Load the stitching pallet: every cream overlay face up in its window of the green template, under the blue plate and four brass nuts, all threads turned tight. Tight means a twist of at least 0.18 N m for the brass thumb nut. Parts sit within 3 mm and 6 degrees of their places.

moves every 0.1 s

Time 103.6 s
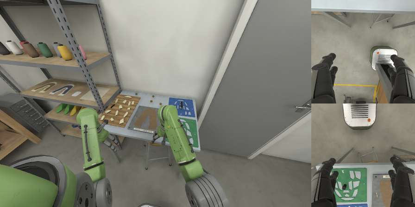C541 R512652335500600500402500521126t518426647i518574647m482574647r482426647e537609265 L421652330500600500598500479126t518574647i518426647m482426647r482574647e447617263

R501499499 L501499499
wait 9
R500497499 L500496499
R500490499e500491500 L500490499e500491500
R501483498e500484500 L501483498e500484500
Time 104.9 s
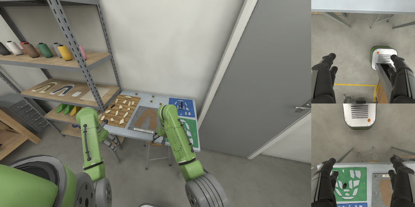C541 R512651335500600500402500521126t518426647i518574647m482574647r482426647e536609265 L420651330500600500598500479126t518574647i518426647m482426647r482574647e447617263

R501481498e500482500 L501481498e500482500
R501486498e500486500 L501485498e500487500
Re500493500 Le500494501
hold
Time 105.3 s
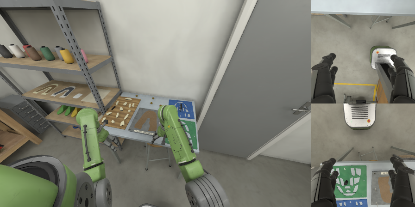C540 R512651335500600500402500521126t518426647i518574647m482574647r482426647e537608265 L421651330500600500598500479126t518574647i518426647m482426647r482574647e447617263

hold
hold
hold
R514502497501501500500t500503500i500497500m500497500r500503500e505508496 L503502502500512501500t500497500i500504500m500504500r500497500e500499500
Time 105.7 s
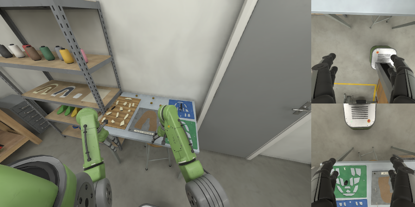C541 R512651335500600500402500521126t518426647i518574647m482574647r482426647e537608264 L421651330500600500597500477126t518574647i518426647m482426647r482574647e447616263

R529506495502502500500t500509500i500491500m500491500r500509500e511513490 L506505506499524501500t500491500i500509500m500509500r500491500e501498501
R542509493502503500500t500512500i500488500m500488500r500512500 L508505508499528501500t500488500i500512500m500512500r500488500
R550511491502504499500t500510500i500489500m500489500r500511500 L508505509499529502500t500490500i500511500m500511500r500489500
R553512491503505499500t500507500i500489500m500489500r500511500 L508506509500529502500t500492500i500511500m500511500r500489500
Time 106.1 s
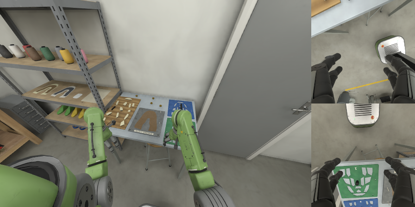C541 R531656332500600503404499526105t518439647i518560647m482560647r482440647e543614258 L423655334497600499579501439105t518561647i518440647m482440647r482561647e447617266

R553512491503505499500t500506500i500489500m500489500r500511500 L507506508500528501500t500494500i500511500m500511500r500489500
R554511491503504498500t500505500i500489500m500489500r500511500 L507506507499528501500t500495500i500511500m500511500r500489500
R554509492503504498500t500506500i500489500m500489500r500511500 L507506508499529501500t500494500i500511500m500511500r500489500
R554506491503505498500t500507500i500489500m500489500r500511500e511510490 L506506508499529501500t500493500i500511496m500511496r500489496e501504506
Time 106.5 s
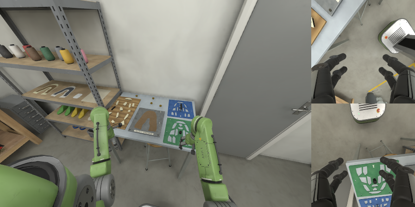C540 R554660329502600508405499533085t518446647i518547647m482547647r482453647e549619251 L426658338495600499546501411085t518554647i518453647m482453647r482548647e447622269

R554504491502505498500t500508500i500489500m500489500r500511500 L507505508499528501500t500492499i500511491m500511491r500489491e502499503
R554501491502504498500t500509500i500489500m500489500r500511500 L507504508499528502500t500492500i500512486m500512486r500488486e502498502
R554500491503504498500t500509500i500488500m500488500r500512500 L507503508500528502500t500491496i500511487m500511487r500488487e502500503
R553500491503505498500t500509500i500488500m500488500r500512500e505502498 L507503508500529501500t500491493i500509492m500509492r500491492e502502503
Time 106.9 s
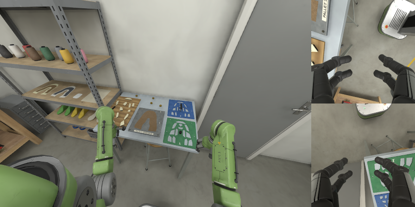C541 R577661326504599512408499539061t518457647i518534647m482534647r482466647e553621248 L429659342493600500506500400058t518543645i518468632m482468632r482531632e448621270

R550500492503505498500t500508500i500488500m500488500r500512500e505499500 L507503508500529501500t500491489i500504497m500504497r500496497e501502503
R541499494t500511500i500494500m500494500r500506500 L506502508501528501500t500488487i500502499m500502499r500498499e502503502
R529499495501502499500t500512499i500495499m500495499r500505499 L506502507501528501500t500489493i500504499m500504499r500496499
R515499497t500512500 L506501507502529501500t500490500i500515494m500515494r500485494
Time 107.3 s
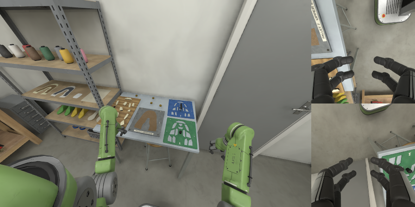C541 R593660324506599514410499543039t518470647i518525647m482525647r482475647e557620248 L431660346492600504463501407040t518529632i518473630m482473630r482527630e448622271

Rt500508498i500485496m500485496r500515496 L506500507502529501500t500504503i500501500m500501500r500499500
Rt500501500i500499500m500499500r500501500 L505500507501528502500t500502497i500497501m500497501r500503501
Rt500505499i500495499m500495499r500505499 L505500508501529502500t500501496
Rt500501501i500506502m500506502r500494502 L506500508501529501500i500496501m500496501r500504501
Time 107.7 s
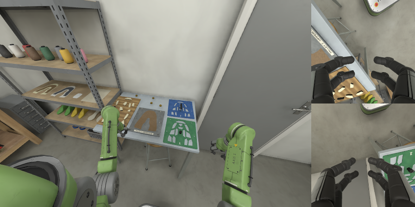C541 R593660324506599514410500543028t518475646i518520646m482520645r482480646e557620248 L434660349492599509432501427040t518530632i518474630m482474630r482526630e449626273

L507499508502528501500t500498499
L506499507502528501500
L506499507501529501500
Ri500501500m500501500r500499500 L506499507501529501500
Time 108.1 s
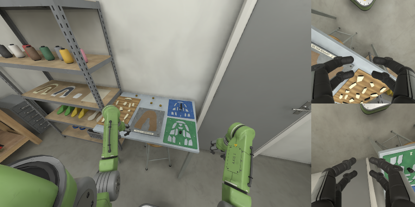C541 R593660324506599514410500543031t518476647i518523647m482523647r482477647e557620248 L437660354496599514405501468039t518528631i518472630m482472630r482528630e449628274

L505499507501526501500
L503500504501516501500
L501500501501506500500
hold
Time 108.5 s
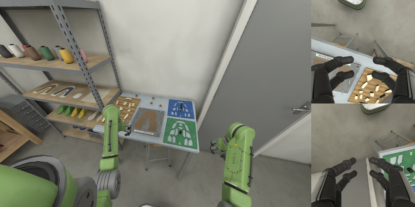C541 R593660324506599514410500543031t518476647i518524647m482524647r482476647e557620248 L438661355498599515401500487039t518528631i518472630m482472630r482528630e449630276

hold
hold
L500499499
R500499499 L500498499
L500498498
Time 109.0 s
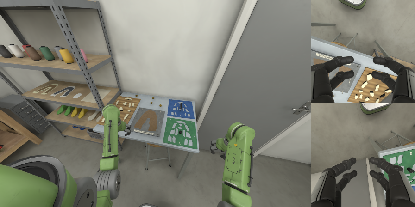C541 R593660324506599514410500543031t518476647i518524647m482524647r482476647e557620248 L438660355498599515401500487039t518528631i518472630m482472630r482528630e449630276

R500499498
hold
hold
hold
B501502499
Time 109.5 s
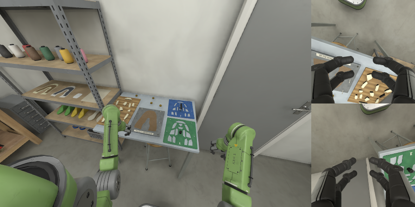C541 R593660324506599514410500543031t518476647i518524647m482524647r482476647e557620248 L438660355498599515401500487039t518528631i518472630m482472630r482528630e449629276

B504507497
B509515494
B515523491
B520531487
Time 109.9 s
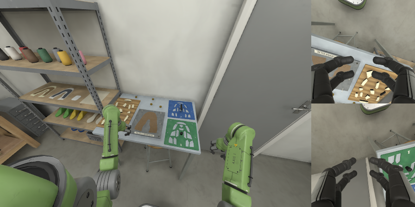C540 R593660324506599515410499543031t518476647i518524647m482524647r482476647e557620249 L437660356498599516401500487039t518528631i518472630m482472630r482528630e448630276

B524538485
B527544482
B530548480
B533552478
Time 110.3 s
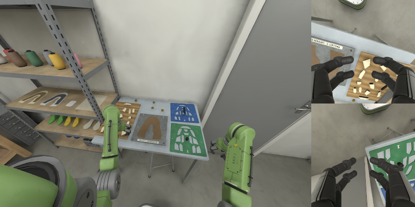C540 R593660324506599514410500543031t518476647i518524647m482524647r482476647e559620247 L438660356498599515401500487039t518528631i518472630m482472630r482528630e451629273

B536556477
B537558476
B538559476
B537558476
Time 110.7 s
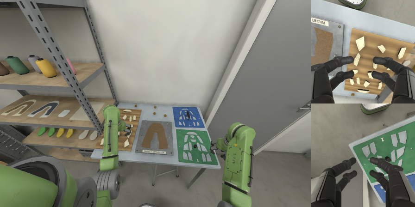C541 R594660324506599514410500543031t518476647i518524647m482524647r482476647e560620246 L438660355498599515401500487039t518528631i518472630m482472630r482528630e451629273

B537557476
B535555477
B533552478
B530548480
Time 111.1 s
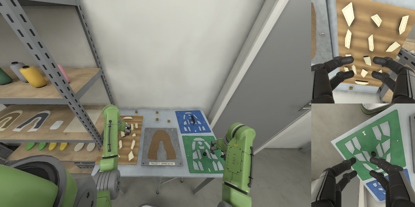C541 R594660323506599514410500543031t518476647i518524647m482524647r482476647e560620246 L438660355499599515401501487039t518528631i518472630m482472630r482528630e451629273

B527542483
B523536485
B518530488
B514523491
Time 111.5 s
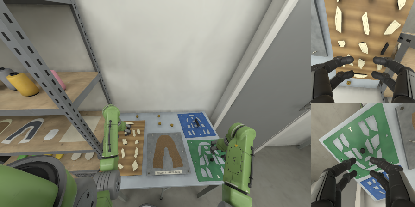C541 R594660323506599514410500543031t518476647i518524647m482524647r482476647e559620246 L439660355499599515401501487039t518528631i518472630m482472630r482528630e450629273

B509515494
hold
hold
hold
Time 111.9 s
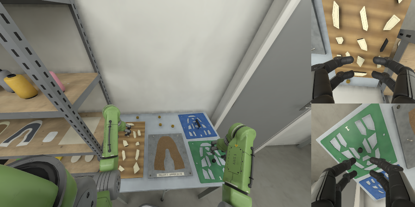C541 R594660323506599514410500543031t518476647i518524647m482524647r482476647e557620247 L439660355498599515401500487039t518528631i518472630m482472630r482528630e449629275

hold
hold
hold
hold
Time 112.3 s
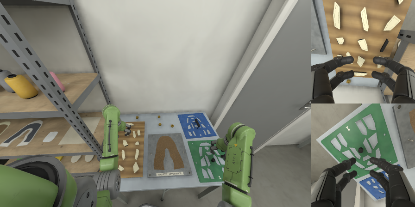C541 R593660324506599514410500543031t518476647i518524647m482524647r482476647e557620248 L438660355498599515401500487039t518528631i518472630m482472630r482528630e449629276

hold
hold
hold
R500501499500489500500e501504501 L500507500500492500500t500498500i500501500m500501500r500499500e500499501
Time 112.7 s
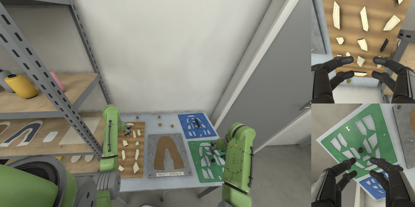C540 R593660324506599514409500541031t518476647i518524647m482524647r482476647e557620248 L438660355498599516401500486039t518528631i518472630m482472630r482528630e448629276

R500503499500477500500e501503502 L500516503500483500500t500497499i500503499m500503499r500497499e502506500
R500503499500472500500 L500520504500480500500t500492497i500512496m500512496r500488496
R499503499500472500500e503501502 L499518504500480501500t500499500i500502500m500502500r500498500e501503501
R500503499500473500500 L499517503501481501500t500494498i500510497m500510497r500490497
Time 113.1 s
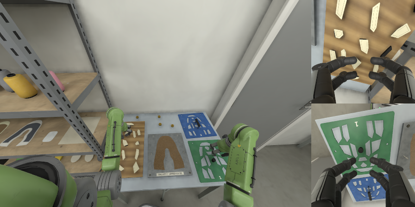C541 R593661323500599515400500501031t518476647i518524647m482524647r482476647e558620248 L438668357493599513410500457028t518523629i518479629m482479629r482521629e449630276

R500503499500473500500 L500516502501483500500t500502501i500496502m500496502r500504502
R500502499501472500500 L500509500500490500500t500502501
R500503499501472500500
R500503499500473500500 Li500497501r500503501
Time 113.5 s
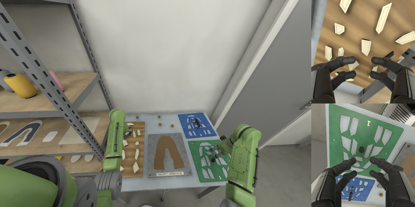C541 R593663324494599514408500461031t518476647i518524647m482524647r482476647e559619249 L438671358491599513415500447032t518524630i518476630m482476630r482524630e450631276

R499503499500473500500
R500503499500473500500
R500503499500472500500
R499502499500472500500
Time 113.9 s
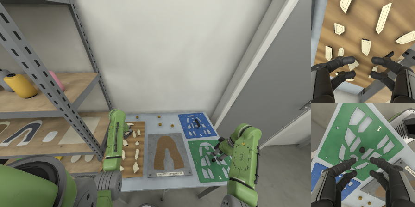C541 R593664323488599510431499427031t518476647i518524647m482524647r482476647e561616251 L438671358491599513415500447033t518524630i518475630m482476630r482525630e450631276

R499502500501473500500
R500503500501473500500
R500503499500473500500
R500503499500473500500
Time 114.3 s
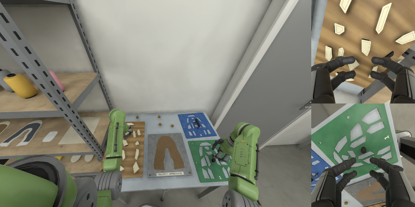C541 R593666323485599505466499406031t518476647i518524647m482524647r482476647e563613254 L438671358492599513415500447033t518524630i518475630m482476630r482525630e450631276

R500503500500472500500
R499503499500472500500
R499502499501474500500
R499501499501484500500
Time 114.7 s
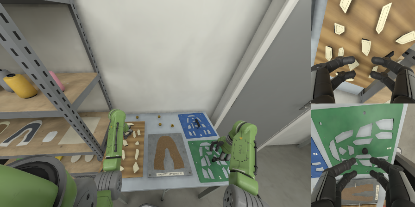C541 R592667323484599499504500400031t518476647i518524647m482524647r482476647e564610257 L438671358491599513415500447033t518524630i518475630m482476630r482525630e450631276

hold
hold
hold
hold
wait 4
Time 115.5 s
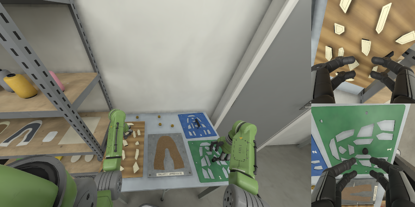C541 R592667323484599499506500400031t518476647i518524647m482524647r482476647e564610257 L438671358491599513415500447033t518524630i518475630m482476630r482525630e450631276

R499510497 Le500495498
R497520496
R496526494500501499500 L499500499
R497528494
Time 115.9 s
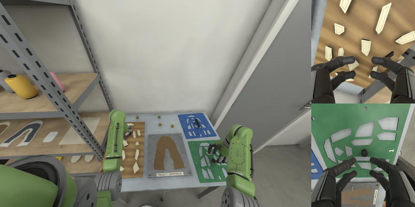C541 R592674323484599499505500400031t518476647i518524647m482524647r482476647e563615256 L438672358492599513415500447033t518524630i518475630m482476630r482525630e450631275

R498525496
R499520498
R499514499
R500509499
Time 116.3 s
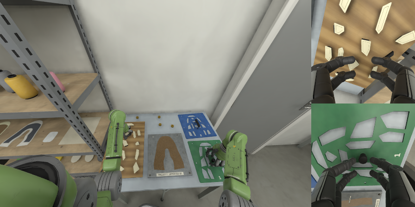C541 R591685321485599499505500400031t518476647i518524647m482524647r482476647e562619255 L438672358492599513415500447033t518524630i518475630m482476630r482525630e450631275

R500504499 L500499499
hold
hold
hold
Rt500503500i500497500m500497500r500503500
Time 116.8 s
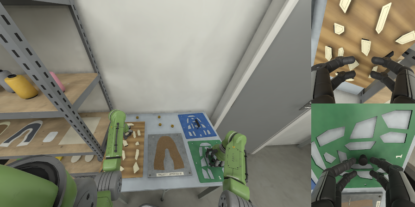C541 R591686321485599499505500400031t518476647i518524647m482524647r482476647e562619255 L438672358492599513415500447033t518524630i518475630m482476630r482525630e450631275

R500500499t500505500i500495500m500495500r500505500
Rt500505500i500495500m500495500r500505500
Rt500505500i500495500m500495500r500505500
Rt500505500i500495500m500495500r500505500
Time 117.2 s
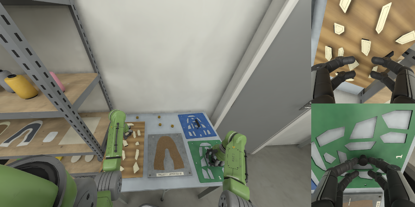C541 R591686321485599499505500400021t518482647i518519647m482519647r482481647e562619255 L438672358491599513415500447033t518524630i518475630m482476630r482525630e450631275

Rt500505500i500495500m500495500r500505500
Rt500500499i500499500m500495500r500505500
Rt500500499m500495500r500506500
Rm500495500r500506500
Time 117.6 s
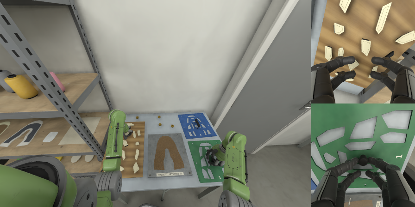C541 R591686321485599499505500400020t518482647i518518647m482512647r482488647e562619255 L438672358492599513415500447033t518524630i518475630m482476630r482525630e450631275

Rm500494500r500506500
Rm500494500r500506500
Rm500494500r500505500
Rt500505498i500491497m500494497r500506497
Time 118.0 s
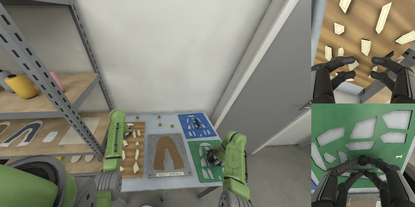C541 R591686321485599499505500400020t518482647i518518647m482507647r482493647e562619255 L438672358491599513415500447033t518524630i518475630m482476630r482525630e450631275

Rt500514495i500479491m500483490r500517490
Rt500521490i500469484m500473482r500528482
Rt500522489i500468483m500471481r500529481
R500497499t500522489i500468483
R500488499
R500478499e500496500 Le500499501
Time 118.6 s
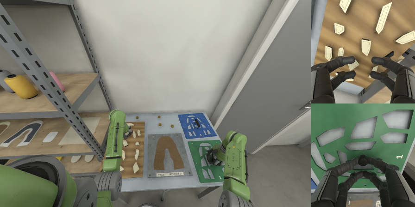C541 R591685321484599499505500400015t518484646i518516646m482505645r482495645e562619255 L438672358491599513415500447033t518524630i518475630m482476630r482525630e449631275

R500472499
R497472499
R487477502
R475485504
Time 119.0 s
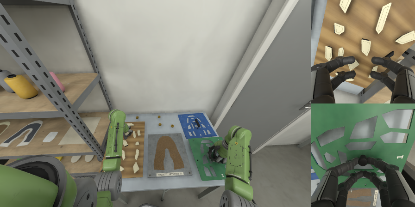C541 R589674322485599499505500400015t519484646i518516646m482505645r482495645e561616254 L438672358491599513415500447033t518524630i518475630m482476630r482525630e449630275

R462492505
R452497506
R448499507
R448499507
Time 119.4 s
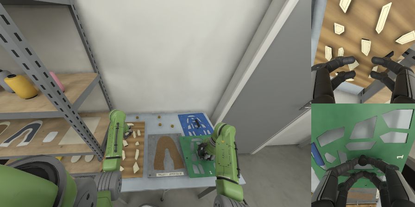C541 R570672325485599499505500400015t519484646i518516646m482505645r482495645e555617252 L438672358491599513415500447033t518524630i518475630m482476630r482525630e450630275

R448499507501500501500
R448499508
R448499507
R448498508
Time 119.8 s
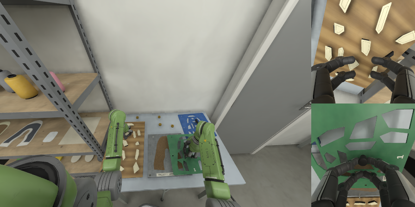C541 R547672328485599499505500400015t519484646i518516646m482505645r482495645e550620252 L438672358491599513415500447033t518524630i518475630m482476630r482525630e450630275

R448498507
R449498508
R450498507
R453499507
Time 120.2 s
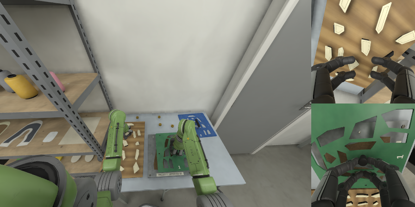C541 R525672331485599499505500400015t519484646i518516646m482505645r482495645e545621256 L438672358491599513415500447033t518524630i518475630m482476630r482525630e450630275

R465502505
R479504503
R491503501
R498500499
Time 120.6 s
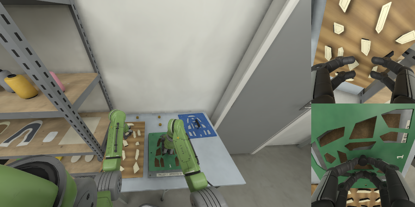C541 R514674333485599499505500400015t519484646i518516646m482505645r482495645e542622259 L438672357492599513415500447033t518524630i518475630m482476630r482525630e450630275

hold
hold
hold
hold
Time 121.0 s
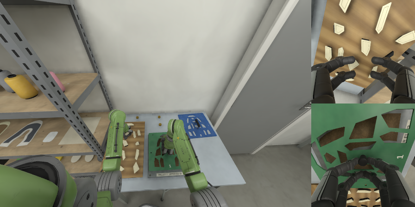C541 R514674333484599499505500400015t519484646i518516646m482505645r482495645e542622259 L438672358492599513415500447033t518524630i518475630m482476630r482525630e450630275

hold
hold
hold
R501501499503500500500
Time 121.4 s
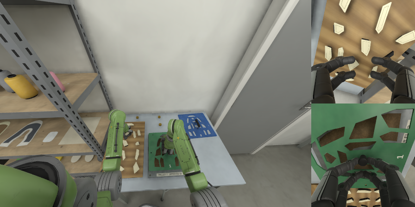C541 R514674333484599499505500400015t519484646i518516646m482505645r482495645e542622259 L438672358492599513415500447033t518524630i518475630m482476630r482525630e450630275

R501503499504501500500
R500504498
R500504499
hold
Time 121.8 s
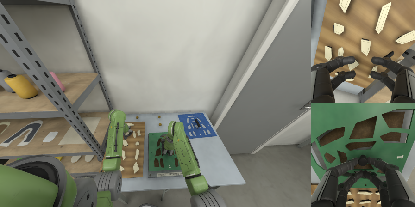C541 R514676334484599503504503400015t519484646i518516646m482505645r482495645e542624257 L438672358492599513415500447033t518524630i518475630m482476630r482525630e450630275

hold
hold
hold
hold
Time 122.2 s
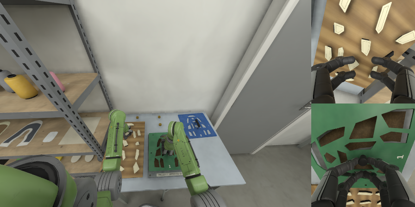C541 R514677333484599503504503400015t519484646i518516646m482505645r482495645e542624257 L438672358492599513415500447033t518524630i518475630m482476630r482525630e450630275

hold
hold
R501499498
R501501498501500499500
R501502498
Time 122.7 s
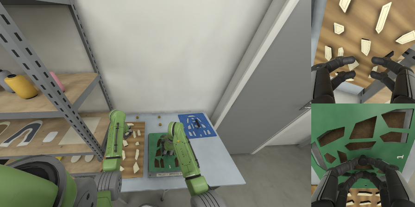C541 R514677333485599503504504400015t519484646i518516646m482505645r482495645e542625257 L438672358492599513415500447033t518524630i518475630m482476630r482525630e450630275

R500503498
R500503499
R500504499
R501504499
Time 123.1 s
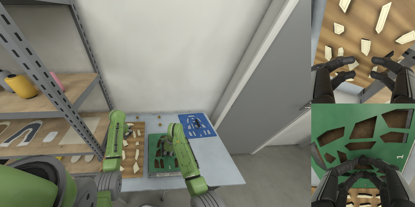C541 R514680333485599503504504400015t519484646i518516646m482505645r482495645e542625256 L438672358492599513415500447033t518524630i518475630m482476630r482525630e450630275

R501504499
R500504499
R500504499
R500503499
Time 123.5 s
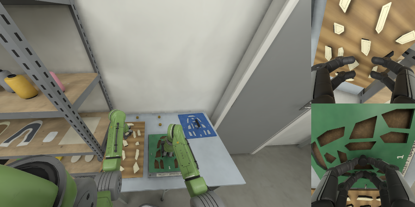C541 R514682333485599503504504400015t519484646i518516646m482505645r482495645e542626256 L438672358492599513415500447033t518524630i518475630m482476630r482525630e450630275

R501504499
R501504498
R501504498
R500502499
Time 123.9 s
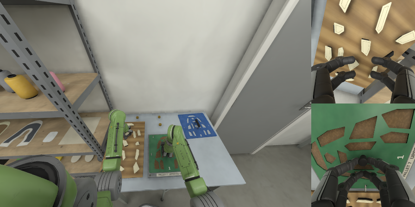C541 R514684333485599503504504400015t519484646i518516646m482505645r482495645e542627256 L438672358492599513415500447033t518524630i518475630m482476630r482525630e450630275

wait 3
R501499499
hold
hold
R500499499
hold
R501499499
hold
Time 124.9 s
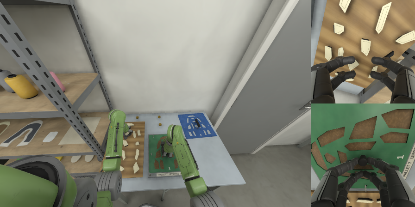C541 R514684333485599503504504400015t518484646i518516646m482505645r482495645e542627257 L438672358492599513415500447033t518524630i518475630m482476630r482525630e450630275

Rm500473482r500527482
Rt500516493i500477490m500481488r500519488
Rt500505498i500493498m500496497r500504497
Rt500499500i500501500m500504500r500496500
Rt500499500i500501500m500505501r500495501
Rt500498500i500501500m500505501r500495501
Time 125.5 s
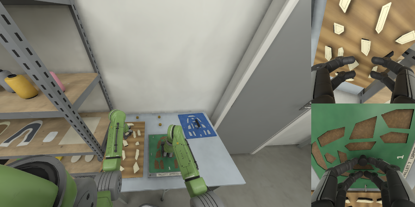C541 R514684333485599503504504400020t518482646i518518647m482509645r482491645e542627257 L438672358492599513415500447033t518524630i518475630m482476630r482525630e450630275

R500500499i500502499
Rt500494500i500506500m500508501r500492501
Rt500492500i500509500m500514501r500486501
Rt500495500i500506500
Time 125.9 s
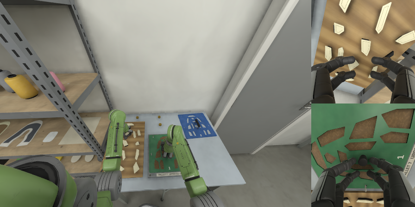C541 R514684333485599503504504400033t518475646i518524646m482519646r482481647e542627256 L438672358492599513415500447033t518524630i518475630m482476630r482525630e450630275

Rt500499500i500501500r500491500
R501496499i500499500 L500501499
R501485499 L499508497
R503474500499501500500 L497516496501500500500
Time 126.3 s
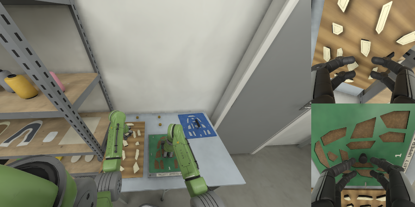C541 R514680333485599503504504400033t518476646i518524646m482524647r482475647e542626256 L437675357492599513415500447033t518524630i518475630m482476630r482525630e450631275

R511470503499506500500m500499500r500501500 L497521496
R522472509499512499500r500501500 L498523496
R535483515498520499500 L499520497
R546494520497526498500 L501515499
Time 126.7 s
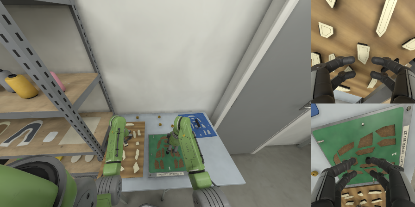C540 R526670339487599504481501402033t518476646i518524646m482524647r482476646e544622260 L436684357492599513415500447033t518524630i518475630m482476630r482525630e450635273

R550500522497528498500 L501507500
R550500523498528498500
R550499522498528498500 L500499499
R550499522498528498500
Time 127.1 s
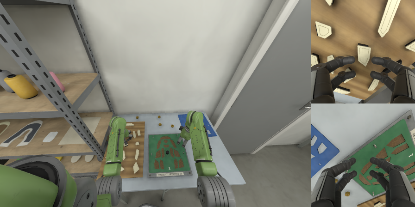C541 R548671349491599504442498418033t518476646i518524646m482524647r482476646e549621268 L436685356492599514415500447033t518524630i518475630m482476630r482525630e450635272

R550499522498528497500
R550499522498528497500
R550499522498529497500
R549499522498529498500
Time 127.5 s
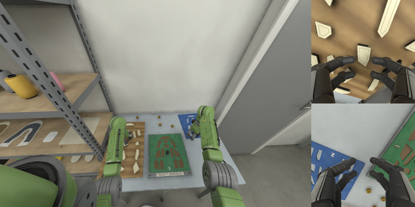C541 R567671358495600503416498445033t518476646i518524646m482524647r482476646e557617280 L436685356492599514415500447033t518524630i518475630m482476630r482525630e450635272

R549499522498528498500
R547499521498527498500
R539499517499522498500
R528499512499516498500
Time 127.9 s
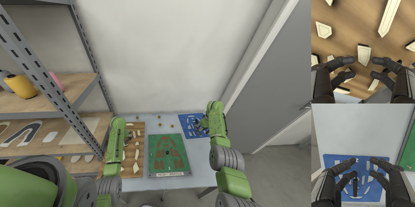C541 R588671367498600500401498484033t518476646i518524646m482524647r482476646e566610291 L436685356492599514415500447033t518524630i518475630m482476630r482525630e449635271

R514499506500509498500
R504498501
hold
hold
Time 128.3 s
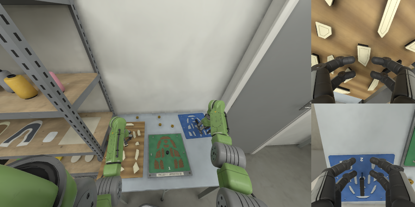C541 R590670368500600500401500489033t518476646i518524646m482524647r482476646e568608294 L436685356492599514415500447033t518524630i518475630m482476630r482525630e450635271

hold
hold
hold
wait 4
L500502499500500501500
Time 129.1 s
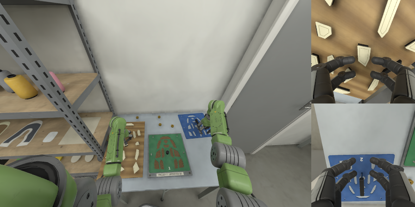C541 R590670368500600501401500489033t518476646i518524646m482524647r482476646e568609294 L436685356492599514415500447033t518524630i518475630m482476630r482525630e450635272

L500505498
L500507498
L500506498
L499503499
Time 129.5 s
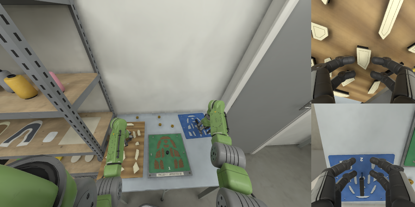C541 R590671368500600500401500489033t518476646i518524646m482524647r482476646e568609294 L436688356491599513415499447033t518524630i518475630m482476630r482525630e450636271

hold
hold
hold
Lt500493500i500505500m500504500r500495500
hold
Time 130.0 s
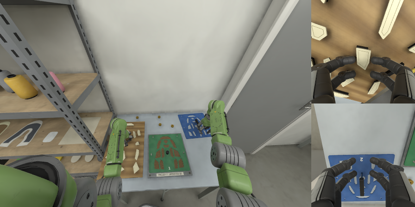C541 R590671368500600500401500489033t518476646i518524646m482524647r482476646e568609294 L436688356491599513415499447028t518521630i518477630m482477630r482523630e450636271

Lm500504500
Lt500501500i500505500m500504500r500495500
L500500499t500503500i500499500m500504500r500495500
Lt500503500i500499500m500504500
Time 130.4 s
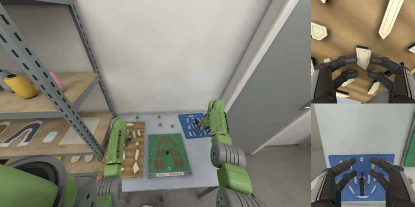C541 R590670368500600501401500489033t518476646i518524646m482524647r482476646e568609294 L436688356491599513415499447025t518521631i518480631m482482630r482517630e450636271

Lt500499499i500502499m500501499r500499499
Lt500496498i500507497m500504498r500496498
L500498499t500495498i500508497
L500495499t500496499i500506498
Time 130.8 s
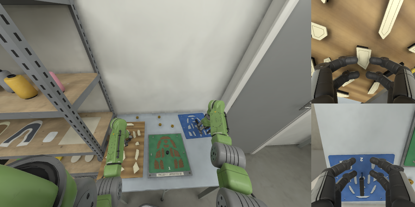C541 R590670368500600500401500489033t518476646i518524646m482524647r482476646e568609294 L436688356491599513415499447023t518520630i518481630m482485628r482513629e450636271

L500489499m500502500
L501481499
L509479493500502500500i500506498
L523483485500505500500
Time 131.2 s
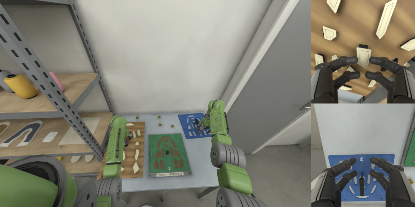C541 R590671368500600500401500489033t518476646i518524646m482524647r482476646e568609294 L439681354491599514414499449022t518520631i518481630m482487629r482513628e450634270

L536489478499507500500
L542495475499509500500
L544498473500509500500
L544500473500509499500
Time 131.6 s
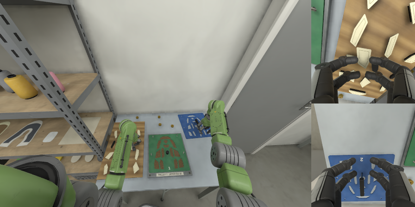C541 R590670369500600500401500489033t518476646i518524646m482524647r482476646e568609294 L457679344492599515408499460022t518520631i518482630m482487629r482513628e453634261

L544501473499509499500
L544500474499509499500
L544500473500509499500
L544501473500509499500e498501490
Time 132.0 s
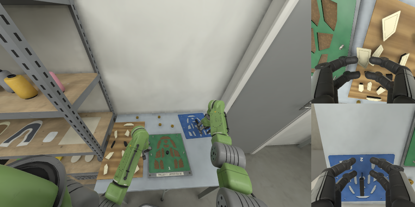C541 R590670369500600500401500489033t518476646i518524646m482524647r482476646e568608294 L476679333494599516404499472022t518520631i518482630m482487629r482513628e452633253

L544500473499509500500e499501495
L544500473499509500500e499500498
L541503475500508499500
L535508479499507499500
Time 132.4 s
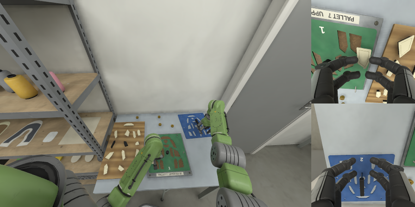C541 R590670369500600500401500489033t518476646i518524646m482524647r482476646e568608294 L494680322496599516401498484022t518520631i518482630m482487629r482513628e451633251

L524514485499505499500
L511518493
L502516498
L499508499
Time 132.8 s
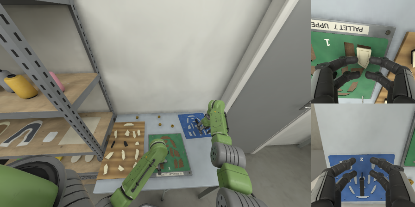C541 R590670369500600500401500489033t518476646i518524646m482524647r482476646e568608294 L498686320497599516401499487022t518520631i518482630m482487629r482513628e452635251

hold
hold
hold
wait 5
L500503499
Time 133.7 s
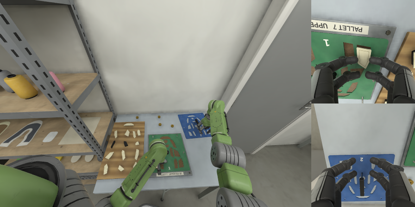C541 R590670369500600501401500489033t518476646i518524646m482524647r482476646e568608294 L498686320497599516401499487022t518520631i518482630m482487629r482513628e451635251

L500505500
L500505500
L499504499
L499503499
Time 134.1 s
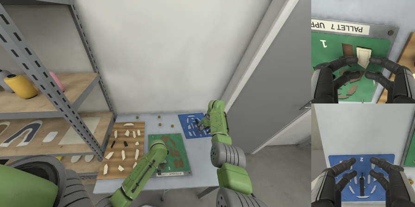C541 R590670369500600500401500489033t518476646i518524646m482524647r482476646e568608294 L498689320497599516401499487022t518520631i518482630m482487629r482513628e451636251

hold
L500500499t500496498i500505499
hold
hold
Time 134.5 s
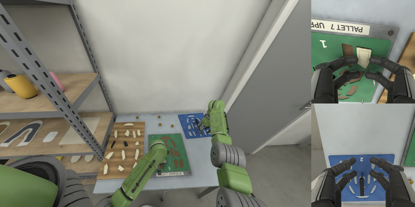C541 R590670369500600501401500489033t518476646i518524646m482524647r482476646e568608294 L498689320497599516401499487022t518520631i518482631m482487629r482513628e451636251

hold
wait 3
L499500499
L499499499500501500500
hold
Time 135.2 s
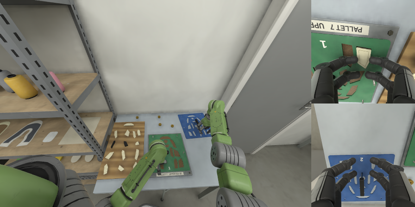C541 R590670369500600501401500489033t518476646i518524646m482524647r482476646e568608294 L498689320497599515401499488022t518519630i518481631m482487629r482513628e451636251

hold
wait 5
Lt500498499i500503499
Lt500499500i500501500
Lt500501500i500499500m500499500r500501500
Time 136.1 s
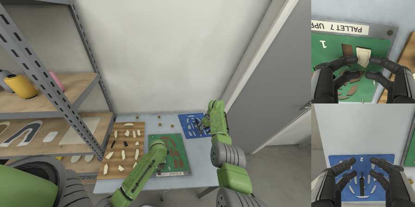C541 R590670369500600501401500489033t518476646i518524646m482524647r482476646e568608294 L498689320497599516401499488022t518520631i518481631m482487629r482513628e451636251

Lt500502500i500498500m500498500r500502500
Lt500503500i500497500m500497500r500503500
Lt500504500i500496500m500496500r500504500
Li500495500
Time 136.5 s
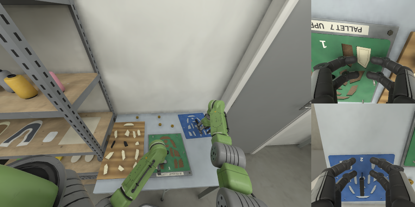C541 R590670369500600501401500489033t518476646i518524646m482524647r482476646e568608294 L498689320497599516401499488028t518523631i518479631m482484629r482516628e451636251

Li500495500
hold
Lm500499500r500501500
hold
Li500499501
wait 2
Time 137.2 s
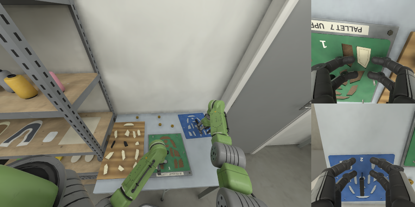C541 R590670369500600501401500489033t518476646i518524646m482524647r482476646e568608294 L498689320497599516401499488033t518524631i518475631m482482629r482518629e451636251

L498486499t500503500i500496500m500494501r500507501
L494473499t500502500m500493501
L477475497501496500500i500499500r500507502
L458485494500492500500i500501499m500496501
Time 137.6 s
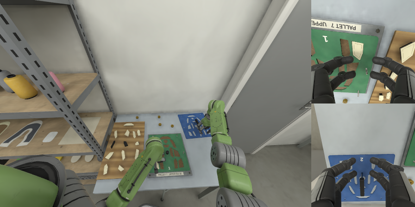C541 R590670368500600500401500489033t518476646i518524646m482524647r482476646e567608294 L491680319497599516401500484038t518526631i518472631m482476630r482524630e450633249

L447493493500490500500
L445498493500490500500i500502500
L447502493500490501500i500501500
Re500498501 L453505494500491501500e502504479
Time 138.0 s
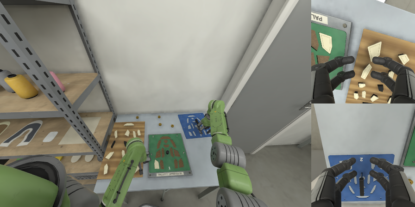C541 R590670369500600501401500489033t518476646i518524646m482524647r482476646e568608294 L469679317495599515405500470037t518526631i518474631m482474630r482525631e446632237

L469513496
L487519498500498501500
L497514499
hold
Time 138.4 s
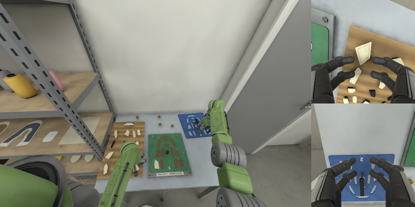C541 R590670369500600500401500489033t518476646i518524646m482524647r482476646e568607294 L464684316494599515406500467037t518526631i518474631m482474630r482525631e447634233

hold
L499500499
hold
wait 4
Re501494502 L500502499e500495500
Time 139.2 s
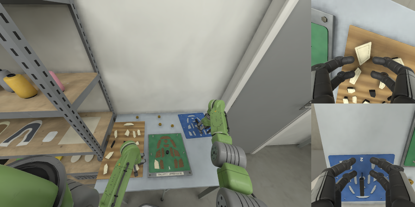C541 R590670369500600500401500489033t518476646i518524646m482524647r482476646e568607294 L463685316494599515405499467037t518526631i518474631m482474630r482525631e447634233

L500505498e500496500
L500507498
L500507498
hold
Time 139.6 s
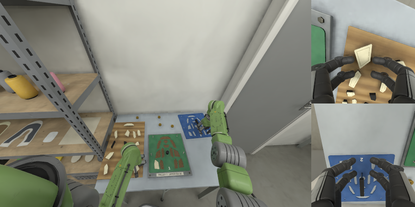C541 R590671369500600500401500489033t518476646i518524646m482524647r482476646e568608294 L464689316494599515405499467037t518526631i518474631m482474630r482525631e446634232

hold
hold
Lt500497500i500503500m500502500r500497500
Lt500495500i500505500m500505500r500495500
Lt500495500i500505500r500495500
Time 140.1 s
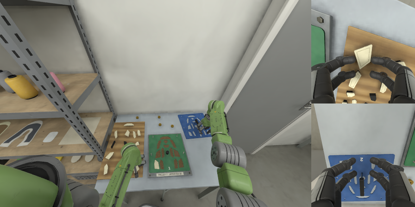C541 R590671369500600501401500489033t518476646i518524646m482524647r482476646e568608294 L464689316494599515405499467030t518523631i518477631m482477630r482522631e446634232

Li500505500m500505500r500495500
Lt500498500i500505500m500505500r500495500
Lt500502500i500501500m500502500r500499500
Lt500500499i500503498m500502499r500498498
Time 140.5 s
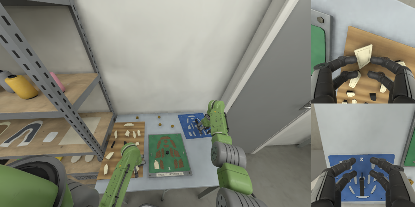C541 R590671369500600501401500489033t518476646i518524646m482524647r482476646e568608294 L464689316494599515405499467027t518522631i518479631m482481630r482518631e446634232

Lt500498498i500505497m500503498r500497497
Li500504498r500496498
L499497500t500496499i500506499m500504499r500495499
L500492500
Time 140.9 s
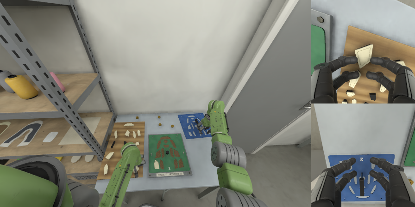C541 R590671369500600500401500489033t518476646i518524646m482524647r482476646e568608294 L463688316494599515405499467025t518522630i518481630m482485628r482514628e446634232

L501483500t500495499m500503500
L506476502500502500500
L521481510500508500500
L537489520500515500500
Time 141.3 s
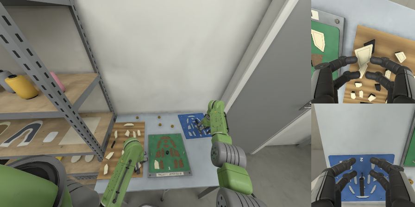C540 R590671369500600501401500489033t518476646i518524646m482524647r482476646e568608295 L470680319495599516403499475025t518521631i518480631m482487628r482512628e447632236

L545496525500518500500
R500500500 L548499527499519500500
L548499527500518500500
L547499525500518499500
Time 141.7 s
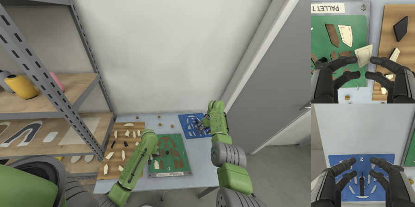C541 R590671369500600500401500489033t518476646i518524646m482524647r482476646e568607294 L490680331499599516400498502025t518521631i518480631m482487628r482512628e453634253

L543503522500517499500
L535508518501514499500
L520516510501508499500
L506520503
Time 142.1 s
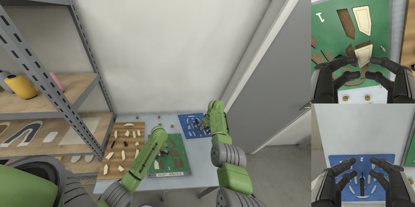C541 R590671368500600501401500489033t518476646i518524646m482524647r482476646e567608294 L503685337501599515402498519025t518521631i518480631m482487628r482512628e460634264

L500515500
hold
hold
hold
hold
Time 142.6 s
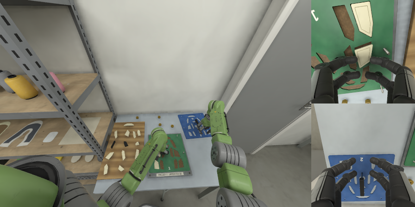C541 R590671369500600501401500489033t518476646i518524646m482524647r482476646e568608294 L503687338502599516402499519025t518521631i518480631m482487628r482512628e460636263

hold
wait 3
L499502499500499500500
L499505499500498500500t500496498i500507497
L499505499
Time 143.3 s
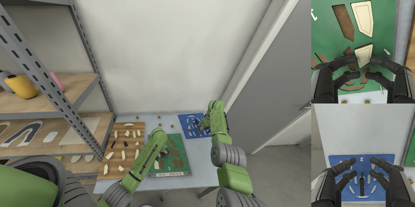C541 R590671369500600501401500489033t518476646i518524646m482524647r482476646e568608294 L503688338502599516402499517025t518521631i518480631m482487628r482512628e460636263

L500502499
L500500499
hold
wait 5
Lt500498499i500503498
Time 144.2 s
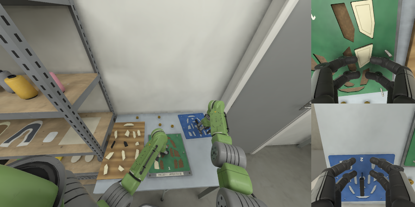C541 R590671369500600500401500489033t518476646i518524646m482524647r482476646e568608294 L503689338502599516401499517025t518521631i518480631m482487628r482512628e460636263

Lt500499500i500501500
Lt500501500i500499500m500499500r500501500
Lt500502500i500498500m500498500r500502500
Lt500503500i500497500m500497500r500503500
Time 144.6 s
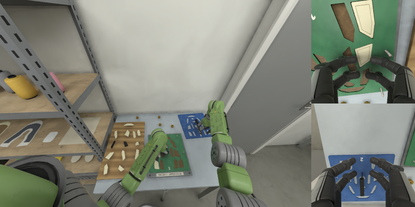C541 R590671369500600501401500489033t518476646i518524646m482524647r482476646e568608294 L503689338502599516401499517026t518522631i518480631m482486628r482513628e460636263

Lt500505499i500494499m500491501r500510501
Lt500502500i500496500m500491502r500510502
Lm500492502
Lt500499500
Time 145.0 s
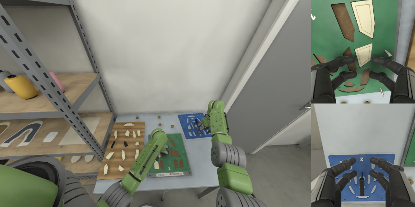C541 R590671369500600501401500489033t518476646i518524646m482524647r482476646e568608294 L503689338502599516401499517034t518526631i518475631m482478630r482522630e460636263

Lr500502501
hold
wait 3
L499488499t500498500i500502499m500501500r500499500
L496477499t500496499i500505498m500504499r500496499
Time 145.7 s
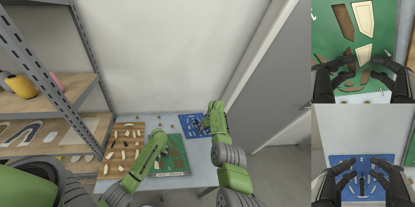C541 R590671369500600500401500489033t518476646i518524646m482524647r482476646e568608294 L503687337502599516401499517033t518525631i518475631m482476630r482524630e460636263

L482476499500497500500t500497500i500503500m500502500r500498500
L467482499500495500500t500499499i500502499m500502499r500498499
Re500498501 L456490499500493499500t500497499i500504499m500504499r500496499e488502489
L451497499500492500500t500501500i500501500m500501500r500499500
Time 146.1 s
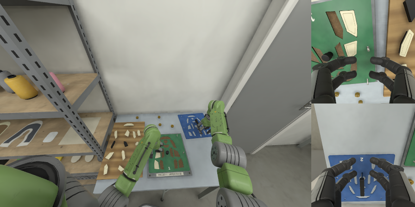C541 R590671369500600501401500489033t518476646i518524646m482524647r482476646e567607294 L491679337502599516401500510026t518521630i518479630m482479630r482521630e456634260

L450500498499492501500t500499499i500504499m500503499r500497499
L451500499499493500500t500500501i500499501m500499501r500501501
L456503499500494500500
L463507499501494501500t500500501
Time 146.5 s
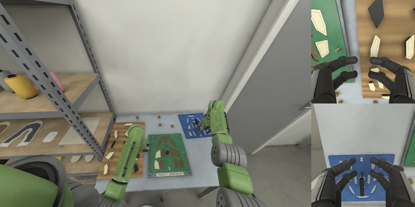C541 R590671369500600500401500489033t518476646i518524646m482524647r482476646e568607294 L470680337501599516400501500024t518521630i518480630m482480630r482520630e453635254

L477513499
L492516499
L499512499
hold
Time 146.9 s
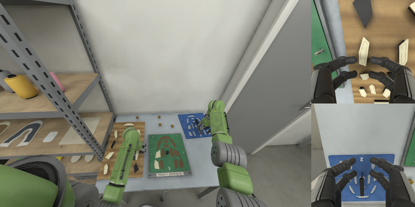C541 R590671369500600500401500489033t518476646i518524646m482524647r482476646e568607294 L464685337499599516400500497025t518521631i518480630m482479630r482520630e452636252

hold
hold
hold
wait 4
L500502499
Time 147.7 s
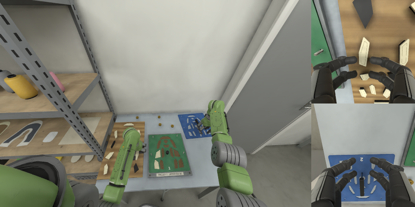C541 R590671369500600500401500489033t518476646i518524646m482524647r482476646e568607294 L464686337499599516400500497025t518521631i518480630m482479630r482520630e452636252

L500505499
L500507499
L499506499499499500500
L500503499
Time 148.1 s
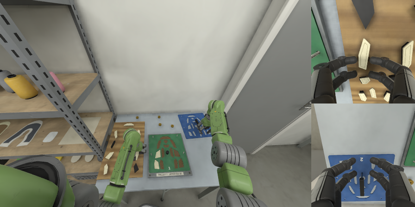C541 R590671369500600501401500489033t518476646i518524646m482524647r482476646e568607294 L464688337499599515400500496025t518521631i518480630m482479630r482520630e452637252

L500501499500500500500
hold
hold
Lt500497500i500502500m500503500r500498500
Lt500494500i500505500m500505500r500495500
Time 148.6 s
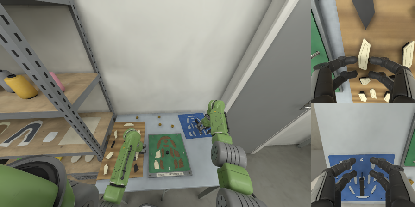C541 R590671369500600501401500489033t518476646i518524646m482524647r482476646e568607294 L465689337499599515400500496023t518519630i518480630m482481630r482520630e452637252

Lt500495500
Lt500496500i500505500m500505500r500495500
Lt500502500i500499500m500505500r500495500
Lt500501499i500502499m500501499r500499499
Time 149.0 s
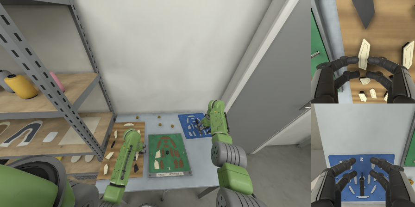C541 R590671369500600500401500489033t518476646i518524646m482524647r482476646e568607294 L465688337499599515400500496018t518517631i518483631m482486630r482514630e452637252

Lt500499498i500505498m500503498r500497498
Lt500496499i500507498m500504498r500496498
L500499500t500496499
L500497499
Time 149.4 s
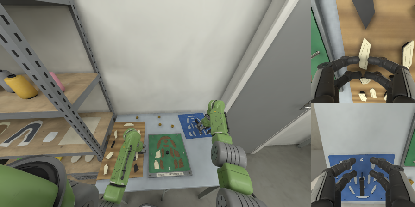C541 R590671369500600501401500489033t518476646i518524646m482524647r482476646e568607294 L465688337499599515400500496015t518516630i518485630m482490628r482510628e452637252

L500493499
L500483500
L505476501
L522480506500496500500
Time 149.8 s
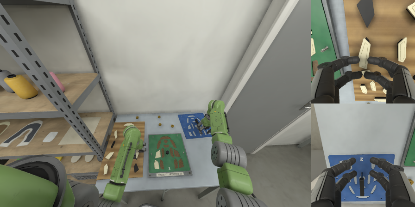C541 R590671369500600500401500489033t518476646i518524646m482524647r482476646e568607294 L466682337499599515400500496015t518516630i518485631m482491628r482510628e452635253

L539488512500492500500
L549495515500490500500
L551498516500489500500
L552499516500489499500
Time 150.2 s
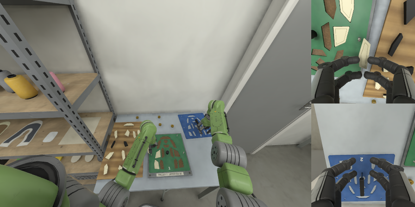C541 R590671369500600500401500489033t518476646i518524646m482524647r482476646e568607294 L487679345496599515402499480015t518516630i518485631m482491628r482510628e457632264

L552499516500490499500
L551499515501490499500
L551499515501490499500
L552499516500490499500
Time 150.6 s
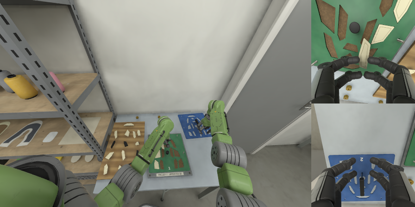C541 R590671369500600501401500489033t518476646i518524646m482524647r482476646e568607294 L510679352494599514406499466015t518516630i518485631m482491628r482510628e469627277

L550500516500490499500
L545504514501491499500
L536509511501493499500
L520515506501496499500
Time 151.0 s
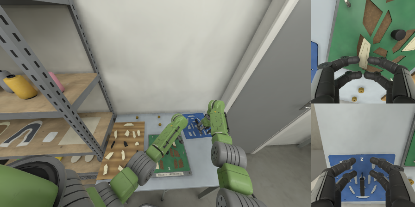C541 R590671368500600501401500489033t518476646i518524646m482524647r482476646e567607294 L526681357492599513411498455015t518516630i518485631m482491628r482510628e482621288

L506519502
L499513500
L497505499
hold
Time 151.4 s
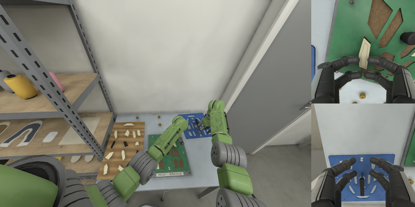C541 R590671368500600501401500489033t518476646i518524646m482524647r482476646e567607294 L528687357492599514411499454015t518516630i518485631m482491628r482510628e484622289

hold
hold
hold
L499499499
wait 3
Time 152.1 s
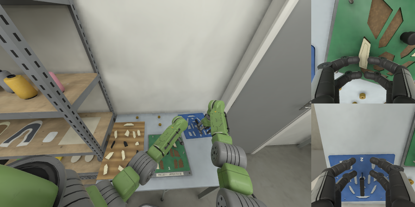C541 R590671368500600501401500489033t518476646i518524646m482524647r482476646e567607294 L528687357492599514411500454015t518516630i518485631m482491628r482510628e483622289

hold
hold
L498499499
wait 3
L499502500
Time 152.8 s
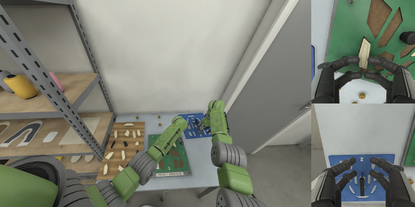C541 R590671368500600501401500489033t518476646i518524646m482524647r482476646e567607294 L528687357492599514411500454015t518516630i518485631m482491628r482510628e483622289

L499504500500501500500
L499504499
L499502499
L499501499
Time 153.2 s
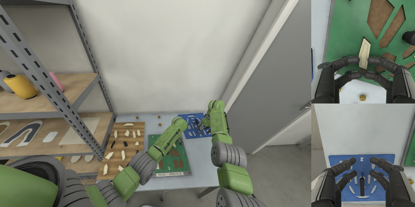C541 R590671368500600501401500489033t518476646i518524646m482524647r482476646e567607294 L528689358492599514411499455015t518516630i518485631m482491628r482510628e483623289

L499501499
hold
hold
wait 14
Lt500498499i500503498
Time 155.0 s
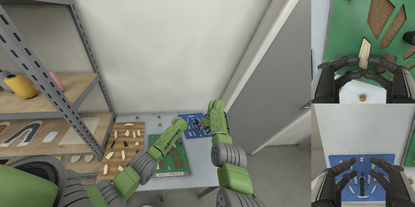C541 R590671368500600501401500489033t518476646i518524646m482524647r482476646e567607294 L528689358492599514411499455015t518516630i518485631m482491628r482510628e483623289

Lt500501500i500501500
Li500499500m500499500r500501500
Lt500502500i500498500m500498500r500502500
Lt500504500i500496500m500494501r500506501
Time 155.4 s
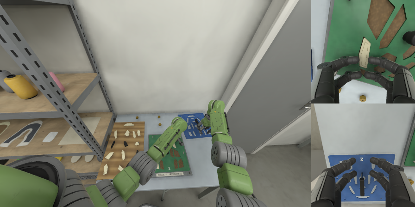C541 R590671368500600501401500489033t518476646i518524646m482524647r482476646e567607294 L528689358492599514411499455018t518518631i518484631m482489628r482511628e483623289

Lt500502500m500492501r500507501
Lr500506501
hold
Li500499500
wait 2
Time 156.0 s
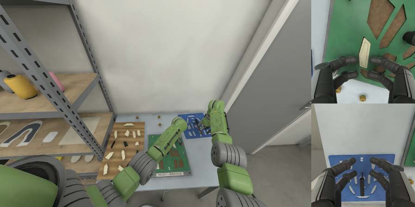C541 R590671368500600501401500489033t518476646i518524646m482524647r482476646e567607294 L528689358492599514411499455022t518519630i518481631m482482629r482517629e483623289

hold
Re501498502 L498485498t500501500i500499500m500499500r500501500e500500501
L494473497
L478474495500501500500m500499501r500502501
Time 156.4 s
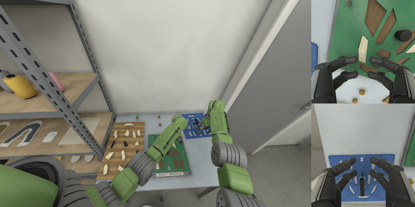C541 R590671368500600500401500489033t518476646i518524646m482524647r482476646e567607294 L526682357493599514411500455024t518520630i518480631m482481629r482518630e482622288

L461483492m500499501
L450492489500501500500
L445497488500502500500
L443500488499502501500
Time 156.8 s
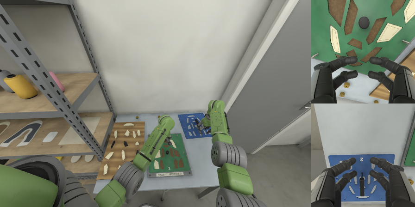C541 R590670368500600500401500489033t518476646i518524646m482524647r482476646e568607294 L506679353494599514410501457024t518520630i518480631m482481630r482519630e471626280

L445500488
L445500488500501501500
L445500488500502501500
L445500488
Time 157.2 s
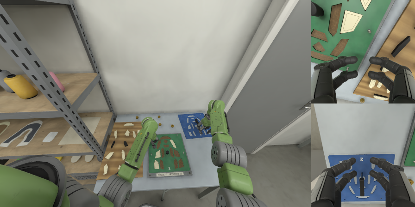C541 R590671369500600500401500489033t518476646i518524646m482524647r482476646e568606294 L482679348494599514409500460024t518520630i518480631m482481630r482519630e459630269

L445500488500501501500
L445500488500502501500
L446501488
L446500488500501501500
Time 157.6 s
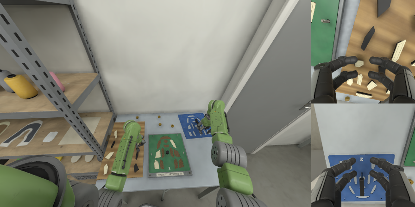C541 R590670369500600500401500489033t518476646i518524646m482524647r482476646e568606294 L459679343494599515408500462024t518520630i518480631m482481630r482519630e453632260

L446500488500501501500
L449502489500501501500
L456505490500501501500
L472512494
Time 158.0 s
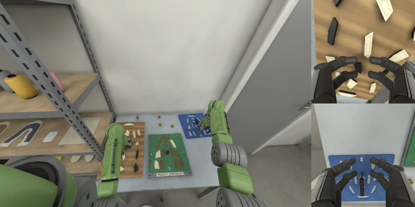C541 R590670369500600501401500489033t518476646i518524646m482524647r482476646e568606294 L439680339494599515407500463024t518520630i518480631m482481630r482519630e451633255

L488519497
L497514499
hold
L501499499500500500500
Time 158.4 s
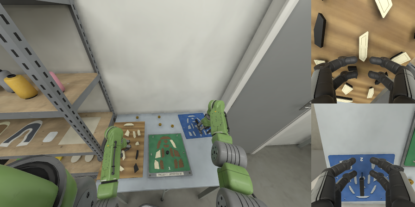C541 R590671369500600500401500489033t518476646i518524646m482524647r482476646e568606294 L437685339494599515407499463024t518520630i518480631m482481630r482519630e451635254

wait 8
L500500499
hold
hold
hold
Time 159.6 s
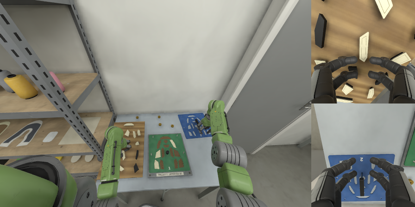C541 R590670369500600500401500489033t518476646i518524646m482524647r482476646e568606294 L437685339494599514407499463024t518520630i518480631m482481630r482519630e451635254

L500502499
L500506499
L500507499
L500506499
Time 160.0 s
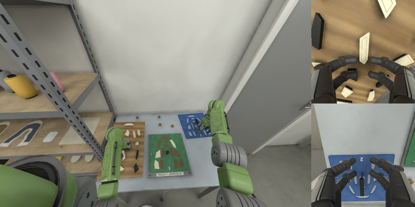C541 R590670369500600501401500489033t518476646i518524646m482524647r482476646e568606294 L438687339494599514407500463024t518520630i518480631m482481630r482519630e451635254

L500504499
hold
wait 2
Lt500494500i500505500m500505500r500495500
hold
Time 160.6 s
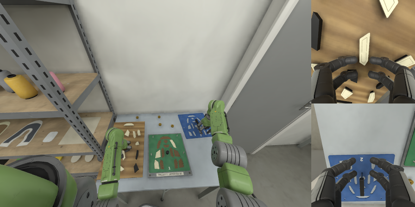C541 R590670369500600500401500489033t518476646i518524646m482524647r482476646e568606294 L438688339494599514407499463022t518519630i518481631m482481630r482519630e451636254

Li500505500r500495500
Lt500497500i500505500m500505500r500495500
Lt500502500i500501500m500501500r500499500
Lt500500498i500504497m500503498r500497498
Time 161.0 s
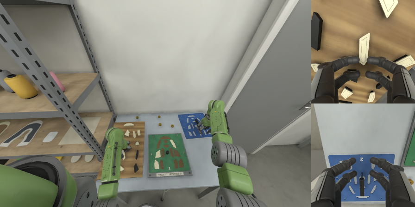C541 R590670369500600500401500489033t518476646i518524646m482524647r482476646e568606294 L438688339494599514407499463014t518515631i518485631m482487630r482513630e451636254

Lt500498498i500505497m500503498r500497498
Lt500496498i500506497m500504498r500496498
L499498499i500504499
L499496499t500496499i500505499r500498499
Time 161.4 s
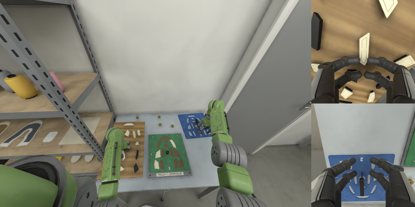C541 R590670369500600500401500489033t518476646i518524646m482524647r482476646e568606294 L438688339494599514407499463013t518515630i518486630m482490628r482510628e451635254

L500489500m500502500r500498500
L501481500t500496499i500506498
L511478500500501500500
L528482501500504500500
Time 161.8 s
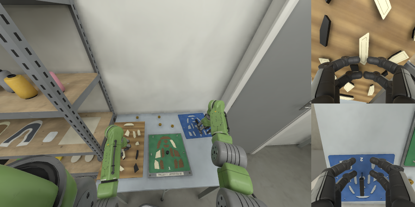C541 R590670369500600500401500489033t518476646i518524646m482524647r482476646e568606294 L439682339494599515407500464013t518515631i518486631m482492628r482508628e452633254

L541490502500506500500
L548496502500507500500
L551499503500507500500
L552499503500507499500
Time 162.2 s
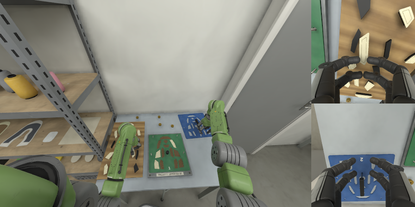C541 R590670369500600500401500489033t518476646i518524646m482524647r482476646e568606294 L459679340494599515404498473013t518515631i518486631m482492628r482508628e452632256

L551499503500507499500
L551499503500507499500
L551500503500507499500
L551499503500507499500
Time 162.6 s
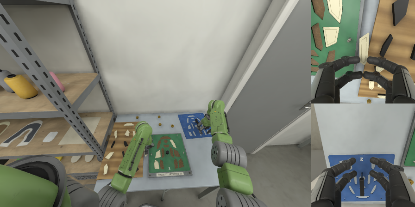C541 R590670369500600500401500489033t518476646i518524646m482524647r482476646e568606294 L481679342496599515402498483013t518515631i518486631m482492628r482508628e456631262

L551499502500507499500
L551499503500507499500
L547502503500507499500
L539507502500506499500
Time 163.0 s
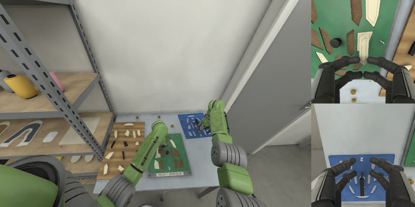C541 R590671369500600501401500489033t518476646i518524646m482524647r482476646e568606294 L503679344497599515400498493013t518515631i518486631m482492628r482508628e463629269

L526513501501504499500
L511518500
L502516498
L498508499500500499500
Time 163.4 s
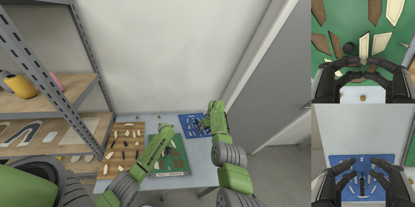C541 R590671368500600501401500489033t518476646i518524646m482524647r482476646e567607294 L510686344498599516400499496013t518515631i518486631m482492628r482508628e466630271

hold
hold
hold
hold
hold
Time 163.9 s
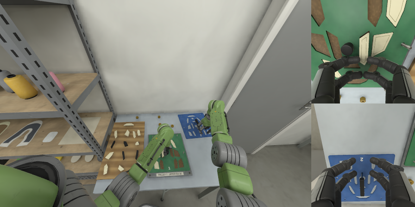C541 R590670369500600501401500489033t518476646i518524646m482524647r482476646e568606294 L510687344499599516400499496013t518515631i518486631m482492628r482508628e466631271

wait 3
L500502499500501500500
L500505499
L500505499500501500500
hold
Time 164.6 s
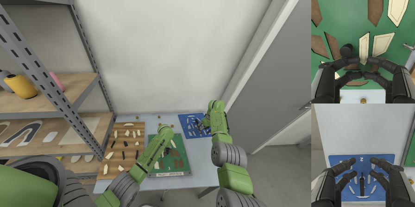C541 R590671369500600500401500489033t518476646i518524646m482524647r482476646e567607294 L510688344499599516400499498013t518515631i518486631m482492628r482508628e466631271

hold
hold
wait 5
Lt500498499i500503499
Lt500501500i500501500
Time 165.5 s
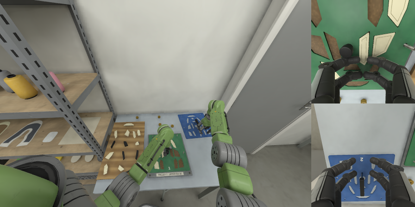C541 R590671369500600500401500489033t518476646i518524646m482524647r482476646e568606294 L510688344499599516400499498013t518515631i518486631m482492628r482508628e466631271

Li500499500m500499500r500501500
Lt500502500i500498500m500498500r500502500
Lt500503500i500496500m500494501r500506501
Li500496500m500492502r500508502
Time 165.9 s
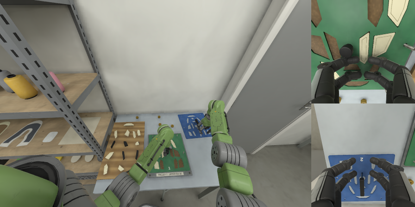C541 R590671369500600500401500489033t518476646i518524646m482524647r482476646e568606294 L510688344499599516400499498018t518517631i518484631m482489629r482511629e466631271

Lm500493502r500507502
Lm500495501r500505501
hold
Li500500499
Lr500501500
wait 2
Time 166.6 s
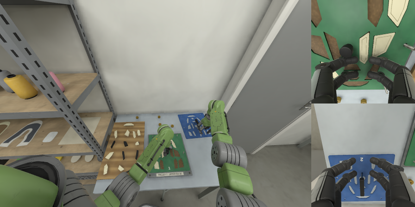C541 R590671369500600501401500489033t518476646i518524646m482524647r482476646e568606294 L510688344499599516400499498020t518519631i518482630m482482630r482518630e466631271

hold
Re500498502 Le501506501
hold
hold
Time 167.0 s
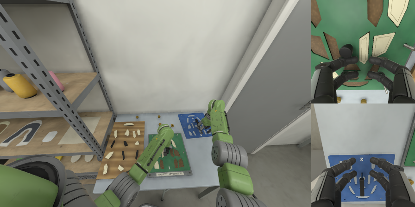C541 R590670369500600500401500489033t518476646i518524646m482524647r482476646e568605294 L510687344499599516400499498020t518519631i518482630m482482630r482518630e466632271

L496486501i500499500m500498500r500501500
L490474502500498500500t500506499i500493500m500493500r500507500
L481476500500490500500
L472485496500481500500t500505500i500495500
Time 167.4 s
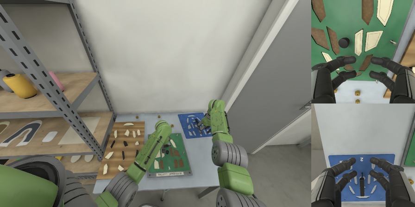C541 R590670368500600500401500489033t518476646i518524646m482524647r482476646e567605294 L504679344497599516401499488031t518524630i518476630m482477630r482523630e465630271

L467492493500474500500
L464497492500472500500
L463500492500471500500
L463500492500471501500
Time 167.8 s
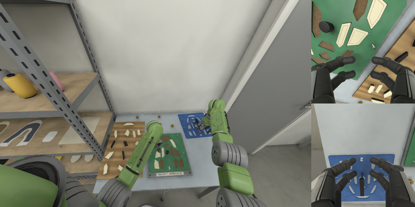C541 R590670369500600500401500489033t518476646i518524646m482524647r482476646e568605294 L489678341492599514414500448033t518525631i518476630m482476630r482525630e460628265

L464500492500472501500
L464500492500472500500
L464500492500471500500
L463499491500471501500
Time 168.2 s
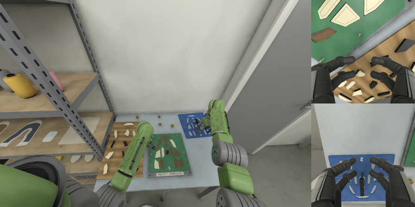C541 R590670369500600500401500489033t518476646i518524646m482524647r482476646e568605294 L473678338487599509444500417033t518525631i518476630m482476630r482525630e455627261

L463499491500472501500
L464500492500472500500
L464500492500471500500
L463500492500471501500
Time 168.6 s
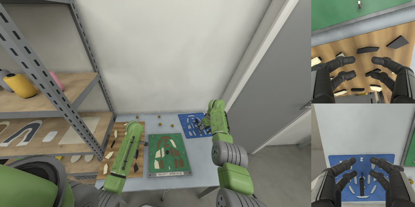C541 R590670369500600500401500489033t518476646i518524646m482524647r482476646e568605294 L458678335485599502484500401033t518525631i518476630m482476630r482525630e453624258

L463499492500472501500
L500499499500500500500
hold
hold
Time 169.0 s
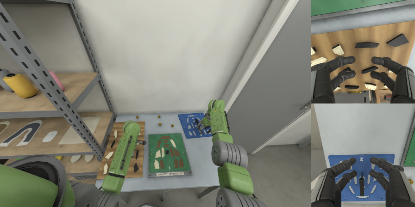C541 R590670369500600500401500489033t518476646i518524646m482524647r482476646e568605294 L456678334485599501490500401033t518525631i518476630m482476630r482525630e453624257

L500500499
hold
Re500494501 Le500495501
Re500493501 Le500500501
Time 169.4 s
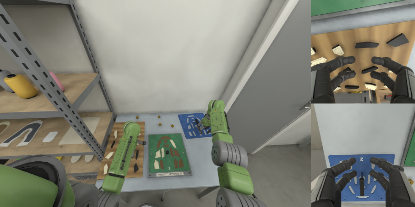C541 R590671369500600501401500489033t518476646i518524646m482524647r482476646e568606294 L456679334484599501489500401033t518525631i518476630m482476630r482525630e453624257

hold
hold
hold
R508499496500502500500 L500496499500507500500
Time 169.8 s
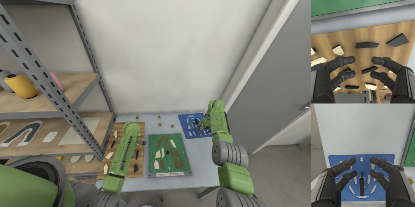C541 R590671369500600500401500489033t518476646i518524646m482524647r482476646e568605294 L456679334485599502488500401033t518525631i518476630m482476630r482525630e453625257

R517499493500503500500 L500493499500514500500
R524499490500504500500 L500494498500520500500
R526499489500505500500 L500497498500524500500
R523499490500504500500 L499499499500526500500
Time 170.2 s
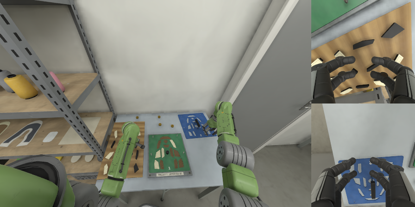C541 R601671365500600500400500496033t518476646i518524646m482524647r482476646e572605293 L456677334486599506458500409033t518525631i518476630m482476630r482525630e452626255

R516499493500503500500 L499500499500527500500
R507499496 L499500499500527500500
R502499498 L499500499500527500500
L499499499500526500500
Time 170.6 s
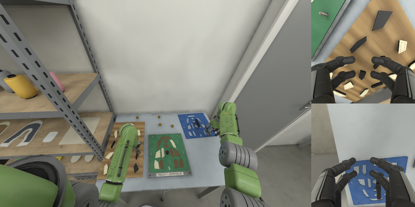C541 R604670364499600500400500498033t518476646i518524646m482524647r482476646e574604292 L456677334490599511425500433033t518525631i518476630m482476630r482525630e452628252

L499500499500526500500
L499500499500527500500
L499499498500527500500
L499499499500527500500
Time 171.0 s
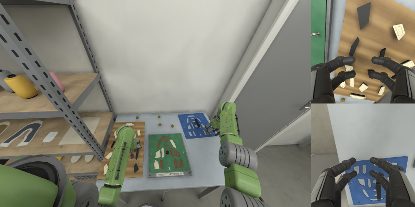C541 R604670364500600500400500498033t518476646i518524646m482524647r482476646e574604292 L456677334495599514405500468033t518525631i518476630m482476630r482525630e451630250

L499500499500527500500
L500500499500526499500
L499500499500524500500
L500500499500500500500
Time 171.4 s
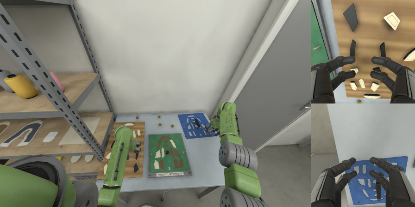C541 R604670364500600500400500498033t518476646i518524646m482524647r482476646e574605292 L456677334499599515400500492033t518525631i518476630m482476630r482525630e452631249

L500500499
hold
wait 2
L499499500500501500500t500499500i500501500m500501500r500499500
L502500504500511500500
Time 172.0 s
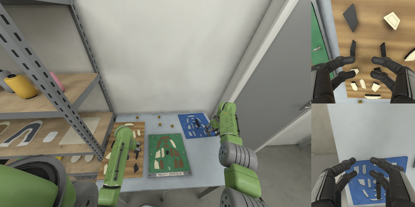C541 R604670364500600500400500498033t518476646i518524646m482524647r482476646e574605292 L456677334499599515400500493033t518525631i518476630m482476630r482525630e452631249

L505500509501521500500
L506500512501526500500
L506500512500527500500
L506500512500528500500
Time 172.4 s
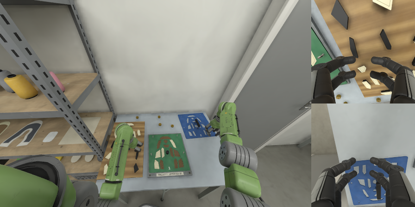C541 R604670364500600500400500498033t518476646i518524646m482524647r482476646e574604292 L459678339504599515404500529031t518524631i518476630m482476630r482524630e452632254

L507501512500528500500
L507500512500527499500
L507500511500527499500
L507500511501527500500
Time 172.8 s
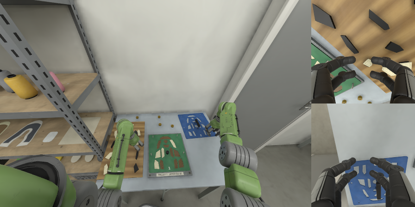C541 R604670364500600500400500498033t518476646i518524646m482524647r482476646e574605292 L462678344511599511424501565031t518524631i518476630m482476630r482524630e452633262

L506501512501527500500
L506501512501527500500
L507500511500527500500
L507502510500526500500
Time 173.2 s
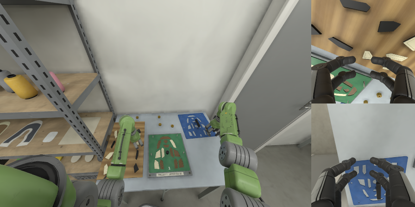C541 R604670364500600500400500498033t518476646i518524646m482524647r482476646e574605292 L465679349514599506456500590031t518524631i518476630m482476630r482524630e453633270

L505505509501523500500
L503512506501515500500
L502518502
L500513500
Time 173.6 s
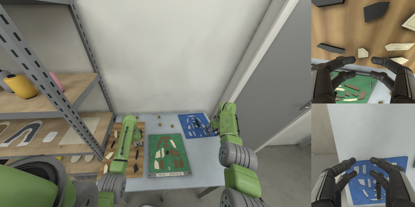C541 R604670364500600500400500498033t518476646i518524646m482524647r482476646e574605292 L467684352515599503478500598031t518524631i518477630m482476630r482524630e453634274

hold
hold
hold
hold
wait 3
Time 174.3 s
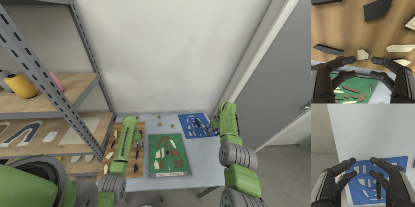C541 R604670364500600500400500498033t518476646i518524646m482524647r482476646e574605292 L467685352515599504478500597031t518524631i518477630m482476630r482524630e453635274

hold
L500502499
L501506499
L501507499
L501506499
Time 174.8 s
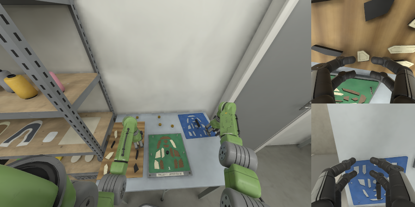C541 R604670364500600500400500498033t518476646i518524646m482524647r482476646e574605292 L467687352515599504478500597031t518524631i518477630m482476630r482524630e453636274

L501504499
hold
hold
hold
Lt500495500i500505500m500505500r500495500
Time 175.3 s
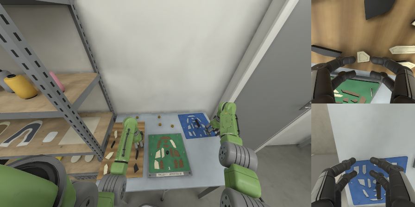C541 R604670364500600500400500498033t518476646i518524646m482524647r482476646e574605292 L468688352515599504478500597031t518524631i518477630m482476630r482524630e453636273

hold
Li500505500r500495500
Lt500497500i500505500m500505500r500495500
Lt500502499i500500501m500505500r500495500
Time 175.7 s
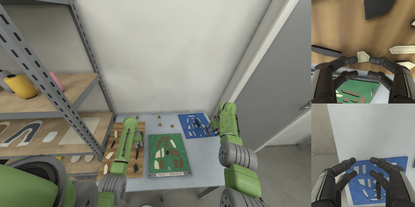C541 R604670364500600500400500498033t518476646i518524646m482524647r482476646e574605292 L468688352515599504478500597022t518519631i518482631m482482630r482518630e453636273

Lt500501499i500501500m500501500r500499500
Lt500499499i500504498m500502499r500498499
Lt500497499i500506497m500502498r500497498
L499498499t500495499i500507498m500504498r500495498
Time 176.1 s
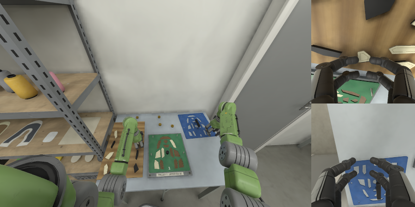C541 R604670364500600500400500498033t518476646i518524646m482524647r482476646e574605292 L468688352515599504478500597020t518520630i518483630m482485629r482514629e453636273

L499495499m500504499
L501487499
L503477499
L514476499500506500500t500496498i500506497
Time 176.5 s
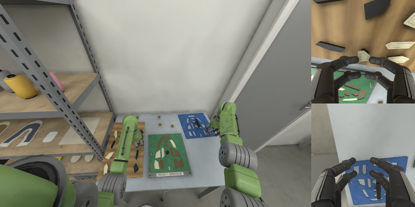C541 R604670364500600500400500498033t518476646i518524646m482524647r482476646e574605292 L469682352515599504478499598020t518519631i518483631m482488628r482511628e453634274

L531485499500518500500
L543493500500526500500
L549498500499529499500
L551500500499529499500
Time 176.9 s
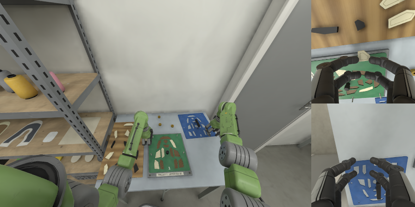C541 R604670364500600500400500498033t518476646i518524646m482524647r482476646e574605292 L488679353515599497516500599020t518519631i518483631m482489628r482511628e458631279

L551499499500529499500
L550499499501529500500
L550499499501529500500
L548501499500527499500
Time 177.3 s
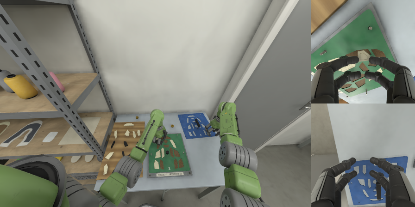C541 R604670364500600500400500498033t518476646i518524646m482524647r482476646e574605292 L510679352512599491557500582020t518519631i518483631m482489628r482511628e468629287

L544505499500525499500
L532511499500518499500
L515518499500508499500
L502518499501502499500
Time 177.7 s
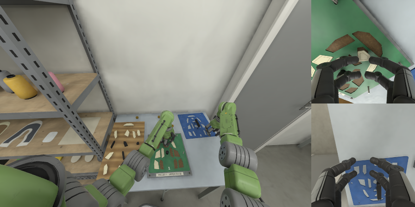C541 R604671363500600500400500498033t518476646i518524646m482524647r482476646e573605292 L521685352510599488573501568020t518519631i518483631m482489628r482511628e475627293

L498509499501500499500
hold
hold
hold
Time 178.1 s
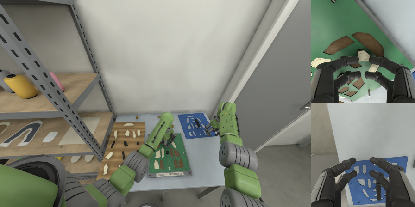C541 R604670364500600500400500498033t518476646i518524646m482524647r482476646e574605292 L521687352511599488573500568020t518519631i518483631m482489628r482511628e476628292

hold
hold
hold
hold
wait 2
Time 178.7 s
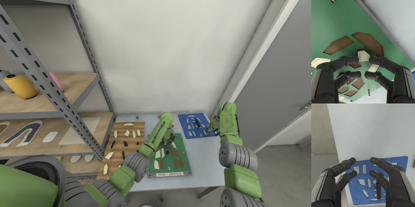C541 R604670364500600500400500498033t518476646i518524646m482524647r482476646e574605292 L521687352511599488573500568020t518519631i518483631m482489628r482511628e475628292

L498501497500501500500
L498503496
L499503497500501500500
L499502499
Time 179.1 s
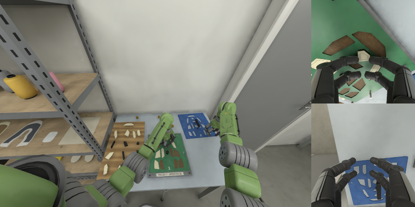C541 R604670364500600500400500498033t518476646i518524646m482524647r482476646e574605292 L521688351511599488574500567020t518519631i518483631m482489628r482511628e475629292

L499501499
L499501499
hold
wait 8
L498499499
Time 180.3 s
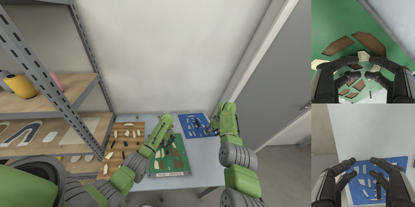C541 R604670364500600500400500498033t518476646i518524646m482524647r482476646e574605292 L521688351511599488574500567020t518519631i518483631m482489628r482511628e475629292

hold
hold
hold
Lt500498499i500503499
Lt500499500i500501500
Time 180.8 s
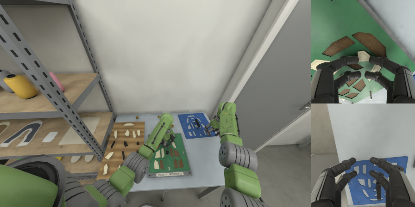C541 R604670364500600500400500498033t518476646i518524646m482524647r482476646e574605292 L521688351511599488574500567020t518519631i518483631m482489628r482511628e475629292

Lt500501500i500499500m500499500r500501500
Lt500502500i500498500m500498500r500502500
Lt500503500i500497500m500497500r500503500
Lt500504500i500495500m500492501r500509501
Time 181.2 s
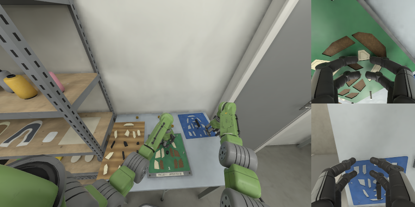C541 R604670364500600500400500498033t518476646i518524646m482524647r482476646e574605292 L521688351511599488574500567024t518521631i518481631m482486628r482513628e475629292

Lt500502500m500492502r500508502
Lm500493502r500507502
hold
Lt500499500
Lm500499500
Lr500501500
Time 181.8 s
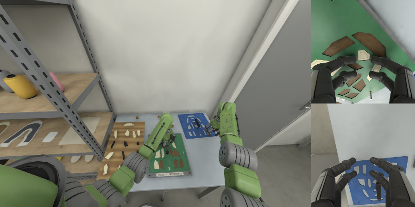C541 R604670364500600500400500498033t518476646i518524646m482524647r482476646e574605292 L521688351511599488574500567029t518523631i518478631m482479630r482521630e475629292

hold
hold
L498486499t500499499i500501499m500501500r500499500
L496474500500498500500
L490475503500490500500t500499500
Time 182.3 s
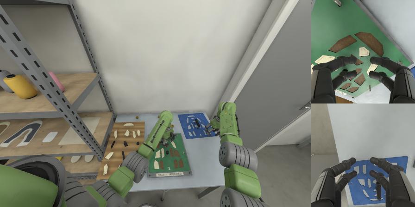C541 R604671363500600500400500498033t518476646i518524646m482524647r482476646e574605292 L520682352511599489572500570027t518521630i518478630m482479630r482521630e475628291

L484485506500480500500e492499499
L480493507500474500500e490503498
L478497508500473500500e489504498
L478499509500472500500
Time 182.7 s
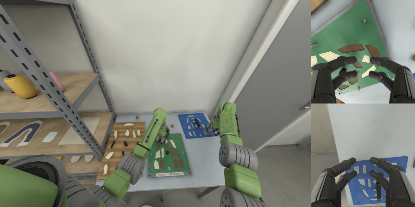C541 R604670364500600500400500498033t518476646i518524646m482524647r482476646e574604292 L511679356515599494541500591026t518521631i518479630m482479630r482521630e470628290

L478500509500472500500
L478499509500472500500
L478499509500472500500
L477500508500472500500
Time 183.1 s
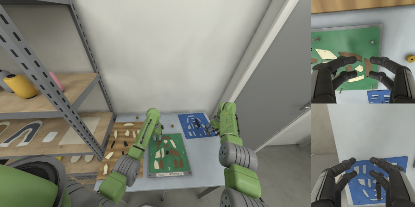C541 R604670364500600500400500498033t518476646i518524646m482524647r482476646e574605292 L503679359516599499505500600026t518521631i518479630m482479630r482521630e466629288

L478499508500472500500
L478499508500472500500
L478499509500473501500
L478500509500473501500
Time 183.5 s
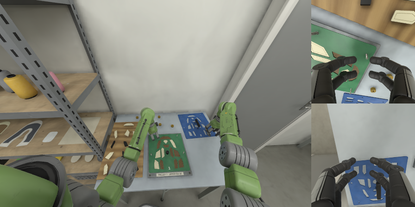C541 R604670364500600500400500498033t518476646i518524646m482524647r482476646e574605292 L493679364514599506459500591026t518521631i518479630m482479630r482521630e462629287

L478500508501472500500
L478499508501472500500
L479499508500472500500
L479499509500472500500
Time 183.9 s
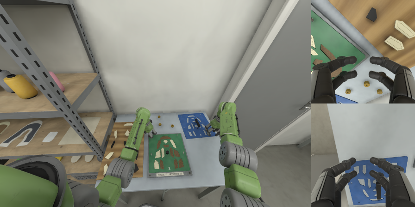C541 R604670364500600500400500498033t518476646i518524646m482524647r482476646e574605292 L484679369511599512425500566026t518521631i518479630m482479630r482521630e460629286

L478499509500472501500
L478500509500472501500
L479500509500472500500
L479499509500472500500
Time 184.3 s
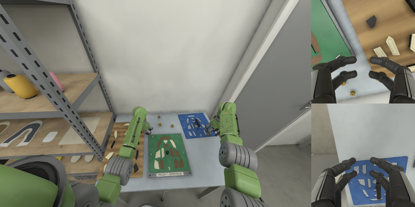C541 R604670364500600500400500498033t518476646i518524646m482524647r482476646e574605292 L474679373505599515404500529026t518521631i518479630m482479630r482521630e458628288

L479499509500472500500
L478499508501473501500
L478499508501473501500
L480501508500472500500
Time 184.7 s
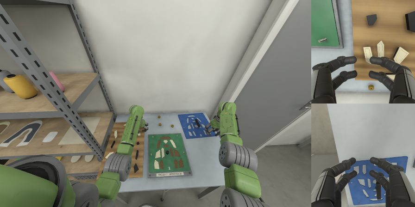C541 R604670364500600500400500498033t518476646i518524646m482524647r482476646e574605292 L465679377498599515401499488026t518521631i518479630m482479630r482521630e457626290

L482504508500474500500
L489512504500485500500
L495518501500495500500
L498512499
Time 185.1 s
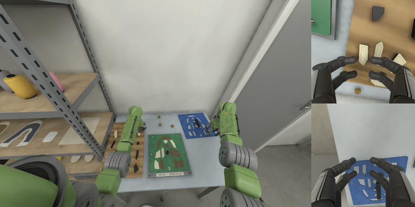C541 R604670363500600500400500498033t518476646i518524646m482524647r482476646e574605292 L461685379495599514405500469026t518521631i518479630m482479630r482521630e456626293

L499503499
hold
hold
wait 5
L500503499501500500500
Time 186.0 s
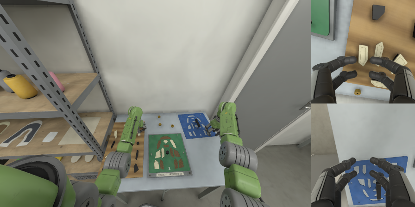C541 R604670364500600500400500498033t518476646i518524646m482524647r482476646e574605292 L461685379495599514405500469026t518521631i518479630m482479630r482521630e456626293

L500506499
L499507499
L499506500
hold
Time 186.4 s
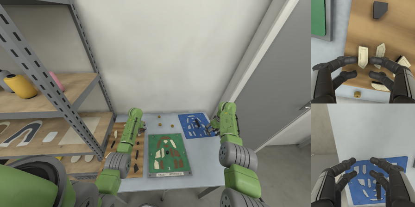C541 R604670364500600500400500498033t518476646i518524646m482524647r482476646e574605292 L461688379495599515405500469026t518521631i518479630m482479630r482521630e456627293

hold
hold
Lt500498500i500502500m500503500r500497500
Lt500496500i500505500m500505500r500495500
Lt500496500
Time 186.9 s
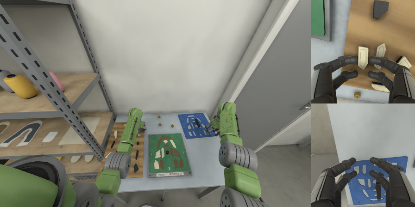C541 R604670364500600500400500498033t518476646i518524646m482524647r482476646e574605292 L460688379495599515405500469021t518518631i518481630m482482630r482518630e456627293

Lt500496500i500505500m500505500r500495500
Lt500497500i500505500m500505500r500495500
Lt500502499i500501500m500501500r500499500
Lt500500498i500503498m500502498r500498498
Lt500498498i500505497m500503498r500497498
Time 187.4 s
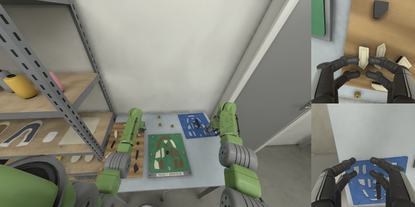C541 R604670364500600500400500498033t518476646i518524646m482524647r482476646e574605292 L460688379495599515405500469018t518518630i518484630m482486630r482514630e456627293

hold
L500497499t500496499i500505499m500504499r500496499
L500493499
L500484498t500496499
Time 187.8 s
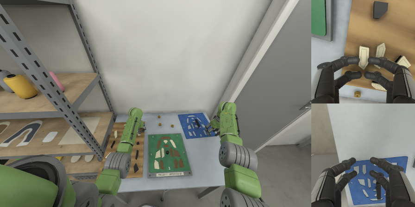C541 R604670364500600500400500498033t518476646i518524646m482524647r482476646e574605292 L461687379495599515405500469016t518517630i518485630m482490628r482510628e456627293

L502477495t500495499i500507498m500502500r500498500
L512479483500501501500
L523487469500503501500e506506476
L530494460500503500500e506511469
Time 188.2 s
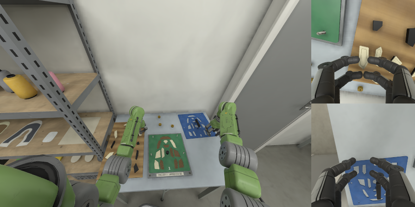C541 R604670363500600500400500498033t518476646i518524646m482524647r482476646e574604291 L466679372494599516404499471015t518516631i518485632m482492628r482508628e457627286

L532498457500503500500
L532500457499504500500
L532501457499504499500
L532501457499503499500
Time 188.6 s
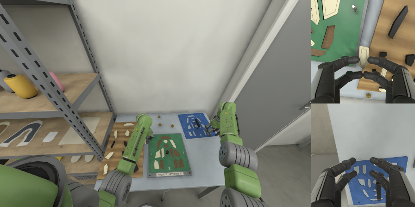C541 R604670364500600500400500498033t518476646i518524646m482524647r482476646e574604292 L479678355495599516403499476015t518516631i518485632m482492628r482508628e458630272

L532501456499503500500
L532500457499504500500
L532500457499504499500
L533500456499504499500
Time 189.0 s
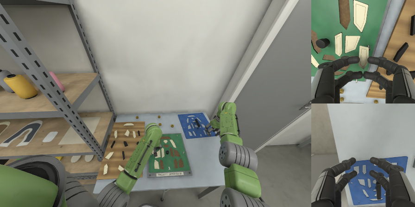C541 R604670364500600500400500498033t518476646i518524646m482524647r482476646e574604292 L492678339496599516402499481015t518516631i518485632m482492628r482508628e457630261

L532502457499503500500
L527506463499503500500
L522510470
L513516482500501499500
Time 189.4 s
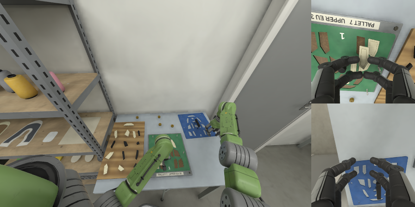C541 R604670364500600500400500498033t518476646i518524646m482524647r482476646e574604292 L505681321496599516401499485015t518516631i518485632m482492628r482508628e455630255

L504520493500501499500
L500513498
L499504499
hold
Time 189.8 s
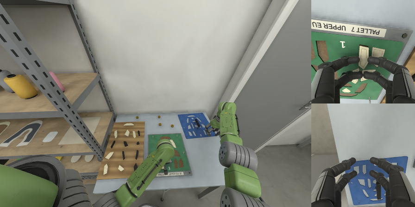C541 R604670364500600500400500498033t518476646i518524646m482524647r482476646e574604292 L507686320497599516401499486015t518516631i518485632m482492628r482508628e455631254

hold
hold
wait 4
L500503500500499500500
L500506500
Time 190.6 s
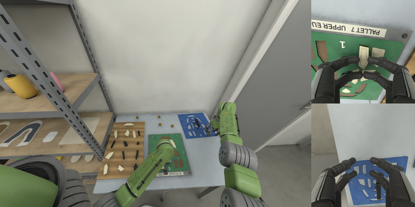C541 R604670364500600500400500498033t518476646i518524646m482524647r482476646e574604292 L507687320497599516401499485015t518516631i518485632m482492628r482508628e455632254

L499505500500499500500
L499502499
hold
L499500499
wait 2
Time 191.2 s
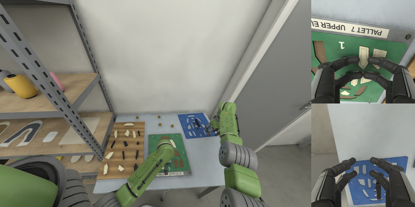C541 R604670364500600500400500498033t518476646i518524646m482524647r482476646e574604292 L507688320497599516401499484015t518516632i518485632m482492628r482508628e455632255

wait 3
Lt500498499i500503498
Lt500501500i500501500
Li500499500m500499500r500501500
Lt500502500i500498500m500498500r500502500
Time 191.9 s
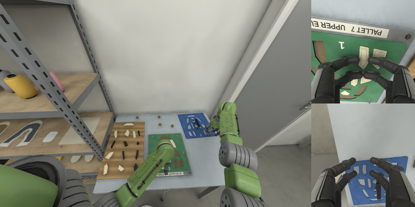C541 R604670364500600500400500498033t518476646i518524646m482524647r482476646e574604292 L507688320497599516401499484016t518517631i518485631m482492628r482508628e455632255

Lt500503500i500497500m500497500r500503500
Lt500504500i500496500m500496500r500504500
Lt500506500i500495500m500491501r500509501
Lt500503500m500491502r500508502
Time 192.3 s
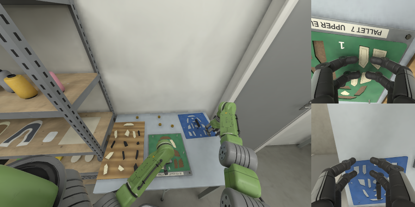C541 R604670364500600500400500498033t518476646i518524646m482524647r482476646e574604292 L507688320497599516401499484025t518522631i518481631m482486629r482515629e455632255

Lr500507502
Lt500499499i500499499
Lm500498501
Lt500498499
Lt500498500i500501500
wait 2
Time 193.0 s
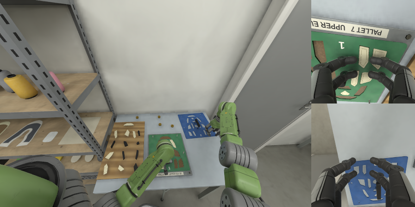C541 R604670364500600500400500498033t518476646i518524646m482524647r482476646e574604292 L507688320497599516401499484024t518520630i518480630m482480631r482519630e455632255

L499486500t500506500i500494500m500494500r500506500
L496474502r500507500
L484475513500501500500
L471483525500503500500
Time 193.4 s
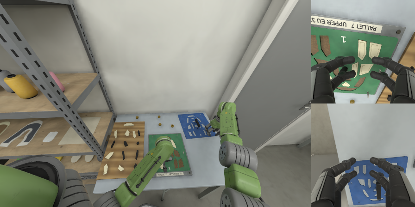C541 R604670364500600500400500498033t518476646i518524646m482524647r482476646e574604292 L504681323497599516401499485035t518526630i518475631m482475631r482525630e455630255

L463492531500503500500r500501500
L460497534500503500500
L459499535500504500500
L459500535500504501500
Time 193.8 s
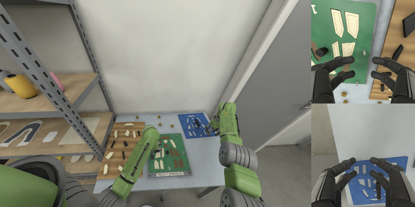C541 R604670364500600500400500498033t518476646i518524646m482524647r482476646e574604292 L488679337499599515400500490036t518526630i518474631m482474631r482526630e455630259

L459500534501504501500
L459499535501503500500
L459500535501503500500
L459500535501504501500
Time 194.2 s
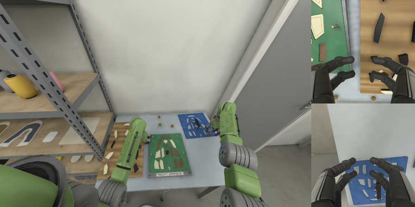C541 R604670364500600500400500498033t518476646i518524646m482524647r482476646e574605292 L470679352500599515400500496036t518526630i518474631m482474631r482526630e455630268

L459500535501504501500
L459499535501503501500
L459499535501503501500
L460499534501504500500
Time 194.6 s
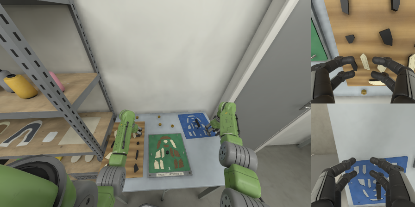C541 R604670364500600500400500498033t518476646i518524646m482524647r482476646e574605292 L452679367500599515400500501036t518526630i518474631m482474631r482526630e452629281

L463501532500504500500
L467504529501503501500
L479512518
L492517506
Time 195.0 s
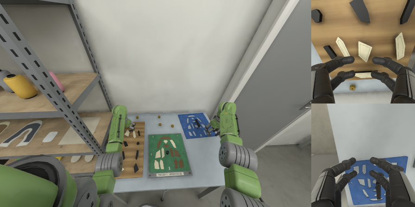C541 R604670363500600500400500498033t518476646i518524646m482524647r482476646e574605291 L439681379501599515400500506036t518526630i518474631m482474631r482526630e447626292

L500513499
Le501506502
L501499499500500500500
hold
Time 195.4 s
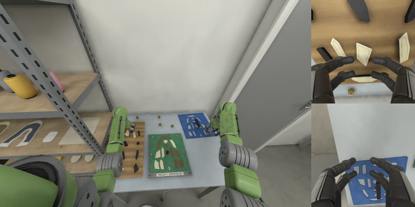C541 R604670364500600500400500498033t518476646i518524646m482524647r482476646e574605292 L439685379500599516400500506036t518526630i518474631m482474631r482526630e447628293

hold
hold
hold
hold
hold
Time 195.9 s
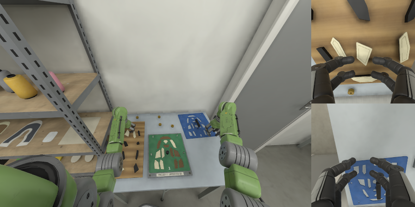C541 R604670364500600500400500498033t518476646i518524646m482524647r482476646e574605292 L439685379501599516400500506036t518526630i518474631m482474631r482526630e447628292

hold
L500500499
L501500499
hold
hold
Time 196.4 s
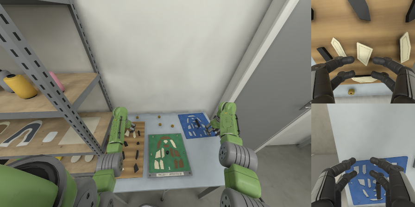C541 R604670364500600500400500498033t518476646i518524646m482524647r482476646e574604292 L439685379501599516400500506036t518526630i518474631m482474631r482526630e447628292

hold
L500502499
L500505499
L500507499
L500506500
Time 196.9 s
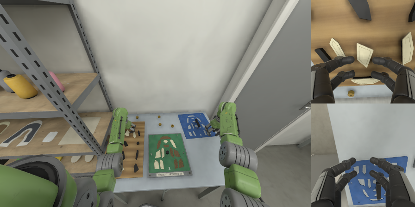C541 R604670364500600500400500498033t518476646i518524646m482524647r482476646e574605292 L439687379501599515400500506036t518526630i518474631m482474631r482526630e447628292

hold
L500500499501500500500
hold
hold
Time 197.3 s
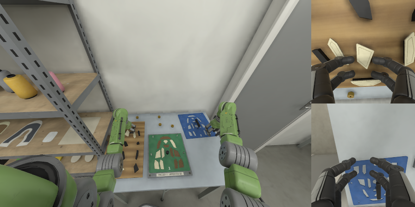C541 R604670364500600500400500498033t518476646i518524646m482524647r482476646e574605292 L439688379501599516400500506036t518526630i518474631m482474631r482526630e447629292

Lt500497500i500503500m500503500r500497500
Lt500494500i500505500m500505500r500495500
Lm500505500
Li500505500m500505500r500495500
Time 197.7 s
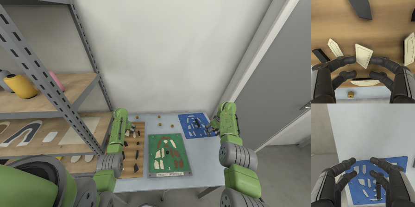C541 R604670364500600500400500498033t518476646i518524646m482524647r482476646e574604292 L439688379501599516400500506027t518521630i518478631m482479631r482522630e447629292

Lt500498500i500505500m500505500r500495500
Lt500503500i500501500m500501500r500499500
Lt500501499i500503498m500502498r500498499
Lt500499498i500505497m500503498r500497498
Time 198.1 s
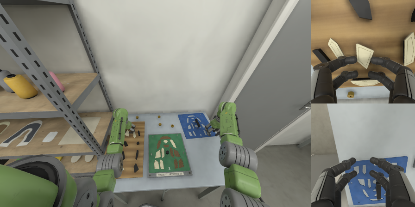C541 R604670364500600500400500498033t518476646i518524646m482524647r482476646e574605292 L439688379501599516400500506027t518523630i518480630m482482630r482519630e447629292

hold
L499497499t500496499i500505499m500505499r500496499
L500492499
L501483498i500506499r500497500
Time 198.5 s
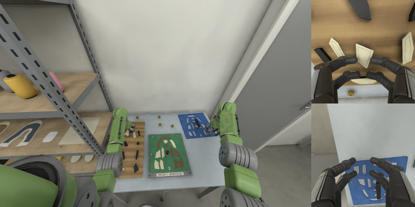C541 R604670364500600500400500498033t518476646i518524646m482524647r482476646e574604292 L439687379501599516400500506025t518522630i518480630m482486628r482515629e447628292

L505476497500499500500t500496499
L521479490500497500500
L538488483500496500500
L547495478500495500500e517506483
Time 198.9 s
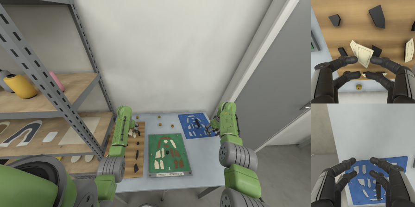C541 R604670363500600500400500498033t518476646i518524646m482524647r482476646e574604292 L451679375500599517400499501025t518522631i518481631m482487628r482513629e451627288

L550498478500495500500e516506484
L550500478499495500500e515504486
L550500478499494500500
L549500477499494499500
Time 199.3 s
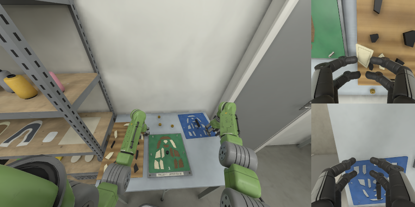C541 R604670364500600500400500498033t518476646i518524646m482524647r482476646e574604292 L472679365497599516400498493025t518522631i518481631m482487628r482513629e457629281

L549500477500495499500
L550500477500495499500
L550499478500495499500
L549499478500495499500
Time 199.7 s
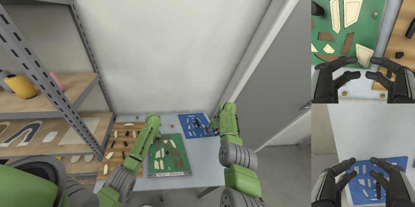C541 R604670364500600500400500498033t518476646i518524646m482524647r482476646e574605292 L494679356496599517401499485025t518522631i518481631m482487628r482513629e463629277

L549500478499495499500
L549500478499495499500
L549499478500495499500
L548499478500494500500
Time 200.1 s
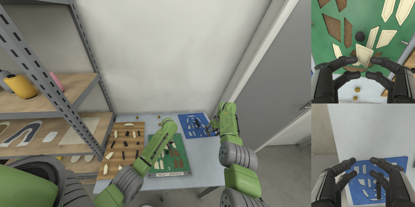C541 R604670364500600500400500498033t518476646i518524646m482524647r482476646e574604292 L515679347495599516403499477025t518522631i518481631m482487628r482513629e470626276

L548500478500495500500
L543504480500496499500
L534509484499496499500
L519516491
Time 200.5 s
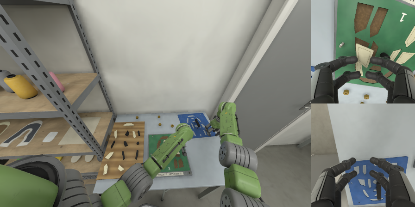C541 R604670364500600500400500498033t518476646i518524646m482524647r482476646e574605292 L532682339494599515404498470025t518522631i518481631m482487628r482513629e479624277

L506519496
L499513499
hold
L498499499501500499500
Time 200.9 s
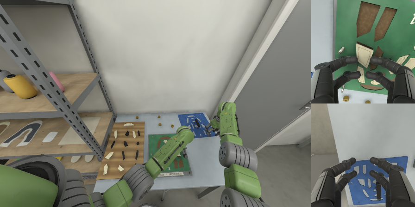C541 R604670364500600500400500498033t518476646i518524646m482524647r482476646e574605292 L533686339494599515404499470025t518522631i518481631m482487628r482513629e480625277

hold
hold
hold
hold
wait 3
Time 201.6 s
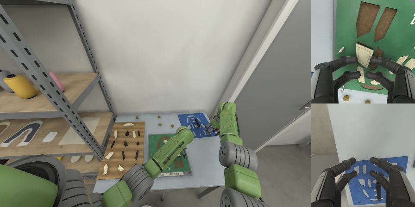C541 R604670364500600500400500498033t518476646i518524646m482524647r482476646e574605292 L533686339494599515404499470025t518522631i518481631m482487628r482513629e479626277

hold
hold
L498500500
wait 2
L499499499
hold
L499502499500501500500
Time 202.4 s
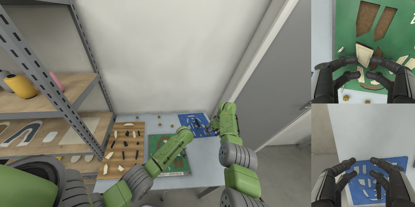C541 R604670364500600500400500498033t518476646i518524646m482524647r482476646e574605292 L533686339494599515404499470025t518522631i518481631m482487628r482513629e479626277

L499505499
L499505500500501500500
hold
L499500499
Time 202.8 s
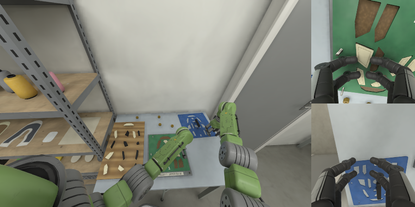C541 R604670364500600500400500498033t518476646i518524646m482524647r482476646e574605292 L533688339494599515404499472025t518522631i518481631m482487628r482513629e479626277

hold
hold
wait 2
Li500507497
hold
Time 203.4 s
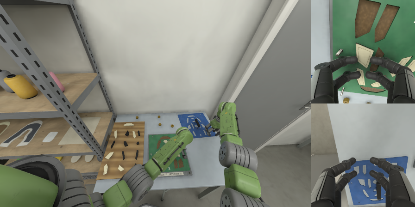C541 R604670364500600500400500498033t518476646i518524646m482524647r482476646e574605292 L533688339495599515404499472025t518522631i518481631m482487628r482513629e479626277

hold
L499499500
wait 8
Lt500498499i500503498
Lt500500499i500501500
Lt500501500i500499500m500499500r500501500
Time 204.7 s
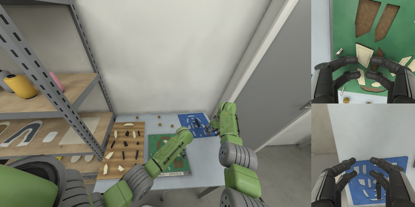C541 R604670364500600500400500498033t518476646i518524646m482524647r482476646e574605292 L533688339495599515404499472025t518522631i518481631m482487628r482513629e479626277

Lt500502500i500498500m500498500r500502500
Lt500503500i500497500m500497500r500503500
Lt500504500i500495500m500491501r500509501
Lt500501500i500497500m500491502
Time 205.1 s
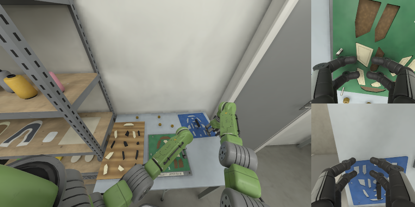C541 R604670364500600500400500498033t518476646i518524646m482524647r482476646e574605292 L533688339495599515404499472031t518525631i518478631m482484628r482517629e479626277

Lr500507502
Lm500496501
Lr500502501
hold
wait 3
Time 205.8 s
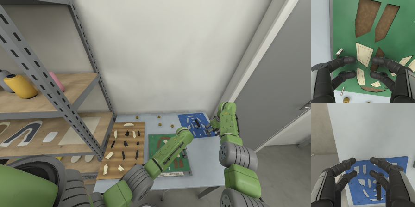C541 R604670364500600500400500498033t518476646i518524646m482524647r482476646e574605292 L533688339495599515404499472032t518525631i518476631m482477630r482524631e479626277

L498486500t500498500i500502499r500499500
L494474501t500496499i500505498m500504499r500495498
L479475505t500497500i500503500m500502501r500498500
L462484510t500499500i500502500m500502500r500498500e482503498
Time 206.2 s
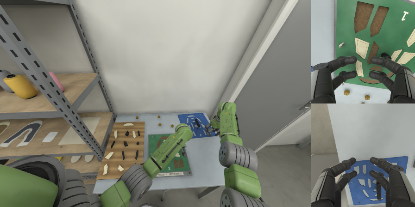C541 R604670364499600500400499498033t518476646i518524646m482524647r482476646e574605292 L529681341495599516404499472026t518521630i518480630m482479630r482521630e477624276

L452492514t500497499i500504499m500504499r500496499e478507497
L449497516500501500500t500501500i500501500m500501500r500499500e478506497
L447500516t500500501i500499500r500501500e480505497
L448500515t500501501r500502501e482506498
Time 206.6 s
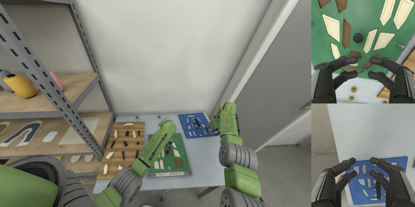C541 R604670364500600500400500498033t518476646i518524646m482524647r482476646e574604292 L508678347496599515404500473024t518521630i518481630m482480630r482520630e468627274

L449500515m500499501
L449499515500501501500
L449499515m500499500
L448500515
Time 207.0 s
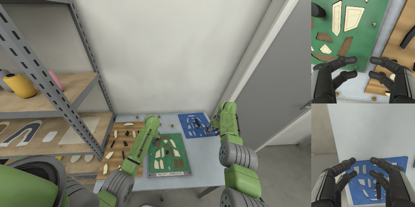C541 R604669364500600500400500498033t518476646i518524646m482524647r482476646e574604292 L486678354496599515403500474026t518521631i518479630m482479631r482521630e460628274

L448500516
L448499516
L449499516500501500500
L449500515
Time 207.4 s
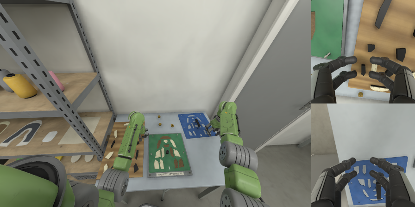C541 R604669364500600500400500498033t518476646i518524646m482524647r482476646e574604292 L464678361496599515403500475026t518521631i518479630m482479630r482521630e455628276

L449499515
L449499515
L449499515501501501500
L449500515
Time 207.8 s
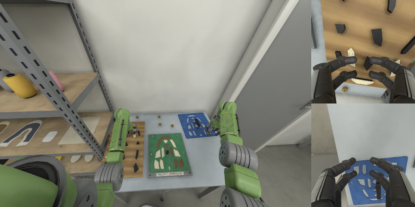C541 R604669364500600500400500498033t518476646i518524646m482524647r482476646e574604292 L442678368497599515403500476026t518521631i518479630m482479630r482521630e449628282

L449499516
L450499516
L453501514
L460504512500501501500
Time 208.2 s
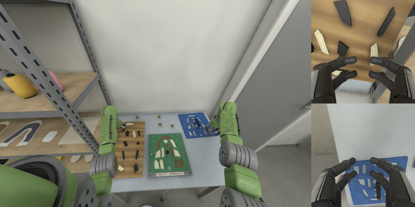C541 R604669364500600500400500498033t518476646i518524646m482524647r482476646e574604292 L420678375497599515403500476026t518521631i518479630m482479630r482521630e441625291

L475511507
L491517502
L500513499
hold
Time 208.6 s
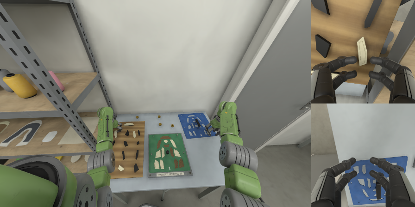C541 R604669363500600500400500498033t518476646i518524646m482524647r482476646e575604292 L414684377496599515403500477026t518521631i518479630m482479630r482521630e439625294

hold
hold
hold
hold
hold
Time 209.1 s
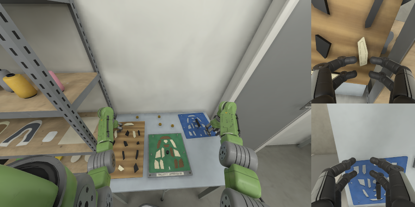C541 R604669364500600500400500498033t518476646i518524646m482524647r482476646e574604292 L414684377496599515403499477026t518521631i518479630m482479630r482521630e439626294

L500499499
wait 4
L501499499
hold
L501499499
hold
hold
L500502499e500494501
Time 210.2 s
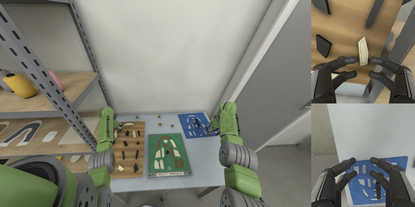C541 R604669364500600500400500498033t518476646i518524646m482524647r482476646e574604292 L414684377496599515403499477026t518521631i518479630m482479630r482521630e439626294

L500506499501499500500e500496500
L500508498e500500500
L500507498e500503500
Le500502501
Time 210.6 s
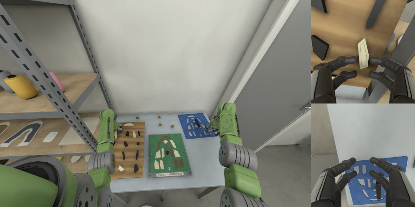C541 R604671364500600500400500498033t518476646i518524646m482524647r482476646e574605292 L414688377496599515403500476026t518521631i518479630m482479630r482521630e439626293

hold
hold
hold
Lt500495500i500504500m500505500r500495500
hold
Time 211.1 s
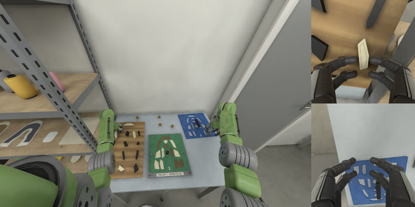C541 R604670364500600500400500498033t518476646i518524646m482524647r482476646e574605292 L414688377496599516403500476022t518519631i518481630m482481630r482519631e439626293

Lt500495500i500504500m500505500r500495500
Lt500497500i500505500m500505500r500495500
Lt500501500m500505500r500495500
Lt500501499i500502499m500502499r500498499
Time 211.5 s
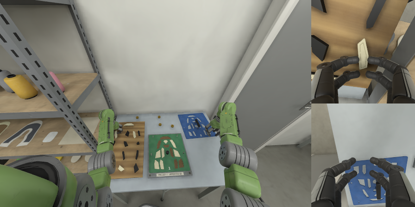C541 R604670364500600500400500498033t518476646i518524646m482524647r482476646e574605292 L414688377496599516403500476017t518517631i518484631m482487630r482513631e439626293

Lt500498498i500504498m500503498r500497498
Lt500497498
L500498499t500495498i500505498m500504498r500496498
L500495499t500496499m500503499
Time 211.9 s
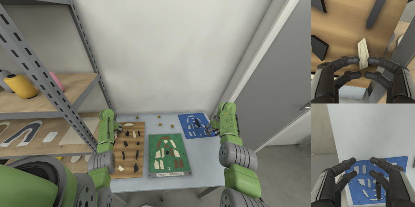C541 R604670364500600500400500498033t518476646i518524646m482524647r482476646e574605292 L414688377496599515403500476015t518516630i518485630m482490628r482510628e439626293

L501487498
L502477498i500506498
L515477495500502500500r500499500
L534484491500506500500
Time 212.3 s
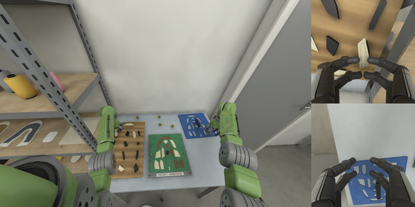C541 R604670363500600500400500498033t518476646i518524646m482524647r482476646e575605292 L419680376496599516402500478015t518516631i518485631m482491628r482508628e440624292

L548493487500509500500
L554497487500511500500
L555499487499511499500
L555500487499510499500
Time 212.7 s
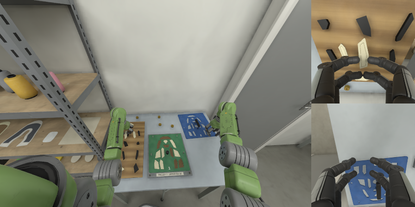C541 R604670364500600500400500498033t518476646i518524646m482524647r482476646e574605292 L441679371498599516400499493015t518516631i518485631m482491628r482508628e448626285

L554500486500510500500
L553500486500511500500
L553500487500511499500
L554500487499510499500
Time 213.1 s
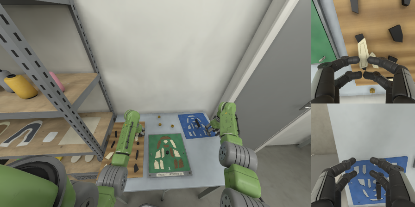C541 R604670364500600500400500498033t518476646i518524646m482524647r482476646e574605292 L465679365500599517400499509015t518516631i518485631m482491628r482508628e454628279

L554500487499510499500
L554500487500510499500
L554499487500510499500
L553499486500511499500
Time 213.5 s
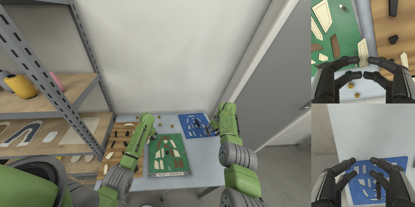C541 R604671364500600500400500498033t518476646i518524646m482524647r482476646e574605292 L489679360503599516403499524015t518516631i518485631m482491628r482508628e460627278

L550501487500510499500
L544506489500509499500
L531511492500506499500
L514519495
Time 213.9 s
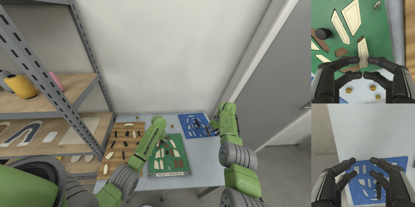C541 R604671364500600500400500498033t518476646i518524646m482524647r482476646e574605292 L505683356505599515406499534015t518516631i518485631m482491628r482508628e466627278

L503517498500501499500
L499509499
hold
hold
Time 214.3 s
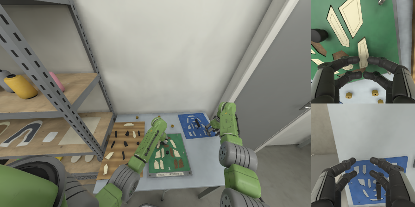C541 R604671364500600500400500498033t518476646i518524646m482524647r482476646e574605292 L505687356505599515406500535015t518516631i518485631m482491628r482508628e466629278

hold
hold
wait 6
L498499499
hold
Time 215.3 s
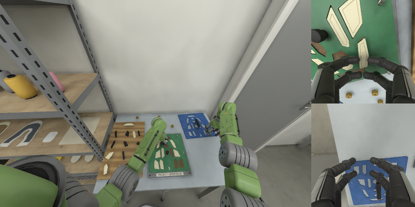C541 R604671364500600500400500498033t518476646i518524646m482524647r482476646e574605292 L505686356505599515406500535015t518516631i518485631m482491628r482508628e466629278

hold
hold
L500502500
L500504501
L500505500
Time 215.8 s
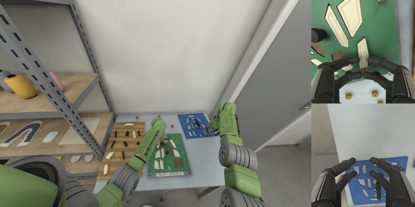C541 R604671364500600500400500498033t518476646i518524646m482524647r482476646e574605292 L505688356505599515406500535015t518516631i518485631m482491628r482508628e466629278

L499504500
L499502499
L499500499
hold
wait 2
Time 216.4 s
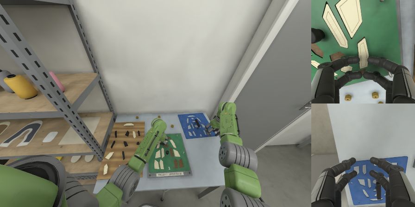C541 R604671364500600500400500498033t518476646i518524646m482524647r482476646e574605292 L505689356505599515406500535015t518516631i518485631m482491628r482508628e466629278

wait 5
L499500499
hold
hold
Lt500497499i500506496
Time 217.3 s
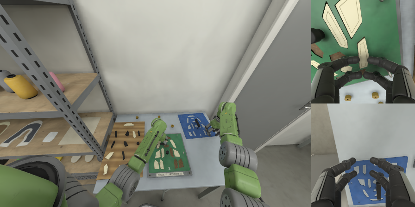C541 R604671364500600500400500498033t518476646i518524646m482524647r482476646e574605292 L505689356505599515406500535015t518516631i518485631m482491628r482508628e466629278

hold
hold
hold
hold
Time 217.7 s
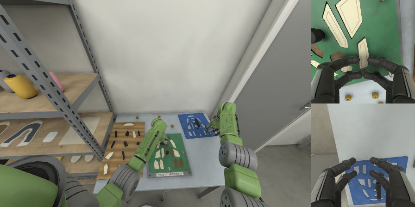C541 R604671364500600500400500498033t518476646i518524646m482524647r482476646e574605292 L505689357505599515406500535015t518516631i518485630m482491628r482508628e466629278

L500499499
L500499499500499500500
hold
hold
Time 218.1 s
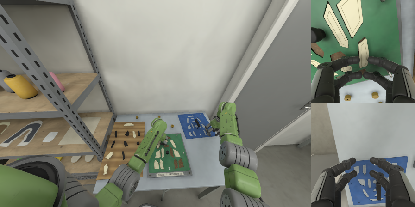C541 R604671364500600500400500498033t518476646i518524646m482524647r482476646e574605292 L505689356505599515406500534015t518516631i518485630m482491628r482508628e466629278

hold
hold
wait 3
Lt500498499i500503499
L499499499t500501500i500501500
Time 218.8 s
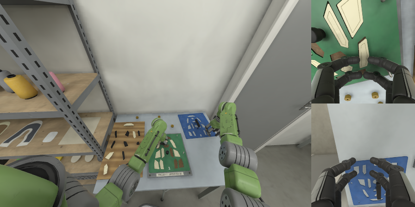C541 R604671364500600500400500498033t518476646i518524646m482524647r482476646e574605292 L505689356505599515406500534015t518516632i518486630m482491628r482508628e466629278

Li500499500m500499500r500501500
Lt500502500i500498500m500498500r500502500
Lt500503500i500497500m500497500r500503500
Li500495500m500493501r500508501
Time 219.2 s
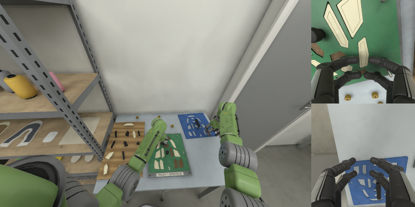C541 R604671364500600500400500498033t518476646i518524646m482524647r482476646e574605292 L505689356505599515406500534019t518519632i518484630m482489628r482510628e466629278

Lt500501499i500497501m500493502r500508502
Lm500494502r500507502
Lm500496502
hold
Lr500501501
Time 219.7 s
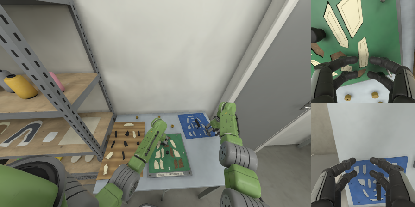C541 R604671364500600500400500498033t518476646i518524646m482524647r482476646e574605292 L505689356505599515406500534022t518520631i518481631m482482631r482519631e466629278

Lr500501501
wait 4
L499486500t500503500i500496500m500495500r500504500
L496475502500502500500
L483476509500509500500t500503500m500496500
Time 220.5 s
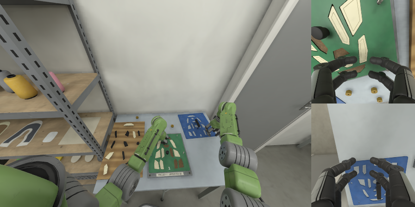C541 R604671364500600500400500498033t518476646i518524646m482524647r482476646e574605292 L505683357505599515406500535027t518522631i518479631m482478631r482521631e466628279

L469484517500516500500r500502500
L461491524500520500500
L457496527500522500500
L455499527500523500500
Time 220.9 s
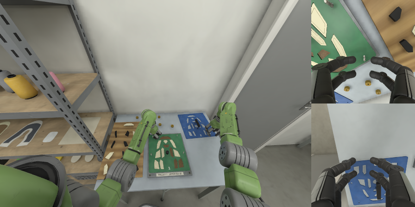C541 R604670364500600500400500498033t518476646i518524646m482524647r482476646e574605292 L490679367510599513420500560030t518523631i518477631m482477631r482523631e462626285

L455500527500524500500
L456499527501523501500
L456499527501523501500
L456499526500523501500
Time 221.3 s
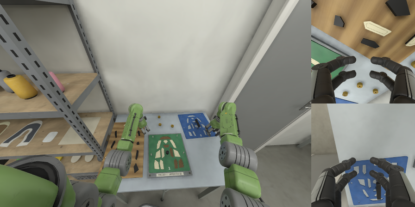C541 R604671364500600500400500498033t518476646i518524646m482524647r482476646e574605292 L471679378513599509445500584030t518523631i518477631m482477631r482523631e456623296

L457499527500523500500
L456499527501523500500
L457499527501523501500
L460501525501522501500
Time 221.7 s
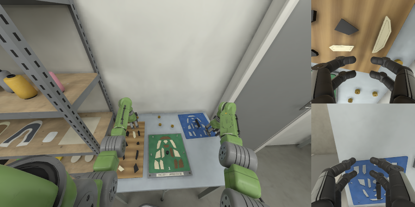C541 R604671363500600500400500498033t518476646i518524646m482524647r482476646e574605291 L454679389516599504473501596030t518523631i518477631m482477631r482523631e447616311

L465504522501519500500
L479511512501512501500
L492516503
L500512498
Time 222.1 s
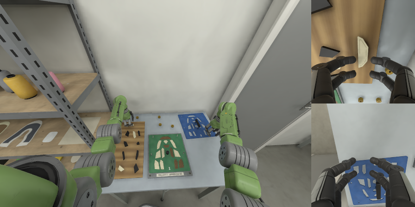C541 R604670363500600500400500498033t518476646i518524646m482524647r482476646e574605291 L442684396516599500496501600030t518523631i518477631m482477631r482523631e443610320

hold
L502500498501500500500
hold
hold
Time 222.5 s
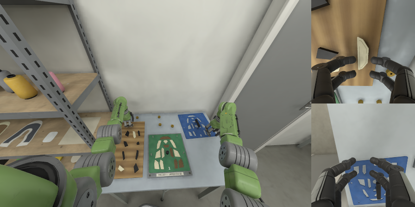C541 R604670363500600500400500498033t518476646i518524646m482524647r482476646e574605291 L442685397516599501496500600030t518523631i518477631m482477631r482523631e442611320

hold
hold
hold
L500498498
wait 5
L501498498
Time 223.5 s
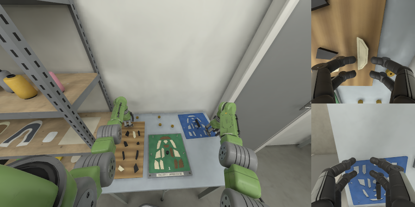C541 R604670363500600500400500498033t518476646i518524646m482524647r482476646e574605291 L442685397516599501496500600030t518523631i518477631m482477631r482523631e442611320

hold
L501499498
hold
hold
L500502497
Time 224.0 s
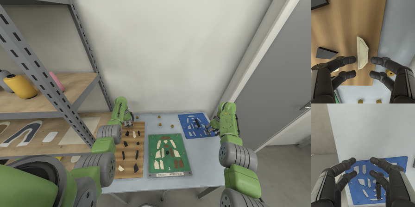C541 R604670363500600500400500498033t518476646i518524646m482524647r482476646e574605291 L442685397516599501496500600030t518523631i518477631m482477631r482523631e443611320

L501505497
L501506497500499500500
L500505498
hold
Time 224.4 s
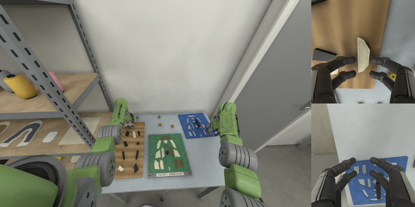C541 R604670363500600500400500498033t518476646i518524646m482524647r482476646e574605291 L443688396516599501495500600030t518523631i518477631m482477631r482523631e443611320

hold
L501499498501500500500
hold
hold
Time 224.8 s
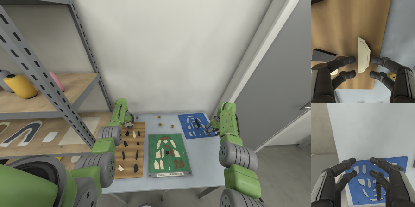C541 R604670363500600500400500498033t518476646i518524646m482524647r482476646e574605291 L443688396516599502495499600030t518523631i518477631m482477631r482523631e443612319

Lt500496500i500503500m500503500r500497500
Lt500494500i500505500m500505500r500495500
Li500505500m500505500r500495500
Lt500497500i500505500m500505500r500495500
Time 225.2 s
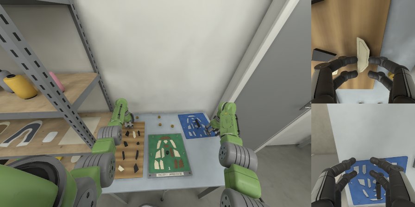C541 R604670363500600500400500498033t518476646i518524646m482524647r482476646e574605291 L443688396516599502495499600021t518518631i518481631m482481631r482519631e443612319

Lt500503500i500501500m500505500r500495500
Lt500501499i500502499m500502499r500498499
Lt500499498i500505497m500504497r500496497
Lt500496498i500507497m500504497r500495497
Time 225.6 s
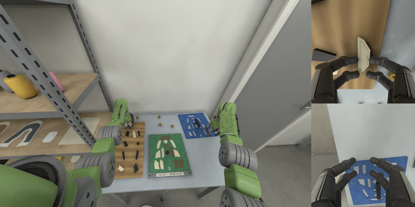C541 R604670363500600500400500498033t518476646i518524646m482524647r482476646e574605291 L443688396516599502495499600020t518519630i518483630m482486629r482514629e443612319

Lt500496499
L500496498i500505499
L500492498r500499500
L500484498m500501500
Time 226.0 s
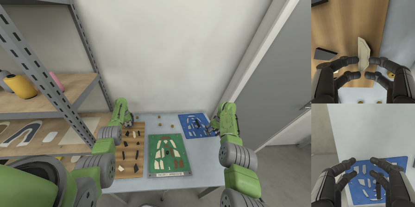C541 R604670363500600500400500498033t518476646i518524646m482524647r482476646e574605291 L443686396516599502495499600019t518519631i518484630m482488628r482511628e443612319

L504478497t500495498i500506497m500502500r500499500
L519480491
L534486484
L544493480
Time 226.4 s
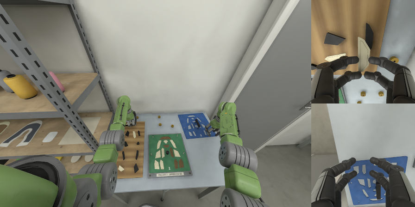C541 R604670363500600500400500498033t518476646i518524646m482524647r482476646e574605291 L453679392515599502495499600019t518518631i518483631m482490628r482510628e447614314

L548497479
L549499478
L548499479
L548500480
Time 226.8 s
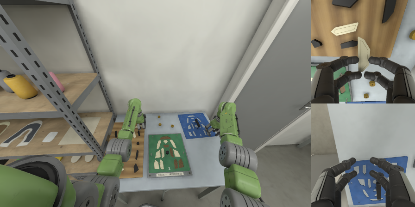C541 R604670363500600500400500498033t518476646i518524646m482524647r482476646e574605292 L473679384515599502495499600019t518518631i518483631m482490628r482510628e455619306

L548500479
L548499479
L548499479
L547499479
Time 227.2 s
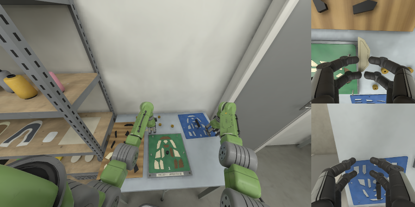C541 R604670363500600500400500498033t518476646i518524646m482524647r482476646e574605292 L494679375515599502495499600019t518518631i518483631m482490628r482510628e464621300

L547500479
L548500480
L546501480
L540504482
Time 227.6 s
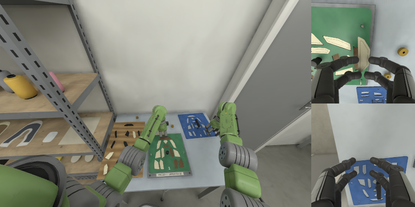C541 R604671364500600500400500498033t518476646i518524646m482524647r482476646e574605292 L515679367515599502495499600019t518518631i518483631m482490628r482510628e471621296

L531509486
L517516492
L505518497500499499500
L500512498
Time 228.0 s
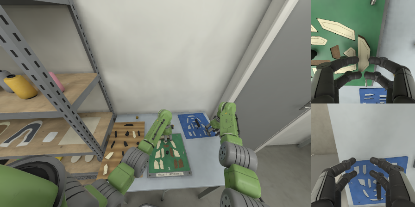C541 R604671364500600500400500498033t518476646i518524646m482524647r482476646e574605292 L521686364515599501494500600019t518518631i518483631m482490628r482510628e475623295

L498504499
hold
hold
hold
hold
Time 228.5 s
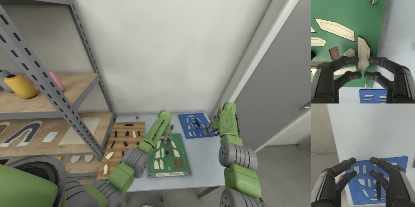C541 R604671364500600500400500498033t518476646i518524646m482524647r482476646e574605292 L521687364516599502494499600019t518518631i518483631m482490628r482510628e475623294

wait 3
Li500506498
hold
hold
L498499500
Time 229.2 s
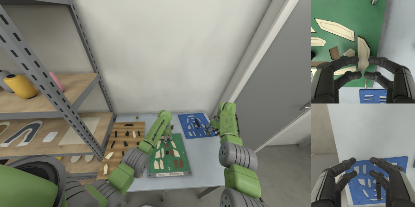C541 R604671364500600500400500498033t518476646i518524646m482524647r482476646e574605292 L521686364516599502494499600019t518518631i518483631m482490628r482510628e475623294

hold
hold
hold
L500502499
L500504499500501500500
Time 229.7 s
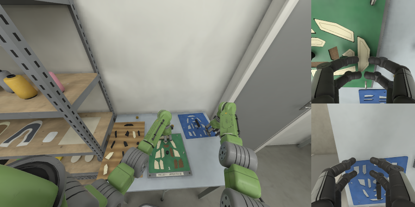C541 R604671364500600500400500498033t518476646i518524646m482524647r482476646e574605292 L521687364516599502494499600019t518518631i518483631m482490628r482510628e475623295

L500504499
L499503499
hold
L499500499
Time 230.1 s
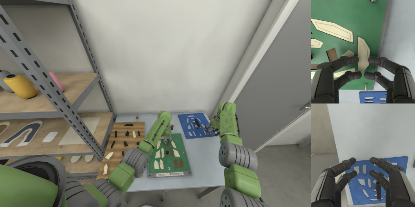C541 R604671363500600500400500498033t518476646i518524646m482524647r482476646e574605292 L521689364516599501495500600019t518518631i518483631m482490628r482510628e475624295

hold
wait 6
Lt500498499i500503499
Lt500501500i500501500
Li500499500m500499500r500501500
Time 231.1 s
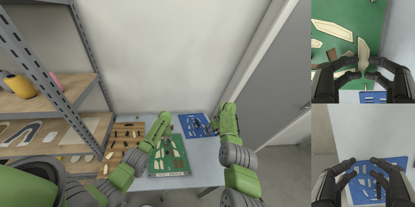C541 R604671363500600500400500498033t518476646i518524646m482524647r482476646e574605292 L521689364516599501495499600019t518518631i518483631m482490628r482510628e475624295

Lt500502500i500498500m500498500r500502500
Lt500503500i500497500m500497500r500503500
Lt500504500i500495500m500491502r500509502
Lt500502500i500497499r500509502
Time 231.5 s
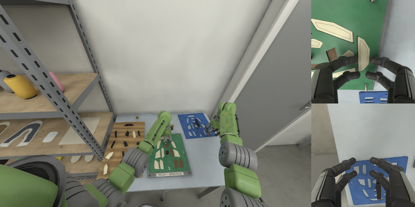C541 R604671363500600500400500498033t518476646i518524646m482524647r482476646e574605292 L521689364516599501495499600026t518522631i518480631m482485629r482515629e475624295

Lm500493502
Lm500496501r500504501
hold
hold
hold
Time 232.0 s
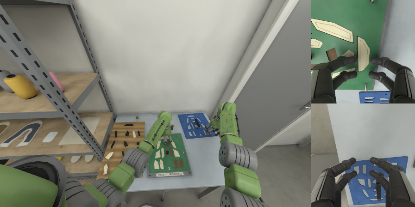C541 R604671364500600500400500498033t518476646i518524646m482524647r482476646e574605292 L521689364516599501495499600027t518522631i518479630m482479630r482521630e475624295

R509499492500502500500 L499486499
R521499485500505500500 L499473499500499500500
R531498479500507500500 L499471499500493500500
R538498475500508500500 L499478498500486500500
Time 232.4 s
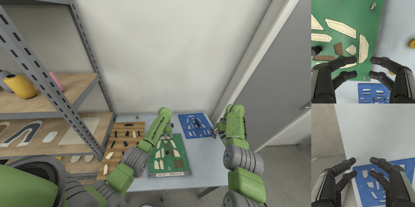C541 R614670357499600500400499505033t518476646i518524646m482524647r482476646e578605289 L521679364516599503487499599027t518522631i518479630m482479630r482521630e475621294

R541498473500509500500 L500487498500480500500
R541498473500509499500e519496490 L500496499500475500500
R540499474500508499500 L499499500500472500500
R537499476500508499500 L499500499499472500500
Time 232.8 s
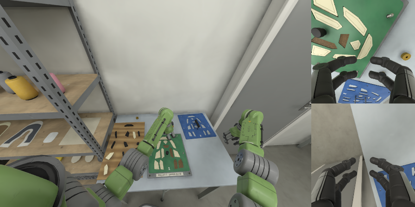C541 R632672346500600501402500518033t518476646i518524646m482524647r482476646e586606284 L521679365513599508452499588027t518522631i518479630m482479630r482521630e474621292

R529499480500507500500 L499500498499473500500
R520497486500505500500 L499499499500472500500
R509498492 L499500499500472500500
L499499499500474500500
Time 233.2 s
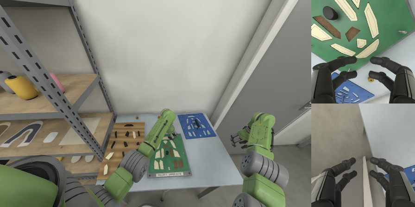C541 R640671342499600500403499524033t518476646i518524646m482524647r482476646e590605282 L521678365509599512421500561027t518522631i518479630m482479630r482521630e475620291

L498499499500484500500
R498499499
hold
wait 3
R498498499
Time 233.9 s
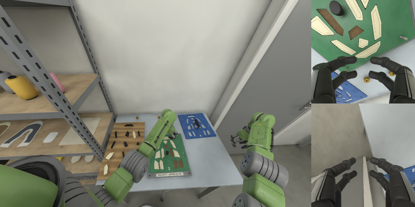C541 R640671342500600500403499524033t518476646i518524646m482524647r482476646e590605281 L521679365508599513415500553027t518522631i518479630m482479630r482521630e475620290

R497498499
hold
hold
hold
B500500504
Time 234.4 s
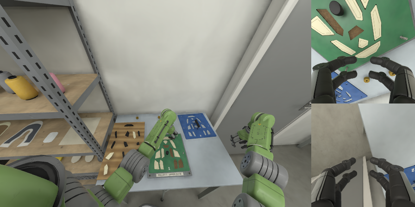C541 R640671342500600500403500524033t518476646i518524646m482524647r482476646e590606281 L521679365508599513415500553027t518522631i518479630m482479630r482521630e476620290

B498500516
B496500534
B494500550
B493500560
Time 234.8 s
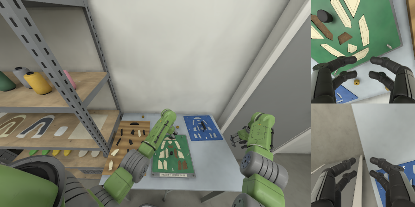C541 R639671342499600500403499524033t518476646i518524646m482524647r482476646e589606281 L521679364507599513415499553027t518522631i518479630m482479630r482521630e475620290

B493501565
R498498498 B493501564
B494500559
B495500549
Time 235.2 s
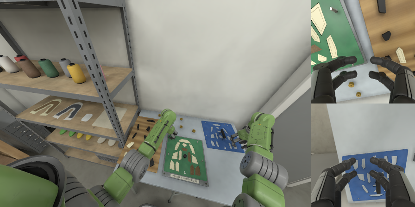C541 R640671341500600500403500524033t518476646i518524646m482524647r482476646e591606281 L521679364508599513415500553027t518522631i518479630m482479630r482521630e476620290

B496500533
B498500516
hold
hold
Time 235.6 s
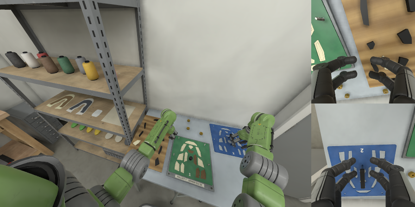C541 R640671342500600500403500524033t518476646i518524646m482524647r482476646e591606282 L521678365508599513415500553027t518522631i518479630m482479630r482521630e476620291

hold
hold
R498498499
hold
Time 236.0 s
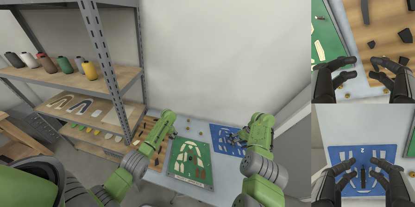C541 R639671341500600500403500524033t518476646i518524646m482524647r482476646e590606281 L521679364508599513415500553027t518522631i518479630m482479630r482521630e475620290

hold
hold
R509499493500503500500
R518499486500506500500 L499499499500499499500
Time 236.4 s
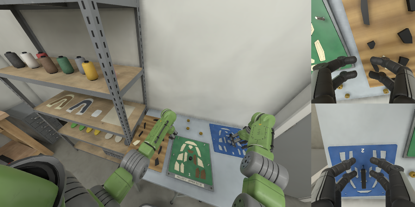C541 R641671341500600500403500526033t518476646i518524646m482524647r482476646e591605281 L521679365508599513415500553027t518522631i518479630m482479630r482521630e476620290

R521499484500506500500
R517499487500505499500
R510499492
R502498497
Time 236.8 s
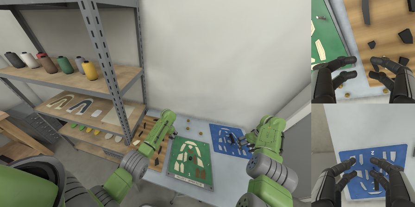C541 R649671336500600500405500532033t518476646i518524646m482524647r482476646e595605280 L521678365508599513415500553027t518522631i518479630m482479630r482521630e475620290

hold
hold
B500500501
L499499499 B499497511
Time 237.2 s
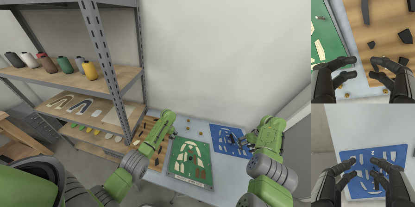C541 R649671336500600500405500532033t518476646i518524646m482524647r482476646e595605279 L521678364508599513415500553027t518522631i518479630m482479630r482521630e475620290

B497492526
B496489536
B496490533
B498494519
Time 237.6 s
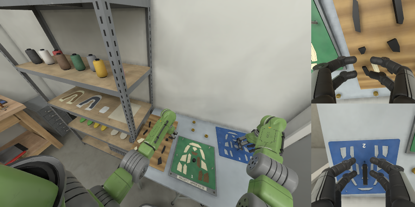C541 R649671336500600500405500532033t518476646i518524646m482524647r482476646e595605279 L521678364508599513415500553027t518522631i518479630m482479630r482521630e475620290

hold
hold
hold
hold
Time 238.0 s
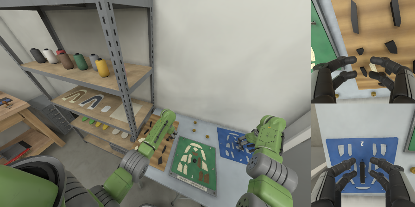C541 R649671336500600500405500532033t518476646i518524646m482524647r482476646e595605279 L521678365508599513415500553027t518522631i518479630m482479630r482521630e475620290

hold
hold
hold
hold
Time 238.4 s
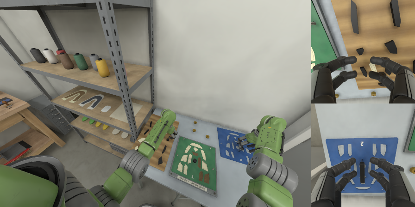C541 R649671336500600500405500532033t518476646i518524646m482524647r482476646e595605279 L521678365508599513415500553027t518522631i518479630m482479630r482521630e475620290

hold
hold
hold
B500501499
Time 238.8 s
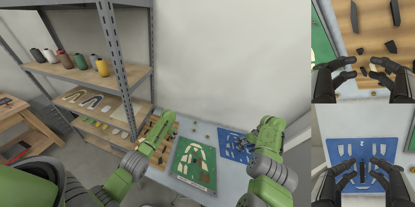C541 R649671336500600500405500532033t518476646i518524646m482524647r482476646e595605279 L521678365508599513415500553027t518522631i518479630m482479630r482521630e475620290

B502504489
B506509475
B508513465
B507512470
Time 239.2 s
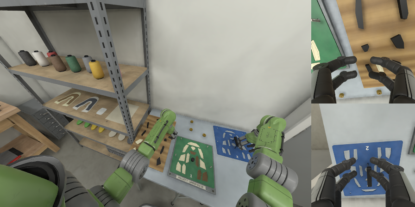C540 R648671336500600500405500532033t518476646i518524646m482524647r482476646e594605280 L521678365508599513415500553027t518522631i518479630m482479630r482521630e475620291

B503506485
hold
hold
hold
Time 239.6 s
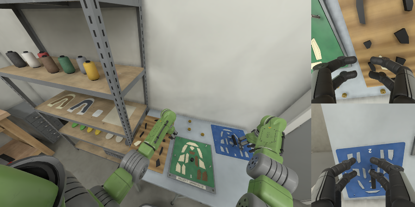C541 R649671335500600500405500532033t518476646i518524646m482524647r482476646e595605279 L521678364509599513415500553027t518522631i518479630m482479630r482521630e476620289

hold
hold
L497500501
hold
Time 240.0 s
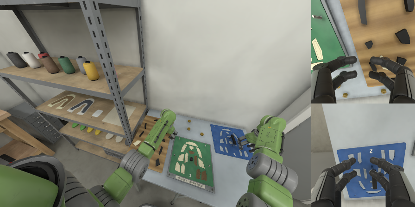C541 R649671336500600500405500532033t518476646i518524646m482524647r482476646e595605279 L521678365508599513415500553027t518522631i518479630m482479630r482521630e475620290

hold
hold
hold
L499499499
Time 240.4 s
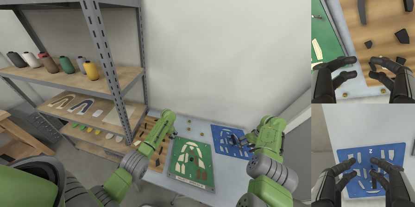C541 R649671336500600500405500532033t518476646i518524646m482524647r482476646e595605279 L521678365508599513415500553027t518522631i518479630m482479630r482521630e475620290

hold
hold
hold
B500499501
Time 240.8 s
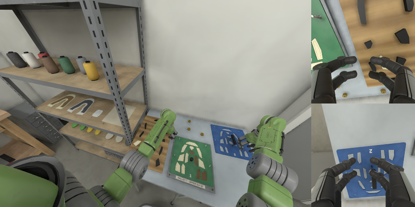C541 R649671336500600500405500532033t518476646i518524646m482524647r482476646e595605279 L521678365508599513415500553027t518522631i518479630m482479630r482521630e475620290

B497496511
B493490525
B490486533
L499498497501500500500 B491488528
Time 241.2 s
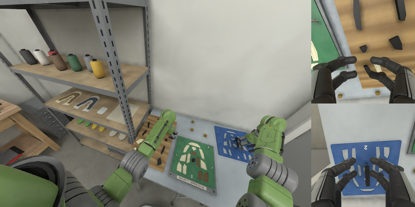C541 R649671335500600500405500532033t518476646i518524646m482524647r482476646e596605278 L521678364509599513415500553027t518522631i518479630m482479630r482521630e476620289

B496495514
L499500500
hold
hold
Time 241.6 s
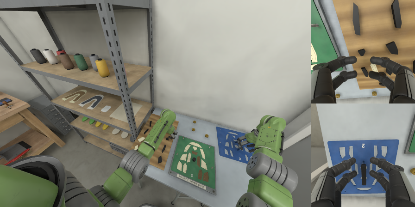C540 R648671336500600500405500532033t518476646i518524646m482524647r482476646e594605280 L521678365508599514415500553027t518522631i518479630m482479630r482521630e475620291

hold
hold
R500498496
hold
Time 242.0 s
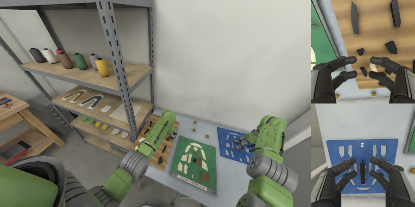C541 R649671335500600500405500532033t518476646i518524646m482524647r482476646e595605279 L521678364508599514415500553027t518522631i518479630m482479630r482521630e475620290

hold
hold
hold
L499500499
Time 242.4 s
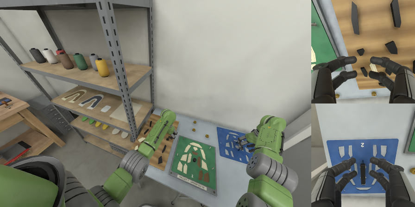C541 R649671336500600500405500532033t518476646i518524646m482524647r482476646e595605279 L521678365508599514415500553027t518522631i518479630m482479630r482521630e475620290

hold
hold
hold
hold
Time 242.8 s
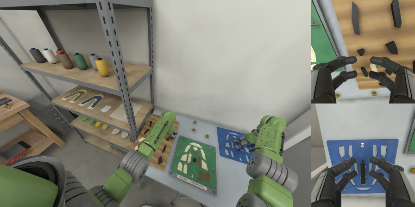C541 R649671336500600500405500532033t518476646i518524646m482524647r482476646e595605279 L521678365508599514415500553027t518522631i518479630m482479630r482521630e475620290

B500501499
B503505489
B508511475
L498500500 B511514467
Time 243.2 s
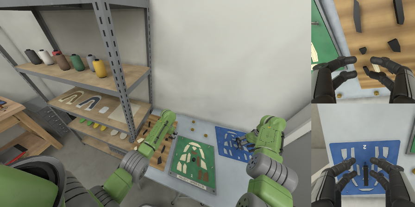C540 R648671336500600500405500532033t518476646i518524646m482524647r482476646e595605280 L521678365508599514415500553027t518522631i518479630m482479630r482521630e475620292

B510512474
R498499500 B505506488
hold
L501497496500500500500
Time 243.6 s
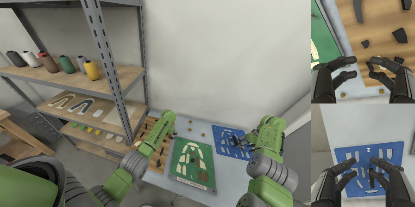C541 R649671335500600500405500532033t518476646i518524646m482524647r482476646e596605277 L521679364508599513415500552027t518522631i518479630m482479630r482521630e476620288

L501497495
hold
hold
hold
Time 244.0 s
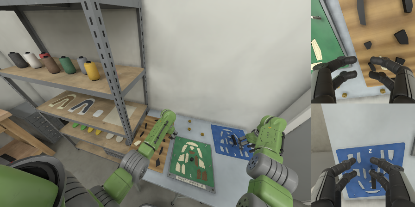C540 R649671336500600500405500532033t518476646i518524646m482524647r482476646e595605280 L521678365508599513415500552027t518522631i518479630m482479630r482521630e475620291

hold
hold
hold
L499498498
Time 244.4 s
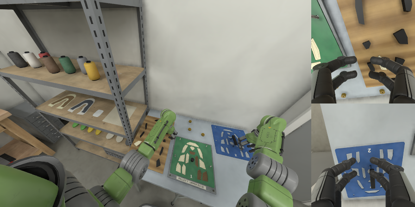C541 R649671335500600500405500532033t518476646i518524646m482524647r482476646e595605279 L521679364508599513415500552027t518522631i518479630m482479630r482521630e475620290

L499498499
hold
hold
hold
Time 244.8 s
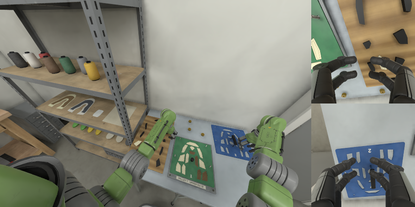C541 R649671336500600500405500532033t518476646i518524646m482524647r482476646e595605279 L521678365508599513415500552027t518522631i518479630m482479630r482521630e475620290

hold
B500499501
B497495510
B493490524
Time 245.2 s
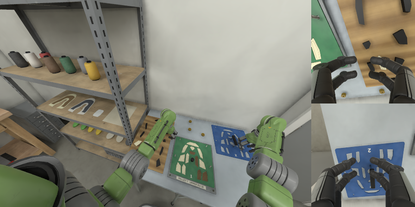C541 R649671335500600500405500532033t518476646i518524646m482524647r482476646e595605279 L521678364508599513415500552027t518522631i518479630m482479630r482521630e476620290

B491486533
B493487528
B496493513
hold
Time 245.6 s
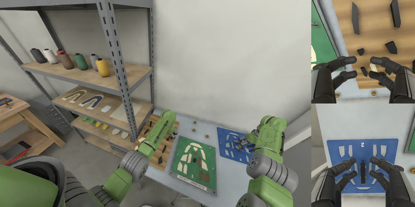C540 R649671336500600500405500532033t518476646i518524646m482524647r482476646e594605280 L521678365508599514415500553027t518522631i518479630m482479630r482521630e475620291

hold
hold
hold
hold
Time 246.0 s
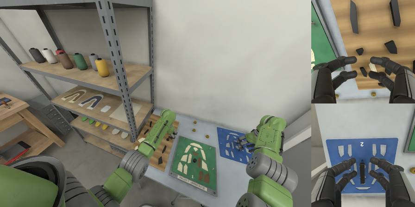C541 R649671335500600500405500532033t518476646i518524646m482524647r482476646e595605279 L521679364509599513415500552027t518522631i518479630m482479630r482521630e476620289

hold
hold
hold
hold
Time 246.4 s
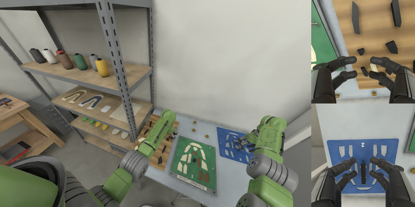C541 R649671336500600500405500532033t518476646i518524646m482524647r482476646e595605280 L521678365508599513415500552027t518522631i518479630m482479630r482521630e475620290

L498500500
hold
hold
hold
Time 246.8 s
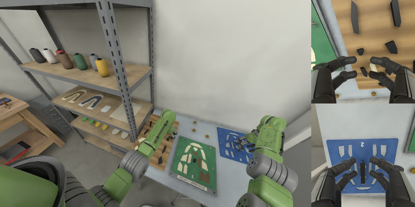C541 R649671336500600500405500532033t518476646i518524646m482524647r482476646e595605279 L521678365508599513415500552027t518522631i518479630m482479630r482521630e475620290

B500501499
L499500499 B503505489
B508510475
B510514467
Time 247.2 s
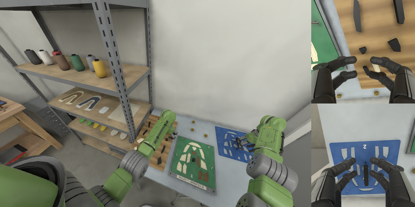C540 R648671336500600500405500532033t518476646i518524646m482524647r482476646e594605280 L521678365508599513415500552027t518522631i518479630m482479630r482521630e475620291

B508512473
hold
hold
hold
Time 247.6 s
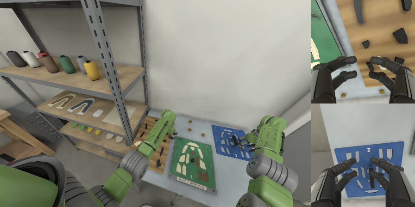C541 R649671335500600500405500532033t518476646i518524646m482524647r482476646e596605278 L522679364509599513415501552027t518522631i518479630m482479630r482521630e476620289

hold
hold
hold
hold
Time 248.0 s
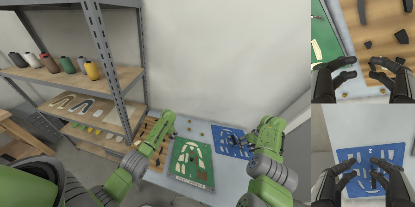C540 R649671336500600500405500532033t518476646i518524646m482524647r482476646e594605280 L521678365508599513415500552027t518522631i518479630m482479630r482521630e475620291

hold
hold
hold
L499498498
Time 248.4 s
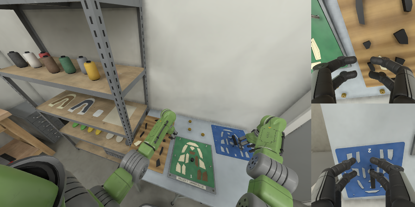C541 R649671335500600500405500532033t518476646i518524646m482524647r482476646e595605279 L521679364508599513415500552027t518522631i518479630m482479630r482521630e475620290

L499498499
L498499500500499500500
hold
hold
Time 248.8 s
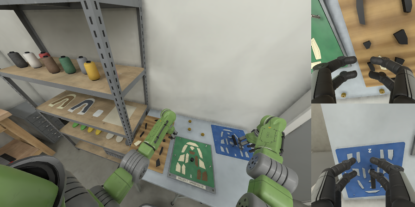C541 R649671336500600500405500532033t518476646i518524646m482524647r482476646e595605279 L521678365508599513414500552027t518522631i518479630m482479630r482521630e475620290

hold
B500499501
B497496510
B494491524
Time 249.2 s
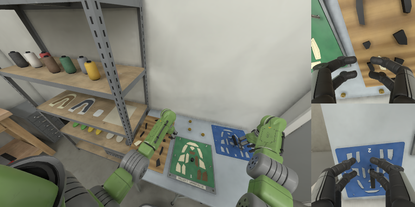C541 R649671335500600500405500532033t518476646i518524646m482524647r482476646e595605279 L521678364508599513414500552027t518522631i518479630m482479630r482521630e475620290

B492487533
B493489528
B496495514
hold
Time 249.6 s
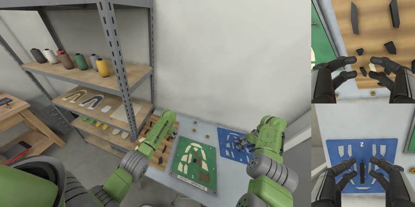C540 R649671336500600500405500532033t518476646i518524646m482524647r482476646e594605280 L521678365508599514414500552027t518522631i518479630m482479630r482521630e474620291

hold
hold
hold
hold
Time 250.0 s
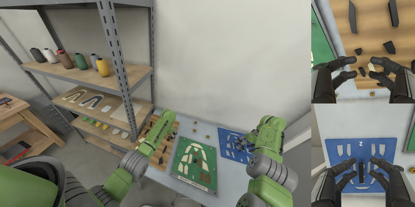C541 R649671335500600500405500532033t518476646i518524646m482524647r482476646e595605279 L521679364508599513414500552027t518522631i518479630m482479630r482521630e476620290

hold
hold
L499499499
hold
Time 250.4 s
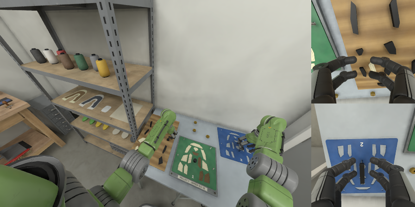C541 R649671336500600500405500532033t518476646i518524646m482524647r482476646e595605280 L521678365508599513414500552027t518522631i518479630m482479630r482521630e475620290

hold
L498500499500501500500
L499500499
hold
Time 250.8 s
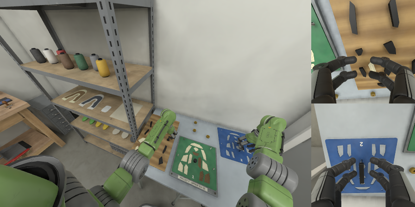C541 R649671336500600500405500532033t518476646i518524646m482524647r482476646e595605279 L521678364508599513415500552027t518522631i518479630m482479630r482521630e475620290

hold
hold
hold
B502501494
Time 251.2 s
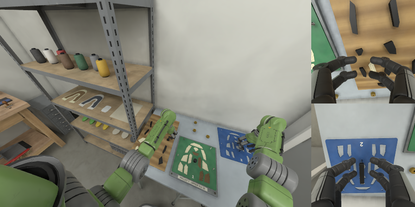C541 R649671336500600500405500532033t518476646i518524646m482524647r482476646e595605279 L521678365508599513415500552027t518522631i518479630m482479630r482521630e475620290

B505505481
B509508467
B509508465
B506505477
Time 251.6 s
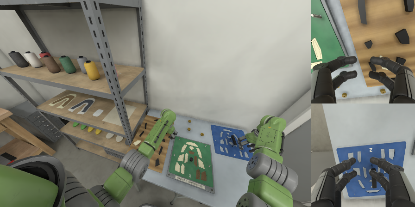C541 R649671336500600500405500532033t518476646i518524646m482524647r482476646e595605280 L521679365508599513415500552027t518522631i518479630m482479630r482521630e475620290

hold
L499498497
hold
hold
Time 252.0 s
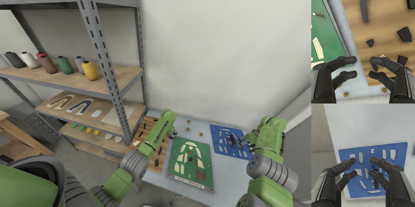C541 R649671335500600500405500532033t518476646i518524646m482524647r482476646e595605279 L521678365508599513415500552027t518522631i518479630m482479630r482521630e475620290

hold
hold
hold
hold
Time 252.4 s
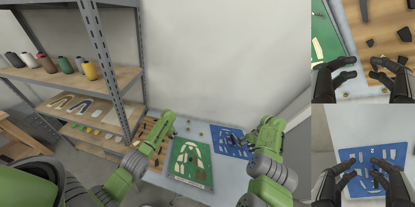C541 R649671336500600500405500532033t518476646i518524646m482524647r482476646e595605279 L521679365508599513415500552027t518522631i518479630m482479630r482521630e475620290

hold
hold
hold
hold
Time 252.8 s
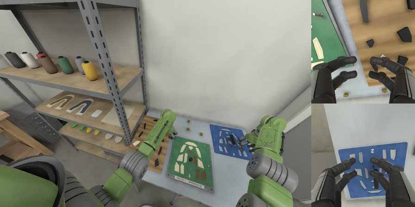C541 R649671336500600500405500532033t518476646i518524646m482524647r482476646e595605279 L521678365508599513415500552027t518522631i518479630m482479630r482521630e475620290

L499499500
hold
hold
hold
B499499505
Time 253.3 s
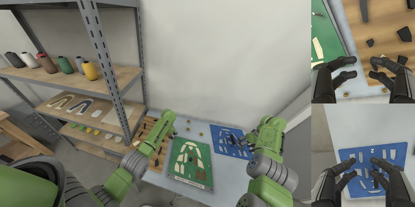C541 R649671336500600500405500532033t518476646i518524646m482524647r482476646e595605279 L521678365508599513415500552027t518522631i518479630m482479630r482521630e475620290

B495495518
L498499499 B492491532
B491490536
B494493525
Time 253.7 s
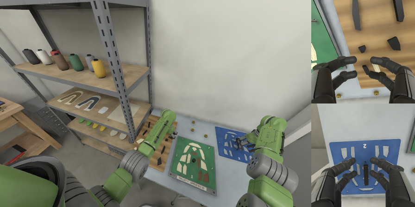C541 R649671335500600500405500532033t518476646i518524646m482524647r482476646e595605279 L521678364508599513415500552027t518522631i518479630m482479630r482521630e475620290

hold
hold
hold
hold
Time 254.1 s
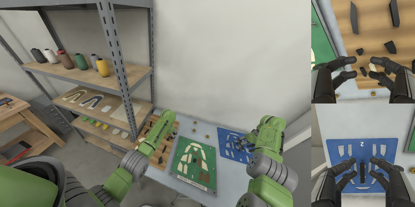C541 R649671336500600500405500532033t518476646i518524646m482524647r482476646e595605280 L521678365508599513415500552027t518522631i518479630m482479630r482521630e475620291

hold
hold
hold
hold
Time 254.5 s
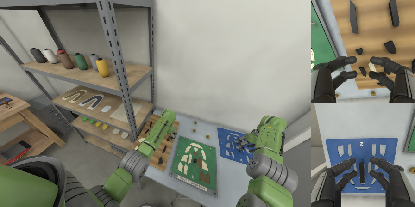C541 R649671336500600500405500532033t518476646i518524646m482524647r482476646e595605279 L521678365508599513415500552027t518522631i518479630m482479630r482521630e475620290

hold
hold
hold
L499500499
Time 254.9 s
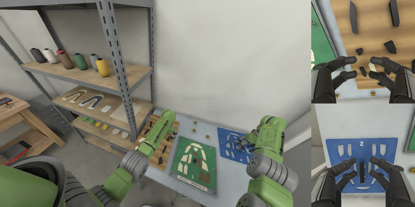C541 R649671336500600500405500532033t518476646i518524646m482524647r482476646e595605279 L521678365508599513415500552027t518522631i518479630m482479630r482521630e475620290

hold
hold
hold
hold
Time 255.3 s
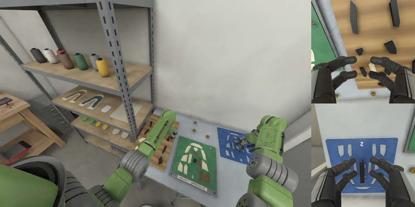C541 R649671336500600500405500532033t518476646i518524646m482524647r482476646e595605279 L521678365508599513415500552027t518522631i518479630m482479630r482521630e475620290

B501502495
B504507482
B507512469
B507514466
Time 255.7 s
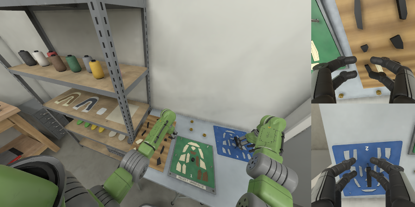C540 R648671336500600500405500532033t518476646i518524646m482524647r482476646e594605281 L521678365508599513415500552027t518522631i518479630m482479630r482521630e474620290

B505510476
hold
hold
hold
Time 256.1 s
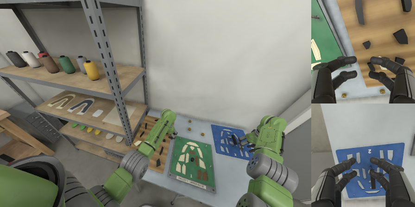C541 R649671335500600500405500532033t518476646i518524646m482524647r482476646e596605279 L521679364508599513415500552027t518522631i518479630m482479630r482521630e476620290

hold
hold
hold
hold
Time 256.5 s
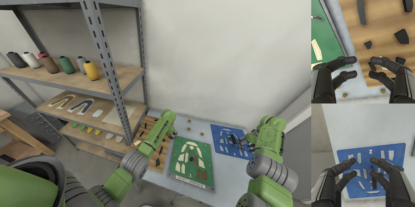C541 R649671336500600500405500532033t518476646i518524646m482524647r482476646e595605279 L521679365508599513415500552027t518522631i518479630m482479630r482521630e475620290

hold
hold
hold
hold
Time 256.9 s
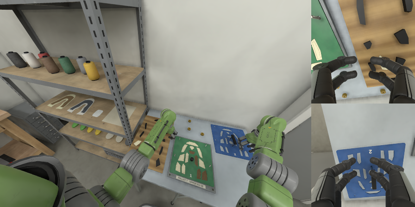C541 R649671336500600500405500532033t518476646i518524646m482524647r482476646e595605279 L521678365508599513415500552027t518522631i518479630m482479630r482521630e475620290

hold
L498499500
hold
hold
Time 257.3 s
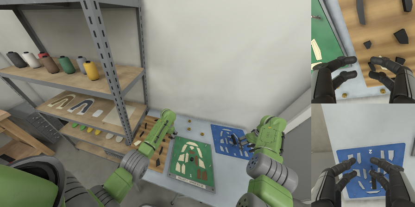C541 R649671336500600500405500532033t518476646i518524646m482524647r482476646e595605279 L521678365508599513415500552027t518522631i518479630m482479630r482521630e475620290

hold
B500499501
B497496511
B494490526
B492486535
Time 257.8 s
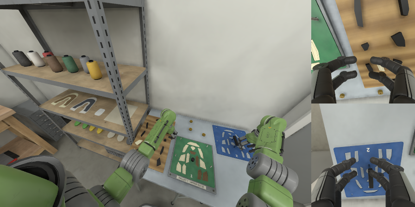C541 R649671335500600500405500532033t518476646i518524646m482524647r482476646e595605278 L521679364508599513415500552027t518522631i518479630m482479630r482521630e476620290

B493487531
B496494516
hold
hold
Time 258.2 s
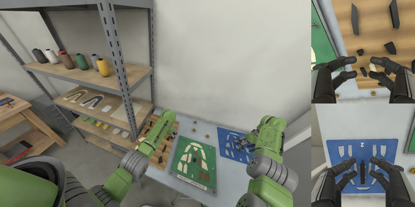C540 R648671336500600500405500532033t518476646i518524646m482524647r482476646e594605281 L520678366508599513415500553027t518522631i518479630m482479630r482521630e474620292

hold
hold
L500498497
hold
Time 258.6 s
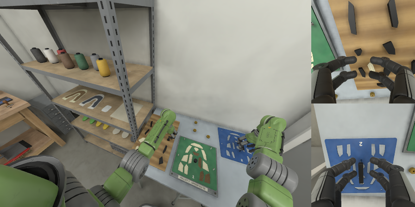C541 R649671335500600500405500532033t518476646i518524646m482524647r482476646e595605279 L521678364508599513415500552027t518522631i518479630m482479630r482521630e476620290

hold
hold
hold
hold
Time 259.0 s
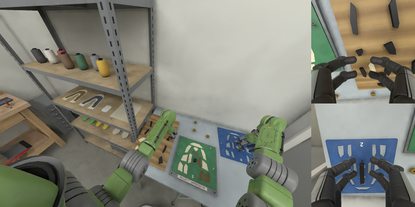C541 R649671336500600500405500532033t518476646i518524646m482524647r482476646e595605279 L521678365508599513415500552027t518522631i518479630m482479630r482521630e475620290

L499500499
hold
hold
hold
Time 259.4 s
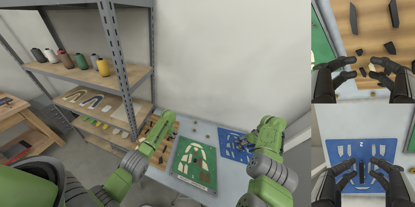C541 R649671336500600500405500532033t518476646i518524646m482524647r482476646e595605279 L521679365508599513415500552027t518522631i518479630m482479630r482521630e475620290

hold
B500500499
B503503489
B508508475
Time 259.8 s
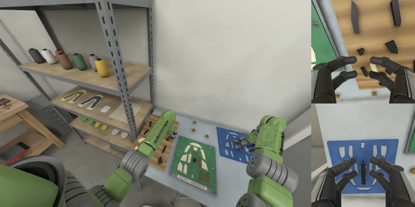C540 R649671336500600500405500532033t518476646i518524646m482524647r482476646e594605280 L521678365508599513415500552027t518522631i518479630m482479630r482521630e475620290

R499499499 B511511465
B510509469
B506505483
hold
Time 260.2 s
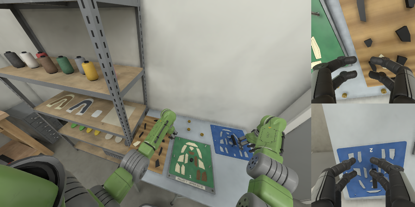C541 R649671335500600500405500532033t518476646i518524646m482524647r482476646e596605278 L521679364508599513415500552027t518522631i518479630m482479630r482521630e476620289

hold
hold
hold
hold
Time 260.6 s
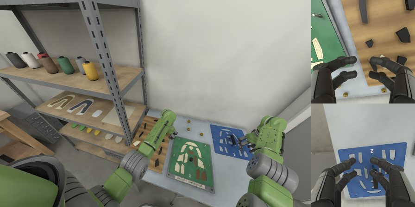C540 R649671336500600500405500532033t518476646i518524646m482524647r482476646e595605280 L521678365508599513415500553027t518522631i518479630m482479630r482521630e475620291

hold
hold
hold
hold
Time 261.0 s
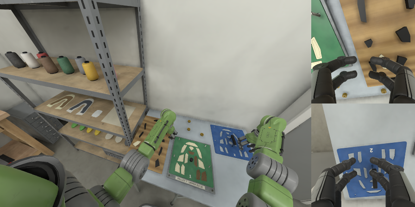C541 R649671335500600500405500532033t518476646i518524646m482524647r482476646e595605279 L521679364508599513415500552027t518522631i518479630m482479630r482521630e475620290

L499498498
hold
L498499499500499500500
L498499500
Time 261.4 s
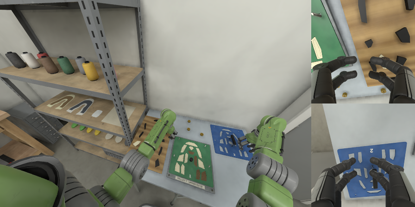C541 R649671336500600500405500532033t518476646i518524646m482524647r482476646e595605279 L521678365508599513414500552027t518522631i518479630m482479630r482521630e475620290

hold
hold
B500500501
B497497511
B493492526
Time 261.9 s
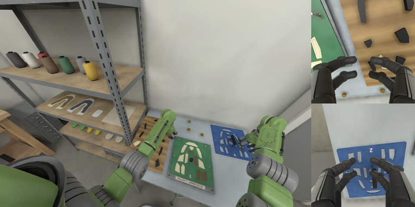C541 R649671335500600500405500532033t518476646i518524646m482524647r482476646e595605279 L521678365508599513414500552027t518522631i518479630m482479630r482521630e475620290

L499499498 B490489535
B491490532
B495495517
hold
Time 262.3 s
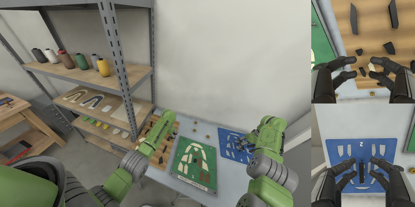C540 R649671336500600500405500532033t518476646i518524646m482524647r482476646e595605280 L521678365508599513414500552027t518522631i518479630m482479630r482521630e475620290

hold
hold
R498499500
hold
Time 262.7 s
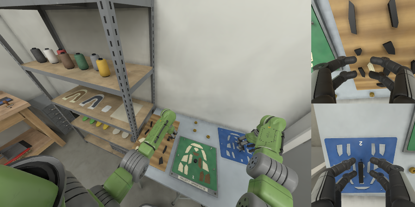C541 R649671335500600500405500532033t518476646i518524646m482524647r482476646e595605279 L521679364508599513414500552027t518522631i518479630m482479630r482521630e475620289

hold
hold
hold
hold
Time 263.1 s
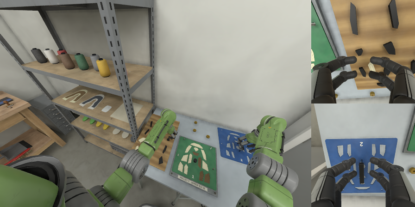C541 R649671336500600500405500532033t518476646i518524646m482524647r482476646e595605280 L521678365508599513414500552027t518522631i518479630m482479630r482521630e475620291

hold
L499501499500501500500
hold
hold
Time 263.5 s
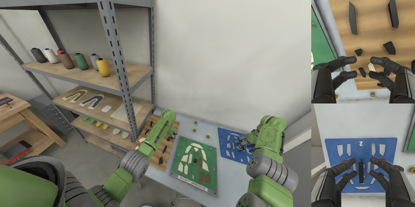C541 R649671336500600500405500532033t518476646i518524646m482524647r482476646e595605279 L521679364508599513415500553027t518522631i518479630m482479630r482521630e475620290

hold
hold
B500500499
B502504490
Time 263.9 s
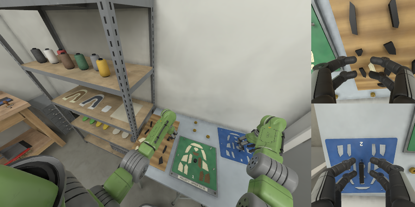C541 R649671336500600500405500532033t518476646i518524646m482524647r482476646e595605280 L521679365508599513415500553027t518522631i518479630m482479630r482521630e475620290

B506509475
B508512466
B507510472
B503505487
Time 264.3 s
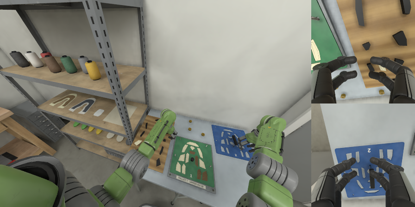C541 R649671336500600500405500532033t518476646i518524646m482524647r482476646e595605279 L521679364508599513415500552027t518522631i518479630m482479630r482521630e476620289

hold
hold
hold
hold
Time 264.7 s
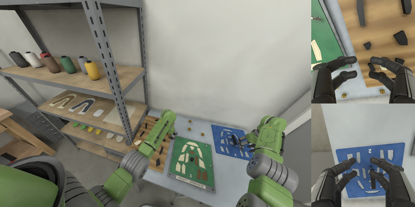C540 R649671336500600500405500532033t518476646i518524646m482524647r482476646e595605280 L521678365508599513415500553027t518522631i518479630m482479630r482521630e475620291

hold
hold
hold
hold
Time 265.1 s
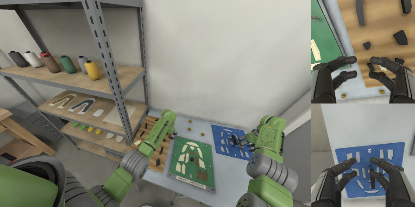C541 R649671336500600500405500532033t518476646i518524646m482524647r482476646e595605279 L521679364508599513415500552027t518522631i518479630m482479630r482521630e475620290

hold
L499498498
L499498499
hold
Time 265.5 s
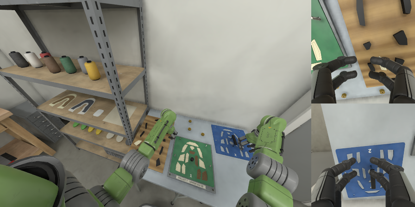C541 R649671336500600500405500532033t518476646i518524646m482524647r482476646e595605279 L521678365508599513415500553027t518522631i518479630m482479630r482521630e475620290

hold
hold
hold
B500499501
B498495511
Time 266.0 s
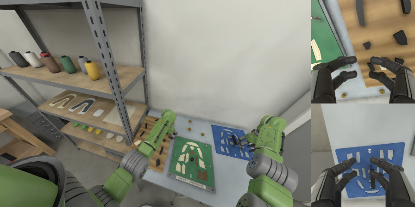C541 R649671336500600500405500532033t518476646i518524646m482524647r482476646e595605279 L521678365508599513415500552027t518522631i518479630m482479630r482521630e475620290

B496489525
B495485533
B496487527
hold
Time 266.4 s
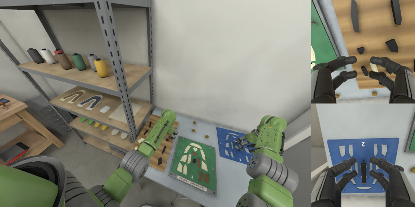C541 R649671336500600500405500532033t518476646i518524646m482524647r482476646e595605279 L521678365508599513415500553027t518522631i518479630m482479630r482521630e475620290

hold
L496500501500500499500
hold
hold
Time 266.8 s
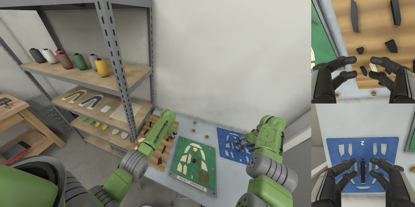C541 R649671336500600500405500532033t518476646i518524646m482524647r482476646e595605279 L521678365508599513415500553027t518522631i518479630m482479630r482521630e475620290

hold
hold
hold
hold
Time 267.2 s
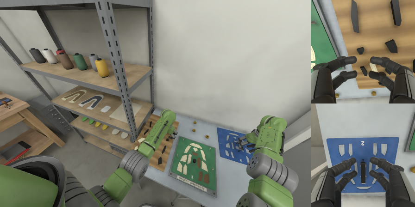C541 R649671336500600500405500532033t518476646i518524646m482524647r482476646e595605280 L521678365508599513415500553027t518522631i518479630m482479630r482521630e475620290

hold
hold
L499500499
hold
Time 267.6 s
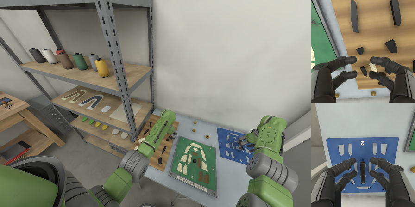C541 R649671336500600500405500532033t518476646i518524646m482524647r482476646e595605279 L521678365508599513415500553027t518522631i518479630m482479630r482521630e475620290

hold
L499499499
hold
hold
hold
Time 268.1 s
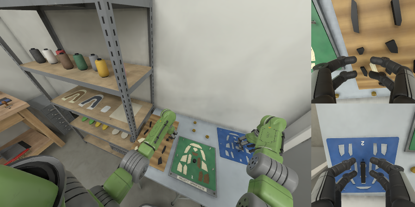C541 R649671336500600500405500532033t518476646i518524646m482524647r482476646e595605279 L521678365508599513415500553027t518522631i518479630m482479630r482521630e475620290

B501502495
B503507483
B505513470
B505514467
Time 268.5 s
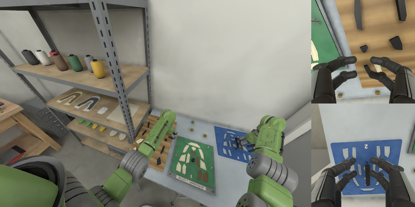C540 R648671336500600500405500532033t518476646i518524646m482524647r482476646e594605280 L520678365508599513415500553027t518522631i518479630m482479630r482521630e474620291

B503509479
hold
hold
R502500497
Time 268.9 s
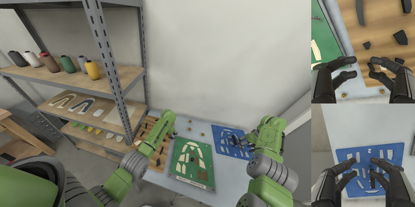C541 R649671335500600500405500532033t518476646i518524646m482524647r482476646e596605279 L521679364509599513415500553027t518522631i518479630m482479630r482521630e476620290

hold
hold
hold
hold
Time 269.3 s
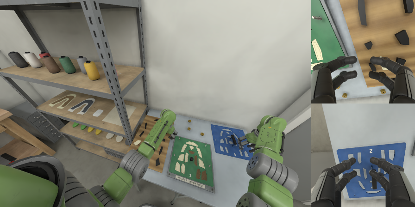C541 R649671336500600500405500532033t518476646i518524646m482524647r482476646e595605280 L521678365508599513415500553027t518522631i518479630m482479630r482521630e475620290

hold
hold
R500499498
hold
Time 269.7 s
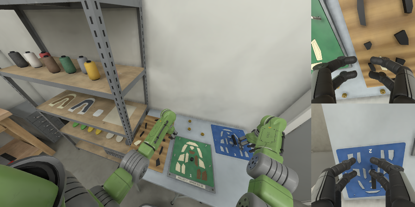C541 R649671336500600500405500532033t518476646i518524646m482524647r482476646e595605279 L521678364508599513415500553027t518522631i518479630m482479630r482521630e475620290

L499499499
hold
B500499501
B498497510
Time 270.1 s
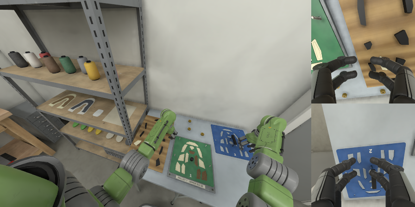C541 R649671336500600500405500532033t518476646i518524646m482524647r482476646e595605279 L521678364508599513415500553027t518522631i518479630m482479630r482521630e475620290

B495492525
B493489534
B494490530
B497495515
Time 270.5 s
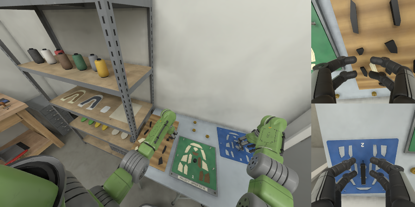C541 R649671335500600500405500532033t518476646i518524646m482524647r482476646e595605279 L521678364508599513415500553027t518522631i518479630m482479630r482521630e475620290

hold
hold
hold
hold
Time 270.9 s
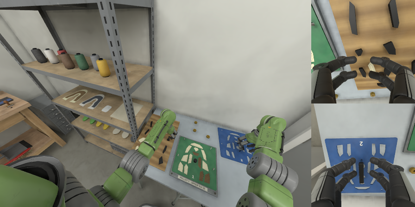C541 R649671336500600500405500532033t518476646i518524646m482524647r482476646e595605279 L521679365508599513415500553027t518522631i518479630m482479630r482521630e475620290

hold
hold
hold
hold
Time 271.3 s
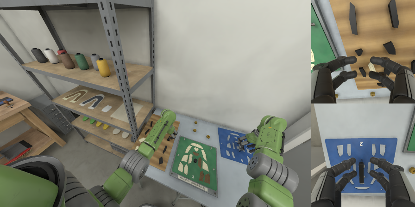C541 R649671335500600500405500532033t518476646i518524646m482524647r482476646e595605279 L521678364508599513415500553027t518522631i518479630m482479630r482521630e475620290

hold
hold
hold
hold
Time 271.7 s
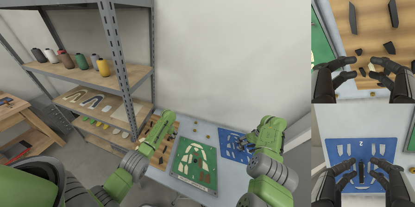C541 R649671335500600500405500532033t518476646i518524646m482524647r482476646e595605279 L521678364508599513415500553027t518522631i518479630m482479630r482521630e475620290

hold
B501502495
B504507482
L499500499500499500500 B507513469
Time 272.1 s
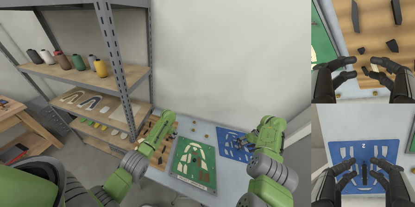C540 R649671336500600500405500532033t518476646i518524646m482524647r482476646e594605281 L521678365508599513415500552027t518522631i518479630m482479630r482521630e474620290

L498500500 B507514466
B505510477
hold
hold
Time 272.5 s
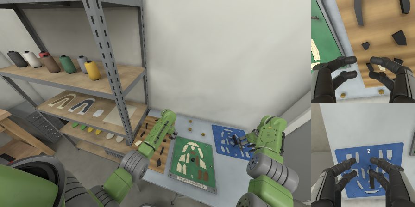C541 R650671335500600500405500532033t518476646i518524646m482524647r482476646e596605278 L522679364508599513414500552027t518522631i518479630m482479630r482521630e476620289

hold
hold
hold
hold
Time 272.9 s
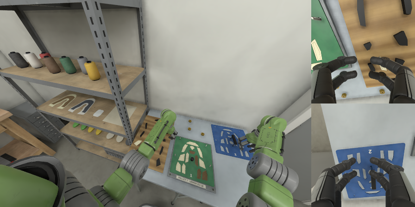C541 R649671336500600500405500532033t518476646i518524646m482524647r482476646e595605280 L521678365508599513414500552027t518522631i518479630m482479630r482521630e475620290

hold
hold
hold
hold
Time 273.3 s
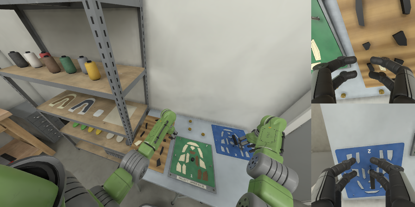C541 R649671335500600500405500532033t518476646i518524646m482524647r482476646e595605279 L521678364508599513414500552027t518522631i518479630m482479630r482521630e475620290

hold
hold
L498499500
hold
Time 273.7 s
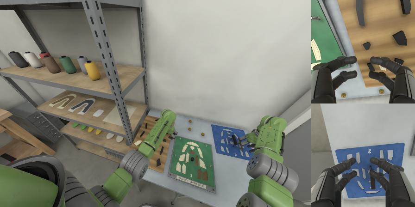C541 R649671336500600500405500532033t518476646i518524646m482524647r482476646e595605279 L521678365508599513414500552027t518522631i518479630m482479630r482521630e475620290

hold
hold
B500499501
B498495511
B495488525
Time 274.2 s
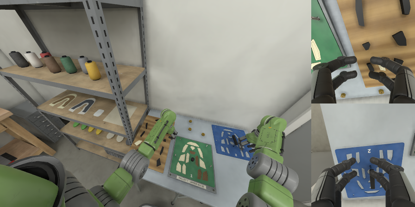C541 R649671335500600500405500532033t518476646i518524646m482524647r482476646e595605279 L521678364508599513414500552027t518522631i518479630m482479630r482521630e476620290

B493484533
B494486528
B497494514
hold
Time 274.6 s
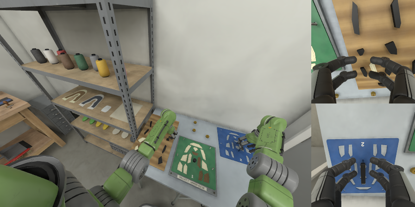C540 R649671336500600500405500532033t518476646i518524646m482524647r482476646e594605280 L521678365508599514414500552027t518522631i518479630m482479630r482521630e474620291

hold
hold
hold
L501498497
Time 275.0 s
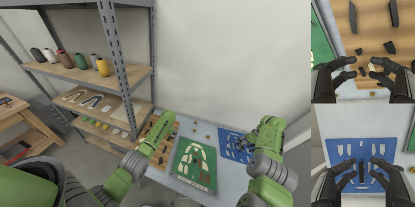C541 R649671335500600500405500532033t518476646i518524646m482524647r482476646e596605279 L521679364508599513414500552027t518522631i518479630m482479630r482521630e476620289

hold
hold
hold
hold
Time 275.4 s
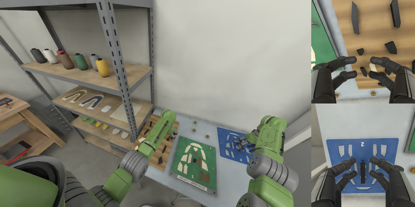C541 R649671336500600500405500532033t518476646i518524646m482524647r482476646e595605280 L521678365508599513414500552027t518522631i518479630m482479630r482521630e475620290

L498500500500501500500
L499500499
L499500498500501500500
hold
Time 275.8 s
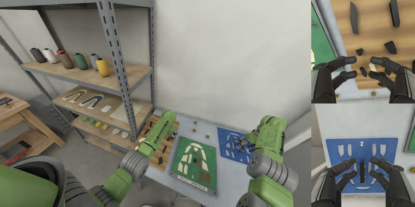C541 R649671335500600500405500532033t518476646i518524646m482524647r482476646e595605279 L521679364508599513415500553027t518522631i518479630m482479630r482521630e475620290

L499499499
hold
B500500499
B502503489
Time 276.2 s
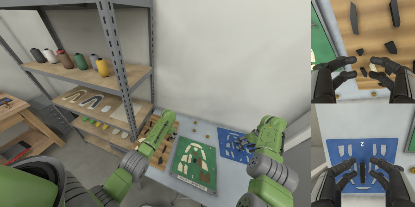C541 R649671336500600500405500532033t518476646i518524646m482524647r482476646e595605280 L521679364508599513415500553027t518522631i518479630m482479630r482521630e475620290

B505507475
B508510466
B507509471
B504505485
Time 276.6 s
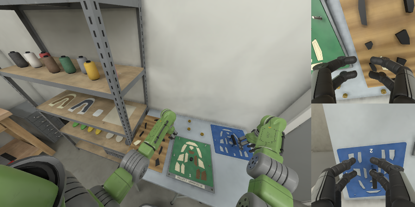C541 R649671336500600500405500532033t518476646i518524646m482524647r482476646e595605279 L521679364508599513415500553027t518522631i518479630m482479630r482521630e475620290

L499499499
hold
hold
hold
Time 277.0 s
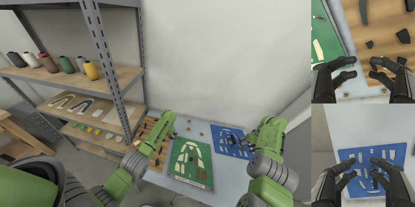C541 R649671336500600500405500532033t518476646i518524646m482524647r482476646e595605280 L521678364508599513415500553027t518522631i518479630m482479630r482521630e475620290

hold
hold
hold
hold
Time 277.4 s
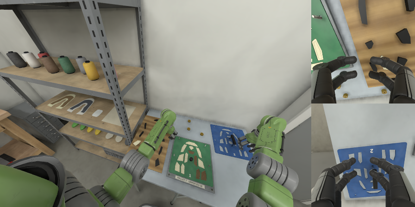C541 R649671336500600500405500532033t518476646i518524646m482524647r482476646e595605279 L521679364508599513415500553027t518522631i518479630m482479630r482521630e475620290

hold
hold
L499498499
L498498499500499500500
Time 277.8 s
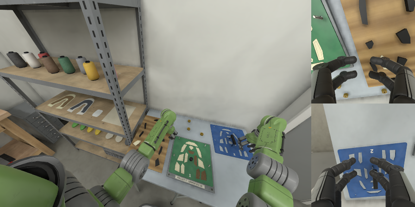C541 R649671336500600500405500532033t518476646i518524646m482524647r482476646e595605279 L521678364508599513415500553027t518522631i518479630m482479630r482521630e475620290

L498499500
hold
hold
B500500501
B497497510
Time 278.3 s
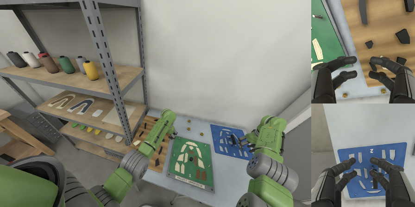C541 R649671336500600500405500532033t518476646i518524646m482524647r482476646e595605279 L521678365508599513415500552027t518522631i518479630m482479630r482521630e475620290

B494492525
L499499498 B492489535
B493490530
B496495515
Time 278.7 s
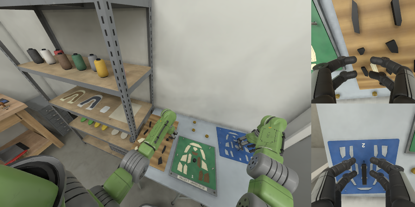C541 R649671335500600500405500532033t518476646i518524646m482524647r482476646e595605279 L521678364508599513415500552027t518522631i518479630m482479630r482521630e475620290

hold
hold
hold
hold
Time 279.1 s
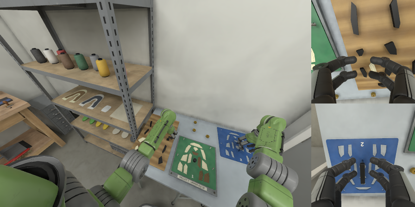C541 R649671336500600500405500532033t518476646i518524646m482524647r482476646e595605279 L521679365508599513415500552027t518522631i518479630m482479630r482521630e475620290

hold
hold
hold
hold
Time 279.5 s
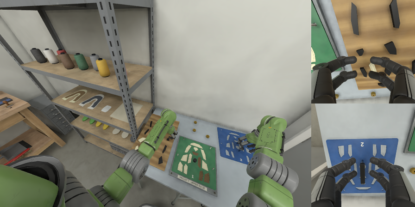C541 R649671336500600500405500532033t518476646i518524646m482524647r482476646e595605280 L521678364508599513415500552027t518522631i518479630m482479630r482521630e475620290

hold
hold
L499500499
hold
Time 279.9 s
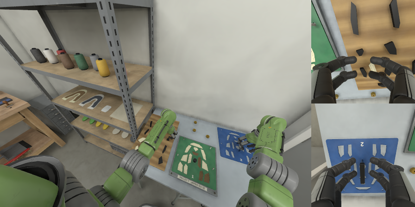C541 R649671336500600500405500532033t518476646i518524646m482524647r482476646e595605279 L521678364508599513415500552027t518522631i518479630m482479630r482521630e475620290

hold
hold
hold
B500501499
B503504489
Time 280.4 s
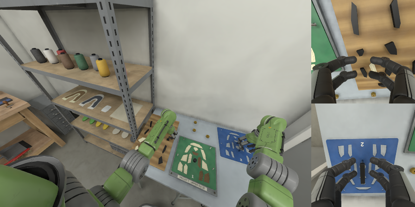C541 R649671336500600500405500532033t518476646i518524646m482524647r482476646e595605279 L521678364508599513415500552027t518522631i518479630m482479630r482521630e475620290

B507509475
B510512465
B509511469
B505506484
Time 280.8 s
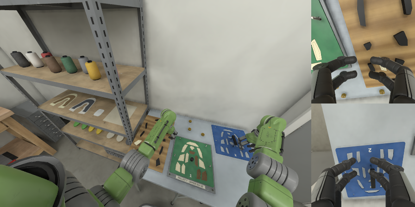C541 R649671336500600500405500532033t518476646i518524646m482524647r482476646e595605279 L521679365508599513415500552027t518522631i518479630m482479630r482521630e475620290

hold
hold
hold
hold
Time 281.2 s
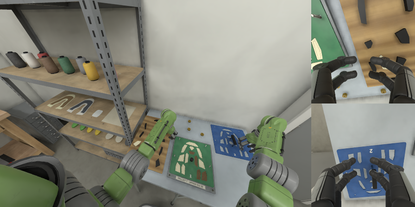C541 R649671335500600500405500532033t518476646i518524646m482524647r482476646e595605279 L521678364508599513415500552027t518522631i518479630m482479630r482521630e475620290

hold
hold
hold
hold
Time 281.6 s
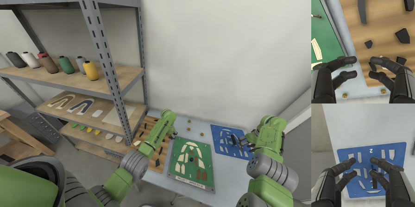C541 R649671336500600500405500532033t518476646i518524646m482524647r482476646e595605279 L521679364508599513415500552027t518522631i518479630m482479630r482521630e475620290

hold
hold
L499498499
hold
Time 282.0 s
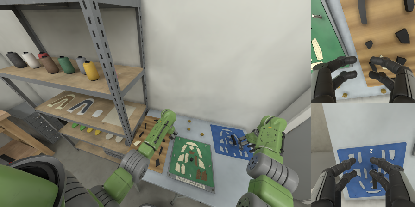C541 R649671336500600500405500532033t518476646i518524646m482524647r482476646e595605279 L521678364508599513415500552027t518522631i518479630m482479630r482521630e475620290

hold
hold
hold
B500499501
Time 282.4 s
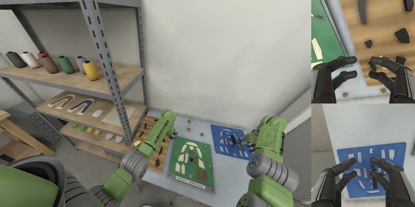C541 R649671336500600500405500532033t518476646i518524646m482524647r482476646e595605279 L521678364508599513415500552027t518522631i518479630m482479630r482521630e475620290

B497496511
B494490526
B492486535
R499498498 B493488531
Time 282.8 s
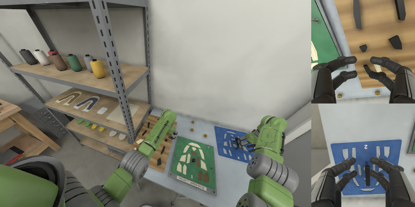C541 R649671335500600500405500532033t518476646i518524646m482524647r482476646e596605279 L521678364508599513415500552027t518522631i518479630m482479630r482521630e476620289

B496494517
hold
hold
hold
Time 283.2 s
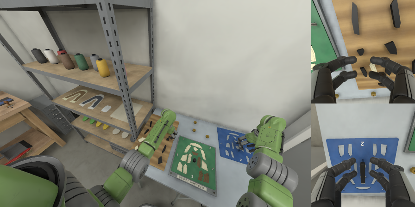C540 R649671336500600500405500532033t518476646i518524646m482524647r482476646e595605280 L521678365508599513415500552027t518522631i518479630m482479630r482521630e475620291

hold
hold
hold
hold
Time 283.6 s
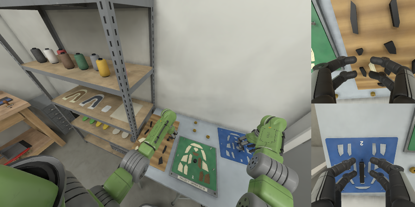C541 R649671336500600500405500532033t518476646i518524646m482524647r482476646e595605279 L521678364508599513415500552027t518522631i518479630m482479630r482521630e475620290

hold
hold
hold
L499500499
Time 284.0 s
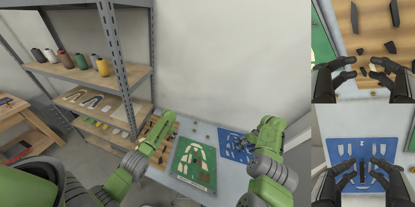C541 R649671336500600500405500532033t518476646i518524646m482524647r482476646e595605279 L521678364508599513415500552027t518522631i518479630m482479630r482521630e475620290

hold
hold
hold
hold
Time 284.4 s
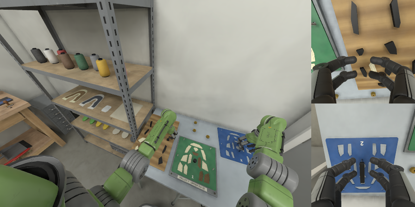C541 R649671336500600500405500532033t518476646i518524646m482524647r482476646e595605279 L521678364508599513415500552027t518522631i518479630m482479630r482521630e475620290

B500501499
B503504489
B507510475
B511514465
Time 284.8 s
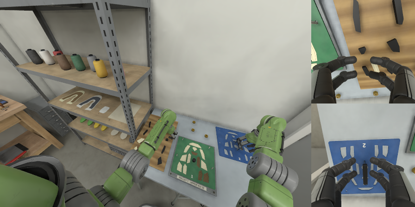C540 R649671336500600500405500532033t518476646i518524646m482524647r482476646e595605280 L521678365508599513415500552027t518522631i518479630m482479630r482521630e475620291

L498501501500500499500 B510514469
B505507483
hold
hold
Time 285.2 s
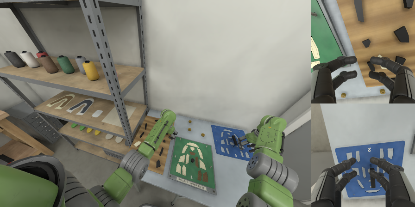C541 R650671335500600500405501532033t518476646i518524646m482524647r482476646e596604278 L522679364509599513415501552027t518522631i518479630m482479630r482521630e477620288

hold
hold
hold
hold
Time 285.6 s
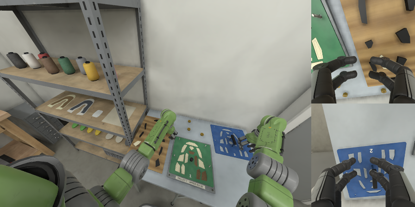C540 R649671336500600500405500532033t518476646i518524646m482524647r482476646e595605280 L521678365508599513415500552027t518522631i518479630m482479630r482521630e475620291

hold
hold
hold
L499498498
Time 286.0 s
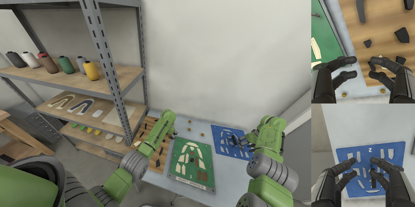C541 R649671335500600500405500532033t518476646i518524646m482524647r482476646e595605279 L521679364509599513415500552027t518522631i518479630m482479630r482521630e475620290

L499498499
hold
hold
hold
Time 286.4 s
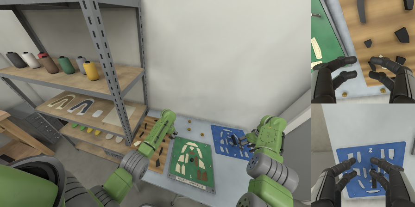C541 R649671336500600500405500532033t518476646i518524646m482524647r482476646e595605279 L521678365509599513415500552027t518522631i518479630m482479630r482521630e475620290

hold
B500499501
B497496511
B494490525
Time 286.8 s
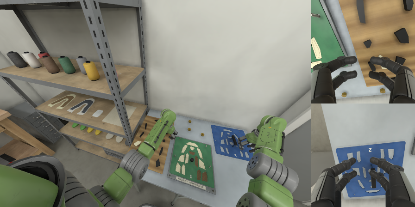C541 R649671335500600500405500532033t518476646i518524646m482524647r482476646e595605279 L521678364509599513415500552027t518522631i518479630m482479630r482521630e475620290

B492487534
R499498498 B493488530
B496494515
hold
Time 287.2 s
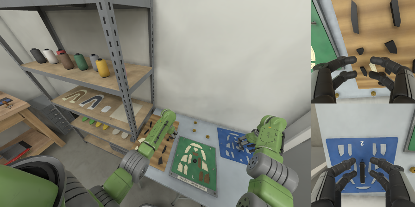C540 R649671336500600500405500532033t518476646i518524646m482524647r482476646e595605280 L521678365509599513415500552027t518522631i518479630m482479630r482521630e475620291

hold
hold
hold
hold
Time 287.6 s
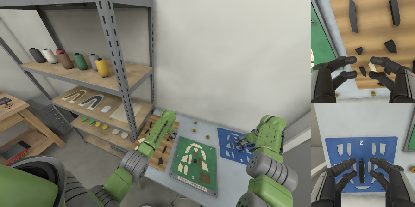C541 R649671336500600500405500532033t518476646i518524646m482524647r482476646e595604279 L521679364509599513415501552027t518522631i518479630m482479630r482521630e476620289

hold
hold
hold
hold
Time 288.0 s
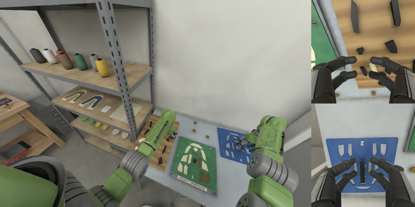C541 R649671336500600500405500532033t518476646i518524646m482524647r482476646e595605280 L521678365508599513415500552027t518522631i518479630m482479630r482521630e475620290

hold
L499500499500501500500
hold
hold
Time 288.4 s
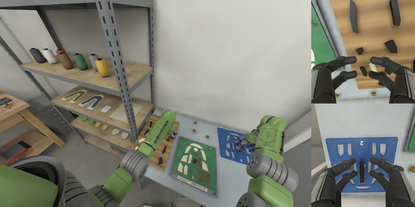C541 R649671336500600500405500532033t518476646i518524646m482524647r482476646e595604279 L521679364509599513415500553027t518522631i518479630m482479630r482521630e475620290

hold
hold
B500500499
B502503489
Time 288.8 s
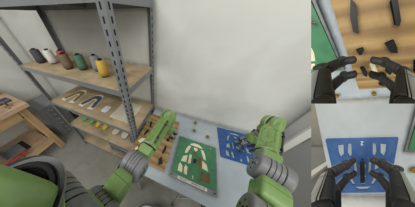C541 R649671336500600500405500532033t518476646i518524646m482524647r482476646e595604280 L521678364509599513415500553027t518522631i518479630m482479630r482521630e475620290

B504508475
B506510466
B505509470
B503505484
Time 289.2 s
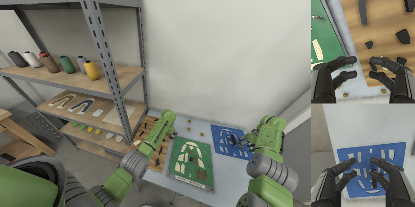C541 R649671336500600500405500532033t518476646i518524646m482524647r482476646e595604280 L521679364509599513415500553027t518522631i518479630m482479630r482521630e475620290

hold
hold
hold
hold
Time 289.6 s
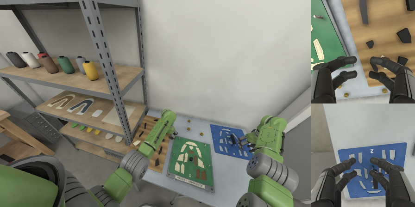C541 R649671336500600500405500532033t518476646i518524646m482524647r482476646e595605280 L521678364508599513415500553027t518522631i518479630m482479630r482521630e475620290

hold
hold
hold
hold
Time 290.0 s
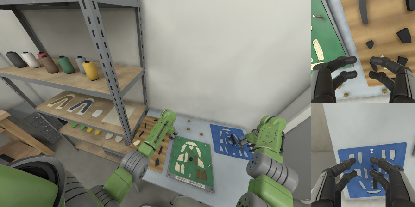C541 R649671336500600500405500532033t518476646i518524646m482524647r482476646e595604279 L521679364509599513415500553027t518522631i518479630m482479630r482521630e475620290

hold
B500500501
B498496511
B496491526
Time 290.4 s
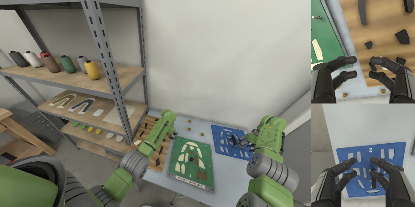C541 R649671336500600500405500532033t518476646i518524646m482524647r482476646e596604278 L521679364509599513415500553027t518522631i518479630m482479630r482521630e476620290

B494488535
B495490530
B497495515
hold
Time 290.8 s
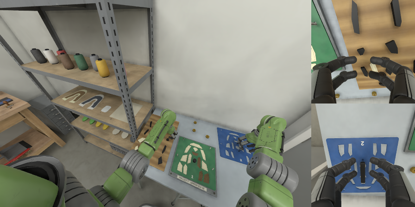C540 R649671336500600500405500532033t518476646i518524646m482524647r482476646e594605280 L521678365508599513415500553027t518522631i518479630m482479630r482521630e474620291

hold
hold
hold
hold
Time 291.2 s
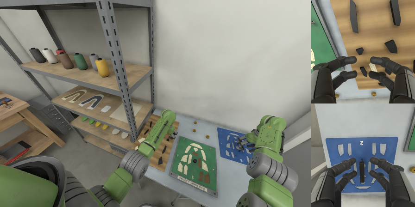C541 R649671336500600500405500532033t518476646i518524646m482524647r482476646e595604279 L521679364509599513415500553027t518522631i518479630m482479630r482521630e476620290

hold
hold
L498498499500499500500
L498499500
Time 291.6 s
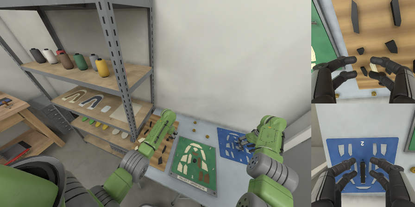C541 R649671336500600500405500532033t518476646i518524646m482524647r482476646e595605280 L521678365508599513415500552027t518522631i518479630m482479630r482521630e475620290

hold
hold
L499499499501500500500
hold
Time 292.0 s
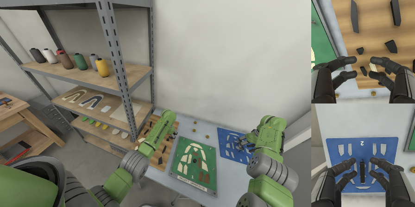C541 R649671336500600500405500532033t518476646i518524646m482524647r482476646e595604279 L521678364508599514415500552027t518522631i518479630m482479630r482521630e475620290

hold
B500501499
B502504489
B506509475
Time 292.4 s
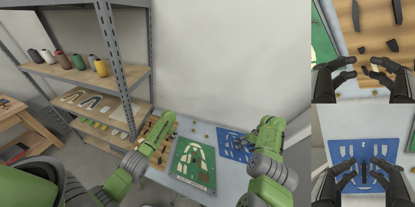C541 R649671336500600500405500532033t518476646i518524646m482524647r482476646e595605281 L521678365508599514415500552027t518522631i518479630m482479630r482521630e475620290

B508513465
B506511470
B503506484
hold
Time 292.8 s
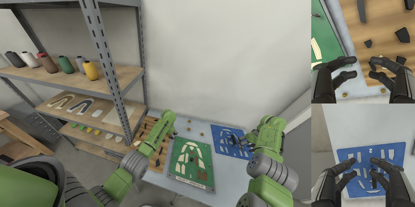C541 R649671335500600500405500532033t518476646i518524646m482524647r482476646e596604278 L522679364508599514415500552027t518522631i518479630m482479630r482521630e476620289

hold
hold
R499499499
hold
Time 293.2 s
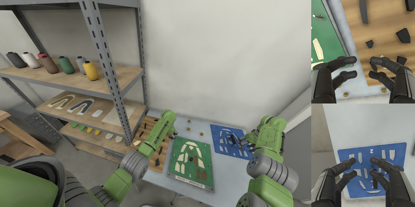C540 R649671336500600500405500532033t518476646i518524646m482524647r482476646e595605280 L521678365508599514415500552027t518522631i518479630m482479630r482521630e475620290

hold
hold
hold
hold
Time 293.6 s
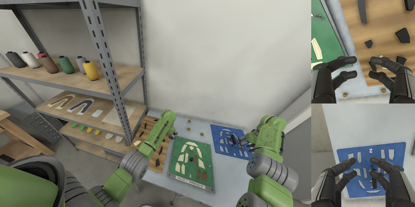C541 R649671336500600500405500532033t518476646i518524646m482524647r482476646e595604279 L521678364508599514415500552027t518522631i518479630m482479630r482521630e475620290

hold
hold
hold
hold
hold
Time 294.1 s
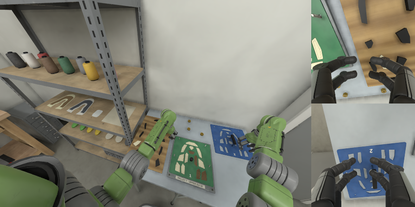C541 R649671336500600500405500532033t518476646i518524646m482524647r482476646e595604280 L521678365508599514415500552027t518522631i518479630m482479630r482521630e475620290

B500499501
B498495510
L499499499 B496489524
B494485533
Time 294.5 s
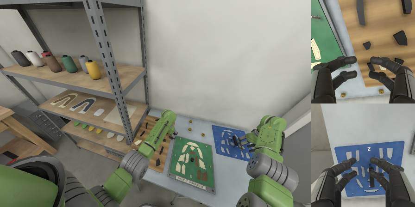C541 R649671336500600500405500532033t518476646i518524646m482524647r482476646e596604279 L522678364508599514415500552027t518522631i518479630m482479630r482521630e476620289

B495487528
B497493514
hold
hold
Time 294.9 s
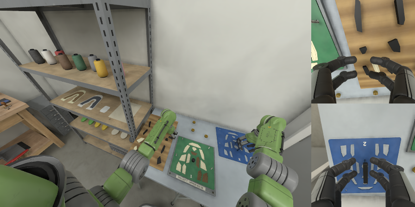C540 R648671336500600500405500532033t518476646i518524646m482524647r482476646e594604281 L521678365508599514415499552027t518522631i518479630m482479630r482521630e474620291

hold
hold
hold
hold
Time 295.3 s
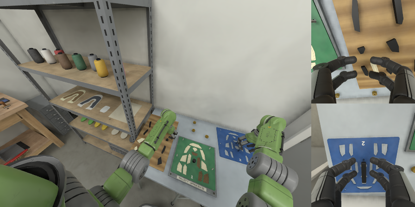C541 R649671336500600500405500532033t518476646i518524646m482524647r482476646e596604279 L521678364508599514415500552027t518522631i518479630m482479630r482521630e476620289

hold
hold
hold
L498499500
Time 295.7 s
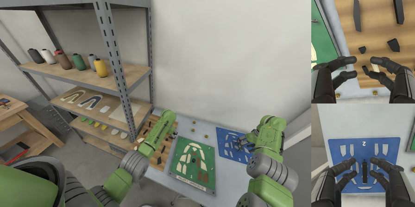C541 R649671336500600500405500532033t518476646i518524646m482524647r482476646e595604280 L521678365508599514415500552027t518522631i518479630m482479630r482521630e475620290

R498498499e501501501 Le501501502
R499498498e501503501 Le501504502
Re502507502 L499498498e502508502
Re502508502 Le502509503
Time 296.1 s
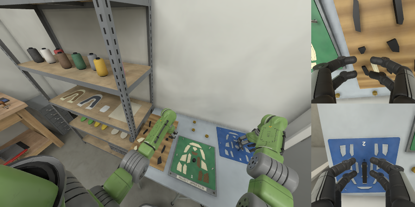C541 R649669336500600500405500532033t518476646i518524646m482524647r482476646e595604279 L521676365508599514415500552027t518522631i518479630m482479630r482521630e475620290

Re501507502 L499499499e502508503
Re501504502 Le502505503
Re501503502 Le502503503
Re502501502 Le502502503
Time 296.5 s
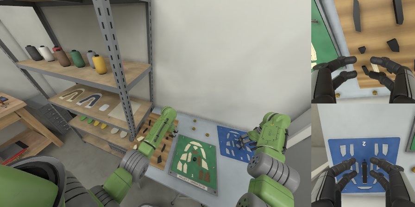C541 R649665336500600500405500532033t518476646i518524646m482524647r482476646e595603279 L521672365508599514415500552027t518522631i518479630m482479630r482521630e475619290

Re502501502 Le502502502
Re502501502 L499500499e502501502
Le501504502
hold
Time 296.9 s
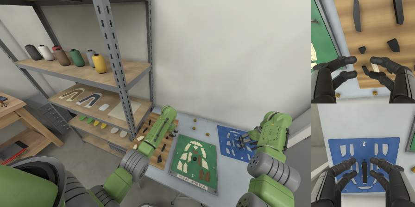C541 R649663336500600500405500532033t518476646i518524646m482524647r482476646e595603279 L521671365508599514415500552027t518522631i518479630m482479630r482521630e476619290

R498500499
hold
hold
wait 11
R499498499 L499499499
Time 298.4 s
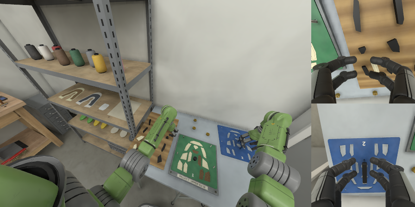C541 R649663336500600500405500532033t518476646i518524646m482524647r482476646e595603279 L521670365508599514415500552027t518522631i518479630m482479630r482521630e476619290

Re501501502 L499498499e501502502
R498498499e501505501 Le502506503
Re501508502 Le502508503
Re502507502 Le502507503
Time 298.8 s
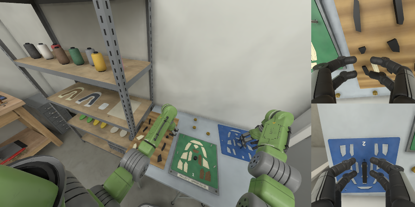C541 R649660336500600500405500532033t518476646i518524646m482524647r482476646e595602280 L521667365508599514415500552027t518522631i518479630m482479630r482521630e476618291

Re502504502 Le502506503
R499499499e502503502 L499500499e502504503
Re502502502 Le502503503
Re501502502 Le501502502
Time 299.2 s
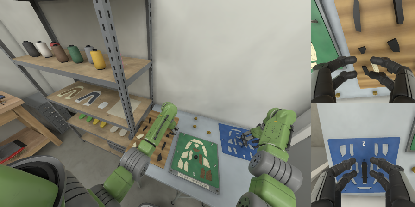C541 R649657336500600500405500532033t518476646i518524646m482524647r482476646e595601280 L521664364508599514415500552027t518522631i518479630m482479630r482521630e476617291

Re501501502 Le501502502
hold
Re501500502 Le501500502
Re501500502 Le501500502
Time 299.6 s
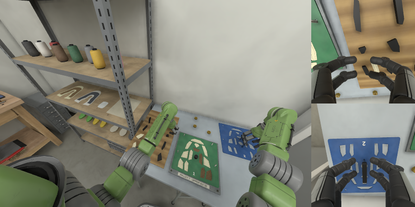C541 R649656336500600500405500532033t518476646i518524646m482524647r482476646e595601280 L521663365508599514415500552027t518522631i518479630m482479630r482521630e476617291

hold
L498499500500499500500t500497500i500502500m500501501r500499501
L498500502501491500500t500493500i500505500m500504501r500496501
L498501505501480500500r500495500
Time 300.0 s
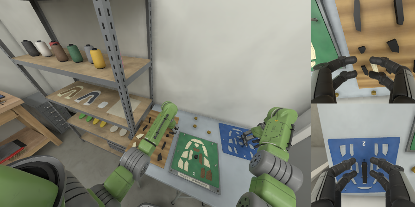C541 R649656336500600500405500532033t518476646i518524646m482524647r482476646e595601280 L521663365507599515412499548023t518519631i518480630m482480631r482520631e476617291

L499501507501474501500i500505500m500505500r500495500
L498500508502473501500t500498500i500505500m500505500r500495500
L498500508502473501500t500498500i500505500m500505500r500495500
L498500508502473500500t500497500i500503500
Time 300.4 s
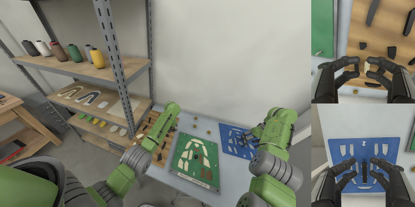C541 R649656336500600500405500532033t518476646i518524646m482524647r482476646e595601280 L520664369499598518401497510012t518514631i518486631m482486631r482514631e479614293

L498500508502473500500t500500499i500502499m500503499r500497499
L498500507502473501500t500501500i500501500m500501500r500499500
L498500507502473501500t500500499i500502499m500502499r500498499
L499500508502473500500t500497499i500505498m500505498r500495498
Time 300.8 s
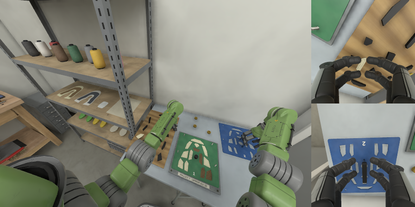C541 R649656336500600500405500532033t518476646i518524646m482524647r482476646e595601280 L520664373491598518405497469010t518514630i518488630m482488631r482511630e482610297

L498500508502473500500t500498500i500500501m500499500r500501500
L498500508502473500500m500498501
L498500508502473501500
L498500508502472501500
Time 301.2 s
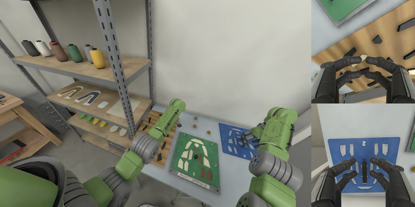C541 R649656336500600500405500532033t518476646i518524646m482524647r482476646e595601280 L519665376483597515425497434007t518512630i518489631m482488631r482512630e486604303

Re501498502 L498500508502473500500i500499500e510489518
L498500508502473500500
L497500508502473500500
L498500508502473500500
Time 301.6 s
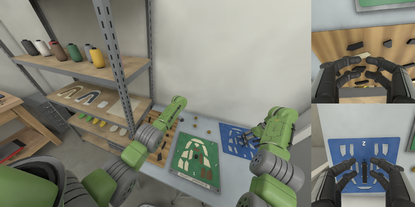C541 R649655336500600500405500532033t518476646i518524646m482524647r482476646e595599280 L519664380477597509458498409008t518512630i518488631m482488631r482512630e490597310

L498504506501475500500
L498507506501478500500
L498513504501486500500
L498518501501495500500
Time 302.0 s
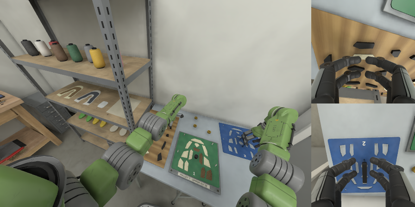C541 R649655336500600500405500532033t518476646i518524646m482524647r482476646e595600279 L519668383474597502488499401008t518512630i518488631m482488631r482512630e494590318

L497514498
L498505498
hold
hold
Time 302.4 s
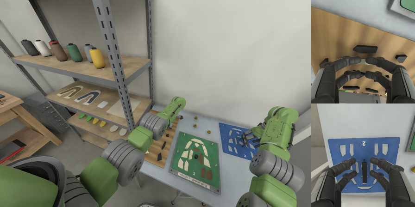C541 R649655336500600500405500532033t518476646i518524646m482524647r482476646e595600279 L519672383474597503488500401008t518512630i518488631m482488631r482512630e494591318

hold
hold
hold
L497499497
L496498496
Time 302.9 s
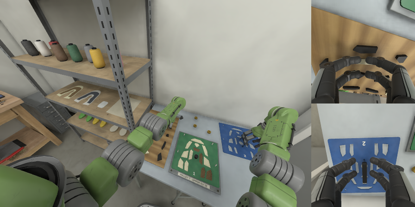C541 R649655336500600500405500532033t518476646i518524646m482524647r482476646e595599279 L518672383474597503488500401008t518512630i518488631m482488631r482512630e494591318

hold
hold
L498499498
hold
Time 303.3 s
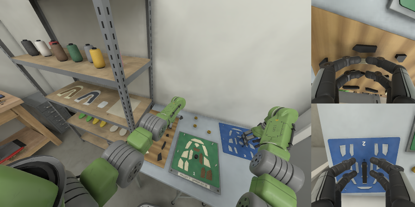C541 R649655336500600500405500532033t518476646i518524646m482524647r482476646e595600279 L518672383474597503488500401008t518512630i518488631m482488631r482512630e494592318

L498500498e500507501
L498503497
L498506497
L498505498e500507501
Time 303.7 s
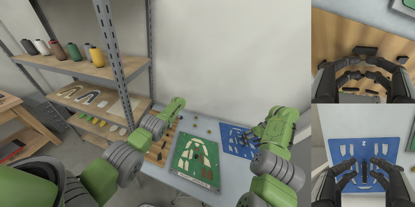C541 R649654336500600500405500532033t518476646i518524646m482524647r482476646e595599279 L518673383474597503488500401008t518512630i518488631m482488631r482512630e494593318

L496504498e499509499
L493502498e497510499
L492499498e496510498
L491499498e496510498
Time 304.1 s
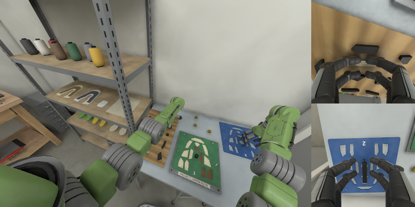C541 R649653336500600500405500532033t518476646i518524646m482524647r482476646e595598280 L516673383474597503488500401008t518512630i518488631m482488631r482512630e492597317

L491499498e496508499
L492499498
L493499499
L493498499
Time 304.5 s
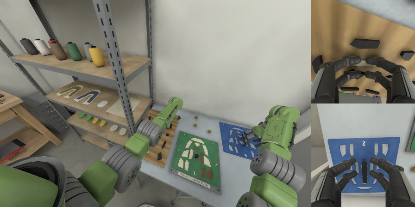C541 R649653336500600500405500532033t518476646i518524646m482524647r482476646e595598280 L514673384474597503488500401008t518512630i518488631m482488631r482512630e490600316

L494494499
L496490498
L497490498
L498493498
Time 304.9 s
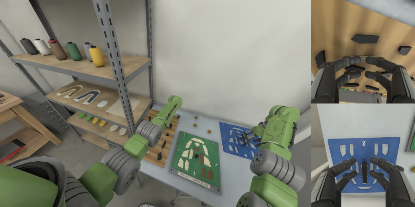C541 R649653336500600500405500532033t518476646i518524646m482524647r482476646e595598280 L513670384474597503488500401008t518512630i518488631m482488631r482512630e489600315

hold
hold
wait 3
L499500499
hold
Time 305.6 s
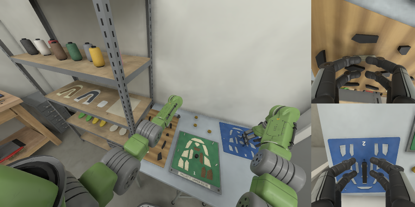C541 R649653336500600500405500532033t518476646i518524646m482524647r482476646e595598280 L513670384474597503488500401008t518512630i518488631m482488631r482512630e490600316

hold
hold
L498487495500499500500t500505500i500495500m500496500r500504500
L498478493500497500500t500508500i500492500m500492500r500508500
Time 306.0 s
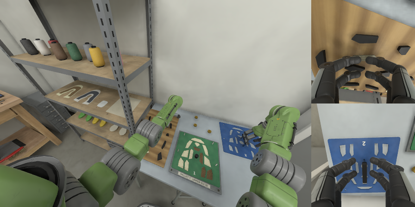C541 R649653336500600500405500532033t518476646i518524646m482524647r482476646e595598279 L513668383474597503489500401009t518513630i518487631m482487631r482513630e489599315

L498482494501488499500
L498492495501479499500
L498496496501474498500e501487508
Re501498502 L499498495501473498500e499495508
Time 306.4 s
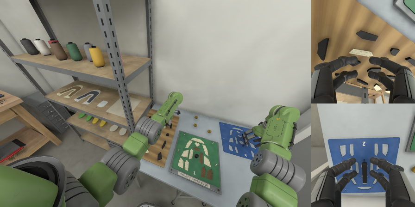C541 R649653336500600500405500532033t518476646i518524646m482524647r482476646e595598280 L513663382476597498515501401023t518520630i518480631m482480631r482520630e489595316

L498498495501474498500e499496506
L498498494501474498500e498496504
L498497493501474498500e497498503
L498498493501474499500e496500502
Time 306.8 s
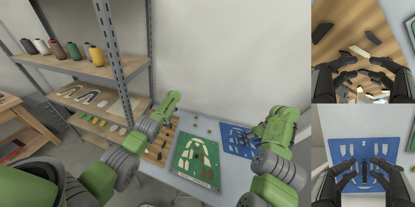C541 R649653336500600500405500532033t518476646i518524646m482524647r482476646e595598279 L513663380480598491548502412024t518520630i518480631m482480631r482520630e488594317

L498499493501473498500e495503502
L497500493501473498500e494505501
L497500493501474498500
L498500494501474499500
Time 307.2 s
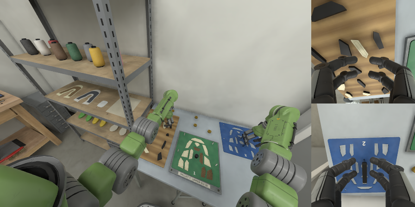C541 R649654336500600500405500532033t518476646i518524646m482524647r482476646e595598279 L513663377488598486581502441024t518520630i518480631m482480631r482520630e485597317

L498501494501474499500
L498501494501475498500e493505497
L498505493501477498500
L498509493501482499500
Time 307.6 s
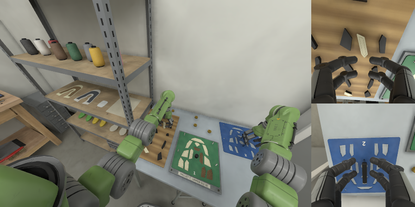C541 R649653336500600500405500532033t518476646i518524646m482524647r482476646e595598280 L513664375496599484597500475024t518520630i518480631m482480631r482520630e482598315

L498515495501490499500
L498518497
L499512499
L499504499500500500500
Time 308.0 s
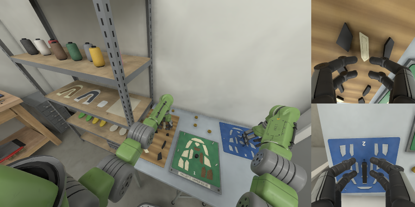C541 R649653336500600500405500532033t518476646i518524646m482524647r482476646e595598280 L513670374498599484599500484024t518520630i518480631m482480631r482520630e481602314

hold
hold
hold
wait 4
L501501497500496500500
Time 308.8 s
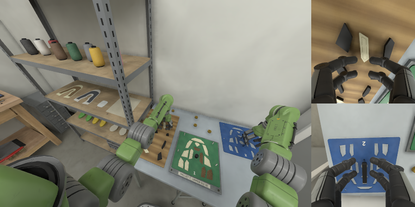C541 R649653336500600500405500532033t518476646i518524646m482524647r482476646e595598280 L513671374498599484599500484024t518520630i518480631m482480631r482520630e481602314

L503503496500492500500
L502505497500494500500
L500505499
L499504499
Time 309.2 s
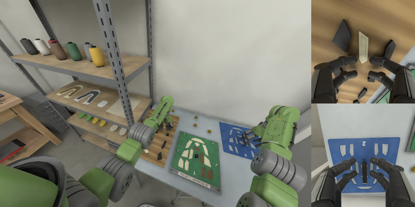C541 R649653336500600500405500532033t518476646i518524646m482524647r482476646e595598280 L514673374498599484600500492024t518520630i518480631m482480631r482520630e482602314

L499502499
hold
Lt500500501
hold
hold
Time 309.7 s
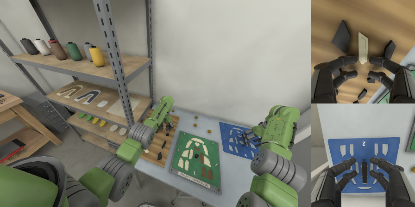C541 R649653336500600500405500532033t518476646i518524646m482524647r482476646e595598280 L515673374499599485600500491023t518519630i518480631m482480631r482520630e482602314

L498502498t500495500i500505500m500505500r500495500
hold
Li500505500m500505500
Lt500497500i500505500m500505499r500495500
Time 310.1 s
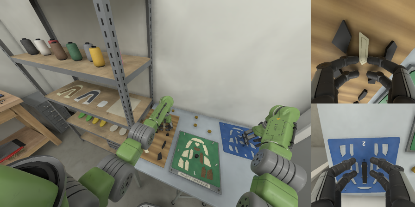C541 R649653336500600500405500532033t518476646i518524646m482524647r482476646e595598280 L514673374499599485600500492014t518515630i518484630m482485631r482515630e482602314

Li500505500m500505499r500495500
Lt500502500i500501500m500501500r500499500
Lt500500499i500504498m500502499r500498499
Lt500499498i500505497m500503498r500498498
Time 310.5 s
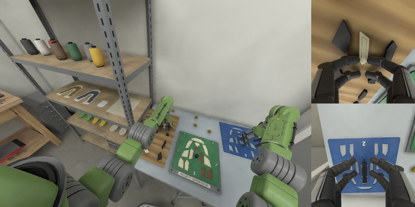C541 R649653336500600500405500532033t518476646i518524646m482524647r482476646e595598280 L514674374498599484600500492013t518515630i518486630m482488630r482512630e482602314

L499498498
L499495498t500496499i500506498m500504498r500496498
L499486498
L500475498t500497499i500503499m500501500r500499500
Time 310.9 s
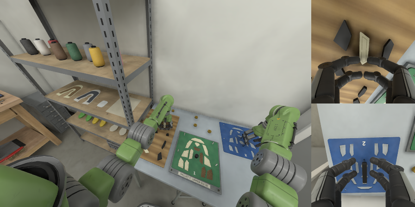C541 R649653336500600500405500532033t518476646i518524646m482524647r482476646e595598279 L514670374499599484600500491013t518515631i518486630m482492628r482509628e481601314

L503473495500505500500m500499501r500501501e503490498
L507480491500515500500e507495497
L512488488500523500500e510498496
L515495487500527500500t500498499e513501494
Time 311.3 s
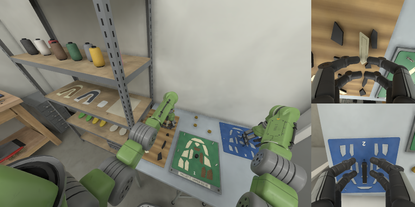C541 R649653336500600500405500532033t518476646i518524646m482524647r482476646e595598280 L519662370495599486595500467013t518515630i518486631m482491629r482510629e484599312

Re501499502 L516499486500529500500e513505494
L516499485499529500500
L516499485499529500500
L516499485500529500500i500504498
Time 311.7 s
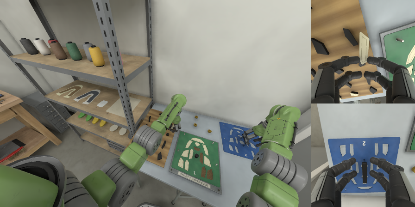C541 R649653336500600500405500532033t518476646i518524646m482524647r482476646e595597280 L526662365489599488572500430013t518515631i518486631m482491629r482510629e489600308

L516500484500529500500t500496499i500506498m500502500r500498500
L516499484500528500500t500496498m500503499r500498499
L516499485500528500500t500495498i500507497r500497499
L516499485500529499500
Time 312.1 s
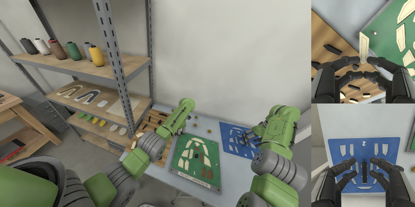C541 R649653336500600500405500532033t518476646i518524646m482524647r482476646e595597280 L534662359485599495536500407013t518515631i518486631m482493628r482508628e493604303

L515500485500529500500
L515499485500529500500
L516499485499529500500
L516499485499528500500
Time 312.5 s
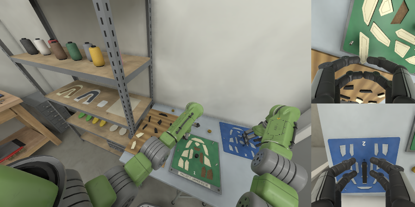C541 R649653336500600500405500532033t518476646i518524646m482524647r482476646e595597280 L541662353484599501493499400013t518515631i518486631m482493628r482507628e496607298

L516499485500528499500
L516499485500529499500
L515500485500529500500
L515499485500529500500
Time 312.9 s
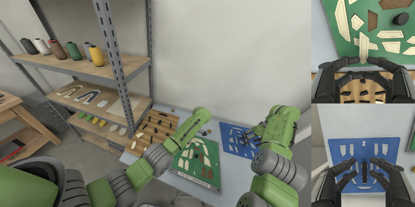C541 R649653336500600500405500532033t518476646i518524646m482524647r482476646e595597280 L548662347486599507451500413013t518515631i518486631m482493628r482507628e498611293

L515499485500529500500
L516499485500529500500
L516500485500529500500
L515500485500529499500
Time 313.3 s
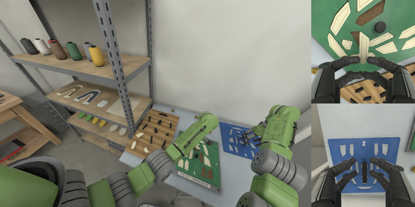C541 R649653336500600500405500532033t518476646i518524646m482524647r482476646e595597280 L556662341490599513419500442013t518515631i518486631m482493628r482507628e500614288

L515499485500528499500
L515499485500528500500
L515499486500529500500
L515499486500529500500
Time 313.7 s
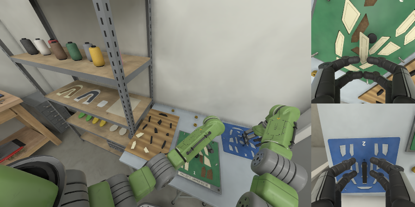C541 R649653336500600500405500532033t518476646i518524646m482524647r482476646e595597280 L563662335497599516402500481013t518515631i518486631m482493628r482507628e501617284

L516499485500529500500
L515499485500529500500
L514501487500528499500
L513505488499526499500
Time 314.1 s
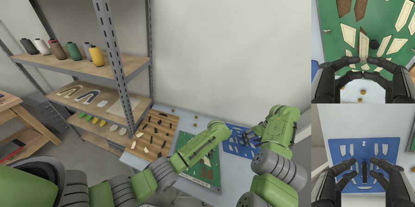C541 R649653336500600500405500532033t518476646i518524646m482524647r482476646e595597280 L570663330504599515403500523013t518515631i518486631m482493628r482507628e503618282

L509512491500519500500
L504519495500509500500
L500517498t500496498i500506498m500499501r500501501
L499508499t500497498i500505498
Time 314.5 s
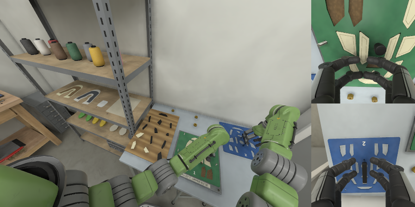C541 R649653336500600500405500532033t518476646i518524646m482524647r482476646e595597280 L572669328505599514407500536013t518515631i518486631m482493628r482507628e503621281

hold
Lr500501500
hold
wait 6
L498502500500499500500
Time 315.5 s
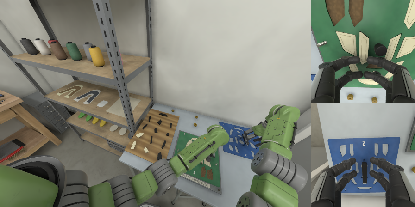C541 R649653336500600500405500532033t518476646i518524646m482524647r482476646e595597280 L572669328505599514406500535013t518515631i518486631m482492629r482509629e503621281

L498505500
L499504500
L499502500
hold
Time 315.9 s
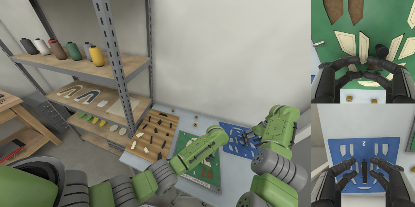C541 R649653336500600500405500532033t518476646i518524646m482524647r482476646e595597280 L572671328505599514406500534013t518515631i518486631m482492629r482509629e503621281

hold
hold
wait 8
Lt500498499i500503498
Lt500499500i500501500
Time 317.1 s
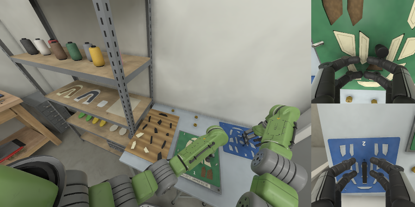C541 R649653336500600500405500532033t518476646i518524646m482524647r482476646e595597280 L572672328505599514406500534013t518515631i518486631m482492629r482509629e503622281

Lt500501500i500499500m500499500r500501500
Lt500502500i500498500m500498500r500502500
Lt500503500i500497500m500497500r500503500
Lt500504500i500495500m500491501r500508501
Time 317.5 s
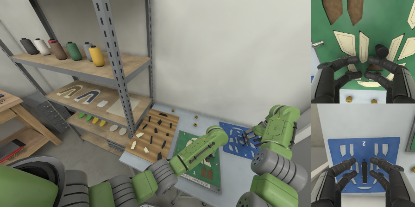C541 R649653336500600500405500532033t518476646i518524646m482524647r482476646e595597280 L572672328505599514406500534017t518517631i518484632m482490629r482511629e503622281

Li500497499
Lt500501499
Lm500497501r500503501
hold
hold
Lm500499500
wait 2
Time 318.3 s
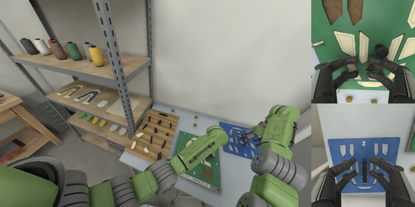C541 R649653336500600500405500532033t518476646i518524646m482524647r482476646e595597280 L572672328505599514406500534021t518519630i518481631m482482631r482518631e503622281

L502485500
L503472502500501500500
L496470504501508500500
L485479506501516500500
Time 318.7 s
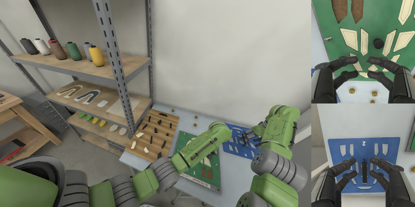C541 R649653336500600500405500532033t518476646i518524646m482524647r482476646e595597280 L573663329506599515408500539021t518519630i518481631m482482631r482518631e503618282

L476488508500523500500
L471495509500527500500
L471499509500527500500
L474500508500524501500
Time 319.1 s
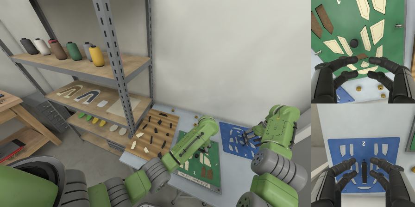C541 R649653336500600500405500532033t518476646i518524646m482524647r482476646e595597280 L562660333512599512429500570021t518519630i518481631m482482631r482518631e495623283

L484500504500515501500
hold
hold
hold
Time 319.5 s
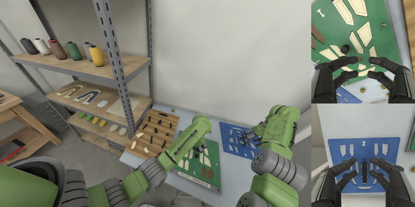C541 R649653336500600500405500532033t518476646i518524646m482524647r482476646e595597280 L558660334512599510439499579021t518519630i518481631m482482631r482518631e493624283

B500499501
B499493507
B496481517
B494467528
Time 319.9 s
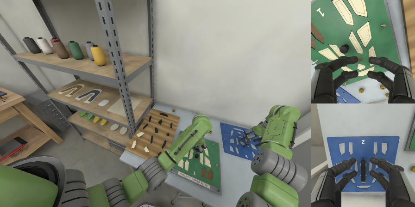C541 R650652336501600500405501532033t518476646i518524646m482524647r482476646e597597279 L559660334513599510438500579021t518519630i518481631m482482631r482518631e495624282

B493458536
B493454540
B492455539
B493462533
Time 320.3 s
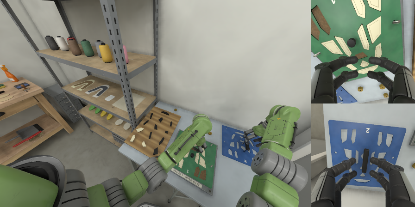C540 R649653336500600500405500532033t518476646i518524646m482524647r482476646e594597281 L558660334512599510438499579021t518519630i518481631m482482631r482518631e492624284

B496475523
B499489511
hold
hold
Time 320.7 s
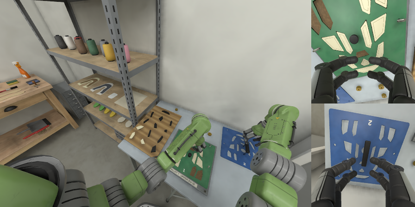C541 R647653337500600500405500532033t518476646i518524646m482524647r482476646e593597280 L557660335512599510438499579021t518519630i518481631m482482631r482518631e491624284

hold
hold
hold
hold
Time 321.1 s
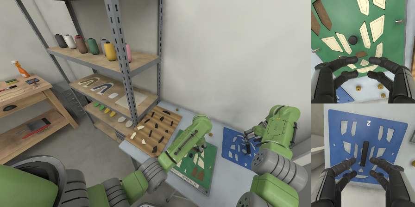C541 R649653336500600500405500532033t518476646i518524646m482524647r482476646e595597280 L559660334512599510438499579021t518519630i518481631m482482631r482518631e493624283

hold
hold
hold
L485499501502494499500t500501500i500499500m500498500r500502500
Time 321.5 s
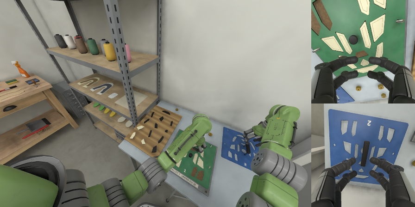C541 R649653336500600500405500532033t518476646i518524646m482524647r482476646e595597280 L558660334512599510438499579021t518519630i518481631m482482631r482518631e493624283

L472500503504488499500t500502500i500498500
L460500504505483499500r500502500
L453500505505480498500
L449501507506478498500
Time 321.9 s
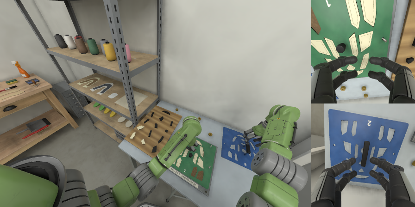C541 R649653336500600500405500532033t518476646i518524646m482524647r482476646e595597280 L543660337511597520422496562025t518520630i518480631m482480631r482520631e482630278

L448501507506477499500
L449501507506477499500
L450501507506478499500
L450501507506478499500
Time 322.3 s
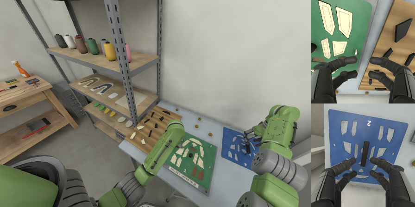C541 R649653336500600500405500532033t518476646i518524646m482524647r482476646e595597280 L521661340505595531406495532025t518520630i518480631m482480631r482520631e470636271

L449501507506477499500e480511486
L449501507506477499500
L449501507506478499500
L450501507507478499500
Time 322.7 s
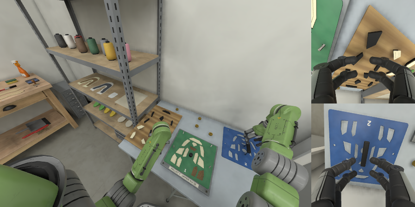C541 R649652336500600500405500532033t518476646i518524646m482524647r482476646e596596280 L499660344496592539400496499025t518520630i518480631m482480631r482520631e461639264

L450502507507478499500
L451501507506478499500
L454502506505479499500
L468508504504486500500
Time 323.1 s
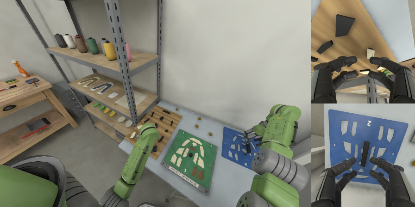C541 R649652336500600500405500532033t518476646i518524646m482524647r482476646e596597280 L478661347484588544406500467025t518520630i518480631m482480631r482520631e456640259

L484514502503493500500
L494511500
hold
hold
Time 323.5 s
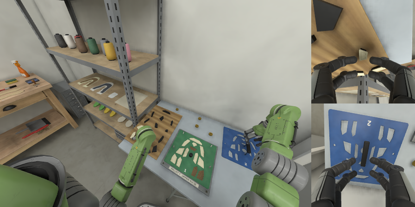C541 R649652336500600500405500532033t518476646i518524646m482524647r482476646e596597280 L474665348481587545408500461025t518520630i518480631m482480631r482520631e454642256

hold
hold
hold
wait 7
L499503500e500495499
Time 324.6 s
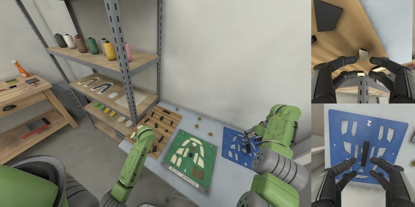C541 R649652336500600500405500532033t518476646i518524646m482524647r482476646e596597280 L474665348481587545408500461025t518520630i518480631m482480631r482520631e454642257

L499506500500500501500e500496498
L499508500
L499508500
hold
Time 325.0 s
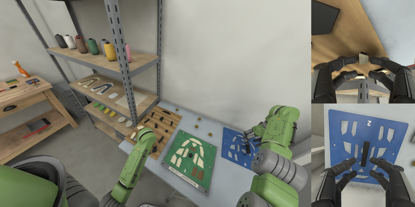C541 R649653336500600500405500532033t518476646i518524646m482524647r482476646e596597280 L474669348480587545408499461025t518520630i518480631m482480631r482520631e454642256

hold
hold
Lt500496500i500503500m500503500r500497500
Lt500494500i500505500m500505500r500495500
Li500505500m500505500r500495500
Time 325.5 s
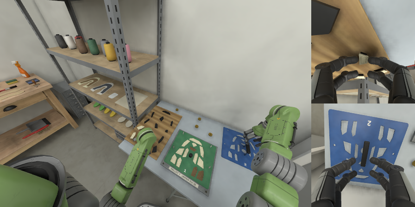C541 R649653336500600500405500532033t518476646i518524646m482524647r482476646e596597280 L474669348481587545408499461017t518516630i518483631m482483631r482517631e454642256

Lt500497500i500505500m500505500r500495500
Lt500498500i500505500m500505500r500495500
Lt500501500i500502499m500502499r500498499
Lt500500498i500504497m500503497r500497497
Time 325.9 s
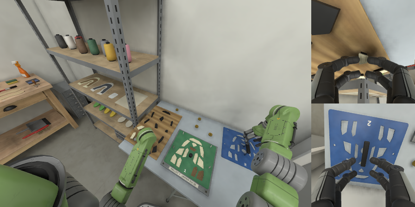C541 R649653336500600500405500532033t518476646i518524646m482524647r482476646e596597280 L474669348481587545408499461014t518516631i518485631m482487630r482513630e454642256

Lt500499498m500502498r500498498
Lt500496498i500505498m500504498r500496498
L499497499t500497500i500503500m500501501r500499501
L500492499
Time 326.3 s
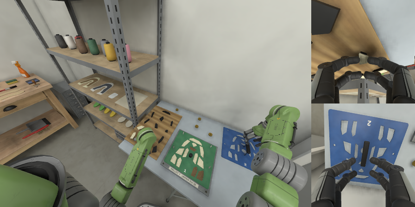C541 R649653336500600500405500532033t518476646i518524646m482524647r482476646e596597280 L474669348481587545408499461014t518516630i518485631m482490629r482510629e454642256

L503484499500499500500
L509480498499498500500
L526485495499494500500
L543494492500490500500
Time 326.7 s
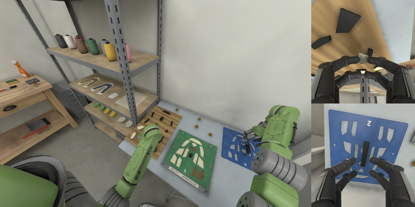C541 R649653336500600500405500532033t518476646i518524646m482524647r482476646e596597280 L483662347478587543411499455014t518516631i518485631m482490630r482510630e457640260

L552498491500489500500
L554500491500489500500
L553500491500489499500t500496498i500505498m500502499r500498499
L553499491500488499500i500506497m500503499r500497499
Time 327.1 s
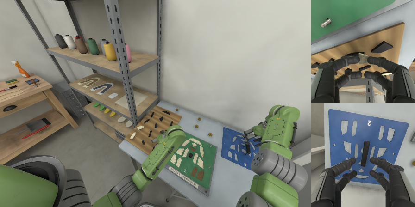C541 R649653336500600500405500532033t518476646i518524646m482524647r482476646e595597280 L506662343470587539419499441014t518515631i518485631m482490629r482510629e469634268

L553499491500488499500t500495498i500507497e538482519
L553499490500489499500m500503499r500497499e541481517
L553500490500489499500e542479516
L553500491500489499500
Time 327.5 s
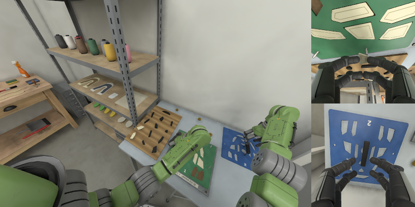C541 R649653336500600500405500532033t518476646i518524646m482524647r482476646e595597280 L529663339463587533431498428014t518515631i518485632m482493628r482507628e487625275

L552500491500489499500i500508496
L552499491500488498500
L550500491500489498500
L545502492500490498500
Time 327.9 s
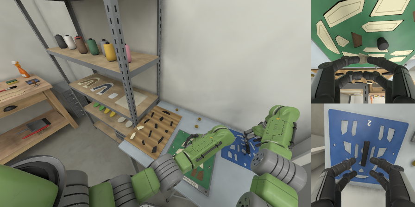C541 R649653336500600500405500532033t518476646i518524646m482524647r482476646e595597280 L551663335458587527444498417014t518515631i518485631m482493628r482507628e506611281

L528510495500494499500
L511517498
L501514499500500498500
hold
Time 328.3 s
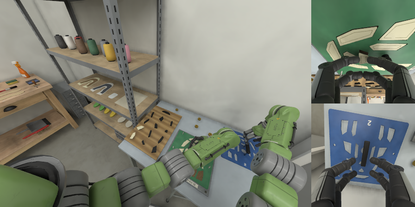C541 R648653336500600500405500532033t518476646i518524646m482524647r482476646e595597280 L557668334458587525447499415014t518515631i518485631m482493628r482507628e514605283

Lt500496497i500506497m500499500r500501500
Lt500497498i500505498m500498501r500502501
hold
hold
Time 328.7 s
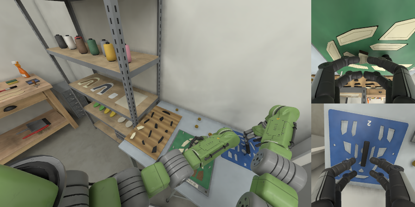C541 R649653336500600500405500532033t518476646i518524646m482524647r482476646e595597280 L557668334458587525447499415014t518515631i518485632m482491629r482509629e514605283

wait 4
L498499499
hold
hold
L498501499
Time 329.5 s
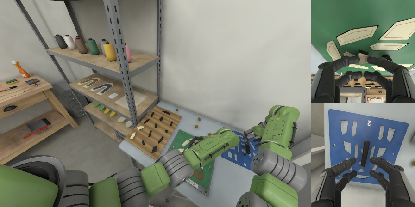C541 R649653336500600500405500532033t518476646i518524646m482524647r482476646e595597280 L557668334458587525447499415014t518515631i518485632m482491629r482509629e514606283

L497503498
L497503498500501500500
L498501499
hold
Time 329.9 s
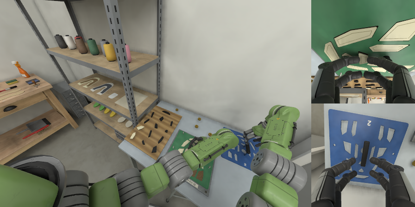C541 R649653336500600500405500532033t518476646i518524646m482524647r482476646e595597280 L557669334458587525446499416014t518515631i518485632m482491629r482509629e514607283

hold
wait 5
Lt500498499i500503499
Lt500499500i500501500
Lt500501500i500499500m500499500r500501500
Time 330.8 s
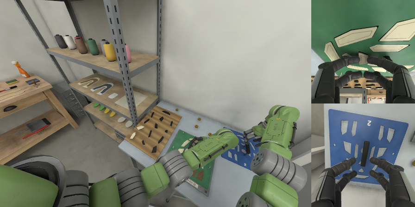C541 R649653336500600500405500532033t518476646i518524646m482524647r482476646e595597280 L557669334458587525446499416014t518515631i518485632m482491629r482509629e514606283

Lt500502500i500498500m500498500r500502500
Lt500503500i500497500m500497500r500503500
Lt500504500i500496500m500492501r500508501
Lt500502499i500498499
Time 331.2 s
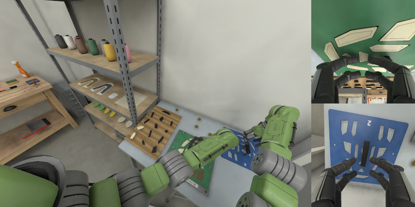C541 R649653336500600500405500532033t518476646i518524646m482524647r482476646e595597280 L557669334458587525446499416020t518518631i518482632m482486630r482514630e514606283

hold
hold
hold
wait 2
L498488503t500504501i500497500m500497500r500503500
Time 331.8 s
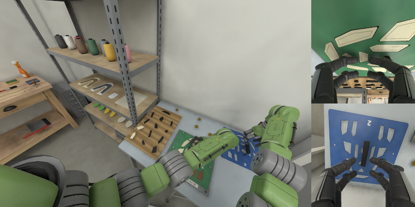C541 R648653336500600500405500532033t518476646i518524646m482524647r482476646e595597280 L557669334458587525447499416020t518518630i518482631m482483630r482517630e514606283

L494477507500502500500
L478480510498509499500m500497500r500503500e478516499
L460491511495516498500t500501500
L449497512495520498500t500499500
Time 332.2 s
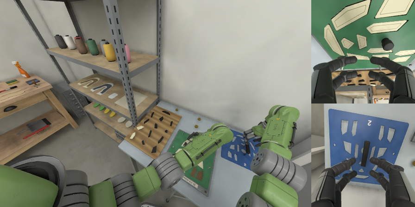C541 R648654336500600500405500532033t518476646i518524646m482524647r482476646e594597280 L548663339463589527436497423027t518522631i518479631m482479630r482520630e504613282

L446498512495520499500
L445499512495520499500
L446500512495520499500
L446500513495520500500
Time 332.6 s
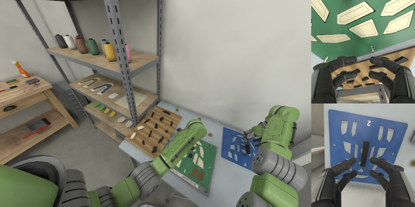C541 R649653336500600500405500532033t518476646i518524646m482524647r482476646e595597280 L529662344474592530418495443026t518521631i518479631m482479630r482521630e484626278

L447500513495520500500
L446500513495520499500
L446500513495520499500
L446500513495520499500
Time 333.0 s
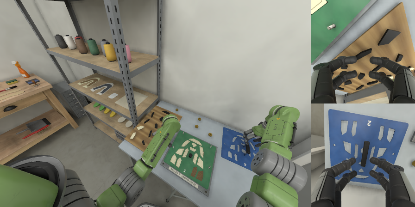C541 R649653336500600500405500532033t518476646i518524646m482524647r482476646e595597280 L504662350486595529404494474026t518521631i518479631m482479630r482521630e469632275

L446500513495520499500
L447499513495520499500
L447499513494520499500
L447500513494520499500
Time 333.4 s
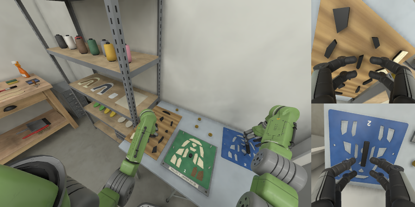C541 R649653336500600500405500532033t518476646i518524646m482524647r482476646e596597280 L482663356497597523400496505026t518521631i518479631m482479630r482521630e460634275

L447499513495520499500
L450501512496520499500
L454504511496518499500
L469510507497512499500
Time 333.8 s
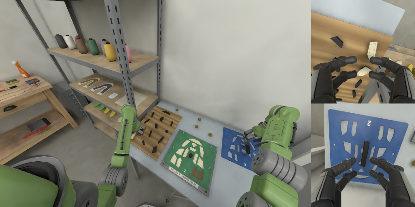C541 R649653336500600500405500532033t518476646i518524646m482524647r482476646e596597280 L463663361505598517405499531026t518521631i518479631m482479630r482521630e453633281

L486517503
L497514500
hold
hold
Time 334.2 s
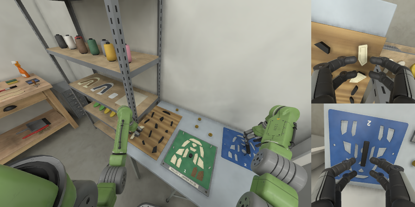C541 R649653336500600500405500532033t518476646i518524646m482524647r482476646e596597280 L457669362506599514407500538026t518521631i518479631m482479630r482521630e452635281

Le500510503
Re501498501 L499500499e501509504
hold
hold
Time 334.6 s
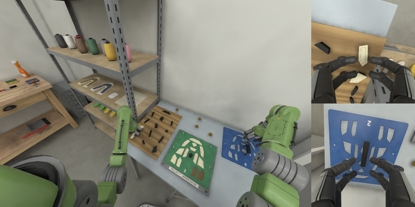C541 R649653336500600500405500532033t518476646i518524646m482524647r482476646e596596280 L457668362506599515407500537026t518521631i518479631m482479630r482521630e452636282

hold
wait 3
L500500499
hold
hold
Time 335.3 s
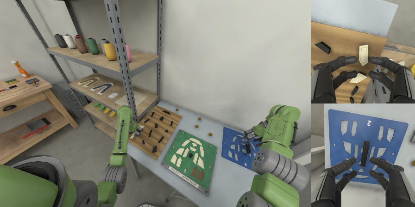C541 R649653336500600500405500532033t518476646i518524646m482524647r482476646e596596280 L458668362506599515407500537026t518521631i518479631m482479630r482521630e452636282

L500503500
L500506500500501501500
L500507499
L499505499
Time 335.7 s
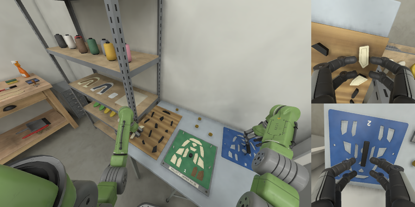C541 R649653336500600500405500532033t518476646i518524646m482524647r482476646e596596280 L458670362505599515408499538026t518521631i518479631m482479630r482521630e452637281

L499503499
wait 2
Lt500497500i500503500m500503500r500497500
Lt500495500i500506500m500505500r500495500
Lt500495500
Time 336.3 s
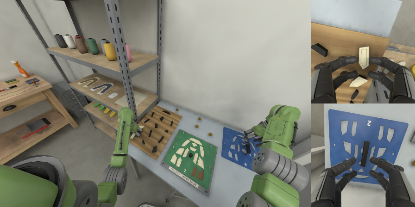C541 R649653336500600500405500532033t518476646i518524646m482524647r482476646e596596280 L458671362505599515408499538021t518518631i518481631m482481630r482519630e452637281

Lt500496500i500506500m500505500r500495500
Lt500502499i500501499m500505500r500495500
Lt500501499i500503498m500501499r500499499
Lt500498498i500506497m500503498r500497498
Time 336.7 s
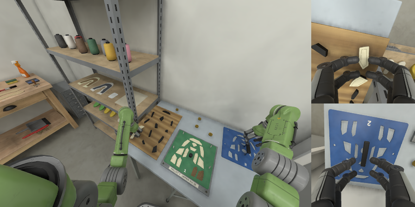C541 R649653336500600500405500532033t518476646i518524646m482524647r482476646e596596280 L458671362505599515408499538017t518518630i518485630m482486630r482514630e452637281

hold
Lt500496499i500506498m500504499r500496499
L499497499m500503499r500497499
L499493499
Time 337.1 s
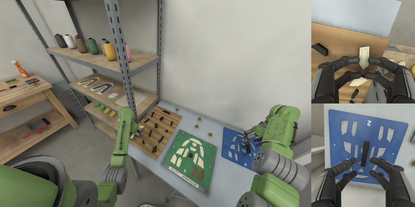C541 R649653336500600500405500532033t518476646i518524646m482524647r482476646e596596280 L458670362505599515408499538016t518517631i518485631m482490628r482510628e452637281

L500484499t500496498
L504476497
L519480488500501500500
L535489478500503500500
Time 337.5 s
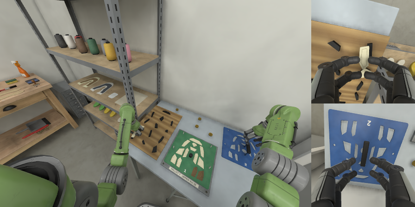C541 R649653336500600500405500532033t518476646i518524646m482524647r482476646e596596280 L464663359505599515408499539016t518517631i518485631m482490628r482510628e454634281

L543495472500504500500
L545498471500504500500
L546499472500503499500
L546500472500503499500
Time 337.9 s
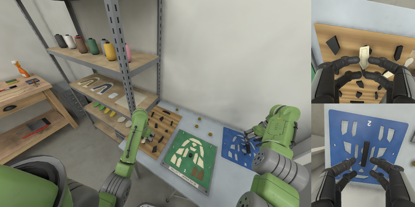C541 R649653336500600500405500532033t518476646i518524646m482524647r482476646e595596280 L481662349505599515410498543016t518517631i518485631m482490628r482510628e458634273

L546500472499504499500
L546500471499504499500
L546500471499504499500
L546500471500504499500
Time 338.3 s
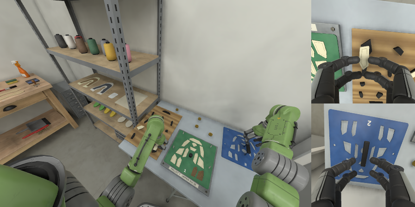C541 R649653336500600500405500532033t518476646i518524646m482524647r482476646e596596280 L504662335506599515413498549016t518517631i518485631m482490628r482510628e461633268

L546500471500503499500
L545500472500503499500
L545499472499504499500
L545500472499504499500
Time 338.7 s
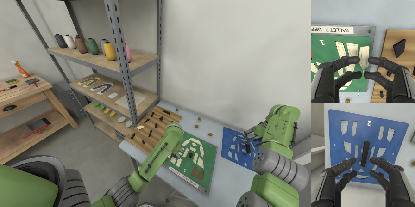C541 R649653336500600500405500532033t518476646i518524646m482524647r482476646e595596280 L524662323507599514415499553016t518517631i518485631m482490628r482510628e466631266

L546499472500504499500
L545499472500504499500
L545499471499503499500
L544500472499503499500
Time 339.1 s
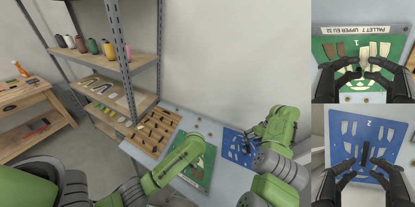C541 R649653336500600500405500532033t518476646i518524646m482524647r482476646e595596280 L544662311508599513418499557016t518517631i518485631m482490628r482510628e476628266

L540504475500503499500
L532509480500503499500
L517515488
L505519496
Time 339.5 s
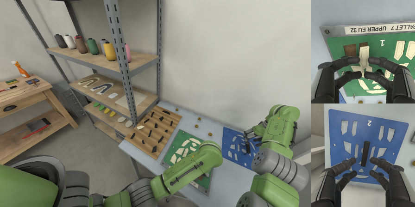C541 R649653336500600500405500532033t518476646i518524646m482524647r482476646e595596280 L556667304508599513420499560016t518517631i518485631m482490628r482510628e483628266

L499513499
hold
hold
hold
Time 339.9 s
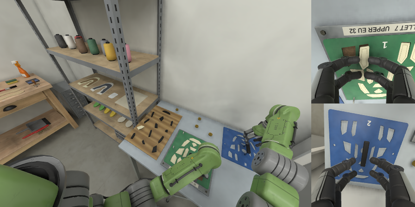C541 R649653336500600500405500532033t518476646i518524646m482524647r482476646e595596280 L556669304509599513420499560016t518517631i518485631m482490628r482510628e483629265

hold
hold
hold
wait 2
L499502499
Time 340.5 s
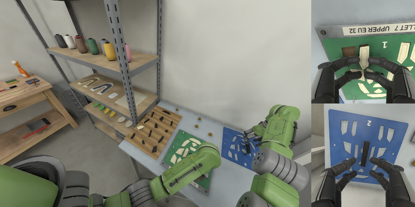C541 R649653336500600500405500532033t518476646i518524646m482524647r482476646e595596280 L556669304509599513420499560016t518517631i518485631m482490628r482510628e482629265

L500504498500499500500
L500504498
L499503499
L498502500
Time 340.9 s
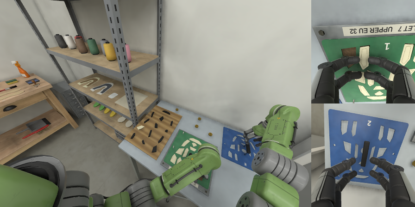C541 R649653336500600500405500532033t518476646i518524646m482524647r482476646e595596280 L556671304509599513419499559016t518517631i518485631m482490628r482510628e482630265

L498501500
L499500499
hold
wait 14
Lt500498499i500503499
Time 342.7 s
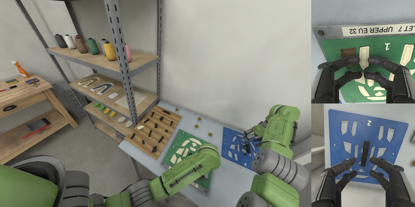C541 R649653336500600500405500532033t518476646i518524646m482524647r482476646e595596280 L556671304509599513419499559016t518517631i518485631m482490628r482510628e482630265

Lt500501500i500501500
Li500499500m500499500r500501500
Lt500502500i500498500m500498500r500502500
Lt500503500i500496500m500494501r500506501
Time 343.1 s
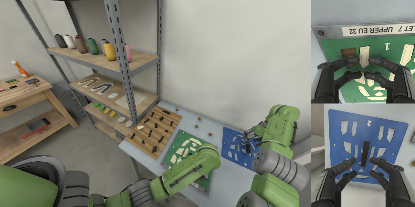C541 R649653336500600500405500532033t518476646i518524646m482524647r482476646e595596280 L556671304509599513419499559018t518519631i518484631m482489628r482511628e482630265

Li500495500m500492502r500508502
Lm500493502r500507502
Lm500495502r500505502
Lm500497501r500503501
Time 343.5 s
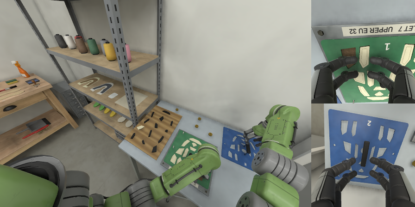C541 R649653336500600500405500532033t518476646i518524646m482524647r482476646e595596280 L556671304509599513419499559025t518521631i518480631m482481631r482519631e482630265

Lt500499500
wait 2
L498486500t500502500i500498500m500497500r500503500
L495474502t500505500i500495500m500495500r500505500
L483475512500502500500
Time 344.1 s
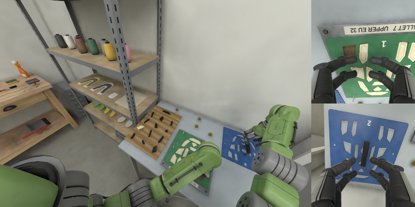C541 R649653336500600500405500532033t518476646i518524646m482524647r482476646e595596280 L555666304509599513419500559027t518522631i518478631m482478631r482522631e482628265

L471484524500505500500
L463492532500507500500
L460496534500507501500
L459499534501507501500
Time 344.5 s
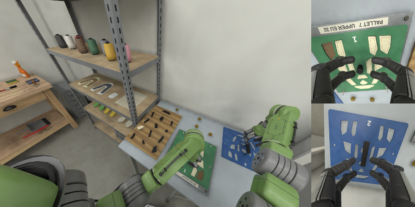C541 R649653336500600500405500532033t518476646i518524646m482524647r482476646e595596280 L541662317510599512425500566034t518525631i518475631m482476631r482524631e476628268

L459499534501507500500
L459500534500507500500
L459500534500507501500
L459500534501506501500
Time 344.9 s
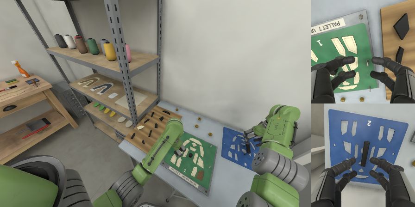C541 R649653336500600500405500532033t518476646i518524646m482524647r482476646e595596280 L524662332511599511433500574034t518525631i518475631m482475631r482525631e469630272

L459499535501506500500
L459499534501507500500
L459499534500507501500
L459499534500507501500
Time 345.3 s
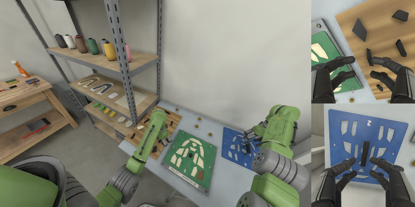C541 R649653336500600500405500532033t518476646i518524646m482524647r482476646e595596280 L509662345513599510440500580034t518525631i518475631m482475631r482525631e465629278

L459499534501507500500
L459499534501506500500
L459500534501506501500
L460499534501507501500
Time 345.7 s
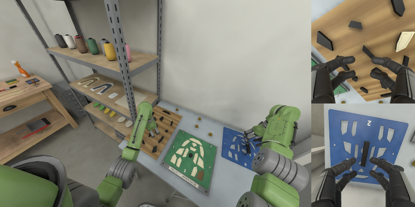C541 R649653336500600500405500532033t518476646i518524646m482524647r482476646e595596280 L489662362513599508449500586034t518525631i518475631m482475631r482525631e461628287

L460499534501507500500
L462501531501506500500
L467505527501505500500
L480512516501503500500
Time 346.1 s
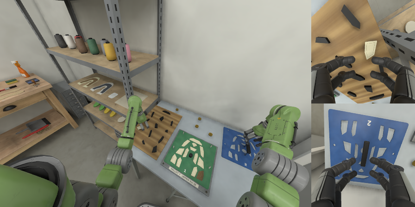C541 R649653336500600500405500532033t518476646i518524646m482524647r482476646e596596280 L473663376515599507458500591034t518525631i518475631m482475631r482525631e456625298

L492517506
L499512500501500501500
hold
hold
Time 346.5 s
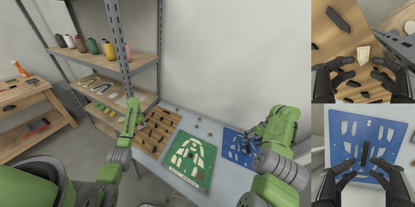C541 R649653336500600500405500532033t518476646i518524646m482524647r482476646e596596280 L471668377514599507459499591034t518525631i518475631m482475631r482525631e456627299

hold
hold
hold
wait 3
L499503499
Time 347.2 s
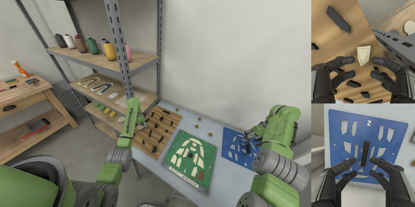C541 R649653336500600500405500532033t518476646i518524646m482524647r482476646e596596280 L472668377514599507459499591034t518525631i518475631m482475631r482525631e456627298

L499506499500501500500
L499507499
L499506500
L499504499
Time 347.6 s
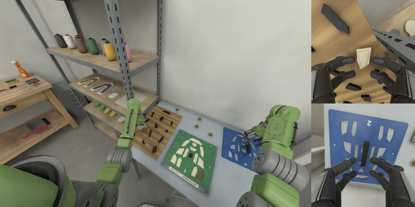C541 R649653336500600500405500532033t518476646i518524646m482524647r482476646e596596280 L471671377514599507460499592034t518525631i518475631m482475631r482525631e456628298

L499501499
hold
hold
Lt500493500i500505500m500505500r500495500
hold
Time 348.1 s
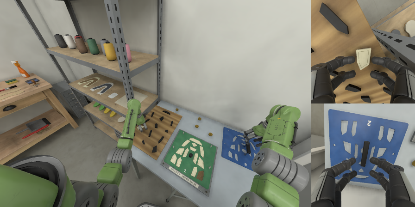C541 R649653336500600500405500532033t518476646i518524646m482524647r482476646e596596280 L471671377514599507460499591032t518524631i518476631m482476631r482524631e456628298

Li500505500m500505500r500495500
Li500506500m500505500r500495500
Lt500502499i500502499m500501499r500499499
Lt500500498i500505497m500503498r500497498
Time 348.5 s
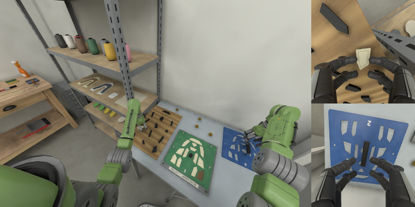C541 R649653336500600500405500532033t518476646i518524646m482524647r482476646e596596280 L471671377514599507460499591024t518519631i518480632m482482631r482518631e456628298

Lt500499498i500505497m500503498r500497498
Lt500496499i500505498m500505499r500495499
L499498499t500496499m500504499r500496499
L499495499i500505499
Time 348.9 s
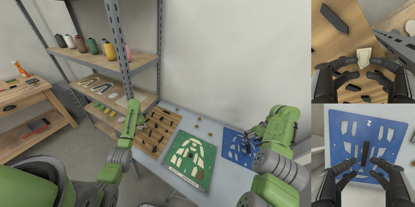C541 R649653336500600500405500532033t518476646i518524646m482524647r482476646e596596280 L471671377514599507460499591022t518520630i518481630m482486629r482514629e456628298

L500487498t500495499i500506499m500502500r500498500
L502477497i500507498m500502500r500498500
L512476489500499499500
L527485475499496499500
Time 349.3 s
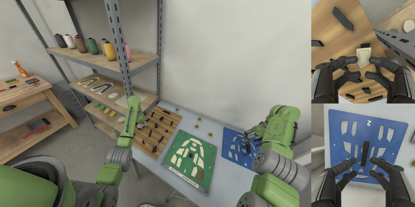C541 R649653336500600500405500532033t518476646i518524646m482524647r482476646e596596279 L474663375514599508459499591022t518519631i518481631m482488628r482512628e457625297

L538494465499493500500
L542497462500493500500
L543499462500493500500
L543500462499493500500
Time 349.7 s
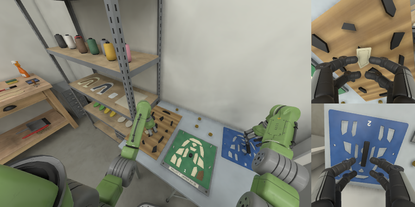C541 R649653336500600500405500532033t518476646i518524646m482524647r482476646e595596280 L491661361513599509450498586022t518519631i518481631m482488628r482512628e462628286

L543501462499493499500
L542501463499493499500
L542500462499493499500
L542499462499493499500
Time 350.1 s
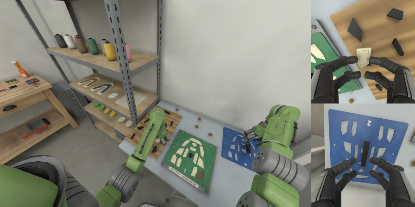C541 R649653336500600500405500532033t518476646i518524646m482524647r482476646e595596280 L510662345512599510441499580022t518519631i518481631m482488628r482512628e466628276

L542500462500493499500e511501487
L542500462500493500500e512501489
L542500463499493500500e514499492
L542499463499493499500
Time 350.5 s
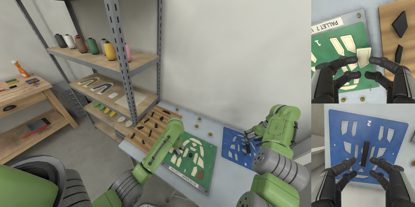C541 R649652336500600500405500532033t518476646i518524646m482524647r482476646e595596280 L529661329510599512432499574022t518519631i518481631m482488628r482512628e471628271

L542500463499493499500
L541500462500493499500
L541499462500493499500
L542498462500493499500
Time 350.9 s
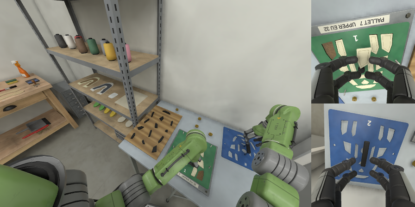C541 R649652336500600500405500532033t518476646i518524646m482524647r482476646e595596280 L547662313509599513425499566022t518519631i518481631m482488628r482512628e478625267

L540501465499494499500
L535505469499495499500
L524512478500496499500
L511519489
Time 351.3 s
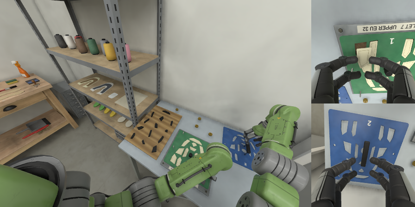C541 R649652336500600500405500532033t518476646i518524646m482524647r482476646e595596280 L562664300508599513419499559022t518519631i518481631m482488628r482512628e487623265

L501518497
L498509499
hold
hold
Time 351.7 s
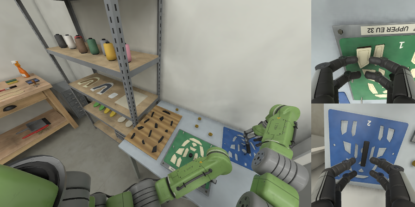C541 R649652336500600500405500532033t518476646i518524646m482524647r482476646e595596280 L563669299509599513419500559022t518519631i518481631m482488628r482512628e487625264

hold
hold
hold
hold
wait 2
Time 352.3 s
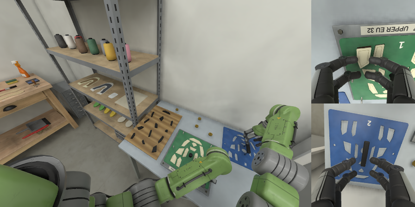C541 R649652336500600500405500532033t518476646i518524646m482524647r482476646e595596280 L563669299509599513419500559022t518519631i518481631m482488628r482512628e487625264

L499501500500499500500
L498503500500498500500
L498503500
L499502499
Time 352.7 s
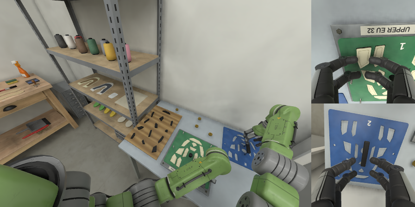C541 R649652336500600500405500532033t518476646i518524646m482524647r482476646e595596280 L563671300509599513418499558022t518519631i518481631m482488628r482512628e486626264

hold
hold
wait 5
Lt500498499i500504499
Lt500500501i500501500
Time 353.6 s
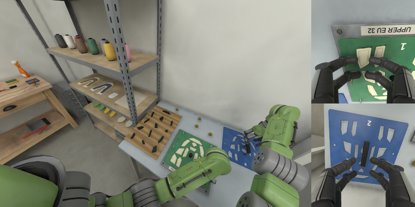C541 R649652336500600500405500532033t518476646i518524646m482524647r482476646e595596280 L563671299509599513418500558022t518519631i518481632m482488628r482512628e486626264

Lt500501500i500499500m500499500r500501500
Lt500502500i500498500m500498500r500502500
Lt500503499i500496500m500497500r500503500
Lt500503499m500492501r500508501
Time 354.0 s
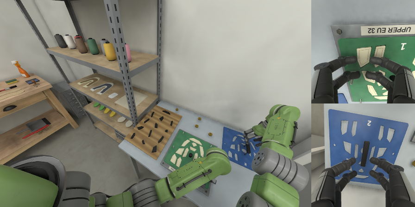C541 R649652336500600500405500532033t518476646i518524646m482524647r482476646e595596280 L563671299509599513418500558027t518522631i518479632m482486628r482514628e486626264

Lt500501499i500498499m500492501r500508501
Lm500493502r500507502
Li500500499
hold
hold
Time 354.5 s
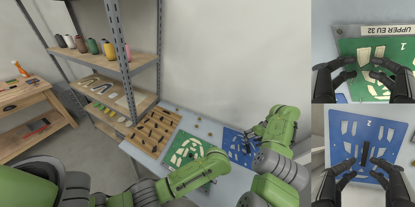C541 R649652336500600500405500532033t518476646i518524646m482524647r482476646e595596280 L563671299509599513418500558028t518522630i518478630m482479631r482521631e486626264

hold
Lt500494500i500505500m500506500r500495500
L498498499i500511500m500510500r500490500
Li500510500m500505500r500495500
Lt500497500i500505500m500505500r500495500
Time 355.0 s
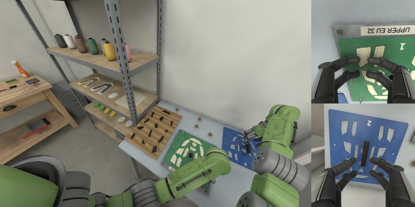C541 R649652336500600500405500532033t518476646i518524646m482524647r482476646e595596280 L563670299509599513418500558013t518516630i518487631m482485631r482515631e486626264

L499500500i500503500m500503500r500497500
L499501500t500498500i500501500
L499502499t500497500r500498500
L499502499t500499500i500503499m500503499r500497499
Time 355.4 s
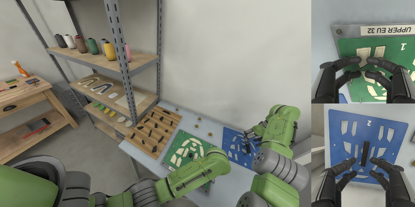C541 R649652336500600500405500532033t518476646i518524646m482524647r482476646e595596280 L563671299509599513418500558009t518513630i518488630m482488631r482512631e486626264

Lt500497498i500506497m500506497r500494497
Lt500499499i500504498m500504498r500496498
Lt500498500
Lt500500501i500496502m500496502r500503502
Lt500500502
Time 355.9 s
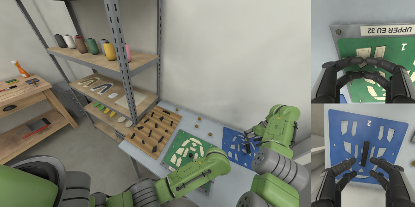C541 R649652336500600500405500532033t518476646i518524646m482524647r482476646e595596280 L563671299509599513418500558003t518511629i518492629m482492629r482508629e486626264

Lr500503502
hold
L499499499
L499500500i500499501
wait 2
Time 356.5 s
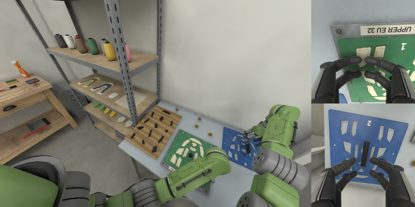C541 R649652336500600500405500532033t518476646i518524646m482524647r482476646e595596280 L563671300509599513418500558006t518511630i518489630m482489631r482511631e486626265

L499501500
Lt501501501
hold
L499499499t500500501
L499497499
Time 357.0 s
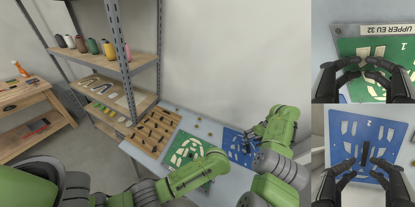C541 R649652336500600500405500532033t518476646i518524646m482524647r482476646e595596280 L563671300509599513418500558007t519511631i518489631m482489631r482511631e486626264

L499495499
L499493499t500500499
hold
hold
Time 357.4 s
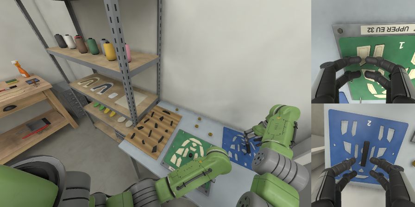C541 R649652336500600500405500532033t518476646i518524646m482524647r482476646e595596280 L563669300509599513418500558007t519511631i518488631m482489631r482511631e487625265

L498499500
hold
hold
hold
hold
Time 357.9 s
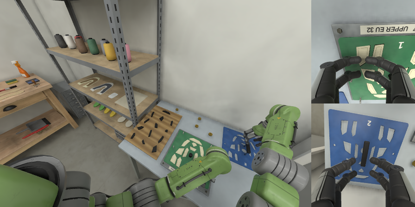C541 R649652336500600500405500532033t518476646i518524646m482524647r482476646e595596280 L563669300509599513418500558007t519511630i518488631m482489631r482511631e486625265

L499486499
L498473501
L491470511500499499500
L482475523499498500500
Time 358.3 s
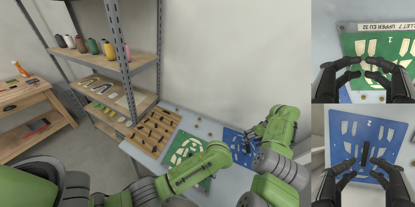C541 R649652336500600500405500532033t518476646i518524646m482524647r482476646e595596280 L560660303509599513418500557007t519511630i518488631m482488631r482511631e486622266

L475485534499498500500
L470494541500497500500
L468499544
L468500544501497501500
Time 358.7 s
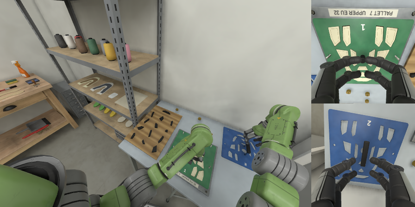C541 R649652336500600500405500532033t518476646i518524646m482524647r482476646e595596280 L548657321509599513416501554007t519511630i518488631m482488631r482511631e482621271

L468500543501497501500
L469499542501497500500
L469498543500497500500
L468499543500497500500
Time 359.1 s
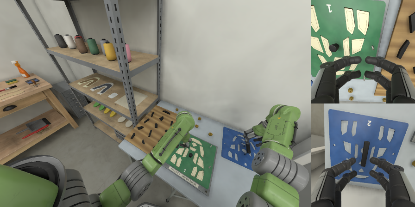C541 R649652336500600500405500532033t518476646i518524646m482524647r482476646e595596280 L535657340508599513413501550007t519511630i518488631m482488631r482511631e479620278

L468500543501497500500
Re501498501 L468500543501497500500e496501523
L468499543501497501500
L469498542501497501500
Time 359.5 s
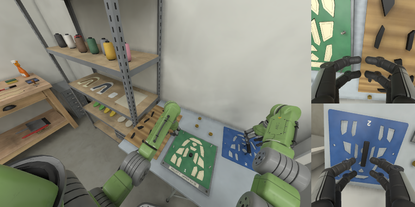C541 R649651336500600500405500532033t518476646i518524646m482524647r482476646e595595280 L521656359507599513411500546007t519511630i518488631m482488631r482511631e477619288

L470498542501497500500
L470499540501497500500
L475499532501497500500
L483499522
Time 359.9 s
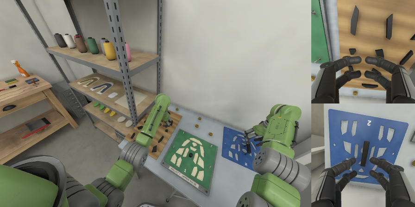C541 R649651336500600500405500532033t518476646i518524646m482524647r482476646e595595280 L511656373507599513410500543007t519511630i518488631m482488631r482511631e474616298

L491499510
hold
hold
hold
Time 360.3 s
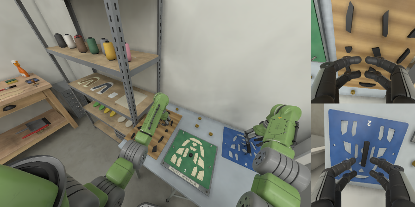C541 R649651336500600500405500532033t518476646i518524646m482524647r482476646e595595280 L509656376507599514410500543007t519511630i518488631m482488631r482511631e474615300

L499500499
Re500500501 L499501500e500499501
R498500499e500498501 Le500497501
Re500496501 Le500496500
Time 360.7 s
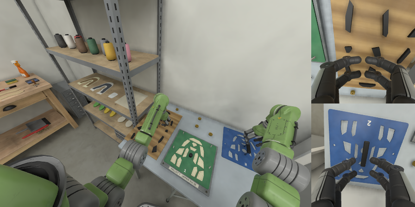C541 R649653336500600500405500532033t518476646i518524646m482524647r482476646e595596279 L509657376506599514410500543007t519511630i518488631m482488631r482511631e474616299

R499499499e500497501 Le500496500
Re501498501 Le500497500
Re500498501 Le500498501
hold
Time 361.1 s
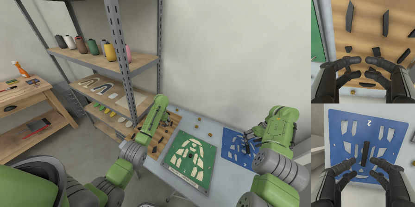C541 R649654336500600500405500532033t518476646i518524646m482524647r482476646e595596280 L509659376507599514410500543007t519511630i518488631m482488631r482511631e473616299

Re500499501 Le500499501
hold
hold
hold
Re500499501 Le500499501
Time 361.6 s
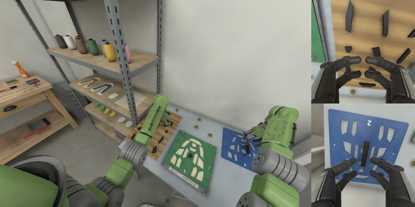C541 R649654336500600500405500532033t518476646i518524646m482524647r482476646e595596280 L509659376507599514409500543007t519511630i518488631m482488631r482511631e473616299

hold
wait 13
Lt500501501i500499501m500499501r500502501
Lt500512510i500490508m500490508r500511508
Lt500533518i500467518m500467518r500534518
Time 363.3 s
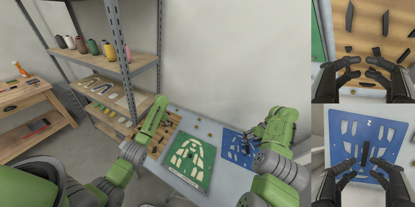C541 R649654336500600500405500532033t518476646i518524646m482524647r482476646e595596280 L509659376507599514409500543012t519514633i518486633m482486633r482514633e473616299

Lt500548516i500448516m500448516r500552516
Lt500547506i500450507m500450507r500550507
Lt500530499m500468499
Lt500514498i500485497m500485497r500515497
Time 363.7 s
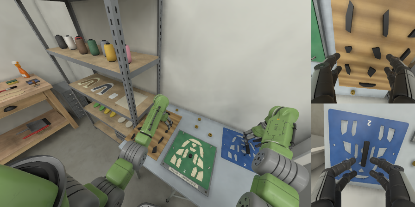C541 R649654336500600500405500532033t518476646i518524646m482524647r482476646e595596280 L509659376507599514409500543112t519564649i518436649m482436649r482565649e473616299

Lt500506498i500494498
Lt500501499m500497499
Lt500502499
R497503497500505500500
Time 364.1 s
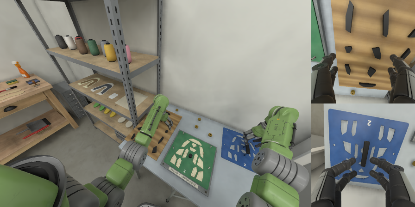C541 R649654336500600500405500532033t518476646i518524646m482524647r482476646e595596280 L509659376507599514409500543126t519573647i518426647m482426647r482574647e473616299

R495510494500514500500
R494515493500515500500
R496516495500509500500
R498515498
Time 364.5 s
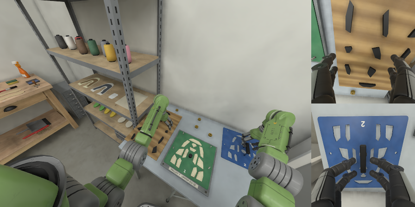C541 R648660334500600500412500548033t518476646i518524646m482524647r482476646e594601278 L509659376507599514409500543126t519574646i518426647m482426647r482574647e473616299

R498511499500501500500
R498506499
hold
hold
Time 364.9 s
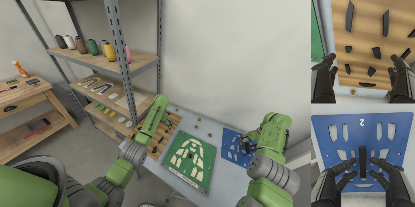C541 R647664334500600500413500549033t518476646i518524646m482524647r482476646e594603278 L509659376507599514409500543126t519574646i518426647m482426647r482574647e473616299

hold
R499499499t500505500i500496500m500495500r500505500 Lt500493500i500506500m500506500r500495499
Lt500488500i500511500m500511500r500489499
Ri500496500m500495500r500505500 Lt500488500i500512500m500512500r500489500
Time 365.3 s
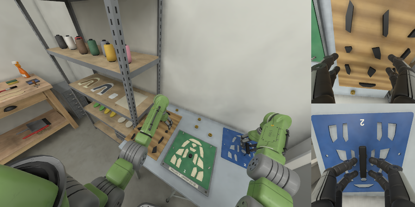C541 R647664334500600500413500549025t518480646i518521646m482520647r482480646e594603278 L509659376507599514409500543115t519565647i518434647m482434647r482565647e473616299

Rt500504500i500496500m500495500r500505500 Lt500490500i500511500m500511500r500489500
Rt500504500i500496500m500495500r500505500 Lt500494500i500511500m500511500r500488500
Rt500504500i500496500m500495500r500505500 Lt500495500i500511500m500511500r500488500
Rt500504500i500496500m500495500r500505500 Lt500496500i500511500m500511500r500489500
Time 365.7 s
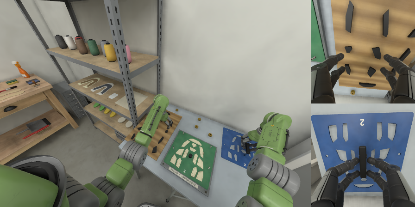C541 R647664334500600500413500549017t518484646i518517646m482515647r482485647e594603278 L509659376507599514409500543093t519556647i518448647m482448647r482552647e473616299

Rt500504500i500496500m500499500r500505500 Lt500494500i500511500m500511500r500488500
Rt500502500i500496500r500500499 Lt500493500i500511500m500512500r500488500
Rt500499500i500498500r500499499 Lt500491500i500511500m500512500r500488500
Rt500510496i500486494m500482493r500516493 Lt500491500i500512500m500512500r500488500
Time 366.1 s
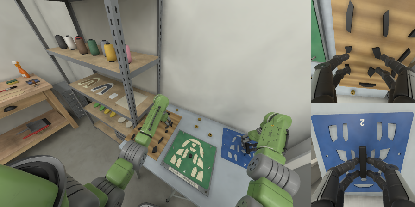C541 R647664334500600500413500549014t518485647i518515647m482515647r482485646e594603278 L509659376507599514409500543071t519547647i518460647m482461647r482538647e473616299

Rt500521490i500472486m500469484r500531485 Lt500491500i500512500m500512500r500488500
Rt500528484i500463477m500461475r500540476 Lt500491500i500512500m500511500r500489500
Lt500490500i500505500m500505500r500495500
Rt500526485 Lt500488500i500505500m500504500r500496500
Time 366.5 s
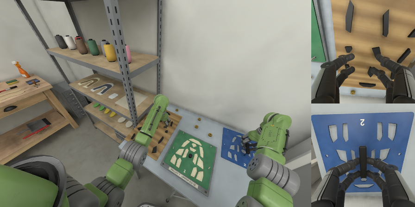C541 R647664334500600500413500549009t518488646i518513646m482513646r482488646e594603278 L509659376507599514409500543048t519536647i518472647m482472647r482528647e473616299

Rt500525486r500537477 Lt500492500i500501500m500501500r500499500
Lt500494499i500513497m500513497r500488497
Lt500498500i500501500m500501500r500499500
Lt500496499i500505499m500505499r500495499
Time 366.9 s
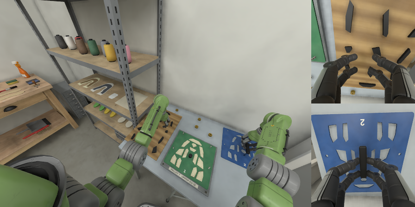C541 R647664334500600500413500549009t518488646i518513646m482513646r482488646e594603278 L509659376507599514409500543034t519528646i518478646m482478646r482522646e473616299

Lt500498500i500495501m500495501r500505501
R499492499
R499481499
R499472499
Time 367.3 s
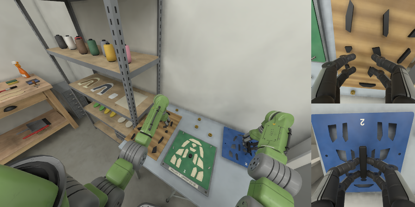C541 R647660334500600500413500549009t519488646i518513646m482513646r482488646e593602278 L509659376506599514409500543036t519526646i518474647m482474646r482525646e473616299

R498469499
R491472498
R480479497
R466488495
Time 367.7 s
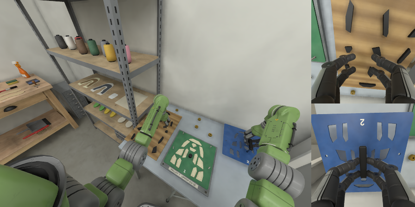C541 R642650333500600500413500549009t519488646i518513646m482513646r482488646e591598277 L509659376506599514409500543036t519526646i518474647m482474647r482526646e473616299

R453493495500501500500
R445497494
R442499494e466510485 Le501500502
R443499493499501501500e468508485
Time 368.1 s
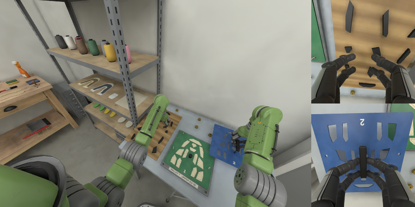C541 R620650331501600501413500550009t519488646i518513646m482513646r482488646e577605270 L509660376507599514409500542036t519526646i518474647m482474647r482526646e474617299

R444499493e470507484 Le501500501
R444499494500501501500
R444499494
R443499494499501500500e476514487 Le500499501
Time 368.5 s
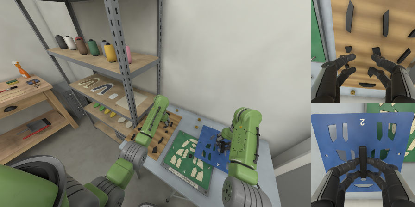C541 R596650329501600501414500551009t519488646i518513646m482513646r482488646e565608262 L509660376506599514409500543036t519526646i518474647m482474647r482526646e474617299

R443499494e478514487
R443499494500501501500
R444499493500501501500
R444499493e483508490 Le500499501
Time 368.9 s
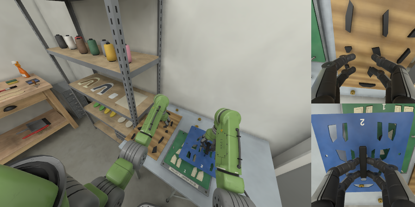C541 R576649326501600501415501552009t519488646i518513646m482513646r482488646e555612256 L509659377507599514409500543036t519526646i518474647m482474647r482526646e474616299

R445499493499501501500
R453501495
R466503496500501501500i500464477m500461475r500536478
R480503497
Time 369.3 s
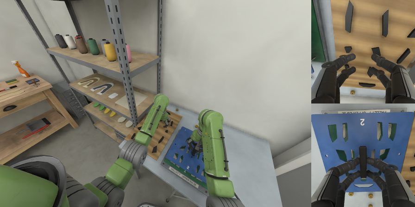C541 R556650324500600500415500553009t519488646i518513646m482513646r482488646e550614253 L509658377507599514409500543036t519526646i518474647m482474647r482526646e474615299

hold
R498499499
hold
hold
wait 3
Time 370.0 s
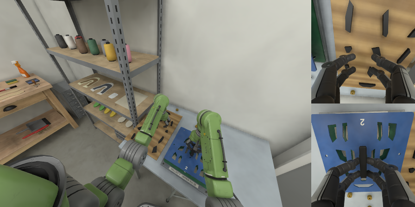C541 R554650324500600500415500553009t519488646i518513646m482513646r482488646e550615252 L509658377507599514409500543036t519526646i518474647m482474647r482526646e474615299

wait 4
R500499499
hold
hold
hold
R500501498
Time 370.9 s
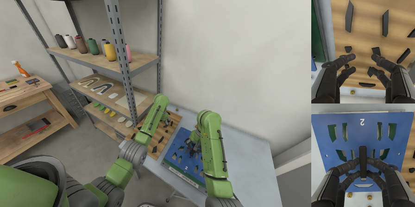C541 R555650324500600500415500553009t519488646i518513646m482513646r482488646e550615252 L509658377507599514409500543036t519526646i518474647m482474647r482526646e474615299

R500504497501499500500
R500505497
R499504498
R499503499
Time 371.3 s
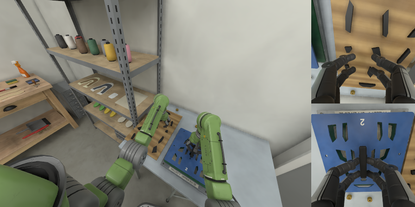C541 R555653324500600501415499553009t519488646i518513646m482513646r482488646e550618251 L509658377507599514409500543036t519526646i518474647m482474647r482526646e474615299

R499503500
hold
hold
hold
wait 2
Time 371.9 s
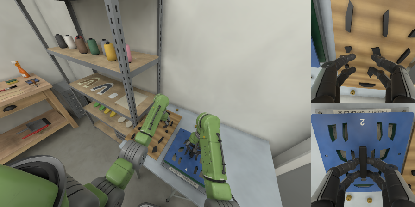C541 R555654324500600501415499553009t519488646i518513646m482513646r482488646e550619252 L509658377507599514409500543036t519526646i518474647m482474647r482526646e474615299

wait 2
R500499499i500463476r500536479
R500500499
R499502499501501500500
R499503498
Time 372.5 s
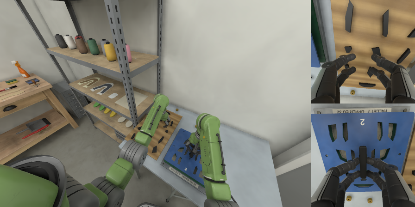C541 R555655324500600501415499553009t519488646i518513646m482513646r482488646e550620251 L509658377507599514409500543036t519526646i518474647m482474647r482526646e474615299

R499503498e500500498
R500503499e500498499
R500503499
R499504499
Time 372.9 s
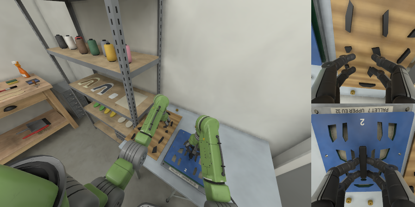C541 R555658324500600501415499553009t519488646i518513646m482513646r482488646e550621251 L509659377507599514409500543036t519526646i518474647m482474647r482526646e474616299

R499503499e500501501
R499503499e500499500
R499503499e500500500
R500504498e500501500
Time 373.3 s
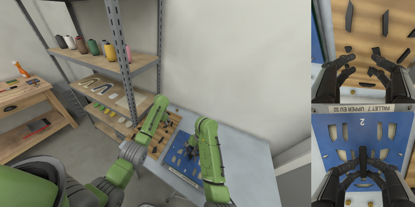C541 R555660324500600501415499553009t519488646i518513646m482513646r482488646e550622250 L509659377507599514409500543036t519526646i518474647m482474647r482526646e474616299

R500503499
R500503499
R499502499
hold
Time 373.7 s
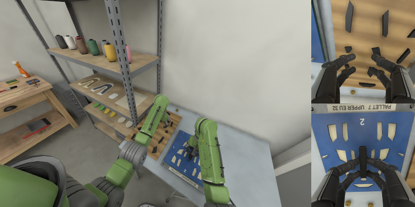C541 R555661324500600502415499553009t519488646i518513646m482513646r482488646e550623250 L509659377507599514409500543036t519526646i518474647m482474647r482526646e474616299

hold
R500498499
hold
hold
hold
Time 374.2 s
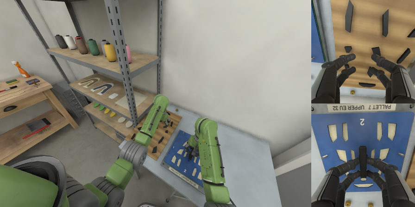C541 R555661324500600501415499553009t519488646i518513646m482513646r482488646e550622250 L509659377507599514409500543036t519526646i518474647m482474647r482526646e474616299

R499500499t500523487i500466479m500464478r500533481
Rt500511495i500483492m500482492r500516493
Rt500499500i500500501m500500501r500500501
Ri500501500m500501500r500499500
Rt500499500i500501500m500502500r500499500
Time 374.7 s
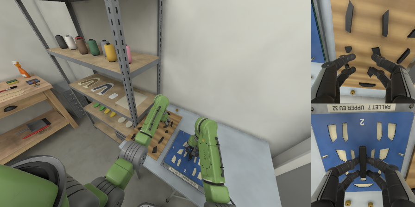C541 R555661324500600502415499553014t519485646i518515646m482515647r482485647e550623250 L509659377507599514409500543036t519526646i518474647m482474647r482526646e474616299

Rt500499499i500502499m500502499r500499499
Rt500497499i500503499m500503499r500497499
Rt500489500i500511500m500510499r500489499
Rt500489501m500510500r500489500
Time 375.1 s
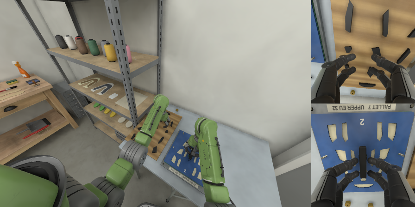C541 R555661324500600501415499553026t519479646i518521646m482521646r482480646e550623250 L509659377507599514409500543036t519526646i518474647m482474647r482526646e474616299

Rt500493501i500507501
Rr500497501
R500492499 L500493499
R500483499 L500485499
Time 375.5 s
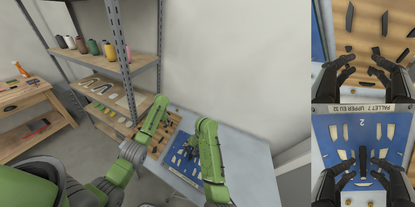C541 R555659324500600502415499553035t519474646i518526646m482526646r482474647e550622250 L509658377507599514409500543036t519526646i518474647m482474647r482526646e474615299

R502479509501495499500 L499481499
R506480523503490498500 L499482499
R509486535505485498500 L500488499
R511494541505483498500 L500495500
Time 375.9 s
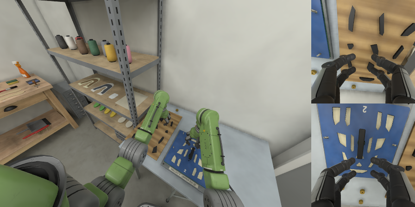C541 R558653336501600506408499538035t519474646i518526647m482526646r482474647e551617258 L509652377507599514409500543036t519526646i518474647m482474647r482526646e474612300

R512499543506482498500
R511499541506482497500
R509499533506485498500
R506499524505489499500
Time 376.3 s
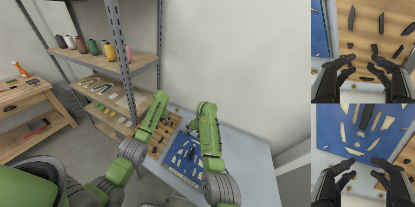C541 R562653352502599513401500516035t519474646i518526647m482526646r482474647e553616270 L509652376507599514409500543036t519526646i518474647m482474647r482526646e474612300

R503499513503494499500
R501499505
hold
R500499499501500500500
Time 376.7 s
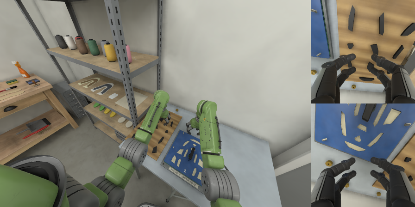C541 R563652355502599515401500512035t519474646i518526647m482526646r482474647e553616273 L509652377507599514409500543036t519526646i518474647m482474647r482526646e474612300

hold
hold
B500502496
B501506487
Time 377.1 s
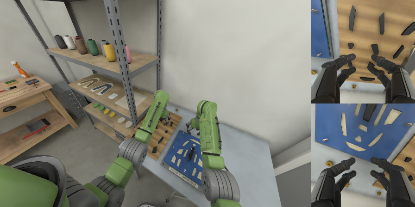C541 R563652355502599515401500512035t519474646i518526647m482526646r482474647e553616273 L509652377507599514409500543036t519526646i518474647m482474647r482526646e474612300

B503512474
B505517462
B506522451
B507526442
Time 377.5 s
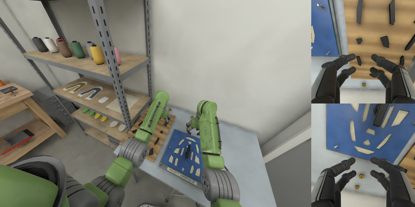C541 R563652355502599515401500512035t519474646i518526647m482526646r482474647e553616274 L509652377507599514409500543036t519526646i518474647m482474647r482526646e474612299

B509529434
B510531428
B510533424
B510534423
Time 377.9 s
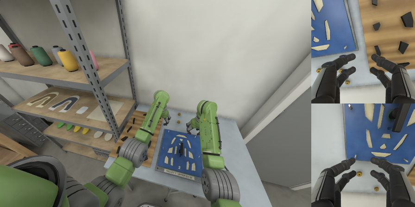C541 R563652355502599515401500512035t519474646i518526647m482526646r482474647e553616274 L509652377507599514409500543036t519526646i518474647m482474647r482526646e474612299

B510534423
B510533426
B509530431
B508527437
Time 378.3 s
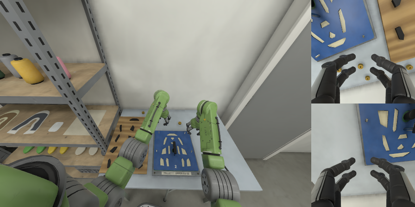C541 R563652355502599515401500512035t519474646i518526647m482526646r482474647e554616274 L510652377507599514409500543036t519526646i518474647m482474647r482526646e474612299

B507524446
B505520456
B504515466
B502510478
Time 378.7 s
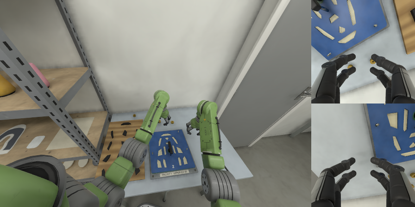C541 R563652355502599515401500512035t519474646i518526647m482526646r482474647e554616273 L509652376507599514409500543036t519526646i518474647m482474647r482526646e475612299

B501504490
hold
hold
hold
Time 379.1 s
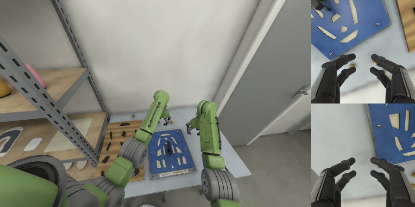C541 R563652355502599515401500512035t519474646i518526647m482526646r482474647e553616273 L509652377507599514409500543036t519526646i518474647m482474647r482526646e474612300

hold
hold
R488501506501498500500 L485501496500497500500
R477503514503496500500 L471504493500494500500
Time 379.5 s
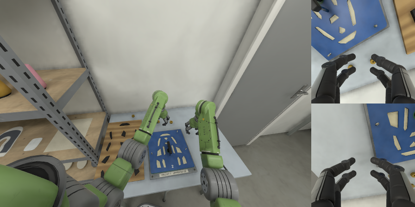C541 R560653357501599516400500510035t519474646i518526647m482526646r482474647e552616273 L505652376506599515408500540036t519526646i518474647m482474647r482526646e473612299

R466504521505494500500 L459506491500491500500
R460505526505493500500 L452507490500490500500
R457506528506492500500 L447508489500489500500
R456506528506492501500 L447509488500489500500
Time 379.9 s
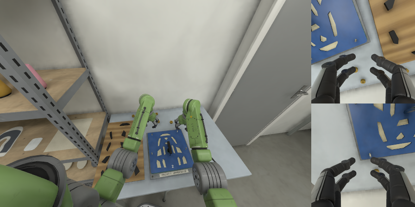C541 R543656369500597523400500499035t519474646i518526647m482526646r482474647e547618279 L485655372504599516403500525036t519526646i518474647m482474647r482526646e464617292

R456506528506492501500 L448508488499489500500
R457506528506492501500 L448508489499489501500
R457506528507492501500 L449508489500489501500
R457507529507492501500 L452507489500489501500
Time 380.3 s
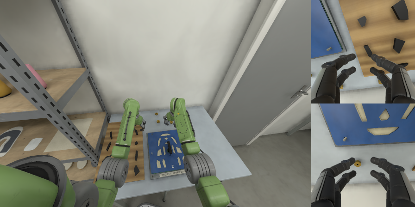C541 R524659382495595531401499487035t519474646i518526647m482526646r482474647e540616287 L462659367502599516400500509036t519526646i518474647m482474647r482526646e456621285

R457506528507492501500 L462505491500491500500
R458506528506492501500 L473503494500494500500
R460507527506492501500 L486502496
R464508524506493501500 L496500498500499501500
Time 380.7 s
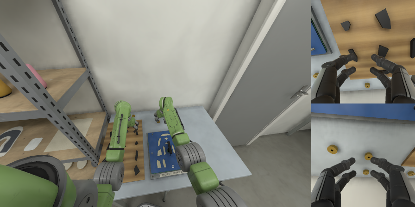C541 R506662394491593537403500476035t519474646i518526647m482526646r482474647e532611295 L452661365501599516400501502036t519526646i518474647m482474647r482526646e452623281

R477513514504496501500
R491517505502498501500
R499512500
hold
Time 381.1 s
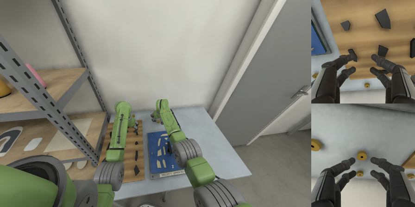C541 R502667397489592539404500473035t519474646i518526647m482526646r482474647e529609298 L452661365500599516400500501036t519526646i518474647m482474647r482526646e452623281

hold
hold
hold
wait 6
R502499498 L502499498
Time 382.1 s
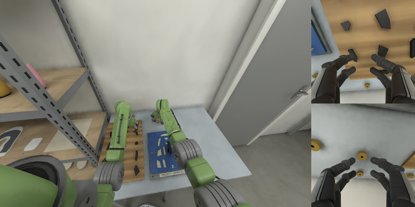C541 R502667397489591539404500473035t519474646i518526647m482526646r482474647e529609298 L452661365500599516400500501036t519526646i518474647m482474647r482526646e452623281

hold
hold
hold
R501503499
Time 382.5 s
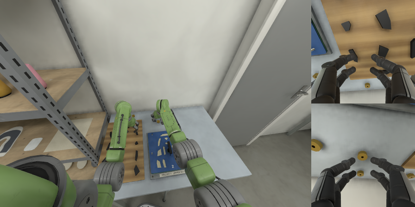C541 R502667397489591539404500473035t519474646i518526647m482526646r482474647e530609298 L453661365500599516400500501036t519526646i518474647m482474647r482526646e452623281

R502507499
R502509499
R502508499
R502504499
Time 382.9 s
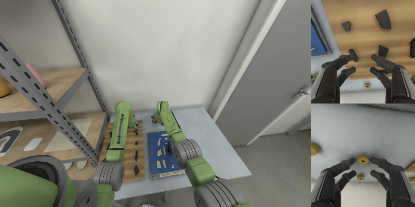C541 R502671397489592539404500473035t519474646i518526647m482526646r482474647e530610298 L453661365500599516400500501036t519526646i518474647m482474647r482526646e452623281

hold
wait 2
Rt500505500i500495500m500495500r500506500
Rt500511500i500489500m500489500r500512500
Rt500501500i500497500m500497500r500503499
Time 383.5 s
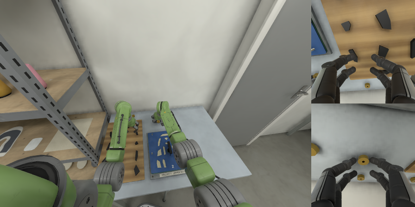C541 R503671397489591539404500473027t519479646i518522647m482522647r482479647e530610298 L453661365500599516400500501036t519526646i518474647m482474647r482526646e452623281

Rt500505498i500491497m500491497r500509497
Rt500508497i500487495m500488496r500512495
hold
R501496499t500505499i500494499m500497500r500503500
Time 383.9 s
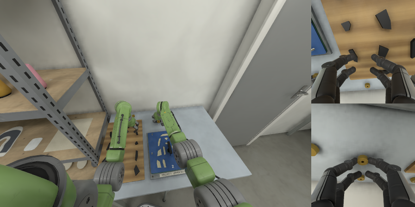C541 R503671397489591539404500473020t519481646i518518645m482510643r482491643e530610298 L453661365500599516400500501036t519526646i518474647m482474647r482526646e452623281

R501492499m500502501
R501482498
R500470498i500493498
R504464494i500492498m500500499 L505499504501501500500
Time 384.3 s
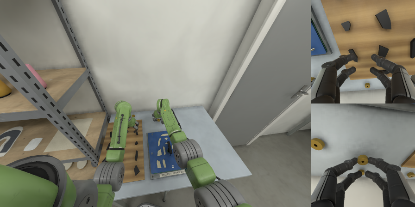C541 R502664397489591539404500473021t519481646i518518646m482512644r482489644e530609298 L453661365500599516400500501036t519526646i518474647m482474647r482526646e452623281

R512466483 L513499513502502500500
R521475472500499500500e512513478 L522499522504503500500e506504518
R529488462500498500500t500507498i500491497m500498500r500502499 L530500530506504499500
R533498456t500508497i500489496m500497499r500504498 L533500535508505499500
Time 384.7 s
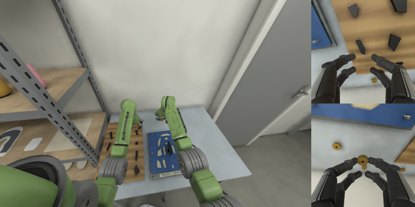C541 R510654387489591540404500472021t519481646i518518646m482511643r482490644e535615288 L461661374502598521400501506036t519526646i518474647m482474647r482526646e455624288

R534500454499499500500t500509497i500487495m500495499r500505498 L534499536508506499500
R533500454499498500500t500510496i500486494m500495498r500505497 L534499536508506499500
R534500454t500511496i500484494m500495498r500505498 L534500537508506498500
R534501454499498499500 L534500537508505498500
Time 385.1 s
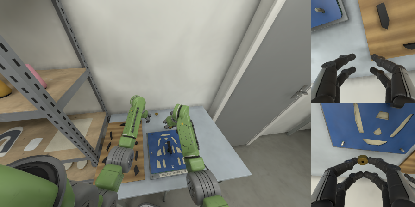C541 R524654368487591540405500470020t519482646i518517646m482507642r482494642e542625271 L475662391506595530401501514036t519526646i518474647m482474647r482526646e460622298

R533501454 L534500537509505499500
R533501454499498500500 L534500537509506499500
R534501454499498500500 L534500537509506498500
R532503457 L533500536508505498500
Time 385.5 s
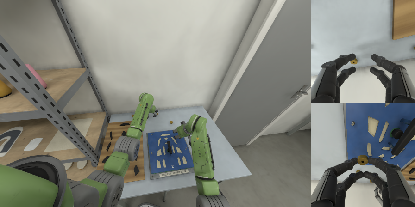C541 R539654348486591539405500467020t519482646i518517646m482507642r482494642e548630254 L490662408510591540403501523036t519526646i518474647m482474647r482526646e466617308

R528506462499499499500 L531500534508505499500
R520512472499499500500 L524505526507504499500
R510520486499499500500 L513513514
R502519495t500509497i500487496m500499500r500501500 L504514504
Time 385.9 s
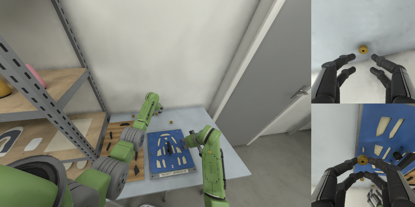C541 R547657337486591539406500466020t519482646i518517646m482507642r482494642e549633242 L500664419513588546404500528036t519526646i518474647m482474647r482526646e470611316

R499509499t500506499i500493498m500504502r500496502 L500507500
Rt500504499i500494498m500505502r500495502
hold
R500499498t500505498
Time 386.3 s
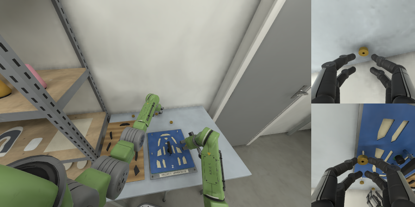C541 R547661337486591538406500466021t519481647i518518646m482511644r482490644e549634242 L500667420514587546404500528036t519526646i518474647m482474647r482526646e470612316

hold
hold
hold
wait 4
R499500500 L499499499
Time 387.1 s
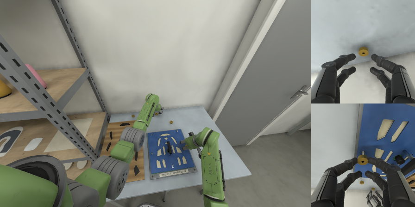C541 R547661337486591538406500466021t519481646i518518646m482512644r482489644e549634242 L500667420514587547404500528036t519526646i518474647m482474647r482526646e470612316

hold
hold
hold
L500503499
L500508500
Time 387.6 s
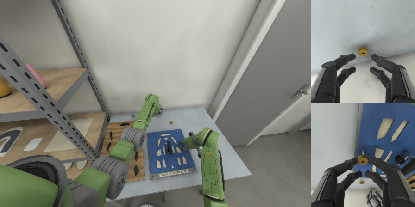C541 R547662337486591538406500466021t519481646i518518646m482512644r482489644e549634242 L500668420514587547404500528036t519526646i518474647m482474647r482526646e470612316

L500510500
L500508500
L499505499
hold
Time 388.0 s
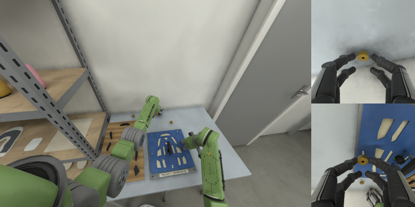C541 R547662337486591538406500466021t519481646i518518646m482512644r482489644e549634242 L500671420514587547404500528036t519526646i518474646m482474647r482526646e470612316

hold
hold
Lt500495500i500505500m500505500r500495500
Lt500490500i500511500m500511500r500489500
Lt500489500i500512500m500511500r500489500
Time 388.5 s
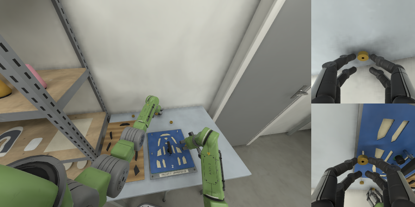C541 R547662337486591538406500466021t519481646i518518646m482512644r482489644e549634242 L500671420514587547404500528029t519522646i518477647m482478647r482522646e470612317

Lt500498500i500504499m500504499r500496499
Lt500495498i500510497m500508497r500492497
Lt500491495i500516493m500513494r500488494
L500497499t500490496m500513495r500488495
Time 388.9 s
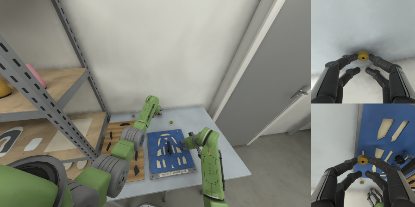C541 R547662337486591538406500466021t519481646i518518646m482512644r482489644e549634242 L500671420514587546404500528021t519519646i518482646m482489644r482511644e470612317

L500492499t500488496i500516494m500510496r500490496
L500482496501501500500t500492498i500510497m500500501r500500501
L499472490501502500500t500495499i500506499m500495503r500504503
L496474477500503500500m500496502r500503502
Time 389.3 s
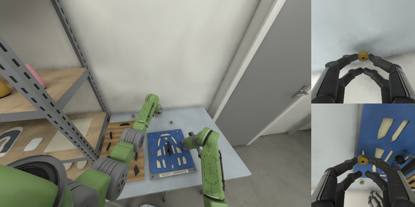C541 R547662337486591538406500466021t519481646i518518646m482512644r482489644e549634242 L500665418514587547404500529021t519519646i518482646m482492643r482508643e470613314

L494485459500506500500t500493498i500509497m500499500r500501500
L492496446500508500500t500492497i500512496m500503498r500497498
L491499443499508500500t500491497i500513496m500505498r500496498
L491499443499508500500t500490496i500515495m500505498r500495498
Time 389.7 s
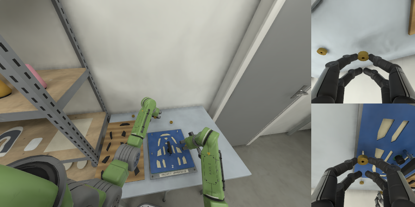C541 R547662337486591538406500466021t519481646i518518646m482512644r482489644e549634242 L497661398518587545408500538021t519518646i518482646m482493643r482507643e465625297

L492500443499508500500t500489496i500516494m500506498r500495498
L493501444499509500500m500505498
L493500445499509500500e488516457
Re500497499 L493499451499507500500e489514463
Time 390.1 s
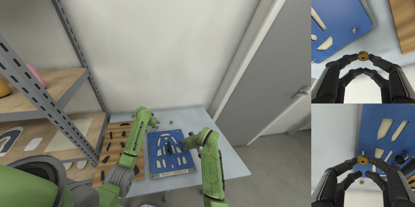C541 R547661337486591538406500466021t519481646i518518646m482512644r482489644e549634242 L494661375524587543413500549020t519518646i518482646m482494643r482507642e459632278

L495500462499505500500e492510472
L497500476499504500500e495504483
Le498500492
L500500498
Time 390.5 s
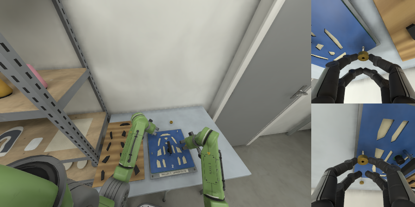C540 R547662337486591538406500466021t519481646i518518646m482512644r482489644e550633242 L493661364526587541416500554020t519518646i518482646m482494643r482507642e457635269

hold
hold
hold
L499499498
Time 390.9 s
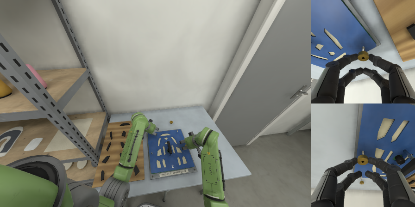C541 R547662337486591538406500466021t519481646i518518646m482512644r482489644e549633242 L493661364526588541416500554020t519518646i518482646m482494643r482507642e457635269

hold
hold
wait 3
L500500499
hold
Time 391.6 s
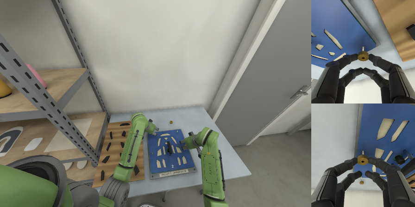C541 R547662337486591538406500466021t519481646i518518646m482512644r482489644e549634242 L492661364526588541416500554020t519518646i518482646m482494643r482507642e457635269

hold
L500499500
hold
hold
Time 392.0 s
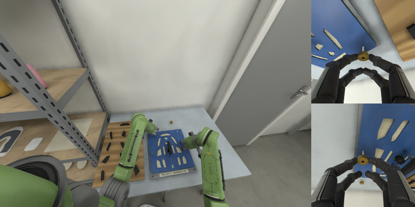C541 R547662337486591538406500466021t519481646i518518646m482512644r482489644e549633242 L492661364526588541416500554020t519518646i518482646m482494643r482507642e457635269

R500501498 L500501499
R499502498 L500502499
hold
R500501499 L500500499
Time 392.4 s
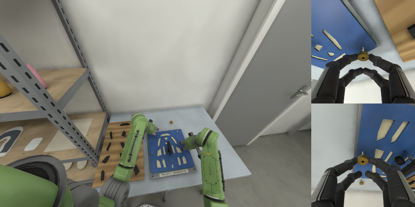C541 R547662337486591538406500466021t519481646i518518646m482512644r482489644e549634242 L493662364526588541416500554020t519518646i518482646m482494643r482507642e457635269

L500500499
hold
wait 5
R500500499 L500501499
R499502499 L500503499
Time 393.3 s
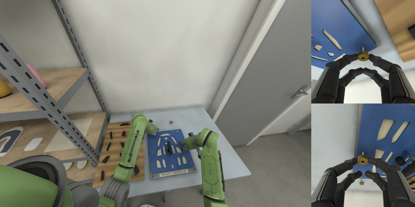C541 R547663337486591538406500466021t519481646i518518646m482512644r482489644e549634242 L493663364526588541416500554020t519518646i518482646m482494643r482507642e457636269

R499504499 L500504499
R500504499 L500504499
R500504499 L500504499
R500504499 L500504499
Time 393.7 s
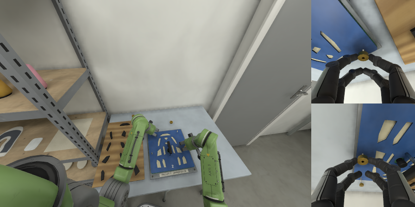C541 R547665337486591538406500466021t519481646i518518646m482512644r482489644e549635241 L493665364526588541416500554020t519518646i518482646m482494643r482507642e457636269

R500504499 L500504499
R500504499 L499504499
R500503499 L499504499
hold
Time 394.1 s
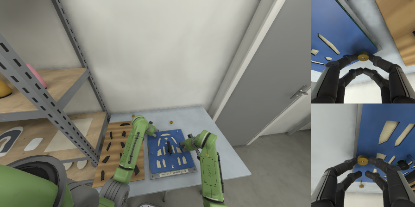C541 R547667337486591538406500466021t519481646i518518646m482512644r482489644e549635241 L493667364526588541416500554020t519518646i518482646m482494643r482507642e457637268

R500500499
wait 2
R499500499500499500500t500502499i500497499 L500500499500499500500t500494498i500508498m500502499r500498499
R499500499500496500500t500499500i500499500 L500500499500496500500t500501500i500501500m500501500r500499500
R499499499499490499500i500501500m500501500r500499500 L499499499499490500500i500499500m500499500r500501500
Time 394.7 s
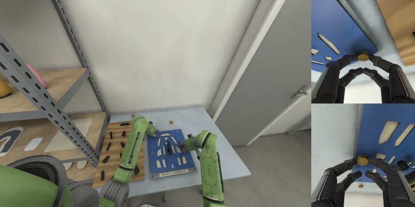C540 R547667337485591538407500464022t518480646i518518646m482512644r482489644e549635241 L493667364525588541414500552021t518519646i518482646m482494643r482507642e457637268

R499498499498483499500t500499500i500502500m500502500r500498500 L499499499499483501500t500501500i500498500m500498500r500502500
R498498499497471498500t500498500i500503500m500503500r500497500 L498498500497471501500t500502500i500498500m500497500r500503500
R497497498497460498500t500498500m500503500r500497500 L498497501496460501500t500503500i500497500m500497500r500503500
R496498497497456497500i500502500 L497497501495455501500
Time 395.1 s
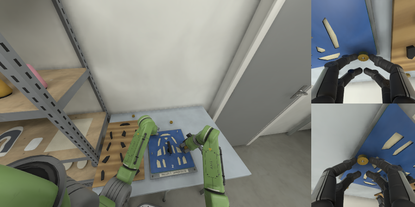C540 R546666336475593526429500429027t518478647i518521647m482514644r482487644e551631248 L491666364506590544401500513026t518522647i518479646m482491643r482510643e459635270

R497499496498455496500i500501500m500503501r500497501 L497498500495454500500t500501500i500499500
R497499496498455495500m500505501r500494501 L496498499496454499500t500499500m500493502r500507502
R497499495499454495500m500505502r500493502 L496499498496453498500t500499500m500491503r500509503
R498499494500455495500m500505501 L496499498496454497500m500490503r500509503
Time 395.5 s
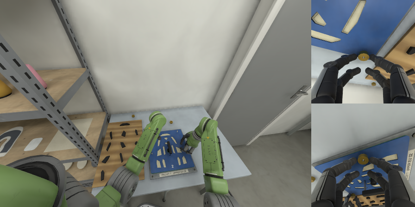C541 R544666334471596504488500401029t518478647i518522647m482519645r482482645e552623257 L489666364480593532415500447028t518522646i518478646m482485644r482515644e466628278

R499499494501455495500m500503501 L496499497496454496500r500506502
R500499494501455495500r500498501 L496499496497454496500
R501500494502455495500 L497499495498454495500
R502499494503455496500r500499500 L497500495499454495500m500499500r500501500
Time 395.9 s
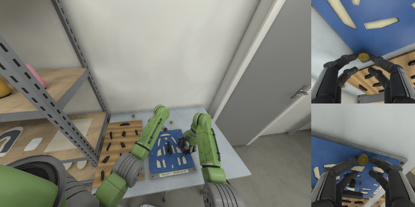C541 R544666332479597489545500411029t518478647i518522647m482521646r482479647e551615262 L487666362471595513459500409028t518522647i518478646m482479646r482521646e470618287

R503499494504454496500e495492503 L497500495499454495500m500499500r500501500e502485512
R503500495504454497500 L499499494500454494500
R504501496504455498500e496503498 L500500494501454495500
R505500497505455499500e497509495 L501499494502453495500
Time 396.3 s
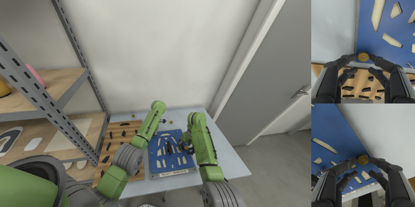C541 R546666330493599485591500459029t518478647i518522647m482522646r482478646e549612261 L487666360477597493526500403028t518522647i518478646m482479646r482522646e470610293

R506502497505455499500e498507492 L502500493503454495500e496492503
R506502498505455500500e499506491 L503499494504454496500e493494499
R505502499504458501500 L503500495504454497500
R503501499503474501500 L504501495504454497500e493499494
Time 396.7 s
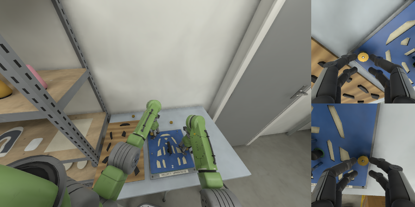C541 R549668329502600492595500531029t518478647i518522647m482522646r482478646e548616258 L489667357492599486586500450028t518522647i518478646m482478646r482522646e467607293

R501500499501490500500 L505502496505454498500e494506491
L506502497505455499500e496506490
L506502499505458500500
R500500499 L504501499503473500500
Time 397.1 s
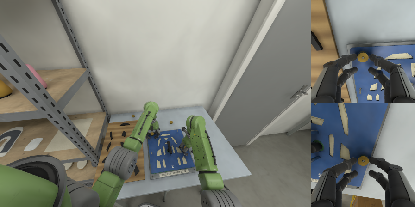C541 R550668329503600493592500540029t518478647i518522647m482522646r482478646e548615257 L491668356502600492599500514028t518522647i518478646m482478646r482522646e465608289

L501500499501490500500
L500499499
hold
Rt500503500i500497500m500498500r500502500 Lt500497500i500502500m500502500r500498500
R500499499500501500500t500505500i500495500m500496500r500505500 L499500499500501500500t500495500i500505500m500504500r500496500
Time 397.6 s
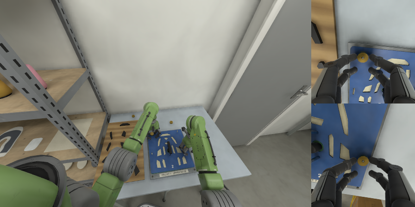C541 R550668330503600493592500540029t518478647i518522647m482522646r482478646e548615257 L492668356502600493597499522028t518522647i518478646m482478646r482522646e465608288

R500499499500502500500i500495500 L499500498500502500500
R500499499501503500500t500505500i500495500m500496500r500505500 L500499498500503500500t500495500i500501500m500504500r500496500
R500500499501503500500t500499500i500500499m500496500r500504500 L500499498500503500500t500501500i500499500m500504501r500496501
R500500498500504500500t500503499i500496499m500499500r500502500 L499500499500504500500t500498499i500502499m500500501r500500501
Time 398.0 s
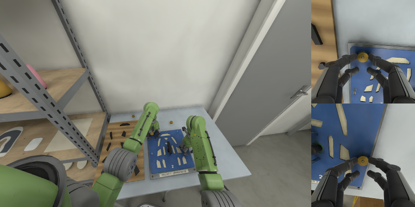C541 R550668330502600494593500536022t518481647i518519647m482517646r482484646e548616257 L492668356502600493598499519023t519518647i518479647m482483646r482517646e465608288

R499500498500507500500t500507497i500490496m500493497r500507497 L498500499500507500500t500495498i500510497m500505498r500495498
R498499498500516500500t500512496i500484495m500488495r500512495 L497499499500516500500t500489496i500515495m500511495r500489495
R496499498500526500500t500513495i500483493m500487494r500514494 L496499499500526500500t500487495i500518493m500514493r500486493
R494499499500538500500t500513495i500483493 L495499500500538500500i500517494m500510495r500489495
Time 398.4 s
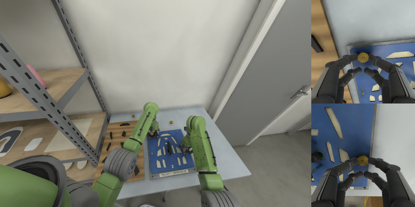C541 R549668329501600493599500513020t518482647i518518646m482507642r482494643e548617257 L490668356500600492600499495020t519518647i518481646m482492643r482508643e465609288

R493499500500548500500i500483494m500495498 L493499501501548500500t500487495i500517494m500506498r500494498
R493499501500554500500r500505498 L493499502501554500500
R493499503500555500500e500506502 L494499503500555500500e501514503
R494499504500554500500 L495499505500554500500
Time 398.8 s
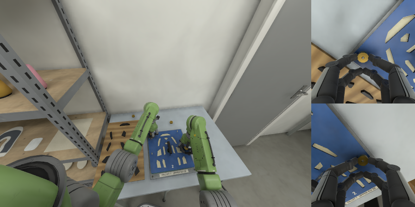C541 R546668330496600494581500442020t518482646i518518646m482507642r482494642e548620258 L488668357495600494569499428020t519517646i518481646m482494643r482506643e465613288

R495499505500555500500 L496499506500554500500
R496499506500555500500 L498499507500555500500
R498499506500555500500 L499499507500555500500
R499500507500554500500 L501499507500555500500
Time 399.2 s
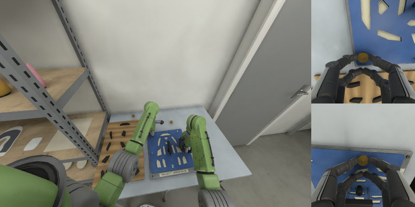C541 R544667332493600498523500403020t518482646i518518647m482507642r482494642e548625259 L486667360493600499505499400020t519517646i518481646m482494643r482506643e465617289

R501500507500554500500 L503499506500555500500
R503499506500555500500 L504499506500554500500
R504499506500555500500 L505499505500554500500
R505500505500554499500 L507499503500554500500
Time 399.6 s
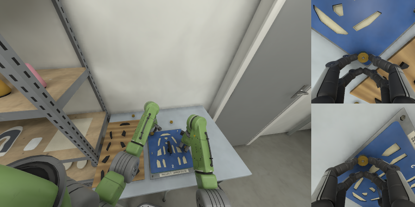C541 R545667336494600504437500422020t518482646i518518647m482507642r482494642e549631261 L488667364495600505424499435020t519517646i518481646m482494643r482506643e466621290

R506499503500554499500 L508499502500555500500
R507499502500555500500e500502501 L508499501500555500500
R508500501500555500500 L508499499500555500500
R508499499500554500500e500499500 L508499497500554499500
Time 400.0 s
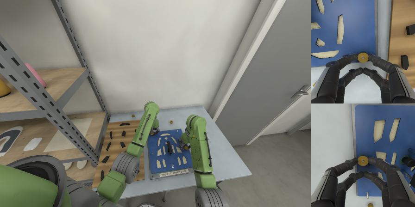C541 R548667338500600507400500492020t518482646i518518647m482507642r482494642e548633261 L491667365500600507401499510020t519518646i518482646m482494643r482506643e466625290

R507499497500555500500e500497500 L508499496500554499500
R507500496500555500500e500496499 L507499494500555500500
R506499495500555500500e500494499 L506499493500555500500
R505499493500554500500e500493499 L505499492500554500500
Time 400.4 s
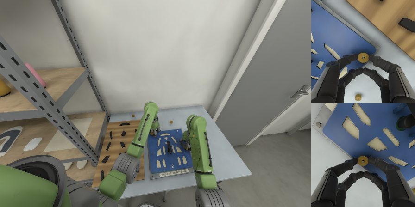C541 R551667337504600505420500560019t518482646i518518647m482507642r482494642e548631261 L494667363505600506432499573020t519518647i518482646m482494643r482506643e466628290

R504500492500554500500e500493499 L503500491500554500500
R503500492500555500500e500490498 L501499491500555500500e501506503
R501499491500555499500e500491499 L500499491500554500500e501501504
R500499491500555499500 L498500491500554500500
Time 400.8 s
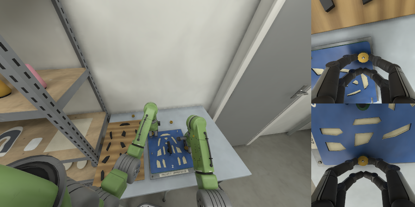C541 R553668333507600500498500600020t518482646i518518647m482507642r482494642e548629260 L495668360508600500516499599020t519518647i518482646m482494643r482506643e466630291

R499500492500551500500 L497499492500551500500
R499500495500532500500 L498499495500532500500
hold
R500499499
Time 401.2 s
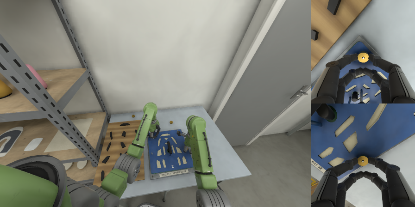C541 R552668331507600496545500589019t518482646i518518647m482507642r482494642e548630260 L494669358507600496561499580020t519518647i518482646m482494643r482506643e466631291

L500499499500500500500
hold
Rt500509497i499487496m500496499r500504499 Lt500490497i500513496m500503499r500497499
R500500499500499500500t500503499i500495499m500499500r500501500 L500499499500498500500t500497499i500504499m500501500r500499500
R500499500500496500500t500499500i500501500m500501500r500499500 L501499499500496500500t500501500i500499500m500499500r500501500
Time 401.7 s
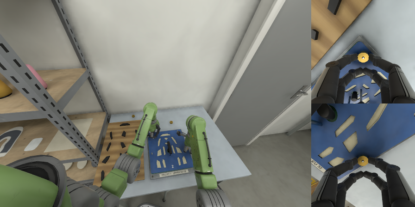C541 R552668332507600496544500590021t518481647i518518647m482507643r482494643e548630260 L494669358507600496559499581021t519518647i518481647m482493643r482507643e466631291

R501499500500490500500t500499500i500501500m500501500e500500502 L501499500500490500500t500501500i500499500m500499500r500501500e500495499
R501498501500482500500t500499500i500502500m500502500r500498500 L501498501500482500500t500502500i500498500m500498500r500502500
R501497504500467500500t500498500i500502500m500503500r500497500 L501497503500466501500t500502500i500498500m500497500r500503500
R500497506500452500500t500497500i500503500m500503500r500496500 L501497505500452501500t500504500i500497500m500496500r500504500
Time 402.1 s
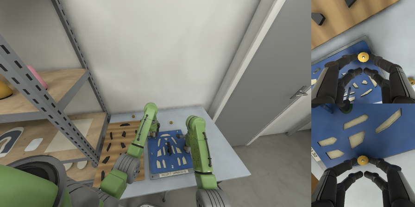C541 R553669333507600498517501599025t518479647i518521647m482509643r482492643e548630260 L495669359507600498534500594026t519521647i518479647m482491643r482509643e466629291

R499498507500445500500t500497499m500503500r500497500 L501498507500446500500i500498500
R498499506500445501500t500499500m500505501r500494501 L499499507501445500500i500500499
R496500505500445501500m500507502r500492502 L497499506501444500500t500499500i500501500m500493502r500507502
R495499505501444500500t500501500i500500499m500508503r500491503 L496499506500444500500m500492503r500508503
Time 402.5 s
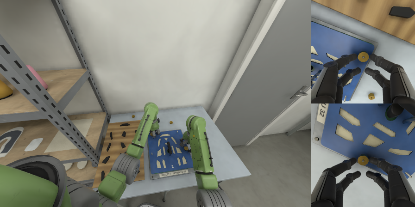C541 R551668336505600504431500573030t518477647i518523647m482516644r482485644e548628260 L494669363506600505445499584029t519523647i518478647m482486644r482514644e466627290

R494499504501444500500m500507503r500493503 L495499505500445500500m500492503r500508503
R493500502500444500500m500505502r500495502 L494499503500445500500m500494502r500506502
R492499501500444500500 L493499502500444500500
R492499500500445500500r500498500 L492499501501444500500
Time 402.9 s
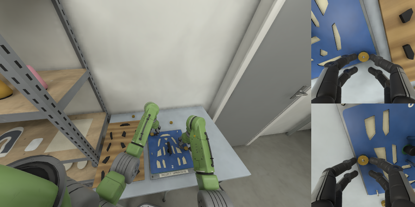C541 R548668338500600507400500497029t518478646i518523646m482521646r482479647e548626259 L491668365500600507401499516028t519522647i518478647m482479646r482521646e466624290

R492500498500445500500m500501500 L492500499501444500500
R492499496500444500500 L492499498500444500500m500499500r500501500
R493499494500444500500 L493499496500444500500
R495500493500444500500 L493499494500444500500
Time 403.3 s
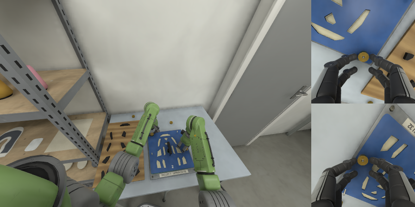C541 R545669336495600504434500425029t518478646i518523646m482522646r482478646e548623258 L488669364495600505422499437028t519522647i518478647m482478647r482522647e465619289

R496499493500444501500 L494499493500444500500
R497499492500445501500 L495499493500445500500
R499499491501445500500 L498500492500445500500
R501500491501444500500e500494499 L499499491500444500500e500493501
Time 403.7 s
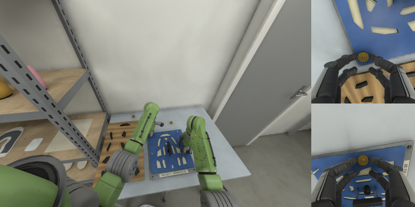C541 R544668333493600500511500401029t518478646i518523646m482522646r482478646e548618257 L486669361493600500493499400028t519522647i518478647m482478647r482522647e465614288

R502500491500444500500 L501499491500444500500
R503499492500444500500e500501502 L502499492500444500500
R505499493500444500500e500502502 L504499492500444500500e500494501
R506500495500444500500 L505500493500444500500
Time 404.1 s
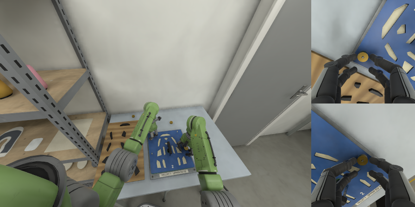C541 R546668330496600494581500442029t518478646i518523646m482522646r482478646e548618257 L488668358495600494570499428028t519522647i518478647m482478647r482522647e465611288

R507500496500444500500e500499502 L506500494500444500500
R507502496500444500500e500502501 L506501495500444500500e500496500
R507502499500444500500e500501501 L507501497500444500500e500502500
R507501500500448500500e500501502 L507501499500448500500e500501500
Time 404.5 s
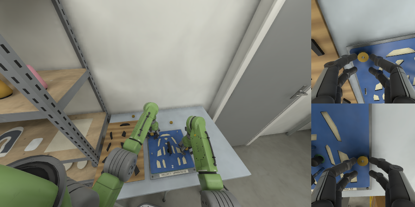C541 R549669329501600493598500520029t518478646i518523646m482522646r482478646e548617257 L491669356501600492600499503028t519522647i518478647m482478647r482522647e465609288

R504501500500467500500 L504501499500467500500
R502500500500488500500 L502500499
R500499499
hold
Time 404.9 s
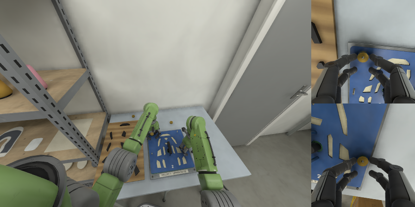C541 R550669330503600493592500539029t518478646i518523646m482522646r482478646e548617257 L492669356503600493598499522028t519522647i518478647m482478647r482522647e465608288

Rt500502500i500498500m500497500r500503500 Lt500496500i500504500m500503500r500497500
R500500499500501500500t500504500i500496500m500495500r500505500 L499499499500501500500t500494500i500506500m500505500r500495500
R500500499500502500500t500504500e500496500 L499499499500502500500t500494500e500501501
R500499499500502500500t500504500i500496500m500495500r500505500 L499499499500502500500t500499499i500501499m500505500r500495500
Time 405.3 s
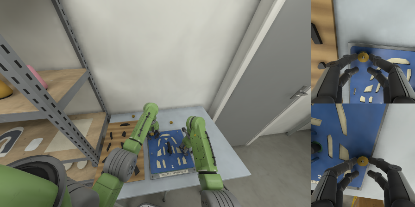C541 R550670329502600493593500537023t518480647i518520646m482518646r482482646e548617257 L492669356502600493598499520022t519519648i518480648m482482647r482518647e465609288

R500499498500503500500t500499500i500496500m500496500r500504500 L500500499500503500500t500497499i500504499m500501500r500499500
R499500498501505500500t500501500i500499500m500499500r500501500 L499500499500504500500t500492497i500510496m500506497r500493497
R499500498501508500500t500506498i500494498m500494498r500506498 L499499499500507500500t500488496i500517494m500512495r500488495
R497500498500515500500t500511496i500488495m500489495r500511495 L498499498501516500500t500486495i500520492m500514494r500486494
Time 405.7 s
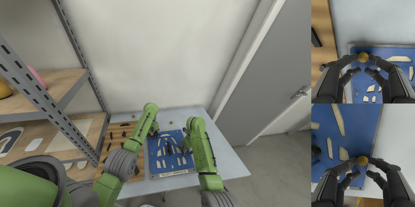C541 R550670329502600493596500528021t518481647i518518646m482513646r482487646e548617257 L491670356502600492599499511020t519518647i518481647m482491643r482509643e465609288

R496499498500525500500t500513495i500484494m500485494r500515494 L496499499501526500500i500519493
R494499499500538500500m500490495r500510495 L494499500500538500500r500495498
R493499500500549500500t500512496i500483494m500493497r500507497 L493499501500548500500
R493499502500554500500e500505503 L493499502500554500500i500519493e501512503
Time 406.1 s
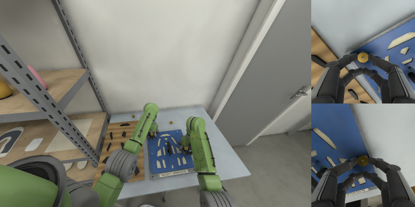C541 R547670329498600493595500468020t518482646i518518646m482506642r482494642e548620257 L488670357497600493588499452020t519517647i518482647m482494642r482506642e465612288

R494499503500554500500r500506498e500499502 L494499504500555500500e502514503
R494499504500554500500 L495499505500554500500
R495499505500555500500 L496499506500554500500
R497499506500555500500 L498499507501555500500
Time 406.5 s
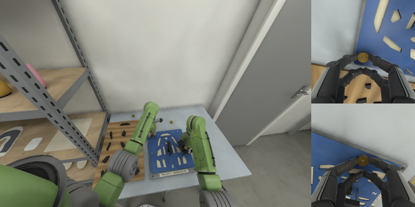C541 R544668332493600497542500409020t518482646i518518646m482506643r482494643e548621258 L486668359493600497526499403020t519517647i518482647m482494642r482506642e465615289

R499499506500555500500 L500499507501555500500
R500500506500554500500 L501499506500554500500
R502500507500554500500 L503499506500554500500
R503499506500555499500 L504500505500555500500
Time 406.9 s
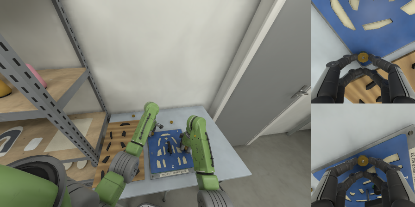C541 R544668335493600503463500407020t518482647i518518646m482506643r482494643e549627259 L487668363494600503447499415020t519517647i518482647m482494642r482506642e466620289

R504499505500555499500 L506500504500555500500
R506500504500555500500 L507499503500555500500
R507500503500555500500 L507499502500555500500
R508499502500554500500 L508500500500555500500
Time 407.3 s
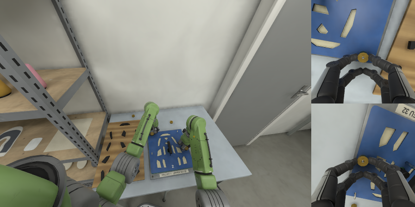C541 R547668337498600506407500463020t518482647i518518646m482506643r482494643e548632260 L490668365498600507402499480020t519517647i518482647m482494642r482506642e466624289

R508499500500554500500 L508499499500555500500
R508500498500555500500 L508499497500554500500
R508500497500555500500e500501501 L508500495500554500500
R507500495500554500500e500495500 L507499494500555500500
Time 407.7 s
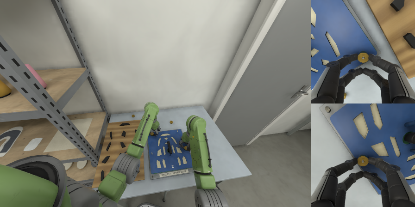C541 R550669337503600506409500542020t518482647i518518646m482506643r482494643e548634261 L493668364503600506418499558020t519518647i518482647m482494642r482506642e466627290

R507499494500554500500e500493499 L506499493500555500500
R506499493500555500500e500493499 L504500492500554500500
R504500492500555500500e500492499 L503500491500554500500
R503500491500554500500e500491499 L501499491500554500500e501508503
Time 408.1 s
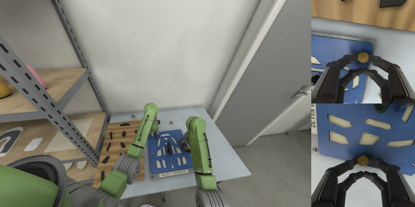C541 R552669335507600502468500595020t518482647i518518646m482506643r482494643e548632260 L495669361507600502486499599020t519518647i518482647m482494642r482506642e466630290

R501500491500554500500e500490499 L500499491500555500500e500503503
R500499491500555500500 L498500491500555500500
R498499492500551500500 L497500492499550500500
R499500495500532500500 L498499495499531500500
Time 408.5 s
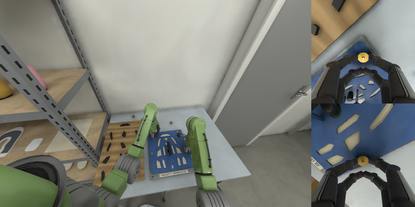C541 R552670332506600497542500591020t518482647i518518646m482506643r482494643e548631260 L494670358506600496557500582020t519518647i518482647m482494642r482506642e466632291

L499499497500512500500
R500499499
R500499499500500500500 L500500499
hold
hold
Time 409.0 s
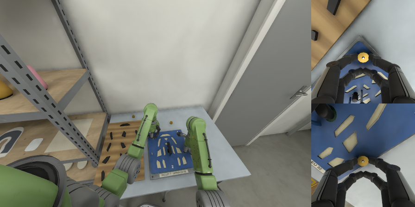C541 R552670331506600497546500589020t518482647i518518646m482506643r482494643e548631260 L494670358506600496561499579019t519518647i518482647m482494642r482506642e466632291

R500500499500498500500t500509497i499487495m500495498r500505498 L500499499500498500500t500490496i500514495m500503499r500497499
R500499499500496500500t500503499i500495498m500498499r500502499 L500499499500496500500t500496499i500505499m500501500r500499500
R500498500500490500500t500499500i500501500m500501500r500499500e500500501 L501499500500490500500t500501500i500499500m500499500r500501500e500495500
R501498502500482500500t500499500i500501500m500501500 L501498501500482500500t500501500i500499500m500499500r500501500
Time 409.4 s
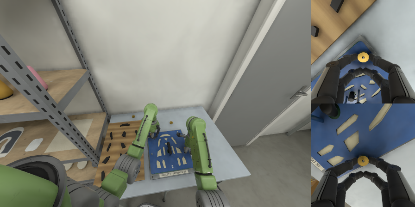C541 R552671332506600497535500594023t518481647i518520647m482507643r482493643e548632260 L494670358506600497552500586022t519519647i518481647m482493643r482507643e466632291

R501497504500467500500t500498500i500501500m500502500r500498500 L501497503500466500500t500502500i500498500m500498500r500502500
R500497505500452500500t500498500i500502500m500502500r500497500 L501497506500452500500t500502500i500498500m500497500r500503500
R499498506500445500500t500496500i500504500m500504500r500496500 L501497507500445500500t500503500i500496500m500493501r500507501
R498498507501445500500 L499498507501444500500t500503499i500497499m500491502r500510502
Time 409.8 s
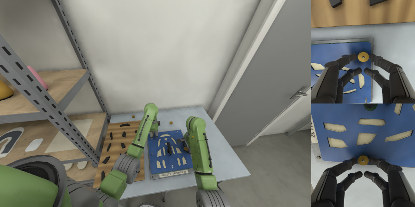C541 R552670335507600502466501594029t518477647i518523647m482510643r482490643e548630260 L495670361507600501483500599028t519522647i518478647m482488643r482512643e466629290

R496499506501445500500t500499499i500501499m500507501r500493501 L498499506501445500500t500501499i500499499m500490503r500510503
R495499505500444500500t500501500i500499500m500508503r500492503 L496500505500445500500m500492503r500508503
R494499504500444500500m500508503r500491503 L495499505500444500500
R493499503500445500500m500506502 L493499504500444500500m500497501r500503501
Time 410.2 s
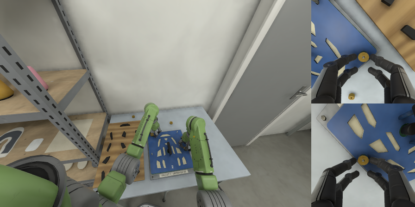C541 R550670337503600506408500539029t518477647i518523647m482518646r482481646e548629259 L493670364503600506416499554030t519523647i518477646m482479646r482521646e466626290

R492500500500445500500m500504501r500496501 L492499502500445500500
R491499499500444500500m500503501 L492499501501445500500
R492499498501444500500 L492499499501444500500
R493499496500444500500r500499500 L492499497500444500500
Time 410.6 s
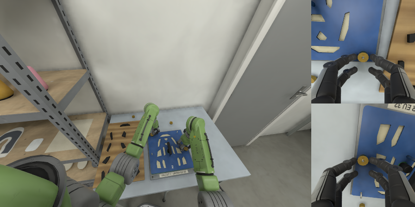C541 R546670337497600507409500458029t518478647i518522647m482522647r482479646e548626258 L489670365498600507403499475030t519523647i518477646m482478646r482522646e465623289

R494499494500444500500 L493499496500444500500
R494499493500444500500 L494500495500444500500
R496500493500445501500 L495499494500444500500
R497499492500445500500 L495499493500445500500
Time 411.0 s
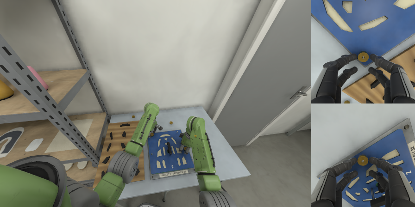C541 R544670335493600502470500405029t518478647i518522647m482522647r482478646e548622257 L487670363493600503454499411030t519523647i518477646m482478646r482522646e465618289

R499499491500444500500 L497499491500445500500
R500499491500444500500 L499499490500444500500
R502499491500444500500e500495500 L501499491500444500500e500493501
R503499492500444500500 L502499492500444500500
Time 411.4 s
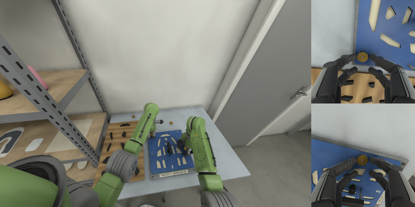C541 R545669331494600496551500414029t518478647i518522647m482522647r482478646e548618257 L487669359493600497534499406030t519523647i518477646m482478646r482522646e465613288

R505499494500444500500e500500502 L503499493500444500500
R506499494500444500500e500502502 L505499493500444500500e500494501
R507501496500444500500e500502501 L506501494500444500500e500496500
R508501497500444500500e500501502 L507502495500445500500e500495500
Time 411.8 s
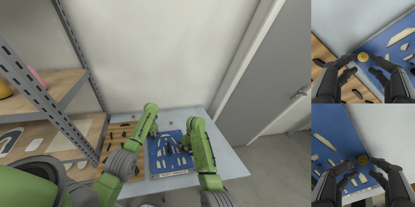C541 R548670329499600493598500480029t518478647i518522647m482522647r482478646e548618257 L489670356498600493593499463030t519523647i518477646m482478646r482522646e465610288

R508501499500444500500 L508502497500444500500
R507502500500448500500e500497501 L507501498500448500500e500497500
R504501500500467500500 L504500499500467500500
hold
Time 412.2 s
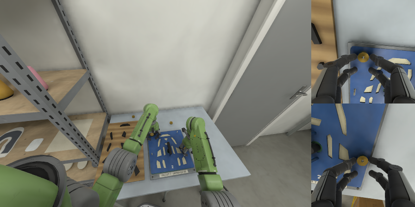C541 R550670330503600493592500539029t518478647i518522647m482522647r482478646e548617257 L492671356503600493598499522030t519523647i518477646m482478646r482522646e465609288

hold
hold
R500500498500501500500t500506500i500495500m500495500r500505500 Lt500495500i500505500m500504500r500496500
R500500498500502500500 L500499499500502500500
R499499499500502500500t500506500i500495500m500494500 L500499499500503500500t500495500m500504500r500496500
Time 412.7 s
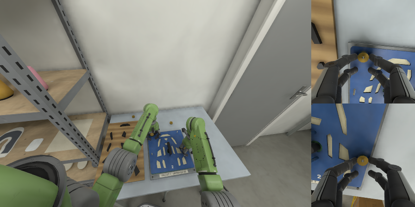C541 R550671329503600493593500538023t518481647i518519647m482519647r482481646e548617257 L492671356502600493598499521023t519520647i518480647m482481646r482520646e465608288

R499499499500503500500t500501499i500498500m500495500r500505500 L499500499500503500500t499500500i500501500m500504500r500495500
R499500499500505500500t500506498i500493498m500495498r500505499 L499500499500504500500t500499500m500501500r500498500
R499500499500508500500t500510496i500487495m500490495r500510496 L499500499500507500500t500495498i500507498m500505498r500495498
R498499498500515500500t500514495i500482493m500486494r500514494 L498499499501516500500t500490497i500514496m500511496r500490496
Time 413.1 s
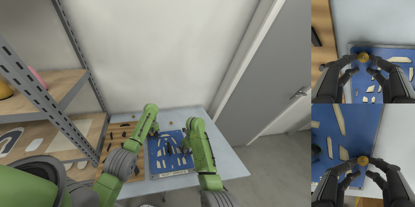C541 R550671329502600493595500533021t518481647i518519647m482514646r482486646e548618257 L491671356502600492599499516023t519519647i518480647m482484646r482516646e465609288

R496499498500525500500m500489495r500511495e500501500 L496499499501526500500t500487495i500518493m500514494r500486494
R495499499501538500500t501514495i500482493m500493497e500503501 L494499500500538500500e500502501
R493499500501549500500 L493499501500549500500t500487495i500518493m500507497
R493499501500554500500 L493499502500554500500
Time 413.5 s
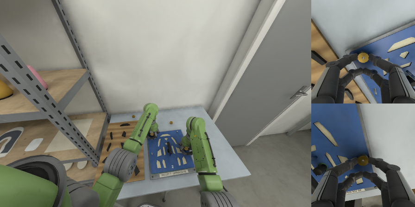C541 R547670329498600493598500478020t518482647i518518647m482506642r482493643e548619257 L489670357498600493592499461020t519518646i518482646m482494642r482506642e465610288

R494499503500555500500 L494499504500554500500
R495499504500555500500 L495499505500554500500
R496499505500555500500 L496499505501555500500
R497499506500555500500 L498499506501555500500
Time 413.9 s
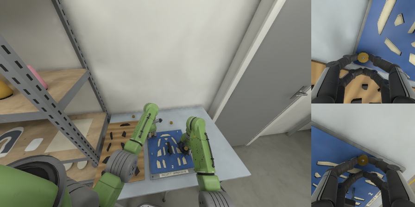C541 R544670331494600496551500414019t519482647i518518647m482506642r482493643e548625258 L487670359494600497535499406020t519518646i518482646m482494642r482506642e465614288

R499499506500554500500 L500499507500554500500
R501499506500555500500 L501499507500555500500
R502499506500555499500 L503499506500555500500
R504499506500555499500 L504499505501554500500
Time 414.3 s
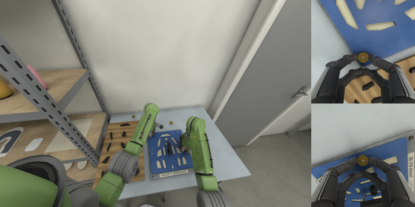C541 R544670334493600502473500404019t519482647i518518647m482506642r482493643e549630259 L487670362493600502456499410020t519518646i518482646m482494642r482506642e465618288

R505499505500555500500 L505499504501554500500
R506499504500555500500 L507499503500555500500
R507500503500555500500 L508499502500555500500
R508499501500555500500 L508499500500555500500
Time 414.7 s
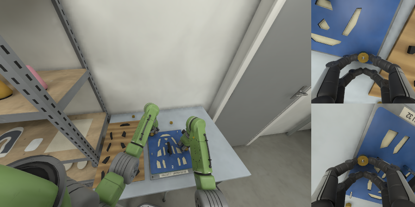C541 R546670337497600507411500454019t519482647i518518647m482506642r482493643e548635260 L489670364497600507404499470020t519518646i518482646m482494642r482506642e465622288

R508499499500555500500 L508499498500554500500
R508500498499555500500e500501502 L508499497500554500500
R508500496499555500500e500496501 L507499496500555500500
R507499494500554500500e500495499 L507499494500555500500
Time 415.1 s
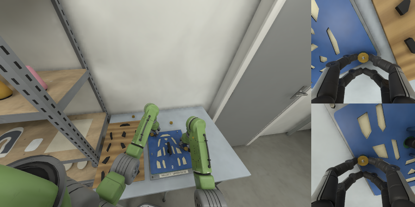C541 R549670337501600507403500523019t518482647i518518647m482506642r482493643e548636261 L492671364502600507408499540020t519518646i518482646m482494642r482506642e465625289

R506499493500554500500e500494499 L506499493500554500500
R505500492500554500500 L504499492500554500500
R504500491499555500500e500491499 L503499491500555499500e501519505
R502499491499555500500e500486498 L501499491500555499500e502520506
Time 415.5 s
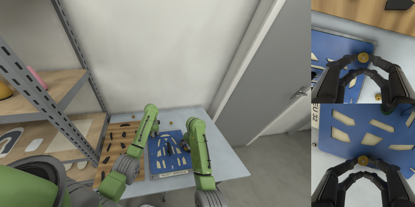C541 R552671335506600503459500591019t519483647i518518647m482506642r482493643e548634260 L495671361507600502476500597020t519518647i518482646m482494642r482506642e466629290

R500499491500555500500e500488499 L500499491500554500500
R499499491500554500500e500491499 L498500491500554500500
R498499492500551500500e500495500 L497500492500551500500
R498500495500532500500e500498501 L498499495500532500500
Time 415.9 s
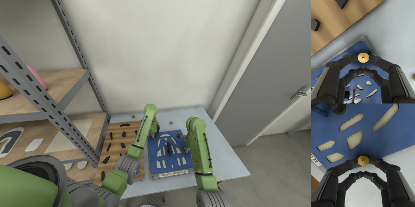C541 R552671332506600497536500593019t519483647i518518647m482506642r482493643e548630259 L494671358507600497553499585020t519518646i518482646m482494642r482506642e466632291

R499499498500512500500t500513495i501481493 L499499498
R499499499500502500500i501482493
Ri501481493
Rt500510496i501486495m500496498r500504498 Lt500490497i500513496m500504499r500496499
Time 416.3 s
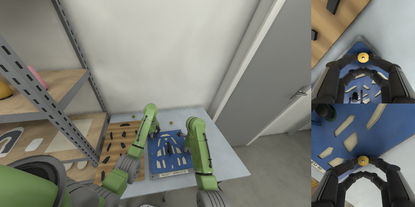C541 R552670331506600496546500589019t518483647i518518647m482506642r482493643e548630259 L494671358506600496561499580020t519518646i518482646m482494642r482506642e466632291

R500499499500498500500t500503499i500495499m500499500r500501500 L500499499500499500500t500497499i500505499m500501500r500499500
R500499500500496500500t500499500i500501500m500501500r500499500 L500499499500496500500t500501500i500499500m500499500r500501500
R500499501500490500500t500499500i500501500m500501500r500499500e500501502 L500499500500490500500t500501500e500495499
R500498501500482500500t500498500i500502500m500502500r500498500 L501498501500482500500t500502500i500498500m500498500r500502500
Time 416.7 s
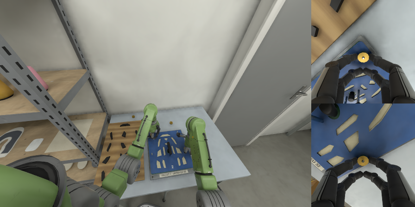C541 R552671332507600497536500593024t518481647i518520647m482507643r482492643e548630260 L494671358507600497552499586023t519520647i518480647m482493643r482508643e466632291

R501497503500467500500t500498500i500502500m500503500r500497500 L501497503500467500500t500502500i500498500m500497500r500503500
R501497506500452500500t500496500i500504500m500508501r500493501 L502497506500452500500t500503500i500497500m500497500r500503500
R499498507500445500500t500497499i500504499m500510502r500490502 L501497507500445500500i500498500
R498499506501444500500t500499499i500502499m500510503r500490503 L499498506500444500500
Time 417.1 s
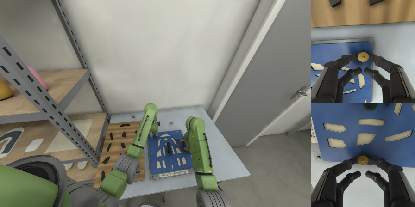C541 R552670335507600502466501594031t518477647i518524647m482515644r482484644e548629259 L495670361507600501484500599029t519523647i518478647m482490643r482511643e466630290

R496499505500445500500i500499500m500508503 L497499506500445500500t500499500m500493502r500507502
R495499505500445500500i500498500r500495502 L496499506500445500500t500499500m500491503r500509503
R494499504500444500500m500503501 L495500505500444501500m500491503r500509503
R493499503500444500500 L494499504501444501500m500494502r500506502
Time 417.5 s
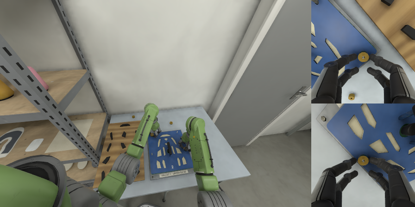C541 R550670337503600506408501539029t518478646i518523647m482521646r482479647e548627258 L493670364503600506416499555028t519522647i518478647m482481645r482519646e466627290

R492500501500444500500 L493499502501444500500m500496501r500504501
R492500499500444501500m500501500 L492499500500444500500
R492499497500444501500 L491499499500444500500
R493499496501445500500 L492499498500445500500
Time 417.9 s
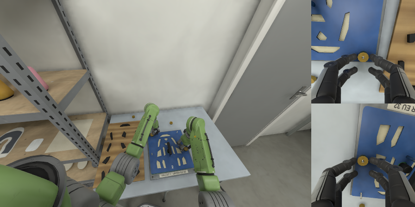C541 R546670337497600506409500458029t518478646i518523647m482522646r482478647e548624258 L489670364497600507403499474028t519522647i518478647m482479646r482522646e466624289

R493499495501444500500 L493499496500444500500
R494499494500444500500 L493499495501444500500
R496500492500445500500 L494500493501445500500
R497499492500445500500 L496499492500445500500
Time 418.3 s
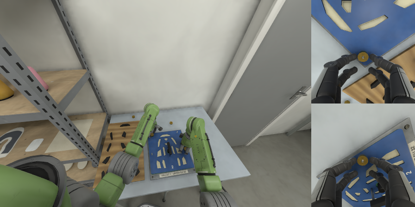C541 R544670335493600502470500405029t518478646i518523647m482522646r482478647e548621257 L487670362493600503453500412028t519522647i518478647m482479646r482522646e465619288

R499499491500444500500 L498499492500444500500
R500499491500444500500e500496501 L499499492500444500500e500493501
R502499491500444500500 L500499491500444500500
R504499492500444500500e500500501 L502499491500444500500
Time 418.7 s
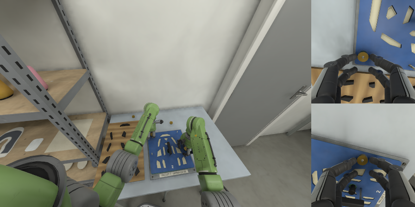C541 R545669331494600496551500414029t518478646i518523647m482522646r482478647e548617257 L486670359493600497534499406028t519522647i518478647m482479646r482522646e465614288

R505499493500444500500e500500502 L504499492500444500500e500493500
R506500495500444500500 L505499493500444500500
R507501496500444500500e500500502 L506500495500444500500
R508502497500444500500e500503501 L507501496500444500500e500495501
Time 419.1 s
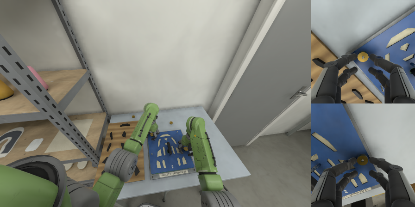C541 R548670329499600493598500479029t518478646i518523647m482522646r482478647e548617257 L489670357498600493593499463028t519522647i518478647m482479646r482522646e465610288

R508501499500444500500 L507501497500444500500
R507501500500448500500e500498501 L507501498500448500500
R504501499500467500500 L504501499501468500500
L501500499501489500500
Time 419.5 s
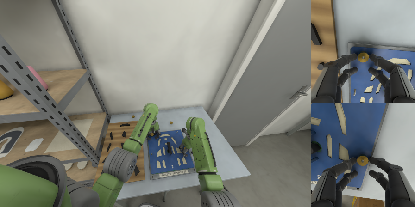C541 R550671329503600493592500539029t518478646i518523647m482522646r482478647e548617257 L492671356502600493598499521028t519522647i518478647m482479646r482522646e465608288

L500499499500498500500
hold
hold
R500499499500501500500t500502500i500497500m500497500r500503500 L500500499500501500500t500496500i500504500m500501501r500498501
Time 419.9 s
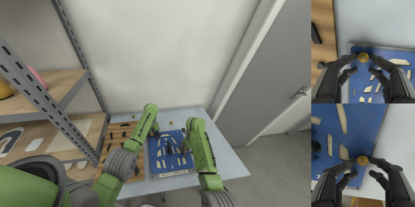C541 R550671329503600493592500539029t518478646i518523647m482522646r482478647e548617257 L492671356502600493598499522028t519522647i518478647m482479646r482522646e465608288

R499499499500502500500t500508500i500492500m500492500r500509500 L500499499500502500500t500491500i500509500m500507501r500493501
R499499499500502500500t500507500i500494500m500494500r500506500 L500499498500503500500t500496499i500506499m500505500r500494500
R499500499500503500500t500508497i500488496m500489496r500512496 L499499498500503500500t500491496i500514495m500513495r500487495
R500500499500504500500t500518491i500473486m500476487r500524487 L499500499500504500500t499480490i500530485m500526486r500474486
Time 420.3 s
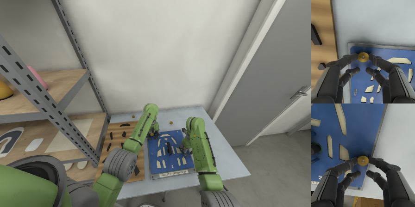C541 R550671329502600493594500535020t518482646i518519647m482512645r482489645e548617257 L491671356502600492598500518020t519518647i518482647m482488644r482512644e465608288

R499500499500507500500t500527484i500460475m500465477r500535476 L499499499500508500500t499469483i500541474m500536476r500464476
R498499499501516500500t500528484i500460475m500471481r500529480 L498498499501516500500m500528482r500473482
R496498498501525500500t500530484i500459475m500472483r500527482 L496498499501525500500t500469483i500542473m500527483r500473483
R495498499500537500500r500527483 L494498499500537500500m500526484r500474484
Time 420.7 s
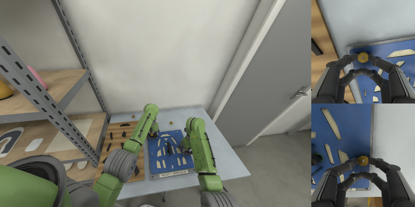C541 R548671329500600493600500507018t518483645i518517646m482505641r482495641e548618256 L490671356500600493599500489018t518517646i518483646m482495641r482505641e465609287

R494499500500547500500 L493498501500546500500
R493498501501551500500 L493498502500550500500
R494498502501551500500 L494498503500551500500
R495499503500552500500e500506502 L495498504500552500500e501514502
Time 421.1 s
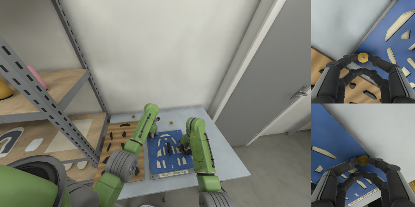C541 R545671330495600495578500437018t518483645i518517646m482505641r482495641e548623257 L487671357494600494565499424018t519517646i518483646m482495641r482505641e465612288

R496499504500552500500 L496498505500552499500
R497498505500551500500 L498498506500551499500
R498499505500552500500 L499498506501551500500
R500499506500552500500 L500498506501551500500
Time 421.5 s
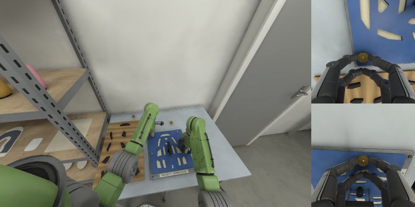C541 R544670333493600499512500401018t518483645i518517646m482505641r482495641e548626258 L486670360493600500494499400018t519516646i518482646m482495641r482505641e465617288

R501499506500552500500 L502498506500552500500
R502499505500551499500 L503498505500552500500
R503499505500551499500 L504498505500551500500
R505499504500552500500 L506498504500551500500
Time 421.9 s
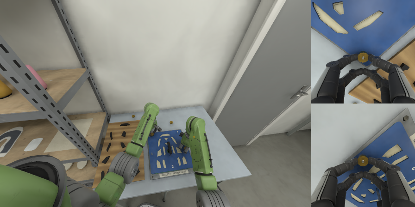C541 R545670336494600504440500420018t518483645i518517646m482505641r482495641e548631259 L488670363494600505427499432018t519517646i518483646m482495641r482505641e466621288

R506499503500552500500 L507498502500552500500
R507499502500552500500 L507499501500552499500
R506499500500548500500 L507499500500548500500
R504499499500530500500 L505498499500530500500
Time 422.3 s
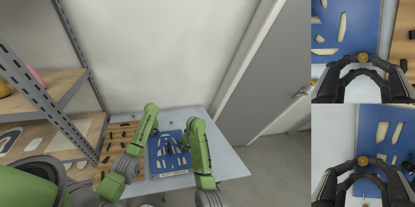C541 R547670337498600507402500479018t518483645i518517646m482505641r482495641e548635260 L490670365499600508400499497018t519517646i518483646m482495641r482505641e466624289

R502499498500511500500 L502498498500511500500
hold
hold
R502499498500517500500 L503498498500517500500
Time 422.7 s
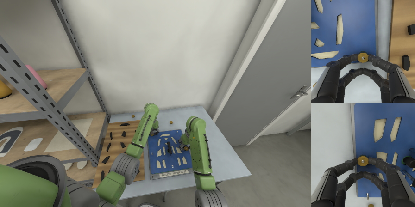C541 R548670337499600508401500486018t518483645i518517646m482505641r482495641e548635260 L491670364500600508400499504018t519517646i518483646m482495641r482505641e466625288

R504499498500531500500 L505498497500532500500
R504499497499526500500 L504498497500526500500
R502498497499513500500 L502499498500512500500
L501498498500504500500
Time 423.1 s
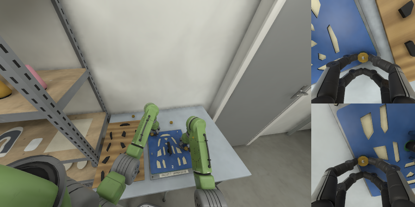C541 R549670337501600507401500517018t518483645i518517646m482505641r482495641e548636261 L492670364502600507406499534018t519517646i518483646m482495641r482505641e466626288

R500499498 L500498498
Ri499459474
Ri499459474
R500499498500503500500i499459474 L500498498500503500500
R502499497500517500500i499459474 L502498497500517500500
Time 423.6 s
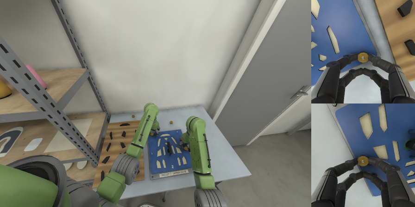C541 R549670337502600507403500523018t518483645i518517646m482505641r482495641e548636261 L492670364503600507408499539018t519517646i518482646m482495641r482505641e465626289

R504498496500530500500i499459475e500495499 L504498496500530500500e501507504
R503498496500525500500i498458474 L503498496500525500500e502506503
R501499497500513500500i498458474e500497501 L502498497500513500500e501503503
Ri498458474 L500498497500505500500
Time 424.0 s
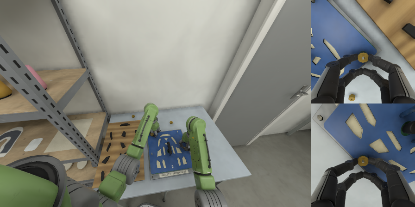C541 R550670337504600506413500550018t518483645i518517646m482505641r482495641e548635260 L493670364505600506424500564018t519517646i518483646m482495641r482505641e465628289

Ri498459474 L500498498
Ri498459474
Ri498459474
R500498498500503500500i498458474 L500498498500503501500
R501498496500517500500i498459474 L501498496500517501500
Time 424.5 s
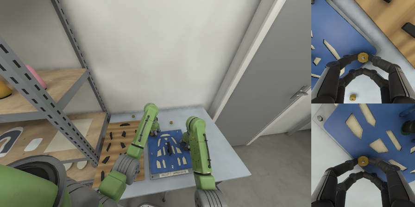C541 R551670337504600506414500552018t518483645i518517646m482505641r482495641e548635260 L493670363504600506425499566018t519517646i518483646m482495641r482505641e466628289

R503499495500530500500i498458474e500496501 L503498495500530500500
R502499496500525500500i498458474 L502498495500525500500
R501498497500513500500i498459475 L500498496500513500500
Rt502529485i498459475
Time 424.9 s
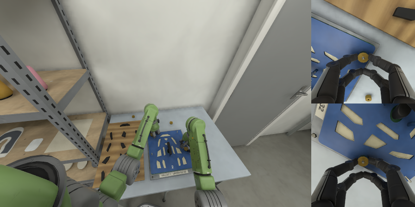C541 R551671336506600505435500576018t517483645i518517646m482505641r482495641e548635260 L494671362506600505450499586018t520517646i518482646m482495641r482505641e466630289

R500499499500502500500i498458474 L500499498
Ri497458474
Ri497459474
R500499498500502500500i497459474
R501499498500508500500i497459474e500497501
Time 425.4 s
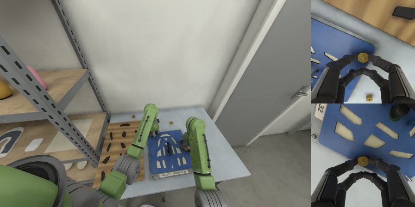C541 R552671336506600504436500576018t517483646i518517646m482505641r482495641e548635260 L494671362506600504450499587018t520517646i518482646m482495641r482505641e466630289

R501499497500513500500i497459474
R501499497500511500500i497459474
R500499498500506500500i497458474
Rt502530484i497458474
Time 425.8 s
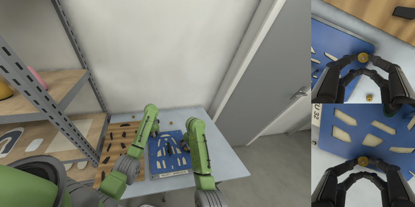C541 R552671335506600503446500584019t517483646i518517646m482505641r482495641e548635260 L494671362506600504450499587018t520517646i518482646m482495641r482505641e466630289

Ri497459475
Ri496459475
Ri496459475
Rt501523489i497467483m500479487r500522487 Lt499476489i500534482m500521488r500479488
Rt501508497i499488496m500492496r500508496 Lt500492497i500513496m500508497r500492497
Rt500499500i500500501m500500501r500499500 Lt500501500i500500501m500499500r500501500
Rt500499500i500501500m500501500 Lt500501500i500499500
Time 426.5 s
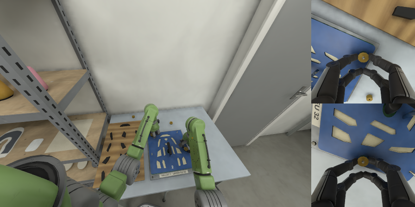C541 R552671336506600503446500584021t517482646i518519646m482506642r482494642e548635261 L494671363506600504450499587021t521519646i518482647m482494642r482506642e466630290

Rt500498500i500501500m500501500r500499500 Lt499501499i500498499m500499499r500501499
Ri500501499m500502499r500499499 Lt499501499i500498499m500499499r500501499
Rt501495500i500505500m500508501r500493501 Lt499505499i500495499m500492501r500508501
Rt501493500i500507500m500514503r500486503 Lt499507500i500493500m500486503r500514503
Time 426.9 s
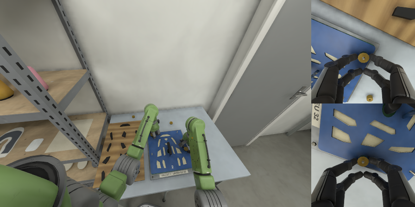C541 R552671336506600503447500585026t517479646i518521646m482509642r482491642e548635261 L494671363506600504450499587027t520521646i518479646m482491641r482509642e466630290

Rm500515504r500485504 Li500495500m500485504r500515504
Rt501498500m500511503r500488503 Lt499502501m500489504r500511504
R500498499i500503500m500507501 L500498499m500493502r500507502
R500495499i500501500m500504501r500496501 L500495499m500496501
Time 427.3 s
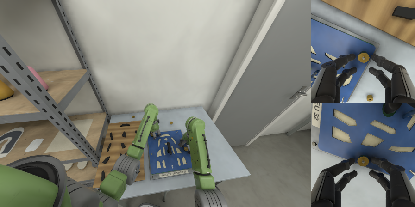C541 R552671336506600503447500585038t518474646i518527646m482523646r482476646e548635261 L494671363506600504450499587037t519527647i518474646m482477646r482524646e466630290

R500490500i500499500 L498491500
R502483504500498500500 L493486506501496500500
R506478511501494500500 L487484514501490499500
R512485525502486499500e502490510 L477489524502483499500e494496516
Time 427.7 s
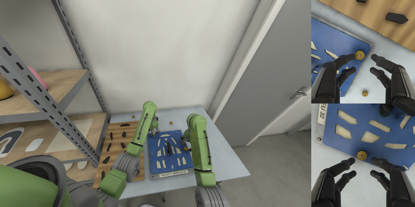C541 R553666337506600504445500583037t519474646i518527646m482526646r482474647e549631264 L492667365506600505447499585036t518526647i518474646m482475646r482525646e465627292

R518495538502480499500e507478527 L469496532503478499500e496501511
R521499546501477499500 L465500536504476498500
R522498547503476498500 L465499538504475498500
R522499545504476498500 L465499537504475499500
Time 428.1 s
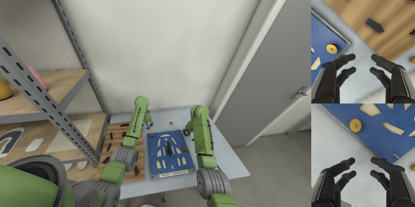C541 R561664356506600508420500560036t519474646i518526646m482526646r482474647e552623277 L478666381506599512420498559036t518526647i518474646m482474646r482525646e461625300

R522498544504477499500 L465498536504475499500
R522498544503477499500 L465499535505475498500
R522499543503477498500 L465499536505475498500
R517499535503481499500 L465499536504475499500
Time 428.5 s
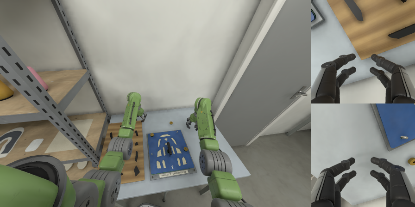C541 R571664376504599512404500529036t519474646i518526646m482526646r482474647e557614292 L462666397503598518403498526036t518526647i518474646m482474646r482525646e456620310

R512499524503487499500 L466499536504475499500
R506499512503493499500 L468501534505476499500
L471503529505478499500
R501498498 L482510517503486500500
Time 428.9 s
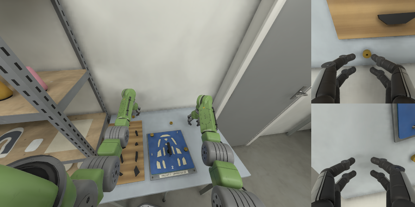C541 R574664382503599515402500517036t519474646i518526646m482526646r482474647e559610296 L448667412497597523400499491036t518526647i518474646m482474646r482525646e451611319

R501498498500500500500 L494515506
L500512500
hold
R500500498
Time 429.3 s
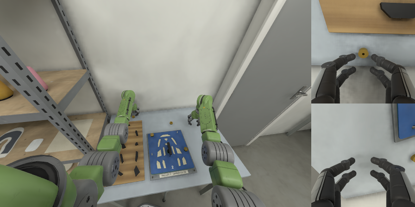C541 R574664382503599515402500517036t519474646i518526646m482526646r482474647e560610296 L446671414496597524401499486036t518526647i518474646m482474646r482525646e450610321

hold
hold
hold
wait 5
L500498497
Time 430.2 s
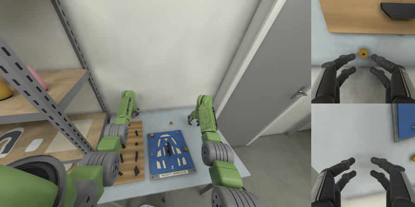C541 R574664382503599515402500517036t519474646i518526646m482526646r482474647e559610296 L446671414496597524401499486036t518526647i518474646m482474646r482525646e450610321

hold
L501498498
hold
hold
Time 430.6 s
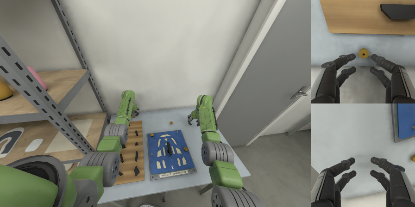C541 R574664382503599515402500517036t519474646i518526646m482526646r482474647e559610296 L446671414496597524401499486036t518526647i518474646m482474646r482525646e451611321

Re501504503 L500502499e500505502
L500506499e500506502
L500508499e500502502
L500505499e500497502
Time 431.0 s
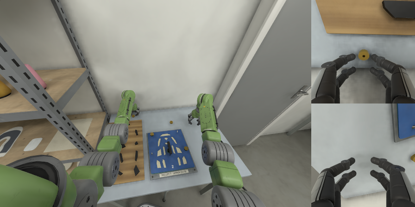C541 R574661382503599515402500517036t519474646i518526646m482526646r482474647e559609296 L446671414496597524401499486036t518526647i518474646m482474646r482525646e450610321

L500504498
hold
L500499498
hold
Lt500497500i500502501m500502501r500498501
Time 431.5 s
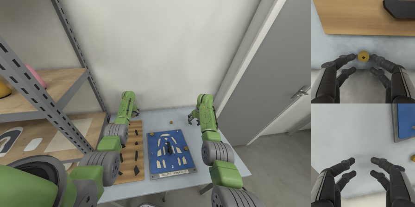C541 R574662382503599515402500517036t519474646i518526646m482526646r482474647e559609297 L446672414496597524401499486036t518526647i518474646m482474646r482525646e450610321

Lt500491500i500507501m500507501r500493501
Lt500488500i500511500m500511500r500489500
Lt500497499i500504499m500504499r500496499
Lt500495498i500509497m500509497r500491497
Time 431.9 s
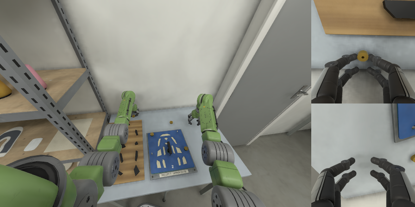C541 R574662382503599515402500517036t519474646i518526646m482526646r482474647e559609297 L446672414496597524401499486024t518519647i518479647m482482646r482518646e450610321

Lt500491496i500515494m500512495r500488495
R498499499 Lt500488495i500517494m500514494r500486494
R489500502502498500500 L500494498t500488496m500511496r500489496
R478500505504496500500 L501488498i500517494
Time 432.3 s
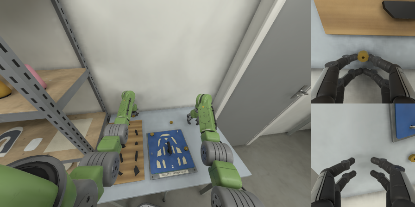C541 R571662383503599517401500515036t519474646i518526646m482526646r482474647e559610296 L446671414496597524401499486021t518517646i518481646m482494642r482506642e450610321

R466500508506494500500 L502478496t500490497i500514496m500502500r500498500
R459500511508492500500 L505472490500502500500t500494499i500509498m500497502r500503502
R455501511508492500500 L513479475500507500500t500495498m500496502r500504502
R455501511508492500500 L521490460500511500500t500493498i500511497m500498501r500501501
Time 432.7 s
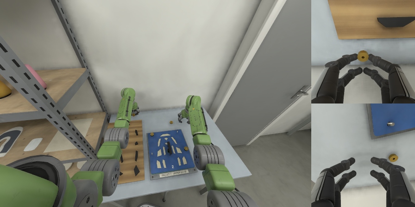C541 R553662389501596527400499505036t519474646i518526646m482526646r482474647e552613295 L450663407497597525400499493021t518518647i518480647m482491644r482509644e452613316

R455500511509492500500 L525497452500513500500t500492497i500513496m500501499r500498499
R455501511509491500500 L527498451500514500500t500490496i500514495m500504498r500496498
R458502511508492500500 L527500452499514500500t500489496i500516495m500505498r500495498
R464505510507493500500 L526501452498513500500t500488496i500517494m500506498r500495498
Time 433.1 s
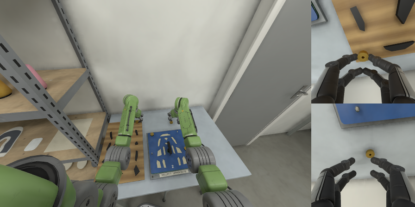C541 R534663395497592538400500492036t519474646i518526646m482526646r482474647e543616294 L461662387502597526401499513021t518517646i518481647m482493643r482506643e455625300

R478511506 L526501453499513499500
R491515501502498501500 L527500453499514499500
R499510499 L527500452499514500500
L527500451499514500500
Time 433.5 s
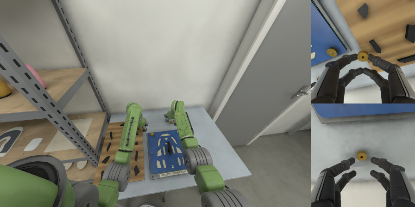C541 R530668396496591540401500489036t519474646i518526646m482526646r482474647e541617294 L473662367507597525405499532020t518517647i518481647m482494643r482506643e457631283

L526500451499513500500e502510467
L526500452499513500500e501508468
L526500453499514500500e499506469
L526500453498514500500e497504470
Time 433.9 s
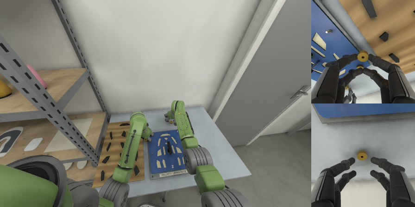C541 R530668396495591541401500489036t519474646i518526646m482526646r482474647e541617294 L484662347511597523413498550020t518517647i518481647m482494643r482506643e457635268

R501500499 L526501453498513500500
L525501456499513499500
L520500464499510499500
L514500474499507500500
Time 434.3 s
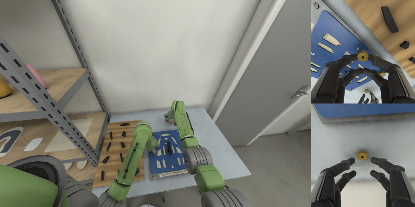C541 R530668397495591541401500489036t519474646i518526646m482526646r482474647e541617295 L493662331515597520422499563020t518517647i518481647m482494643r482506643e454636256

L508501486499504500500
Lt500491496i500515495m500502499r500498499
Lt500494498i500510497m500497501r500503501
L500499499t500495499i500508498m500495502r500505502
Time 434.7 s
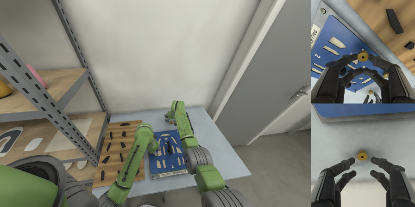C541 R530668396495591541401500489036t519474646i518526646m482526646r482474647e541617294 L494663328515597519424499565021t519518647i518481647m482492643r482508643e454636255

Lt500495498
hold
Lm500499500r500501500
hold
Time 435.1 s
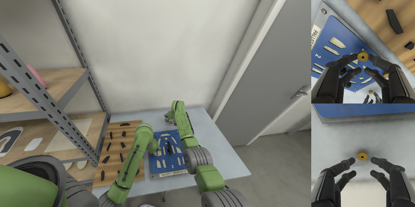C541 R530668396495591541401500489036t519474646i518526646m482526646r482474647e541617294 L494662328515597519424499565021t519518646i518480647m482489644r482511644e454636255

hold
hold
hold
L500500499
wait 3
R501503498
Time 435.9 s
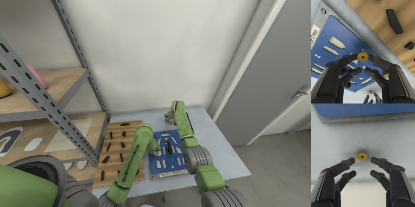C541 R530668396495591541401500489036t519474646i518526646m482526646r482474647e541617294 L494663329515597519424499565021t519518646i518480647m482489644r482511644e454636255

R501506498
R501508498
R501507499
hold
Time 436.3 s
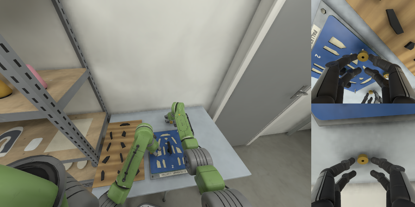C541 R530672396495591540401500490036t519474646i518526646m482526646r482474647e541618294 L494663329515597519424499565021t519518646i518480647m482489644r482511644e454636255

R500500499
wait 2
Rt500505500i500495500m500495500r500506500
Rt500510500i500490500m500489500r500511500
Rt500511500i500489500m500489500r500511500
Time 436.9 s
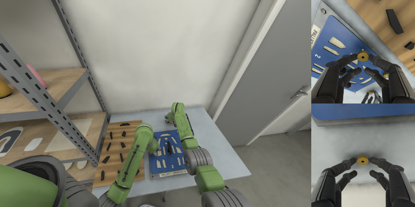C541 R530672396495591541401500489028t519478646i518523646m482522647r482479647e541619294 L494663329515597519424499565021t519518646i518480647m482489644r482511644e454636255

Rt500502500i500495499m500495499r500505499
Rt500505498i500491497m500492497r500508497
Rt500508496i500487494m500490495r500510495
R500497499t500505498i500493497m500496498r500504498
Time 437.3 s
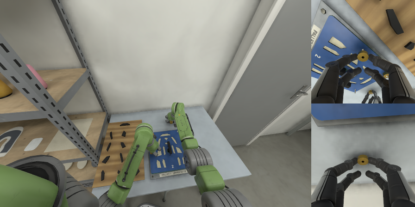C541 R530672396495591540401500489021t519482646i518518646m482511644r482489644e541619294 L494663329515597519424499565021t519518646i518480647m482489644r482511644e454636255

R500493499t500505499i500493498m500499500r500501500
R501484498
R501475496
R504475485500496500500
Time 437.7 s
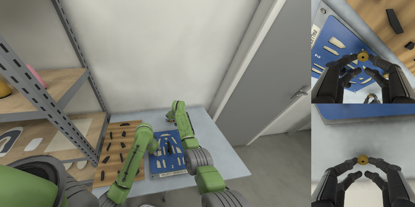C541 R530666396495591541401500489021t519482647i518519646m482510644r482490644e542618293 L494663328515597519424499565021t519518646i518480647m482489644r482511644e454636254

R510484468500489500500t500506498i500492498m500499500r500501500
R514494456500485500500t500507497i500490497m500497499r500503499
R515498453500484500500t500508497i500488496m500496498r500504498 L501499499
R513499459499486500500t500509497i500487496m500495498r500505498
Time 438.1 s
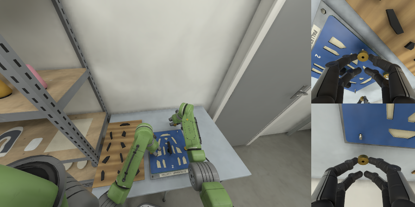C541 R535662380488591540404500471020t519482646i518519646m482508643r482492643e546627281 L494663329515597519424499565021t519518646i518480647m482489644r482511644e454636255

R510500469499489500500t500510497i500485495m500495498r500505498
R505500481499493500500t500511496i500483494m500494498r500506498
R502501491
Rt500509496i500486495m500497499r500503499
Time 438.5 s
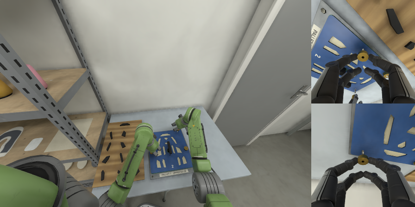C541 R538662371484591538408500461020t519482646i518518646m482506643r482494643e548630274 L494663329515597519424499565021t519518646i518480647m482489644r482511644e454636255

R500500499500499500500t500506498i500492498m500502501r500498501
Rt500505498i500493498m500504501r500496501
hold
hold
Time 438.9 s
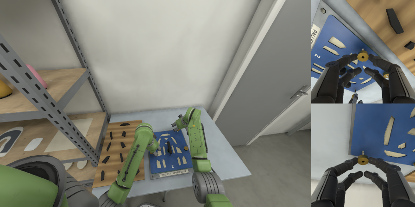C541 R538662371483591538408500460021t519482646i518519647m482509644r482491644e548630274 L494663329515597519424499565021t519518646i518480647m482489644r482511644e454636255

hold
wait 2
R500500499 L500501499
R499502499 L500503500
R499502499
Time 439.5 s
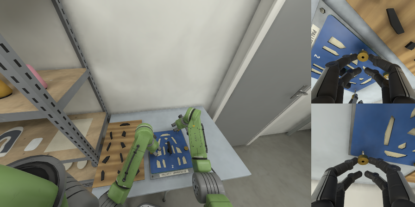C541 R538662371483591537408500460021t519482646i518519647m482510644r482490644e548630274 L494663329515597519424499565021t519518646i518480647m482489644r482511644e454636255

R500501499 L500501499i501509497
hold
L500500499
hold
hold
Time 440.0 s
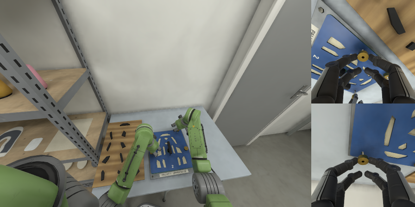C541 R538663371483591537408500460021t519482646i518519647m482510644r482490644e548630274 L494664329515597519424499565021t519518646i518480647m482489644r482511644e454637255

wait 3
R500500499 L500500499
R500502499 L500502499
R500504499 L501504499
R500505499 L500504499
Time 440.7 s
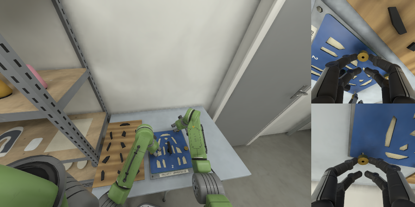C541 R538664371483591537408500460021t519482646i518519647m482510644r482490644e548631274 L494665329515597519424499565021t519518646i518480647m482489644r482511644e454637255

R500504499 L500504499
R500504499 L500504499
R500504499 L500504499
R500504499 L500504499
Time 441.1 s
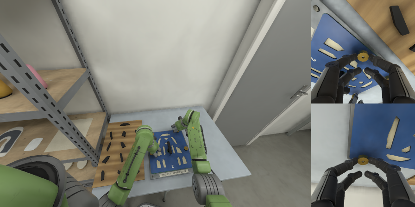C541 R538667371483591538408500460021t519482646i518519647m482510644r482490644e548631274 L494667329515597519424499565021t519518646i518480647m482489644r482511644e453638254

R500503499 L500504499
hold
R500500499 Li501510497m500501500r500499500
Lt500494498i501511496m500502499r500497499
Lt500492497i501513495m500504498r500496498
Rt500502499i500496499 Lt500496499i501506498m500502499r500499499
R500500499500498500500t500499500i500499500 L500500499500498500500t500501500i500500501m500498501r500502501
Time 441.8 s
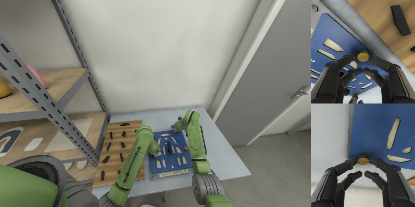C541 R538667371483591537408500460021t519482646i518519647m482510644r482490644e548632274 L494668329515597519424499565021t519518646i518481646m482491643r482508643e453638254

R499500499499493499500i500501500m500501500r500499500 L499500499500493500500i500499500m500496501r500504501
R499499499499487499500t500499500i500502500m500502500r500498500 L498499499500487500500t500502500i500498500m500496501r500504501
R498497498498477499500t500498500i500503500m500503500r500497500 L497497500499477501500t500502500i500498500m500496501r500504501
R497496498497465498500t500497500i500503500m500504500r500496500 L497497500498465501500t500503500i500497500m500496501r500504501
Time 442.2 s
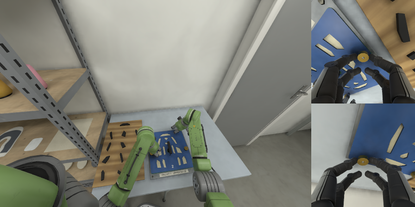C541 R537667371478592531419500442025t519480646i518521647m482512644r482488644e549629276 L493668329511597521412499548026t518521647i518478647m482488644r482512644e453637254

R497497497497457496500i500501500m500503500 L496497500498457500500m500497500r500503500
R497498496497454496500t500499500m500505501r500495501 L495498500498455500500i500499500m500497500r500503500
R498499496498454496500m500506502r500494502 L495499500498454500500t500499500i500501500m500495501r500505501e506491508
R498499495499454495500m500506502r500494502 L494500499498454500500t500499500m500494502r500506502
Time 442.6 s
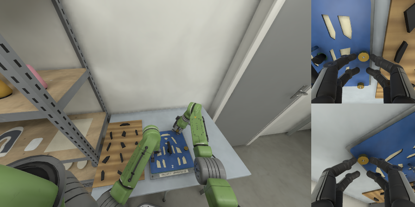C541 R535667369469595509471500404029t519478646i518522647m482517645r482483645e551620287 L491668329496598520401499484030t518522647i518477647m482484645r482516645e455633256

R498499494500454495500m500505502r500495502 L494500498498454499500m500495502r500505502
R499499494501454495500 L495499496498454499500
R500498494502454495500 L496499495499455499500r500502500
R501499494503454495500r500499500 L496499495499454498500m500499500
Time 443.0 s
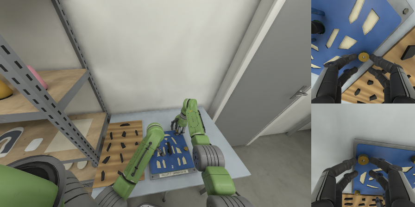C541 R535668366477597491538500408029t519477646i518522647m482521647r482479647e549610295 L489668328486598511433499426028t518522647i518478647m482479646r482521646e457627259

R502499494503454496500e495491506 L496499494499454498500m500499500r500501500e503486506
R503500494503454496500e496500504 L497499493500454498500e502491506
R504500495504454497500 L499500493500454498500m500499500
R505499495505454498500 L500500493500454497500e501497504
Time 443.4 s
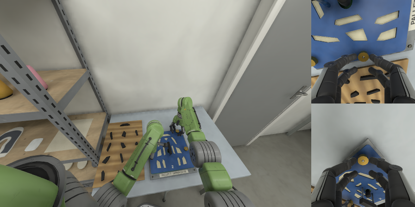C541 R537668364491598484588500453029t519477646i518522647m482522647r482478647e546607296 L487668325486599500495499400028t518522647i518478647m482478646r482522646e457621260

R506500496505453498500e497499496 L500499493501454497500e500503503
R506501497505453499500 L501499493501454498500
R506501499505454500500 L503500493501455498500e499500500
R506502499505454501500e499503496 L504501494501454498500e499504499
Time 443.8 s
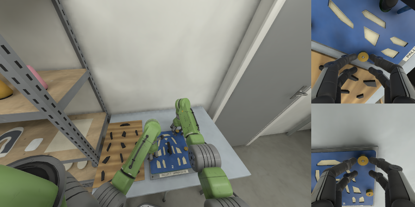C541 R540668364502599490598500520029t519477646i518522647m482522647r482478647e544607293 L488668323492599493559499420028t518522647i518478647m482478647r482522646e457621260

R505502499503465501500 L505502495502454499500e498503498
R503500499502483501500e501501497 L505502496502454499500e498500496
R501500499e501502499 L504502496502465499500e498500497
L502500498501483500500
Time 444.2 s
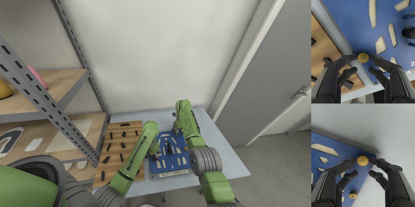C541 R541669364503600494586500550029t519477646i518522647m482522647r482478647e544609290 L490669321498600493595499470028t518522647i518478647m482478647r482522646e456622259

R500499499500500500500
hold
L500499499500500500500
hold
hold
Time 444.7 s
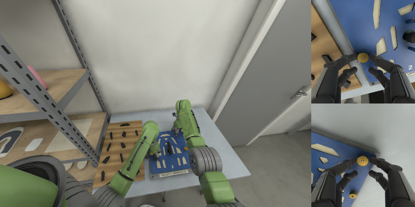C541 R541669364503600494586500550029t519477646i518522647m482522647r482478647e544609290 L490669321498600493597500474028t518522647i518478647m482478647r482522646e456622259

R499500499500501500500t500505500i500495500m500495500r500505500 L500500499500501500500t500495500i500506500m500505500r500496500
R499500499500502500500 L500500499500502500500
R500499499500502500500i500495500m500495500r500505500 L500499499500503500500t500495500i500506500m500505500r500495500
R500499498500503500500t500499500i500499500m500495500r500505500 L499499498500503500500t500500499i500500499m500505500r500495500
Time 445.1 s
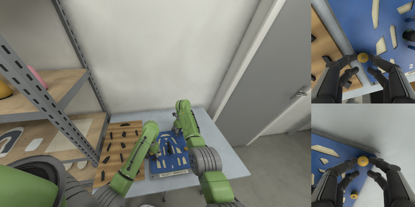C541 R541669364503600494588500548023t519481647i518519647m482517647r482483647e544609291 L490669321498600493596500471023t519519647i518480648m482483647r482518646e456622259

R500499498500505500500t500504498i500493497m500495498r500505498 L499500498500504500500t500498499i500504499m500501500r500499500
R499499498500507500500t500509497i500487495m500490496r500510496 L499500499500507500500t500493498i500511497m500506498r500494498
R498499498500515500500t500513496i500482493m500486494r500513494 L498499500500516500500t500488496i500517494m500512495r500489495
R496499498501525500500t500512496m500489495 L497499501500525500500t500486495i500520492m500514494r500486494
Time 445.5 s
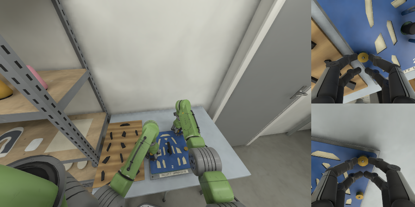C541 R540669363502600493595500532020t518482646i518518646m482506643r482493643e544609291 L489669321497600493589499454021t519518647i518481647m482491644r482509643e456622259

R495499498501539500500t500512496i500482493m500493497r500507497 L496499502500538500500
R493499498500549500500 L495499504500549499500
R493499500500553500500 L496499505500554499500e501504502
R493499502500554500500e500505501 L497499506501554500500e501501501
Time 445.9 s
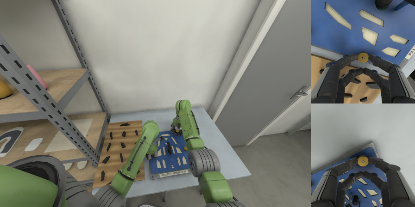C541 R538669363498600493596500471020t518482646i518518646m482506642r482494642e544613290 L488669323494600496546499411020t519518647i518481647m482494642r482506642e456624259

R493499503500555500500e500499502 L499499506501554500500e501501501
R494499504500555500500e500496502 L500499507500555500500e501503502
R496499505500554500500 L502499507500555500500
R497499506500555500500e500502501 L503499506500555500500e501508502
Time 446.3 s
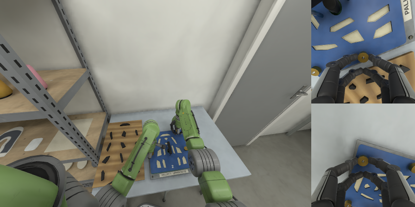C541 R535669366493600497535500406020t518482646i518518646m482506642r482494642e544613291 L487669327493600502458499409020t519518647i518481647m482494642r482506642e457626260

R498499506500555500500 L505499505500555500500
R500499506500554500500 L506499504500555500500
R501499506501554500500 L507499503500554500500
R503499506500555500500 L508499502500554500500
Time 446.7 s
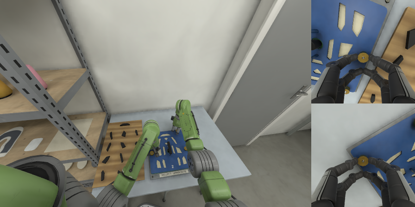C541 R535669369494600503456500410020t518482646i518518646m482506642r482494642e544615291 L490669329497600506405499468020t519518647i518482647m482494642r482506642e457630260

R504499505500555500500 L508499500500555500500
R505499504500555500500 L508500499500555500500e500504501
R506499503500555500500e500502501 L508500497500554500500e500501501
R507499502500555500500e500498502 L507499495500554500500e500501501
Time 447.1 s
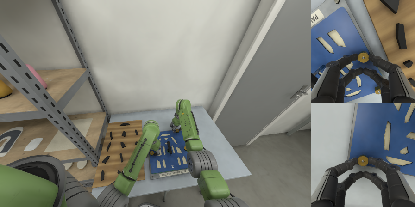C541 R538668372498600507405500470020t518482647i518518646m482506642r482494642e544617291 L493669329502600507412499547020t519518647i518482647m482494642r482506642e457632261

R508499500500555500500e500497502 L506499494500555500500e500501501
R508499499500555500500e500497501 L505499493499555500500e500499501
R507499497500554500500 L504499492499554500500e500496500
R507499496500554500500 L503500492500554500500e499494499
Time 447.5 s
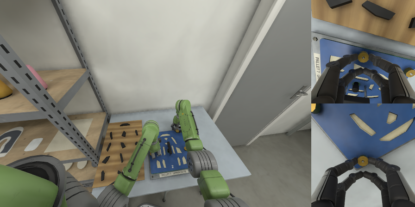C541 R541669371503600506413500549020t518482647i518518646m482506642r482494642e544617291 L496669326506600502474500596020t519518647i518482647m482494642r482506642e457632261

R506499494500555500500 L501500491500555500500e499492498
R505499493500555500500 L499499491500555500500e499491498
R504499492500555500500 L498499492500554500500e499491499
R502499492500555500500e500501501 L497499492500554500500e499490499
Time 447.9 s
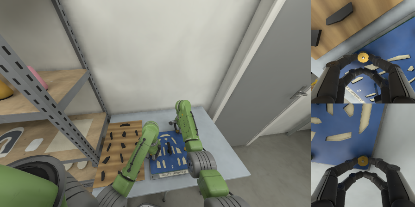C541 R543670368507600501476500597020t518482647i518518646m482506642r482494642e544619291 L495670323506600497552500586020t519518647i518482647m482494642r482506642e456630260

R501499492500554500500 L495499493500555500500e500493500
R500499492500551500500 L494500494500551500500
R499499494500532500500 L496499496500532500500
R500499497500511500500 L499499498500512500500
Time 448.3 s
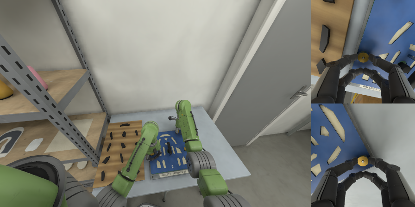C541 R543670366506600497534500594020t518482647i518518646m482506642r482494642e544620291 L493670321504600494591499542020t519518647i518482647m482494642r482506642e456628259

hold
R500499499
Rt500510497i500487496m500496499r500504499 Lt500489496i500514495m500504498r500496498
R500499499500499500500t500503499i500496499m500499500r500501500 L501499499500498500500t500496499i500505499m500501500r500499500
R500499499500496500500t500499500i500501500m500501500r500499500 L501499499500496500500t500501500i500499500m500499500r500501500
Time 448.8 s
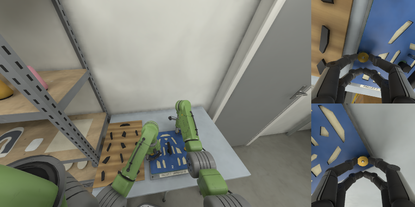C541 R543670366506600497533501594020t518482647i518518647m482506643r482493643e544620292 L493670321504600494590499543021t519518647i518481647m482494642r482507642e456628259

R501498500500490500500t500499500i500501500r500499500 L501499499500490500500i500499500
R501498502500482500500t500498500i500501500m500502500r500498500 L502498500500482500500t500502500i500499500m500498500r500502500
R500497504501467500500t500498500i500502500m500502500r500497500 L503497502500467500500t500502500i500498500m500497500r500503500
R499497505501452500500t500496500i500503500m500504500r500496500 L505497504500452500500t500504499i500497499m500496500r500504500
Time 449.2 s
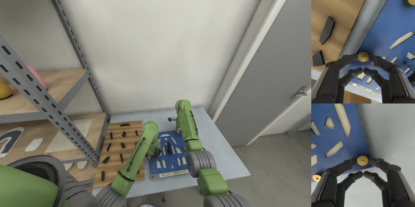C541 R543669367507600499505500600025t518479647i518520647m482508643r482491643e544620292 L494669322505600495574499567025t519521647i518479647m482492643r482509643e456627259

R498498506500446500500 L504498506500445500500
R498499506500445500500i500501499m500503500r500497500 L503499506500445500500t500501500i500499500m500493502r500506502
R496499506500444500500t500501500m500508502r500493502 L502499507500445500500m500491503r500508503
R495500504500444500500m500509503r500492503 L500499507500444500500m500491503r500508503e500498500
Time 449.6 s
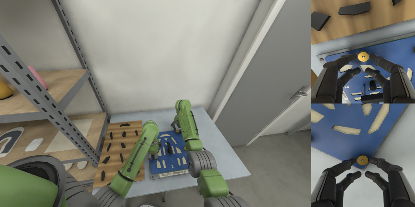C541 R542669371505600504430500571030t518476647i518522646m482512643r482487643e544618292 L496669325507600500502500600030t519523647i518477647m482485644r482515644e456624259

R493499503500444500500m500508503r500492503e500498500 L498499507501444500500m500494502r500507502e500501501
R493499501500444500500m500505502e500501501 L497499506501444500500m500496501e501500501
R492499500500444500500m500503501r500497501 L495500505500444500500e501501501
R492499498500444500500e500498501 L494500504500445500500e501499502
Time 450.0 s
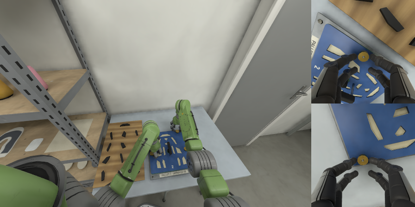C541 R539669372500600506400500496028t518478647i518522646m482521646r482479646e544618292 L494669328505600506427500568029t519523647i518477647m482479646r482521646e456624258

R493499496500444500500m500502500e500501500 L493499503500445500500e501499502
R493499495500444501500r500499500 L493500501500444500500e501501502
R494499494500445501500 L493499499500444500500
R496499493501445500500e501497500 L492499498500444500500e501499502
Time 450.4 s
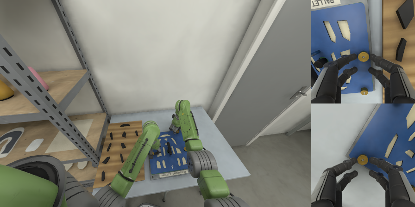C541 R536670370495600504436500424029t518478647i518522646m482522646r482478646e544617291 L491670329499600507400500492029t519523647i518477647m482478646r482521646e456624258

R497500491500444500500e500502499 L492500496500444500500e501502502
R498499491500444500500e500502502 L493499495500444500500e501500502
R500498492500444500500e500500503 L495499494500444500500e501498502
R502499491500444500500e500500502 L496500493500444500500e501498502
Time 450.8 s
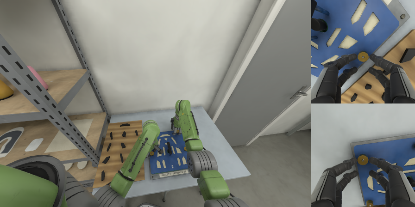C541 R535669367493600499513500401029t518478647i518522646m482522646r482478646e544617291 L488669328494600504439500421029t519523647i518477647m482478646r482522646e456623259

R503499491500444500500e500501501 L497500492500444500500e501498501
R504500492500444500500e500501500 L498499491500444500500e501499501
R506500494500444500500e500500500 L500499491500444500500e501500501
R507499495500444500500e500499503 L502499491500444500500e501499501
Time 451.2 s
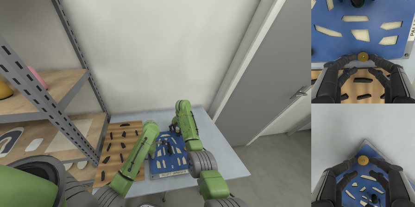C541 R537669364496600495582500443029t518478647i518522646m482522646r482478646e544618291 L487669324493600498517499402029t519523647i518477647m482478646r482522646e456623259

R507500496500444500500e500500502 L503500492500444500500e500498501
R508501497500444500500e500500502 L504502493500444500500e500500501
R508502499500444500500e500501501 L506502494500444500500e500498500
R507501501500448500500e500501502 L507502495500448500500e500497500
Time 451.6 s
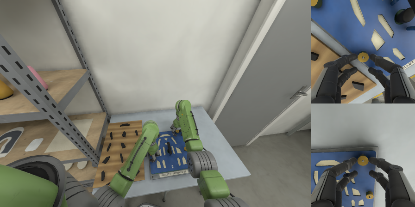C541 R540670363501600493597500523029t518478647i518522646m482522646r482478646e544618291 L489670322497600494585499447029t519523647i518477647m482478646r482522646e456622258

R505500501500467500500 L504501496500467500500e500498500
R502500499500488500500 L501500498500488500500
R500499499500498500500 L500499499
hold
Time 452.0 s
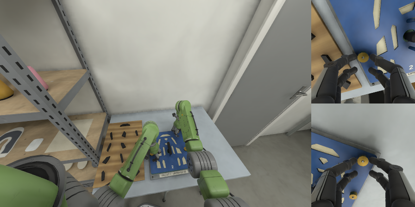C541 R541670364503600494587500550029t518478647i518522646m482522646r482478646e544618291 L490670321499600493597499474029t519523647i518477647m482478646r482522646e456622258

R500499499t500504499i500498500m500498500r500502500 Lt500497500i500504500m500502501r500499501
R500500498500501500500t500506499i500496500m500496500r500505500 L500500499500501500500t500494500i500506500m500504501r500496501
R500499498500502500500m500496500 L500500499500502500500m500505500
R500499499500502500500t500499500i500496500m500496500r500505500 L499499499500502500500t500494500i500501500m500506500r500495500
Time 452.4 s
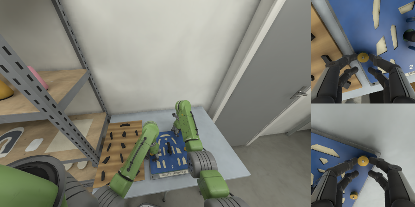C541 R541670364503600494587500549023t518481647i518520646m482520646r482481646e544618291 L490670321499600493596499472022t519519647i518480647m482481647r482519647e456622258

R500499499500503500500t500499500i500501500m500496500r500505500e500495500 L499499499500503500500t500497499i500505499m500503499r500497499e500501501
R500499498500505500500m500496500 L499500499500505500500t500493497i500511496m500508497r500492497
R499499498500508500500t500505498i500494498m500496498r500504498 L499500499500508500500t500489495i500517493m500513494r500487494
R498500498500515500500t500510497i500488496m500491496r500509496 L498499500500515500500t499487495i500519492m500514494r500486494
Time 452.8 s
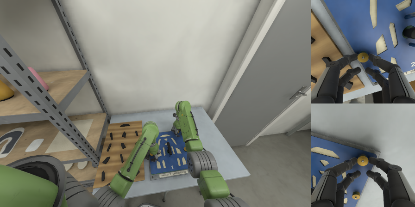C541 R541671363503600493591500542023t518480646i518520646m482515646r482486646e544618291 L490671321498600493594499465020t519518647i518481647m482490644r482511644e456623258

R497499498501525500500t500513496i500483494m500487494r500513494 L497499501500525500500t499487495i500519493r500490496
R495499498501538500500 L496499502501538500500
R493499499500549500500i500484494r500507497 L495499503501549500500t500487495m500505498
R493499500500554500500 L495499505500554500500e501505502
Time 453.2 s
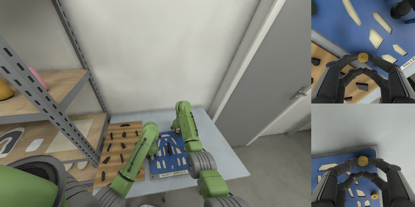C541 R539671363499600493600500490020t518482646i518518646m482507642r482494642e544620291 L488671322495600495563500422020t518517647i518481647m482494642r482506642e456626259

R493499501500554500500e500505502 L497499506500554500500e501501502
R494499503500554500500e500500501 L499499506500554500500e501502502
R494499504500555500500e500497501 L500499507500555500500e501506503
R496499505500555500500e500497500 L502499506500555500500e502509503
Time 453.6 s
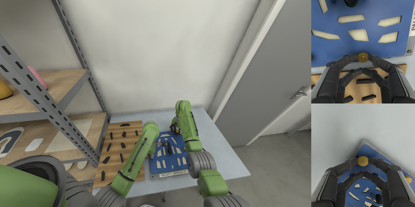C541 R536670365494600496562500421020t518482646i518518646m482507642r482495642e544620291 L487670326493600500487499401020t518517647i518482647m482494642r482506642e456626259

R497499506500555500500e500497501 L503499506500555500500e501508503
R499499506500555500500 L505499505500555500500
R500499506500555500500 L506499504500554500500
R502499506500555500500 L507499503500555500500
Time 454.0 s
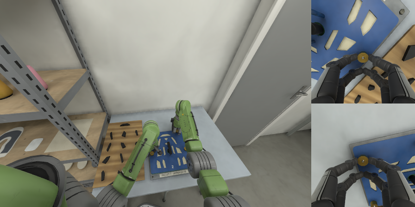C541 R535670368493600500495500400020t518482646i518518646m482507642r482495642e544620291 L488670328495600505425499433020t518517647i518481647m482494642r482506642e457630260

R503499505500555500500 L508499501500555500500
R505499505500554499500 L508499499500554500500
R506499504500554499500e499499502 L508499498500555500500e501504502
R507499502500555500500e500497501 L508500496500555500500e500502501
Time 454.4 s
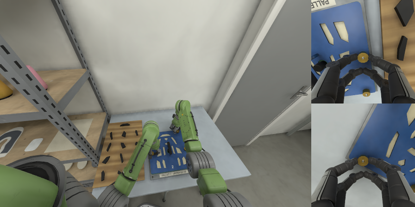C541 R537670371497600505418500443020t518482646i518518646m482507642r482495642e544622291 L492670329501600507402499519020t518517647i518482647m482494642r482506642e457634260

R507499501501555500500 L507499495500554500500e500501501
R508499499501555500500e500502501 L506499493500554500500e500500501
R508499498500555500500e500499500 L505500492500555500500e500499501
R507499497500555500500 L504500492500555500500e500496500
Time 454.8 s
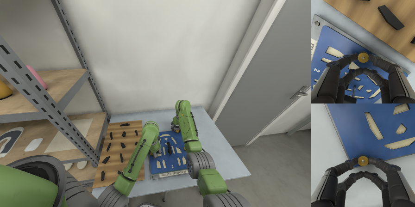C541 R540670371502600507402500521020t518482646i518518646m482507642r482495642e544622291 L495670327506600505446499584020t518518647i518482647m482494642r482506642e457634260

R507499495500554500500 L502499491500554500500e500494500
R506499494500554500500 L500499491500554500500e499492499
R505499493500555500500 L499500491500555500500e499490499
R503499492500555500500 L498500491500555500500e499491499
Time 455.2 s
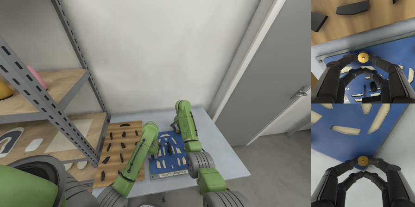C541 R543670370506600504440501580020t518482646i518518646m482507642r482495642e544622292 L496670324507600500514499599020t518518647i518482647m482494642r482506642e456631259

R502499491500554500500 L496500492500554500500e499490499
R501499491500554500500 L495499493500554500500e500493500
R499500492500551500500 L494499494500551500500
R499499494500532500500 L496500496500532500500
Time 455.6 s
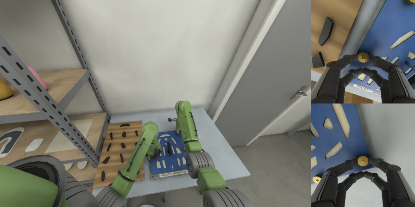C541 R543671366506600498524501597020t518482646i518518646m482507642r482495642e544623292 L494671321504600494586499551020t519518647i518482647m482494642r482506642e456629259

Re501508501 L498500498500512500500
R500499499500502500500
R500499499
Re499507501
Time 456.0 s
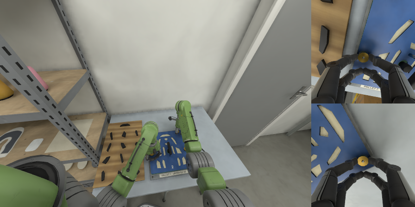C541 R543671366506600497534501594020t518482646i518518646m482507642r482495642e544623292 L493671321504600493591499541020t519518647i518482647m482494642r482506642e456629259

Li499518493
Li499518493
Rt500509497i499488496m500496499r500504499 Lt500490496i499513495m500504498r500496498
R500499499501498500500t500503499i500496499m500499500r500501500 L500499499500498500500t500496499i500505499m500501500r500499500
R500499499501496500500t500499500i500501500m500501500r500499500 L501499499500496500500t500501500i500499500m500499500r500501500
R500498500500490500500t500499500i500501500m500501500 L501499499501490500500t500501500i500499500m500499500r500501500
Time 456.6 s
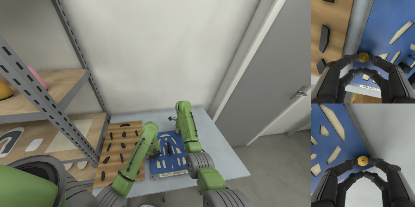C541 R543671366506600498532500595022t518481647i518519646m482508643r482494643e544624292 L493671321504600493590499544022t519519647i518481647m482493643r482507643e456629259

R500498501500482500500t500498500i500502500m500502500r500498500 L502498500500482500500t500502500i500498500m500498500r500502500
R500497504500467500500t500498500i500502500m500503500r500497500 L504497502500467500500t500502500i500498500m500497500r500503500
R500497506500452500500t500497500i500503500m500503500r500497500 L505497504500452500500t500504499i500496499m500496500r500504500
R499497507500445500500t500499500 L504498505500445500500
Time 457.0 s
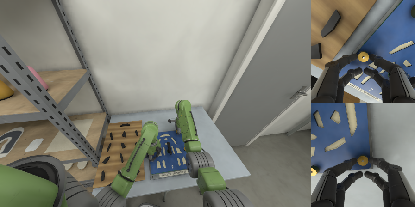C541 R543670368507600501485500599027t518478647i518522646m482510643r482491643e544623292 L495670322506600496560499580027t519522647i518479647m482490643r482510643e456627259

R497499506500445500500i500500499 L503499506500444500500t500501500i500498500m500496501r500504501
R496499505501445500500i500499500m500506502r500492502 L502499507500444500500t500499500m500493502r500507502
R495499504500444500500m500508503r500490503 L500499507500445500500m500491503r500508503
R494499503500444500500t500499500m500508503r500490503 L498499507501445500500i500501500m500492503r500508503e500498500
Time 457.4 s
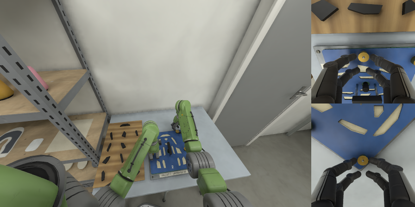C541 R542670371504600505417501556028t518478647i518522646m482515644r482485644e544622292 L496670326507600501481500598030t519523647i518477647m482484644r482516645e456624258

R492499502500444500500m500506502r500493502e500498500 L497499506501444500500e501501501
R492500499500444500500m500504501e500499500 L496499505500444500500m500497501r500503501e501501501
R492499498500444500500e500500500 L494500504500444500500e501500502
R493499497500444500500e500500502 L493500503500444500500r500501500e501501502
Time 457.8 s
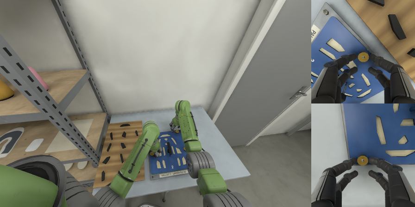C541 R538670372499600506403501475028t518477647i518522646m482521646r482479646e544622292 L494670329503600507414499552029t519523647i518477647m482479646r482521646e456624258

R493499495500444501500e500501502 L493500501500444500500e501500502
R494499494500445501500 L492499500500445500500e501500502
R496499493501444500500e501497500 L492499498500445500500e501498501
R497499491501444500500e500500499 L493499496500444500500e501498501
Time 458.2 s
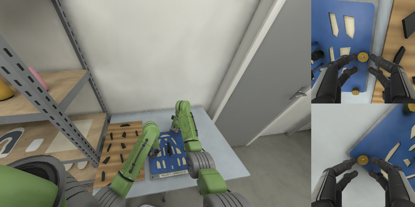C541 R535671370494600503453500412028t518477647i518522646m482522646r482478646e544622291 L490671329498600507404500472029t519523647i518477647m482478646r482522646e456625258

R498500490500444500500e500502500 L493500494500444500500e501499502
R500499491500444500500e500501501 L494499494500444500500e501499502
R502499492500444500500e500501502 L495499493500444500500e501500502
R504499492500444500500e500501502 L497499492500444500500e501498502
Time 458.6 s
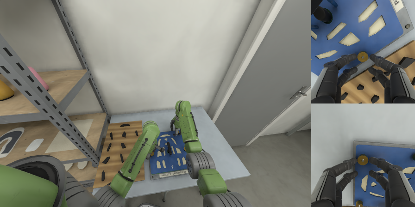C541 R535670366493600498534500406028t518477647i518522646m482522646r482478646e544622291 L487670327494600503456499410029t519523647i518477647m482478646r482522646e456624259

R505499492500444500500e500501502 L499500491500444500500e501498501
R506498494500444500500e500500500 L501500491500444500500e501498501
R506499495500444500500e500499501 L502499491500444500500e501499501
R507500496500444500500e500499501 L503500492500444500500e500499501
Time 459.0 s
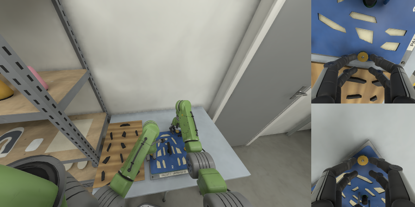C541 R537670364497600494592500461028t518477647i518522646m482522646r482478646e544622292 L487670323494600497537499407029t519523647i518477647m482478646r482522646e456622258

R508502497500444500500e500500501 L504502493500444500500e500500501
R508502500500444500500e501500501 L506502494500444500500e500498500
R507501501500448500500 L507501495500448500500e500499500
R505500500500467500500 L504500497500467500500
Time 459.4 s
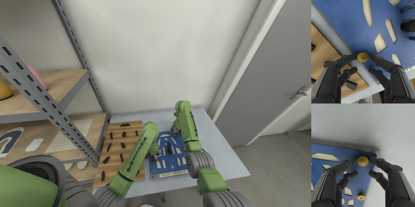C541 R541671364502600493591501541028t518477647i518522646m482522646r482478646e544622292 L490671321498600493593499463029t519523647i518477647m482478646r482522646e456622258

R502500499500488500500 L501500498500488500500
hold
hold
R500499499500501500500t500503500i500498500m500498500r500502500 L500499499500501500500t500497500i500504500m500502500r500498500
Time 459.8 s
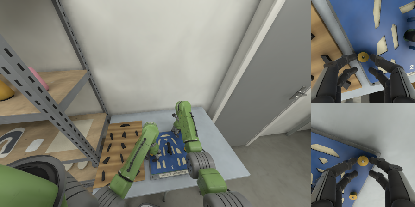C541 R541672364503600494587501550028t518477647i518522646m482522646r482478646e544622292 L490672321499600493596499473029t519523647i518477647m482478646r482522646e456623258

R500499498500502500500t500506500i500496500m500496500r500504500 L500499499500502500500t500495500i500506500m500505500r500495500
R500499498500503500500i500496500e500496499 L500499499500503500500t500495500e501501501
R500499498501503500500t500506499i500496500m500496500r500504500 L500500499500503500500t500495500i500503500m500505500r500495500
R500499499501504500500t500500499i500501500m500496500r500504500 L499500499500504500500t500499500i500503499m500501500r500499500
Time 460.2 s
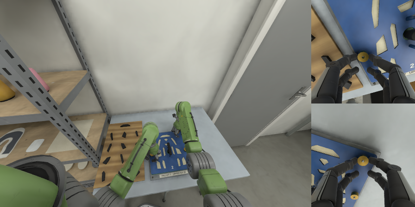C541 R541672363503600493588501547023t518481647i518520647m482518646r482482646e544622291 L490672321499600493596499471023t519519647i518480647m482482646r482518646e456624258

R499500498500507500500t500503499i500498499m500499500r500501500 L499500500501507500500t500495498i500510497m500506498r500494498
R498499498500516500500t500507498i500491497m500494498r500506498 L498500500500516500500t500491496i500516494m500511495r500489495
R497499498500526500500t500512496i500485494m500489495r500511495 L497500501500526500500t500488495i500519492m500515494r500485494
R495499499500538500500t500513495i500482493m500486494r500514494 L496499503500538500500m500511496r500489496
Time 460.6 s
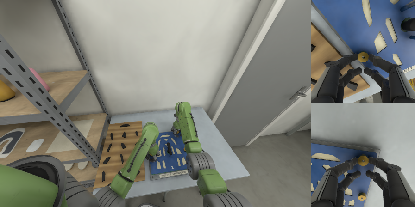C541 R540673363501600493597500525021t518482647i518519646m482512644r482488644e544623291 L489673321497600493586499449020t519518646i518482647m482493643r482508643e456625258

R494499499500549500500m500490496r500510496 L495499504500549500500t500488496i500519493
R493499500500554500500t501513495 L496499505500553500500e501503502
R493499502500554500500i500483494e500501502 L498499506500554500500e501500501
R494499503500554500500e500499501 L499499506500555500500e501504502
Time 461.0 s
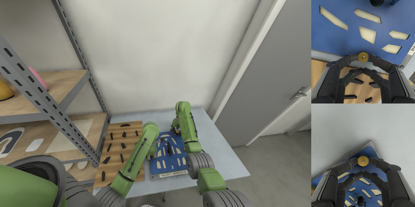C541 R537672364496600494588500452020t518483647i518519646m482506642r482494642e544624292 L487672324493600497527499404020t519517646i518482647m482494643r482506643e456626259

R495499504500555500500e500499500 L501499506500555500500e501507502
R497499505500555500500e500503501 L502499506500554500500e501503502
R498499505500555500500 L504499506500555500500
R500499506500555500500e500501501 L505499504500555500500e502515503
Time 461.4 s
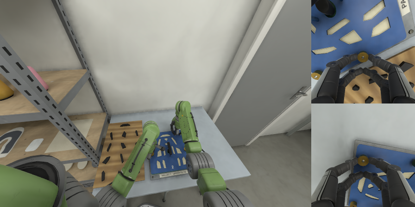C541 R535671366493600498525500403020t519483647i518518646m482506642r482494642e545624291 L488671327493600503449499414020t519517647i518481647m482494643r482506643e457627259

R501499506500555500500e500497501 L506500503500555500500e502516503
R503499505500555499500 L507500502500555500500
R504499505500554499500 L508500500500555500500
R505499504500554500500 L508500499500555500500
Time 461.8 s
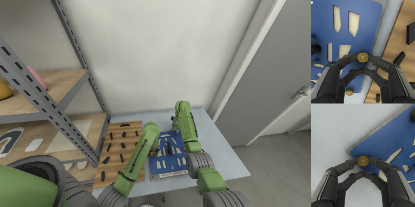C541 R535671369495600504447500415020t519483647i518518646m482506642r482494642e544623291 L490671329498600507402499478020t519517647i518481647m482494643r482506643e457633260

R506499503500555500500 L508500497500555500500
R507499501500555500500e500499502 L508500495500554500500e501504502
R508499500500555500500e500498501 L507500494500554500500e500500501
R508499498500555500500 L506500493499555500500e500499501
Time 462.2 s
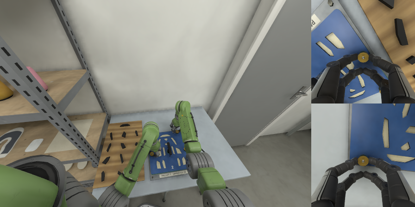C541 R538671371498600506405500470020t519483647i518518646m482506642r482494642e544624291 L493671329503600507412499547020t518518647i518482647m482494643r482506643e457635260

R508499497500555500500e500501501 L504500492500555500500e500497500
R507499496500555500500e500499501 L503500491500555500500e499497499
R506499494500555500500 L501500490500555500500e500496499
R505499493500555500500 L500500490500555500500e499492499
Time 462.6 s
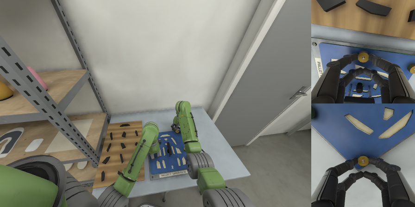C541 R542671371504600506419500558020t519483647i518519646m482506642r482494642e544624291 L496671326507600502484499599020t519518647i518482647m482494643r482506643e457634260

R504499492500554500500 L498500490500554500500e499490499
R503499491500554500500e500501502 L497500491500554501500e499490499
R502499491499555500500e500502502 L495500492500555501500e500491499
R500499491499555500500e500499503 L494500493500555500500e500496501
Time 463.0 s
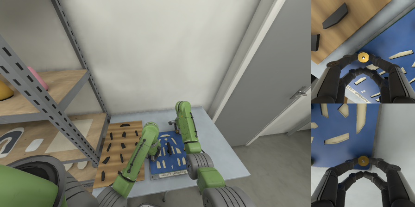C541 R543671368507600501486500599020t519483647i518519646m482506642r482494642e544625292 L495671322506600496561499579020t519518647i518482647m482494643r482506643e456630259

R499499492500551500500 L494500494500551500500
R499499495500532500500i501482493 L495500496500532500500
R499499498
hold
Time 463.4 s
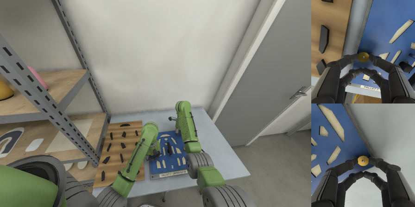C541 R543671366506600497534501594020t519483647i518519646m482506642r482494642e544625292 L493671321504600494591499541020t519518647i518483647m482494643r482506643e456631259

hold
R500499499500498500500t500506498i501491497m500498499r500502499 L500500499500498500500t500493498i500509497m500503499r500497499
R500499500500496500500t499500500i500499500m500499500r500501500 L500499499500496500500t500501500i500501500m500501500r500499500
R500498500500491500500t500499500i500501500m500501500r500499500 L501499500500490500500i500499500m500499500r500501500
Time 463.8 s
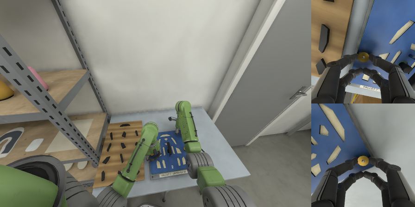C541 R543671366506600497532501595021t519482647i518519646m482507642r482493642e544625292 L493671321504600494590499544021t519519647i518482647m482494643r482507643e456630259

R500497501500482500500t500499500i500502500m500502500r500498500 L502498501500482500500t500501500i500498500m500498500r500502500
R500497504501466500500t500498500i500502500m500503500r500497500 L504497502500467500500t500501500i500498500m500498500r500502500
R500497506501452500500t500497500i500502500m500503500r500497500 L505497504500452500500t500502500i500497500m500497500r500503500
R499498506500446500500t500497499i500503499m500503500r500497500 L504498505500445500500t500504499i500497499m500491501r500509501
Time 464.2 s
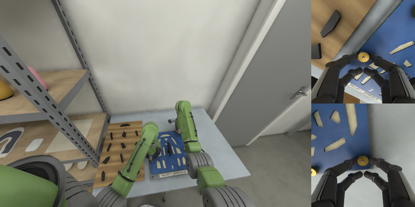C541 R543671368507600500495500600026t518479647i518521647m482509643r482491643e544624292 L495671322506600495568500574025t519521647i518480647m482492643r482509643e456628259

R497499506500445500500t500497499i500502500 L503498506500445500500m500489502r500511502
R495499505500444500500t500499500i500500499m500506502r500494502 L501499507500445500500t500500499m500490503r500510503
R494499504500444500500i500499500m500508503r500492503 L500499507501444500500m500493502r500507502
R494499503500444500500t500501500m500509503r500491503 L498499506501444500500t500498500
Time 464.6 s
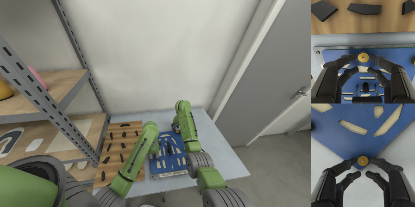C541 R541670371504600505417500556030t518477647i518523646m482515644r482485644e544624292 L495670326507600502481500598030t519523646i518477646m482480646r482520646e456625258

R493499501500444500500m500507502r500493502 L497499506500444500500m500498501r500502501
R493499500501444500500 L496500505500444500500e501500502
R492500498500444500500 L494500504500445500500e501505502
R493499497500444500500e500497500 L493499503500445500500e501503502
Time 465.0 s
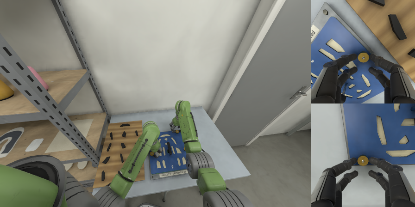C541 R538671372499600506403500476028t518478646i518522646m482521646r482479646e544623292 L493671329503600506415500552029t519522646i518477646m482478647r482522647e456624258

R493499495500444500500e501500501 L493499502500444500500e501498501
R494500493500445500500e500503501 L493500500500444500500e501499501
R495499493500445501500e500501500 L493499498501444500500e501501501
R497499492500444501500e501500501 L492499496500444500500e501499501
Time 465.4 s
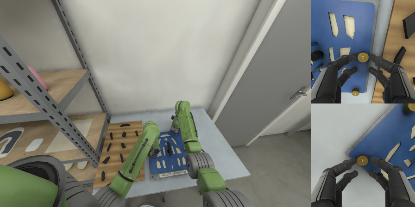C541 R535670369494600503452500412028t518478646i518522646m482521646r482479646e544623292 L490670329498600507404500472029t519522646i518477646m482478647r482522647e456624258

R499498491500444500500e501500501 L493499495500444500500e501497501
R500499491500444500500e500499501 L494500493500444500500e501499502
R501499491500444500500e500499501 L496500492500444500500e501501502
R503499492500444500500e501499501 L497499492500444500500e501499502
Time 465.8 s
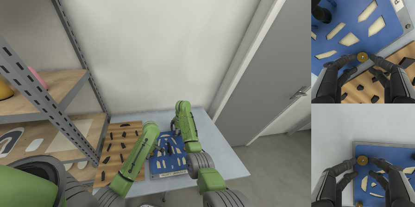C541 R535670366493600498533500406028t518478646i518522646m482521646r482479646e544623292 L487670327494600503456500410029t519522646i518477646m482478647r482522647e456623258

R505499493500444500500e500499501 L498499491500444500500e501498502
R506499494500444500500e500499501 L500500491500444500500e501497501
R507499494500444500500e500499502 L502500492500444500500e501498501
R507500496500443500500e500499502 L503500492500444500500e501500502
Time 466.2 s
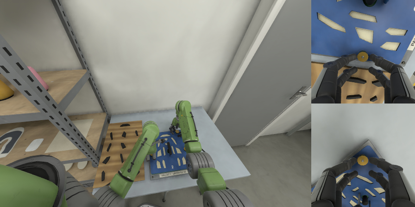C541 R538670363497600494592500461028t518478646i518522646m482521646r482479646e544623292 L487670323494600497537499407029t519522646i518477646m482478647r482522647e456622258

R508502497500443500500e500500501 L505501492500444500500e500500501
R508502499500444500500e500500501 L506502494500444500500e500499501
R507501501500448500500e500500500 L506502495500448500500e500498500
R504500500500467500500e500500501 L504501497500467500500e500498500
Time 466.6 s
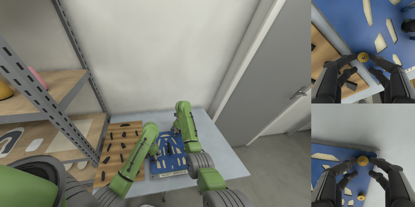C541 R541671363502600493595500532028t518478646i518522646m482521646r482479646e544624292 L489671321497600493589499455029t519522646i518477646m482478647r482522647e456622258

R502500499500488500500
hold
hold
R500499499500501500500t500502500i500498500m500498500r500501500 L500499499500501500500t500498500i500502500m500503500r500497500
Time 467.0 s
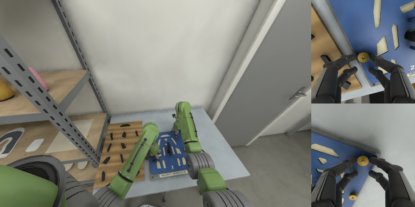C541 R541672364503600494587500550028t518478646i518522646m482521646r482479646e544624292 L490672321499600493596499473029t519522646i518477646m482478647r482522647e455623258

R500499499500502500500t500508500i500493500m500493500r500507500 L500499499500502500500t500492500i500508500m500509500r500491500
R500499498500503500500t500511500i500489500m500490500r500510500 L500499499500502500500t500489500i500512500m500511500r500489500
R500499498500503500500t500507498i500490497m500490497r500510497 L500499499500503500500t500496499i500506498m500506498r500494498
R500499498500504500500t500517492i500475488m500478489r500522489 L499500499500505500500t500486493i500521490m500519490r500481490
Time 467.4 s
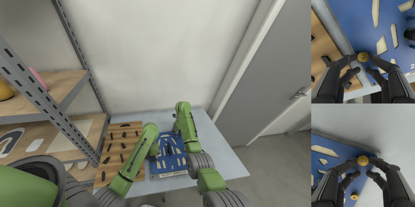C541 R541672363503600494588500547021t518482648i518519647m482513646r482487646e544624292 L490672321498600493595499470021t519518648i518481648m482487647r482513647e456623258

R500500498500508500500t500527484i500461476m500468479r500532479 L499500499500507500500t500475486i500535479m500530480r500470480
R498499498501516500500t500528484i500460475m500472481r500528481 L498499500500515500500t500471484i500540475m500532478r500468478
R497498497501525500500t500531483i500458474m500472482r500528482 L497499501501525500500m500527482r500473482
R495498498500537500500 L496498502501537500500t499470484i500541475m500528482r500472482
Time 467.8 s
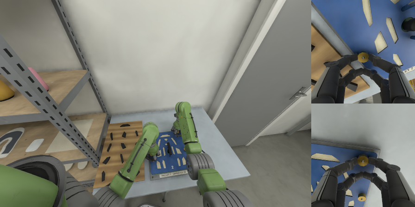C541 R540672363502600494597500525018t518483646i518517646m482505641r482495641e544624291 L489673321497600493586499449018t519517646i518483646m482495641r482505641e456624258

R494498499500547500500 L496498504500546500500
R494498500500551500500e499500501 L496499505500551500500e502504503
R494498501500551500500e500499501 L497499505500552500500e501503502
R495498502500552500500e500498501 L499498505500551500500e501504502
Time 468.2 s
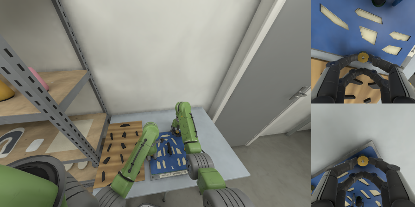C541 R537672363497600493589500455018t518483646i518517646m482505641r482495641e544625291 L487673323493600497531499405018t518516646i518482646m482495641r482505641e456626258

R496499503500552500500e500502501 L500498506500551500500e501502502
R497499504501551500500e501501501 L502499506500552500500e502510503
R498498504501552499500e501499500 L503498505500552500500e502512503
R500499505500552500500 L504499504500552500500
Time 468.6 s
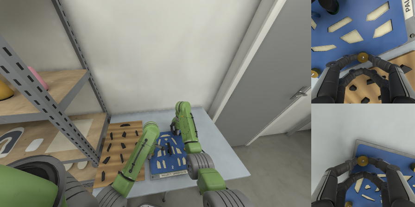C541 R535672365494600498533500406018t518483646i518517646m482505641r482495641e544624291 L487672327493600502456499410018t518516646i518482646m482495641r482505641e457629259

R501499505500552500500 L505499504500552500500
R503499505500552500500 L507499502500552500500
R504499504500552500500 L507499501500551500500
R505499504500552499500 L508499500500551500500
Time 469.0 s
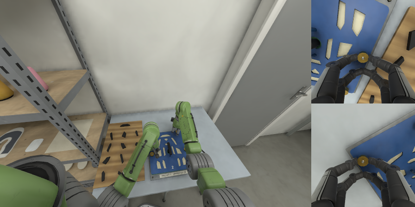C541 R535672369493600503459500409018t518483646i518517646m482505641r482495641e545625291 L490672329497600507406499466018t518516646i518482646m482495641r482505641e457634260

R506499503500552499500 L508499498500552500500
R507499502500552500500 L508499497500552500500
R507499501500549500500 L507499496499548500500e501499501
R505499498500531500500 L504499496499530500500t501471484i499542475m500532479r500468479e500496500
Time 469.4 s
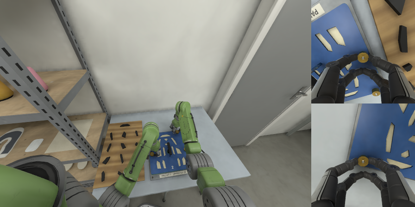C541 R538672371497600506407500462017t518484646i518517646m482507643r482494642e544625291 L493672329502600507408499539018t518517646i518482646m482495642r482505642e457636260

L502499496500512500500e500498500
Le501500500
hold
hold
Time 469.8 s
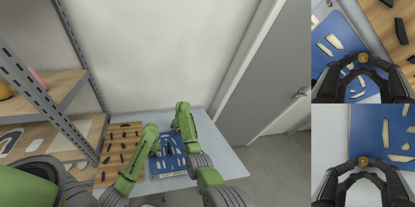C541 R538672371498600507404500472014t518485645i518516646m482505642r482495642e544626291 L494672329503600507413500549016t519516645i518483646m482496642r482504642e457636260

hold
hold
R503499498500517500500 L502499496500516500500
R505499498500531500500 L503499495500531500500
R504500498500526500500 L502499495500525500500
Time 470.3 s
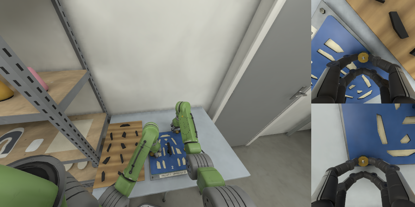C541 R539672371500600507400500494016t518485645i518517646m482505642r482495642e544626291 L494672328505600506426500567018t519517646i518483646m482495642r482505642e457637260

R502500498500513500500 L501499496500512501500
L500500497500504501500
hold
L499499498499500500500
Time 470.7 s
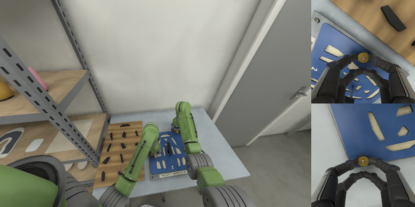C541 R539672371500600507400500506017t518484646i518518646m482505642r482495642e544625291 L495672328505600506434499575018t519517646i518483646m482495642r482505642e457637260

hold
hold
R503499497500517500500 L501499495500516500500e500497500
R505499497500532500500 L502499494500531500500e500495499
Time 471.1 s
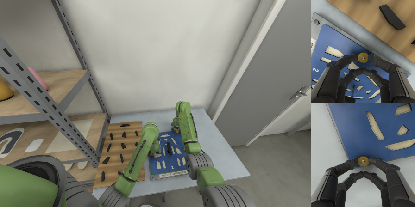C541 R540672371501600507401500515018t518484646i518518646m482505642r482495642e544626291 L495672327506600505441500581018t519517646i518483646m482495642r482505642e457636260

R504500497500527500500 L501500494500526500500
R502499497500513500500 L500499496500513501500
hold
R500500498500501499500 L499500498500501500500
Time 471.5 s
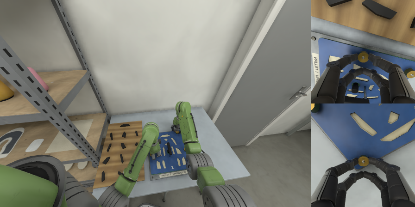C541 R541672371502600506408500539018t518484646i518518646m482505642r482495642e544626291 L496672327506600503463499593018t520517646i518483646m482495642r482505642e457636260

hold
hold
R502499497500517500500 L500499496500513501500
R504499496500531500500 L500499494500524501500e500496501
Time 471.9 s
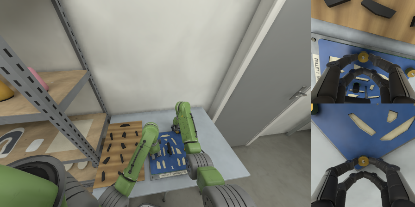C541 R541672371503600506413500549018t518484646i518518646m482505642r482495642e544625291 L496672326507600503470499595018t520517646i518483646m482495642r482505642e457636260

R503499496500525500500 L500500495500520500500e499495500
R502499497501513500500 L499500496500510500500e499496500
Re500502501 L499499497500504500500e500497500
hold
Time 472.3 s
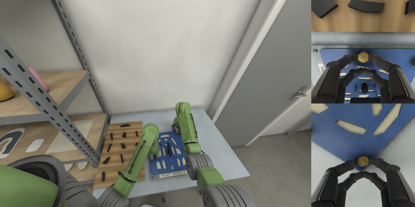C541 R542673370504600505427500568018t517484646i518518646m482505642r482495642e544626291 L496673325508600502489499599018t521517646i518483646m482495642r482505642e457635260

hold
hold
R502499497500516500500
R503499495500530500500
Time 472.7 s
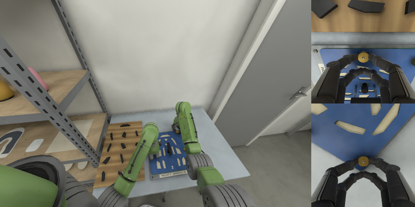C541 R542672370505600505433500574018t517484646i518518646m482505642r482495642e544626291 L496672325508600502489499599018t521517646i518483646m482495642r482505642e457634260

R503499496500525499500
R502499497500512499500 Lt497470484i501541474r500472480
R501499498500505500500
Ri499456473m500471480r500528481 Li501541474m500529480
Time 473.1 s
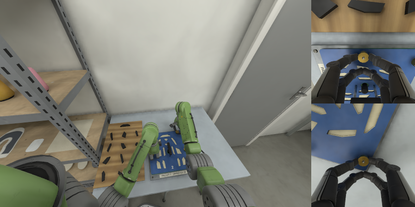C541 R543672369506600503451500587018t517484646i518518646m482505642r482495642e544626291 L496672325508600502489499599018t520517646i518483646m482495642r482505642e457634260

Li501541474
Li502541474
Rt502523489i499465482m500478486r500522487 Lt499476489i501533482m500523486r500478486
Rt501508497i500487496m500492496r500508496 Lt500492497i501512496m500508496r500492496
Rt500499500i500500501m500501500r500499500 Lt500501500i500500501m500499500r500500501
Rt500499500i500501500 Lt500501500i500499500r500501500
Rt500498500i500501500m500501500r500499500 Lt499501500i500498500m500499500r500501500
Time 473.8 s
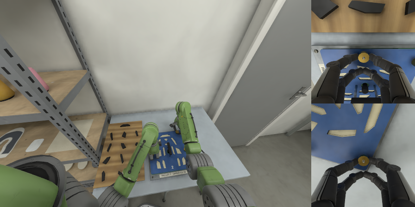C541 R543672369506600503452500588020t517483646i518519647m482506642r482494642e544626292 L496672325507600501489499599020t520519646i518482647m482494643r482506643e457634260

Rt500496500i500503499m500505501r500495501 Lt500503500i500496500m500495501r500505501
R500500499t501491501i500507500m500514503r500486503 Lt499508500i500492500m500485502r500514502
Rt501493500i500505500m500516503r500484503 Lt499506500m500484503r500516503
Rm500514503r500486503 L500500499t499503500m500486502r500514502
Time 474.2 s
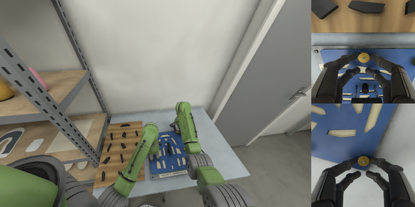C541 R543672369506600503452500588033t517475646i518524647m482517645r482484644e544626292 L496672325507600501489499599033t519525646i518476647m482483645r482517645e457634260

Rt501499500i500502500r500491502 Lm500492502r500509502
R500499499m500505501 L500499499m500495501
R500495499 L500495499
R500489498 L500490500
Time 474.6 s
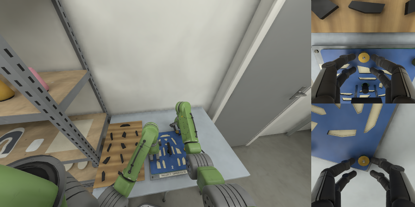C541 R543672369506600503452500588035t518474646i518526647m482525646r482475646e544626292 L496672325507600501489499599035t518526646i518474647m482475646r482525647e457634260

R500484495500496500500r500499500e500499501 L499485506500496500500e503486506
R501481490500490500500e501503498 L499483513500491500500e505480512
R502487483500483500500e502510491 L499488526500484500500e508483520
R503495478500477500500 L498495537500477500500
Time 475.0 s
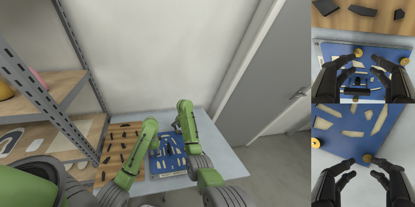C541 R544665366505600505440499580035t518474646i518526647m482526646r482474646e545628290 L495666332507600502476500597035t518526646i518474647m482474646r482525647e459627265

R504500476499473500500 L498499543500474500500
R504500475499472500500 L498499544501473500500
R504500474500473500500 L498499543501473500500
R504500474500473499500 L498499542501474500500
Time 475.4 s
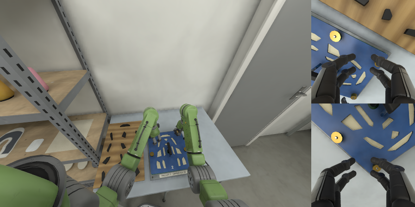C541 R545665355503600507414499551035t518474646i518526647m482526646r482474646e546634280 L494666351506600503441501581035t518526646i518474647m482474646r482525647e463623279

R504500474499473499500 L498502537501477500500
R503500474499473500500 L498506529502482500500
R503499475499473500500 L499509516502490500500
R503500475499473500500 L500510505501496500500
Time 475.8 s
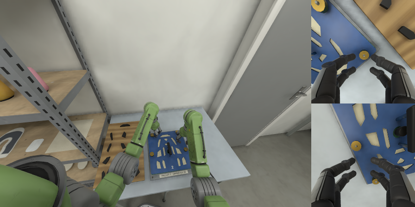C541 R546665344501600507401500512035t518474646i518526647m482526646r482474646e547636270 L493668363504600505422500563035t518526646i518474647m482474646r482525647e465621288

R503504478499476500500 L500510499
R503508482500481500500 L500509498
R502510490500489500500 L500505499
R500511496
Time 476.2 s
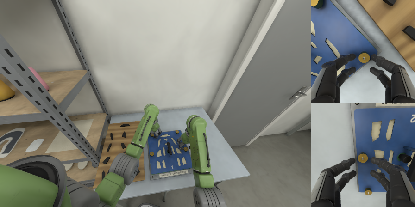C541 R548668338499600507401500484035t518474646i518526647m482526646r482474646e548638263 L494672364504600506421500562035t518526646i518474647m482474646r482525647e465623289

R500511499
R500509500
hold
R499501499
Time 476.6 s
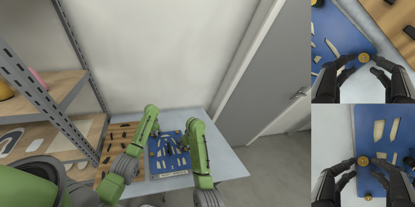C541 R548672338499600507401500484035t518474646i518526647m482526646r482474646e548640262 L493672364504600506421500562035t518526646i518474647m482474646r482525647e465623288

hold
hold
R500499499 L500500499
hold
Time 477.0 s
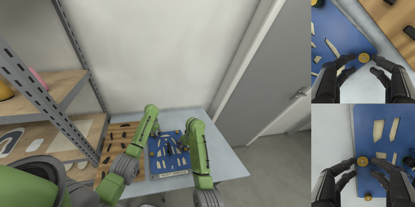C541 R547672338499600507401500484035t518474646i518526646m482526646r482474646e548640262 L494672364504600506421500562035t518526646i518474647m482474646r482525647e465623288

Rt500502500i500498500m500498500r500502500 L500499499500501500500t500498500i500503500m500502500r500497500
R501499499500503500500t500508500i500492500m500492500r500508500 L500499499500504500500t500492500i500508500m500508500r500492500
R501499499500506500500t500512500i500488500m500488500r500511500 L500499499500507500500t500488500i500512500m500512500r500488500
R501499500500506500500t500512500i500488500m500488500r500511500 L500500499500507500500t500488500i500512500m500512500r500488500
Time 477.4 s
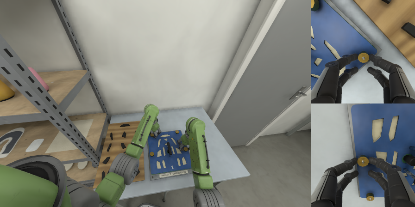C541 R548672338499600507401500490022t518482647i518519647m482518647r482482646e548640262 L493672364505600505426500567022t518519647i518481647m482482647r482517647e465623289

R500499500500504500500t500502499i500497499m500497499r500503499 L501500499501505500500t500498499i500503499m500503499r500497499
R500499500t500516493i500477490m500480491r500520491 L501500499t500483493i500523490m500520491r500479490
Rt500527486i500463479m500466480r500534480 L500500499500501500500t500472486i500538478m500534480r500465479
Rt500532482i500457473m500462475r500538475 Lt500467482i500543473m500538475r500462475
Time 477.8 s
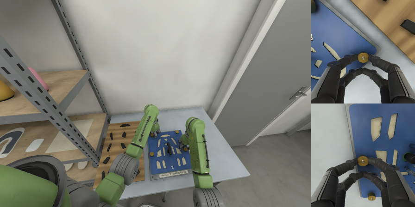C541 R548672338499600506400500492015t518485646i518516646m482505642r482495642e548640263 L494672364505600506428500570015t518515646i518484646m482494642r482504642e465624288

Rm500470480r500530480 Lm500531479r500469479
hold
Li500543472
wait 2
R501498500500511500500 L501499498500510500500
R502499500500519500500 L502499497500519500500
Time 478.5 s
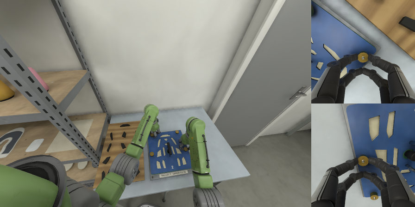C541 R548672338500600507400500502017t518484646i518517647m482504642r482495642e548640263 L494672364505600505435500576017t519516647i518483647m482494642r482504642e465624289

R502499499500516499500 L502499497500515500500
R500499499500509499500 L501499498500508500500
R500499500
hold
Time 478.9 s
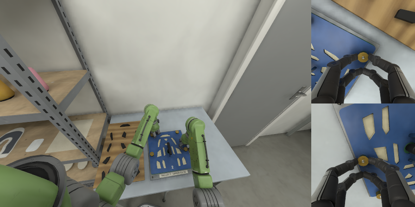C541 R549672338501600506401500512018t517484646i518518647m482504642r482495642e548641263 L494672363506600504444500583018t520517647i518483647m482494642r482504642e465624289

hold
R500499500500506500500
R501499499500509500500
R500499499501508500500i499455471e500497499 Le500501501
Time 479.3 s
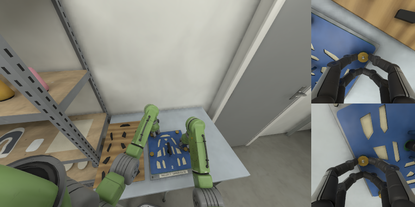C541 R549672338501600506402500518018t517484646i518518647m482504642r482495642e548641263 L494672363506600504444500583018t520516647i518483647m482494642r482504642e465624289

hold
hold
R500499500500502500500
Li501545471
Rt502533482i499455471 Li501545471
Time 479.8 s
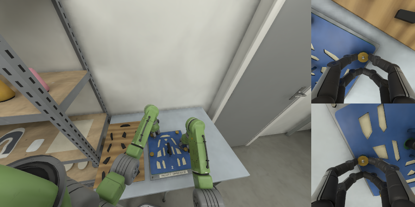C541 R549673338501600507402500521018t517483647i518517647m482504642r482495642e548641263 L494673363506600505444500583018t520516647i518483647m482494642r482504642e465625289

R500499499500500500500i499455471 Li502545471
Ri499455471 Li502545471
Ri498455471 Li502545471
Ri498455471 Li502545471
R500499499500500500500i498455471 Li502545471
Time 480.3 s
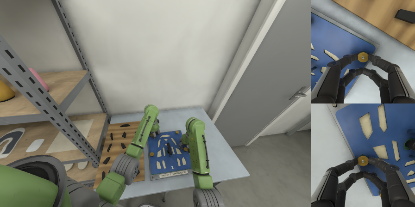C541 R549673338501600507402500520018t517484647i518517647m482504642r482495642e548641263 L494673363506600504444500583018t520516647i518483647m482494642r482504642e465625289

Ri498455471 Li502545471
Rm500471480 Lm500530479r500471479
Rm500472480r500528480
Rt502531483i500457473m500474481r500526482 Lt498469483i500543473m500527481r500473481
Rt501516493i500477490m500488492r500512492 Lt499484493i500523490m500513492r500488492
Rt499500500i500499500m500503500r500497500 Lt500501500i500501500m500497500r500503500
Rt500499500i500501500m500505500r500495500 Li500499500m500495500r500505500
Rt500499500i500501500m500505501r500495501 Lt500501500i500499500m500495500r500505500
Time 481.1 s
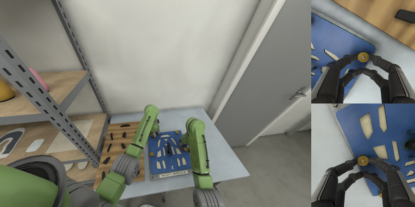C541 R549673338501600507402500519022t516482647i518520647m482507642r482492642e548641263 L494673363506600504444500583022t520519647i518481647m482492642r482507642e465625289

Rt501499500i500501500m500505501r500495501 Lt500501499i500498499m500495500r500505500
Rt500497500i500502500 Lt500502500i500497500
Rt501491499i500508499m500513502r500487502 Lt499508500i500492500m500488503r500514503
Rt501490499i500509499m500516503r500485503 Lt499510500i500491500m500485504r500517504
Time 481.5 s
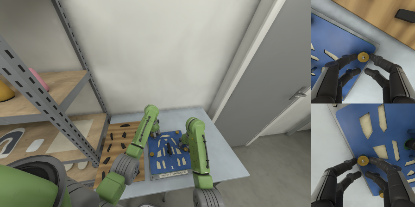C541 R549673338501600506402500520029t517478647i518522647m482513643r482486643e548641263 L494673363506600504444500583028t520522647i518478647m482486643r482513643e465625289

Rt501494499i500506499m500515503r500486503 Lt499506499i500494499m500486503
Rr500491502 Lr500509502
Rt500501500m500504501 Lm500496501
Rr500498501
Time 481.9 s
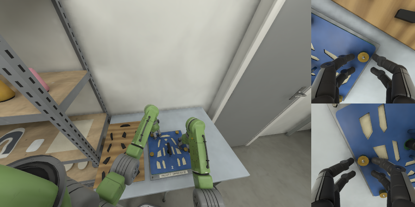C541 R549673338501600506402500520041t518472646i518528646m482528646r482472646e548641263 L494673363506600504444500583040t519528646i518472646m482472646r482528646e465625289

R500497499500501500500 L499497499
R500493499500502500500 L500493499
R500485499r500501500 L500485499m500501500
R501476500 L499477498
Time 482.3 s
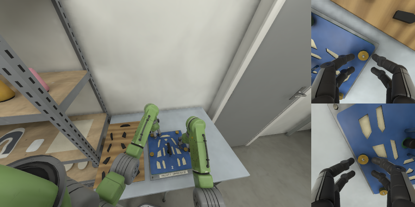C541 R549671338501600506402500522040t518472646i518528646m482528646r482471646e548639263 L494671363506600504444500583040t519528646i518472646m482471647r482528646e465624289

R509474500 L490476497
R520477501 L477481496
R530483503 L468487495
R535489504 L463493494
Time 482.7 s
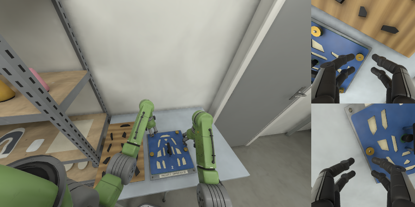C541 R557660339501600506402500522040t518472646i518528646m482528646r482472646e551631265 L486662362506600505444499583040t519528646i518472646m482472647r482528646e462621288

R533493504 L461497494
R527495503 L460497494
R517496502 L465496494
L473497495
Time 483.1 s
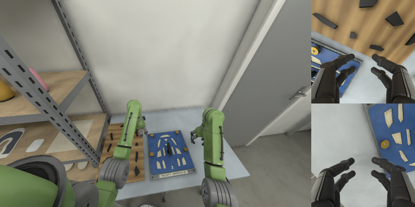C541 R569658341501600506402499522040t518472646i518528646m482528646r482472646e555628268 L470660359506600505444500583040t519528646i518472646m482472647r482528646e456621283

R501498499 L484498497
Re498490495 L493500498
Re498490495
Re498491495
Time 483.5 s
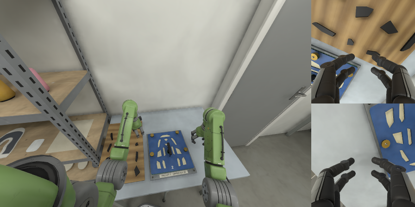C541 R569658341501600506402500522040t518472646i518528646m482528646r482472646e555628268 L465660359506600504444500583040t519528646i518472646m482472647r482528646e455621283

hold
hold
hold
hold
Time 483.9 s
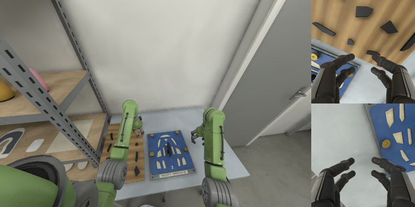C541 R569658341501600506402500522040t518472646i518528646m482528646r482472646e555628268 L465660359506600504444500583040t519528646i518472646m482472647r482528646e455621283

hold
hold
hold
hold
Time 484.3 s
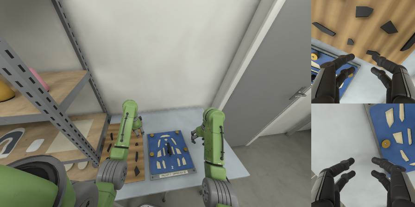C541 R569658341501600506402500522040t518472646i518528646m482528646r482472646e555628268 L465660359506600504444500583040t519528646i518472646m482472647r482528646e455621283

done
